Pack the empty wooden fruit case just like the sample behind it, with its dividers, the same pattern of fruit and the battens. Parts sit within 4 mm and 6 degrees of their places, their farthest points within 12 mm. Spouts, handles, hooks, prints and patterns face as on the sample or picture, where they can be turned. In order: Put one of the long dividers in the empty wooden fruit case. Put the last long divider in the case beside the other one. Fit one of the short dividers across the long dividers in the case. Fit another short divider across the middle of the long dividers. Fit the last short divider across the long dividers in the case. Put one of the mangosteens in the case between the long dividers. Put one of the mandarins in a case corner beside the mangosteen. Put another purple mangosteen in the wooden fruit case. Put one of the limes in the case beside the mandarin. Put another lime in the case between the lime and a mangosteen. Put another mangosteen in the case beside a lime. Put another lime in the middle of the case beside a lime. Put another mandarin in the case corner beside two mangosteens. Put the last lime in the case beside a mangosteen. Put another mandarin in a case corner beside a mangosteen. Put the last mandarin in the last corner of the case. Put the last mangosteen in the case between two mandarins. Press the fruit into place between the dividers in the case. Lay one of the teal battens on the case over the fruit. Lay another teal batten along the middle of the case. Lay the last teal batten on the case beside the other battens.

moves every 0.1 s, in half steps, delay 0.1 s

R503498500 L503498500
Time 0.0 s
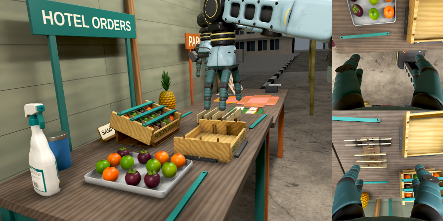C512 R543528534500600500449500414111t519434631i519566631m481566631r481434631e618483549 L535536412500600500551500586112t519566631i519434631m481434631r481566631e579500352

hold
L503498500500498500500
L501500501500494500500
R504500502 L503500503501488499500
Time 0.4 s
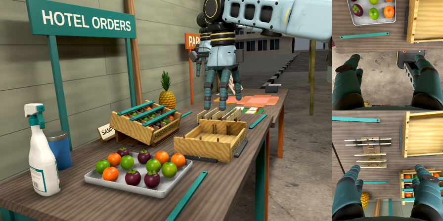C512 R543528534500600500449500414111t519434631i519566631m481566631r481434631e618483549 L535536412500600500550500587112t519566631i519434631m481434631r481566631e579500352

L501502504504484499500
Re499502499 L503502506506480497500e497510503
L501502507506476497500
L501502510506470497500e494514506
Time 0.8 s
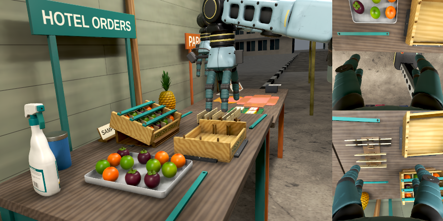C512 R543528534500600500449500414111t519434631i519566631m481566631r481434631e618483549 L535537413501600503540497592112t519566631i519434631m481434631r481566631e579502352

L501504513506466494500e493514507
L501504518507464493500e490516507
L501504521507462493500e486516514
L499504525506460492500e484518512
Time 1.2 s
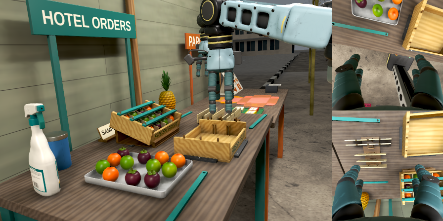C512 R543528534500600500449500414111t519434631i519566631m481566631r481434631e618484549 L534538415504600507521492598112t519566631i519434631m481434631r481566631e578504354

L501502530506458492500e481516515
L499502534506456492500e478516518
L499500537504456490500e475514521
L499498540504456490500e474510522
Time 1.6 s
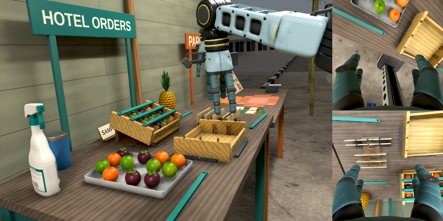C512 R543528534500600500449500414111t519434631i519566631m481566631r481434631e618483549 L534539420507599511495489599112t519566631i519434631m481434631r481566631e574507356

L500496541502456490500e471504525
L500492544500456492500e470500526
L499490542499458493500e468494528
L498486541497458494500e468490528
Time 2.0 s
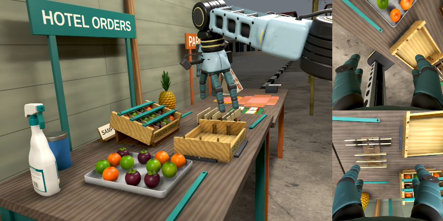C512 R543528534500600500449500414111t519434631i519566631m481566631r481434631e618483549 L533538428509599514470490595112t519566631i519434631m481434631r481566631e570507360

L498484538493458496500e468486528
L496482534492458497500e471482525
L495482530490458498500e473474523
L494480525490460501500e474470525
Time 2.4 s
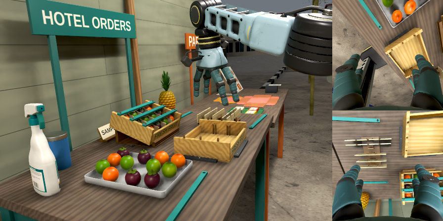C512 R543528534500600500449500414111t519434631i519566631m481566631r481434631e618483549 L532536433509599511448495585112t519566631i519434631m481434631r481566631e565504364

L494478520490460501500e477466522
L491478514489462503500e481468518
L491480508490464504500e484468515
Re496500496 L491480505489466505500e488468514
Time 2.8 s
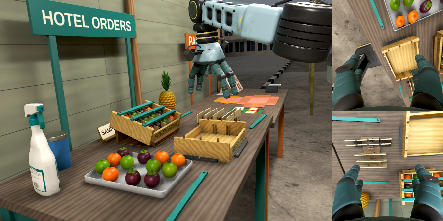C512 R543528534500600500449500414111t519434631i519566631m481566631r481434631e618483549 L530532436506600507430499571112t519566631i519434631m481434631r481566631e562499367

L491480503490468507500e491470511
L492482500491470505500e496474510
L493484498493474504500e496478507
L494486497494478506500e497482506
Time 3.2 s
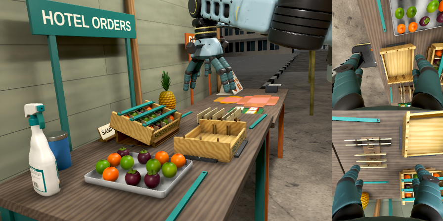C512 R543528534500600500449500414111t519434631i519566631m481566631r481434631e618483549 L528530436502600502418500558112t519566631i519434631m481434631r481566631e561494369

L497488497496484504500e498482504
L499492499497488503500
L500494500
hold
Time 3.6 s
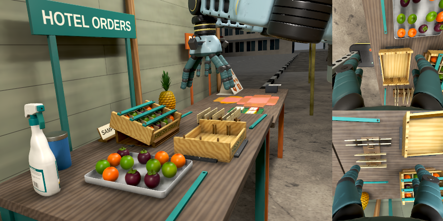C512 R543528534500600500449500414111t519434631i519566631m481566631r481434631e618483549 L527528435500600500414500551112t519566631i519434631m481434631r481566631e561492369

hold
L503498500
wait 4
L506498500
hold
hold
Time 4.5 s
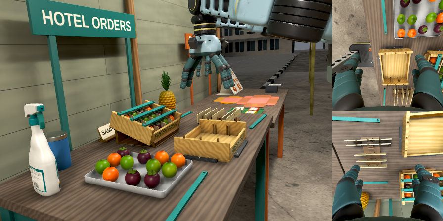C512 R543528534500600500449500414111t519434631i519566631m481566631r481434631e618483549 L528528435500600500414500551112t519566631i519434631m481434631r481566631e561492369

hold
hold
B501502499
B505511498
B511523495
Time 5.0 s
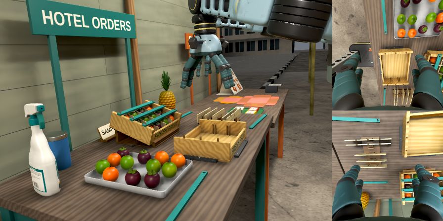C512 R543528534500600500449500414111t519434631i519566631m481566631r481434631e617483548 L527528435500600500414500551112t519566631i519434631m481434631r481566631e559492368

L497502497500500500500 B516535492
B521544490
B524551488
B525554487
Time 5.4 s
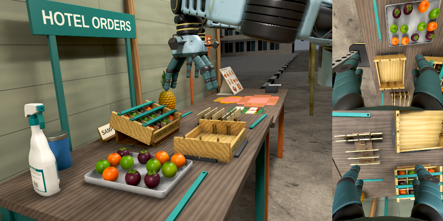C512 R528528526500600500447500415111t519434631i519566631m481566631r481434631e603483538 L509528428500600500416500554112t519566631i519434631m481434631r481566631e540492360

B525554487
B523550489
B520542491
B516533493
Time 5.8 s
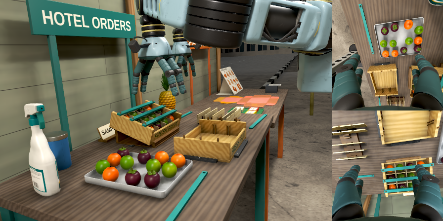C512 R510528517500600500444500417111t519434631i519566631m481566631r481434631e587483527 L489528419501600500417500556112t519566631i519434631m481434631r481566631e518492351

B510521495
B504509497
hold
hold
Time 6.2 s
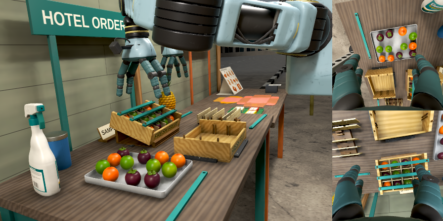C512 R506528515500600500443500418111t519434631i519566631m481566631r481434631e583483525 L484528418500600500418500557112t519566631i519434631m481434631r481566631e512492349

hold
hold
hold
hold
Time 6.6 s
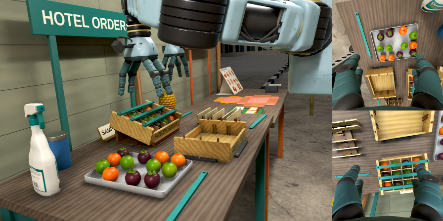C512 R506528515500600500443500418111t519434631i519566631m481566631r481434631e582483524 L484528418500600500418500557112t519566631i519434631m481434631r481566631e512492349

hold
hold
L503498500
hold
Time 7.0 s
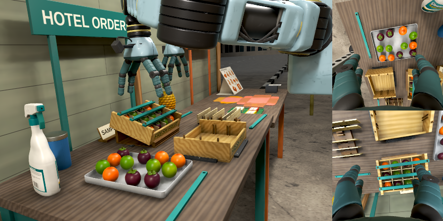C512 R507528515500600500443500418111t519434631i519566631m481566631r481434631e582483524 L484528418500600500418500557112t519566631i519434631m481434631r481566631e512492349

hold
hold
R510502504500496500500t500506500i500494500m500494500r500506500 L494512508500496500500t500494500i500506500m500506500r500494500
R518506508500490500500t500512500i500488500m500488500r500512500 L480528516500490500500t500488500i500512500m500512500r500488500
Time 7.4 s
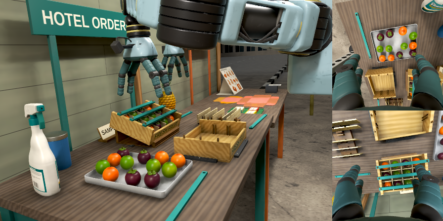C512 R507528515500600500443500418111t519435631i519565631m481565631r481435631e582483524 L484528418500600500418500557112t519565631i519435631m481435631r481565631e512492349

R527514513500482500500t500512500 L464550529500484500500t500488500i500512500m500512500r500488500
R535520516497474500500t500511500i500489500m500489500r500511500 L452560534499480501500t500489500i500511500m500511500r500489500
R543524522497468500500t500511500i500489500m500489500r500511500 L457558533500482503500t500489500i500511500m500511500r500489500
R548524524497466500500t500511500i500489500m500489500r500511500 L467544526500486503500t500489500i500511500m500511500r500489500
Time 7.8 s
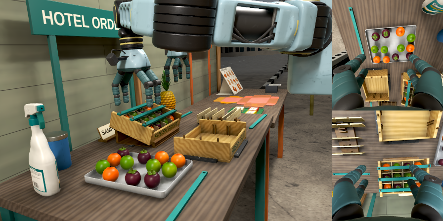C512 R512531518500600499457499410081t519452631i519549632m481549632r481451632e587484530 L476538423501600500412501548082t519548631i519450631m481450631r481550631e508494354

R552526525499464499500t500511500i500489500m500489500r500511500 L484524515t500489500i500511500m500511500r500489500
R553526524499462499500t500511500i500490500m500490500r500510500 L494510508t500489500i500511500m500511500r500489500
R555528525499462499500t500511500i500489500m500489500r500511500 Lt500489500i500511500m500511500r500489500
R553528527497462500500t500511500i500489500m500489500r500511500 Lt500489500i500511500m500511500r500489500
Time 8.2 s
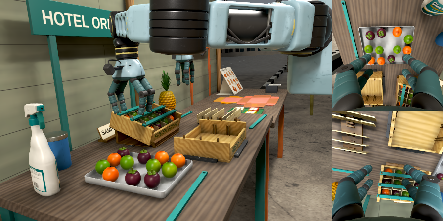C512 R519535522500600499474499403059t519464631i519539632m481539632r481461632e595487538 L474541425500600500411500546059t519536631i519461631m481461631r481539631e507495356

R552530528497462500500t500512500i500489500m500489500r500511500 L503498500t500495500i500512500m500512500r500488500
R552530528499460499500t500512499i500488499m500488499r500512499 Lt500495500i500505500m500505500r500495500
R553528527499460499500t500513499i500488499m500488499r500512499 Lt500496500i500505500m500505500r500495500
R553528527499462499500t500513500i500487500m500487500r500513500 Lt500495499i500505499m500505499r500495499
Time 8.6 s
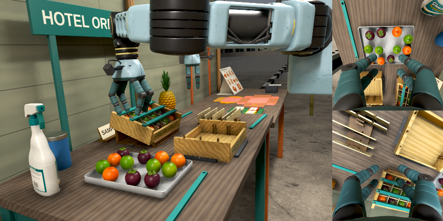C512 R528540527501600498497498400032t519478631i519526631m481526631r481474631e602490543 L474541425500600500411500546043t519529631i519470632m481470632r481530632e507495356

R552528525497462497500t500505500i500488500m500488500r500512500 Lt500491498i500513497m500513497r500487497
R552528525499462499500t500505500i500490500m500490500r500510500 Lt500499500i500502500m500502500r500498500
R552528525499462499500i500494500m500494500r500506500
R553530527497462500500t500504499i500497499m500497499r500503499 Lt500504501
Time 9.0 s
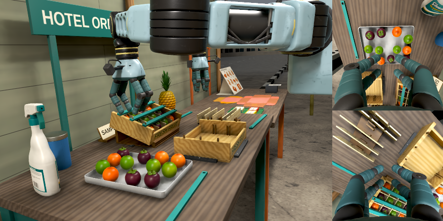C512 R536545531502600497519497402012t519486631i519514631m481514631r481486631e610492547 L474541425500600500411500546033t519525631i519476631m481476631r481524631e507495356

R553530527497462500500t500508497i500490496m500490496r500510496
R553528527499460499500t500500501i500499500m500499500r500501500
R552528525499460499500t500498501
R552528525499462499500
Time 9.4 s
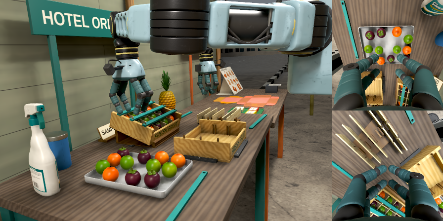C512 R544550535503600497541496409006t519489631i519511630m481511630r481489630e619494550 L474541425500600500411500546037t519527631i519474631m481474631r481526631e507495356

R552528525499462499500
R552528525499462499500
R552530525499462499500
R553530527499462499500
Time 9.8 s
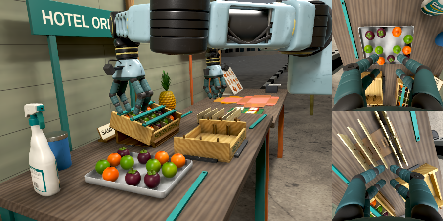C512 R553555540504600497560495420009t519487631i519512631m481512631r481488631e627497552 L474541425500600500411500546037t519527631i519474631m481474631r481526631e507495356

R554532528497460500500
R556534530497460500500
R556536527499462499500
R553534527499464499500
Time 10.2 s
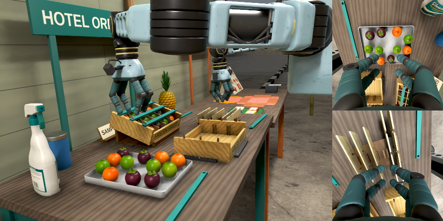C512 R561561545505600496576494435009t519487631i519512631m481512631r481488631e635499553 L474541425500600500411500546037t519527631i519474631m481474631r481526631e507495356

R542530521499468499500
R532526516499472499500
R522522509500480500500
R514518506500488500500
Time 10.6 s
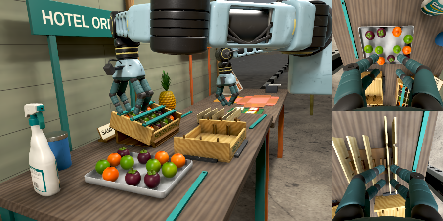C512 R567566548506600496586493449009t519487631i519512631m481512631r481488631e640500552 L474541425500600500411500546037t519527631i519474631m481474631r481526631e507495356

R507512502
hold
hold
R501500499
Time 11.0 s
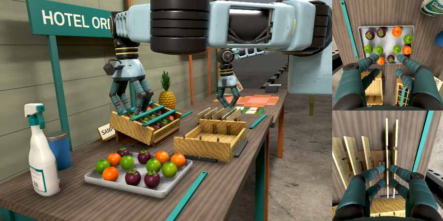C512 R568567548506600496587493451009t519487631i519512631m481512631r481488631e640500552 L474541425500600500411500546037t519527631i519474631m481474631r481526631e507495356

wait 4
R503498497 L500500497
hold
hold
L501498499
hold
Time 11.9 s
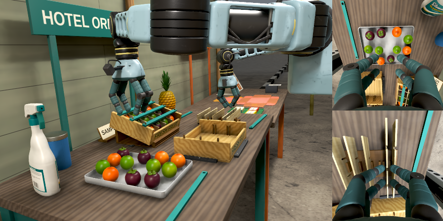C512 R568567548506600497587493451009t519487631i519512631m481512631r481488631e641500552 L474541425500600500411500546037t519527631i519474631m481474631r481526631e507495356

hold
R501510499
R501520499
R501524499
R501522499
R501520499
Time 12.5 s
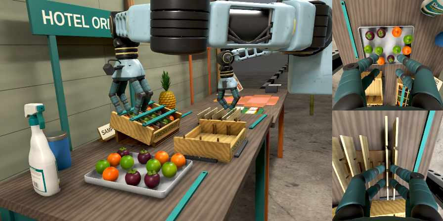C512 R568570548506600496587493451009t519487631i519512631m481512631r481488631e640501552 L474541425500600500411500546037t519527631i519474631m481474631r481526631e507495356

R501516499
R501516499
R500516500
R500514500
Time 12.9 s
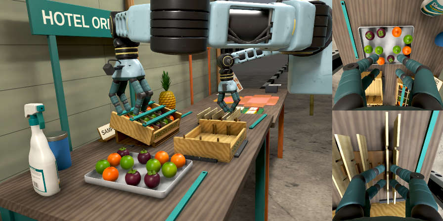C512 R568573548506600496587493451009t519487631i519512631m481512631r481488631e640502552 L474541425500600500411500546037t519527631i519474631m481474631r481526631e507495356

R501514499
R503514500
R503516500e494500500
R503512500e493494501
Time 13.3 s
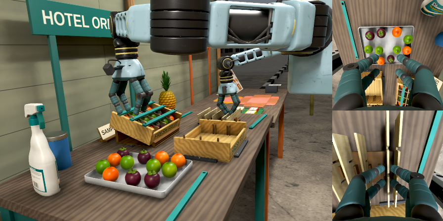C512 R568576548506600496587493451009t519487631i519512631m481512631r481488631e639503552 L474541425500600500411500546037t519527631i519474631m481474631r481526631e507495356

R501506499e494498500
Re497502500
hold
hold
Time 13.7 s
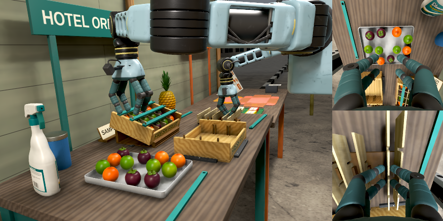C512 R568577548506600496587493451009t519487631i519512631m481512631r481488631e639503552 L474541425500600500411500546037t519527631i519474631m481474631r481526631e507494356

hold
Rt500505500i500495500m500495500r500505500
hold
R501500499501498501500t500505500m500495500r500505500
Rt500505500i500495500m500495500r500505500
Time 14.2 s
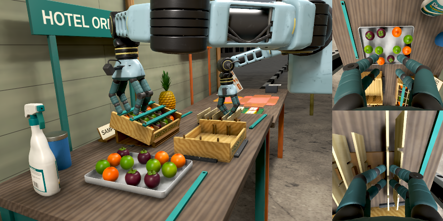C512 R568577548506600497587493451002t519491631i519509631m481509631r481491631e639503552 L474541425500600500411500546037t519527631i519474631m481474631r481526631e507494356

Rt500505498i500492497m500492497r500508497
Rt500513493i500479489m500479489r500520489
Rt500520487i500468478m500469478r500531478
R501496499t500521486i500467476m500467476r500532476
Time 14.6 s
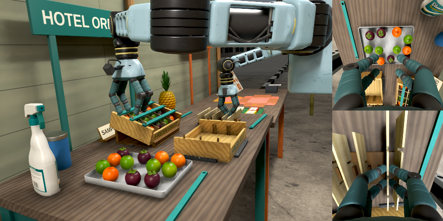C512 R568577548506600497587494452000t519493631i519508631m481508631r481493631e639503552 L474541425500600500411500546037t519527631i519474631m481474631r481526631e507494356

R501482499
R501462499t500520488r500531478
R499438493499500499500
R492422483
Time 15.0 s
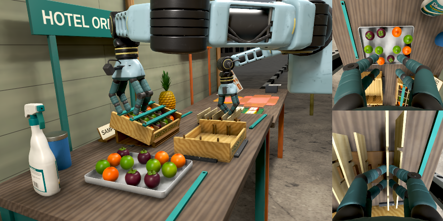C512 R568574548506600497587494452000t519493630i519507631m481507631r481493630e640501552 L474541425500600500411500546037t519527631i519474631m481474631r481526631e507494356

R477422456500500500500
R462434428501500501500
R450458404504498502500e438484501
R443478391
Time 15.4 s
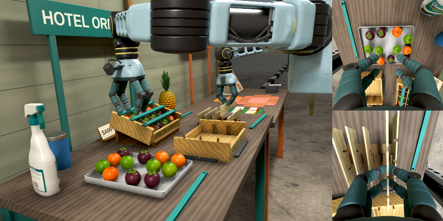C512 R564562540505600497587494452000t519493630i519507631m481507631r481493630e635499552 L474541425500600500411500546037t519527631i519474631m481474631r481526631e507494356

R441492385504498502500
R438496382503498503500
R438498382503498503500
R439500381503498503500
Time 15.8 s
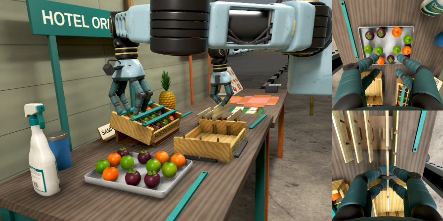C512 R553560521505600500588496453000t519493630i519507630m481507631r481493630e619498550 L474541425500600500411500546037t519527631i519474631m481474631r481526631e507495356

R439500381503498503500
R438500382503498503500
R438498382503498503500e394496444
R439498384503498503500
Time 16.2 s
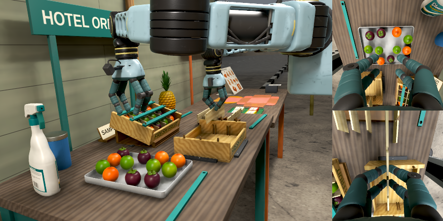C512 R543560502504600503589498454000t519493630i519507630m481507631r481493630e601499543 L474541424500600500411500546037t519527631i519474631m481474631r481526631e507495356

R443500391
R450504404501498504500
R465510428
R477512453
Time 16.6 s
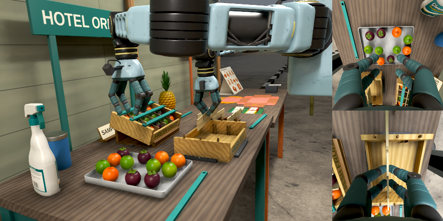C512 R533561484503600504589499455000t519493630i519507630m481507631r481493630e587499532 L474541424500600500411500546037t519527631i519474631m481474631r481526631e507495356

R489510477
hold
Rt500519489m500468476
hold
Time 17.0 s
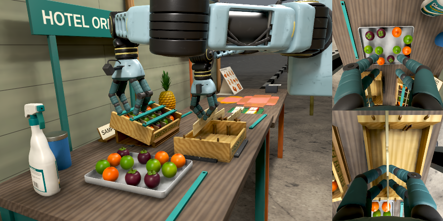C512 R531562480502600504589500455000t519493630i519507630m481507631r481493630e585499530 L474541424500600500411500546037t519527631i519474631m481474631r481526631e507495356

hold
hold
hold
R504498502
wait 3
R501504501501500499500
R500510503
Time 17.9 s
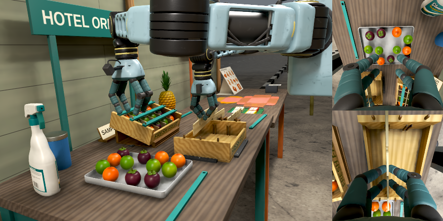C512 R531562480502600504589500455000t519493630i519507630m481507631r481493630e585499530 L474541424500600500411500546037t519527631i519474631m481474631r481526631e507495356

R501512501
R501512501501502501500
R501508499
R502506496
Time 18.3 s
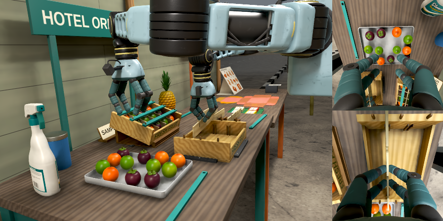C512 R531565480502600505589500454000t519493630i519507630m481507631r481493630e585500530 L474541424500600500411500546037t519527631i519474631m481474631r481526631e507495356

R502506496
R500506497
R501508499499500501500
R503512500496500501500
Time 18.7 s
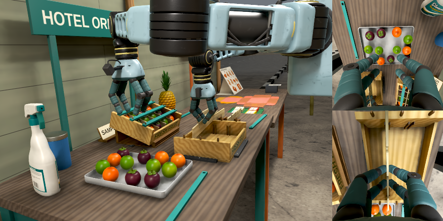C512 R530566480502600505589500454000t519493630i519507630m481507631r481493630e584501529 L474541424500600500411500546037t519527631i519474631m481474631r481526631e507495356

R506518503494500503500
R504522504494500503500
R504532504494500503500
R504540504494500503500t500518490r500531477
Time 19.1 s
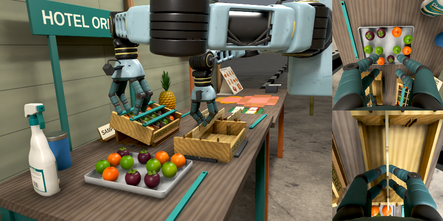C512 R530569480501600502589500454000t519493630i519507630m481507631r481493630e586503530 L474541424500600500411500546037t519527631i519474631m481474631r481526631e507495356

R504548504
R503548503
R503540503
R503528500
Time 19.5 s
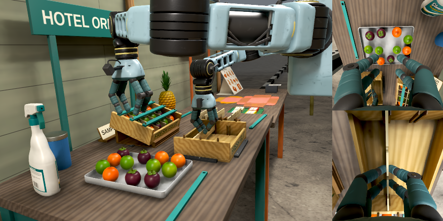C512 R531577480501600500589499454000t519493630i519507630m481507630r481493630e586507530 L474541424500600500411500546037t519527631i519474631m481474631r481526631e507495356

R503516500
hold
hold
hold
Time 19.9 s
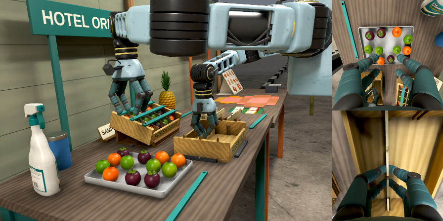C512 R531579480500600500589500454000t519493630i519507630m481507630r481493630e586508530 L474541424500600500411500546037t519527631i519474631m481474631r481526631e507495356

Rt500510496i500482490m500482490r500518491
R503500500501500501500t500501500i500501500m500501500r500501500
Rt500498500i500502500m500502500r500498500
R503500500t500496500i500504500m500504500r500496500
R503496500t500495500i500503500m500503500r500496500
R503486500
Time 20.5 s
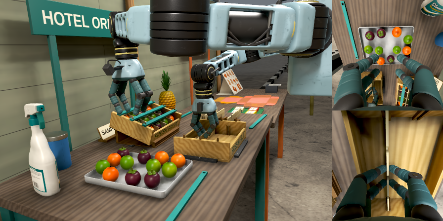C512 R531579480500600500589501454004t519490630i519510631m481510631r481490631e586508530 L474541424500600500411500546037t519527631i519474631m481474631r481526631e507495356

R504470502t500498500i500503500m500503500r500497500
R506454506t500499500i500503500m500503500r500497500
R515436522t500499500i500503500
R529428542t500498501m500502500r500498500
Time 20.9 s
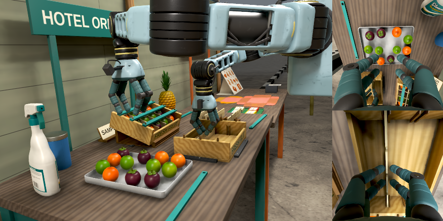C512 R531574481500600501589501454010t519487630i519513631m481513631r481487631e587505532 L474541424500600500411500546037t519527631i519474631m481474631r481526631e507495356

R551438571499500499500
R566460595
R576480612499502499500
R579492618
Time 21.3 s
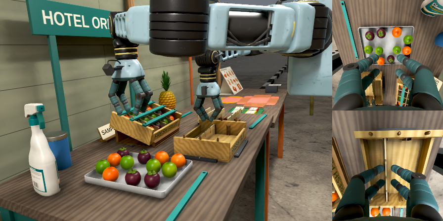C512 R539565492499600500589500454013t519485631i519515631m481515631r481485631e600501542 L474541424500600500411500546037t519527631i519474631m481474631r481526631e507495356

R582496621
R583498619501502499500e619486544
R583500619
R583500619501502499500
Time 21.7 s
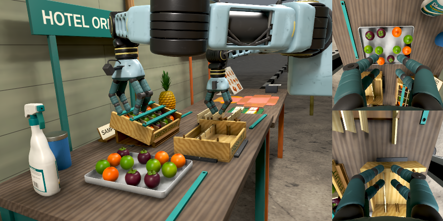C512 R553564515499600500588501453013t519485631i519515631m481515631r481485631e620499551 L474541424500600500411500546037t519527631i519474631m481474631r481526631e507495356

R583500619
R581500619501502499500
R576502612
R570508602501502499500
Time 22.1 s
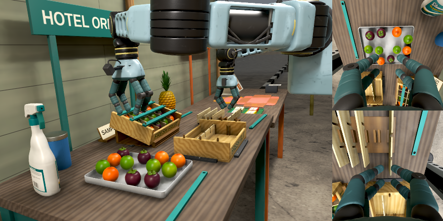C512 R564564532499600500588500452013t519485631i519515631m481515631r481485631e640499552 L474541425500600500411500546037t519527631i519474631m481474631r481526631e507495356

R553514576
R536518549
R519514523
hold
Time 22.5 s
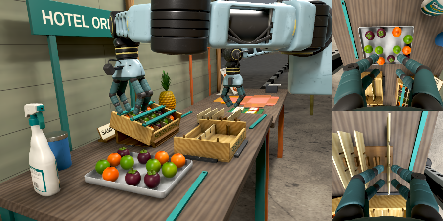C512 R573567544500600500588500452013t519485631i519515631m481515631r481485631e648499551 L474541425500600500411500546037t519527631i519474631m481474631r481526631e507495356

hold
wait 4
R500498497
hold
hold
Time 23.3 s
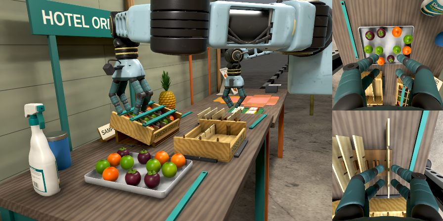C512 R573567545500600500588500452013t519485631i519515631m481515631r481485631e648499551 L474541425500600500411500546037t519527631i519474631m481474631r481526631e507495356

hold
R503516497
R504534496
R506544497
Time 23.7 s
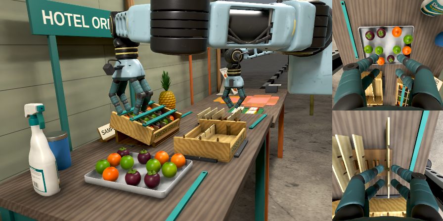C512 R573569544500600500588500452013t519485631i519515631m481515631r481485631e648500551 L474541425500600500411500546037t519527631i519474631m481474631r481526631e507495356

R506544497
R504538499
R503530497
R503518497
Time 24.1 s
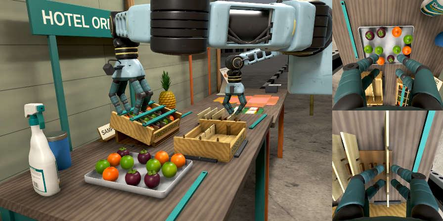C512 R574576544500600500588500452013t519485631i519515631m481515631r481485631e647502551 L474541425500600500411500546037t519527631i519474631m481474631r481526631e507495356

R501508499
hold
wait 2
Rt500506500i500495500m500495500r500505500
hold
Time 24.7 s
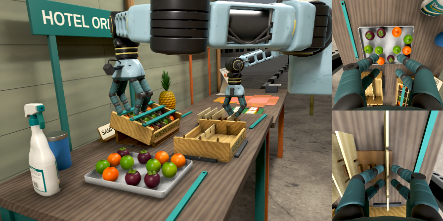C512 R574577544500600500588500452013t519485631i519515631m481515631r481485631e647502551 L474541425500600500411500546037t519527631i519474631m481474631r481526631e507495356

Rt500506500
Rt500506500i500495500m500495500r500505500
Rt500501500i500495500m500495500r500505500
Ri500495500m500495500
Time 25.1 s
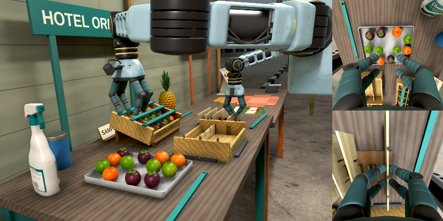C512 R573577544500600500588500452002t519491632i519509631m481509631r481491631e647502551 L474541425500600500411500546037t519527631i519474631m481474631r481526631e507495356

Rt500507497i500493497m500494497r500506497
R501498499t500516492i500481489m500481489r500519489
R501484499t500524486i500471480m500471480r500531479
R501462499t500525485i500468477m500468477r500533477
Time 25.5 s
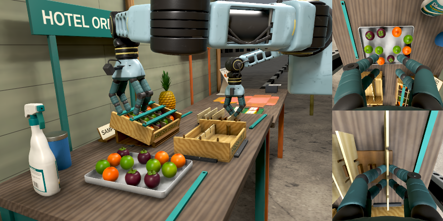C512 R574577544500600500588500452000t519493631i519507631m481507631r481492631e647502551 L474541425500600500411500546037t519527631i519474631m481474631r481526631e507495356

R500434494t500523486m500469478r500532478
R496416484e500472503
R485414461r500531478e483472502
R473424434
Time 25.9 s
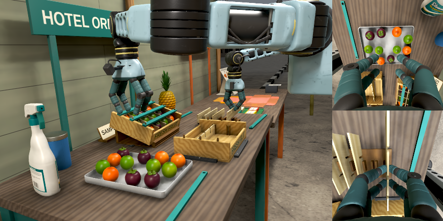C512 R573567543500600500587501452000t519493630i519507631m481507630r481493630e648498551 L474541425500600500411500546037t519527631i519474631m481474631r481526631e507495356

R461450407
R452472388501498499500
R449490377
R446496374501498499500
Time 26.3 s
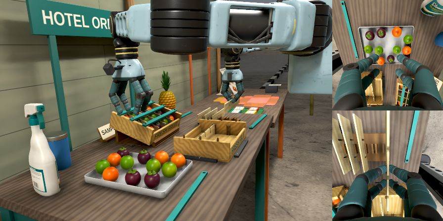C512 R566559528500600501588500452000t519493630i519507631m481507630r481493630e636497553 L474541425500600500411500546037t519527631i519474631m481474631r481526631e507495356

R448498373501498499500
R448498373e375498479
R448498373501498499500e375498467
R448500373e375498456
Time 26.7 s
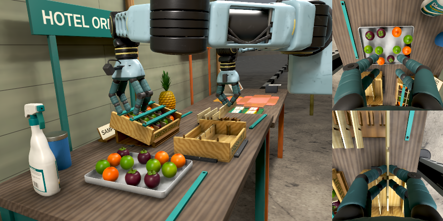C512 R557558507502600503588500453000t519493630i519507631m481507630r481493630e616497549 L474541425500600500411500546037t519527631i519474631m481474631r481526631e507494356

R448500373e378500442
R448500376500498500500
R452504383
R459510396500498500500
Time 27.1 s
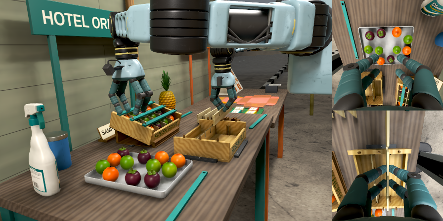C512 R548558486503600504589499454000t519493630i519507631m481507630r481493630e596497539 L474541424500600500411500546037t519527631i519474631m481474631r481526631e507495356

R472518424
R483522453
R492518480
hold
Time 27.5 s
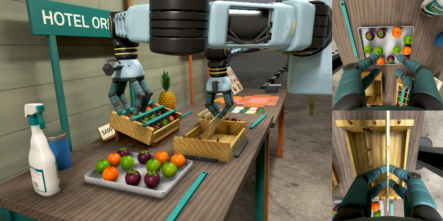C512 R543561474503600504589499454000t519493630i519507631m481507630r481493630e587499532 L474541424500600500411500546037t519527631i519474631m481474631r481526631e507495356

hold
R503500500
hold
R503498500501500501500t500522487i500468476
hold
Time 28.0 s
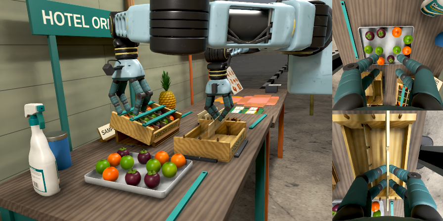C512 R543562473503600504589499454000t519493630i519507631m481507630r481493630e587499532 L474541424500600500411500546037t519527631i519474631m481474631r481526631e507495356

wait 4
R504500502
hold
hold
hold
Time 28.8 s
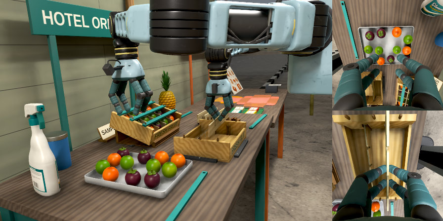C512 R543562473502600505589500454000t519493630i519507630m481507630r481493630e587499532 L474541424500600500411500546037t519527631i519474631m481474631r481526631e507495356

R503504503
R501510504500498500500
R501512504
R501512501
R501510499
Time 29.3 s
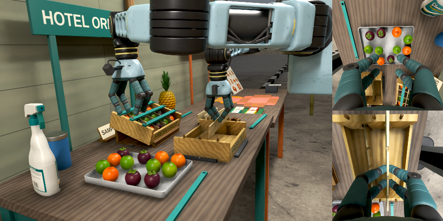C512 R543564474502600505589500455000t519493630i519507630m481507630r481493630e587500532 L474541424500600500411500546037t519527631i519474631m481474631r481526631e507495356

R502508496
R500506497
R500506497
R503508500499500501500
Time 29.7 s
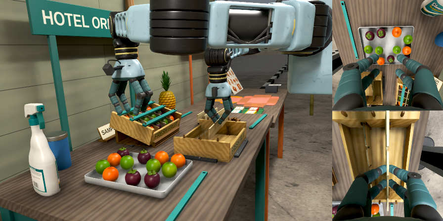C512 R543565473502600505589500455000t519493630i519507630m481507630r481493630e587500532 L474541424500600500411500546037t519527631i519474631m481474631r481526631e507495356

R504512502496500501500t500521488
R504516504494500503500
R504522504494500503500
R504532504494500503500
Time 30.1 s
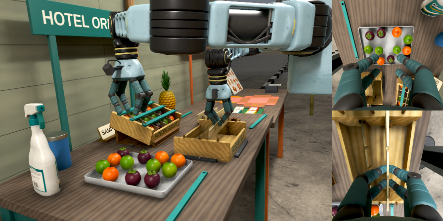C512 R543567474502600502589500455000t519493631i519507630m481507630r481493630e588502533 L474541424500600500411500546037t519527631i519474631m481474631r481526631e507495356

R506542503494500503500
R504550502
R503564503t500523486i500469478
R498570504
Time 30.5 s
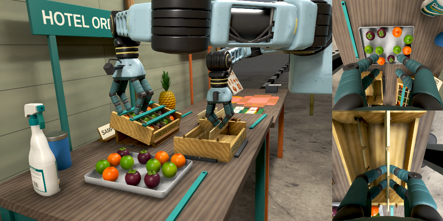C512 R544570473500600500589500455000t519496628i519509630m481509631r481496628e589504534 L475540424499600500411499546037t519527631i519474631m481474631r481526631e507494356

R494562508t500516492i500463476m500464476r500524485
hold
R499500501t500511495r500519489
R499500501500500500500
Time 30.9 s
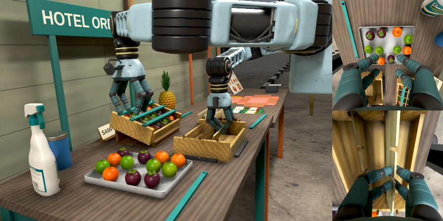C512 R543574474501600499589499455000t519503624i519514632m481514632r481503623e589506533 L474541424500600500411500546037t519527631i519474631m481474631r481526631e507495356

R499502501
L501498501
hold
hold
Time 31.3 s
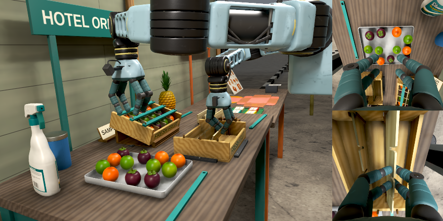C512 R543574474501600499589498455000t519503624i519514633m481514633r481503624e589506533 L474541424500600500411500546037t519527631i519474631m481474631r481526631e507495356

R501502501
R501500501
R501498501
R503498500t500511495
R501498501t500507498i500467481m500467482r500513493
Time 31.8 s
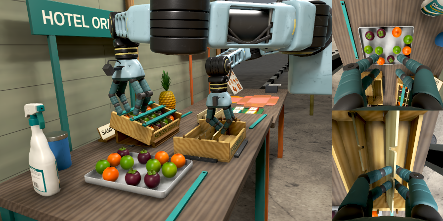C512 R543574474501600499589499455000t519503625i519514633m481514633r481503624e589505533 L474541424500600500411500546037t519527631i519474631m481474631r481526631e507495356

R500498503501500504500t500504500i500472486m500473486r500508497
R497498503503500506500t500502501i500476489m500476489r500505499
R496500504t500500501i500479490m500479490r500503500
R494500506t500500501i500481491m500481491r500502500
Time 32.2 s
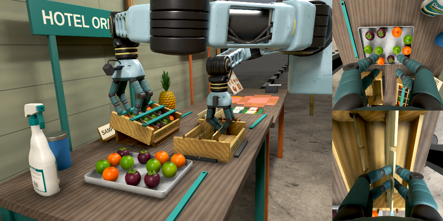C512 R543573474499600500589501455000t519501627i519515633m481514633r481501626e589505533 L474541424500600500411500546037t519527631i519474631m481474631r481526631e507495356

R494500506i500482492m500483492r500501499
R496498504500500500500t500501500i500484494m500485494r500502500
Ri500486495m500487495r500503499
Ri500488495
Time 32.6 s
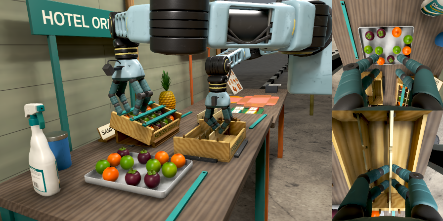C512 R542573475499600500589501455000t519497629i519513633m481513632r481497628e589505533 L474541424500600500411500546037t519527631i519474631m481474631r481526631e507495356

Rm500489496
R503500500i500489496m500490496
hold
Ri500490496
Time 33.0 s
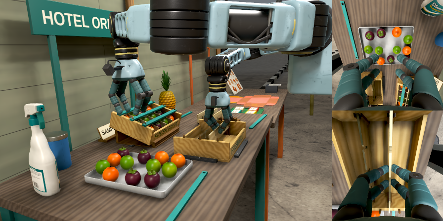C512 R542573474499600500589501455000t519497629i519513633m481513632r481497628e589505533 L474541424500600500411500546037t519527631i519474631m481474631r481526631e507495356

R503504500
R504510499
R504516499
R504520499
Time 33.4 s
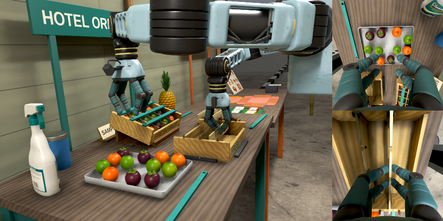C512 R542575474499600500589501455000t519497629i519513633m481513632r481497628e589506533 L474541424500600500411500546037t519527631i519474631m481474631r481526631e507495356

R503522500
R504522502
R504520502
R503516500
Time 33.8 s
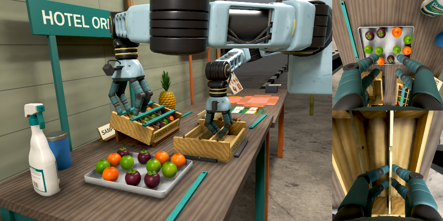C512 R542578474499600500589501455000t519497629i519513633m481513632r481497628e589507533 L474541424500600500411500546037t519527631i519474631m481474631r481526631e507495356

R501512501
R501508501
hold
hold
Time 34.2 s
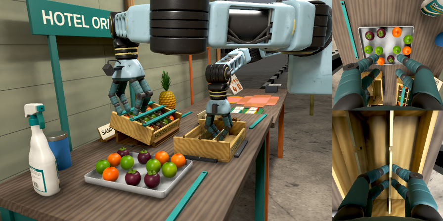C512 R542580474499600500589501455000t519497629i519513633m481513632r481497628e589508533 L474541424500600500411500546037t519527631i519474631m481474631r481526631e507495356

hold
Rt500502499i500493498m500494498r500503499
R504500499t500501500i500498500m500499500r500501500
Rt500498500i500502500m500502500r500498500
Rt500496500i500504499m500504499r500496500
Rt500492500i500506499m500506499r500493500
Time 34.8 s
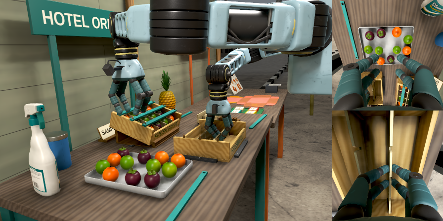C512 R542580474499600500589501455002t519496630i519515633m481515633r481496629e589508533 L474541424500600500411500546037t519527631i519474631m481474631r481526631e507495356

Rt500490501i500503499m500503499r500491502
Ri500500499m500500499
Ri500497499m500497499
Rt500498501r500497501
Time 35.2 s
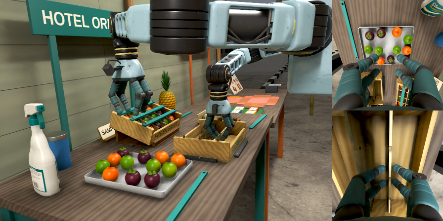C512 R542580474499600500589501455015t519486630i519517632m481517631r481487630e589508533 L474541424500600500411500546037t519527631i519474631m481474631r481526631e507495356

R504498499
R507498499
hold
hold
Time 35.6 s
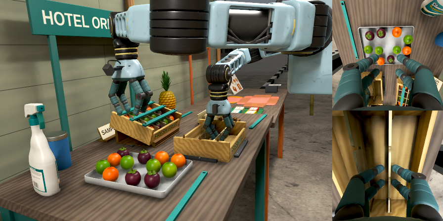C512 R543580474499600500589501455014t519485631i519516632m481516631r481486631e589508533 L474541424500600500411500546037t519527631i519474631m481474631r481526631e507495356

hold
R503500500
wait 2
R503482500
R503464503
R505438514
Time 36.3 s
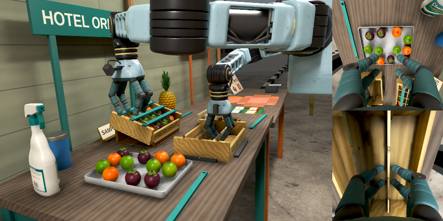C512 R543579474499600500589501455014t519485631i519516632m481516631r481486631e589507533 L474541424500600500411500546037t519527631i519474631m481474631r481526631e507495356

R506426530
R510430562
R512446594500502500500
R514468616
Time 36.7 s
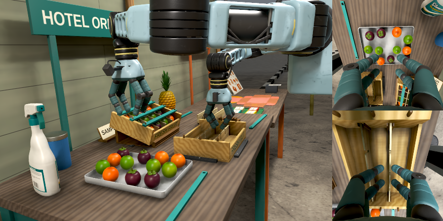C512 R544568480499600500589501455014t519485631i519516632m481516631r481486631e595502539 L474541424500600500411500546037t519527631i519474631m481474631r481526631e507495356

R517484628
R515494632501502499500
R517496633
R517498633501502499500e573488530
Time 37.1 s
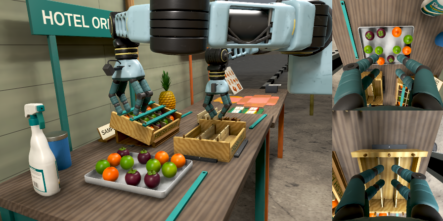C512 R546565501499600500589501454014t519485631i519516631m481516631r481486631e609500547 L474541424500600500411500546037t519527631i519474631m481474631r481526631e507495356

R517498633500502500500
R517498633500502500500
R517498633
R517498633501502499500
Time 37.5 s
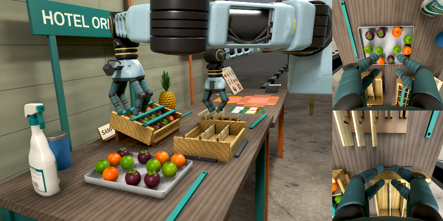C512 R548565523499600499588500453014t519485631i519516631m481516631r481486631e620499551 L474541424500600500411500546037t519527631i519474631m481474631r481526631e507495356

R517498633
R518498632503504500500
R517498631
R515502621
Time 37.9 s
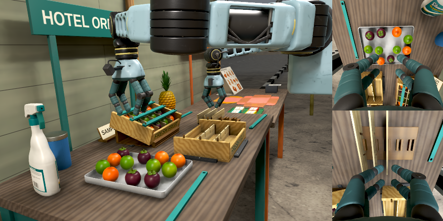C512 R550565546500600500588500452014t519485631i519516631m481516631r481486631e627499552 L474541425500600500411500546037t519527631i519474631m481474631r481526631e507495356

R514506608
R509512579
R506516550
R504512524
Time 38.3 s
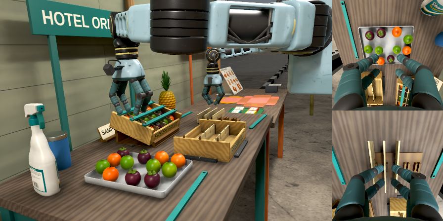C512 R552566563500600500588500452014t519485631i519516631m481516631r481486631e628500552 L474541425500600500411500546037t519527631i519474631m481474631r481526631e507495356

hold
hold
R501500499500502500500
hold
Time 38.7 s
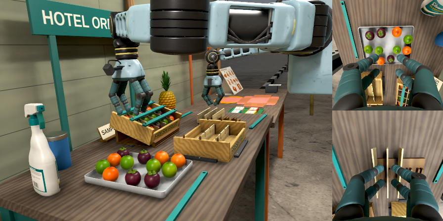C512 R552567565500600500588501452014t519485631i519516631m481516631r481486631e627500552 L474541425500600500411500546037t519527631i519474631m481474631r481526631e507495356

hold
R500516497
R500532497
R500542497
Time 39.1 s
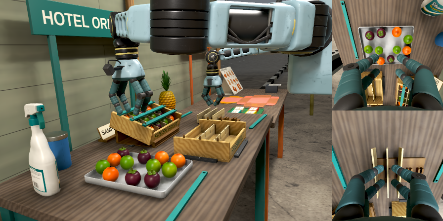C512 R552569565500600500587500451014t519485631i519516631m481516631r481486631e627501552 L474541425500600500411500546037t519527631i519474631m481474631r481526631e507495356

R501542499
R501536499e487506498
R503530497
R501518499500500500500
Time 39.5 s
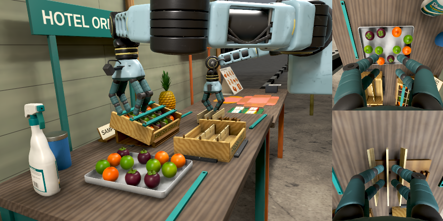C512 R552576565500600500587500451014t519485631i519516631m481516631r481486631e626503552 L474541425500600500411500546037t519527631i519474631m481474631r481526631e507495356

hold
hold
hold
hold
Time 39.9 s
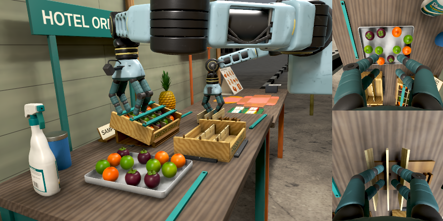C512 R552577564500600500587500451014t519485631i519516631m481516631r481486631e625503551 L474541425500600500411500546037t519527631i519474631m481474631r481526631e507495356

Rt500505500i500494499m500495500r500504500
hold
Rt500505500i500494500m500495500r500504500
Rt500505500i500495500m500495500r500504500
Rt500505500i500496500m500495500r500504500
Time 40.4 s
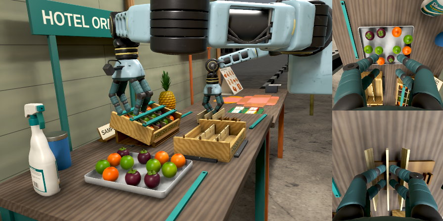C512 R552577564500600500587500451003t519490631i519510631m481510631r481490631e625503551 L474541425500600500411500546037t519527631i519474631m481474631r481526631e507495356

Rt500505500i500495500m500495500r500504500
Rt500501500i500499500m500499500r500501500
R503496500t500509495i500485493m500486493r500513494
R503482500t500518489i500473483m500474484r500525485
R501460499t500524485i500465475m500467476r500533477
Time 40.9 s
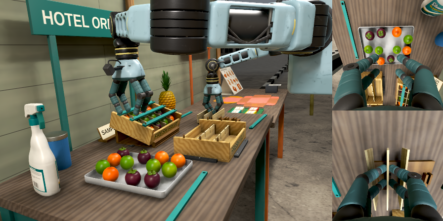C512 R552577565500600500587500451000t519493631i519508631m481508631r481492631e625503551 L474541425500600500411500546037t519527631i519474631m481474631r481526631e507495356

R499430493t500522486
R498410486500498500500i500467476r500531478
R492412469500488500500m500469478
R487428452500478500500
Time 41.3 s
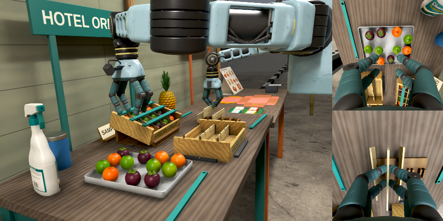C512 R552566563500600500587500452000t519494630i519507631m481507630r481493630e627499552 L474541425500600500411500546037t519527631i519474631m481474631r481526631e507495356

R482452432500466500500
R478472416500458500500
R475486405499452499500
R474494400499450499500
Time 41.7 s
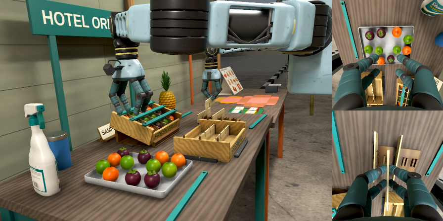C512 R548558552500600500595500469000t519494630i519507631m481507630r481493630e625497552 L474541425500600500411500546037t519527631i519474631m481474631r481526631e507495356

R471498397499450499500
R473500396499450501500
R471500395499452501500
R473498396499452501500e447498485
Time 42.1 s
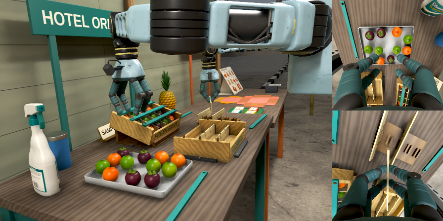C512 R544558535500600500600500498000t519494630i519507631m481507630r481493630e617497550 L474541425500600500411500546037t519527631i519474631m481474631r481526631e507495356

R473498396499450501500e442496480
R473498396500450500500e441492476
R473500396500450500500
R471498395499452501500
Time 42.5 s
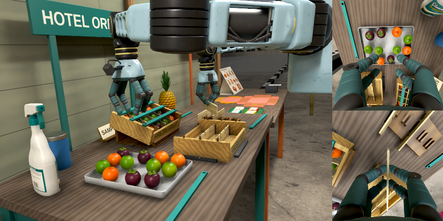C512 R539558518500600500597500526000t519494630i519507631m481507630r481493630e608496546 L474541424500600500411500546037t519527631i519474631m481474631r481526631e507494356

R473498396497452500500
R473498396497452500500
R473500396499450501500
R471498397499450501500
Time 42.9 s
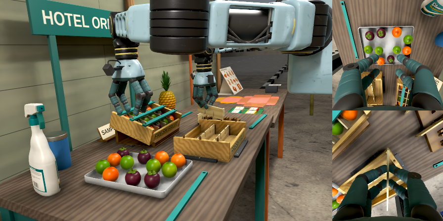C512 R534558500501600500586500552000t519494630i519507631m481507630r481493630e597496540 L474541424500600500411500546037t519527631i519474631m481474631r481526631e507494356

R471498397499450501500
R473498396500450500500
R474504398499452501500
R474510400499452501500
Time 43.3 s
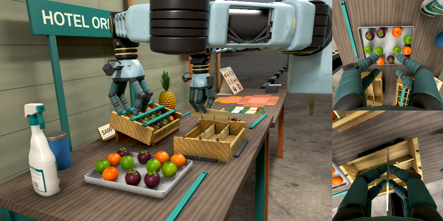C512 R528558483501600500567499574000t519494630i519507631m481507630r481493630e586497530 L474541424500600500411500546037t519527631i519474631m481474631r481526631e507494356

R478524413499458501500
R483538430499466501500t500521488
R491544456499478501500
R495540477
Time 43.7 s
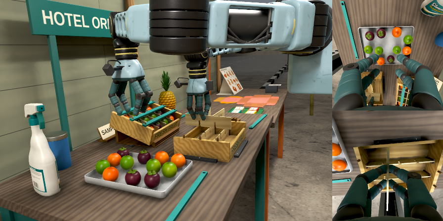C512 R524562469501600500548500588000t519494630i519507631m481507630r481493630e579500522 L474541424500600500411500546037t519527631i519474631m481474631r481526631e507494356

R500526492
hold
R503504500
hold
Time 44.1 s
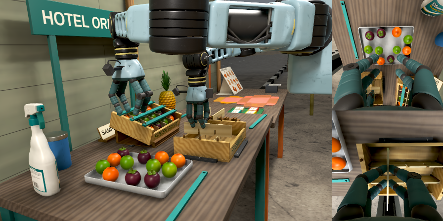C512 R524567467500600499545500589000t519494630i519507631m481507630r481493630e578501520 L474541424500600500411500546037t519527631i519474631m481474631r481526631e507494356

hold
hold
R503506500501498501500
R501512499501496501500
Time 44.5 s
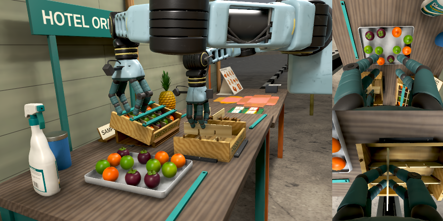C512 R524567467500600500545500589000t519494630i519507631m481507630r481493630e578502521 L474541424500600500411500546037t519527631i519474631m481474631r481526631e507494356

R501516499
R501520501
R501528501
R501536501
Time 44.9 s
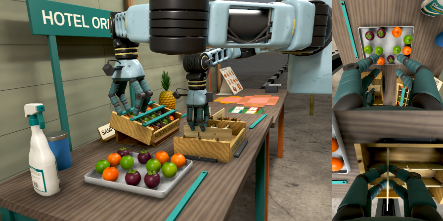C512 R524571467500600500544500590000t519494630i519507631m481507630r481493630e578503520 L474541424500600500411500546037t519527631i519474631m481474631r481526631e507494356

R503542500
R503542500
R503536500
R503524500
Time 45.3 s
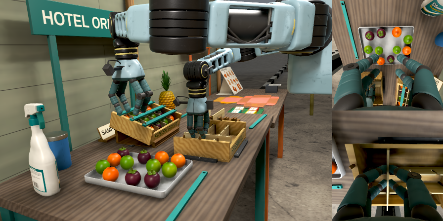C512 R524577467500600500544500590000t519494630i519507631m481507630r481493630e578506519 L474541424500600500411500546037t519527631i519474631m481474631r481526631e507494356

R503514500
hold
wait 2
Rt500511495i500481490m500483491r500517491
Rt500499500i500501500m500499500r500499500
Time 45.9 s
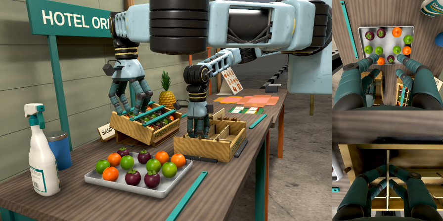C512 R524579467500600500544500590000t519494630i519507631m481507630r481493630e578507519 L474541424500600500411500546037t519527631i519474631m481474631r481526631e507494356

Rt500498500i500502500m500502500r500498500
Rt500496500i500504500m500504500r500496500
R504496502t500494500i500506500m500506500r500494500
R504486502t500493500i500506500m500507500r500493500
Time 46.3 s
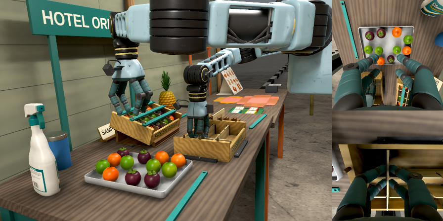C512 R524579467500600500544500590004t519490631i519511631m481510631r481490630e578507519 L474541424500600500411500546037t519527631i519474631m481474631r481526631e507494356

R503470503t500496500i500504500m500504500r500496500
R504456507
R509444521500508500500
R517440539500516500500
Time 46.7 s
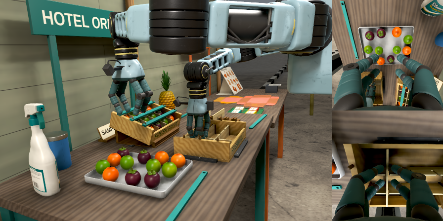C512 R524575468500600500544500590014t519485631i519515631m481515631r481485630e579504521 L474541424500600500411500546037t519527631i519474631m481474631r481526631e507494356

R525450559500530500500
R532466574500540500500
R538480586500546500500
R540490594500548497500
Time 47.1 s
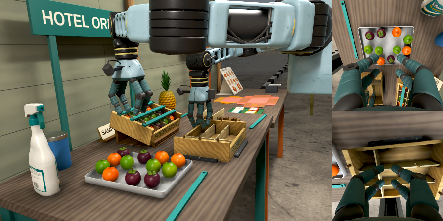C512 R528567477499600500559501581014t519485631i519515631m481515631r481485630e585501530 L474541424500600500411500546037t519527631i519474631m481474631r481526631e507494356

R542494596500548497500
R542496596501548499500
R542498596500550500500
R541498599500550500500r500500501
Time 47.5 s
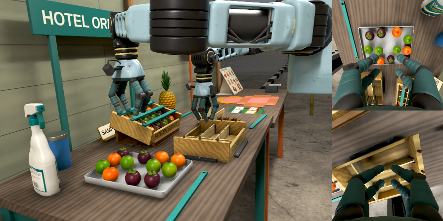C512 R534566493500600500579500562014t519485631i519515631m481515631r481485630e597500540 L474541424500600500411500546037t519527631i519474631m481474631r481526631e507494356

R541498599500550500500
R540496597501548499500e568488537
R542496596501548499500
R542496596501548499500
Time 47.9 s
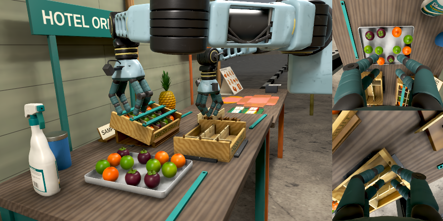C512 R540566510499600500593501537014t519485631i519515631m481515631r481485631e609499547 L474541424500600500411500546037t519527631i519474631m481474631r481526631e507495356

R540496597500550500500
R540496597500550500500
R540496597500548500500
R542496596501548499500
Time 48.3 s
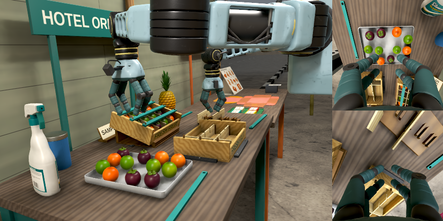C512 R547565526499600500600501509014t519485631i519515631m481515631r481485631e620498551 L474541424500600500411500546037t519527631i519474631m481474631r481526631e507495356

R542496596501548499500
R542498596501550499500
R543498600500548500500
R544498604500548500500
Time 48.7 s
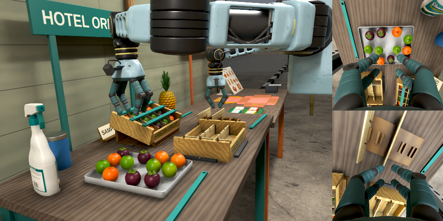C512 R553565542500600500598500481014t519485631i519515631m481515631r481485631e630499552 L474541424500600500411500546037t519527631i519474631m481474631r481526631e507495356

R542502596500546500500
R535508580501542499500
R524512554503530500500
R513514531503520500500
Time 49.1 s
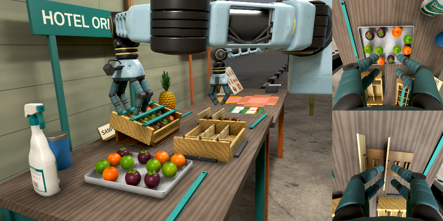C512 R559565557500600499590500457014t519485631i519515631m481515631r481485631e635499552 L474541425500600500411500546037t519527631i519474631m481474631r481526631e507495356

R507510513
R503506503
hold
hold
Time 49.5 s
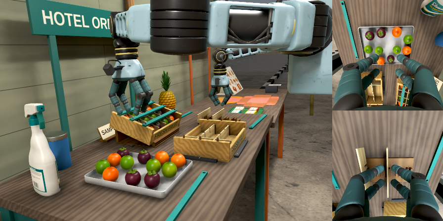C512 R560567560500600500587500451014t519485631i519515631m481515631r481485631e636500552 L474541425500600500411500546037t519527631i519474631m481474631r481526631e507495356

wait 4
R500498497
hold
hold
hold
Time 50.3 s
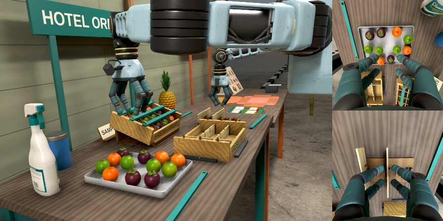C512 R560567560500600500587500451014t519485631i519515631m481515631r481485631e636500553 L474541425500600500411500546037t519527631i519474631m481474631r481526631e507495356

R503516500e497498500
R503532500
R503544500
R501544499
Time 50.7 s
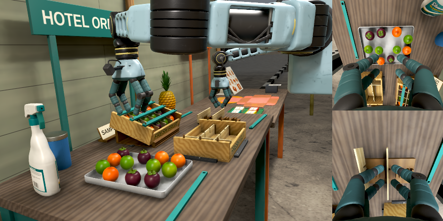C512 R560571560500600500587500451014t519485631i519515631m481515631r481485631e635500552 L474541425500600500411500546037t519527631i519474631m481474631r481526631e507495356

R501538499500500500500
R503530497
R503518497
hold
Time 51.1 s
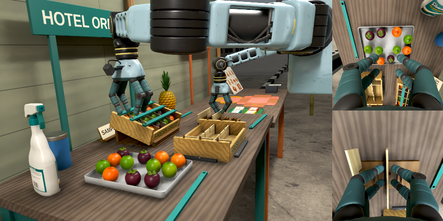C512 R560577560500600500587500451014t519485631i519515631m481515631r481485631e634502552 L474541425500600500411500546037t519527631i519474631m481474631r481526631e507495356

hold
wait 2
Rt500504500i500495500m500496500r500506500
hold
Rt500504500i500495500m500496500r500506500
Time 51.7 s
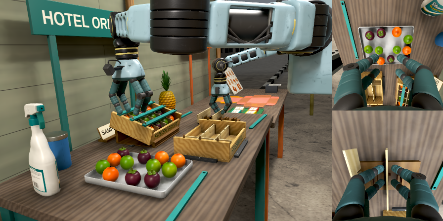C512 R560577560500600500587500451010t519487631i519514631m481513631r481487631e634502552 L474541425500600500411500546037t519527631i519474631m481474631r481526631e507495356

Rt500504500i500495500m500496500r500506499
Rt500504500i500495500m500496500r500506500
Rt500504500i500495500m500496500
Rt500501500i500498499m500499499r500502499
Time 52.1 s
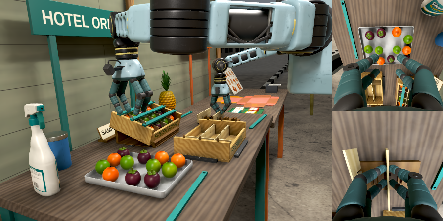C512 R560577560500600500587500451002t519491631i519509632m481510631r481492632e634502552 L474541425500600500411500546037t519527631i519474631m481474631r481526631e507495356

R501496499t500508496i500485492m500486493r500515492
R501482499t500516490i500473483m500474484r500527482
R501460499t500522486i500466476m500467477r500534475
R500430494i500468477m500468478
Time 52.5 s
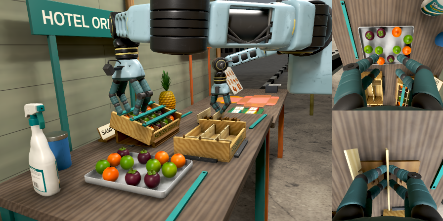C512 R560575560500600500587500451000t519493630i519507631m481508630r481494631e635501552 L474541425500600500411500546037t519527631i519474631m481474631r481526631e507495356

R496410487500498500500t500520488
R491414473500488500500t500519489r500532477
R485428459499478499500
R480452444499466499500
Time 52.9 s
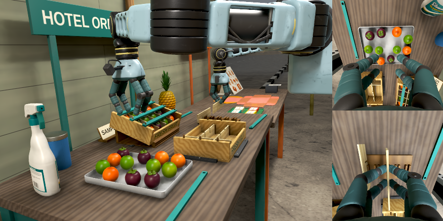C512 R559561556500600500590500456000t519493629i519507630m481508630r481494631e635498553 L474541425500600500411500546037t519527631i519474631m481474631r481526631e507495356

R476470434499458499500
R474486426500452500500
R472494419499450501500e462492495
R471498414499450501500
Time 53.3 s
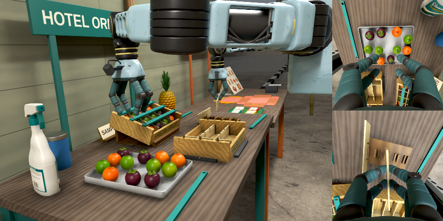C512 R554558545500600500598500480000t519493629i519507630m481508630r481494631e631496552 L474541425500600500411500546037t519527631i519474631m481474631r481526631e507495356

R470498413499450501500
R470498413500452500500
R470498413500450500500
R470500416500450500500
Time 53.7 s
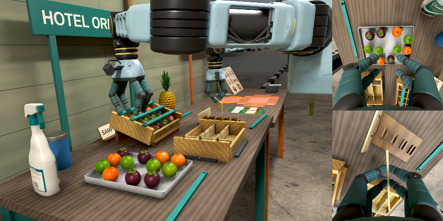C512 R549558530500600500600500508000t519493629i519507630m481508630r481494631e623496551 L474541425500600500411500546037t519527631i519474631m481474631r481526631e507495356

R471500414499450501500
R471500414499452501500
R471498414499452501500
R470498416499452501500
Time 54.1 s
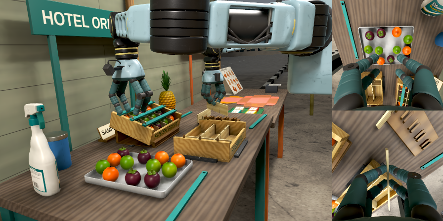C512 R544558516500600500593500536000t519493629i519507630m481508630r481494631e613496549 L474541424500600500411500546037t519527631i519474631m481474631r481526631e507495356

R470498416497450500500
R471500414499450499500
R471498414500450500500e433498464
R470498413499452501500e436496462
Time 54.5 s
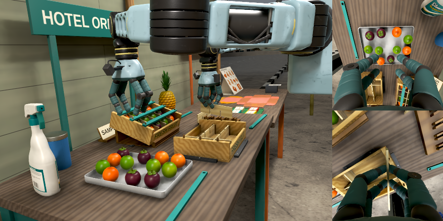C512 R539558502501600500579499561000t519493629i519507630m481508630r481494631e602496544 L474541424500600500411500546037t519527631i519474631m481474631r481526631e507494356

R471498414499452501500
R472504416499452501500
R474510420499452501500
R476526432499458501500
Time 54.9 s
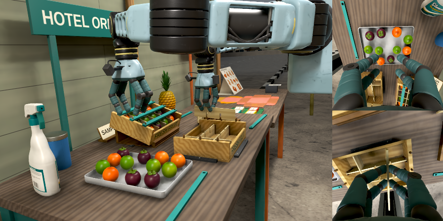C512 R533558488501600500559500581000t519493629i519507630m481508630r481494631e592496536 L474541424500600500411500546037t519527631i519474631m481474631r481526631e507494356

R482538443499466501500
R490544463499478501500
R495540480
R500526492
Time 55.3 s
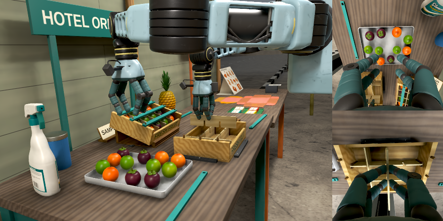C512 R530565480501600500546500589000t519493629i519507630m481508630r481494631e587500531 L474541424500600500411500546037t519527631i519474631m481474631r481526631e507494356

hold
hold
hold
hold
hold
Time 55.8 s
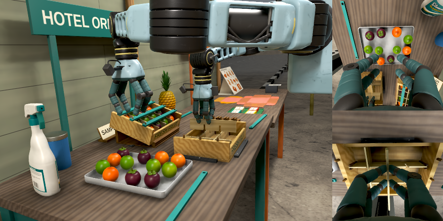C512 R530567480500600499546500589000t519493629i519507630m481508630r481494631e587500531 L474541424500600500411500546037t519527631i519474631m481474631r481526631e507494356

hold
R503498503
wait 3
R503506500501502501500
R501514499501504501500
R501518499
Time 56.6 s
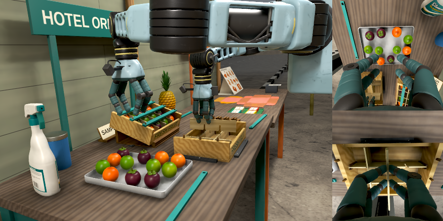C512 R530567480500600500546500589000t519493629i519507630m481508630r481494631e587501531 L474541424500600500411500546037t519527631i519474631m481474631r481526631e507494356

R501520499
R503528500
R503538500
R503544500
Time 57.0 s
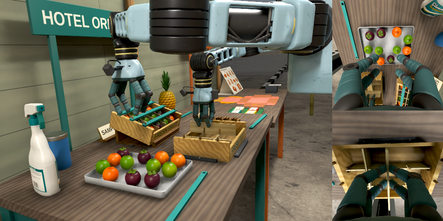C512 R530571480500600500547500588000t519493629i519507630m481508630r481494631e586503531 L474541424500600500411500546037t519527631i519474631m481474631r481526631e507494356

R503542500
R503534500
R503524500
R501514501
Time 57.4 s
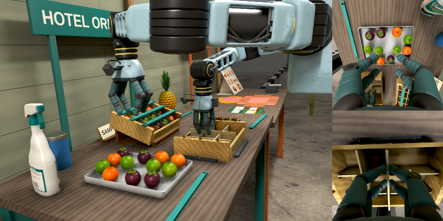C512 R530578480500600500547500588000t519493629i519507630m481508630r481494631e586506530 L474541424500600500411500546037t519527631i519474631m481474631r481526631e507494356

Rt500518490r500532476
hold
R503500500
hold
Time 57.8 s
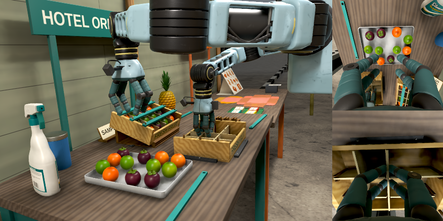C512 R530579480500600500547500588000t519493629i519507630m481508630r481494630e586506530 L474541424500600500411500546037t519527631i519474631m481474631r481526631e507494356

hold
Rt500510496i500482491m500482491r500518490
Rt500501500i500501500m500499500r500499500
Rt500498500i500502500m500502500r500498500
Rt500496500i500504500m500504500r500496500
R503494500t500496499i500503499m500504499
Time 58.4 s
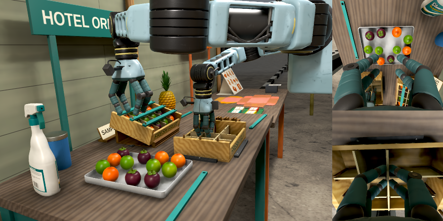C512 R530579480500600500547500588002t519491630i519510631m481510631r481492631e586506530 L474541424500600500411500546037t519527631i519474631m481474631r481526631e507494356

R503486500r500497500
R503472503t500498500i500503500m500502500r500496500
R504458507500502500500t500498501i500503501m500502501r500496500
R507446521500508500500t500498501
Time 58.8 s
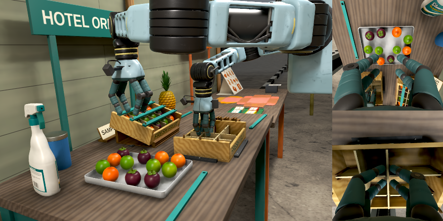C512 R530577480500600500547500588008t519488630i519512630m481513630r481488631e586505531 L474541424500600500411500546037t519527631i519474631m481474631r481526631e507494356

R508440537500516500500t500498501r500498500
R510450557500528500500
R514464570500538500500i500501500r500499500
R516480581500544500500
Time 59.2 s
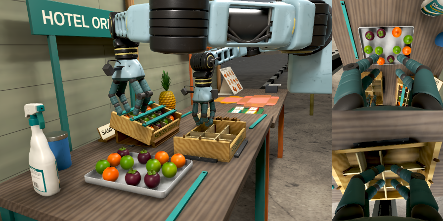C512 R531568487499600500556500583012t519486631i519514631m481515631r481486631e591501536 L474541424500600500411500546037t519527631i519474631m481474631r481526631e507494356

R516490587501548499500t500499500
R518494591501548499500
R518496594501548499500
R518496594500548500500
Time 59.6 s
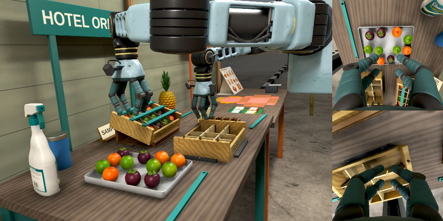C512 R533566501500600500576500565013t519485631i519515631m481515631r481485631e599500542 L474541424500600500411500546037t519527631i519474631m481474631r481526631e507494356

R518498594500548500500
R518498594500548500500
R518498594500548500500
R518496594500548500500e539494518
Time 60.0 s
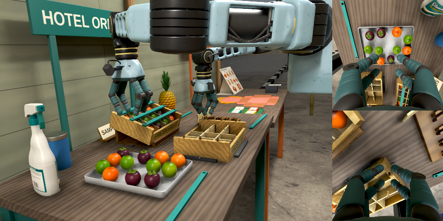C512 R536566519500600500592500538014t519485631i519515631m481515631r481485631e607500546 L474541424500600500411500546037t519527631i519474631m481474631r481526631e507494356

R518496594501548499500e534490515
R518496594503548500500
R516496592503548500500
R516494592501548501500
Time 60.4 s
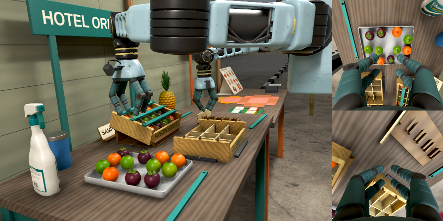C512 R538565532500600500599500515014t519485631i519515631m481515631r481485631e613499549 L474541424500600500411500546037t519527631i519474631m481474631r481526631e507495356

R516496592500548500500
R519498592500548500500
R518498594500548500500
R517498599501548499500
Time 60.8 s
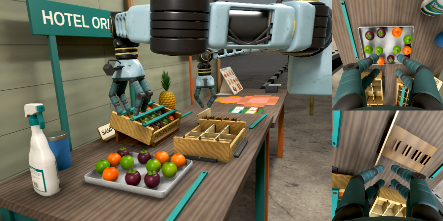C512 R541565548500600499599500487014t519485631i519515631m481515631r481485631e617499550 L474541425500600500411500546037t519527631i519474631m481474631r481526631e507495356

R517498602503546500500
R519502592503544500500
R517508575501540501500
R512512550501530501500
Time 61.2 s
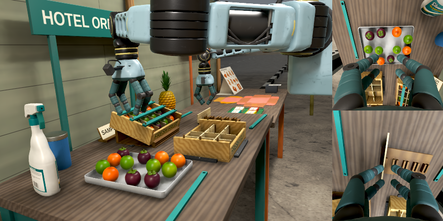C512 R543565564500600500592500461014t519485631i519515631m481515631r481485631e618499550 L474541425500600500411500546037t519527631i519474631m481474631r481526631e507495356

R506514527501518501500
R503510511
R501506504501504499500
hold
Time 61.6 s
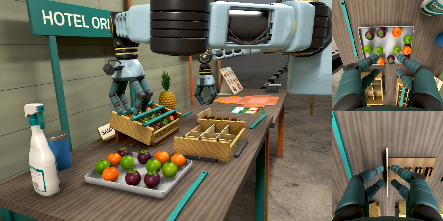C512 R544567569500600500587500452014t519485631i519515631m481515631r481485631e618500550 L474541425500600500411500546037t519527631i519474631m481474631r481526631e507495356

hold
hold
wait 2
R502498496
hold
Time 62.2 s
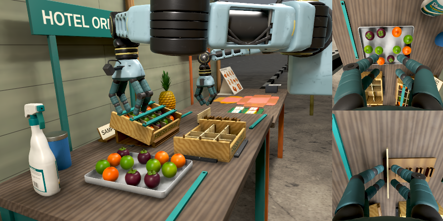C512 R544567569500600500587500451014t519485631i519515631m481515631r481485631e617500550 L474541425500600500411500546037t519527631i519474631m481474631r481526631e507495356

hold
hold
R501514499
R501532499
R501542499
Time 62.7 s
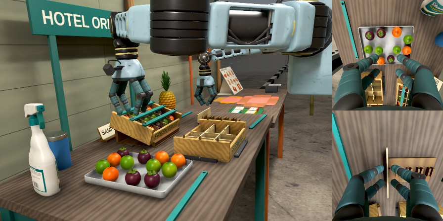C512 R544568569500600500587500451014t519485631i519515631m481515631r481485631e617501550 L474541425500600500411500546037t519527631i519474631m481474631r481526631e507495356

R503544497
R503538497
R504530499
R503518500
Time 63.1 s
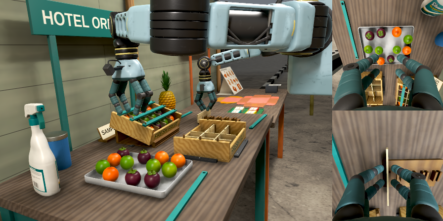C512 R544575569501600500587499451014t519485631i519515631m481515631r481485631e616504549 L474541425500600500411500546037t519527631i519474631m481474631r481526631e507495356

hold
hold
hold
R501498499500498503500t500504500i500495500m500495500r500504500
hold
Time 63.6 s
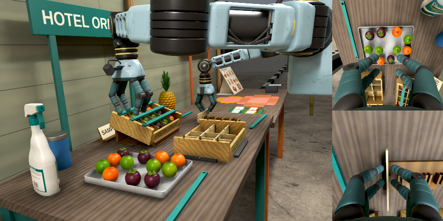C512 R544577569500600500587500451013t519485631i519515631m481515631r481485631e616504549 L474541425500600500411500546037t519527631i519474631m481474631r481526631e507495356

Rt500504500i500495500r500504500
R501500499t500504500i500495500m500495500r500504500
Rt500504500i500495500m500495500r500504500
Rt500504500i500495500m500495500r500504500
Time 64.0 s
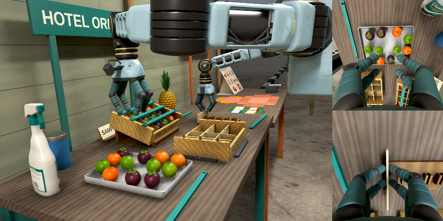C512 R544577569499600500588501452003t519490631i519509631m481509631r481490631e617504549 L474541425500600500411500546037t519527631i519474631m481474631r481526631e507495356

Rt500500499i500498499m500499499r500501499
R501496499t500509495i500486492m500486492r500514493
R501482499t500517490i500474483m500474483r500526484
R501460499t500522487i500467477m500467477r500533478
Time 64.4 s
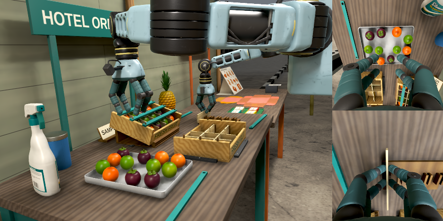C512 R544577569499600500588501452000t519491630i519507631m481507630r481491630e617504549 L474541425500600500411500546037t519527631i519474631m481474631r481526631e507495356

R502430493i500469478m500469478
R502410484
R501414472499490499500
R500430459499478499500t500520489e503468503
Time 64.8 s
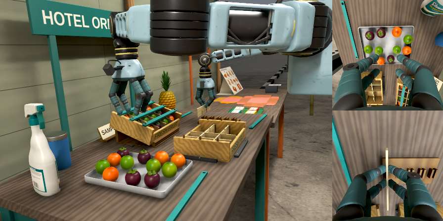C512 R544566567499600500588501452000t519492629i519506630m481506630r481492630e619500550 L474541425500600500411500546037t519527631i519474631m481474631r481526631e507495356

R497452448499466499500
R494470439500458500500
R496484429500452500500
R495492425500450500500
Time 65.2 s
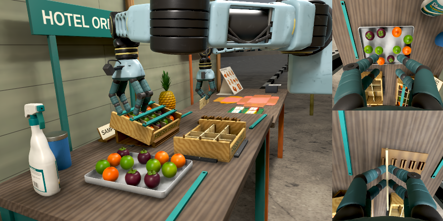C512 R543558559500600500595500469000t519492629i519506630m481506630r481492630e619496550 L474541425500600500411500546037t519527631i519474631m481474631r481526631e507494356

R496496421500450500500
R495498419499450499500
R494500418499450499500
R494500418499450499500
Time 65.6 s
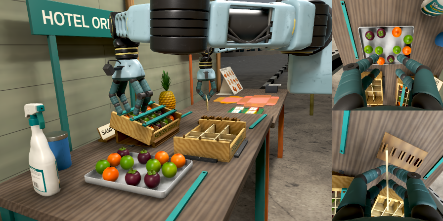C512 R542558546500600501600500498000t519492629i519506630m481506630r481492630e618496550 L474541425500600500411500546037t519527631i519474631m481474631r481526631e507494356

R494500418499450501500
R495498419499452501500
R495498419499452501500
R495498419500452500500
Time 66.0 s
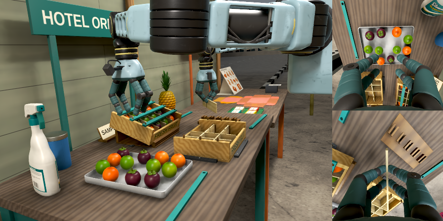C512 R541558532500600500596500526000t519492629i519506630m481506630r481492630e615496549 L474541424500600500411500546037t519527631i519474631m481474631r481526631e507494356

R494500418500450500500
R494500418499450499500
R495500419497450500500e462492484
R496498418499450501500e462494484
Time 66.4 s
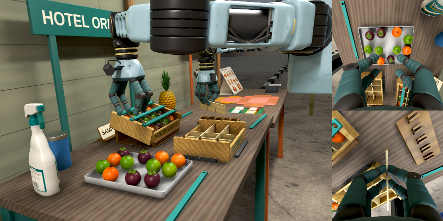C512 R539558519500600500585500552000t519492629i519506630m481506630r481492630e609496547 L474541424500600500411500546037t519527631i519474631m481474631r481526631e507494356

R496498418499452501500
R495500416500452500500
R495504419500452500500
R495512425500452500500
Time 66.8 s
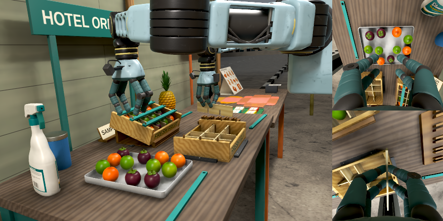C512 R538558505500600500567500574000t519492629i519506630m481506630r481492630e603496544 L474541424500600500411500546037t519527631i519474631m481474631r481526631e507494356

R496524435499458501500
R497536448499466501500
R499542465499478501500
R500540480
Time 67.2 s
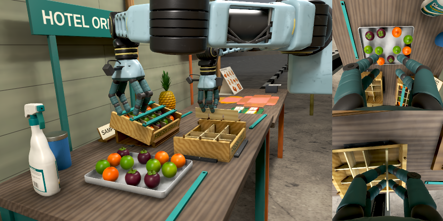C512 R537562495500600500548500588000t519492629i519506630m481506630r481492630e597498540 L474541424500600500411500546037t519527631i519474631m481474631r481526631e507494356

R503528492
hold
R503504500500500500500
hold
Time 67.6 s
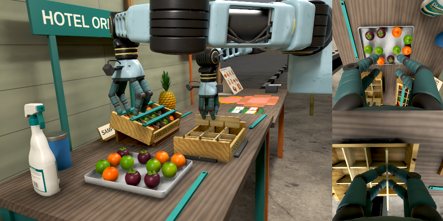C512 R537567493499600500545500589000t519492629i519506630m481506630r481492630e597500540 L474541424500600500411500546037t519527631i519474631m481474631r481526631e507494356

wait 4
R504498502
hold
hold
hold
R503506503
R503512503
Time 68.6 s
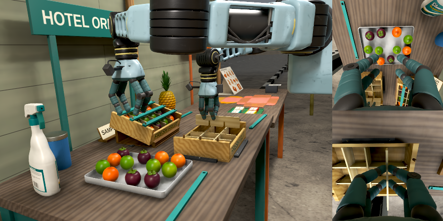C512 R537567493500600500545500589000t519492629i519506630m481506630r481492630e597500540 L474541424500600500411500546037t519527631i519474631m481474631r481526631e507494356

R503518503
R501520501
R503528500
R503538500
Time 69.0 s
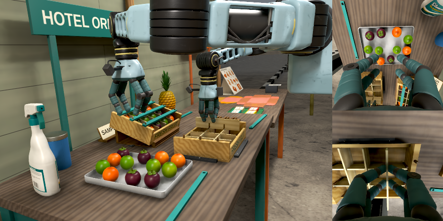C512 R537570493500600500545500589000t519492629i519506630m481506630r481492630e597502540 L474541424500600500411500546037t519527631i519474631m481474631r481526631e507494356

R503544500
R503542500
R503534500
R503526500
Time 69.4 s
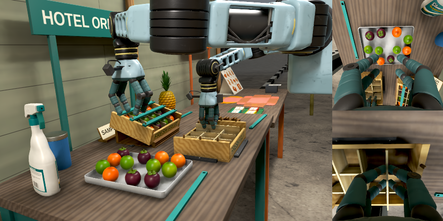C512 R537577493500600500545500589000t519492629i519506630m481506630r481492630e596505539 L474541424500600500411500546037t519527631i519474631m481474631r481526631e507494356

hold
R503506500
hold
hold
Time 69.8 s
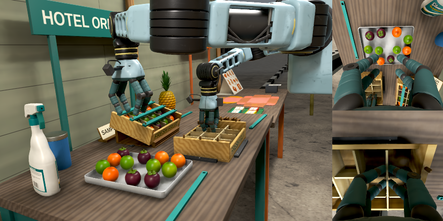C512 R537579493500600500545500589000t519492629i519506630m481506630r481492630e596506539 L474541424500600500411500546037t519527631i519474631m481474631r481526631e507494356

Rt500519490r500532478
hold
Rt500510496i500483491m500483491r500518491 L506506494500498500500
Rt500500499i500501500m500500499r500499500 L512518486499496501500
R503500500499500501500t500498500i500502500m500502500r500498500 L521540469497490503500
Rt500496500i500504500m500504500r500496500 L532564453497486503500
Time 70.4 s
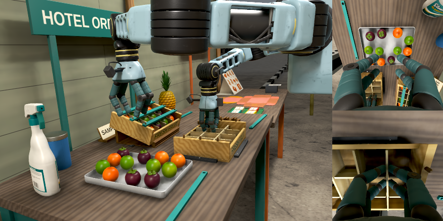C512 R537579493500600500545500589001t519490630i519508631m481508630r481491630e596506539 L475544422499600499410500544037t519527631i519474631m481474631r481526631e509495354

R503496500 L541586436494482503500
R503490500500500500500 L547598428494480503500
R501478501i500504500m500504500r500498500 L547600428494480503500
R503466506t500499500i500504500r500498500 L544598433494482503500
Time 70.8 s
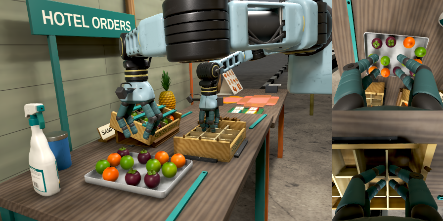C512 R537578493500600499545501589007t519488630i519511631m481511630r481488630e596505539 L481559411498600496406499534037t519527631i519474631m481474631r481526631e515498344

R502452523t500498501m500504501r500498501 L537584446496484501500
R503436547r500498501 L525564465496488501500
R505428575t500498501i500502501 L515542481
R505428598r500499500
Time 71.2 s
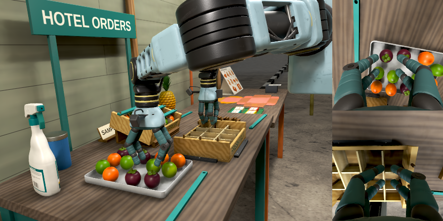C512 R537569499499600499545501589012t519486631i519514631m481514631r481486631e600501542 L486571404497600494404499526037t519527631i519474631m481474631r481526631e519500340

R506434613
R506436619
R507438620501500499500
R507438620
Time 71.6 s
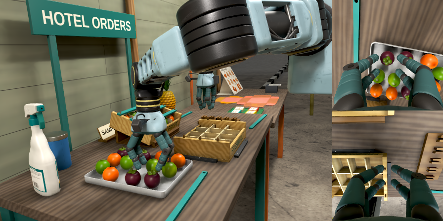C512 R538558519500600499545501589014t519485631i519515631m481515631r481485631e609496547 L486572404497600493403499526037t519527631i519474631m481474631r481526631e519500340

R507438620e534474512
R506438622e524472508 L503498500
R506440616
R506444608
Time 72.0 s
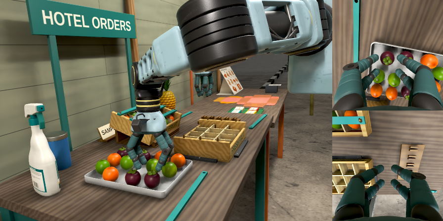C512 R538548539500600499545501589014t519485631i519515631m481515631r481485631e614492549 L486572404497600493403499526037t519527631i519474631m481474631r481526631e519500339

R506454591
R504466565
R505478540
hold
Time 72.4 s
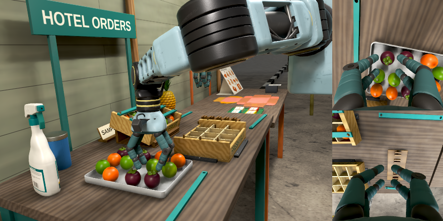C512 R539541551500600499545501589014t519485631i519515631m481515631r481485631e615490549 L486572404497600493403499526037t519527631i519474631m481474631r481526631e519500339

hold
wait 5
R501500499
hold
hold
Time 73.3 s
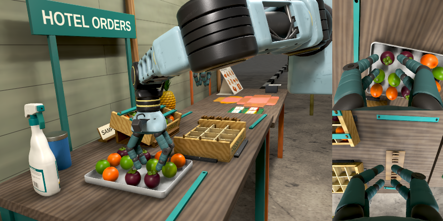C512 R539541552500600500545500589014t519485631i519515631m481515631r481485631e615490549 L486572404497600493403499526037t519527631i519474631m481474631r481526631e519500339

L503502500496500504500
L503506503490500507500
L503522503490500507500
L501536504493500504500
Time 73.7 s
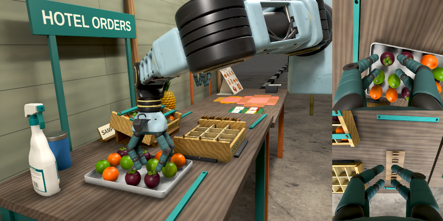C512 R539541552500600500545500589014t519485631i519515631m481515631r481485631e615490549 L486575404494599489404497526037t519527631i519474631m481474631r481526631e518501341

L503542503
L501540501499500501500
L503534500499500501500
L501528499
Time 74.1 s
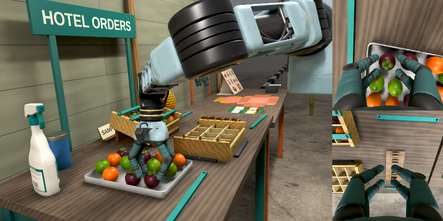C512 R538541552500600500545500589014t519485631i519515631m481515631r481485631e615490549 L486581404494599488404497526037t519527631i519474631m481474631r481526631e516503343

L503518500
hold
hold
hold
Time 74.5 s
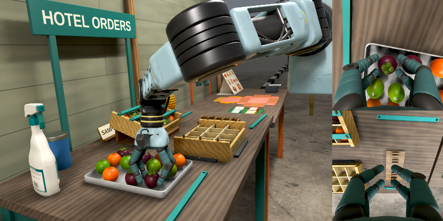C512 R539541552500600500545500589014t519485631i519515631m481515631r481485631e615490549 L486583404494599487404497526037t519527631i519474631m481474631r481526631e516503344

hold
Lt500495500i500506500m500506500r500494500
hold
Lt500495500
Lt500495500i500506500m500506500r500494500
Lt500499500i500501500m500506500r500494500
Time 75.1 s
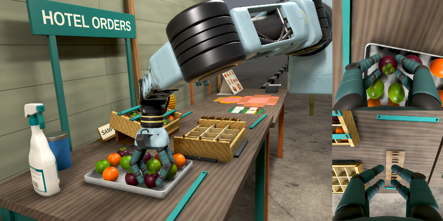C512 R538541552500600500545500589014t519485631i519515631m481515631r481485631e615490549 L486583404494599487404497526029t519523631i519478632m481479631r481521631e516503344

Lm500506500r500497500
Lt500496499i500507498m500505498r500495498
Lt500493498i500510497m500507497r500493497
Lr500492497
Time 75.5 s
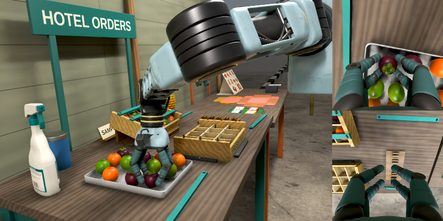C512 R539541552500600500545500589014t519485631i519515631m481515631r481485631e615490549 L486583404494599487404497526027t519522631i519479632m481481632r481520632e516503344

L501496499
L501480499t500495499
L503464500
L503456500
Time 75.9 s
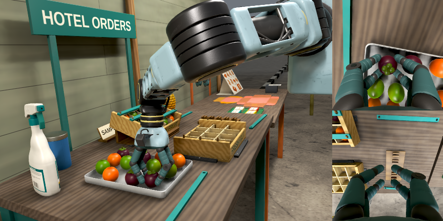C512 R538541552500600500545500589014t519485631i519515631m481515631r481485631e615490549 L486582404494599488404497526026t519521631i519479631m481481631r481519631e516503343

L503460500
L501472499
Li500510497m500508497
Lt500494498i500511497r500491497
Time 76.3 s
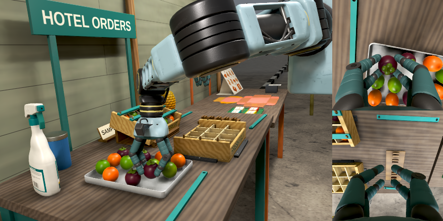C512 R539541552500600500545500589014t519485631i519515631m481515631r481485631e615490549 L486576404494599488404497526026t519521631i519479631m481481631r481519631e517502342

Lt500493498i500512496m500509497r500490497
hold
hold
L503482500
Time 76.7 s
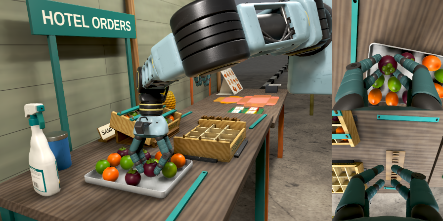C512 R538541552500600500545500589014t519485631i519515631m481515631r481485631e615490549 L486575404494599487404497526025t519521631i519480631m481482631r481519631e517502342

L503462503
L506440506
L511428514
L528430532501502499500
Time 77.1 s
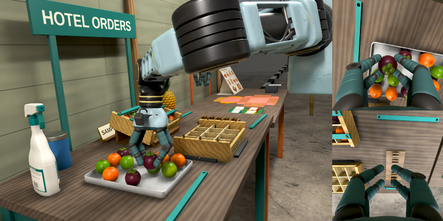C512 R538541552500600500545500589014t519485631i519515631m481515631r481485631e615490549 L487568405494599488404497526025t519521631i519480631m481482631r481519631e517500341

L543438553503506497500e477486525
L560458575504510496500
L573476591506512494500
L581492602506512494500
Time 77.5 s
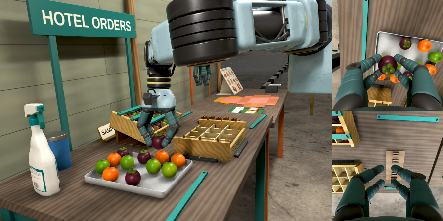C512 R539541552500600500545500589014t519485631i519515631m481515631r481485631e615490549 L497559418495599490405498531025t519521631i519480631m481482631r481519631e513499347

L584496605507512496500
L585498607509512495500
L585498607509512495500e458508598
L585500607509512495500e462502605
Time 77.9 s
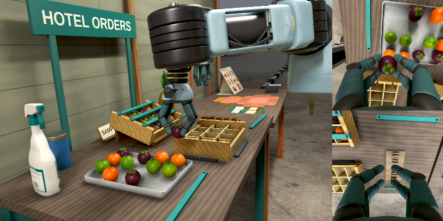C512 R538541552500600500545500589014t519485631i519515631m481515631r481485631e615490549 L509559434497600494407499537025t519521631i519480631m481482631r481519631e505500361

L584502605509512495500e469504610
L578510600509512495500
L570520588509512495500
L556534568
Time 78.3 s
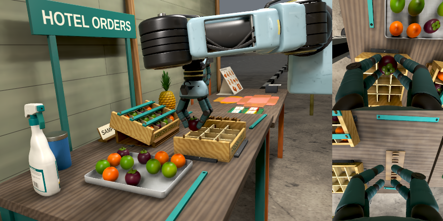C512 R539541552500600500545500589014t519485631i519515631m481515631r481485631e615490549 L521561451499600498410500543025t519521631i519480631m481482631r481519631e501502379

L540544548
L523554527
L514560514
L507554504503502500500
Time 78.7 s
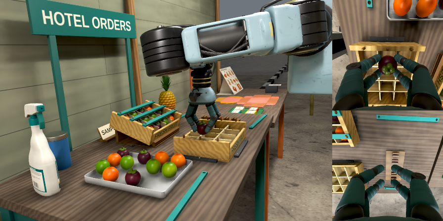C512 R539541552500600500545500589014t519485631i519515631m481515631r481485631e615490549 L527569458500600499411500545025t519521631i519480631m481482631r481519631e501506386

L503544500
L501526499
Lt499494498i500509497m500507498r500492497
Lt499495499i501508498m501506499r501494498
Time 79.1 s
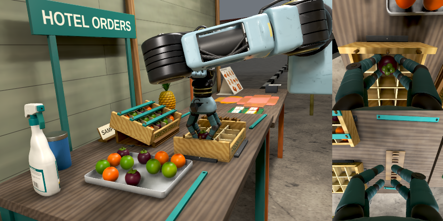C512 R539541552500600500545500589014t519485631i519515631m481515631r481485631e615490549 L527575458500600500411500546025t519521631i519480631m481482631r481519631e501509387

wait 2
Lt500497499i500504499m500503499r500497499
Lt500499500i500500499m500500499r500499500
Lt500502500i500498500m500498500r500502500
Lt500504500i500496500m500496500r500504500
L501494499t500507500i500495500m500493500r500508500
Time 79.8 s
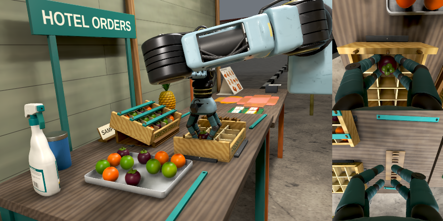C512 R539541552500600500545500589014t519485631i519515631m481515631r481485631e615490549 L527575458500600500411500546029t518522631i519477631m481480631r481520631e501509387

L500486500i500494500m500492500r500508500
L499472499t500502500i500497500m500495500r500505500
L493460493m500498500r500502500
L472450480497506500500
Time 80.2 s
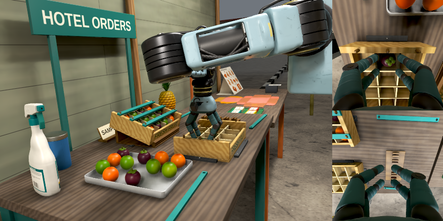C512 R539541552500600500545500589014t519485631i519515631m481515631r481485631e615490549 L527572458500600500411500546039t518528631i519472631m481473631r481527631e501507386

L447448465497510500500
L419460450494516500500i500501500
L401476437494520500500
L391490432493522501500
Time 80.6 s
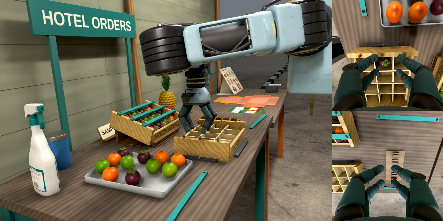C512 R539541552500600500545500589014t519485631i519515631m481515631r481485631e615490549 L517565452500600498414501551039t518527631i519473631m481473631r481527631e501503377

L389496429494522503500
L389498429493522504500e513482444
L387498428493522504500
L387500428491522503500
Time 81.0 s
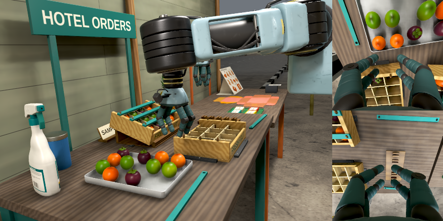C512 R539541552500600500545500589014t519485631i519515631m481515631r481485631e615490549 L499564440499600495421502562038t518527631i519473631m481473631r481527631e504501366

L387500428493524501500
L387500428494524503500
L387500428493522504500
L389500429493522504500
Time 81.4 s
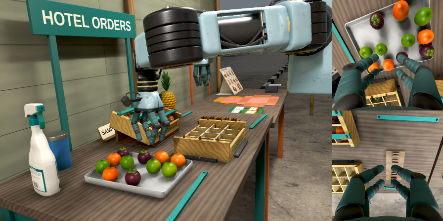C512 R538541552500600500545500589014t519485631i519515631m481515631r481485631e615490549 L480564429498600492430504572038t518527631i519473631m481473631r481527631e506500360

L391504432493522504500
L404520440493520504500
L421536449494518503500
L448544466
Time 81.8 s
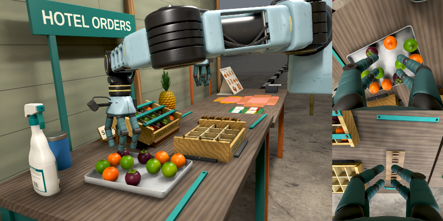C512 R538541552500600500545500589014t519485631i519515631m481515631r481485631e615490549 L462566418496599489439507579038t518527631i519473631m481473631r481527631e506501360

L472540482
L492526494
hold
hold
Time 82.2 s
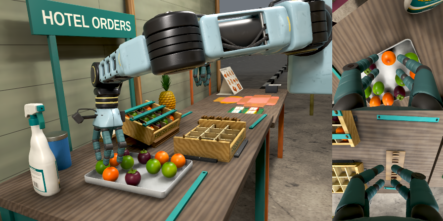C512 R538541552500600500545500589014t519485631i519515631m481515631r481485631e615490549 L457572414495599487442507581038t518527631i519473631m481473631r481527631e505502361

hold
hold
L501512501
L501524501
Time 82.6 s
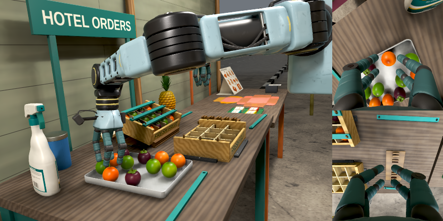C512 R538541552500600500545500589014t519485631i519515631m481515631r481485631e615490549 L457573414495599488442507581038t518527631i519473631m481473631r481527631e505503361

L501534501
L503536500
L503532500500500503500
L503528500
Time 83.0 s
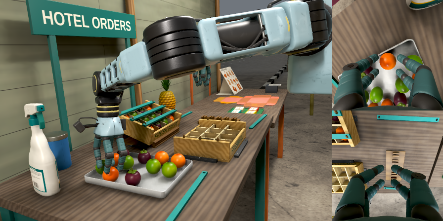C512 R538541552500600500545500589014t519485631i519515631m481515631r481485631e615490549 L457579414494599487442507581038t518527631i519473631m481473631r481527631e505505362

L503524500
L503520500
L503514500
hold
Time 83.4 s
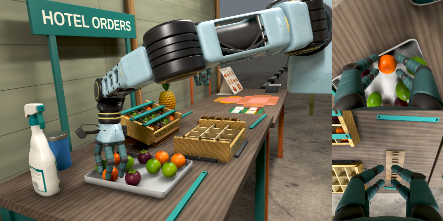C512 R538541552500600500545500589014t519485631i519515631m481515631r481485631e615490549 L457582415494599487442507581038t518527631i519473631m481473631r481527631e505506363

hold
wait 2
L501498499t500494500i500506500m500506500r500495500
hold
Lt500494500i500506500r500495500
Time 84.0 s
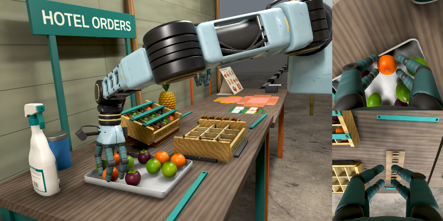C512 R538541552500600500545500589014t519485631i519515631m481515631r481485631e615490549 L457583415494599487442507581033t518525631i519475631m481475631r481526631e505506363

Lt500494500i500506500m500506500r500494500
Lt500499500i500501500m500501500
Lt500498499i500503499m500503499r500498499
Lt500495498i500509497m500508497r500494498
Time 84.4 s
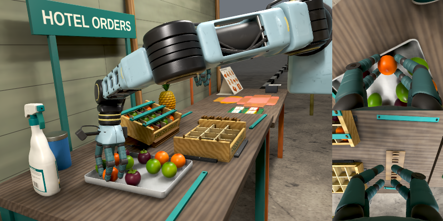C512 R539541552500600500545500589014t519485631i519515631m481515631r481485631e615490549 L457583414494599487442507581028t518522632i519478632m481477632r481522632e505506363

L503496500t500492497i500513496m500513496r500490497
L503480500r500490497
L503458500i500510497m500510497
L501434499
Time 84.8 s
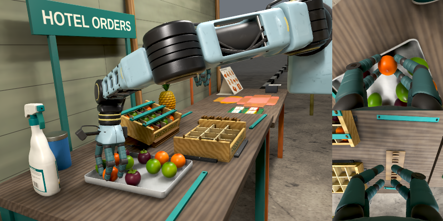C512 R538541552500600500545500589014t519485631i519515631m481515631r481485631e615490549 L457580415494599487442507581024t519520631i519480631m481480631r481521631e505505362

L503418500e500470492
L510410507
L521412516
L543424536501492499500
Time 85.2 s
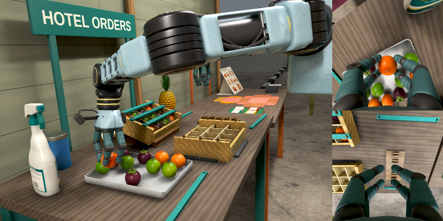C512 R538541552500600500545500589014t519485631i519515631m481515631r481485631e615490549 L458568415493599488442506581024t519520631i519480631m481480631r481520631e506500360

L568442557506482497500
L589464576506476497500
L601482586509474497500
L610494592507474496500
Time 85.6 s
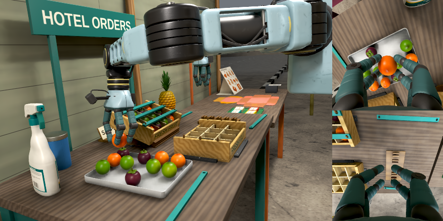C512 R538541552500600500545500589014t519485631i519515631m481515631r481485631e615490549 L470559426495599490433504574024t519520631i519480631m481480631r481520631e505499362

L614498593509472497500e485500545
L614500593509472497500
L614500596509472497500
L614500596509474497500
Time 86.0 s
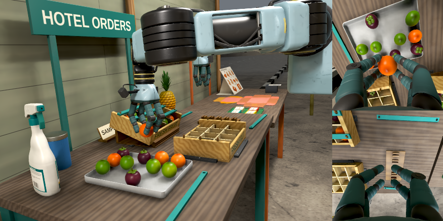C512 R538541552500600500545500589014t519485631i519515631m481515631r481485631e615490549 L486559440497600493424502565024t519520631i519480631m481480631r481520631e502499370

L612500595509474497500
L608506590509472497500
L601516583509474497500
L582532566507478496500
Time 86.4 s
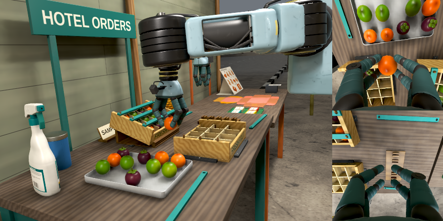C512 R539541552500600500545500589014t519485631i519515631m481515631r481485631e615490549 L504560456498600497415500552024t519520631i519480631m481480631r481520631e500501383

L558544547
L536556526503492497500
L519562515
L511558506
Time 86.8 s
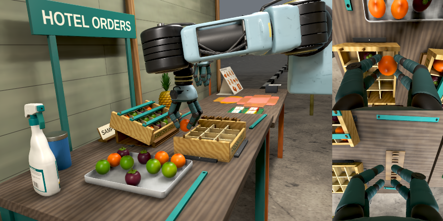C512 R539541552500600500545500589014t519485631i519515631m481515631r481485631e615490549 L513569464500600499411500545024t519520631i519480631m481480631r481520631e501506389

L506548500
L504530499
L501514499
hold
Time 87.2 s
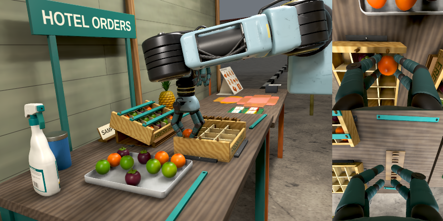C512 R539541552500600500545500589014t519485631i519515631m481515631r481485631e615490549 L514575464500600500411500545024t519520631i519480631m481480631r481520631e501508390

hold
hold
Lt500497500i500505499m500505499r500495499
L501498499501500501500t500501500i500500501m500500501r500501500
Lt500502500i500498500m500498500r500502500
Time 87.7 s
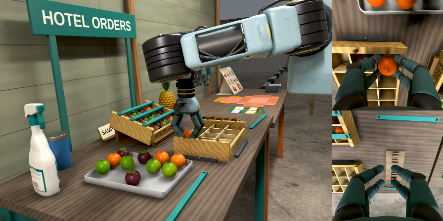C512 R539541552500600500545500589014t519485631i519515631m481515631r481485631e615490549 L514575465500600500411500545025t519521631i519479631m481479631r481521631e501508390

Lt500504500i500496500m500496500r500504500
L500494497t500505500i500494499m500495499r500505500
L500486497t500506500i500494499m500494499r500505500e499488501
L499472496t500503500i500497500m500497500r500503500
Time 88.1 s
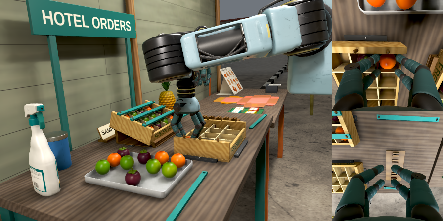C512 R539541552500600500545500589014t519485631i519515631m481515631r481485631e615490549 L514574464499600500411499545036t519526631i519474631m481474631r481526631e501508390

L496460490i500499500
L484450471497500500500
L466448447
L445458422496500501500
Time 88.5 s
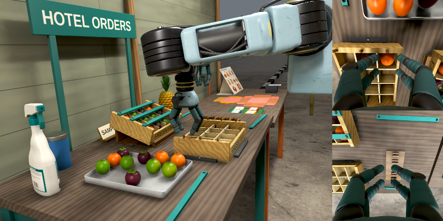C512 R539541552500600500545500589014t519485631i519515631m481515631r481485631e615490549 L511567461499600499411500545038t519527631i519473631m481473631r481527631e501504386

L433474406494500503500
L428490395491500503500
L425496392491500503500
L425500392491500503500
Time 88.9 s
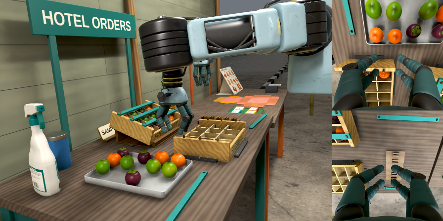C512 R539541552500600500545500589014t519485631i519515631m481515631r481485631e615490549 L500564445498600496411500545038t519527631i519473631m481473631r481527631e502502370

L425500392493500504500
L425500392491500505500
L425500392491500505500
L425500392491500505500
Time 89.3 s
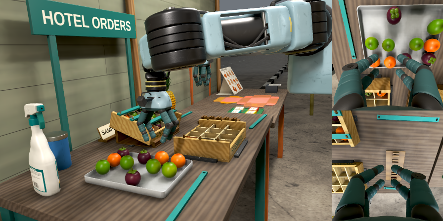C512 R539541552500600500545500589014t519485631i519515631m481515631r481485631e615490549 L487564427496600492411500545038t519527631i519473631m481473631r481527631e507501357

L426506394493500504500
L436522406493500504500
L450538424
L467544451
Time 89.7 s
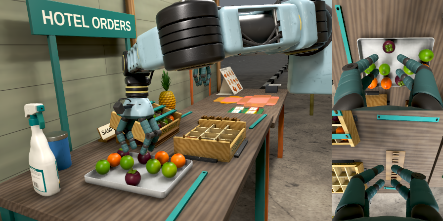C512 R539541552500600500545500589014t519485631i519515631m481515631r481485631e615490549 L476567411495599489411500545038t519527631i519473631m481473631r481527631e512501349

L484538474e500502500
L496524490499500501500
L500510497
hold
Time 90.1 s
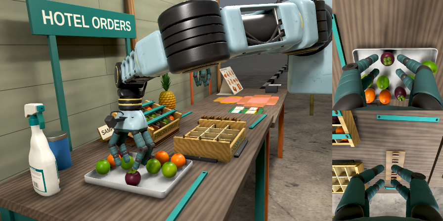C512 R538541552500600500545500589014t519485631i519515631m481515631r481485631e615490549 L473572407494599488411500545038t519527631i519473631m481473631r481527631e512501348

hold
hold
L503512500
L501524501
L503534500
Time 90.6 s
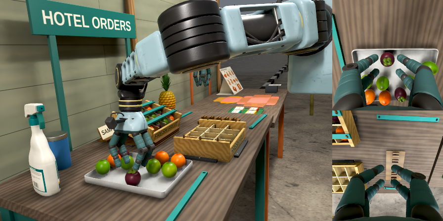C512 R539541552500600500545500589014t519485631i519515631m481515631r481485631e615490549 L473574407494599488411500545038t519527631i519473631m481473631r481527631e512501348

L501534501
L503532500
L503530500
L503526500
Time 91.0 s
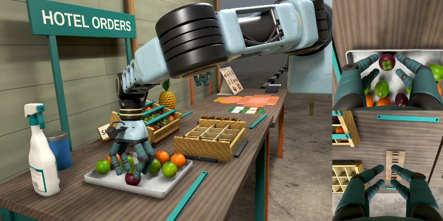C512 R538541552500600500545500589014t519485631i519515631m481515631r481485631e615490549 L473580408494599488411500545038t519527631i519473631m481473631r481527631e511503350

L503522500
hold
hold
hold
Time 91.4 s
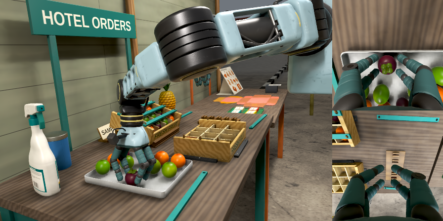C512 R538541552500600500545500589014t519485631i519515631m481515631r481485631e615490549 L473583408494599488411500545038t519527631i519473631m481473631r481527631e511504350

hold
Lt500495500i500505500m500505500r500495500
L501500499
L501500499499502501500t500495500i500505500m500505500r500495500
Lt500495500i500505500m500505500r500495500
Lt500495500i500505500m500505500r500495500
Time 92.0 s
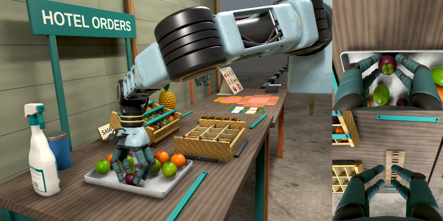C512 R538541552500600500545500589014t519485631i519515631m481515631r481485631e615490549 L473583408494599488411500545029t519522631i519478631m481478631r481522631e511504350

Lt500499500i500505500m500502500r500495500
Lt500498499i500504499m500505499r500496499
L503496500t500495498i500509497m500510497r500491497
L503480500t500493497i500510496m500511496r500490496
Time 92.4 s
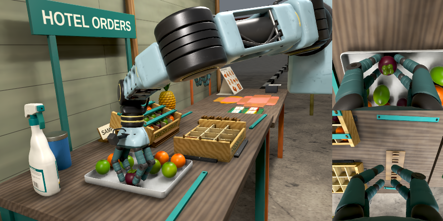C512 R539541552500600500545500589014t519485631i519515631m481515631r481485631e615490549 L473583408493599487411500546025t519521631i519479632m481479632r481521632e511504350

L503460500t500494498
L503436500
L506420503
L514414509
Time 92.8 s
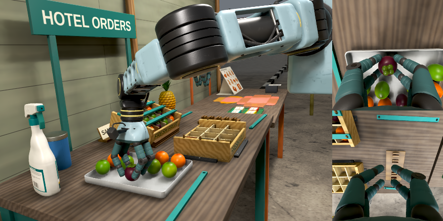C512 R538541552500600500545500589014t519485631i519515631m481515631r481485631e615490549 L473576408493599487411500546023t519520630i519480631m481480631r481520631e512502349

L528418520501500499500
L554434540
L578452558503498497500
L597474573504500496500e479492531
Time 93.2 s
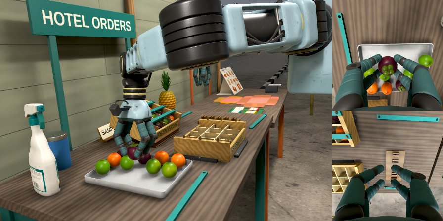C512 R538541552500600500545500589014t519485631i519515631m481515631r481485631e615490549 L479564412493599488411500546023t519520630i519481631m481480631r481520631e512500349

L608488582504500496500
L614496585506500494500
L617498585507500496500
L617500585507500496500
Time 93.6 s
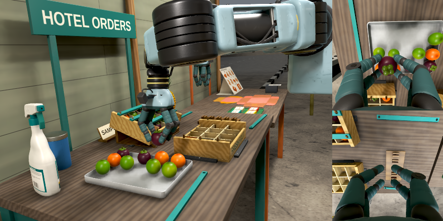C512 R539541552500600500545500589014t519485631i519515631m481515631r481485631e615490549 L496561425495599491411500546023t519520630i519481631m481480631r481520631e508499356

L617500585507500496500
L618500586
L618500586506500494500e472506604
L618502586506500494500
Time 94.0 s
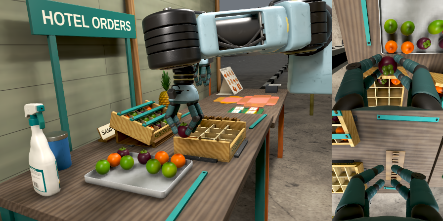C512 R539541552500600500545500589014t519485631i519515631m481515631r481485631e615490549 L515561440496600494411500546023t519520630i519481631m481480631r481520631e502501370

L615502586507500496500
L615504586507500496500
L611508582507500496500
L596522569507500496500
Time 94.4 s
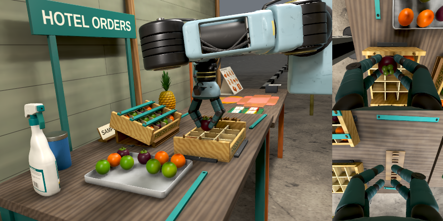C512 R539541552500600500545500589014t519485631i519515631m481515631r481485631e615490549 L533562454498600497411500546023t519520630i519481631m481480631r481520631e501503390

L575536553
L551550537
L533558521
L518556510
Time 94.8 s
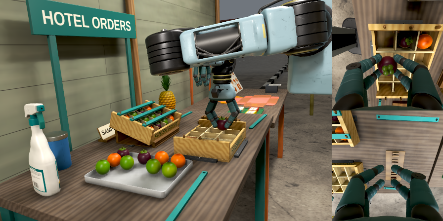C512 R539541552500600500545500589014t519485631i519515631m481515631r481485631e615490549 L545568463499600499411500546023t519520630i519481631m481480631r481520631e503508401

L508546503
L504528502
L501514499
L501504499
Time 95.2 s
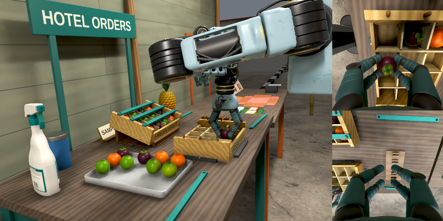C512 R539541552500600500545500589014t519485631i519515631m481515631r481485631e615490549 L546575464500600499411500546023t519520630i519481631m481480631r481520631e503511402

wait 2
Lt500496499i500506498m500507498r500493498
Lt500499500i500502500m500502500r500498500
Lt500501500i500499500m500499500r500501500
Lt500503500i500497500m500497500r500503500
L501494499t500505500i500495500m500495500r500505500
L500486497
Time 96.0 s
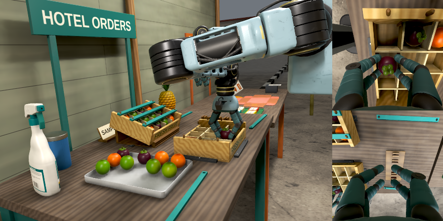C512 R539541552500600500545500589014t519485631i519515631m481515631r481485631e615490549 L546575464500600499411500546028t519522631i519478631m481478631r481522631e503511402

L496472496m500496500
L490462493500502500500t500502500i500498500r500502500
L481460485500512500500i500498500
L469464477500526500500
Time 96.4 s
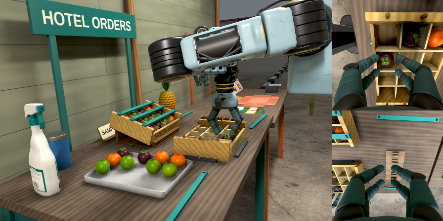C512 R539541552500600500545500589014t519485631i519515631m481515631r481485631e615490549 L545571464500600500411500546035t519526631i519475631m481474631r481526631e503508401

L453474465500538500500r500501500
L440482458500544500500
L433490453500546500500
L432494452500548500500
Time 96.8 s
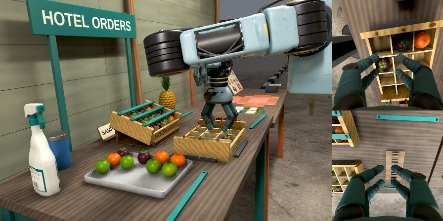C512 R539541552500600500545500589014t519485631i519515631m481515631r481485631e615490549 L538567458500600500423500564037t519526631i519473631m481473631r481527631e501505390

L433498453500548500500e500484428
L433500453500548500500e503482428
L432500454500548500500
L432500454499548501500
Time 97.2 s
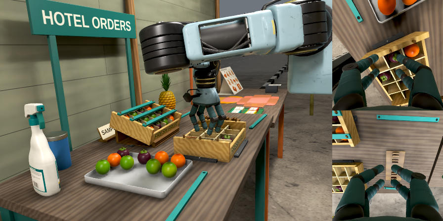C512 R539541552500600500545500589014t519485631i519515631m481515631r481485631e615490549 L526566451500600500443500582037t519526631i519473631m481473631r481527631e501502377

L433500453499548501500
L433500453500548500500
L433498453500548500500
L432498454500548500500
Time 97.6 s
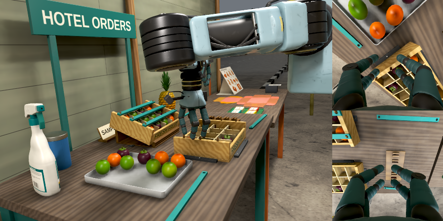C512 R539541552500600500545500589014t519485631i519515631m481515631r481485631e615490549 L515567443501600500468500595037t519526631i519473631m481473631r481527631e503501367

L432498454500548503500
L433500453500548503500
L433500453499548501500
L432500452500548500500
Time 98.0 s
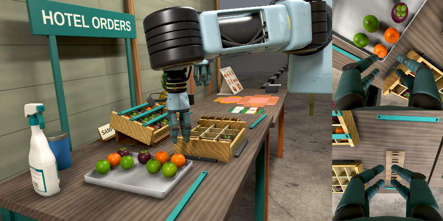C512 R539541552500600500545500589014t519485631i519515631m481515631r481485631e615490549 L503566436500600500495500600037t519526631i519473631m481473631r481527631e506500359

L429502452500548500500
L430506453500546500500
L442512459499544501500
L454520466500538503500
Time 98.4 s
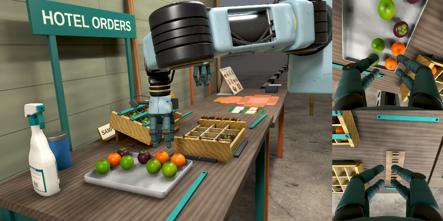C512 R539541552500600500545500589014t519485631i519515631m481515631r481485631e615490549 L491567428501600500522500598037t519526631i519473631m481473631r481527631e509500354

L471526478500526503500
L482528487
L492520494500506500500
hold
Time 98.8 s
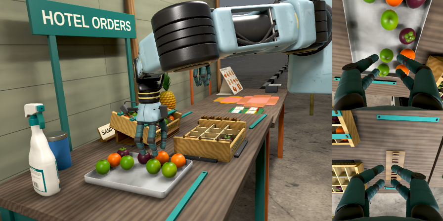C512 R539541552500600500545500589014t519485631i519515631m481515631r481485631e615490549 L486572424500600500536500593037t519526631i519473631m481473631r481527631e509501353

hold
hold
hold
L503512500
L504524499
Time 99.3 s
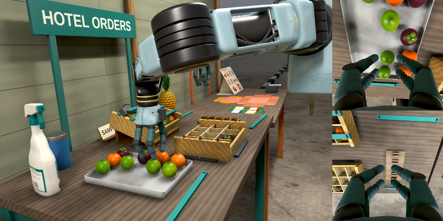C512 R539541552500600500545500589014t519485631i519515631m481515631r481485631e615490549 L486572424500600500536500593037t519526631i519473631m481473631r481527631e509501353

L504534499
L503534497
L503534497
L503530500
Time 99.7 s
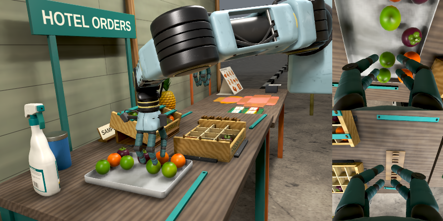C512 R538541552500600500545500589014t519485631i519515631m481515631r481485631e615490549 L486578424501600500536500593037t519526631i519473631m481473631r481527631e509503354

L503526500
L503520500
L501512499
L501506499
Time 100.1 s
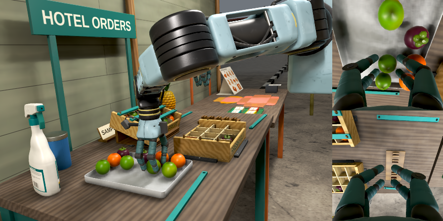C512 R538541552500600500545500589014t519485631i519515631m481515631r481485631e615490549 L486582424500600500536500593037t519526631i519473631m481473631r481527631e509504354

hold
hold
hold
Lt500496500i500505500m500505500r500495500
L501498501501500501500
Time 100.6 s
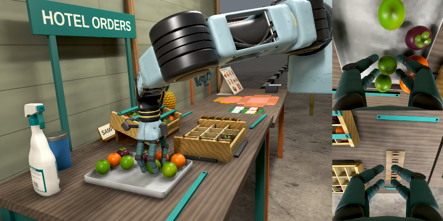C512 R539541552500600500545500589014t519485631i519515631m481515631r481485631e615490549 L486583424500600500536500593037t519526631i519473631m481473631r481527631e509504354

Lt500496500i500505500m500505500r500495500
Lt500496500i500505500m500505500r500495500
L501498499t500501500i500501500m500505500r500495500
Lt500498500i500504499m500504499r500496499
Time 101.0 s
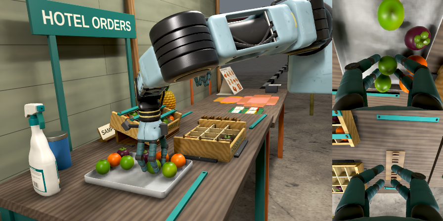C512 R539541552500600500545500589014t519485631i519515631m481515631r481485631e615490549 L486583424500600500536500593029t519522631i519477631m481478632r481522632e509504354

Lt500495499i500509497m500509497r500491497
L501496499t500495499i500507498m500506498r500493498
L503482500m500506498e497488503
L503462500t500497499r500494498
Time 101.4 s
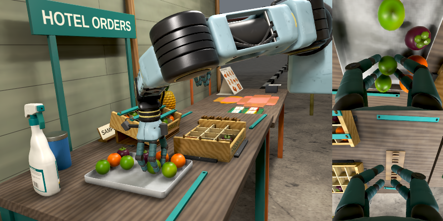C512 R538541552500600500545500589014t519485631i519515631m481515631r481485631e615490549 L486582424500600500536500593027t519521631i519479631m481480631r481521631e509504354

L503440500
L504424502
L510418510t500496499i500507498m500507498r500493498
L516418523i500508498m500508498r500492498
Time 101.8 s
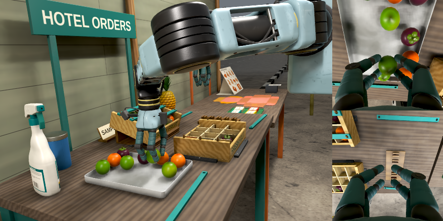C512 R539541552500600500545500589014t519485631i519515631m481515631r481485631e615490549 L486571424499600501536500593026t519521631i519479631m481480631r481521631e509500352

L533432549499502499500t500495498i500509497m500508497r500491497
L548448573499504499500
L563470595499506499500
L571484606500506500500i500508498
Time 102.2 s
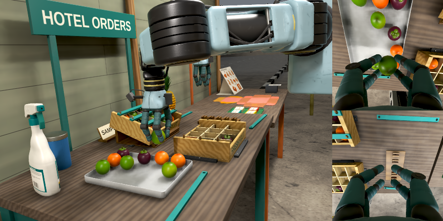C512 R538541552500600500545500589014t519485631i519515631m481515631r481485631e615490549 L493562435500600500538500593025t519521630i519480630m481480631r481520631e506499360

L576494612500506500500e466496607
L578498614501506501500
L576498612501506501500
L576500612500506500500
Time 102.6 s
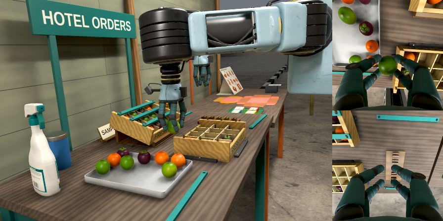C512 R539541552500600500545500589014t519485631i519515631m481515631r481485631e615490549 L505561454499600500541501591025t519521630i519480631m481480631r481520631e501498378

L575504611501506499500
L571510606501506499500
L559522588503506500500
L545536565
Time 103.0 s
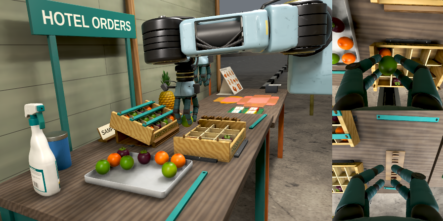C512 R539541552500600500545500589014t519485631i519515631m481515631r481485631e615490549 L516563472500600499544501590025t519521630i519480631m481480631r481520631e501500397

L530550540
L516556523
L508554512
L504542504
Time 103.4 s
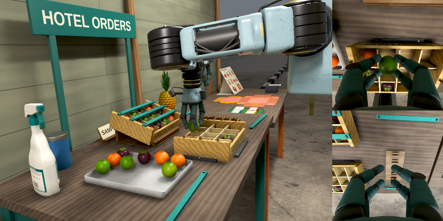C512 R539541552500600500545500589014t519485631i519515631m481515631r481485631e615490549 L520571477500600500545501589025t519521630i519480631m481480631r481520631e503504404

L503528500
hold
hold
hold
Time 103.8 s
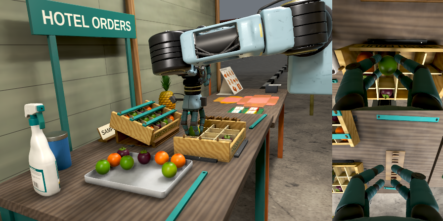C512 R539541552500600500545500589014t519485631i519515631m481515631r481485631e615490549 L520575478500600500545500589025t519521630i519480631m481480631r481520631e503506404

L500498497
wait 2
Lt500497499i500506498m500506498r500494498
Lt500499500i500502500m500502500r500498500
Lt500501500i500499500m500499500r500501500
Lt500503500i500497500m500497500r500503500
L501494499t500504500i500496500m500496500r500504500
L500486497
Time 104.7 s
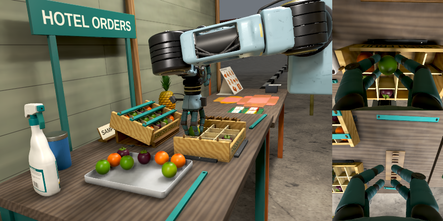C512 R539541552500600500545500589014t519485631i519515631m481515631r481485631e615490549 L520575478500600500545500589031t519524630i519477631m481478631r481523631e503506404

L500470494t500501500i500497500m500497500r500503500
L496458487t500501500m500497500r500503500
L487448460t500501501
L475446430t500502501i500499500
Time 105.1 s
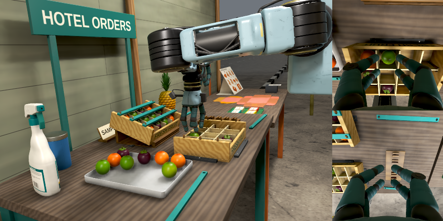C512 R539541552500600500545500589014t519485631i519515631m481515631r481485631e615490549 L520569476500600500545500589035t519525630i519474631m481474631r481526631e502503402

L464460399m500499500
L455478380499498499500
L452492369e502486371
L451498367499496499500
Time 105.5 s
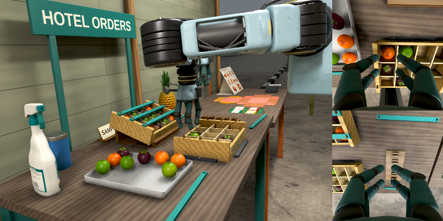C512 R539541552500600500545500589014t519485631i519515631m481515631r481485631e615490549 L513564458500600501544499590037t519527631i519474631m481474631r481527631e500500383

L451500364
L451500364
L451500364497498500500
L452504366
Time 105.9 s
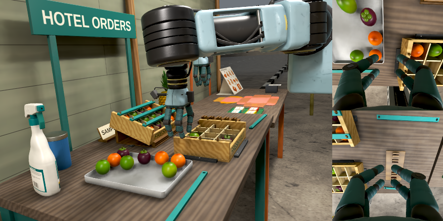C512 R539541552500600500545500589014t519485631i519515631m481515631r481485631e615490549 L505564436500600501543499590037t519527631i519474631m481473631r481527631e506499360

L456520379497498500500
L463536397
L476544432
L488540462
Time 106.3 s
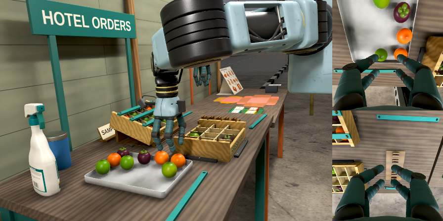C512 R539541552500600500545500589014t519485631i519515631m481515631r481485631e615490549 L498569419500600500542499591037t519527631i519474631m481473631r481527631e514499345

L496526484
L500512494
hold
hold
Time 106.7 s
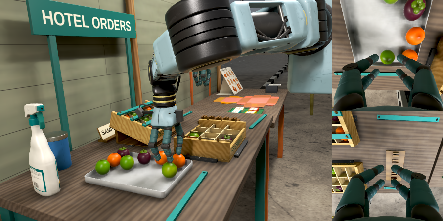C512 R538541552500600500545500589014t519485631i519515631m481515631r481485631e615490549 L497572417500600500542500591037t519527631i519474631m481473631r481527631e515500344

hold
L501512499
L501526499
L501534499
L501536499
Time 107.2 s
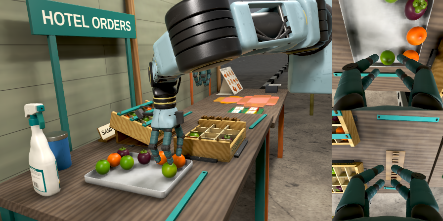C512 R539541552500600500545500589014t519485631i519515631m481515631r481485631e615490549 L497575417500600500542500591037t519527631i519474631m481473631r481527631e515501345

L501534499501498501500
L501530499
L503524500
L503520500
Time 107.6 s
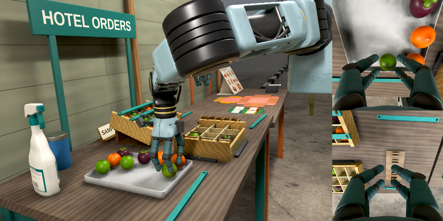C512 R538541552500600500545500589014t519485631i519515631m481515631r481485631e615490549 L497580416500600500542500591037t519527631i519474631m481473631r481527631e514502345

L503514500
hold
L501502499
hold
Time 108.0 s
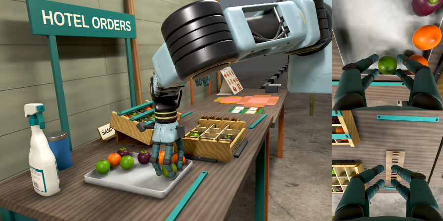C512 R538541552500600500545500589014t519485631i519515631m481515631r481485631e615490549 L497583417500600500542500591037t519527631i519474631m481473631r481527631e514503346

hold
Lt500495500i500505500m500505500r500495500
hold
Lt500495500
Lt500495500i500505500m500505500r500495500
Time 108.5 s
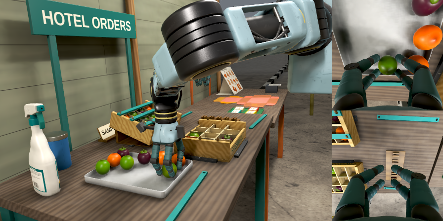C512 R539541552500600500545500589014t519485631i519515631m481515631r481485631e615490549 L497583417500600500542500591030t519523631i519477631m481477631r481523631e514503346

Lt499500500i500500501m500505500r500495500
Lt500498499i500502499m500502499r500498499
Lt500495498i500508497m500506498r500494498
L501496499
L501482499i500507498m500507498
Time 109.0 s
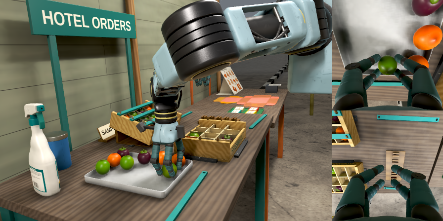C512 R538541552500600500545500589014t519485631i519515631m481515631r481485631e615490549 L497583416500600500542500591027t519521631i519478631m481479631r481521631e514503346

L503462500
L501438501
L504422504
L508416512i500507498r500493498
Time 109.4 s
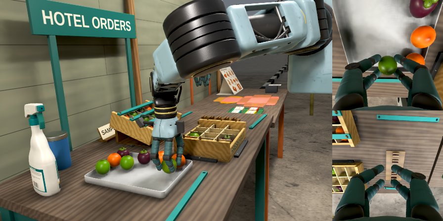C512 R538541552500600500545500589014t519485631i519515631m481515631r481485631e615490549 L497576417500600500542500591026t519521631i519479631m481479631r481521631e515501344

L518418524t500495499i500508498m500507498r500492498
L536434549499502499500t500494499i500509498m500509498r500491498e471484536
L553450576
L567470596
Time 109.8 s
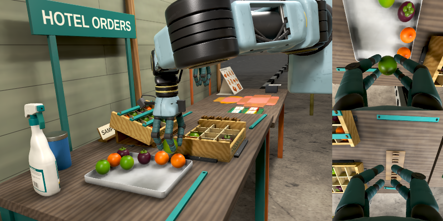C512 R539541552500600500545500589014t519485631i519515631m481515631r481485631e615490549 L501564422500600500542500591025t519520631i519479631m481480631r481520631e512498348

L575486608500502500500m500508497
L579494612r500492497
L581498614500504500500
L581498614e466502635
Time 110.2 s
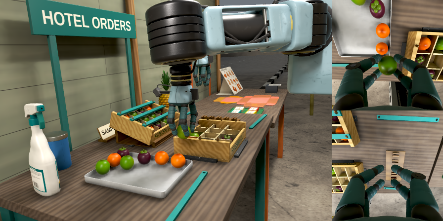C512 R538541552500600500545500589014t519485631i519515631m481515631r481485631e615490549 L514561442500600499543501590024t519520631i519480631m481480630r481520631e503499367

L581500614e477500638
L579504612503502500500e490502637
L577510607503502500500
L563524589
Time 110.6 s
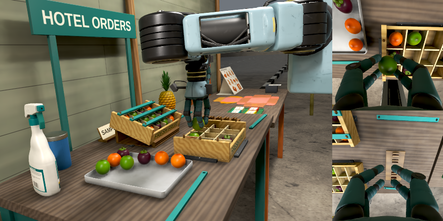C512 R539541552500600500545500589014t519485631i519515631m481515631r481485631e615490549 L525561458499600499544501590024t519520631i519480631m481480630r481520630e500499390

L548538568
L532552542
L519558523
L510554510
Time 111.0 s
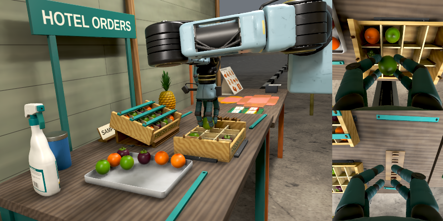C512 R539541552500600500545500589014t519485631i519515631m481515631r481485631e615490549 L533568470500600499545501589024t519520631i519480631m481480630r481520630e502503402

L504544504
L501528501501502499500
L501514499
Lt499497499i500506498m500505499r500496499
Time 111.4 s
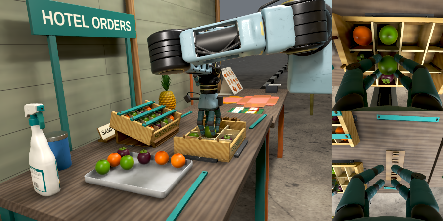C512 R539541552500600500545500589014t519485631i519515631m481515631r481485631e615490549 L534575471500600500545500589024t519520631i519480631m481480630r481520630e503506403

hold
hold
Lt500498499i500503499m500503499r500497499
Lt501499500i500500501m500501500r500499500
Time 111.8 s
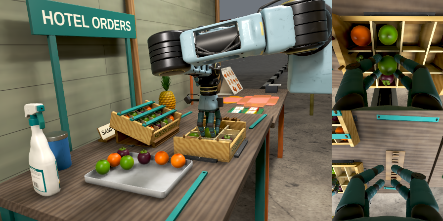C512 R539541552500600500545500589014t519485631i519515631m481515631r481485631e615490549 L534575471500600500546500589025t518521631i519479631m481480631r481520631e503506402

Lt501502500i500498500m500498500r500502500
Lt500504500i500496500m500496500r500504500
L501492499t500505500i500496500m500496500r500505500
L500486497
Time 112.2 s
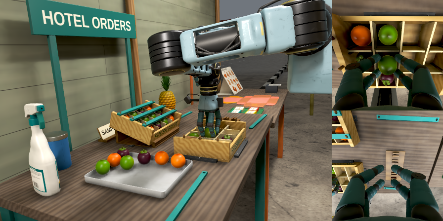C512 R539541552500600500545500589014t519485631i519515631m481515631r481485631e615490549 L534575471500600500546500589031t519523631i519477631m481477631r481523631e503506402

L497472497m500498500
L490460493500498500500i500498500m500498500
L468448481501490499500r500501500
L440446466503482497500
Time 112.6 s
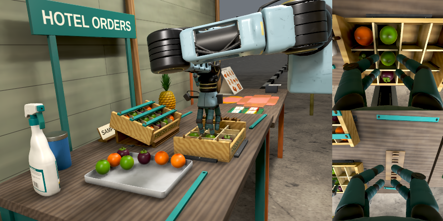C512 R539541552500600500545500589014t519485631i519515631m481515631r481485631e615490549 L533570470500600500545500589036t519526631i519474631m481474631r481526631e502503400

L409460451504474496500t499501500
L390476439506470494500
L380490435507468496500
L379496433507468496500
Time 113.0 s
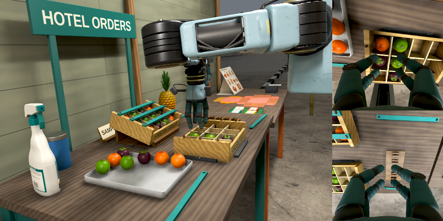C512 R539541552500600500545500589014t519485631i519515631m481515631r481485631e615490549 L518564463503600503532496595038t518527631i519473631m481474631r481526631e500501384

L379500433507468496500
L377500432506468494500
L379502431506468494500e513494438
L381504433507468496500
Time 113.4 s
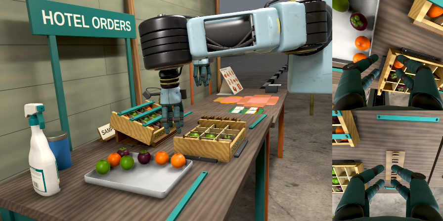C512 R539541552500600500545500589014t519485631i519515631m481515631r481485631e615490549 L497564452505600508513491599038t518527631i519473631m481474631r481526631e502501370

L394520441506470497500
L411536450504474499500
L441544467501482499500
L469540482
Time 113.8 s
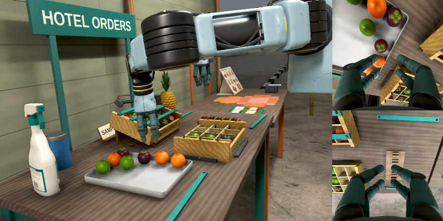C512 R539541552500600500545500589014t519485631i519515631m481515631r481485631e615490549 L480568442506599512497488599038t518527631i519473631m481474631r481526631e504502365

L490526493
hold
L501504499
hold
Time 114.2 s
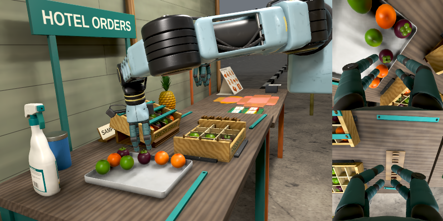C512 R539541552500600500545500589014t519485631i519515631m481515631r481485631e615490549 L477572441506599512494488599038t518527631i519473631m481474631r481526631e504503365

hold
hold
L503512500
L504524502
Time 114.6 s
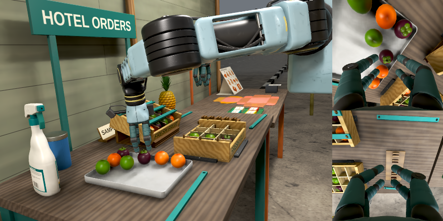C512 R539541552500600500545500589014t519485631i519515631m481515631r481485631e615490549 L477573441506599512494488599038t518527631i519473631m481474631r481526631e504503365

L504534502
L503534500
L503532500
L504530499
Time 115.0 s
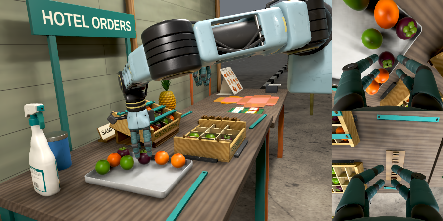C512 R538541552500600500545500589014t519485631i519515631m481515631r481485631e615490549 L478579441506599512494488599038t518527631i519473631m481474631r481526631e504505366

L503526500
L501520499
L501514499
hold
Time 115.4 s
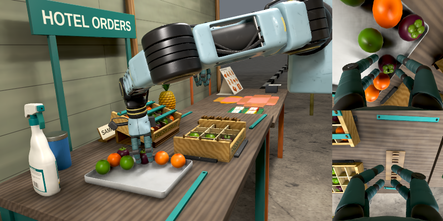C512 R539541552500600500545500589014t519485631i519515631m481515631r481485631e615490549 L478583441506599512494488599038t518527631i519473631m481474631r481526631e504507367

hold
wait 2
L501498499503500500500t500495500i500505500m500505500r500496500
hold
Li500505500r500496500
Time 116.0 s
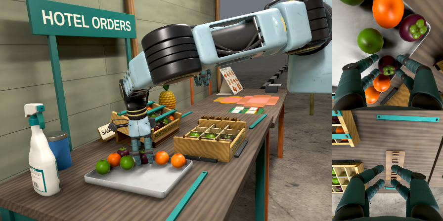C512 R539541552500600500545500589014t519485631i519515631m481515631r481485631e615490549 L478583441506599513494487599034t518525631i519475631m481475631r481525631e504507366

Lt500495500i500505500m500505500r500496500
Lt501500500i500501500m500504500r500496500
Lm500504500r500496500
Lt500501500m500499500r500496500
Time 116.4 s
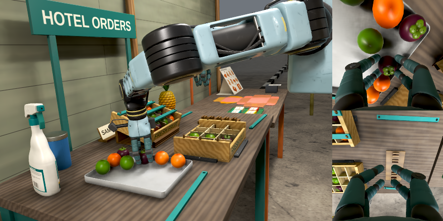C512 R539541552500600500545500589014t519485631i519515631m481515631r481485631e615490549 L478583441506599513494487599029t519523631i519477632m481480631r481521631e504507366

L503496500t500499500i500502499m500501500r500501500
L501480499t500495499i500507498m500506499r500495499
L503462500t500492498i500512497m500511497r500491497
L506438503t500495499i500508498m500507498r500493498
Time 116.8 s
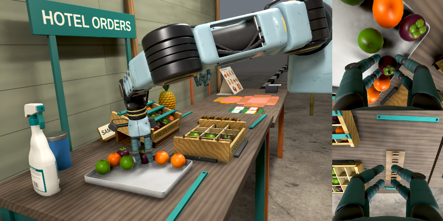C512 R538541552500600500545500589014t519485631i519515631m481515631r481485631e615490549 L478581441506599513494487599028t519522631i519478631m481481631r481520631e504506366

L512424510499502501500
L528422526496508501500t500495499i500508498m500506498r500493498
L547432544496514501500t500494498i500509497m500507497r500492497
L569452567494522503500i500510497m500508497r500491497e485484551
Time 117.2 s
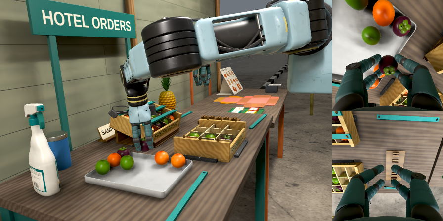C512 R539541552500600500545500589014t519485631i519515631m481515631r481485631e615490549 L480570444506599512496488599026t519521631i519479631m481482631r481519631e503503367

L587472583494528506500e483488569
L598488594494530506500e482492592
L602494599494530506500
L604498597494530506500
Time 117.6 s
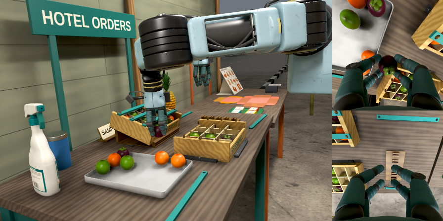C512 R539541552500600500545500589014t519485631i519515631m481515631r481485631e615490549 L494565457504600508512491599026t519521631i519479631m481482631r481518630e501501380

L604498597494530506500
L604498597496532504500i500509498m500507498r500493498
L602500596496530504500i500510497m500508497r500492497
L600506593496530504500
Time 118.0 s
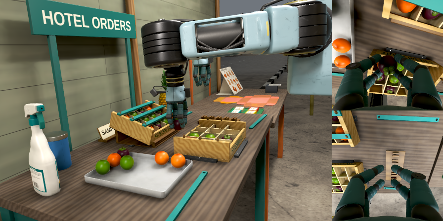C512 R539541552500600500545500589014t519485631i519515631m481515631r481485631e615490549 L511565474502600504529496596026t519521631i519479631m481482631r481519631e501501399

L593514586496528504500
L573528568497522503500
L553540547497516503500
L529544525
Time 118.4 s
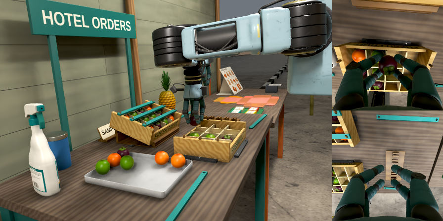C512 R539541552500600500545500589014t519485631i519515631m481515631r481485631e615490549 L525568488501600500543500590026t519521631i519479631m481482630r481518630e507503415

L514540512
L506528503
L501514499i500509497m500506498r500494498
Lt499496499i500507498m500505499r500495499
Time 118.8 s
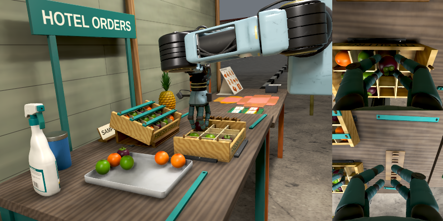C512 R539541552500600500545500589014t519485631i519515631m481515631r481485631e615490549 L527575490500600499545501589026t519521631i519479631m481482630r481518630e508506418

hold
hold
Lt500496499
hold
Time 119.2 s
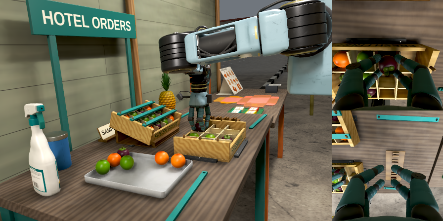C512 R539541552500600500545500589014t519485631i519515631m481515631r481485631e615490549 L527575490500600500545500589026t519521631i519479631m481482631r481519631e508506418

L500498497
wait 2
L500498497501500499500t500498499i500503499m500503499r500497499
Lt499500500i500499500m500499500r500499500
Lt500502500i500498500m500498500r500502500
Lt500504500i500496500m500496500r500504500
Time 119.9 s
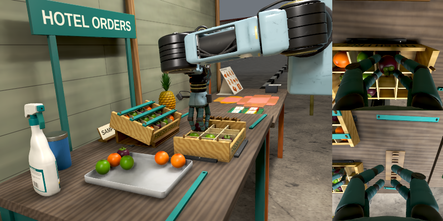C512 R539541552500600500545500589014t519485631i519515631m481515631r481485631e615490549 L527575490500600500545500589029t518522631i519478631m481480631r481519631e508506417

L500494497t500505500i500496500m500496500r500505500
L499486496r500504500
L495474491t500501500m500495500r500504500
L485464481r500503500
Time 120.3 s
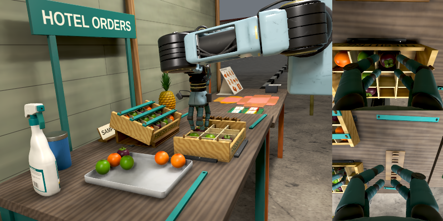C512 R539541552500600500545500589014t519485631i519515631m481515631r481485631e615490549 L527572490500600500545499589037t519527631i519474631m481475631r481525631e507505417

L459464459i500499500
L432472435500502500500
L412484416r500501500
L399492406
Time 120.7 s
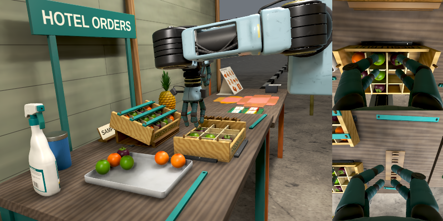C512 R539541552500600500545500589014t519485631i519515631m481515631r481485631e615490549 L518568482500600501546499589037t519526631i519473631m481473631r481526631e503503406

L396496403
L395498401499502501500t500501500e487490405
L395500401e492486408
L395500401
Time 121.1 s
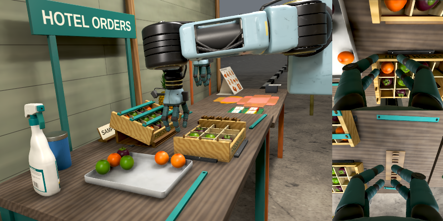C512 R539541552500600500545500589014t519485631i519515631m481515631r481485631e615490549 L500568466500600501547499588038t519527631i519473631m481473631r481527631e500501389

L395500401
L395500401500502500500
L395500401
L396500403
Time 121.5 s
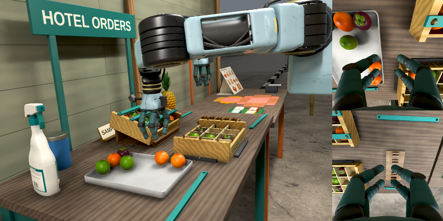C512 R539541552500600500545500589014t519485631i519515631m481515631r481485631e615490549 L482568449501600501548499588038t519527631i519473631m481473631r481527631e501500375

L402504408499502501500
L411512419
L436520439
L461524462
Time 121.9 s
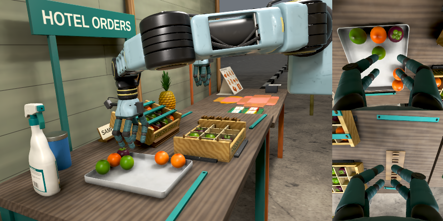C512 R539541552500600500545500589014t519485631i519515631m481515631r481485631e615490549 L467570435501600501548499588038t519527631i519473631m481473631r481527631e503501369

L482518481
hold
hold
hold
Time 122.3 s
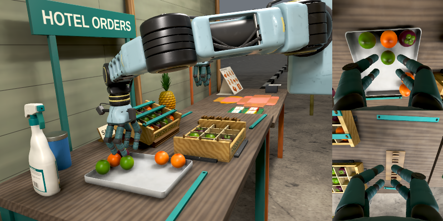C512 R539541552500600500545500589014t519485631i519515631m481515631r481485631e615490549 L465572433500600500548500588038t519527631i519473631m481473631r481527631e503502368

hold
L503498500
hold
L504498502
L504498502
L504498502
hold
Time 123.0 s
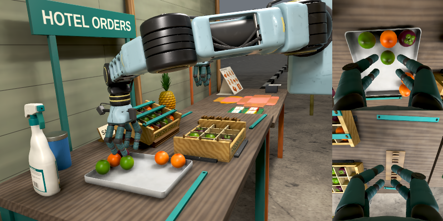C512 R539541552500600500545500589014t519485631i519515631m481515631r481485631e615490549 L465572433500600500548500588038t519527631i519473631m481473631r481527631e503502368

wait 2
L503512500
L504524499
L504534496
L504534496
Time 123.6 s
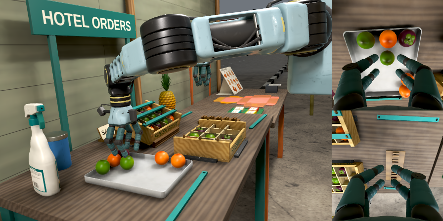C512 R539541552500600500545500589014t519485631i519515631m481515631r481485631e615490549 L465575434500600500548500588038t519527631i519473631m481473631r481527631e503503369

L503532497
L504530499
L501526499
L501520499
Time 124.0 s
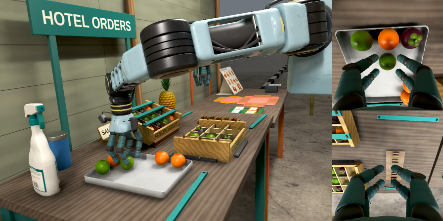C512 R539541552500600500545500589014t519485631i519515631m481515631r481485631e615490549 L465580433500600500548500588038t519527631i519473631m481473631r481527631e503505369

L501512499
hold
hold
hold
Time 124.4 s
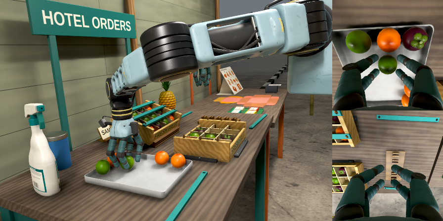C512 R539541552500600500545500589014t519485631i519515631m481515631r481485631e615490549 L465583433500600500548500588038t519527631i519473631m481473631r481527631e503506369

Lt500496500i500505500m500505500r500495500
hold
Lt500495500i500505500m500505500
Lt500496500i500505500m500505500r500495500
Lt500501500i500501500m500505500r500495500
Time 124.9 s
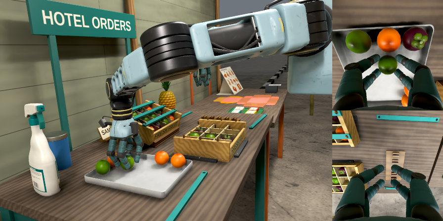C512 R539541552500600500545500589014t519485631i519515631m481515631r481485631e615490549 L465583433500600500548500588030t519523631i519477632m481479631r481521631e503506369

Lt500501500m500505500
Lt500497499i500505498m500503499r500497499
L503496500t500494499i500509498m500507498r500493498
L503480500i500509498
L503460500
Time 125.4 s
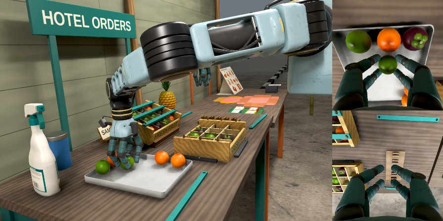C512 R538541552500600500545500589014t519485631i519515631m481515631r481485631e615490549 L465582433500600500548500588028t519523631i519478631m481480631r481520631e503505369

L504436502i500507498m500506498e499474496
L510420504e497466497
L525416515t500495499i500508498m500507498r500493498e497466500
L546424528i500509497m500507497r500492497e499478501
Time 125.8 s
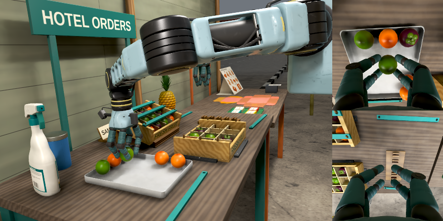C512 R538541552500600500545500589014t519485631i519515631m481515631r481485631e615490549 L466572434500600501548500587028t519522631i519479631m481481631r481520631e503500368

L574444548t500494498i500510497m500508497r500491497e495482513
L597466565500498500500e494494525
L614484574e489496544
L623492579499498499500
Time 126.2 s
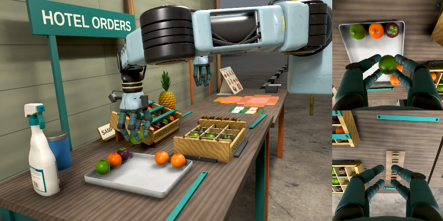C512 R539541552500600500545500589014t519485631i519515631m481515631r481485631e615490549 L480563443499600500548500588027t519522631i519479631m481482630r481519631e502498370

L623496579
L623498579
L623500579501498499500
L624500581
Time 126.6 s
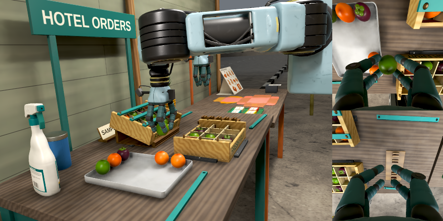C512 R539541552500600500545500589014t519485631i519515631m481515631r481485631e615490549 L498563455500600499547501588027t519522630i519479631m481482630r481519631e500499381

L624498581501498499500
L624498581
L623498579e514502608
L621502578500498500500e523504611
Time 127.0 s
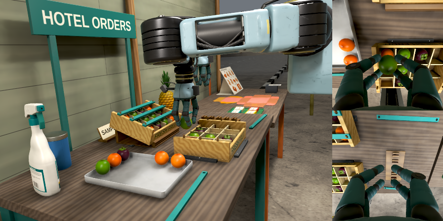C512 R539541552500600500545500589014t519485631i519515631m481515631r481485631e615490549 L518563469500600500546500589027t519522630i519479631m481482630r481519631e501500398

L610512569e527510601
L596526560e530516590
L571540543
L546550528
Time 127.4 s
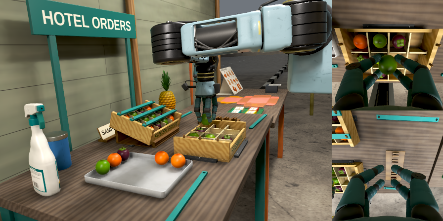C512 R539541552500600500545500589014t519485631i519515631m481515631r481485631e615490549 L536566481499600499546501589027t519522630i519479631m481482630r481519631e506502413

L524550513
L510544504
L504530499
hold
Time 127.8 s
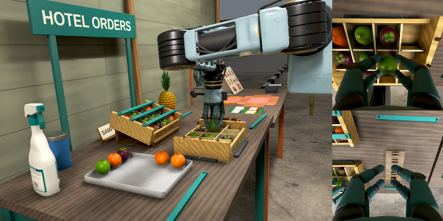C512 R539541552500600500545500589014t519485631i519515631m481515631r481485631e615490549 L540574484500600499545501589027t519522630i519479631m481482630r481519631e508505417

Lt500495499i500509497m500505498r500494498
Lt500496499i500507498m500504499r500495498
L501498499
hold
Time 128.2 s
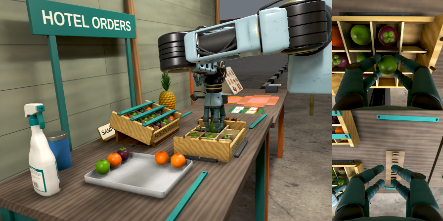C512 R539541552500600500545500589014t519485631i519515631m481515631r481485631e615490549 L540575484500600500546501589027t519522631i519479631m481481630r481519630e508506416

Lt500498499i500504499m500502499r500497499
L500498497501500499500t500499500i500501500m500501500r500500501
Lt500502500i500498500m500498500r500502500
Lt500504500i500496500m500496500r500504500
L500496497t500504500r500504500
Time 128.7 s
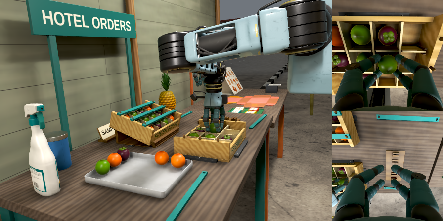C512 R539541552500600500545500589014t519485631i519515631m481515631r481485631e615490549 L540575484500600500546500589030t519523631i519477631m481480631r481521631e507506416

L501490499r500503500
L500478497t500501500i500498500m500496500r500503500
L497464494r500503500
L481452480m500497500
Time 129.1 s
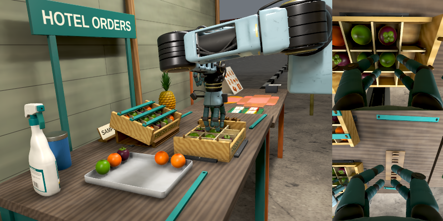C512 R539541552500600500545500589014t519485631i519515631m481515631r481485631e615490549 L540573484500600500546500589036t519526631i519474631m481476631r481525631e507504416

L457446458503498500500i500499500
L431454433506498497500
L412470416507498496500m500499500
L400486404507498496500
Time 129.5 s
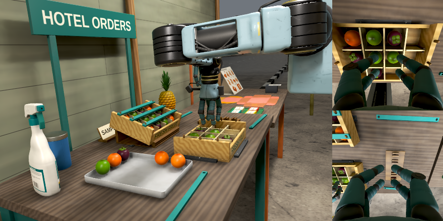C512 R539541552500600500545500589014t519485631i519515631m481515631r481485631e615490549 L533565477501600502545497589037t519526631i519473631m481474631r481526631e502501403

L396496400507498496500
L395500398506498497500
L396500400506496497500
L396500400506496497500
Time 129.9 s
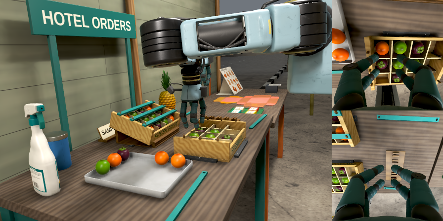C512 R539541552500600500545500589014t519485631i519515631m481515631r481485631e615490549 L515564461503600507544492590037t519526631i519473631m481473631r481526631e501501379

L396502400507498496500
L402510406506498497500
L412526416506498497500e526500423
L432540435
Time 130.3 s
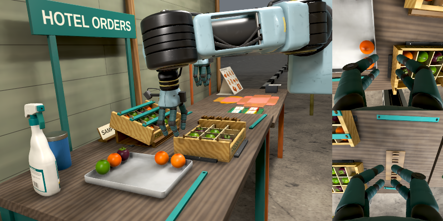C512 R539541552500600500545500589014t519485631i519515631m481515631r481485631e615490549 L499565445506599512542487590037t519526631i519473631m481473631r481526631e505501362

L459544459
L484536480500500500500
hold
hold
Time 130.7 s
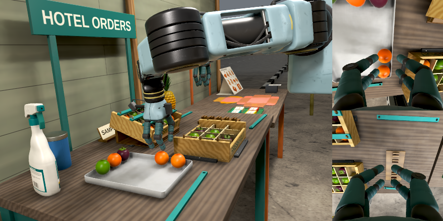C512 R538541552500600500545500589014t519485631i519515631m481515631r481485631e615490549 L491572438506599513542486590037t519526631i519473631m481473631r481526631e506502359

hold
hold
L500500500500494500500
L500500500499488499500
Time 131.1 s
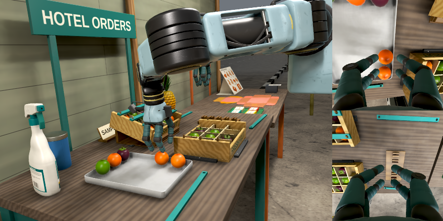C512 R539541552500600500545500589014t519485631i519515631m481515631r481485631e615490549 L491572438506599513540486591037t519526631i519473631m481473631r481526631e506502359

L501500499500476497500
L503500500499468496500
L503500500499462496500
L503500500497458494500
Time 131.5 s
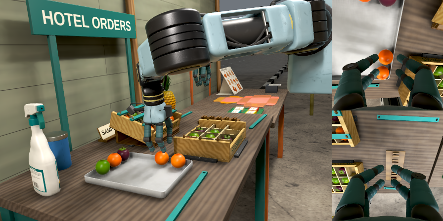C512 R539541552500600500545500589014t519485631i519515631m481515631r481485631e615490549 L491573438506599513526486596037t519526631i519473631m481473631r481526631e506502358

L501502499497456494500
L501506499497460494500
L501520499497472497500
L503536500
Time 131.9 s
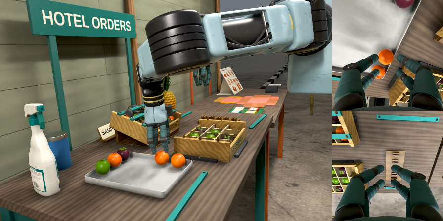C512 R539541552500600500545500589014t519485631i519515631m481515631r481485631e615490549 L491574438506599513503487599037t519526631i519473631m481473631r481526631e506503359

L503542500
L501538499
L501532499
L503526500
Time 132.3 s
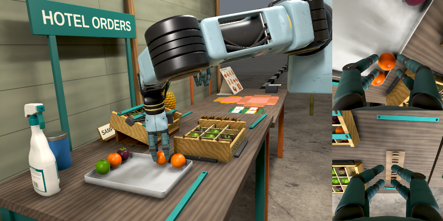C512 R538541552500600500545500589014t519485631i519515631m481515631r481485631e615490549 L491580438506599512501488599037t519526631i519473631m481473631r481526631e506505360

L503516500
L501508499
hold
hold
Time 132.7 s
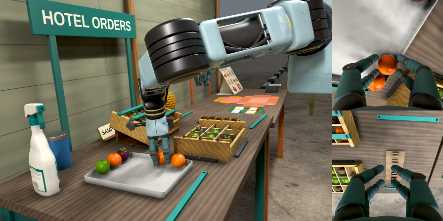C512 R539541552500600500545500589014t519485631i519515631m481515631r481485631e615490549 L491583438506599512501487599037t519526631i519473631m481473631r481526631e506506360

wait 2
Lt500496500i500505500m500504500r500495500
L501498499503500500500
Lt500496500i500505500m500504500
Lt500496500i500505500m500504500r500496500
L503500500t500496500i500501499m500504500r500501500
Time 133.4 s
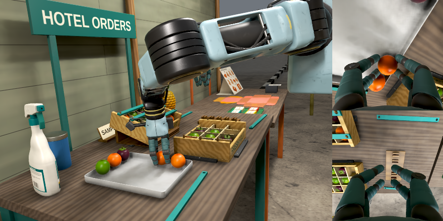C512 R539541552500600500545500589014t519485631i519515631m481515631r481485631e615490549 L491583438506599514501486599030t519523631i519477631m481477631r481522631e506506360

Lt500501500m500504500r500501500
Lt500498499i500506498m500504499r500495499
Lt500495498i500512497m500508497r500490497
Li500510498m500506498
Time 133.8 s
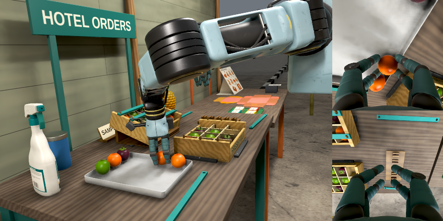C512 R539541552500600500545500589014t519485631i519515631m481515631r481485631e615490549 L491583438506599514501486599028t519522631i519478631m481479631r481522631e506506360

L501496499t500496499i500506499m500504499r500494498
L501480499
L501464499497500500500
L501456499
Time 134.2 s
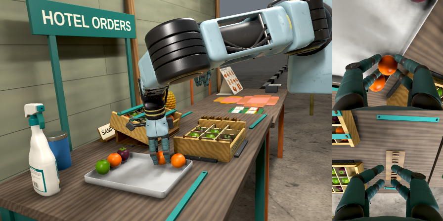C512 R538541552500600500545500589014t519485631i519515631m481515631r481485631e615490549 L491581438506599514501486599026t519521630i519479631m481479631r481521630e506505359

L503458500e497480500
Lt500496499i500508498m500506498r500494499
L501484499t500495499m500507498r500493498
L501494499i500510497m500508498r500492498
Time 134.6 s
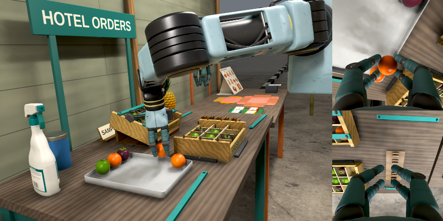C512 R539541552500600500545500589014t519485631i519515631m481515631r481485631e615490549 L491576438506599512501487599026t519521630i519479631m481479631r481521631e506503359

hold
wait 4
L501500499
hold
hold
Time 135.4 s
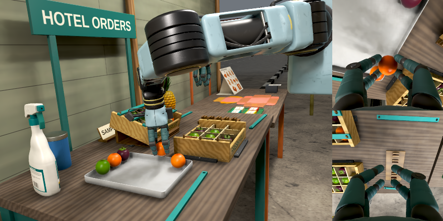C512 R539541552500600500545500589014t519485631i519515631m481515631r481485631e615490549 L491575438506599512501488599025t519521630i519480631m481480631r481521631e506503359

hold
L501480499
L504462502
L514442503
L525434506500496500500
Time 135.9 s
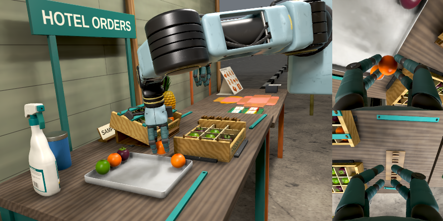C512 R538541552500600500545500589014t519485631i519515631m481515631r481485631e615490549 L492572438506599512501487599025t519521630i519480631m481480631r481521631e506501358

L535440508499484501500
L539456509497472500500
L546472511494462500500
L555482514494456497500
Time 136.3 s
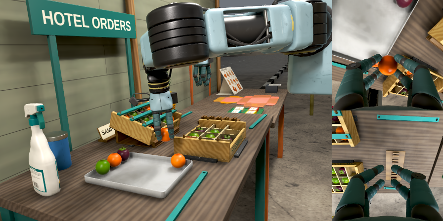C512 R539541552500600500545500589014t519485631i519515631m481515631r481485631e615490549 L497563440505599512491488599025t519521630i519480631m481480631r481521631e506499358

L565488516493454498500
L569492517494454500500
L572496517494454500500
L573498519496454498500
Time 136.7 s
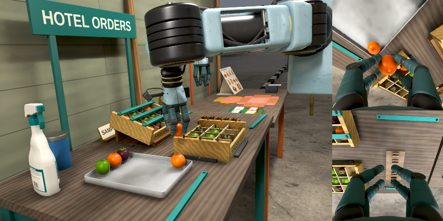C512 R539541552500600500545500589014t519485631i519515631m481515631r481485631e615490549 L507561442502600510466492594025t519521630i519480631m481480631r481521631e505499362

L573500519494452497500
L573500519494452497500
L573498519493452498500e485496553
L573498519493452498500
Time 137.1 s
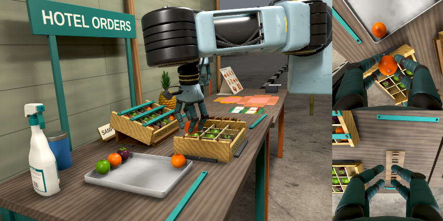C512 R539541552500600500545500589014t519485631i519515631m481515631r481485631e615490549 L519561446501600507442495581025t519521630i519480631m481480631r481521631e503500368

L572500517493454498500
L569504517493454498500
L563510514494454500500
L555516514496456498500
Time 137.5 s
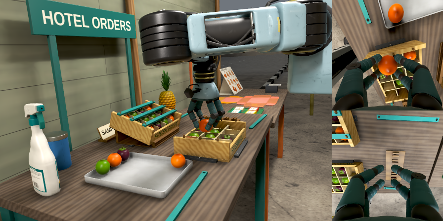C512 R539541552500600500545500589014t519485631i519515631m481515631r481485631e615490549 L530562449500600503422498563025t519521630i519480631m481480631r481521631e501500378

L546522511496464498500i500508498
L538530508497474500500
L530542505499486499500
L523552503
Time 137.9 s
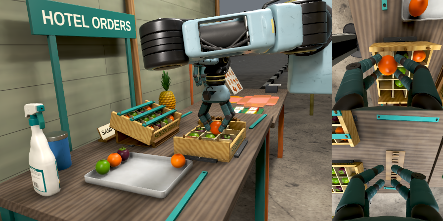C512 R539541552500600500545500589014t519485631i519515631m481515631r481485631e615490549 L538566451500600500411500546025t519521630i519480631m481480631r481520631e500503385

L516552502
L508542500
L504526499
L501512499
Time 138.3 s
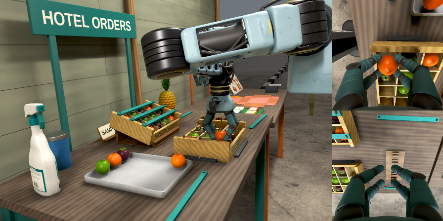C512 R539541552500600500545500589014t519485631i519515631m481515631r481485631e615490549 L540574451500600500411500545025t519521630i519480631m481480631r481520631e501507387

Li500507498m500506498r500494498
Lt499497500i500505499m500504499r500495499
hold
Lt500497499
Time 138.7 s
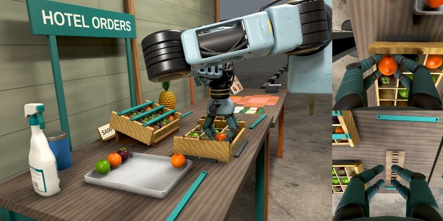C512 R539541552500600500545500589014t519485631i519515631m481515631r481485631e615490549 L540575452500600500411500545026t519521631i519480631m481480631r481521631e501507387

Lt500498499i500503499m500502499r500497499
L501500499501500501500t501500500i500501500m500501500r500500499
Lt500502500i500498500m500498500r500502500
Lt500504500i500496500m500496500r500504500
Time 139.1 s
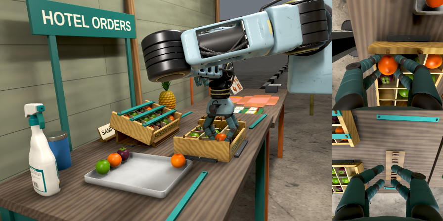C512 R539541552500600500545500589014t519485631i519515631m481515631r481485631e615490549 L540575452500600501411500545027t519522631i519479631m481479631r481522631e501507387

L501496499t500504500r500504500
L501490499
L499478499i500497500m500497500
L497464497t500501500
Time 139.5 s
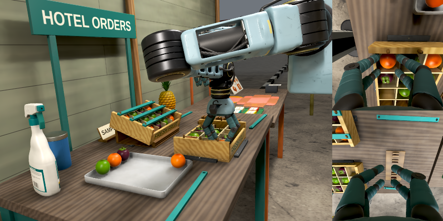C512 R539541552500600500545500589014t519485631i519515631m481515631r481485631e615490549 L540574452500600501411499545034t519526631i519475631m481476631r481525631e501507387

L483450494r500501500
L461436488
L431440480500500503500
L402458472501500504500e505466427
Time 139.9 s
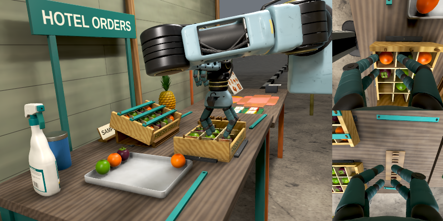C512 R539541552500600500545500589014t519485631i519515631m481515631r481485631e615490549 L536566451500600501411499545037t519526631i519473631m481474631r481526631e501502382

L382478466
L371492463503500506500
L367496461501500507500
L367498461501500507500
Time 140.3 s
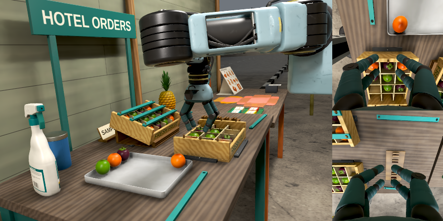C512 R539541552500600500545500589014t519485631i519515631m481515631r481485631e615490549 L517562445498600502411497545037t519526631i519473631m481474631r481526631e503499368

L368498463501500507500
L368500463503500509500
L368500463
L368500463503500509500
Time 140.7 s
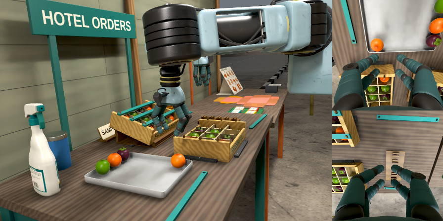C512 R539541552500600500545500589014t519485631i519515631m481515631r481485631e615490549 L494562439495600503411494545037t519526631i519473631m481474631r481526631e505499361

L367500461
L366500464503500509500
L366500464503498509500e496496510
L366504464503500509500e492494518
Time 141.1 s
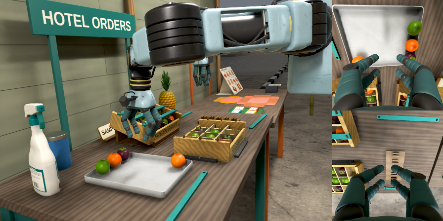C512 R539541552500600500545500589014t519485631i519515631m481515631r481485631e615490549 L472562433492600505411491545037t519526631i519473631m481474631r481526631e506499360

L378516467503500509500e491500525
L399538472e488516534
L427552478e489520532
L459552489
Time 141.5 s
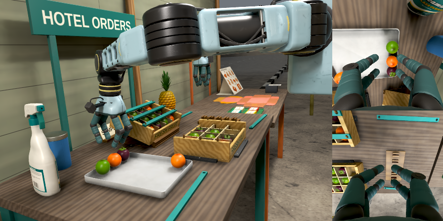C512 R538541552500600500545500589014t519485631i519515631m481515631r481485631e615490549 L452566428489599506412488545037t519526631i519473631m481474631r481526631e504500364

L483540494
hold
L503510500500500503500
hold
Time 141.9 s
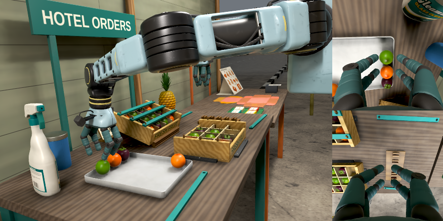C512 R538541552500600500545500589014t519485631i519515631m481515631r481485631e615490549 L448572427488599506412487545037t519526631i519473631m481474631r481526631e504502366

hold
hold
L500510503
L500522503
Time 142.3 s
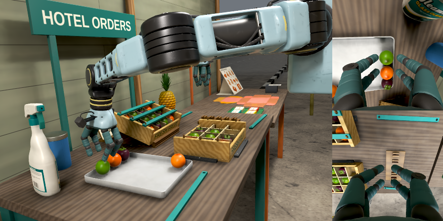C512 R538541552500600500545500589014t519485631i519515631m481515631r481485631e615490549 L448573427488599506412486545037t519526631i519473631m481474631r481526631e504502366

L498532504
L500536503
L501534501
L500530500
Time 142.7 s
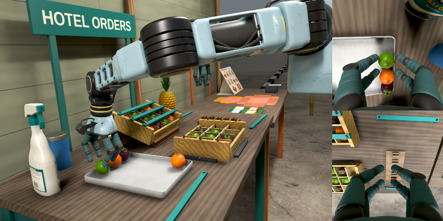C512 R538541552500600500545500589014t519485631i519515631m481515631r481485631e615490549 L448578428488599506412486545037t519526631i519473631m481474631r481526631e503504368

L501526499
L503520500
L503512500
hold
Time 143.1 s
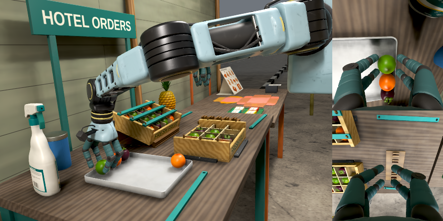C512 R538541552500600500545500589014t519485631i519515631m481515631r481485631e615490549 L448582428488599506412486545037t519526631i519473631m481474631r481526631e503506369

hold
hold
Lt500495500i500506499m500505500r500496500
L501498499501500501500
hold
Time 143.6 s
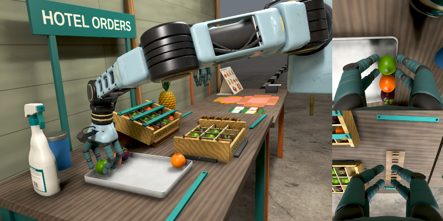C512 R538541552500600500545500589014t519485631i519515631m481515631r481485631e615490549 L448583428487599506412486545031t519523631i519476631m481476631r481524631e503506369

Lt500496500i500500501m500501500r500496500
Lt500495500i500499500m500499500r500496500
Lt499500500
Lr500496501
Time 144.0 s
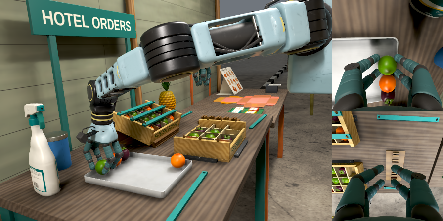C512 R538541552500600500545500589014t519485631i519515631m481515631r481485631e615490549 L448583428487599507412485545028t519520631i519476631m481476631r481521631e503506368

Lt500498499i500504499m500503499r500499500
Lt500494498i500509498m500508498r500494498
L503496500i500508498
L503482500t500495499r500494498
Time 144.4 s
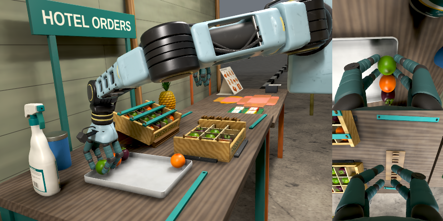C512 R538541552500600500545500589014t519485631i519515631m481515631r481485631e615490549 L448583428487599507412485545026t519519630i519478631m481477631r481520631e503506368

L503466500
L503456500
L503458500
L501470499i500508498m500508498r500494498
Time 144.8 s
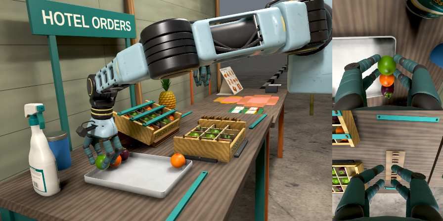C512 R539541552500600500545500589014t519485631i519515631m481515631r481485631e615490549 L448577428487599507412485545025t519519631i519478631m481477631r481519631e503504367

L501484499499500499500t500495499i500509498r500492498
Lt500494498m500509497r500492497
Lm500509498
hold
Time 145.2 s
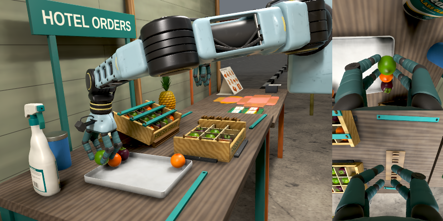C512 R538541552500600500545500589014t519485631i519515631m481515631r481485631e615490549 L448575428487599506412486545024t519518630i519478631m481478630r481519630e503503367

hold
L504480499
L506460500
L517440506
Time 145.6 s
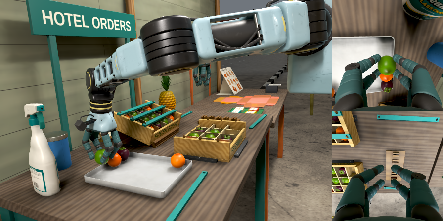C512 R538541552500600500545500589014t519485631i519515631m481515631r481485631e615490549 L448572428487599506412486545024t519518630i519478631m481478631r481519630e504502366

L532430514
L560436528499500499500i500510497r500493498
L588452540497500497500
L612472551497500494500
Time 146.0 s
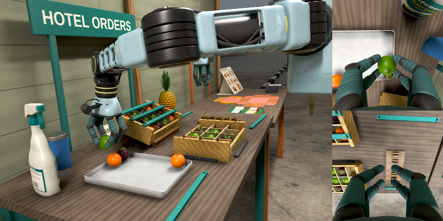C512 R538541552500600500545500589014t519485631i519515631m481515631r481485631e615490549 L456563432488599506412486545024t519518630i519478631m481478631r481519630e504499364

L626486557e496490510
L632494560497500494500
L632498560497500494500
L633500561499500493500
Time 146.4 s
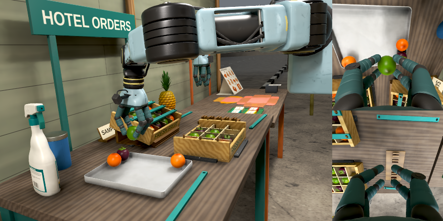C512 R539541552500600500545500589014t519485631i519515631m481515631r481485631e615490549 L479561442490599504411489545023t519518630i519479631m481478631r481519630e504498366

L633500561499500493500
L634500560499500493500
L634500560497500494500
L634502560497500494500
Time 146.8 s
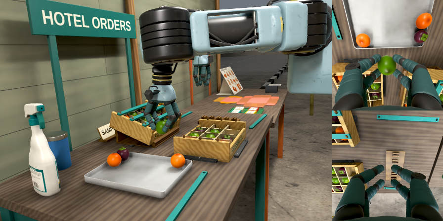C512 R539541552500600500545500589014t519485631i519515631m481515631r481485631e615490549 L498561451492600503411492545023t519518630i519479631m481478631r481519630e502499373

L633500561497500494500e490502582
L633500561499500493500e494500589
L633500561
L632500560499500493500
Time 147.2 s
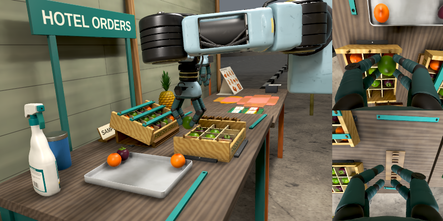C512 R539541552500600500545500589014t519485631i519515631m481515631r481485631e615490549 L519561462495600502411495545023t519518630i519479631m481478631r481519630e500499388

L633500558
L630502558497500494500
L625508555497500494500
L605522546
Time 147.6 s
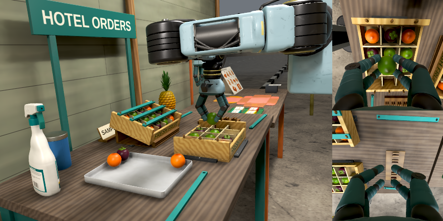C512 R539541552500600500545500589014t519485631i519515631m481515631r481485631e615490549 L541562472498600500411498545023t519518630i519479631m481478631r481519630e503501406

L581536536
L553550521502500496500i501510497m501509497r501494499
L534558512
L518554505
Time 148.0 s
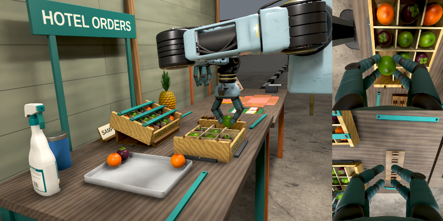C512 R539541552500600500545500589014t519485631i519515631m481515631r481485631e615490549 L552569477500600499411500545023t519518630i519479631m481479631r481519631e507505416

L508546500
L501528499
L500514497
Lm501508498r501493498
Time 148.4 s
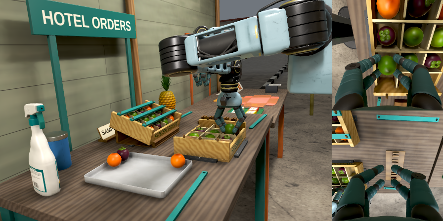C512 R539541552500600500545500589014t519485631i519515631m481515631r481485631e615490549 L553575478500600500411500545023t519518630i519479630m481479630r481519631e508508417

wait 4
L500498497
hold
Li501509498m501508498r501493498
L500498497
Li501509498m501508498r501493498
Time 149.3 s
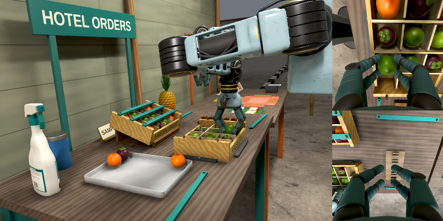C512 R539541552500600500545500589014t519485631i519515631m481515631r481485631e615490549 L553575477500600500411500545023t519518630i519479631m481479631r481519631e508508416

Li501509497m501508497r501493498
hold
Lt500496499i501507498m501506498r501495498
Lt500499500i500502500m500502500r500498500
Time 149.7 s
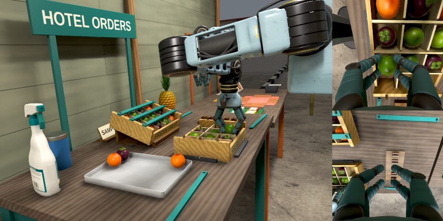C512 R539541552500600500545500589014t519485631i519515631m481515631r481485631e615490549 L553575477500600500411500545023t519518630i519479631m481479630r481519631e508508416

L500500497501500501500t500501500i500499500m500499500r500501500
Lt500503500i500497500m500497500r500503500
L500498497t500505500i500495500m500495500r500505500
L501492499t500507500i500494500m500494500r500507500
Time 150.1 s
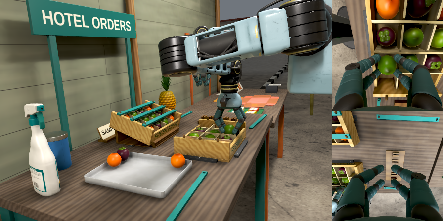C512 R539541552500600500545500589014t519485631i519515631m481515631r481485631e615490549 L552575477499600500411499545029t519522631i519476631m481476631r481522631e508508416

L500486497i500496500m500497500
L499474496i500499500
L495462491r500501500
L481450480499492499500
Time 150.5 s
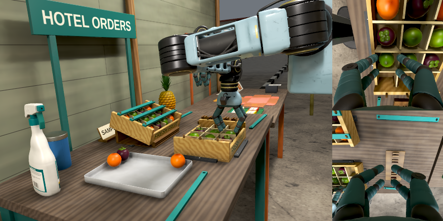C512 R539541552500600500545500589014t519485631i519515631m481515631r481485631e615490549 L552573477500600500411499545038t519527631i519473631m481473631r481527631e507507416

L463448464499482496500
L438460440499472493500
L421474423499464493500
L410488412499460493500e471488371
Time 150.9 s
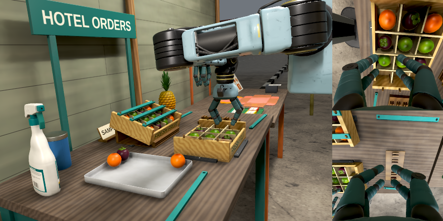C512 R539541552500600500545500589014t519485631i519515631m481515631r481485631e615490549 L546565471502600500406502535038t519527631i519473631m481473631r481527631e503504404

L405494409499458493500e482488368
L403498407499456493500
L403500407499456493500
L405500409497456491500
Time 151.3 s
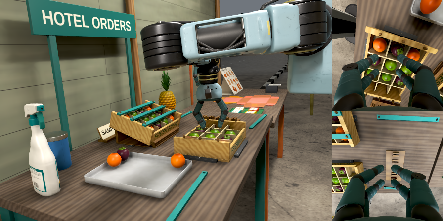C512 R539541552500600500545500589014t519485631i519515631m481515631r481485631e615490549 L530564456506600501401506512038t519527631i519473631m481473631r481527631e501502381

L403500407497456491500
L405502409499456493500
L407508411499458493500
L421522423500464494500
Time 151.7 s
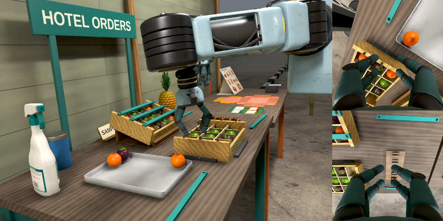C512 R539541552500600500545500589014t519485631i519515631m481515631r481485631e615490549 L514564441511599503402511487038t519527631i519473631m481473631r481527631e505501361

L439536439499472496500
L463540461499482499500
L482536481
L493524493
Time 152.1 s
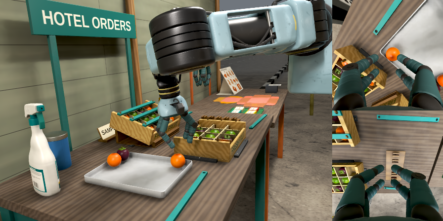C512 R538541552500600500545500589014t519485631i519515631m481515631r481485631e615490549 L504570432513599505405514472038t519527631i519473631m481473631r481527631e509503354

hold
hold
hold
hold
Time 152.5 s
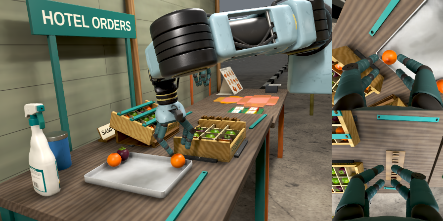C512 R539541552500600500545500589014t519485631i519515631m481515631r481485631e615490549 L503572431513599505405514471038t519527631i519473631m481473631r481527631e509503354

hold
hold
L504500502
hold
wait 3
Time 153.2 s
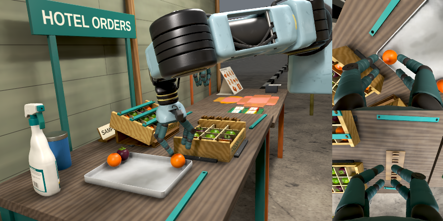C512 R539541552500600500545500589014t519485631i519515631m481515631r481485631e615490549 L504572432513599505405514471038t519527631i519473631m481473631r481527631e509503355

L500500500500506500500
L500506500500512500500
L499522501501512501500
L500536500501510501500
L500542500
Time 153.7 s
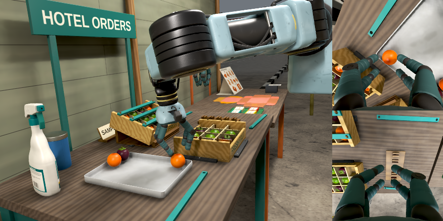C512 R539541552500600500545500589014t519485631i519515631m481515631r481485631e615490549 L503574432513599504404513476038t519527631i519473631m481473631r481527631e508504355

L500538500
L501534499e496504510
L501528499
L501518499
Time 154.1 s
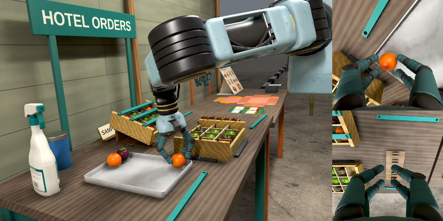C512 R539541552500600500545500589014t519485631i519515631m481515631r481485631e615490549 L503581432513599504403513478038t519527631i519473631m481473631r481527631e508505357

hold
hold
hold
hold
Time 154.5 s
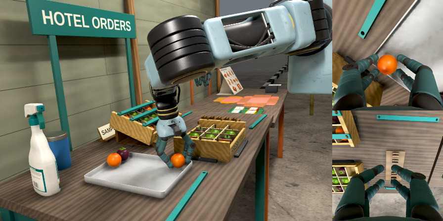C512 R539541552500600500545500589014t519485631i519515631m481515631r481485631e615490549 L503583432513599504403513478038t519527631i519473631m481473631r481527631e508505357

Lt500496500i500505500m500504500r500495500
hold
Lt500496500i500505500m500504500r500495500
Lt500496500i500505500m500504500r500495500
Lt500496500i500501500m500504500r500495500
Lt500501500i500499500m500504500r500499500
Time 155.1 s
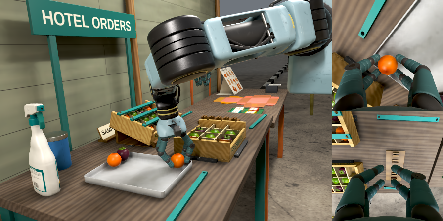C512 R539541552500600500545500589014t519485631i519515631m481515631r481485631e615490549 L503583432513599504403513478030t519523631i519477631m481477631r481522631e508505357

Lt499500500i500502499m500501500r500498499
L501496499t500497499i500509498m500505499r500494498
L501480499t500495499m500506498r500492498
L501462499t500495499
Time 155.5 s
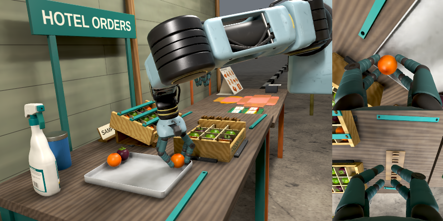C512 R539541552500600500545500589014t519485631i519515631m481515631r481485631e615490549 L503582432513599504403513478028t519522631i519478631m481479631r481521631e508505357

L501438501
L504422504r500493498
L508416514t500496499i500508498m500506499r500492498
L513418529500504500500t500495498i500509497m500507498r500491497
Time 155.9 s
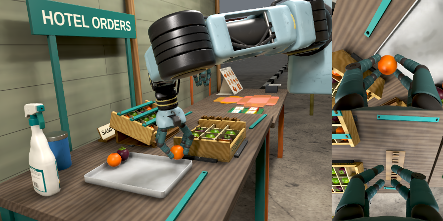C512 R539541552500600500545500589014t519485631i519515631m481515631r481485631e615490549 L503572432512599505403513478027t519521631i519479631m481480630r481520631e508502355

L526434556500514503500i500510497m500508498r500490497
L538450586501526504500
L548472609500534506500t500495499r500491497e462494614
L555486622500536506500e466496629
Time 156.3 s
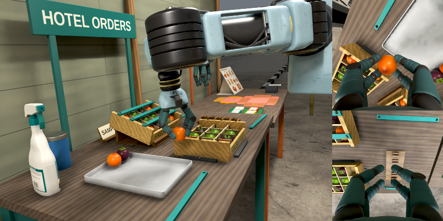C512 R539541552500600500545500589014t519485631i519515631m481515631r481485631e615490549 L507562442511599504402511486026t519521630i519479631m481480631r481519631e503501366

L558494624501536507500
L558496627501536507500
L559498629501536507500
L559498629501536507500
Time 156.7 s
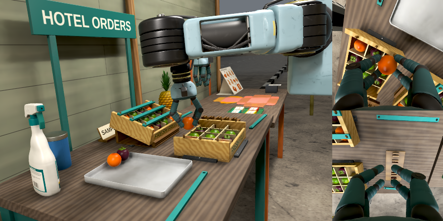C512 R539541552500600500545500589014t519485631i519515631m481515631r481485631e615490549 L516561463508600501401508507026t519521630i519479631m481480631r481519631e500501390

L559500629503536509500
L559500629503536509500
L558504627503538509500
L555508619503536509500
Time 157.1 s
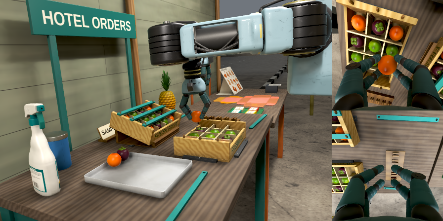C512 R539541552500600500545500589014t519485631i519515631m481515631r481485631e615490549 L525561484504600499404504528026t519521630i519479631m481480631r481519631e506501414

L546522597504530507500
L534536573503524506500
L522550546503514503500
L512558527
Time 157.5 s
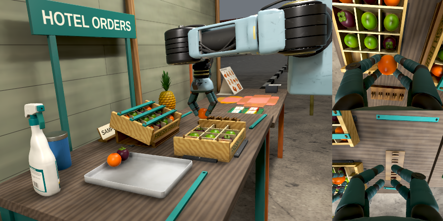C512 R539541552500600500545500589014t519485631i519515631m481515631r481485631e615490549 L533565501500600499410501544026t519521630i519479631m481480631r481519631e514503428

L505554514
L501546504
L500528500
hold
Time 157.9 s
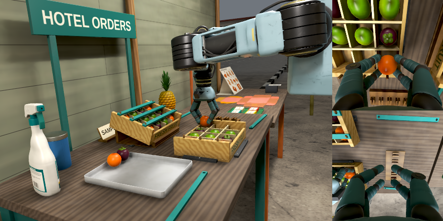C512 R539541552500600500545500589014t519485631i519515631m481515631r481485631e615490549 L534574504500600499411500545026t519521630i519479631m481480631r481519631e516507430

Lt500498500i500507498m500505499r500495499
L500500497
hold
Lt500497499m500504499r500494498
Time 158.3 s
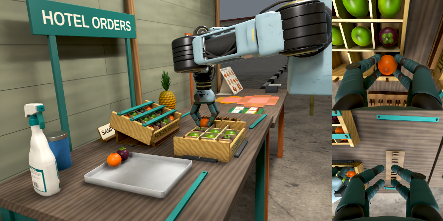C512 R539541552500600500545500589014t519485631i519515631m481515631r481485631e615490549 L534575504500600500411500545026t519521631i519479631m481480631r481520631e516507430

hold
hold
L500498494
hold
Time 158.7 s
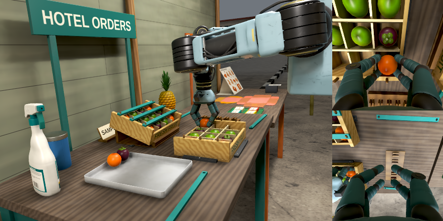C512 R539541552500600500545500589014t519485631i519515631m481515631r481485631e615490549 L534575504500600500411500545026t519521631i519479631m481480631r481520631e516507430

hold
hold
L500498497
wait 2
Lt500498499i500503499m500502499r500497499
L500498497501500501500t500499500i500499500m500499500r500499500
Lt500502500i500498500m500498500r500502500
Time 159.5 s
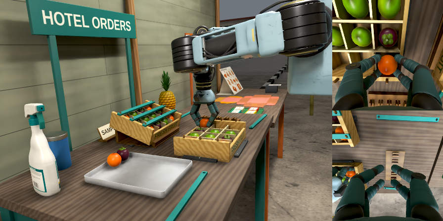C512 R539541552500600500545500589014t519485631i519515631m481515631r481485631e615490549 L534575503500600500411500545027t519521631i519479631m481480631r481520631e516507430

Lt500505500i500496500m500496500r500504500
L502494496i500496500m500496500r500505500
L502486496i500497500
L499470496499500499500m500497500r500504500
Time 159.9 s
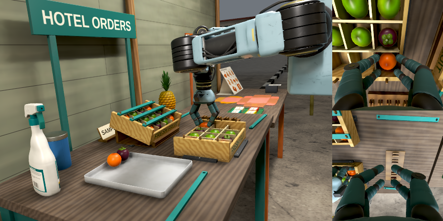C512 R539541552500600500545500589014t519485631i519515631m481515631r481485631e615490549 L533575503499600500411499545035t519526631i519475631m481476631r481524631e516507429

L492458491i500499500
L468448472500500500500m500498500
L442446450503500503500
L417460430
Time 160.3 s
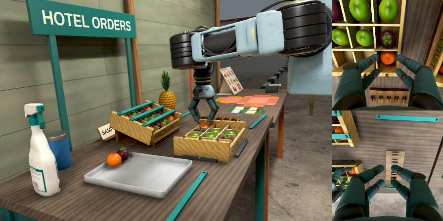C512 R539541552500600500545500589014t519485631i519515631m481515631r481485631e615490549 L531568501499600500411500545037t519526631i519474631m481474631r481527631e512503425

L402476417501500504500
L393490411501500504500
L389498410501500504500
L389500410503500506500
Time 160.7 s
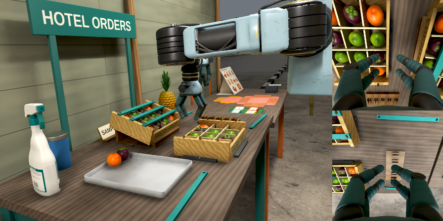C512 R539541552500600500545500589014t519485631i519515631m481515631r481485631e615490549 L514564488497600502411497545037t519526631i519473631m481473631r481527631e504501409

L389500410e475488405
L390498408501500507500
L390498408
L390498408501500507500
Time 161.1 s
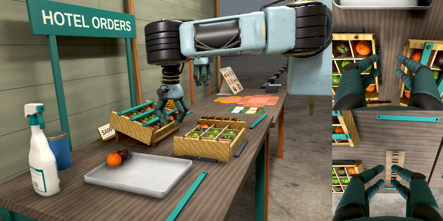C512 R539541552500600500545500589014t519485631i519515631m481515631r481485631e615491549 L496564473494600503411493545037t519526631i519473631m481473631r481527631e501499393

L389500410
L389500410503500506500
L390500411503500506500
L390500411501500507500
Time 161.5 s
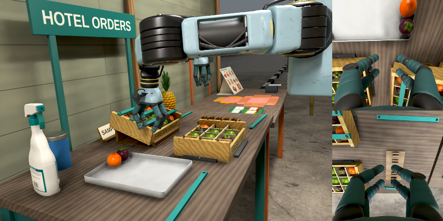C512 R539541552500600500545500589014t519485631i519515631m481515631r481485631e615491549 L477564458492600505411491545037t519526631i519473631m481473631r481527631e500500380

L393502411501500507500
L403518418
L418534432501500504500e505506479
L445542453e502510496
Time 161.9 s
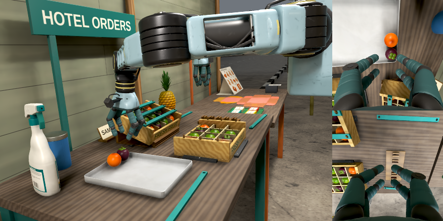C512 R539541552500600500545500589014t519485631i519515631m481515631r481485631e615491549 L460566444489599506412488545037t519526631i519473631m481473631r481527631e502501374

L470540474
L490528490
hold
hold
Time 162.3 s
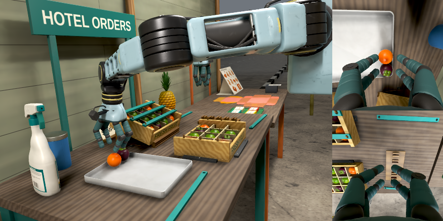C512 R538541552500600500545500589014t519485631i519515631m481515631r481485631e615490549 L454572440488599506412487545037t519526631i519473631m481473631r481527631e502502373

hold
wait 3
L504498502
hold
hold
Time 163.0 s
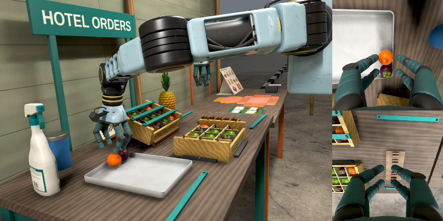C512 R539541552500600500545500589014t519485631i519515631m481515631r481485631e615490549 L454572440488599506412487545037t519526631i519473631m481473631r481527631e502502373

hold
hold
L501512499
L501524499501498501500
L501534499
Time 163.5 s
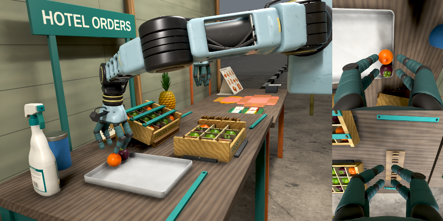C512 R539541552500600500545500589014t519485631i519515631m481515631r481485631e615490549 L454573440488599506412487545037t519526631i519473631m481473631r481527631e502503374

L503534500
L503532500
L503530500
L501526501
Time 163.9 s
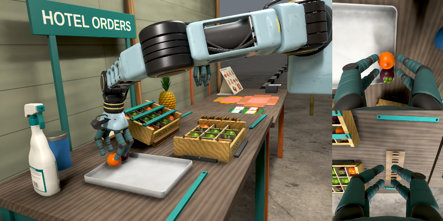C512 R538541552500600500545500589014t519485631i519515631m481515631r481485631e615490549 L454579440488599506411486544037t519526631i519473631m481473631r481527631e502505375

L501522499
L501514499
hold
hold
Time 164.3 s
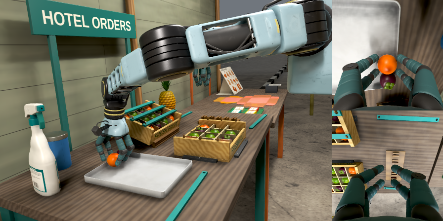C512 R538541552500600500545500589014t519485631i519515631m481515631r481485631e615490549 L454583440488599506411486544037t519526631i519473631m481473631r481527631e502506375

hold
Lt500496500i500505500m500504500r500495500
hold
L501498499500500503500i500505500m500504500r500495500
Lt500496501i500505500m500504501r500495500
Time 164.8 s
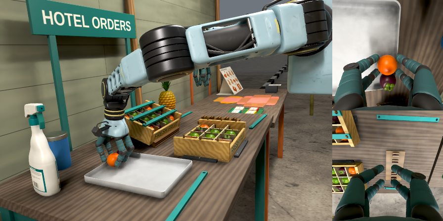C512 R539541552500600500545500589014t519485631i519515631m481515631r481485631e615490549 L454583440487599506411486544030t519523631i519477631m481476631r481524631e502506375

Lt500496501i500501500m500504500r500495500
Lt500496500m500499500r500499500
Lt500498499i500505499m500504499r500496499
Lt500496498i500511497m500510497r500491497
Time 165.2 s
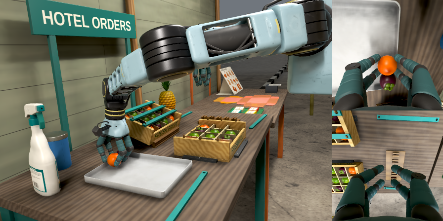C512 R539541552500600500545500589014t519485631i519515631m481515631r481485631e615490549 L454583440486599506412485544028t519520631i519477632m481476631r481522632e502506375

L503498500i500512496m500511497r500490497
L503494500t500497499i500509498m500508498r500493498
L503480500i500507498r500493498
L503466500499500499500
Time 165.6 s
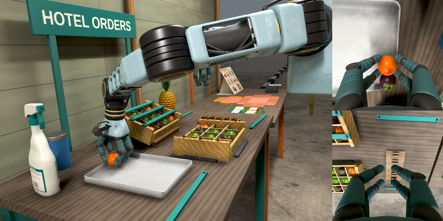C512 R538541552500600500545500589014t519485631i519515631m481515631r481485631e615490549 L454582440486599506412485544025t519520631i519480631m481479631r481521631e502506375

L503458500t500496499i500507498r500492498
L503458500
L501470499i500508498m500508498r500491498
Lt500495498i500509497m500509497r500490497
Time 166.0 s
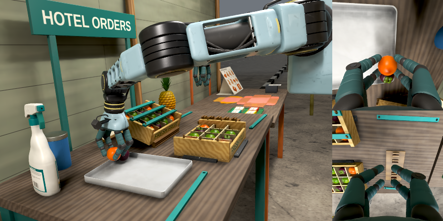C512 R539541552500600500545500589014t519485631i519515631m481515631r481485631e615490549 L454576440487599506412486544024t519520631i519480631m481479631r481521631e502504374

hold
hold
Li500509497
hold
L503488500
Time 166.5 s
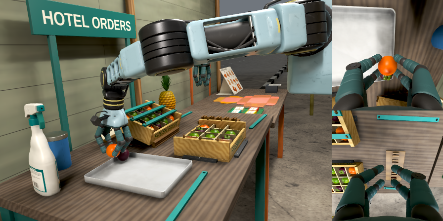C512 R538541552500600500545500589014t519485631i519515631m481515631r481485631e615490549 L454575440487599506412486544023t519520630i519480631m481479631r481520631e502503374

L506472500
L513454505
L528440512
L553440524500500497500
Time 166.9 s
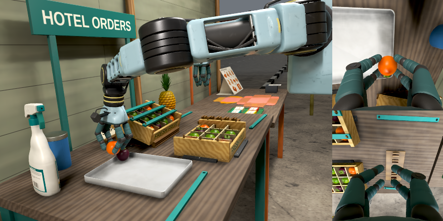C512 R538541552500600500545500589014t519485631i519515631m481515631r481485631e615490549 L455571441487599506412486544023t519520630i519480631m481479631r481520631e502501373

L583452537
L605470546499500496500
L619486552497502494500e495490521
L626494557
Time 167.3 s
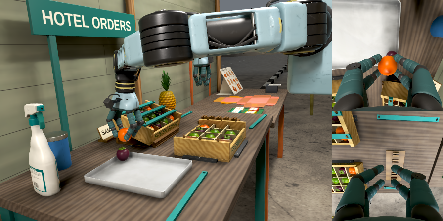C512 R539541552500600500545500589014t519485631i519515631m481515631r481485631e615490549 L470563448489599505411487545023t519520630i519480631m481479631r481520631e502499373

L627498558497500494500
L627500558497500494500
L627500558497500494500
L627500558497500494500
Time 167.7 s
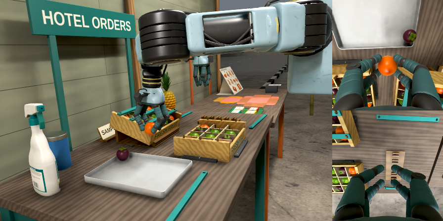C512 R539541552500600500545500589014t519485631i519515631m481515631r481485631e615490549 L488563457491599504411490545023t519520630i519480631m481479631r481520631e501499380

L629500557497500494500
L629498557
L627498555500500494500e505504581
L626498557500500494500e509504585
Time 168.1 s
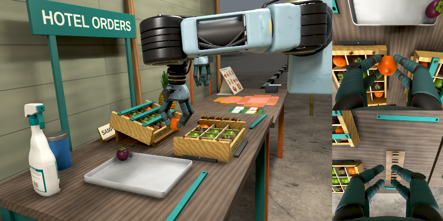C512 R539541552500600500545500589014t519485631i519515631m481515631r481485631e615490549 L509563467493600502411493545023t519520630i519480631m481479631r481520631e500500392

L626500557499500493500e515502591
L626500557
L626500557497500494500
L625500555
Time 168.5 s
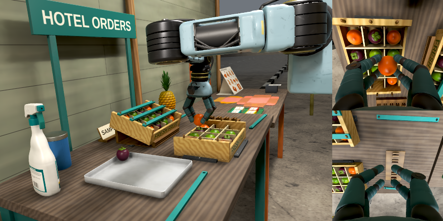C512 R539541552500600500545500589014t519485631i519515631m481515631r481485631e615490549 L530563476496600502411495545023t519520630i519480631m481479631r481520631e504500408

L625500555497502494500
L618506551500502494500
L602520544500500494500
L578534533
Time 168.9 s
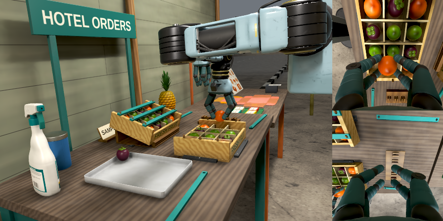C512 R539541552500600500545500589014t519485631i519515631m481515631r481485631e615490549 L550564486498600500411499545023t519520630i519480631m481479631r481520631e511502423

L553548521m500508498r500489496
L531550512
L515546505
L506534500
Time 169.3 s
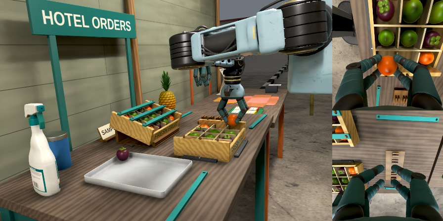C512 R539541552500600500545500589014t519485631i519515631m481515631r481485631e615490549 L559572490499600500411500545023t519519630i519480631m481479631r481520631e515507429

hold
hold
hold
hold
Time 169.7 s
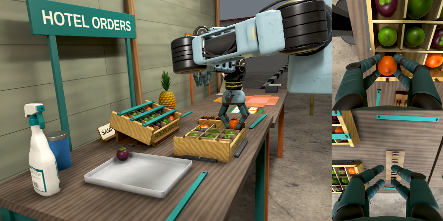C512 R539541552500600500545500589014t519485631i519515631m481515631r481485631e615490549 L559575490500600500411500545023t519519630i519480631m481479631r481520631e516508429

hold
L500500497
hold
L499500496
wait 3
L500500497t500497500i500507498m500507498r500493498
Lt500499500i500502499m500502499r500498499
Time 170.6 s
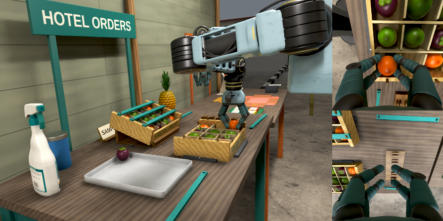C512 R539541552500600500545500589014t519485631i519515631m481515631r481485631e615490549 L559575490500600500411500545023t519519630i519480631m481479631r481520631e515508429

Lt500501500i500499500m500499500r500501500
Lt500503500i500497500m500497500r500503500
L500494497t500505500i500496500m500496500r500505500
L500486497t500504500r500504500
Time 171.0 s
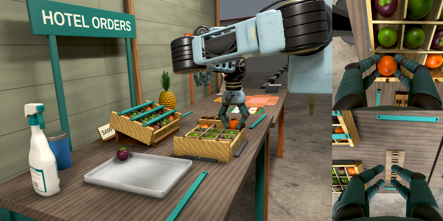C512 R539541552500600500545500589014t519485631i519515631m481515631r481485631e615490549 L559575490500600500411500545029t519522630i519477631m481476631r481522631e515508428

L496472496t500502500i500497500r500504500
L485460493500502500500t500502500
L452454479501506501500m500499500
L420458466501512501500i500499500
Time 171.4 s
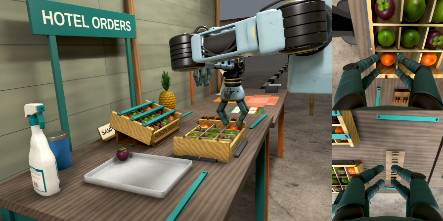C512 R539541552500600500545500589014t519485631i519515631m481515631r481485631e615490549 L557570489499600500411499546035t519525630i519474631m481474631r481526631e513505426

L388472455504516502500t500501500i500499500r500501500
L374486449504518502500
L367494447504520504500
L366498446504520504500
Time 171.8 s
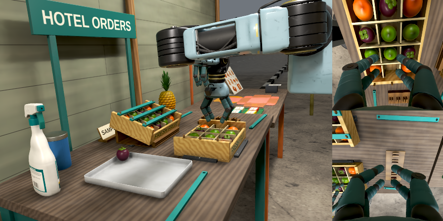C512 R539541552500600500545500589014t519485631i519515631m481515631r481485631e615490549 L537566482499600503416497555037t519526630i519473631m481474631r481526631e505502411

L366498446504520504500
L364500444504518504500
L364500444504518504500
L364500444504518504500
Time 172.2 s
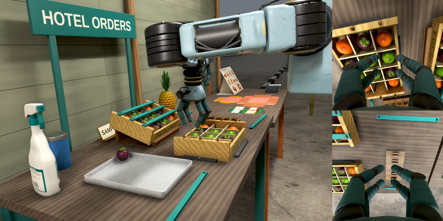C512 R539541552500600500545500589014t519485631i519515631m481515631r481485631e615490549 L514566473497600506423494563037t519526630i519473631m481474631r481527631e501501395

L366498446504518504500
L366498446504520504500
L366498446504520504500e500490450
L364498447504520504500e502494456
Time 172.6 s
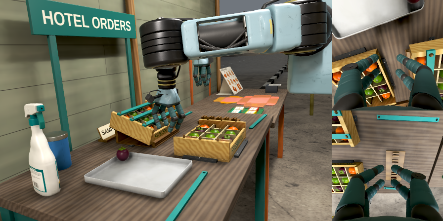C512 R539541552500600500545500589014t519485631i519515631m481515631r481485631e615490549 L492566464497600509430491571037t519526630i519473631m481474631r481527631e500501384

L364498447504518504500e502498470
L367500447506518506500e502502479
L375512450504518504500
L391522455503516506500
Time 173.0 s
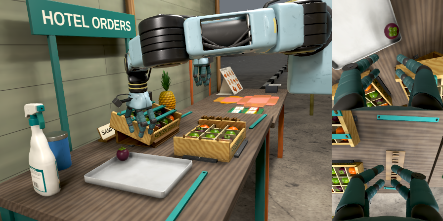C512 R539541552500600500545500589014t519485631i519515631m481515631r481485631e615490549 L469567456496599512439488578037t519526630i519473631m481474631r481527631e501501379

L423532468501512504500
L455534482501506504500
L482526492
hold
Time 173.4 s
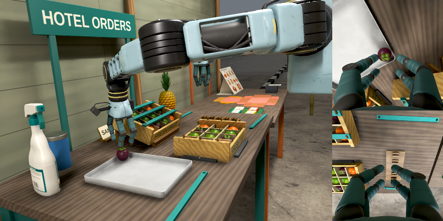C512 R538541552500600500545500589014t519485631i519515631m481515631r481485631e615490549 L459572452496599513443487581037t519526630i519473631m481474631r481527631e501503380

hold
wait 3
L503498500
L504498502
hold
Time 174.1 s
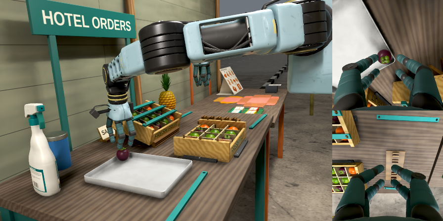C512 R539541552500600500545500589014t519485631i519515631m481515631r481485631e615490549 L459572452495599513443487581037t519526630i519473631m481474631r481527631e501503380

hold
hold
L503500497500506500500
L503500497499514501500
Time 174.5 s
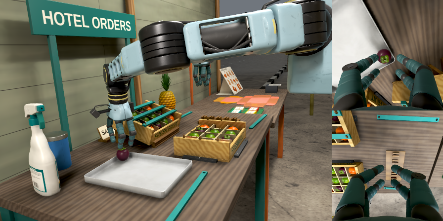C512 R539541552500600500545500589014t519485631i519515631m481515631r481485631e615490549 L459572452495599513443487581037t519526630i519473631m481474631r481527631e501503380

L503502497500526503500
L503506497498532504500
L503520494498528504500
L503534494500520503500
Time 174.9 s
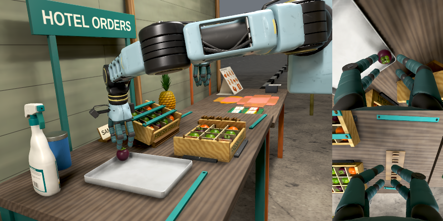C512 R539541552500600500545500589014t519485631i519515631m481515631r481485631e615490549 L459574451495599513457486589037t519526630i519473631m481474631r481527631e501504380

L503540494
L503538497
L503534497
L503528500
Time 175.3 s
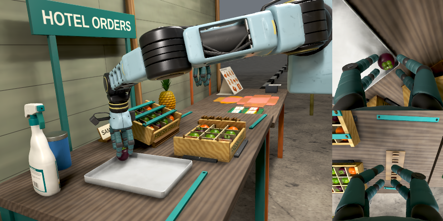C512 R538541552500600500545500589014t519485631i519515631m481515631r481485631e615490549 L459580451496599513461486591037t519526630i519473631m481474631r481527631e501507380

L501518499
hold
hold
hold
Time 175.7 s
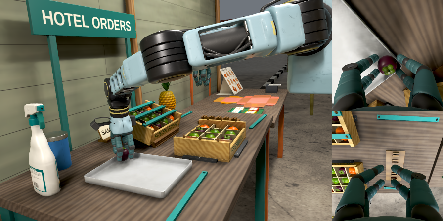C512 R539541552500600500545500589014t519485631i519515631m481515631r481485631e615490549 L459583451496599513461486591037t519526630i519473631m481474631r481527631e501508381

hold
L503498500t500496500i500505500m500505500r500496500
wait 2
Lt500497500i500505500m500504500r500496500
Lt500497500i500505500m500504500r500496500
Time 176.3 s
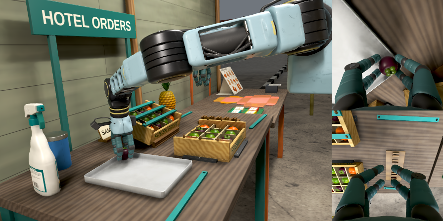C512 R539541552500600500545500589014t519485631i519515631m481515631r481485631e615490549 L459583451496599513461486591028t519522630i519478631m481478631r481523631e501508381

Lm500505500
Lt499500500i500502499m500502499r500499499
Lt500497499i500507498m500507498r500494498
Lt500495499i500509497m500509497r500490498
L501496499
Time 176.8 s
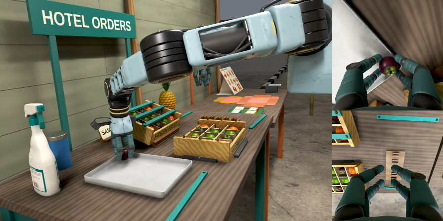C512 R539541552500600500545500589014t519485631i519515631m481515631r481485631e615490549 L459583451496599513461486591025t519521630i519481631m481480631r481522630e501508381

L501482499t500495499r500491498
L501466499
L501456499
L503458500
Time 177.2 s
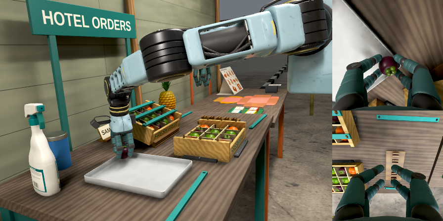C512 R538541552500600500545500589014t519485631i519515631m481515631r481485631e615490549 L459580451495599514461486591023t519520630i519481631m481481631r481521631e501506380

L501470499
L501484499
hold
hold
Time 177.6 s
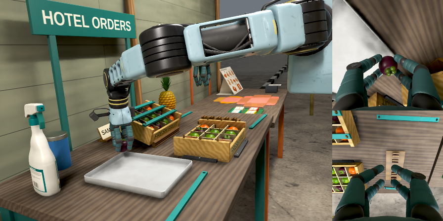C512 R539541552500600500545500589014t519485631i519515631m481515631r481485631e615490549 L459575451495599513461486591023t519520630i519481631m481481631r481521631e501505379

hold
L506482500
L511464503
L528448512497496500500
L549444525497490500500
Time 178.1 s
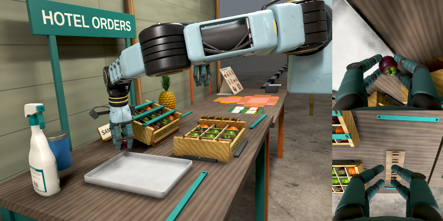C512 R538541552500600500545500589014t519485631i519515631m481515631r481485631e615490549 L460572451495599513461486591023t519520630i519481631m481481631r481521631e501503379

L578456539496482498500
L601472551497476497500
L616488558496474496500e496488534
L622494561496474496500
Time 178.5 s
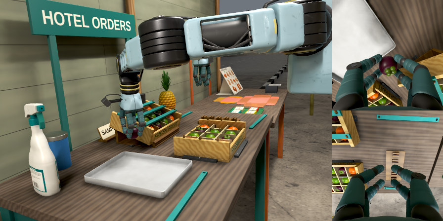C512 R539541552500600500545500589014t519485631i519515631m481515631r481485631e615490549 L475565459495599511450488586023t519520630i519481631m481481631r481521631e501500381

L622498561496474496500
L622500561496472496500
L623500562496472496500
L623500562496472496500
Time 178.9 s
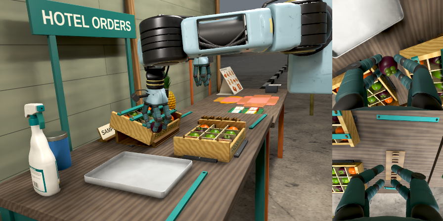C512 R539541552500600500545500589014t519485631i519515631m481515631r481485631e615490549 L492565468495600508438491578023t519520630i519481631m481481631r481521631e500500390

L622498561496472496500
L623498560496472496500
L623498560497472494500
L622498561497472494500
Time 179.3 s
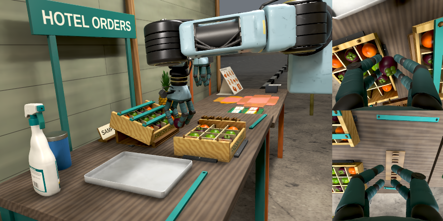C512 R539541552500600500545500589014t519485631i519515631m481515631r481485631e615490549 L512565479496600504426494568023t519520630i519481631m481481631r481521631e502501403

L622500561496472496500
L620502560496474496500
L615508557496474496500
L605516552497476497500
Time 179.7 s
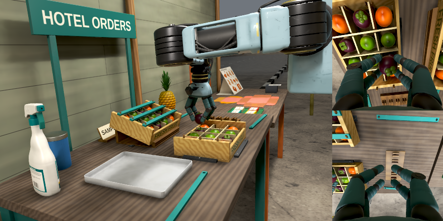C512 R539541552500600500545500589014t519485631i519515631m481515631r481485631e615490549 L532566489498600501417498555023t519520630i519481631m481481631r481521631e509502419

L581530539497480497500
L557540525
L534544512501494499500
L515538505
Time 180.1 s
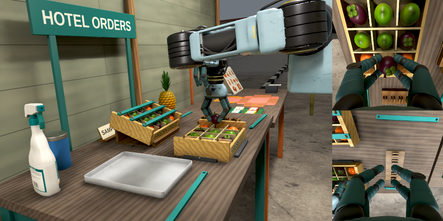C512 R539541552500600500545500589014t519485631i519515631m481515631r481485631e615490549 L545571496499600499411500546023t519520630i519481631m481481631r481521631e515506428

L507524499
hold
hold
hold
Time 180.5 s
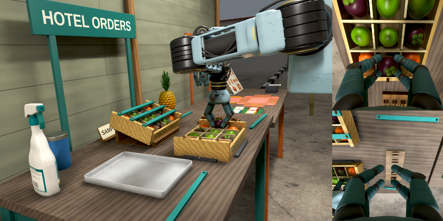C512 R539541552500600500545500589014t519485631i519515631m481515631r481485631e615490549 L547575497500600500411500546023t519520630i519481631m481481631r481521631e515508428

hold
L500502497t500497499i500505498m500506498r500493498
Lt500499499i500502499m500502499r500498499
Lt500501500i500499500m500499500r500501500
L500500497t500503500i500497500m500497500r500504500
L500494497t500505500i500495500m500494500r500505500
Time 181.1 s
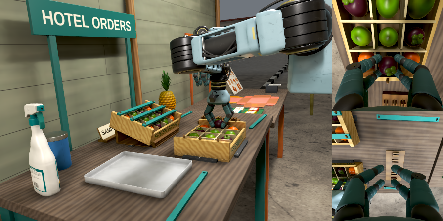C512 R539541552500600500545500589014t519485631i519515631m481515631r481485631e615490549 L547575497500600500411500546026t519522630i519480631m481480630r481522631e515508428

L501488499
L501474499499500501500i500496500m500494500r500503500
L501458499496500501500i500497500m500497500
L503434500494500503500
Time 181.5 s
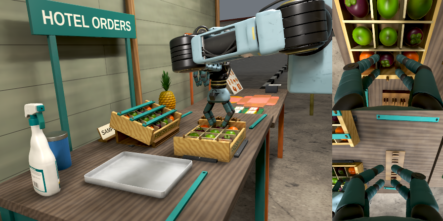C512 R539541552500600500545500589014t519485631i519515631m481515631r481485631e615490549 L547572497499600499411500546035t519526630i519475631m481474630r481526631e515506428

L503410503490500504500t500501500
L503390503487500507500i500499500
L504380504486500508500t500501501m500499501
L506374503486500508500
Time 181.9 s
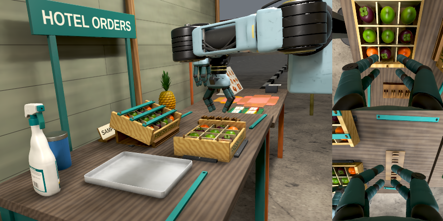C512 R539541552500600500545500589014t519485631i519515631m481515631r481485631e615490549 L547555498496600493411500545037t519527630i519474631m481474631r481526631e517498432

L507374504486500508500e533426529
L506382503484500507500e539416526
L506394503486500508500e543412522
L504418502489500505500e538430516
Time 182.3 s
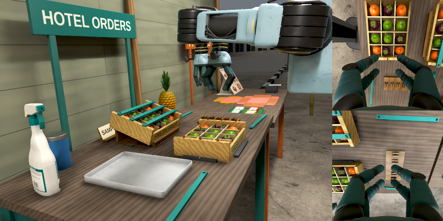C512 R539541552500600500545500589014t519485631i519515631m481515631r481485631e615490549 L548536498492598485411500546038t519527631i519473631m481473631r481526631e523485436

L503442500493500504500e529450511
L501470499
L500486497
hold
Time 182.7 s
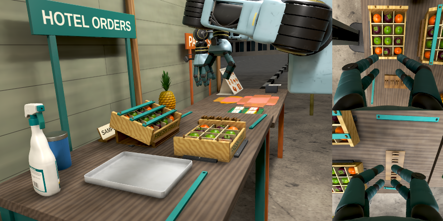C512 R539541552500600500545500589014t519485631i519515631m481515631r481485631e615490549 L548528499490598481411500546038t519527631i519473631m481473631r481526631e526478437

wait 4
L499500496
hold
hold
hold
L496512484503500497500
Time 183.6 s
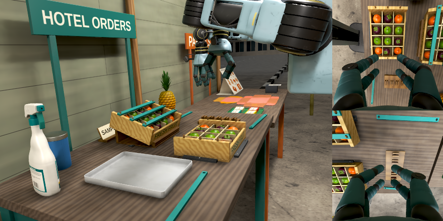C512 R539541552500600500545500589014t519485631i519515631m481515631r481485631e615490549 L548528499490598481411500546038t519527631i519473631m481473631r481526631e526478437

L491526467506500494500
L480550444510500490500
L472568424514500486500
L467584410516500482500
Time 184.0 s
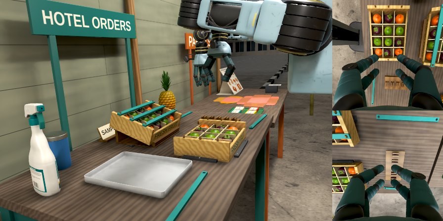C512 R539541552500600500545500589014t519485631i519515631m481515631r481485631e615490549 L546534494494599485411501546038t519527631i519473631m481473631r481526631e517481429

L466592403517500481500
L466594400519500479500
L466596397519500479500
L467596396517500481500
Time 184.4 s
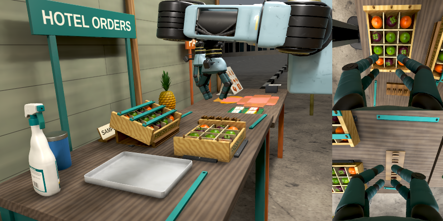C512 R539541552500600500545500589014t519485631i519515631m481515631r481485631e615490549 L540549478504600496411505546038t519527631i519473631m481473631r481526631e504490408

L468596400517500481500
L471590412515500483500
L478582427513500485500
L486564450510500490500
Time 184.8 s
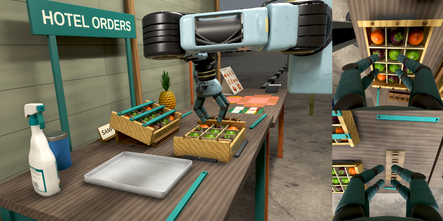C512 R539541552500600500545500589014t519485631i519515631m481515631r481485631e615490549 L535565463515599506412510547038t519527631i519473631m481473631r481526631e500500387

L492546472506500494500
L496530487
L499518496
hold
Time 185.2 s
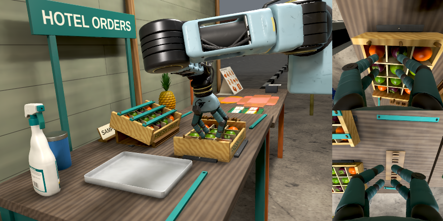C512 R539541552500600500545500589014t519485631i519515631m481515631r481485631e615490549 L533573458518598510413512547038t519527631i519473631m481473631r481526631e501503382

L501504499
hold
Lt499501500
L503502500
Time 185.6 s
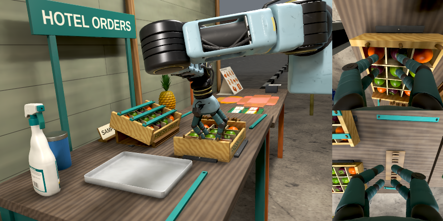C512 R539541552500600500545500589014t519485631i519515631m481515631r481485631e615490549 L533573458518598510413511547037t519526631i519473631m481473631r481526631e501503382

L506502500
L507502502
L507502502
hold
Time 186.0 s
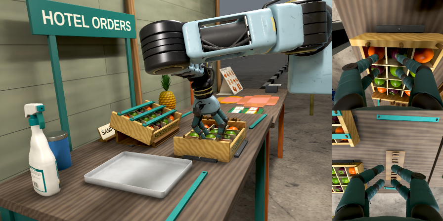C512 R539541552500600500545500589014t519485631i519515631m481515631r481485631e615490549 L534573458518598510413511547037t518526631i519473631m481473631r481526631e501503382

hold
L501496499
L501488499t501502501
L501472499
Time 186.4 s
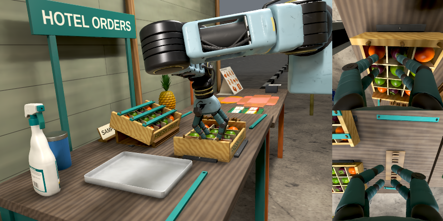C512 R539541552500600500545500589014t519485631i519515631m481515631r481485631e615490549 L534573458518598510413511547037t518527631i519473631m481473631r481526631e501503382

L503460500t501500500
L504466499t500499500
L501480499
L501492499
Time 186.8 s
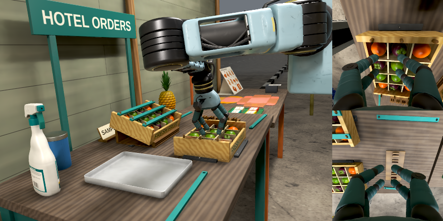C512 R539541552500600500545500589014t519485631i519515631m481515631r481485631e615490549 L534568459518598510413512547038t519527631i519473631m481473631r481526631e501501382

hold
hold
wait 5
L497500514
L491500534
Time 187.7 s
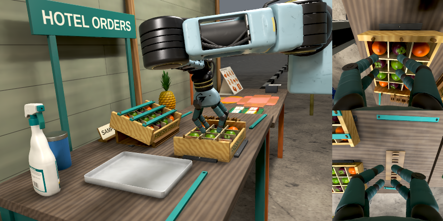C512 R539541552500600500545500589014t519485631i519515631m481515631r481485631e615490549 L534567459518598510413512547038t519527631i519473631m481473631r481526631e500501382

L482502562e500500561
L474506583e502500578
L471510591
L474516586
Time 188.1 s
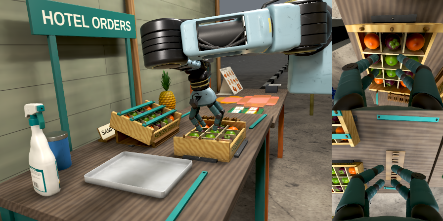C512 R539541552500600500545500589014t519485631i519515631m481515631r481485631e615490549 L531568469519598509413512547038t519527631i519473631m481473631r481526631e501501393

L482520562
L489522535
L495518515
L498514504
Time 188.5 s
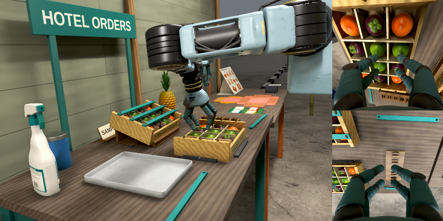C512 R539541552500600500545500589014t519485631i519515631m481515631r481485631e615490549 L528572479519598509413512547038t519527631i519473631m481473631r481526631e502503401

hold
L501506499
L501504499
hold
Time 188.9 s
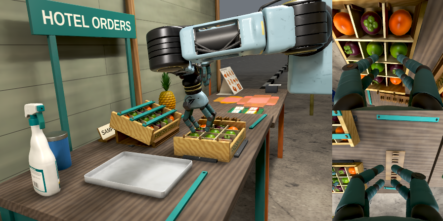C512 R539541552500600500545500589014t519485631i519515631m481515631r481485631e615490549 L527573480518598510413511547037t519527631i519473631m481473631r481526631e502504401

L502502496
L503502494
L504502493
L507502493
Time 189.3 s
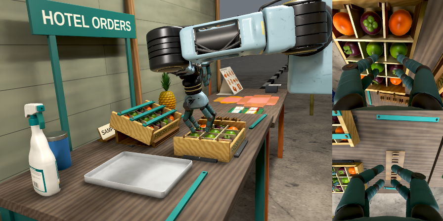C512 R539541552500600500545500589014t519485631i519515631m481515631r481485631e615490549 L528573479518598510413511547037t519527631i519473631m481473631r481526631e502504401

hold
L504500496
L502496496
L500488497t500501500
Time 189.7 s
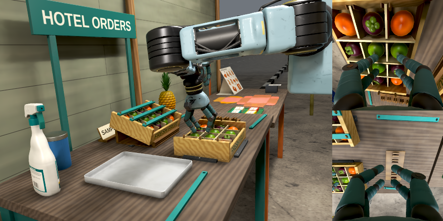C512 R539541552500600500545500589014t519485631i519515631m481515631r481485631e615490549 L528573479518598510413511547037t519526631i519473631m481473631r481526631e502504400

L501472499
L501460499
L501464499
hold
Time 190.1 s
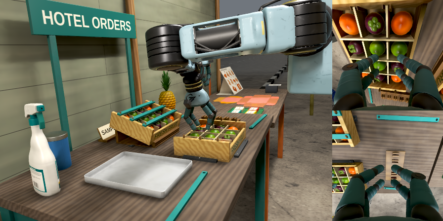C512 R539541552500600500545500589014t519485631i519515631m481515631r481485631e615490549 L528569479518598510413512547038t519527631i519473631m481473631r481526631e502502400

hold
hold
hold
L514500489
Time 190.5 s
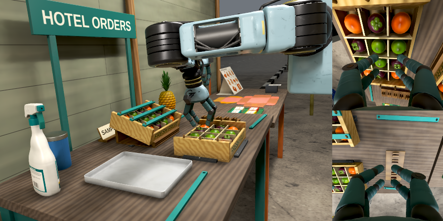C512 R539541552500600500545500589014t519485631i519515631m481515631r481485631e615490549 L528567479518598510413512547038t519527631i519473631m481473631r481526631e502501400

L532502481
L555504467
L576504458
L593506447
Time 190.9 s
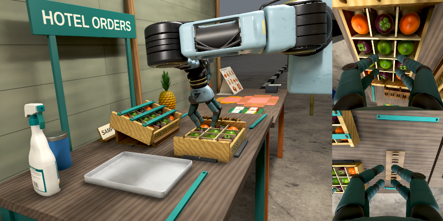C512 R539541552500600500545500589014t519485631i519515631m481515631r481485631e615490549 L535568475518598510413511547038t519527631i519473631m481473631r481526631e501501398

L600508443
L595514446500500497500
L580518454e503506506
L556520469e501508504
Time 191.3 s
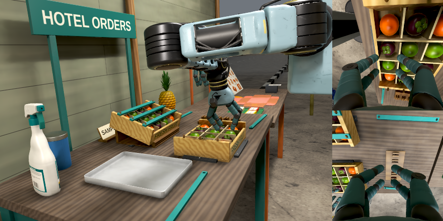C512 R539541552500600500545500589014t519485631i519515631m481515631r481485631e615490549 L551570466518598510413511547038t519527631i519473631m481473631r481526631e501503397

L533522480
L516518490
L506514494
L503508497
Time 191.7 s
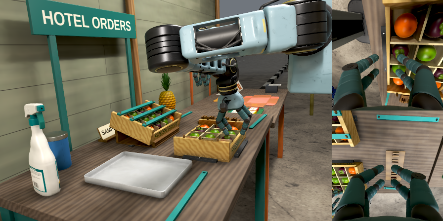C512 R539541552500600500545500589014t519485631i519515631m481515631r481485631e615490549 L555573464519598510413512547038t519527631i519473631m481473631r481526631e501504398

hold
L501504499
hold
L500502500
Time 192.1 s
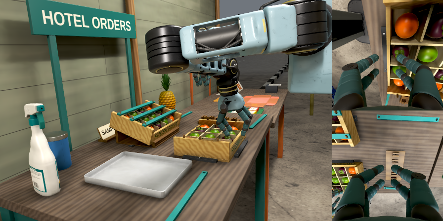C512 R539541552500600500545500589014t519485631i519515631m481515631r481485631e615490549 L555573464519598510413512547036t519526631i519473631m481473631r481526631e501504398

L499502501
L497502503
L497502503
Lt500502501
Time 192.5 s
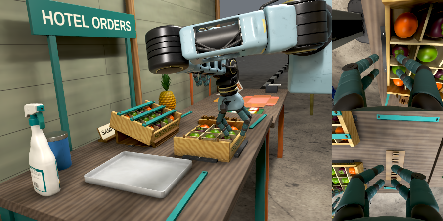C512 R539541552500600500545500589014t519485631i519515631m481515631r481485631e615490549 L555573465519598510413512547036t519526631i519473631m481473631r481526631e502504398

L499502501
L500496500t500503501
L500488500
L501474499
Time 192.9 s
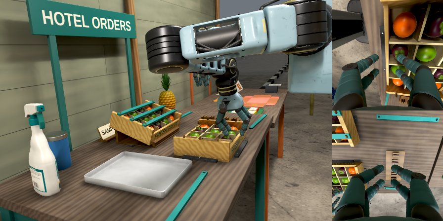C512 R539541552500600500545500589014t519485631i519515631m481515631r481485631e615490549 L555573465519598510413512547038t519528631i519473631m481473631r481526631e502504398

L501460499t499500500
L501466499t500499500
hold
hold
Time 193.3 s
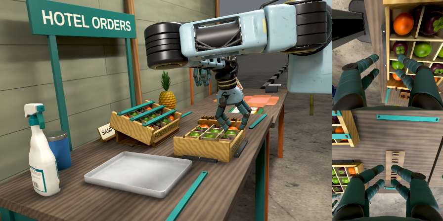C512 R539541552500600500545500589014t519485631i519515631m481515631r481485631e615490549 L555568465519598510413512547038t518528632i519473631m481473631r481526631e501502398

hold
hold
L493498513494500503500
L481500532490500507500
L464500564481500509500
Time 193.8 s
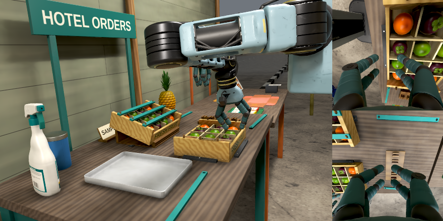C512 R539541552500600500545500589014t519485631i519515631m481515631r481485631e615490549 L554567466518598508413512547038t519527632i519473631m481473631r481526631e502501400

L450502589476500512500
L439502607473500515500
L435504614471500516500
L439508607473500518500
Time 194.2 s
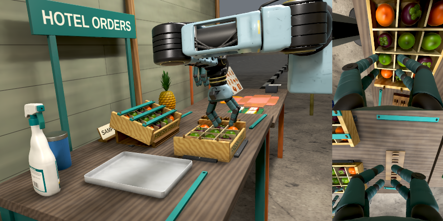C512 R539541552500600500545500589014t519485631i519515631m481515631r481485631e615490549 L545568480512599494412513545038t519527632i519473631m481473631r481526631e508500418

L447514592474500516500
L463520563481500512500
L478520535490500510500
L491518514
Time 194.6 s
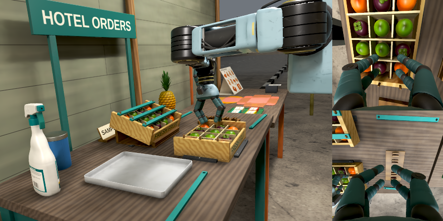C512 R539541552500600500545500589014t519485631i519515631m481515631r481485631e615490549 L537571495505598479411514543038t519527632i519473631m481473631r481526631e518502433

L496514504
hold
L499504499
hold
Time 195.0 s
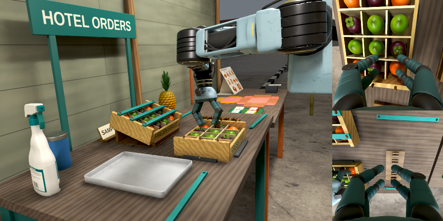C512 R539541552500600500545500589014t519485631i519515631m481515631r481485631e615490549 L536573496503598479411512543038t519527632i519473631m481473631r481526631e519503434

L502502496r500501501
L503502497
L507502499
L508500500r500502501
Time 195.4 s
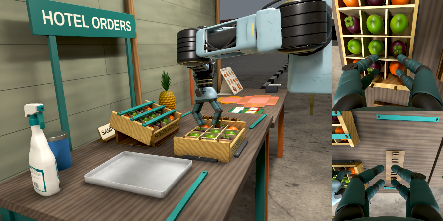C512 R539541552500600500545500589014t519485631i519515631m481515631r481485631e615490549 L536573496503598479411512543038t519527632i519473631m481473631r481526631e519503434

L508500500
hold
L503500497
L502496496
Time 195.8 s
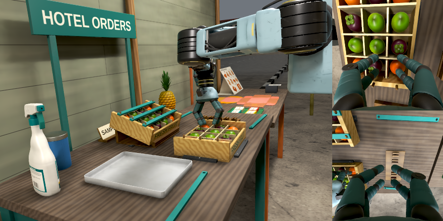C512 R539541552500600500545500589014t519485631i519515631m481515631r481485631e615490549 L537573497503598479411512543038t519527632i519473631m481473631r481527631e520503435

L502488496
L502472496
L500460497
L500464497r500500499
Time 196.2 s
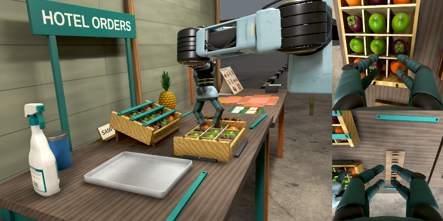C512 R539541552500600500545500589014t519485631i519515631m481515631r481485631e615490549 L537570497503598479411512543038t519527632i519473631m481473631r481528632e519501434

Lr500499499
hold
hold
hold
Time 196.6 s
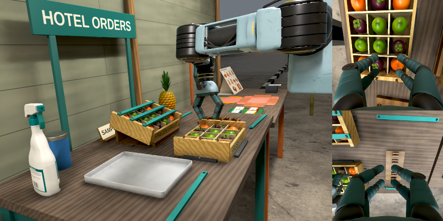C512 R539541552500600500545500589014t519485631i519515631m481515631r481485631e615490549 L537567497503598479411512543038t519527632i519473631m481473631r481527631e519500434

L513500490
L527500482
L550502472
L567504461
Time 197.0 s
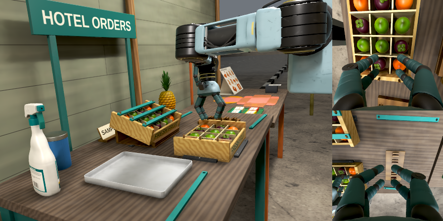C512 R539541552500600500545500589014t519485631i519515631m481515631r481485631e615490549 L541567495503598479411512543038t519527632i519473631m481473631r481527631e518500433

L585506453
L592508448
L585512453
L570518461
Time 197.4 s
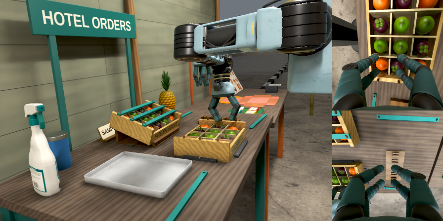C512 R539541552500600500545500589014t519485631i519515631m481515631r481485631e615490549 L555568487502598480411511544038t519527632i519473631m481473631r481527631e518500432

L547520471
L527520482
L513516490
L506512494
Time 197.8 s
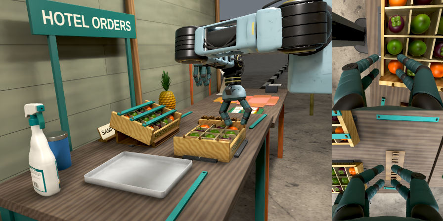C512 R539541552500600500545500589014t519485631i519515631m481515631r481485631e615490549 L561572484503598479411512543038t519527632i519473631m481473631r481527631e518502433

L503508497
hold
L500502497
L500502497
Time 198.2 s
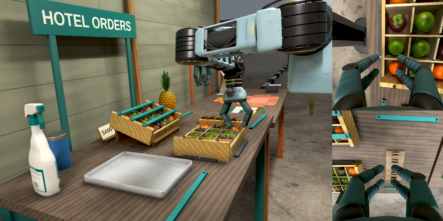C512 R539541552500600500545500589014t519485631i519515631m481515631r481485631e615490549 L561573484503598479411512543038t519527632i519473631m481473631r481526631e518502433

L503502497r500501501
L507500496
L510500496
L510500496
hold
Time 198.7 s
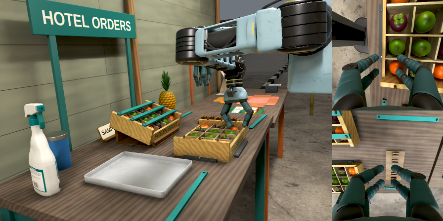C512 R539541552500600500545500589014t519485631i519515631m481515631r481485631e615490549 L562573484503598479411512543038t519527632i519473631m481473631r481527631e519502433

hold
L502496496
L500488497
L500472497r500501500
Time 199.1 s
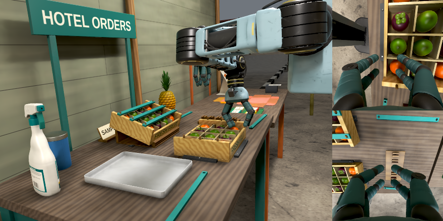C512 R539541552500600500545500589014t519485631i519515631m481515631r481485631e615490549 L563573484503598479411512543038t519527632i519473631m481473631r481527631e519502434

L500458497
L500464497
hold
hold
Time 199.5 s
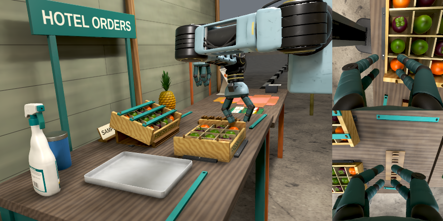C512 R539541552500600500545500589014t519485631i519515631m481515631r481485631e615490549 L563567484503598479411512543038t519527632i519473631m481473631r481527631e518500433

Lr500499500
hold
hold
L489502505
L474508514
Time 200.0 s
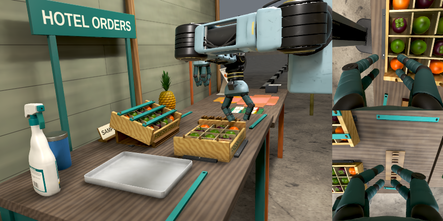C512 R539541552500600500545500589014t519485631i519515631m481515631r481485631e615490549 L562567484503598479411512543038t519527632i519473631m481473631r481527631e518500433

L458516526
L451524530
L460528524
L474526514
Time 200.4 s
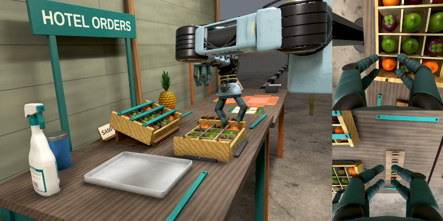C512 R539541552500600500545500589014t519485631i519515631m481515631r481485631e615490549 L555570489503598479411512543038t519527632i519473631m481473631r481527631e519501434

L489520505
L497514500
L499508499
L500504497
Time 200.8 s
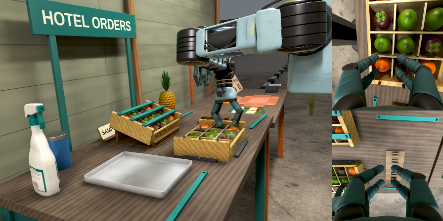C512 R539541552500600500545500589014t519485631i519515631m481515631r481485631e615490549 L554573490503598479411512543038t519527632i519473631m481473631r481526631e519503434

L500502497r500501500
L500502497
L496500498
L492500500r500503500
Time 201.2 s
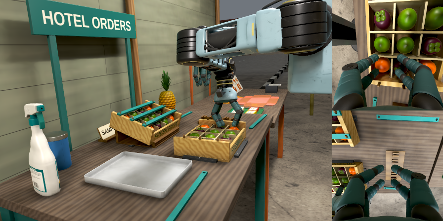C512 R539541552500600500545500589014t519485631i519515631m481515631r481485631e615490549 L554574490503598479411512543038t519527632i519473631m481473631r481525631e519503434

L489500500
L487500498r500504501
hold
L494500497
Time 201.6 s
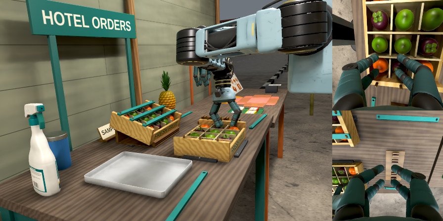C512 R539541552500600500545500589014t519485631i519515631m481515631r481485631e615490549 L552573490503598479411512543038t519527632i519473631m481473631r481526630e519503433

L499496499r500504501
L500488497
L500472497
L500460497r500500501
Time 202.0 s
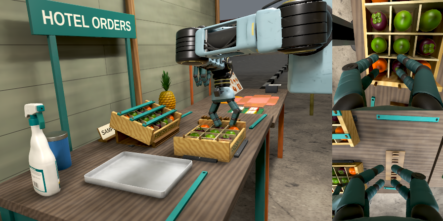C512 R539541552500600500545500589014t519485631i519515631m481515631r481485631e615490549 L551572490503598479411512543038t519527632i519473631m481473631r481529631e519502433

L502464496r500498500
hold
hold
hold
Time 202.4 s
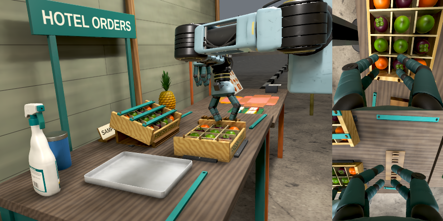C512 R539541552500600500545500589014t519485631i519515631m481515631r481485631e615490549 L551567490503598479411512543038t519527632i519473631m481473631r481527631e518500433

hold
L500482503
L498460507500500503500
L494426514503500506500
L491400520503502509500
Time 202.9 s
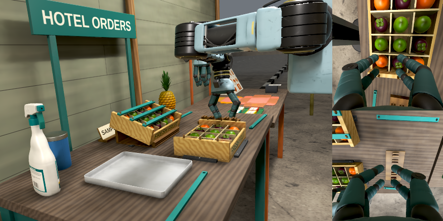C512 R539541552500600500545500589014t519485631i519515631m481515631r481485631e615490549 L551562491502598479411511543038t519527632i519473631m481473631r481527631e519497434

L488380525503502511500
L489370527501502513500
L489370527501502513500
L491380522501502510500e534430515
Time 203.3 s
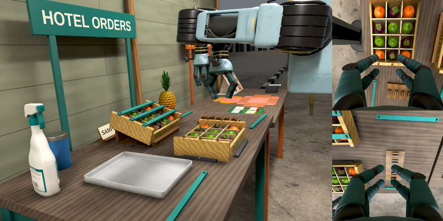C512 R539541552500600500545500589014t519485631i519515631m481515631r481485631e615490549 L549542496495598481410504544038t519527632i519473631m481473631r481527631e522486436

L492406518501502507500e531434506
L494434511e525450506
L497464506501500504500
hold
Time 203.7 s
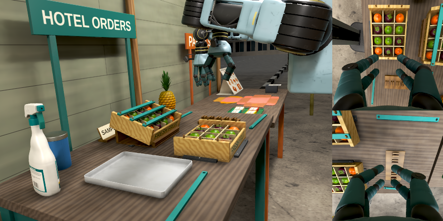C512 R539541552500600500545500589014t519485631i519515631m481515631r481485631e615490549 L548529499492598481411501545038t519527632i519473631m481473631r481527631e526477437

L500494497
hold
hold
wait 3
L499500496
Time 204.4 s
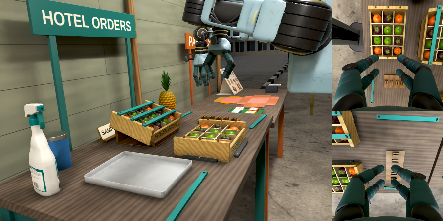C512 R539541552500600500545500589014t519485631i519515631m481515631r481485631e615490549 L547528499491598481411500545038t519527632i519473631m481473631r481527631e526477437

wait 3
Rm500501500
Rt500492502i500507502m500508502r500492502
Rt500476504i500524504m500524504r500476504
Rt500460502i500540502m500539502r500459502
Rt500458499i500544498m500541499r500456499
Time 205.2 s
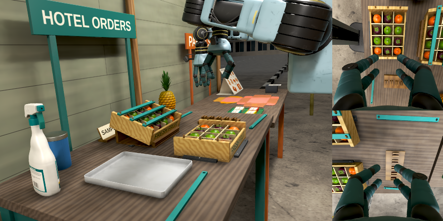C512 R539541552500600500545500589053t519464635i519533635m481533635r481467635e615490549 L547528499491598481411500545038t519527632i519473631m481473631r481527631e526477437

Rt500470496m500533496r500467496
Ri500518496
hold
hold
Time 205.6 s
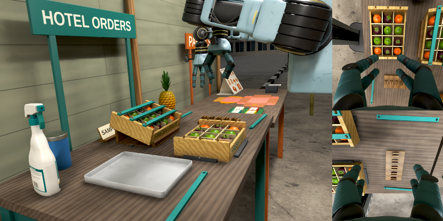C512 R539541552500600500545500589111t519435631i519564632m481564632r481435631e615490549 L547528499491598481411500545038t519527632i519473631m481473631r481527631e526477437

R509502497500506500500t500505500i500496500m500495500r500505500 L486500486
R520508498500514500500t500512500i500489500m500488500r500512500 L470504474
R535514499500524500500t500512500 L442508456
R550520500500534500500t500511499i500490499m500490499r500511499 L418512443
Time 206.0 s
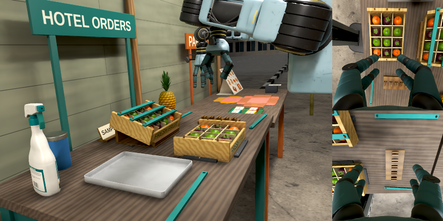C512 R541542552500600500551500586096t519444631i519557632m481556632r481444632e618490550 L543529496491598482411500545038t519527632i519473631m481473631r481527631e522477433

R558524500500540500500t500511499i500490499m500490499r500510499 L401514431
R565528499500546500500t500512495i500490499m500489497r500511497 L393516425
R568528502500548500500t500513488i500489493m500488491r500512491 L387518422
R569528500499548499500t500517482i500487487m500485485r500515485 L386518421
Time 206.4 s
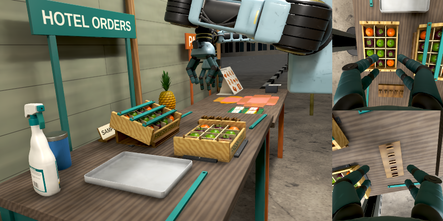C512 R551547553499600500571501571070t519459627i519545630m481544629r481456629e628492552 L526532484491598482411500545038t519527632i519473631m481473631r481527631e512478420

R569528500499546499500t500514485i500483482m500484483r500516483 L386518421
R568528502500546497500t500510489i500486485m500487486r500513486 L386518421
R568528502501548499500t500509494i500489489m500490490r500510490 L386516421
R568528502500548500500t500505497i500491493m500491494r500509494 L386516421
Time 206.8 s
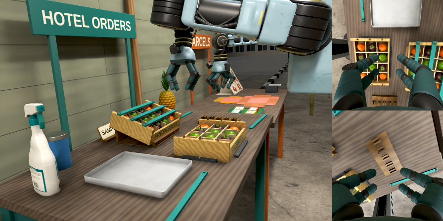C512 R563552554500600500587500549037t519474610i519528613m481527612r481473612e639494552 L507535472491598482411500545038t519527632i519473631m481473631r481527631e505480405

R569530500500548500500i500493496m500497498r500503498 L386518421
R569530500499546499500t500502500i500498498m500497499r500503499 L386518421
R569530500499546499500t500502500i500497499m500497500r500503500 L386518421
R568528502499546499500t500502499i500497498m500496498r500504498 L386518421
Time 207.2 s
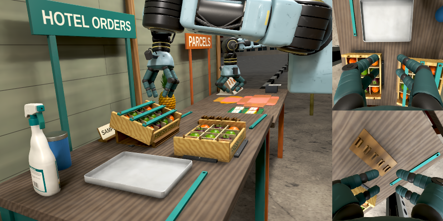C512 R574557554499600500597501524028t519478609i519523609m481523609r481477609e651496551 L488538459492598482411501545038t519527632i519473631m481473631r481527631e502483393

R568528502500548500500t500501500i500499500m500499500r500501500 L391516427
R568528502500548500500i500499500m500499500r500501500 L403514433
R568528502501548499500 L425510447
R569530503500548497500 L449506463
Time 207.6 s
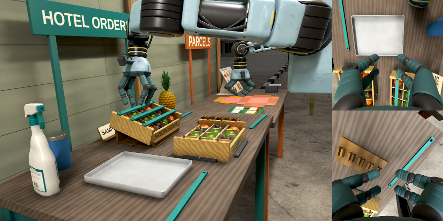C512 R585562555499600500600501496026t519479609i519521609m481521609r481479609e661498548 L471540448492598482411501545038t519527632i519473631m481473631r481527631e501485385

R571530502499546499500 L472504480
R572532503499546499500
R576534502500546500500 L497500497
R578538500500546500500
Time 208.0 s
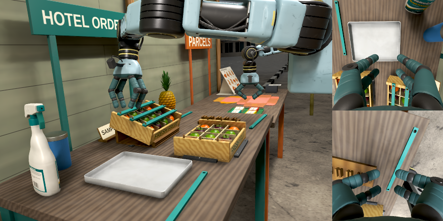C512 R597567555500600500595500470025t519479609i519521609m481521609r481479609e671498543 L467541445491598481411500545038t519527632i519473631m481473631r481527631e501486384

R568536502500544500500
R552532500500540500500e533504474
R534526501500530497500e519506485 Le501494504
R520520500501518499500
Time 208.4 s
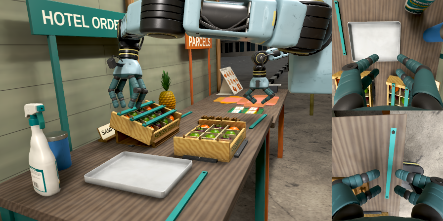C512 R606573556499600500586500448025t519479609i519521609m481521609r481479609e679498538 L467541445491598481411500545038t519527632i519473631m481473631r481527631e501486384

R510512499
R506506497500504500500
hold
hold
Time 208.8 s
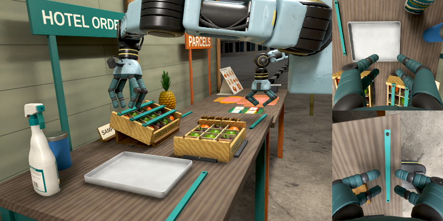C512 R608575556500600500583500445025t519479609i519521609m481521609r481479609e679499537 L467541445491598481411500545038t519527632i519473631m481473631r481527631e501485385

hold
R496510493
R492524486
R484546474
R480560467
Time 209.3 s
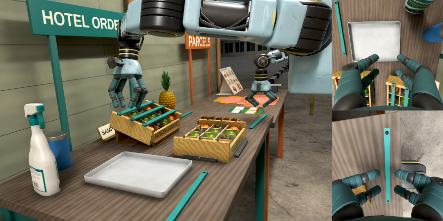C512 R607577555500600500583500445025t519479609i519521609m481521609r481479609e677499539 L467541445491598481411500545038t519527632i519473631m481473631r481527631e501485385

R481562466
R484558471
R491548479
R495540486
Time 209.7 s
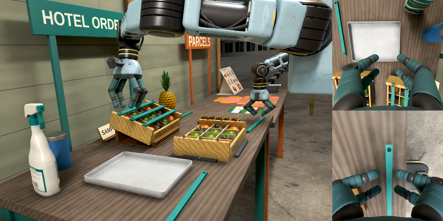C512 R604588550500600500583500445025t519479609i519521609m481520609r481479609e672500542 L467541445491598481411500545038t519527632i519473631m481473631r481527631e501485384

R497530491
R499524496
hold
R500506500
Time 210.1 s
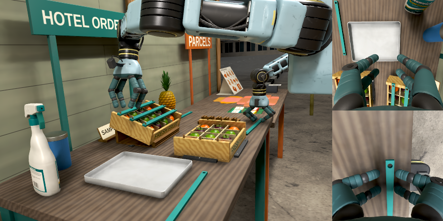C512 R603593549500600500583500445025t519480609i519521609m481520609r481480609e670501543 L467541445491598481411500545038t519527632i519473631m481473631r481527631e501485384

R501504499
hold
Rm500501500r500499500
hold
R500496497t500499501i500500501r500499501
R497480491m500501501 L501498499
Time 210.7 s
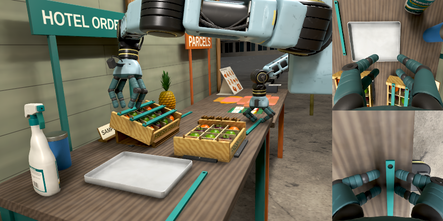C512 R603593549500600500583500445025t519480609i519521609m481521609r481480609e670501544 L467541445491598481411500545038t519527632i519473631m481473631r481527631e501485385

R486466474m500500501
R470458446
R458464421
R448476408500498500500
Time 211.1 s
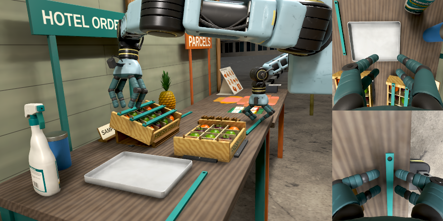C512 R600588544500600500583500445026t519479610i519521610m481521609r481479610e669501544 L467541445491598481411500545038t519527632i519473631m481473631r481527631e501485384

R454488417
R465496434
R478498457e464502515
hold
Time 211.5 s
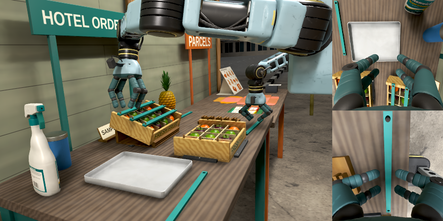C512 R593586531500600500584500445026t519479610i519521610m481521609r481479610e661502548 L467541445491598481411500545038t519527632i519473631m481473631r481527631e501485384

hold
R500500497500500500500
hold
hold
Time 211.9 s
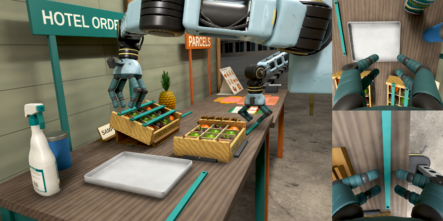C512 R592586529500600500584500445026t519479610i519521610m481521609r481479610e660502548 L467541445491598481411500545038t519527632i519473631m481473631r481527631e501485384

R501508499
R501520499
R501528499
R500530500
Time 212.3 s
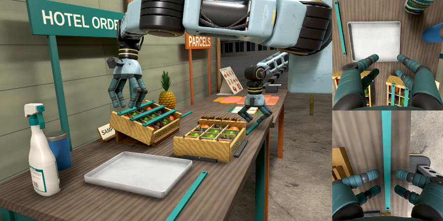C512 R592588529500600500584500445026t519479610i519521610m481521609r481479610e659503548 L467541445491598481411500545038t519527632i519473631m481473631r481527631e501485384

R501528499
R501524499
R501516499
hold
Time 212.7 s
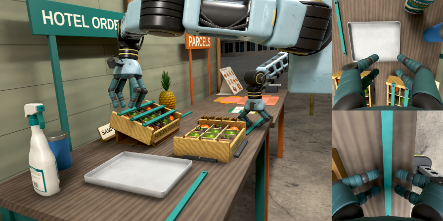C512 R592593529500600500584500446026t519479609i519521610m481521609r481479609e657504549 L467541445491598481411500545038t519527632i519473631m481473631r481527631e501485384

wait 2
Rt500501500r500501500
hold
Rt500505500i500495500m500495500r500505500
Rt500505500
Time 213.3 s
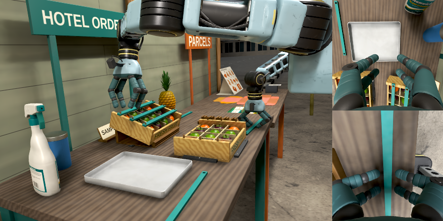C512 R592593529500600500584500446025t519480609i519521609m481521609r481479609e657504549 L467541445491598481411500545038t519527632i519473631m481473631r481527631e501485384

Rt500505500i500495500m500495500r500505500
Rt500505500i500495500m500495500r500505500
Rt500505500i500495500m500495500r500505500
Rt500505500
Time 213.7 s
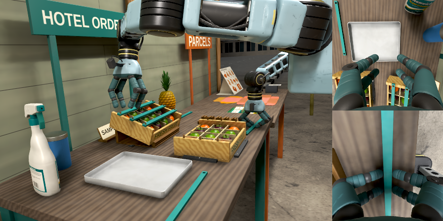C512 R592593529500600500584500446012t519486609i519515609m481515609r481485609e657504549 L467541445491598481411500545038t519527632i519473631m481473631r481527631e501485384

R501500499t500501499i500498499m500499499r500501499
R501500499t500503497i500493496m500494496r500506496
R501498499t500506494i500488491m500489491r500511491
R501496499t500508494i500487491m500488491r500512491
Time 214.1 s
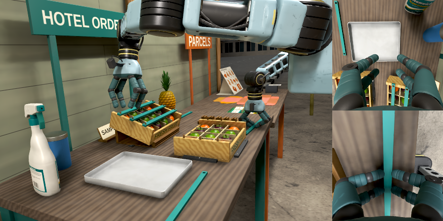C512 R592593529500600500584500445010t519487608i519513609m481513608r481487608e657504549 L467541445491598481411500545038t519527632i519473631m481473631r481527631e501485384

R501494499
Rt500504498i500493496m500493496r500507496
R503496500t500505497i500492495m500492495r500508495
Ri500492494
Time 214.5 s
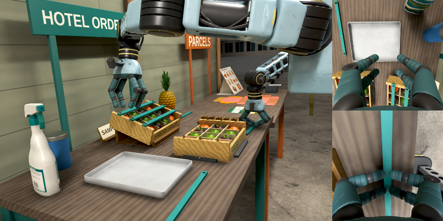C512 R592592529500600500584500445005t519489607i519511607m481511607r481489607e658504549 L467541445491598481411500545038t519527632i519473631m481473631r481527631e501485384

R501488499r500509494
R500472497
R500454497
R501442499
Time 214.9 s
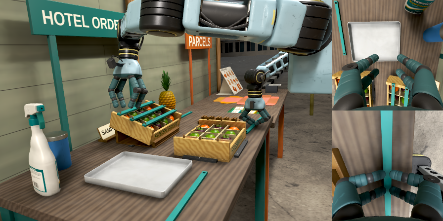C512 R592589529500600500584500445005t519489607i519511607m481511607r481489607e659503548 L467541445491598481411500545038t519527632i519473631m481473631r481527631e501485384

R501434499
R499432499
R493432493
R486436488
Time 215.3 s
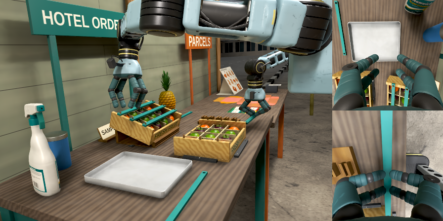C512 R591578529500600500584500445005t519489607i519511607m481511607r481489607e663500547 L467541445491598481411500545038t519527632i519473631m481473631r481527631e501485384

R469442477
R447450465499498499500
R423464449500496500500e397488531
R404480437500494500500
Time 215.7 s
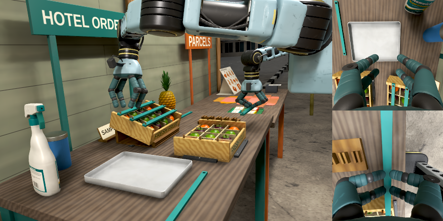C512 R584569524500600500584500446005t519489607i519511607m481511607r481489607e654499550 L467541445491598481411500545038t519527632i519473631m481473631r481527631e501485384

R391490427500494500500
R386496421500494500500
R385498419
R385500419499494501500
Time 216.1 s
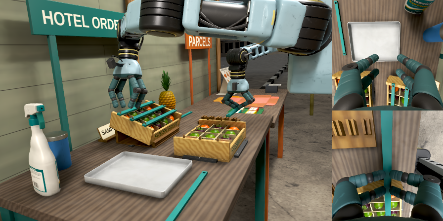C512 R565568512501600500586499449005t519489607i519511607m481511607r481489607e628499552 L467541445491598481411500545038t519527632i519473631m481473631r481527631e501485384

R383500418500494503500
R383500418500494503500
R383500418500496503500e368506440
R385500419500494503500e380506432
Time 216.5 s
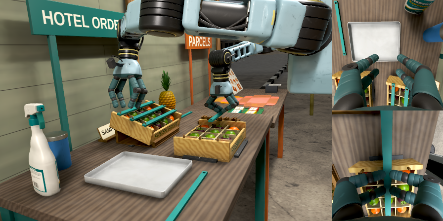C512 R546568499501600500588499452005t519489607i519511607m481511607r481489607e605500545 L467541445491598481411500545038t519527632i519473631m481473631r481527631e501485384

R387502422e391504427
R396506428498496504500
R414514441498496504500
R443520460
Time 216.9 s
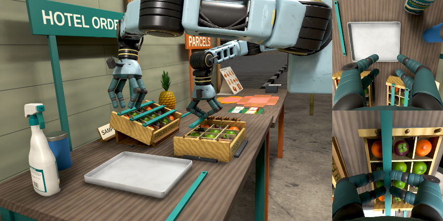C512 R528569487501600500589499454005t519489607i519511607m481511607r481489607e588501532 L467541445491598482411500545038t519527632i519473631m481473631r481527631e501485384

R468520478
hold
hold
hold
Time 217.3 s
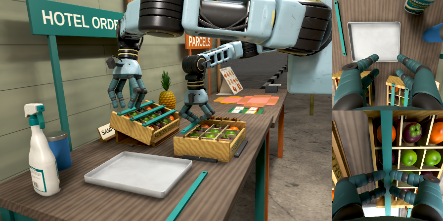C512 R524572484500600500589500455005t519489607i519511607m481511607r481489607e584503529 L467541445491598482411500545038t519527632i519473631m481473631r481527631e501485384

hold
hold
hold
R503500503
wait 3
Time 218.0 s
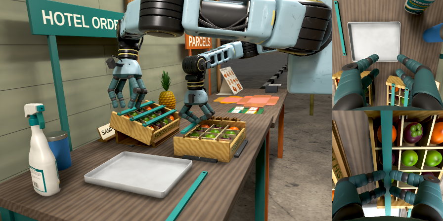C512 R524572484500600500589500455005t519489607i519511607m481511607r481489607e585503529 L467541445491598482411500545038t519527632i519473631m481473631r481527631e501485384

R503500500
R503502500
R503506500
R503508500
R503508500
R503508500
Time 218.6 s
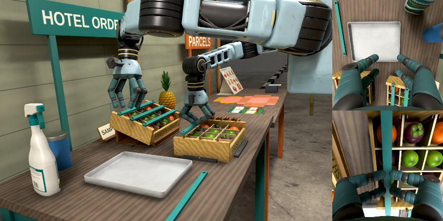C512 R524573484500600500589500455005t519489607i519511607m481511607r481489607e585504529 L467541445491598482411500545038t519527632i519473631m481473631r481527631e501485384

R503506500
hold
hold
hold
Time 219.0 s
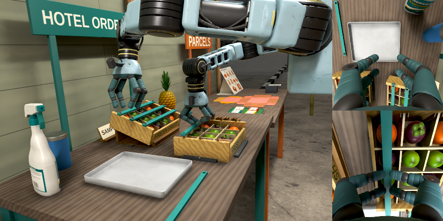C512 R524574484500600500589500455005t519489607i519511607m481511607r481489607e585504529 L467541445491598482411500545038t519527632i519473631m481473631r481527631e501485384

Lt500502500i500498501m500498500r500502500
Lt500511502i500488503m500489502r500511502
Lt500522502i500474503m500475502r500525502
Lt500530501i500467501m500470501r500530501
Lt500528498i500470498m500470498r500529498
Lt500519497r500520497
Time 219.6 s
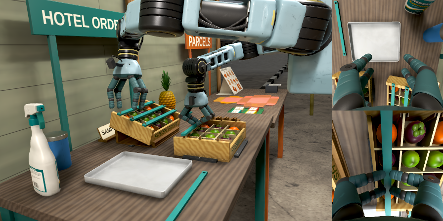C512 R524574484500600500589500455005t519489607i519511607m481511607r481489607e585504529 L467541445491598482411500545088t519552634i519448634m481449634r481551634e501485384

hold
hold
hold
R501504501t500502499i500495497m500495497r500505497 L507502490t500488500i500511500m500511500r500488500
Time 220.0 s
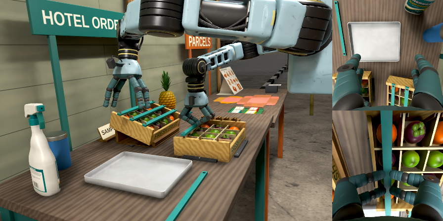C512 R524574484500600500589500455005t519489607i519511607m481511607r481489607e585504529 L467541445491598482411500545112t519566631i519435632m481435631r481565631e501485384

R501508501t500501500i500501500m500501500r500501500 L512508480501500499500r500488500
Rt500498500i500502500m500502500r500498500 L518512469t500489500m500511500r500489500
R501506501t500495500i500505500m500505500r500495500 L521516461503500497500t500490499i500509499m500510499r500490499
R503492500t500492501i500508501m500508501r500492501 L527520450503500497500t500489498i500509499m500510499r500489499
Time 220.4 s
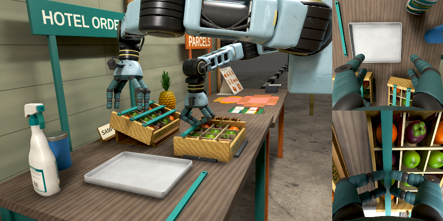C512 R524575484500600500589500455007t519489607i519512607m481512607r481489607e585505529 L469543442491598482411500545092t519554631i519445632m481446632r481554631e502486379

R503480503t500493501i500508501m500508501r500492501 L531524440506500497500t500489494i500509499m500510497r500489495
R504470513t500495502m500506502r500494502 L536528430t500486486i500510493m500511490r500488488
R502466531i500503501 L537530429506498497500t500484483i500512487m500515484r500483482
R500458561t500498501 L539530427504498496500t500487485i500517482m500515483r500485484
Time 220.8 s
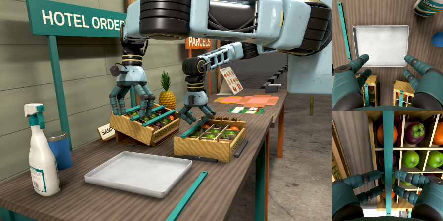C512 R524572485500600500589500455022t519481608i519519608m481520608r481481608e586503530 L473547432492599485411500545065t519537622i519457629m481459627r481540625e504489366

R498452590i500501501 L539530427504498496500t500490490i500514485m500513487r500489488
R499446612 L540530426504500496500t500491495i500511489m500509491r500491493
R500444624 L539532425504500496500t500497498i500509493m500509495r500492496
R501442629 L539532425504500496500t500497499i500507496r500497498
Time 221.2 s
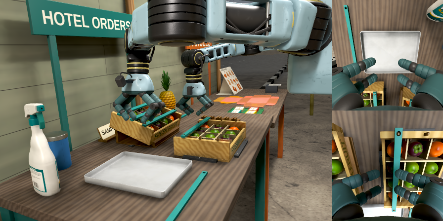C512 R523563502500600500589500455025t519479609i519520609m481520609r481480609e592499536 L480553418494599489410500544033t519523610i519474611m481475611r481524610e510492352

R500442630501500499500 L539532425504498496500t500498500i500502498m500502499r500498499
R500442630 L539530425506498497500i500503499m500502499r500498499
R498442632 L539530425506498497500t500499499i500503498m500503498r500497498
R500442630 L537530426506500497500t500499500i500502500m500502500r500498500
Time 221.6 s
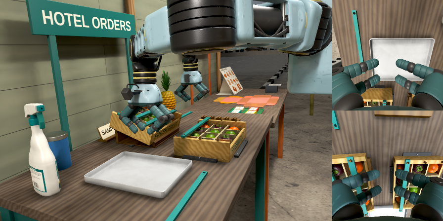C512 R523555521500600500589499455025t519479609i519520609m481520609r481480609e597495541 L485558407496600492410500544028t519521609i519477609m481478610r481522609e519496340

R498442629 L537532426504500496500i500501500m500501500
R498444623 L537532426504500496500
R499450612 L539532425504498496500
R501462588 L539532425504498496500e579520452
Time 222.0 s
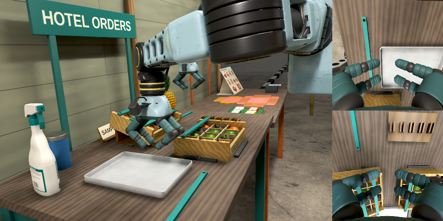C512 R522545542500600499589499455025t519479609i519520609m481520609r481480609e598492541 L491563395497600495410500544025t519520609i519479609m481480609r481521609e531499329

R501472559 L539532427504498496500
R502484531 L536530433506500497500
L531530440
L527528450
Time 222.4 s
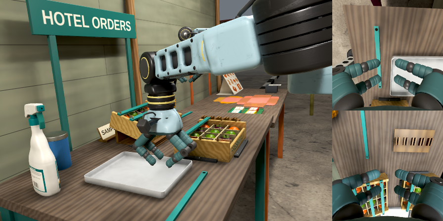C512 R522541552500600500589499455025t519479609i519520609m481520609r481480609e597491540 L497569383499600498410500543025t519520609i519479609m481480609r481521609e545502323

R503500503 L521526461501500499500
L516524474
L510520482501498499500
L507514490
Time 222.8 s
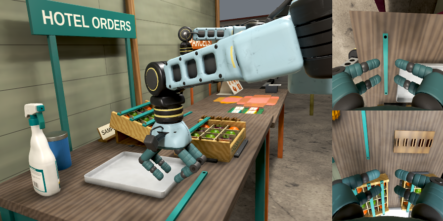C512 R522541553500600500589500455025t519479609i519520609m481520609r481480609e597491540 L500573377500600500410500543025t519520609i519479609m481480609r481521609e550502321

L506506494
hold
L503498500
hold
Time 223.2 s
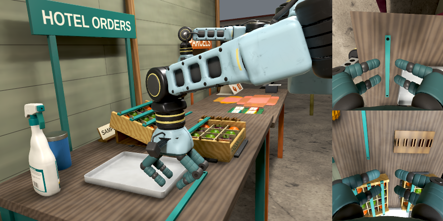C512 R522541553500600500589500455025t519479609i519520609m481520609r481480609e597491540 L501575376500600500409500542025t519520609i519479609m481480609r481521609e551502321

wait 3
L503498503
hold
L503498503
hold
hold
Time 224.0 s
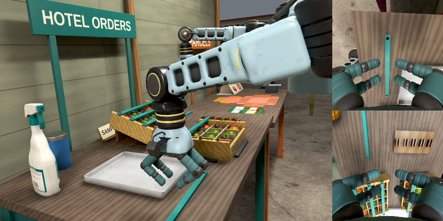C512 R522541553500600500589500455025t519479609i519520609m481520609r481480609e597491540 L501575376500600500409500543025t519520609i519479609m481480609r481521609e551502321

L503516500
L503538500
L503562500e479504507
L503576500
L503570500
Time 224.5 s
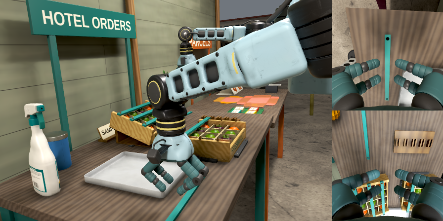C512 R522541553500600500589500455025t519479609i519520609m481520609r481480609e597491540 L501581376501600500409501542025t519520609i519479609m481480609r481521609e548502322

L503558500
L503542500
L503532500
L503520500
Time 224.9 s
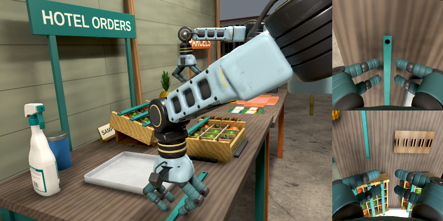C512 R521541553500600500589500455025t519479609i519520609m481520609r481480609e597491540 L501591376501600500409501543025t519520609i519479609m481480609r481521609e543502323

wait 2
Lt500501500
Lr500501500
hold
Lt500495500i500505500m500505500r500495500
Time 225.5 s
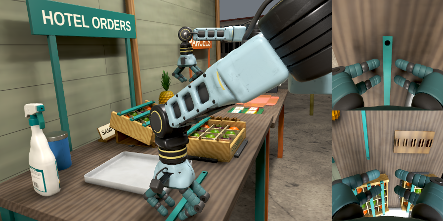C512 R522541553500600500589500455025t519479609i519520609m481520609r481480609e597491540 L501593376500600500409500543025t519520609i519479609m481480609r481521609e543502323

L501502499501500501500r500496500
Lr500496500
Lt500496501i500504501m500504501r500496501
Lt500496501i500504501m500504501r500496501
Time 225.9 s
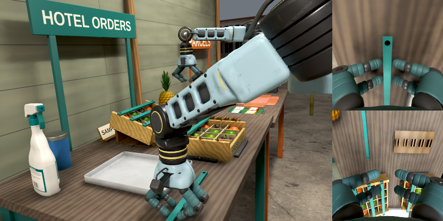C512 R522541553500600500589500455025t519479609i519520609m481520609r481480609e597491540 L501593376500600500410499543015t519515609i519484608m481485608r481516608e543502323

Lt500496501i500504501m500504501r500496501
Lt500501500i500499500m500500501
L503500500t500497498i500505497m500504497r500496497
L503500500499500499500t500494495i500510493m500509493r500491493
L503496500t500491493i500514490m500513490r500487490
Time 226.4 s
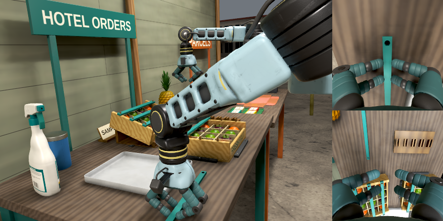C512 R522541553500600500589500455025t519479609i519520609m481520609r481480609e597491540 L501593376500600500410500543009t519512608i519487608m481487608r481513608e543502323

Lt500492494i500512491r500488491
L501494501t500493495i500511492m500511492r500489492
Lt500495498i500508495m500508495r500492495
L500496500t500495497i500508494m500509494
L501486499i500509494r500491494
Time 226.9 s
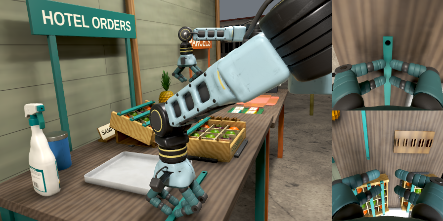C512 R522541553500600500589500455025t519479609i519520609m481520609r481480609e597491540 L501592376500600500410500543005t519511607i519489607m481489607r481511607e543501323

L503472500
L503456500
L503442500
L503434500
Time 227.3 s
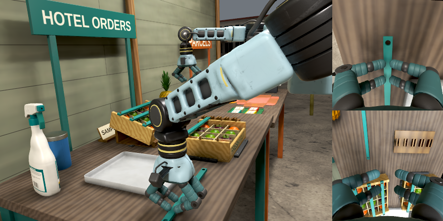C512 R522541553500600500589500455025t519479609i519520609m481520609r481480609e597491540 L501588376500600500410500543005t519511607i519489607m481489607r481511607e546501322

L503432503
L504432507
L507434516
L512440533
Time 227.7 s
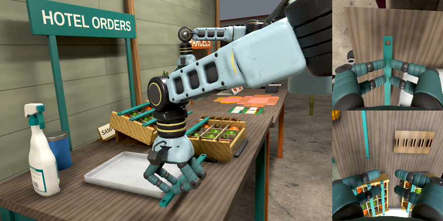C512 R522541553500600500589500455025t519479609i519520609m481520609r481480609e597491540 L501576377500600500410500543005t519511607i519489607m481489607r481511607e550501321

L521448554
L526462580500502500500
L530476607
L532490624
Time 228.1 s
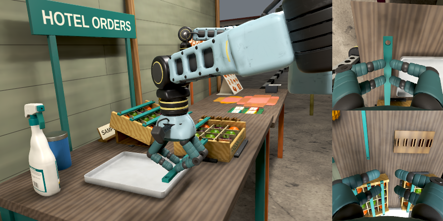C512 R522541553500600500589500455025t519479609i519520609m481520609r481480609e597491540 L504568386500600499410500543005t519511607i519489607m481489607r481511607e542500323

L535496632501502499500
L541498633
L551498631
L556498629e388484615
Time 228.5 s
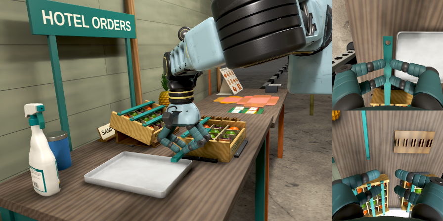C512 R521541553500600500589500455025t519479609i519520609m481520609r481480609e597491540 L509568408500600499410500544005t519511607i519489607m481489607r481511607e522499336

L559500629503502500500e398482628
L555500630e410482641
L551500631e426488651
L549498633e441490656
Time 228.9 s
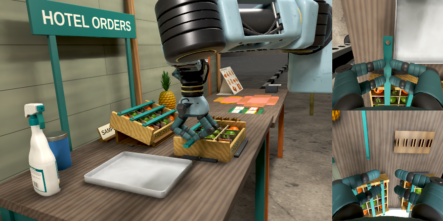C512 R522541553500600500589500455025t519479609i519520609m481520609r481480609e597490540 L518568429500600499410500545005t519511607i519489607m481489607r481511607e506496359

L548498634501502499500
L546500630
L545508620
L536514598
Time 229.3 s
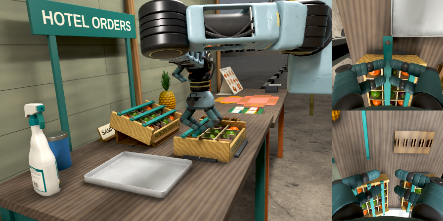C512 R522541553500600500589500455025t519479609i519520609m481520609r481480609e597490540 L525568451500600499411501545005t519511607i519489607m481489607r481511607e500495384

L525520567
L513520537
R502498496
hold
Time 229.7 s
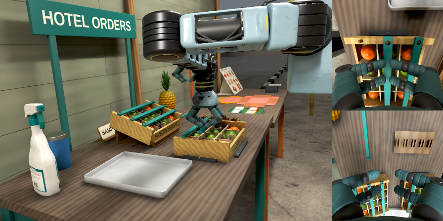C512 R522541553500600500589500455025t519479609i519520609m481520609r481480609e597490540 L529571462501600499411501545005t519511607i519489607m481489607r481511607e501498394

hold
hold
L501500499501500501500
hold
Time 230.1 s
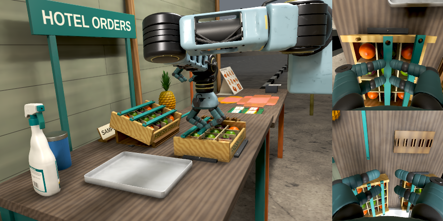C512 R522541553500600500589500455025t519479609i519520609m481520609r481480609e597490540 L529571462500600500411500545005t519511607i519489607m481489607r481511607e501498394

hold
L501500499
L501504499
L501506499
L501508499
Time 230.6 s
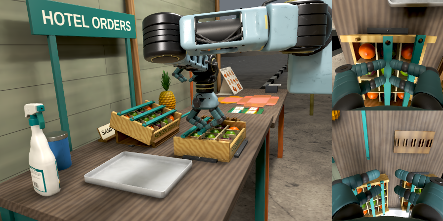C512 R522541553500600500589500455025t519479609i519520609m481520609r481480609e597490540 L529572462500600500411500545005t519511607i519489607m481489607r481511607e501498394

L501510499
L501510499
hold
hold
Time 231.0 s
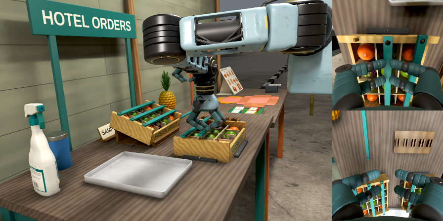C512 R522541553500600500589500455025t519479609i519520609m481520609r481480609e597490540 L529573462500600500411500545005t519511607i519489607m481489607r481511607e501499394

hold
L501500499
L500498497
hold
L500498494
L500498494
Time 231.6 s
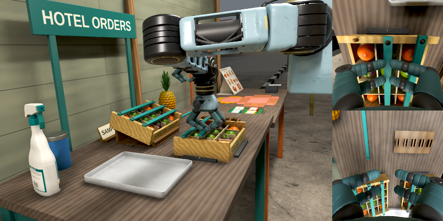C512 R522541553500600500589500455025t519479609i519520609m481520609r481480609e597490540 L529573462500600500411500545005t519511607i519489607m481489607r481511607e501499394

hold
L500502497
L501504499
hold
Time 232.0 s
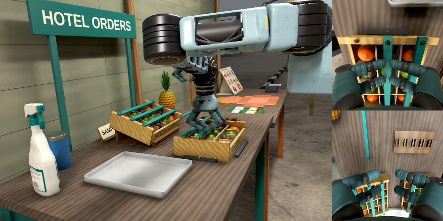C512 R522541553500600500589500455025t519479609i519520609m481520609r481480609e597490540 L529574462500600500411500545005t519511607i519489607m481489607r481511607e501499393

L501502499
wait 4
L500500497
hold
hold
L502504496t500496498i500507495m500507495r500493495
L502506496t500499499i500502498m500503498r500498498
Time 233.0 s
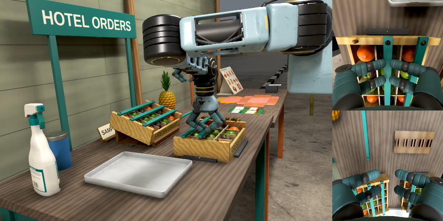C512 R522541553500600500589500455025t519479609i519520609m481520609r481480609e597490540 L529574462500600500411500545005t519511607i519489607m481489607r481511607e501499393

L502506496t500501500i500499500m500499500r500501500
L500502497t500503500i500497500m500497500r500503500
L500492497t500506500i500494500m500494500r500506500
L501478499t500508501i500492501m500491501r500509501
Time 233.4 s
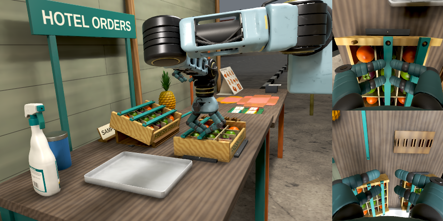C512 R522541553500600500589500455025t519479609i519520609m481520609r481480609e597490540 L529575461500600500411500545008t519512607i519488607m481488607r481512607e501499393

L501464499i500493501
Re494504497 L501448499t500504502i500495502m500495502e499472496
L501422499t500502501r500502501e502460496
L501396499i500498501r500501501
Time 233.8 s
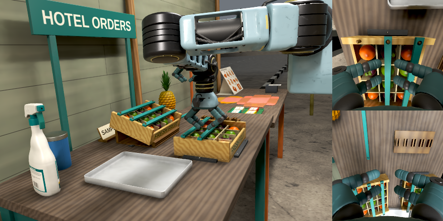C512 R522541553500600500589500455025t519479609i519520609m481520609r481480609e597491540 L529569461500600500411500545023t519520609i519481608m481480608r481520608e500495392

L503380500
L503380500
L501404499
L501432499
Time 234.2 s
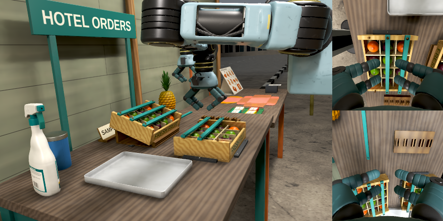C512 R522541553500600500589500455025t519479609i519520609m481520609r481480609e597491540 L529550461500600501411499545025t519520609i519479609m481480609r481521609e501487390

L501462499
L501482499
hold
hold
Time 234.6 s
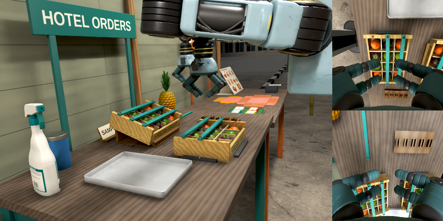C512 R522541553500600500589500455025t519479609i519520609m481520609r481480609e597491540 L529543461500600500411500545025t519520609i519479609m481480609r481521609e501485390

L501498499
hold
B500497503
B502487514
B504474529
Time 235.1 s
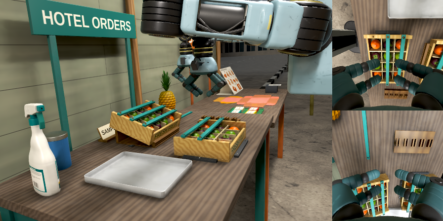C512 R520541552500600500590500456025t519479609i519520609m481520609r481480609e596491542 L529543461500600500410500544025t519520609i519479609m481480609r481521609e503485390

B507462544
B509452555
B511445563
B512441566
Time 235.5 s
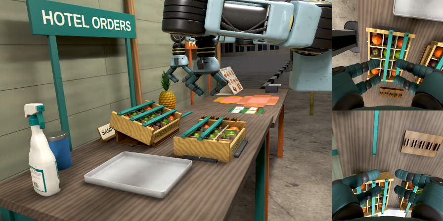C512 R510541555500600500596500470025t519479609i519520609m481520609r481480609e586491555 L532543466500600500404500530025t519520609i519479609m481480609r481521609e517485391

B512442566
B511447562
B509454553
B506464542
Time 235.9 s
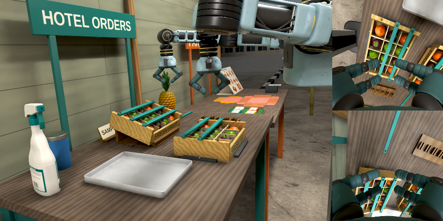C512 R496541556500600500599500488025t519479609i519520609m481520609r481480609e571491569 L535543472500600500401500512025t519520609i519479609m481480609r481521609e534485395

B504476528
B502489512
hold
hold
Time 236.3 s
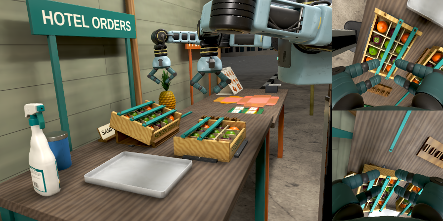C512 R492541555500600500600500493025t519479609i519520609m481520609r481480609e567491573 L535543474500600500400500506025t519520609i519479609m481480609r481521609e538485397

hold
hold
hold
R510510513500504500500 L493498487
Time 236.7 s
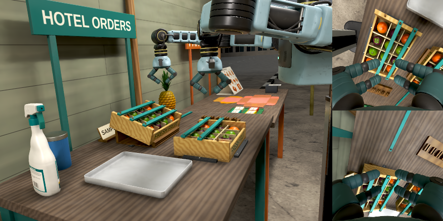C512 R493541555500600500600500493025t519479609i519520609m481520609r481480609e567491573 L535543473500600500400500507025t519520609i519479609m481480609r481521609e538485397

R518524524500510500500 L484498466
R531544547500520500500 L469496438
R541562566500528500500 L457496417
R549576583500532500500 L446496400
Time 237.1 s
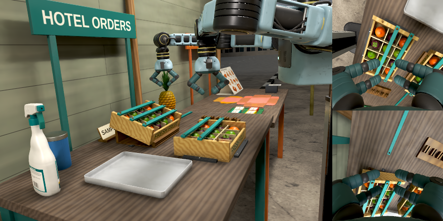C512 R496547561500600500599500484025t519479609i519520609m481520609r481480609e571494579 L531543465500600501400500507025t519520609i519479609m481480609r481521609e541486389

R554584589500534500500 L439496390
R556588593500536500500 L435494385
R554588592500536500500 L435494382
R552586586500534500500 L435494382
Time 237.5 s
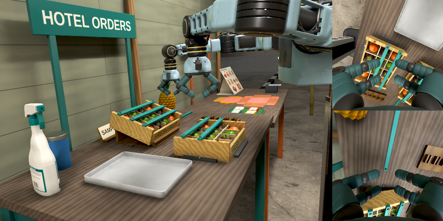C512 R505561576500600500594500465025t519479609i519520609m481520609r481480609e580500588 L520542447500600501400500507025t519520609i519479609m481480609r481521609e550489376

R546580575500530500500 L434494381
R534564553500522500500 L434494381e542504460
R522546532500514500500 L435494382
R511526514 L439494390
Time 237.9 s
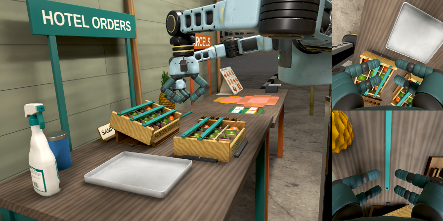C512 R511573587500600499588499452025t519479609i519520609m481520609r481480609e586504592 L509541428500600501400500507025t519520609i519479609m481480609r481521609e558491368

L446496400
L459496423
L473498446
L485498470
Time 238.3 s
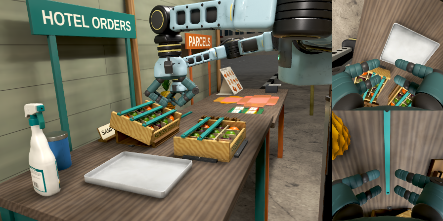C512 R511575587500600500587499451025t519479609i519520609m481520609r481480609e586505592 L501541414500600501400500507025t519520609i519479609m481480609r481521609e561492365

hold
hold
hold
hold
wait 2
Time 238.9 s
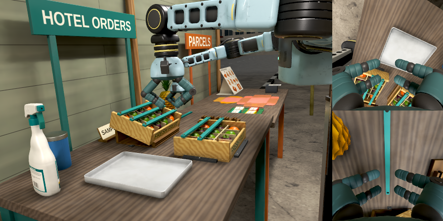C512 R511575587500600500587500451025t519479609i519520609m481520609r481480609e586505592 L500541412500600500400500507025t519520609i519479609m481480609r481521609e561492365

R501498499
R502498496
hold
hold
R503500500
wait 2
R503518500
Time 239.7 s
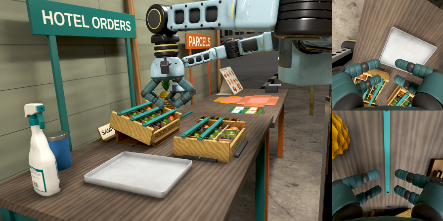C512 R511575587500600500587500451025t519479609i519520609m481520609r481480609e586505592 L500541412500600500400500507025t519520609i519479609m481480609r481521609e561492365

R501536499
R501562499
R500576500
R501572499
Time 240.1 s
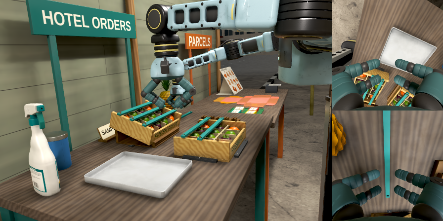C512 R511582587501600500587499451025t519479609i519520609m481520609r481480609e585508591 L500541412500600500400500507025t519520609i519479609m481480609r481521609e561492365

R503558500
R503544500
R503532500 L503498500
R503522500
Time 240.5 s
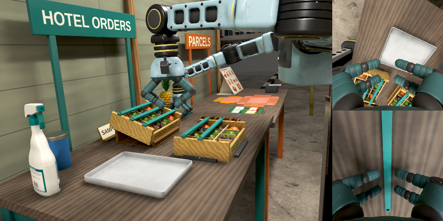C512 R511592587501600500587499451025t519479609i519520609m481520609r481480609e583512589 L500541412500600500400500507025t519520609i519479609m481480609r481521609e561492365

R501510499
hold
hold
R501504499501500501500t500505500i500495500m500495500r500504500
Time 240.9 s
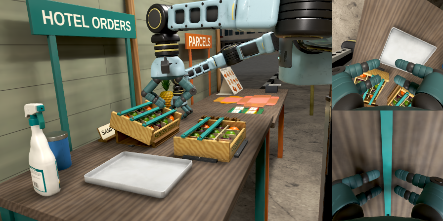C512 R511593587500600500587500451025t519479609i519520609m481520609r481480609e583512589 L501541412500600500400500507025t519520609i519479609m481480609r481521609e561492365

hold
Rr500504500
Rt500504501i500496501m500496501r500504501
Rt500504501i500496501m500496501r500504501
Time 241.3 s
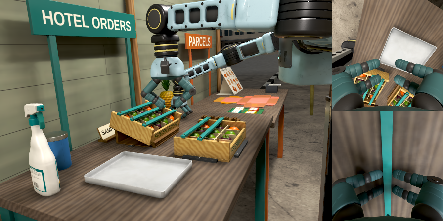C512 R511593587500600500587501451014t519485608i519515608m481515608r481484608e583512589 L500541412500600500400500507025t519520609i519479609m481480609r481521609e561492365

Rt500504501i500496501m500496501r500504501
R503502500t500500501i500500501m500500501r500500501
R503502500t500503498i500495497m500496497r500504497
R503500500499500499500t500506495i500490493m500491493r500509493
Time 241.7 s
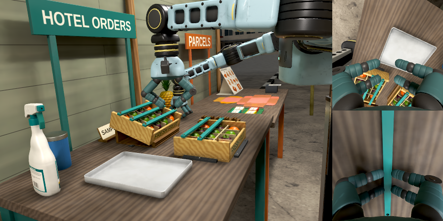C512 R511593587500600500587501451010t519487609i519514609m481513609r481486609e583512589 L500541412500600500400500507025t519520609i519479609m481480609r481521609e561492365

R501498501t500508493i500487490m500487490r500513490
R503496500m500488491
R503494500t500507495m500489492r500511492
Rt500504498i500493495m500493495r500508495
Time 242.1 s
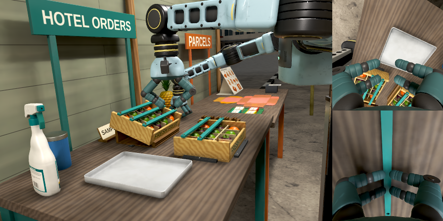C512 R511592587500600500587500451005t519489606i519511607m481511606r481489607e583512589 L500541412500600500400500507025t519520609i519479609m481480609r481521609e561492365

R501494501i500492495m500492495
R501480501t500505497i500491494m500491494r500509494
R503464500
R503446500
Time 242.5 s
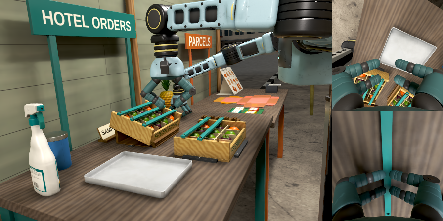C512 R511590587500600500587500451005t519489607i519510607m481510607r481489607e584511590 L500541412500600500400500507025t519520609i519479609m481480609r481521609e561492365

R503436500
R501430499
R501430499
R503430500
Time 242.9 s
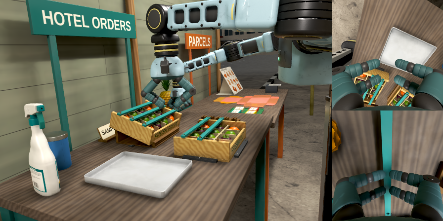C512 R511579587500600500587500451005t519489607i519510607m481510607r481489607e586507592 L500541412500600500400500507025t519520609i519479609m481480609r481521609e561492365

R504430496e507468507
R506432489
R510436476
R517444454
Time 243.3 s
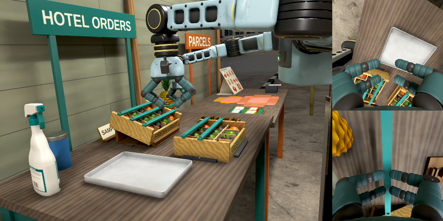C512 R511568585500600500587500451005t519489607i519510607m481510607r481489607e587502594 L500541412500600500400500507025t519520609i519479609m481480609r481521609e561492365

R523454428
R531470402
R537484382500498500500
R541494369
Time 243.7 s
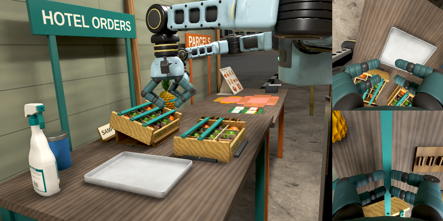C512 R516562571500600500587501451005t519489607i519510607m481510607r481489607e589500595 L500541412500600500400500507025t519520609i519479609m481480609r481521609e561492365

R544498364
R546500362
R546500362499498499500e468500478
R544500361e457496469
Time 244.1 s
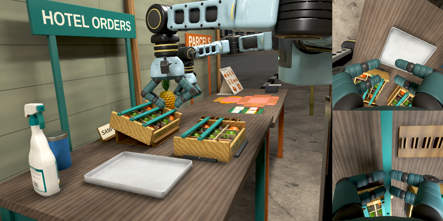C512 R523562549499600501587501451005t519489607i519510607m481510607r481489607e585500592 L500541412500600500400500507025t519520609i519479609m481480609r481521609e561492365

R544500361 Le499496501
R544500361497498500500
R544498364
R544500364
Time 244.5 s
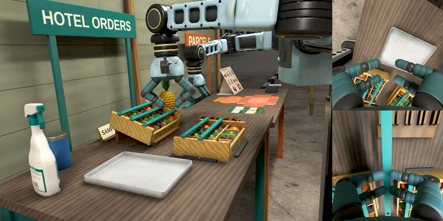C512 R530562526499600501588501452005t519489607i519510607m481510607r481489607e577499586 L500541412500600500400500507025t519520609i519479609m481480609r481521609e561491365

R544500364499498499500
R544500364
R544500364
R544500364497498500500
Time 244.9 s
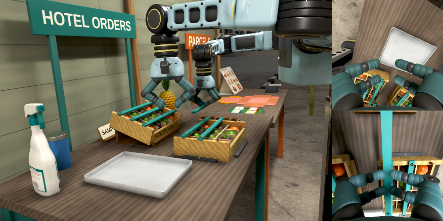C512 R536562503500600501588500453005t519489607i519510607m481510607r481489607e567500573 L500541412500600500400500507025t519520609i519479609m481480609r481521609e561491365

R546500365
R546500365
R546506368499498501500
R540524382
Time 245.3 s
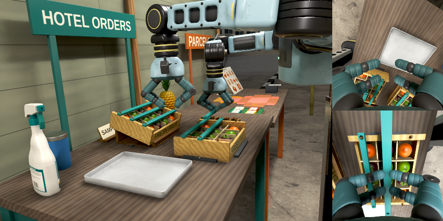C512 R544562481500600501589500454005t519489607i519510607m481510607r481489607e559501555 L500541412500600500400500507025t519520609i519479609m481480609r481521609e561491365

R533544405
R521550438
R512546469
R504530490
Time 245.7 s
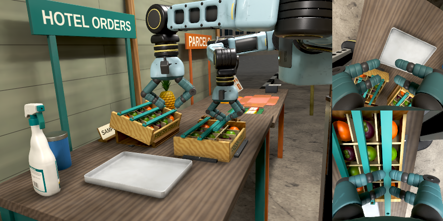C512 R548569468500600501589500454005t519489607i519510607m481510607r481489607e557505543 L500541412500600500400500507025t519520609i519479609m481480609r481521609e561491365

hold
hold
hold
hold
hold
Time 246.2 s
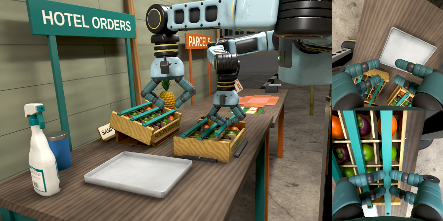C512 R548572468500600500589500454005t519489607i519510607m481510607r481489607e557506543 L500541412500600500400500507025t519520609i519479609m481480609r481521609e561491365

hold
R503500503
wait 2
R503502503
R503504503499498499500
R503506503
R503508503
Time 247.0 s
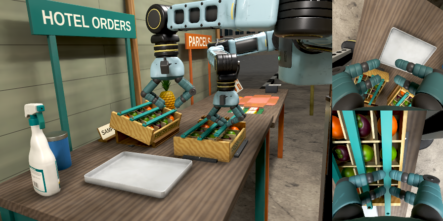C512 R548572468500600500589500455005t519489607i519510607m481510607r481489607e557507543 L500541412500600500400500507025t519520609i519479609m481480609r481521609e561491365

R501510501500500500500
R501510501
hold
hold
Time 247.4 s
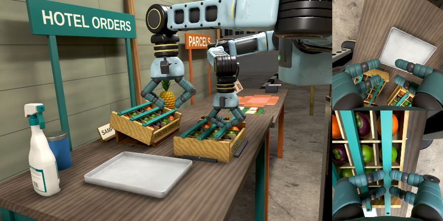C512 R548573468500600500589500455005t519489607i519510607m481510607r481489607e557507543 L500541412500600500400500507025t519520609i519479609m481480609r481521609e561491365

hold
R503500503
R503498503
R501498501
R501498499
hold
R501500499
R501502499
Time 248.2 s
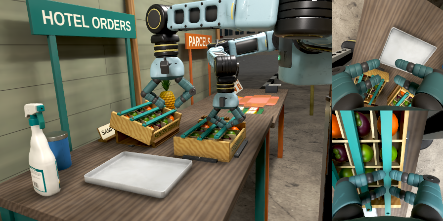C512 R548573468500600500589500455005t519489607i519510607m481510607r481489607e557507543 L500541412500600500400500507025t519520609i519479609m481480609r481521609e561491365

R501504501
Rt500505497r500510492
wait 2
R501500501
R503498503
R503498506
R505498509
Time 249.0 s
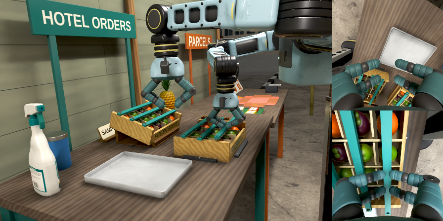C512 R548574467500600500589500455005t519489607i519510607m481510607r481489607e557507543 L500541412500600500400500507025t519520609i519479609m481480609r481521609e561491365

R505498509
hold
R504502504
R504504504
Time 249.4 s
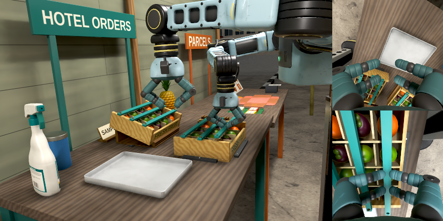C512 R548573468500600500589500455005t519489607i519510607m481510607r481489607e557507544 L500541412500600500400500507025t519520609i519479609m481480609r481521609e561491365

R503506503
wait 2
R503502503
R501500501
R503500500
R504500496
hold
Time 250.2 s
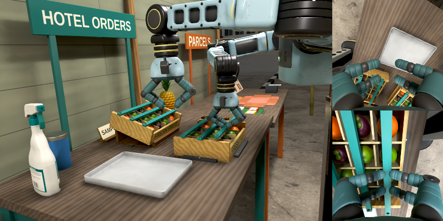C512 R548573468500600500589500455005t519489607i519510607m481510607r481489607e557507544 L500541412500600500400500507025t519520609i519479609m481480609r481521609e561491365

hold
R503502500
R503504500
R501506501
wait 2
R503502500
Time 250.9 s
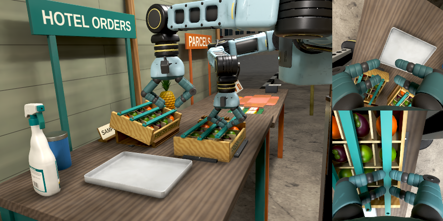C512 R548573468500600500589500455005t519489607i519510607m481510607r481489607e557507543 L501541412500600500400500507025t519520609i519479609m481480609r481521609e561491365

R501500501
R497500503
R496500504
hold
R498498504
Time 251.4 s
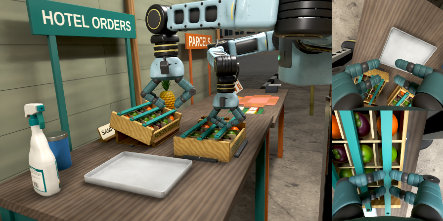C512 R548573468500600500589499455005t519489607i519510607m481510607r481489607e557507543 L500541412500600500400500507025t519520609i519479609m481480609r481521609e561491365

R498502504
R498504504
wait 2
R500502503
R500500503
R499500499
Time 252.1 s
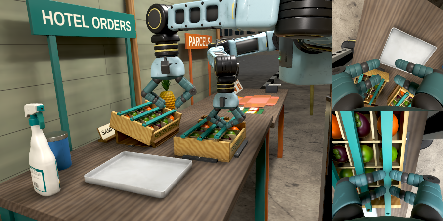C512 R548573468500600500589500455005t519489607i519510607m481510607r481489607e557507543 L500541412500600500400500507025t519520609i519479609m481480609r481521609e561491365

R500500494
R500500494
hold
R501502499
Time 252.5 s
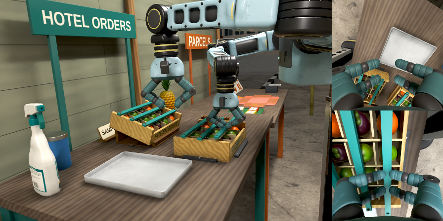C512 R547573467500600500589500455005t519489607i519510607m481510607r481489607e557507542 L500541412500600500400500507025t519520609i519479609m481480609r481521609e561491365

hold
R501504501
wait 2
R501502501
R503502503
hold
R506502503
R503502503
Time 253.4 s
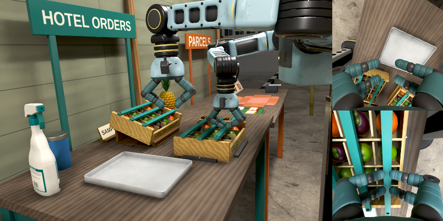C512 R548574467500600500589500455005t519489607i519510607m481510607r481489607e557507542 L500541412500600500400500507025t519520609i519479609m481480609r481521609e561491365

R503502503
hold
hold
R504502502t500502499i500496497m500496497r500505496 L505506517500504500500t500495500i500505500m500505500r500495500
R504504502t500501500i500501500m500499500r500499500 L509516538500508503500
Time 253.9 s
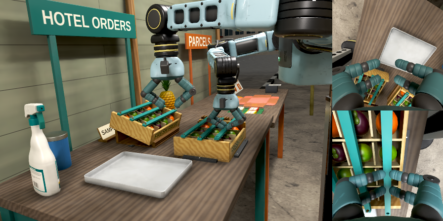C512 R548574467500600500589500455005t519489607i519510607m481510607r481489607e557508542 L500541412500600500400500507025t519520609i519479609m481480609r481521609e561491365

Rt500498500i500502500m500502500r500498500 L514530567501514504500t500495500i500505500m500505500r500495500
Rt500495500i500505500m500505500r500495500 L520540591501518504500t500499500i500502499m500502499r500498499
R501492501t500491501i500508501m500509501r500492501 L523550608503522506500t500497498i500505497m500506497r500495497
R501484504i500508501m500508501r500493501 L525554619503526506500t500499499i500502499m500502499r500498499
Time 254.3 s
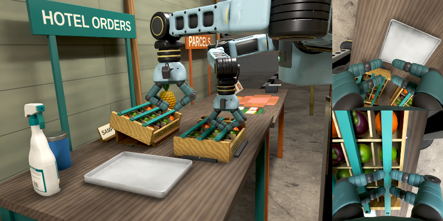C512 R548575467500600500589500455013t519484607i519514607m481514607r481485607e557508542 L503547425498600500401498516014t519515609i519485608m481485608r481515608e556492369

R507478516500500503500t500495501i500506501m500506501r500495501 L527558624503528509500t500497499i500504498m500504498r500496498
R513478534503500506500t500498501i500504501m500503501r500497501 L528558625503528509500t500501502i500499502m500498502r500501502
R524482563504500507500m500502501 L528560625504526507500e446512565
R532484588505500509500 L528558625503526506500t500501501
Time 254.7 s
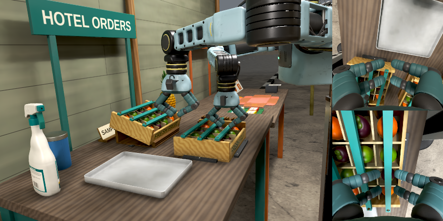C512 R549572470498600500589502455024t519480609i519520608m481520608r481480608e558505547 L506556443494600502405494530011t519514609i519487608m481487608r481513608e547494378

R537488603505500509500 L525558617503524506500
R538490604507500510500 L523554605503520506500
R533492584 L518548577503516506500
R523494559506500506500 L513538548503512503500
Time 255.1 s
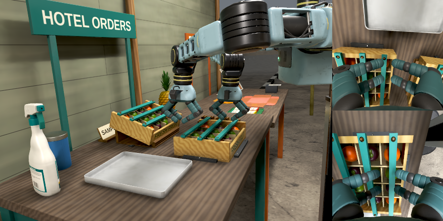C512 R554570486492600503589508455025t519480609i519521609m481520609r481480609e561502561 L509565462492600503410491542013t519514609i519486609m481486609r481514609e540497390

R515498533
L503510509
hold
L501500501
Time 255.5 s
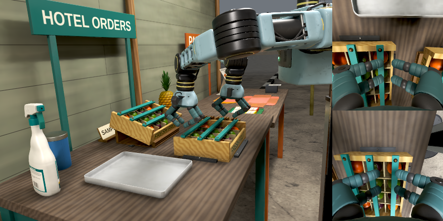C512 R556569492491599505589510455025t519480609i519521609m481520609r481480609e563502565 L510569466491600504411490545013t519514609i519486609m481486609r481514609e539499392

hold
hold
R500504500t500505500i500495500m500495500r500505500 L503504500
R500510500 L501510499
R501514501t500505500m500495500 L501514499
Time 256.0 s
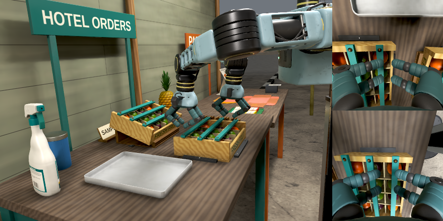C512 R556570492491599505589510455019t519483609i519518609m481518609r481483609e562502564 L510570466491600505411490545013t519514609i519486609m481486609r481514609e539499392

R501514501t500501499i500499499m500498499r500501499 L503514500
R501512501t500503498i500495497m500495497r500505497 L501512501
R503512500t500501499i500498499m500498499r500502499 L503512500500500503500
R503516500t500503499i500496498m500496498r500505498 L503516500
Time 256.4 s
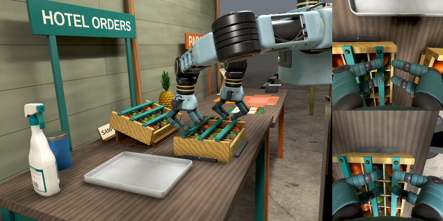C512 R556572492491599505589510455012t519486608i519514607m481513607r481486607e563503564 L510572466491599505411490545013t519514609i519486609m481486609r481514609e539500393

R503522500t500504498i500494497m500494497r500506497 L503522500
R503524500t500499502i500501502m500501502r500498502 L503524500500500500500
R500522500t500498502r500497503 L501522501
R501518501 L501520501m500499501
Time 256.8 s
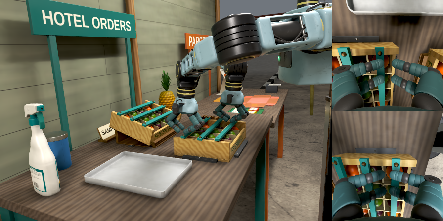C512 R556575492491599505589511455008t519487608i519511606m481510606r481488608e563505564 L511575466490599505411489545011t519514609i519487607m481487607r481514609e539501393

R501518501m500505504 L499520501
Ri500505505m500507505 L499518501i500497504m500497504
R499512501i500507507m500508507 L499514501i500496505m500496505
R499500501i500508508m500510509 L497502503i500495506m500495506
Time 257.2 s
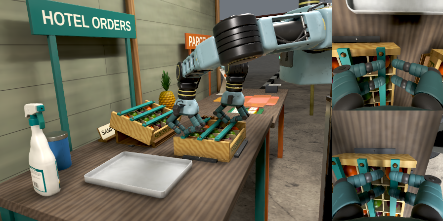C512 R557576492491599505589510455008t519486609i519510604m481509603r481486609e563505564 L511576466490599505412489545010t519514609i519488605m481489605r481514609e539502393

R497486503500502500500i500509509m500511510 L499488501i500494507m500494507
R496474504i500509509m500512510 L501474499i500494507m500493507
R490466507i500509508m500511508 L513466493i500495506m500494506
R471470516m500509506 L536468482
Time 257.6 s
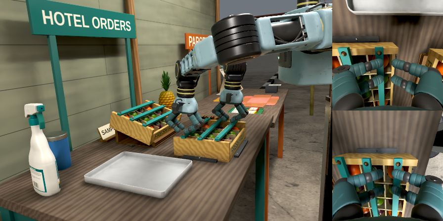C512 R555573493491600504588510454016t519486609i519518612m481518612r481486609e563504565 L511573466491599505411490545015t519514609i519483611m481483611r481514609e539501392

R451478527i500499499m500500499 L559478472i500501499m500501499e518482461
R438494534i500495496m500495496 L569494468i500503497m500503497
R438504534m500493495 L564504469
R458512523 L544512480
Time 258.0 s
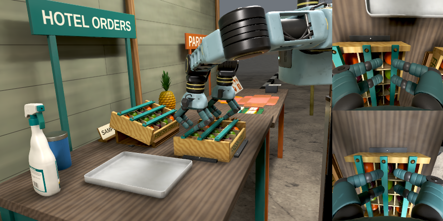C512 R545571498491600504588510454014t519486609i519516610m481516610r481486609e565502569 L521571460490599505411489545013t519514609i519485610m481484610r481514609e542499386

R478516512i500498498 L524516488
R494522506 L510522496
R501524501 L504524499
R503524500 L503524500
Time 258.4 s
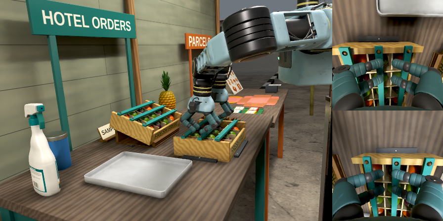C512 R543574499491599505588510454012t519486609i519514609m481514609r481486609e565504569 L523574459490599505411489545013t519514609i519485610m481485609r481514609e543500384

R503522500 L501522501
R501520501 L501520501m500500501
R499520501i500503503m500502503 L499520501i500498502m500499502
Rm500504504
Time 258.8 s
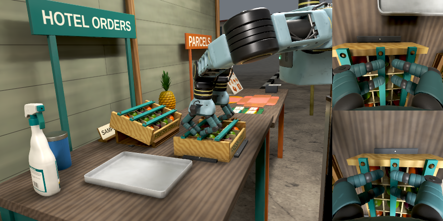C512 R544576498490599504588510455009t519486609i519511605m481511605r481486609e565505569 L524576459490599505411489545010t519514609i519488606m481488605r481514609e543501385

R497514503i500505506m500505506 L497514503i500496505m500497505
R497502503i500506507m500506507e499494499 L497502503i500495506m500496506
R496488504i500507508m500507508e500488503 L497488503i500494507m500495507
R491474505i500508508m500507508e500482503 L500474500i500493507m500494507
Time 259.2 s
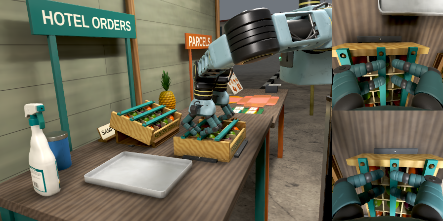C512 R544575499491599504588510454011t519486609i519513607m481513607r481486609e565504569 L524575459491599505411489545011t519514609i519487607m481487607r481514609e543500384

R486468508i500507507m500507507e500478503 L511468495i500494506m500495506
R470470518m500504504e504482510 L536468482i500497503m500498503
R454478527i500498498m500499498e505486511 L559478472i500501499m500501499
R441492534i500496496m500496496 L569492468i500503497m500502497
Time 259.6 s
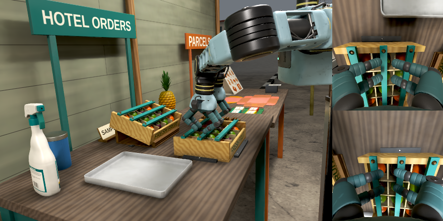C512 R539571501491599505588510454017t519486609i519519613m481518613r481486609e565501570 L528571457490599505411489545016t519514609i519482612m481483612r481514609e545499381

R440504532 L564504469m500502497
R457512524 L544512480
R478518512 L526518489i500501499m500501499
R494522506 L510522496
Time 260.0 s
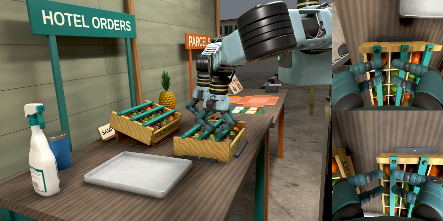C512 R531572505491600505588510454013t519486609i519515610m481515610r481486609e566501571 L536572453490599505411489545013t519514609i519485610m481485610r481514609e549500376

R500524500 L504524499
R501522501 L501524501
R503522500 L501524501
R501522501 L500522500
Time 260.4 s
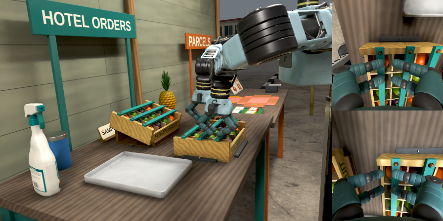C512 R531575505491599505588510454011t519486609i519513607m481513608r481486609e566503571 L536575453490599505411489545011t519514609i519487607m481487607r481514609e549501377

L499520501m500498503
R497518503m500503504 Li500496504m500496504
R497514503i500504505m500504505 Li500495506m500495506
R497502503i500505506m500505506 L496502501m500494507
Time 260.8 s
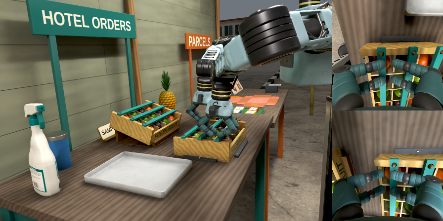C512 R531576505490599504588510455009t519486609i519511605m481511605r481486609e566503571 L537576452490599505412489545010t519514609i519489605m481489605r481514609e549502377

R496488504i500506507m500506507 L496486501i500494508
R497470503i500506507m500507507 L497468503i500493508m500493508
R500458503i500505506m500506506 L499458501i500494506m500494506e502476496
R503462500i500502502m500502502 L503462500i500497502m500498502
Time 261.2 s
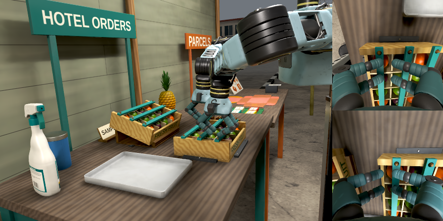C512 R530572505491599505588510454015t519486609i519517612m481517612r481486609e566502571 L536572453491599505411490545015t519514609i519483612m481483612r481514609e549500376

R506474500i500499498m500498498 L506476500i500502498m500502498
Ri500497497m500497497 Li500503497m500503497
Li500503497m500503497
hold
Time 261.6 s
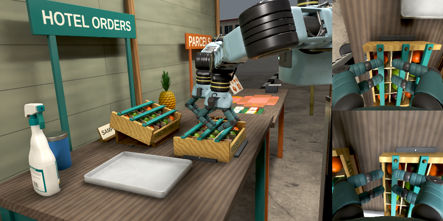C512 R530569505491599505588510454013t519486609i519515610m481515610r481486609e566500572 L536569453490599505411489545014t519514609i519484610m481484610r481514609e549498376

Rm500499499
hold
hold
R503500500
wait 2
R516488499499500499500t500489501i500511501m500511501r500489501 L493486498499500499500t500511501i500489501m500489501r500511501
R531472498499500496500t500478510i500523511m500523511r500476511 L483470497499500496500t500523510i500477511m500477511r500524511
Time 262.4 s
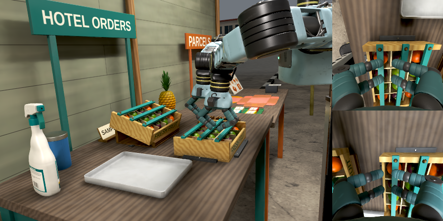C512 R531569505491599505588510454013t519485609i519515610m481515609r481486609e566500572 L536569453491599505411489545014t519514609i519485610m481485609r481514609e549498376

R555448497496500493500i500521510r500479510 L466446494496500493500t500520510i500479510m500479510
R572428498495498491500i500516508r500484508 L454428492495500491500i500485508m500484508
R582418496495500489500t500494503 L448418492495500489500t500506503i500493503
R582420496495500489500m500503501 L449418493495500489500
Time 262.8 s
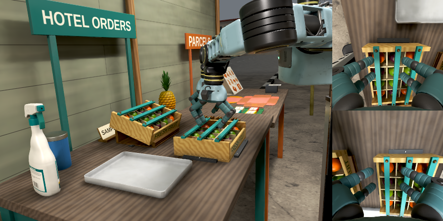C512 R539561505494600502589506455055t519464619i519536619m481536620r481464619e569496576 L530561451495600503411494545055t519536619i519464620m481464619r481537620e549494376

R567434497496500490500 L461434493
R550454500497500491500 L472454494497500494500
R528474501 L486474497
R514488500
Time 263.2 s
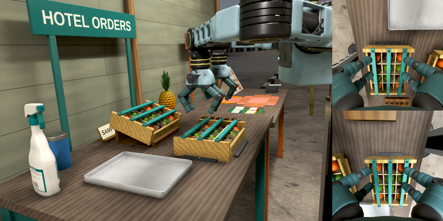C512 R550550504499600500589501454059t519462620i519538620m481538620r481462620e570493578 L524550450500600501411499545060t519538620i519462620m481462620r481538620e548491378

hold
hold
hold
hold
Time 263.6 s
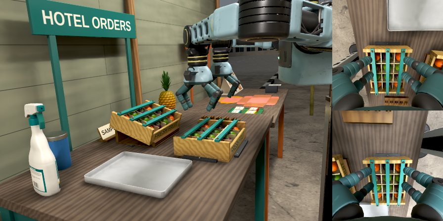C512 R551550504500600500589500454059t519462620i519538620m481538620r481462620e570493578 L523549450500600500411500545060t519538620i519462620m481462620r481538620e548491378

hold
hold
hold
hold
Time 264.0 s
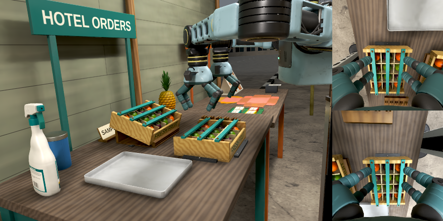C512 R551550504500600500589500454059t519462620i519538620m481538620r481462620e570493578 L523549450500600500411500545060t519538620i519462620m481462620r481538620e548491378

hold
hold
hold
hold
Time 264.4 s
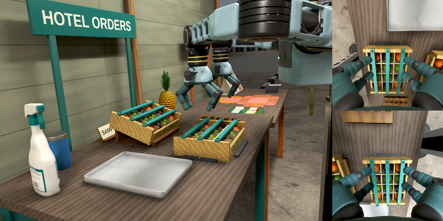C512 R551550504500600500589500454059t519462620i519538620m481538620r481462620e570493578 L523549450500600500411500545060t519538620i519462620m481462620r481538620e548491378

done
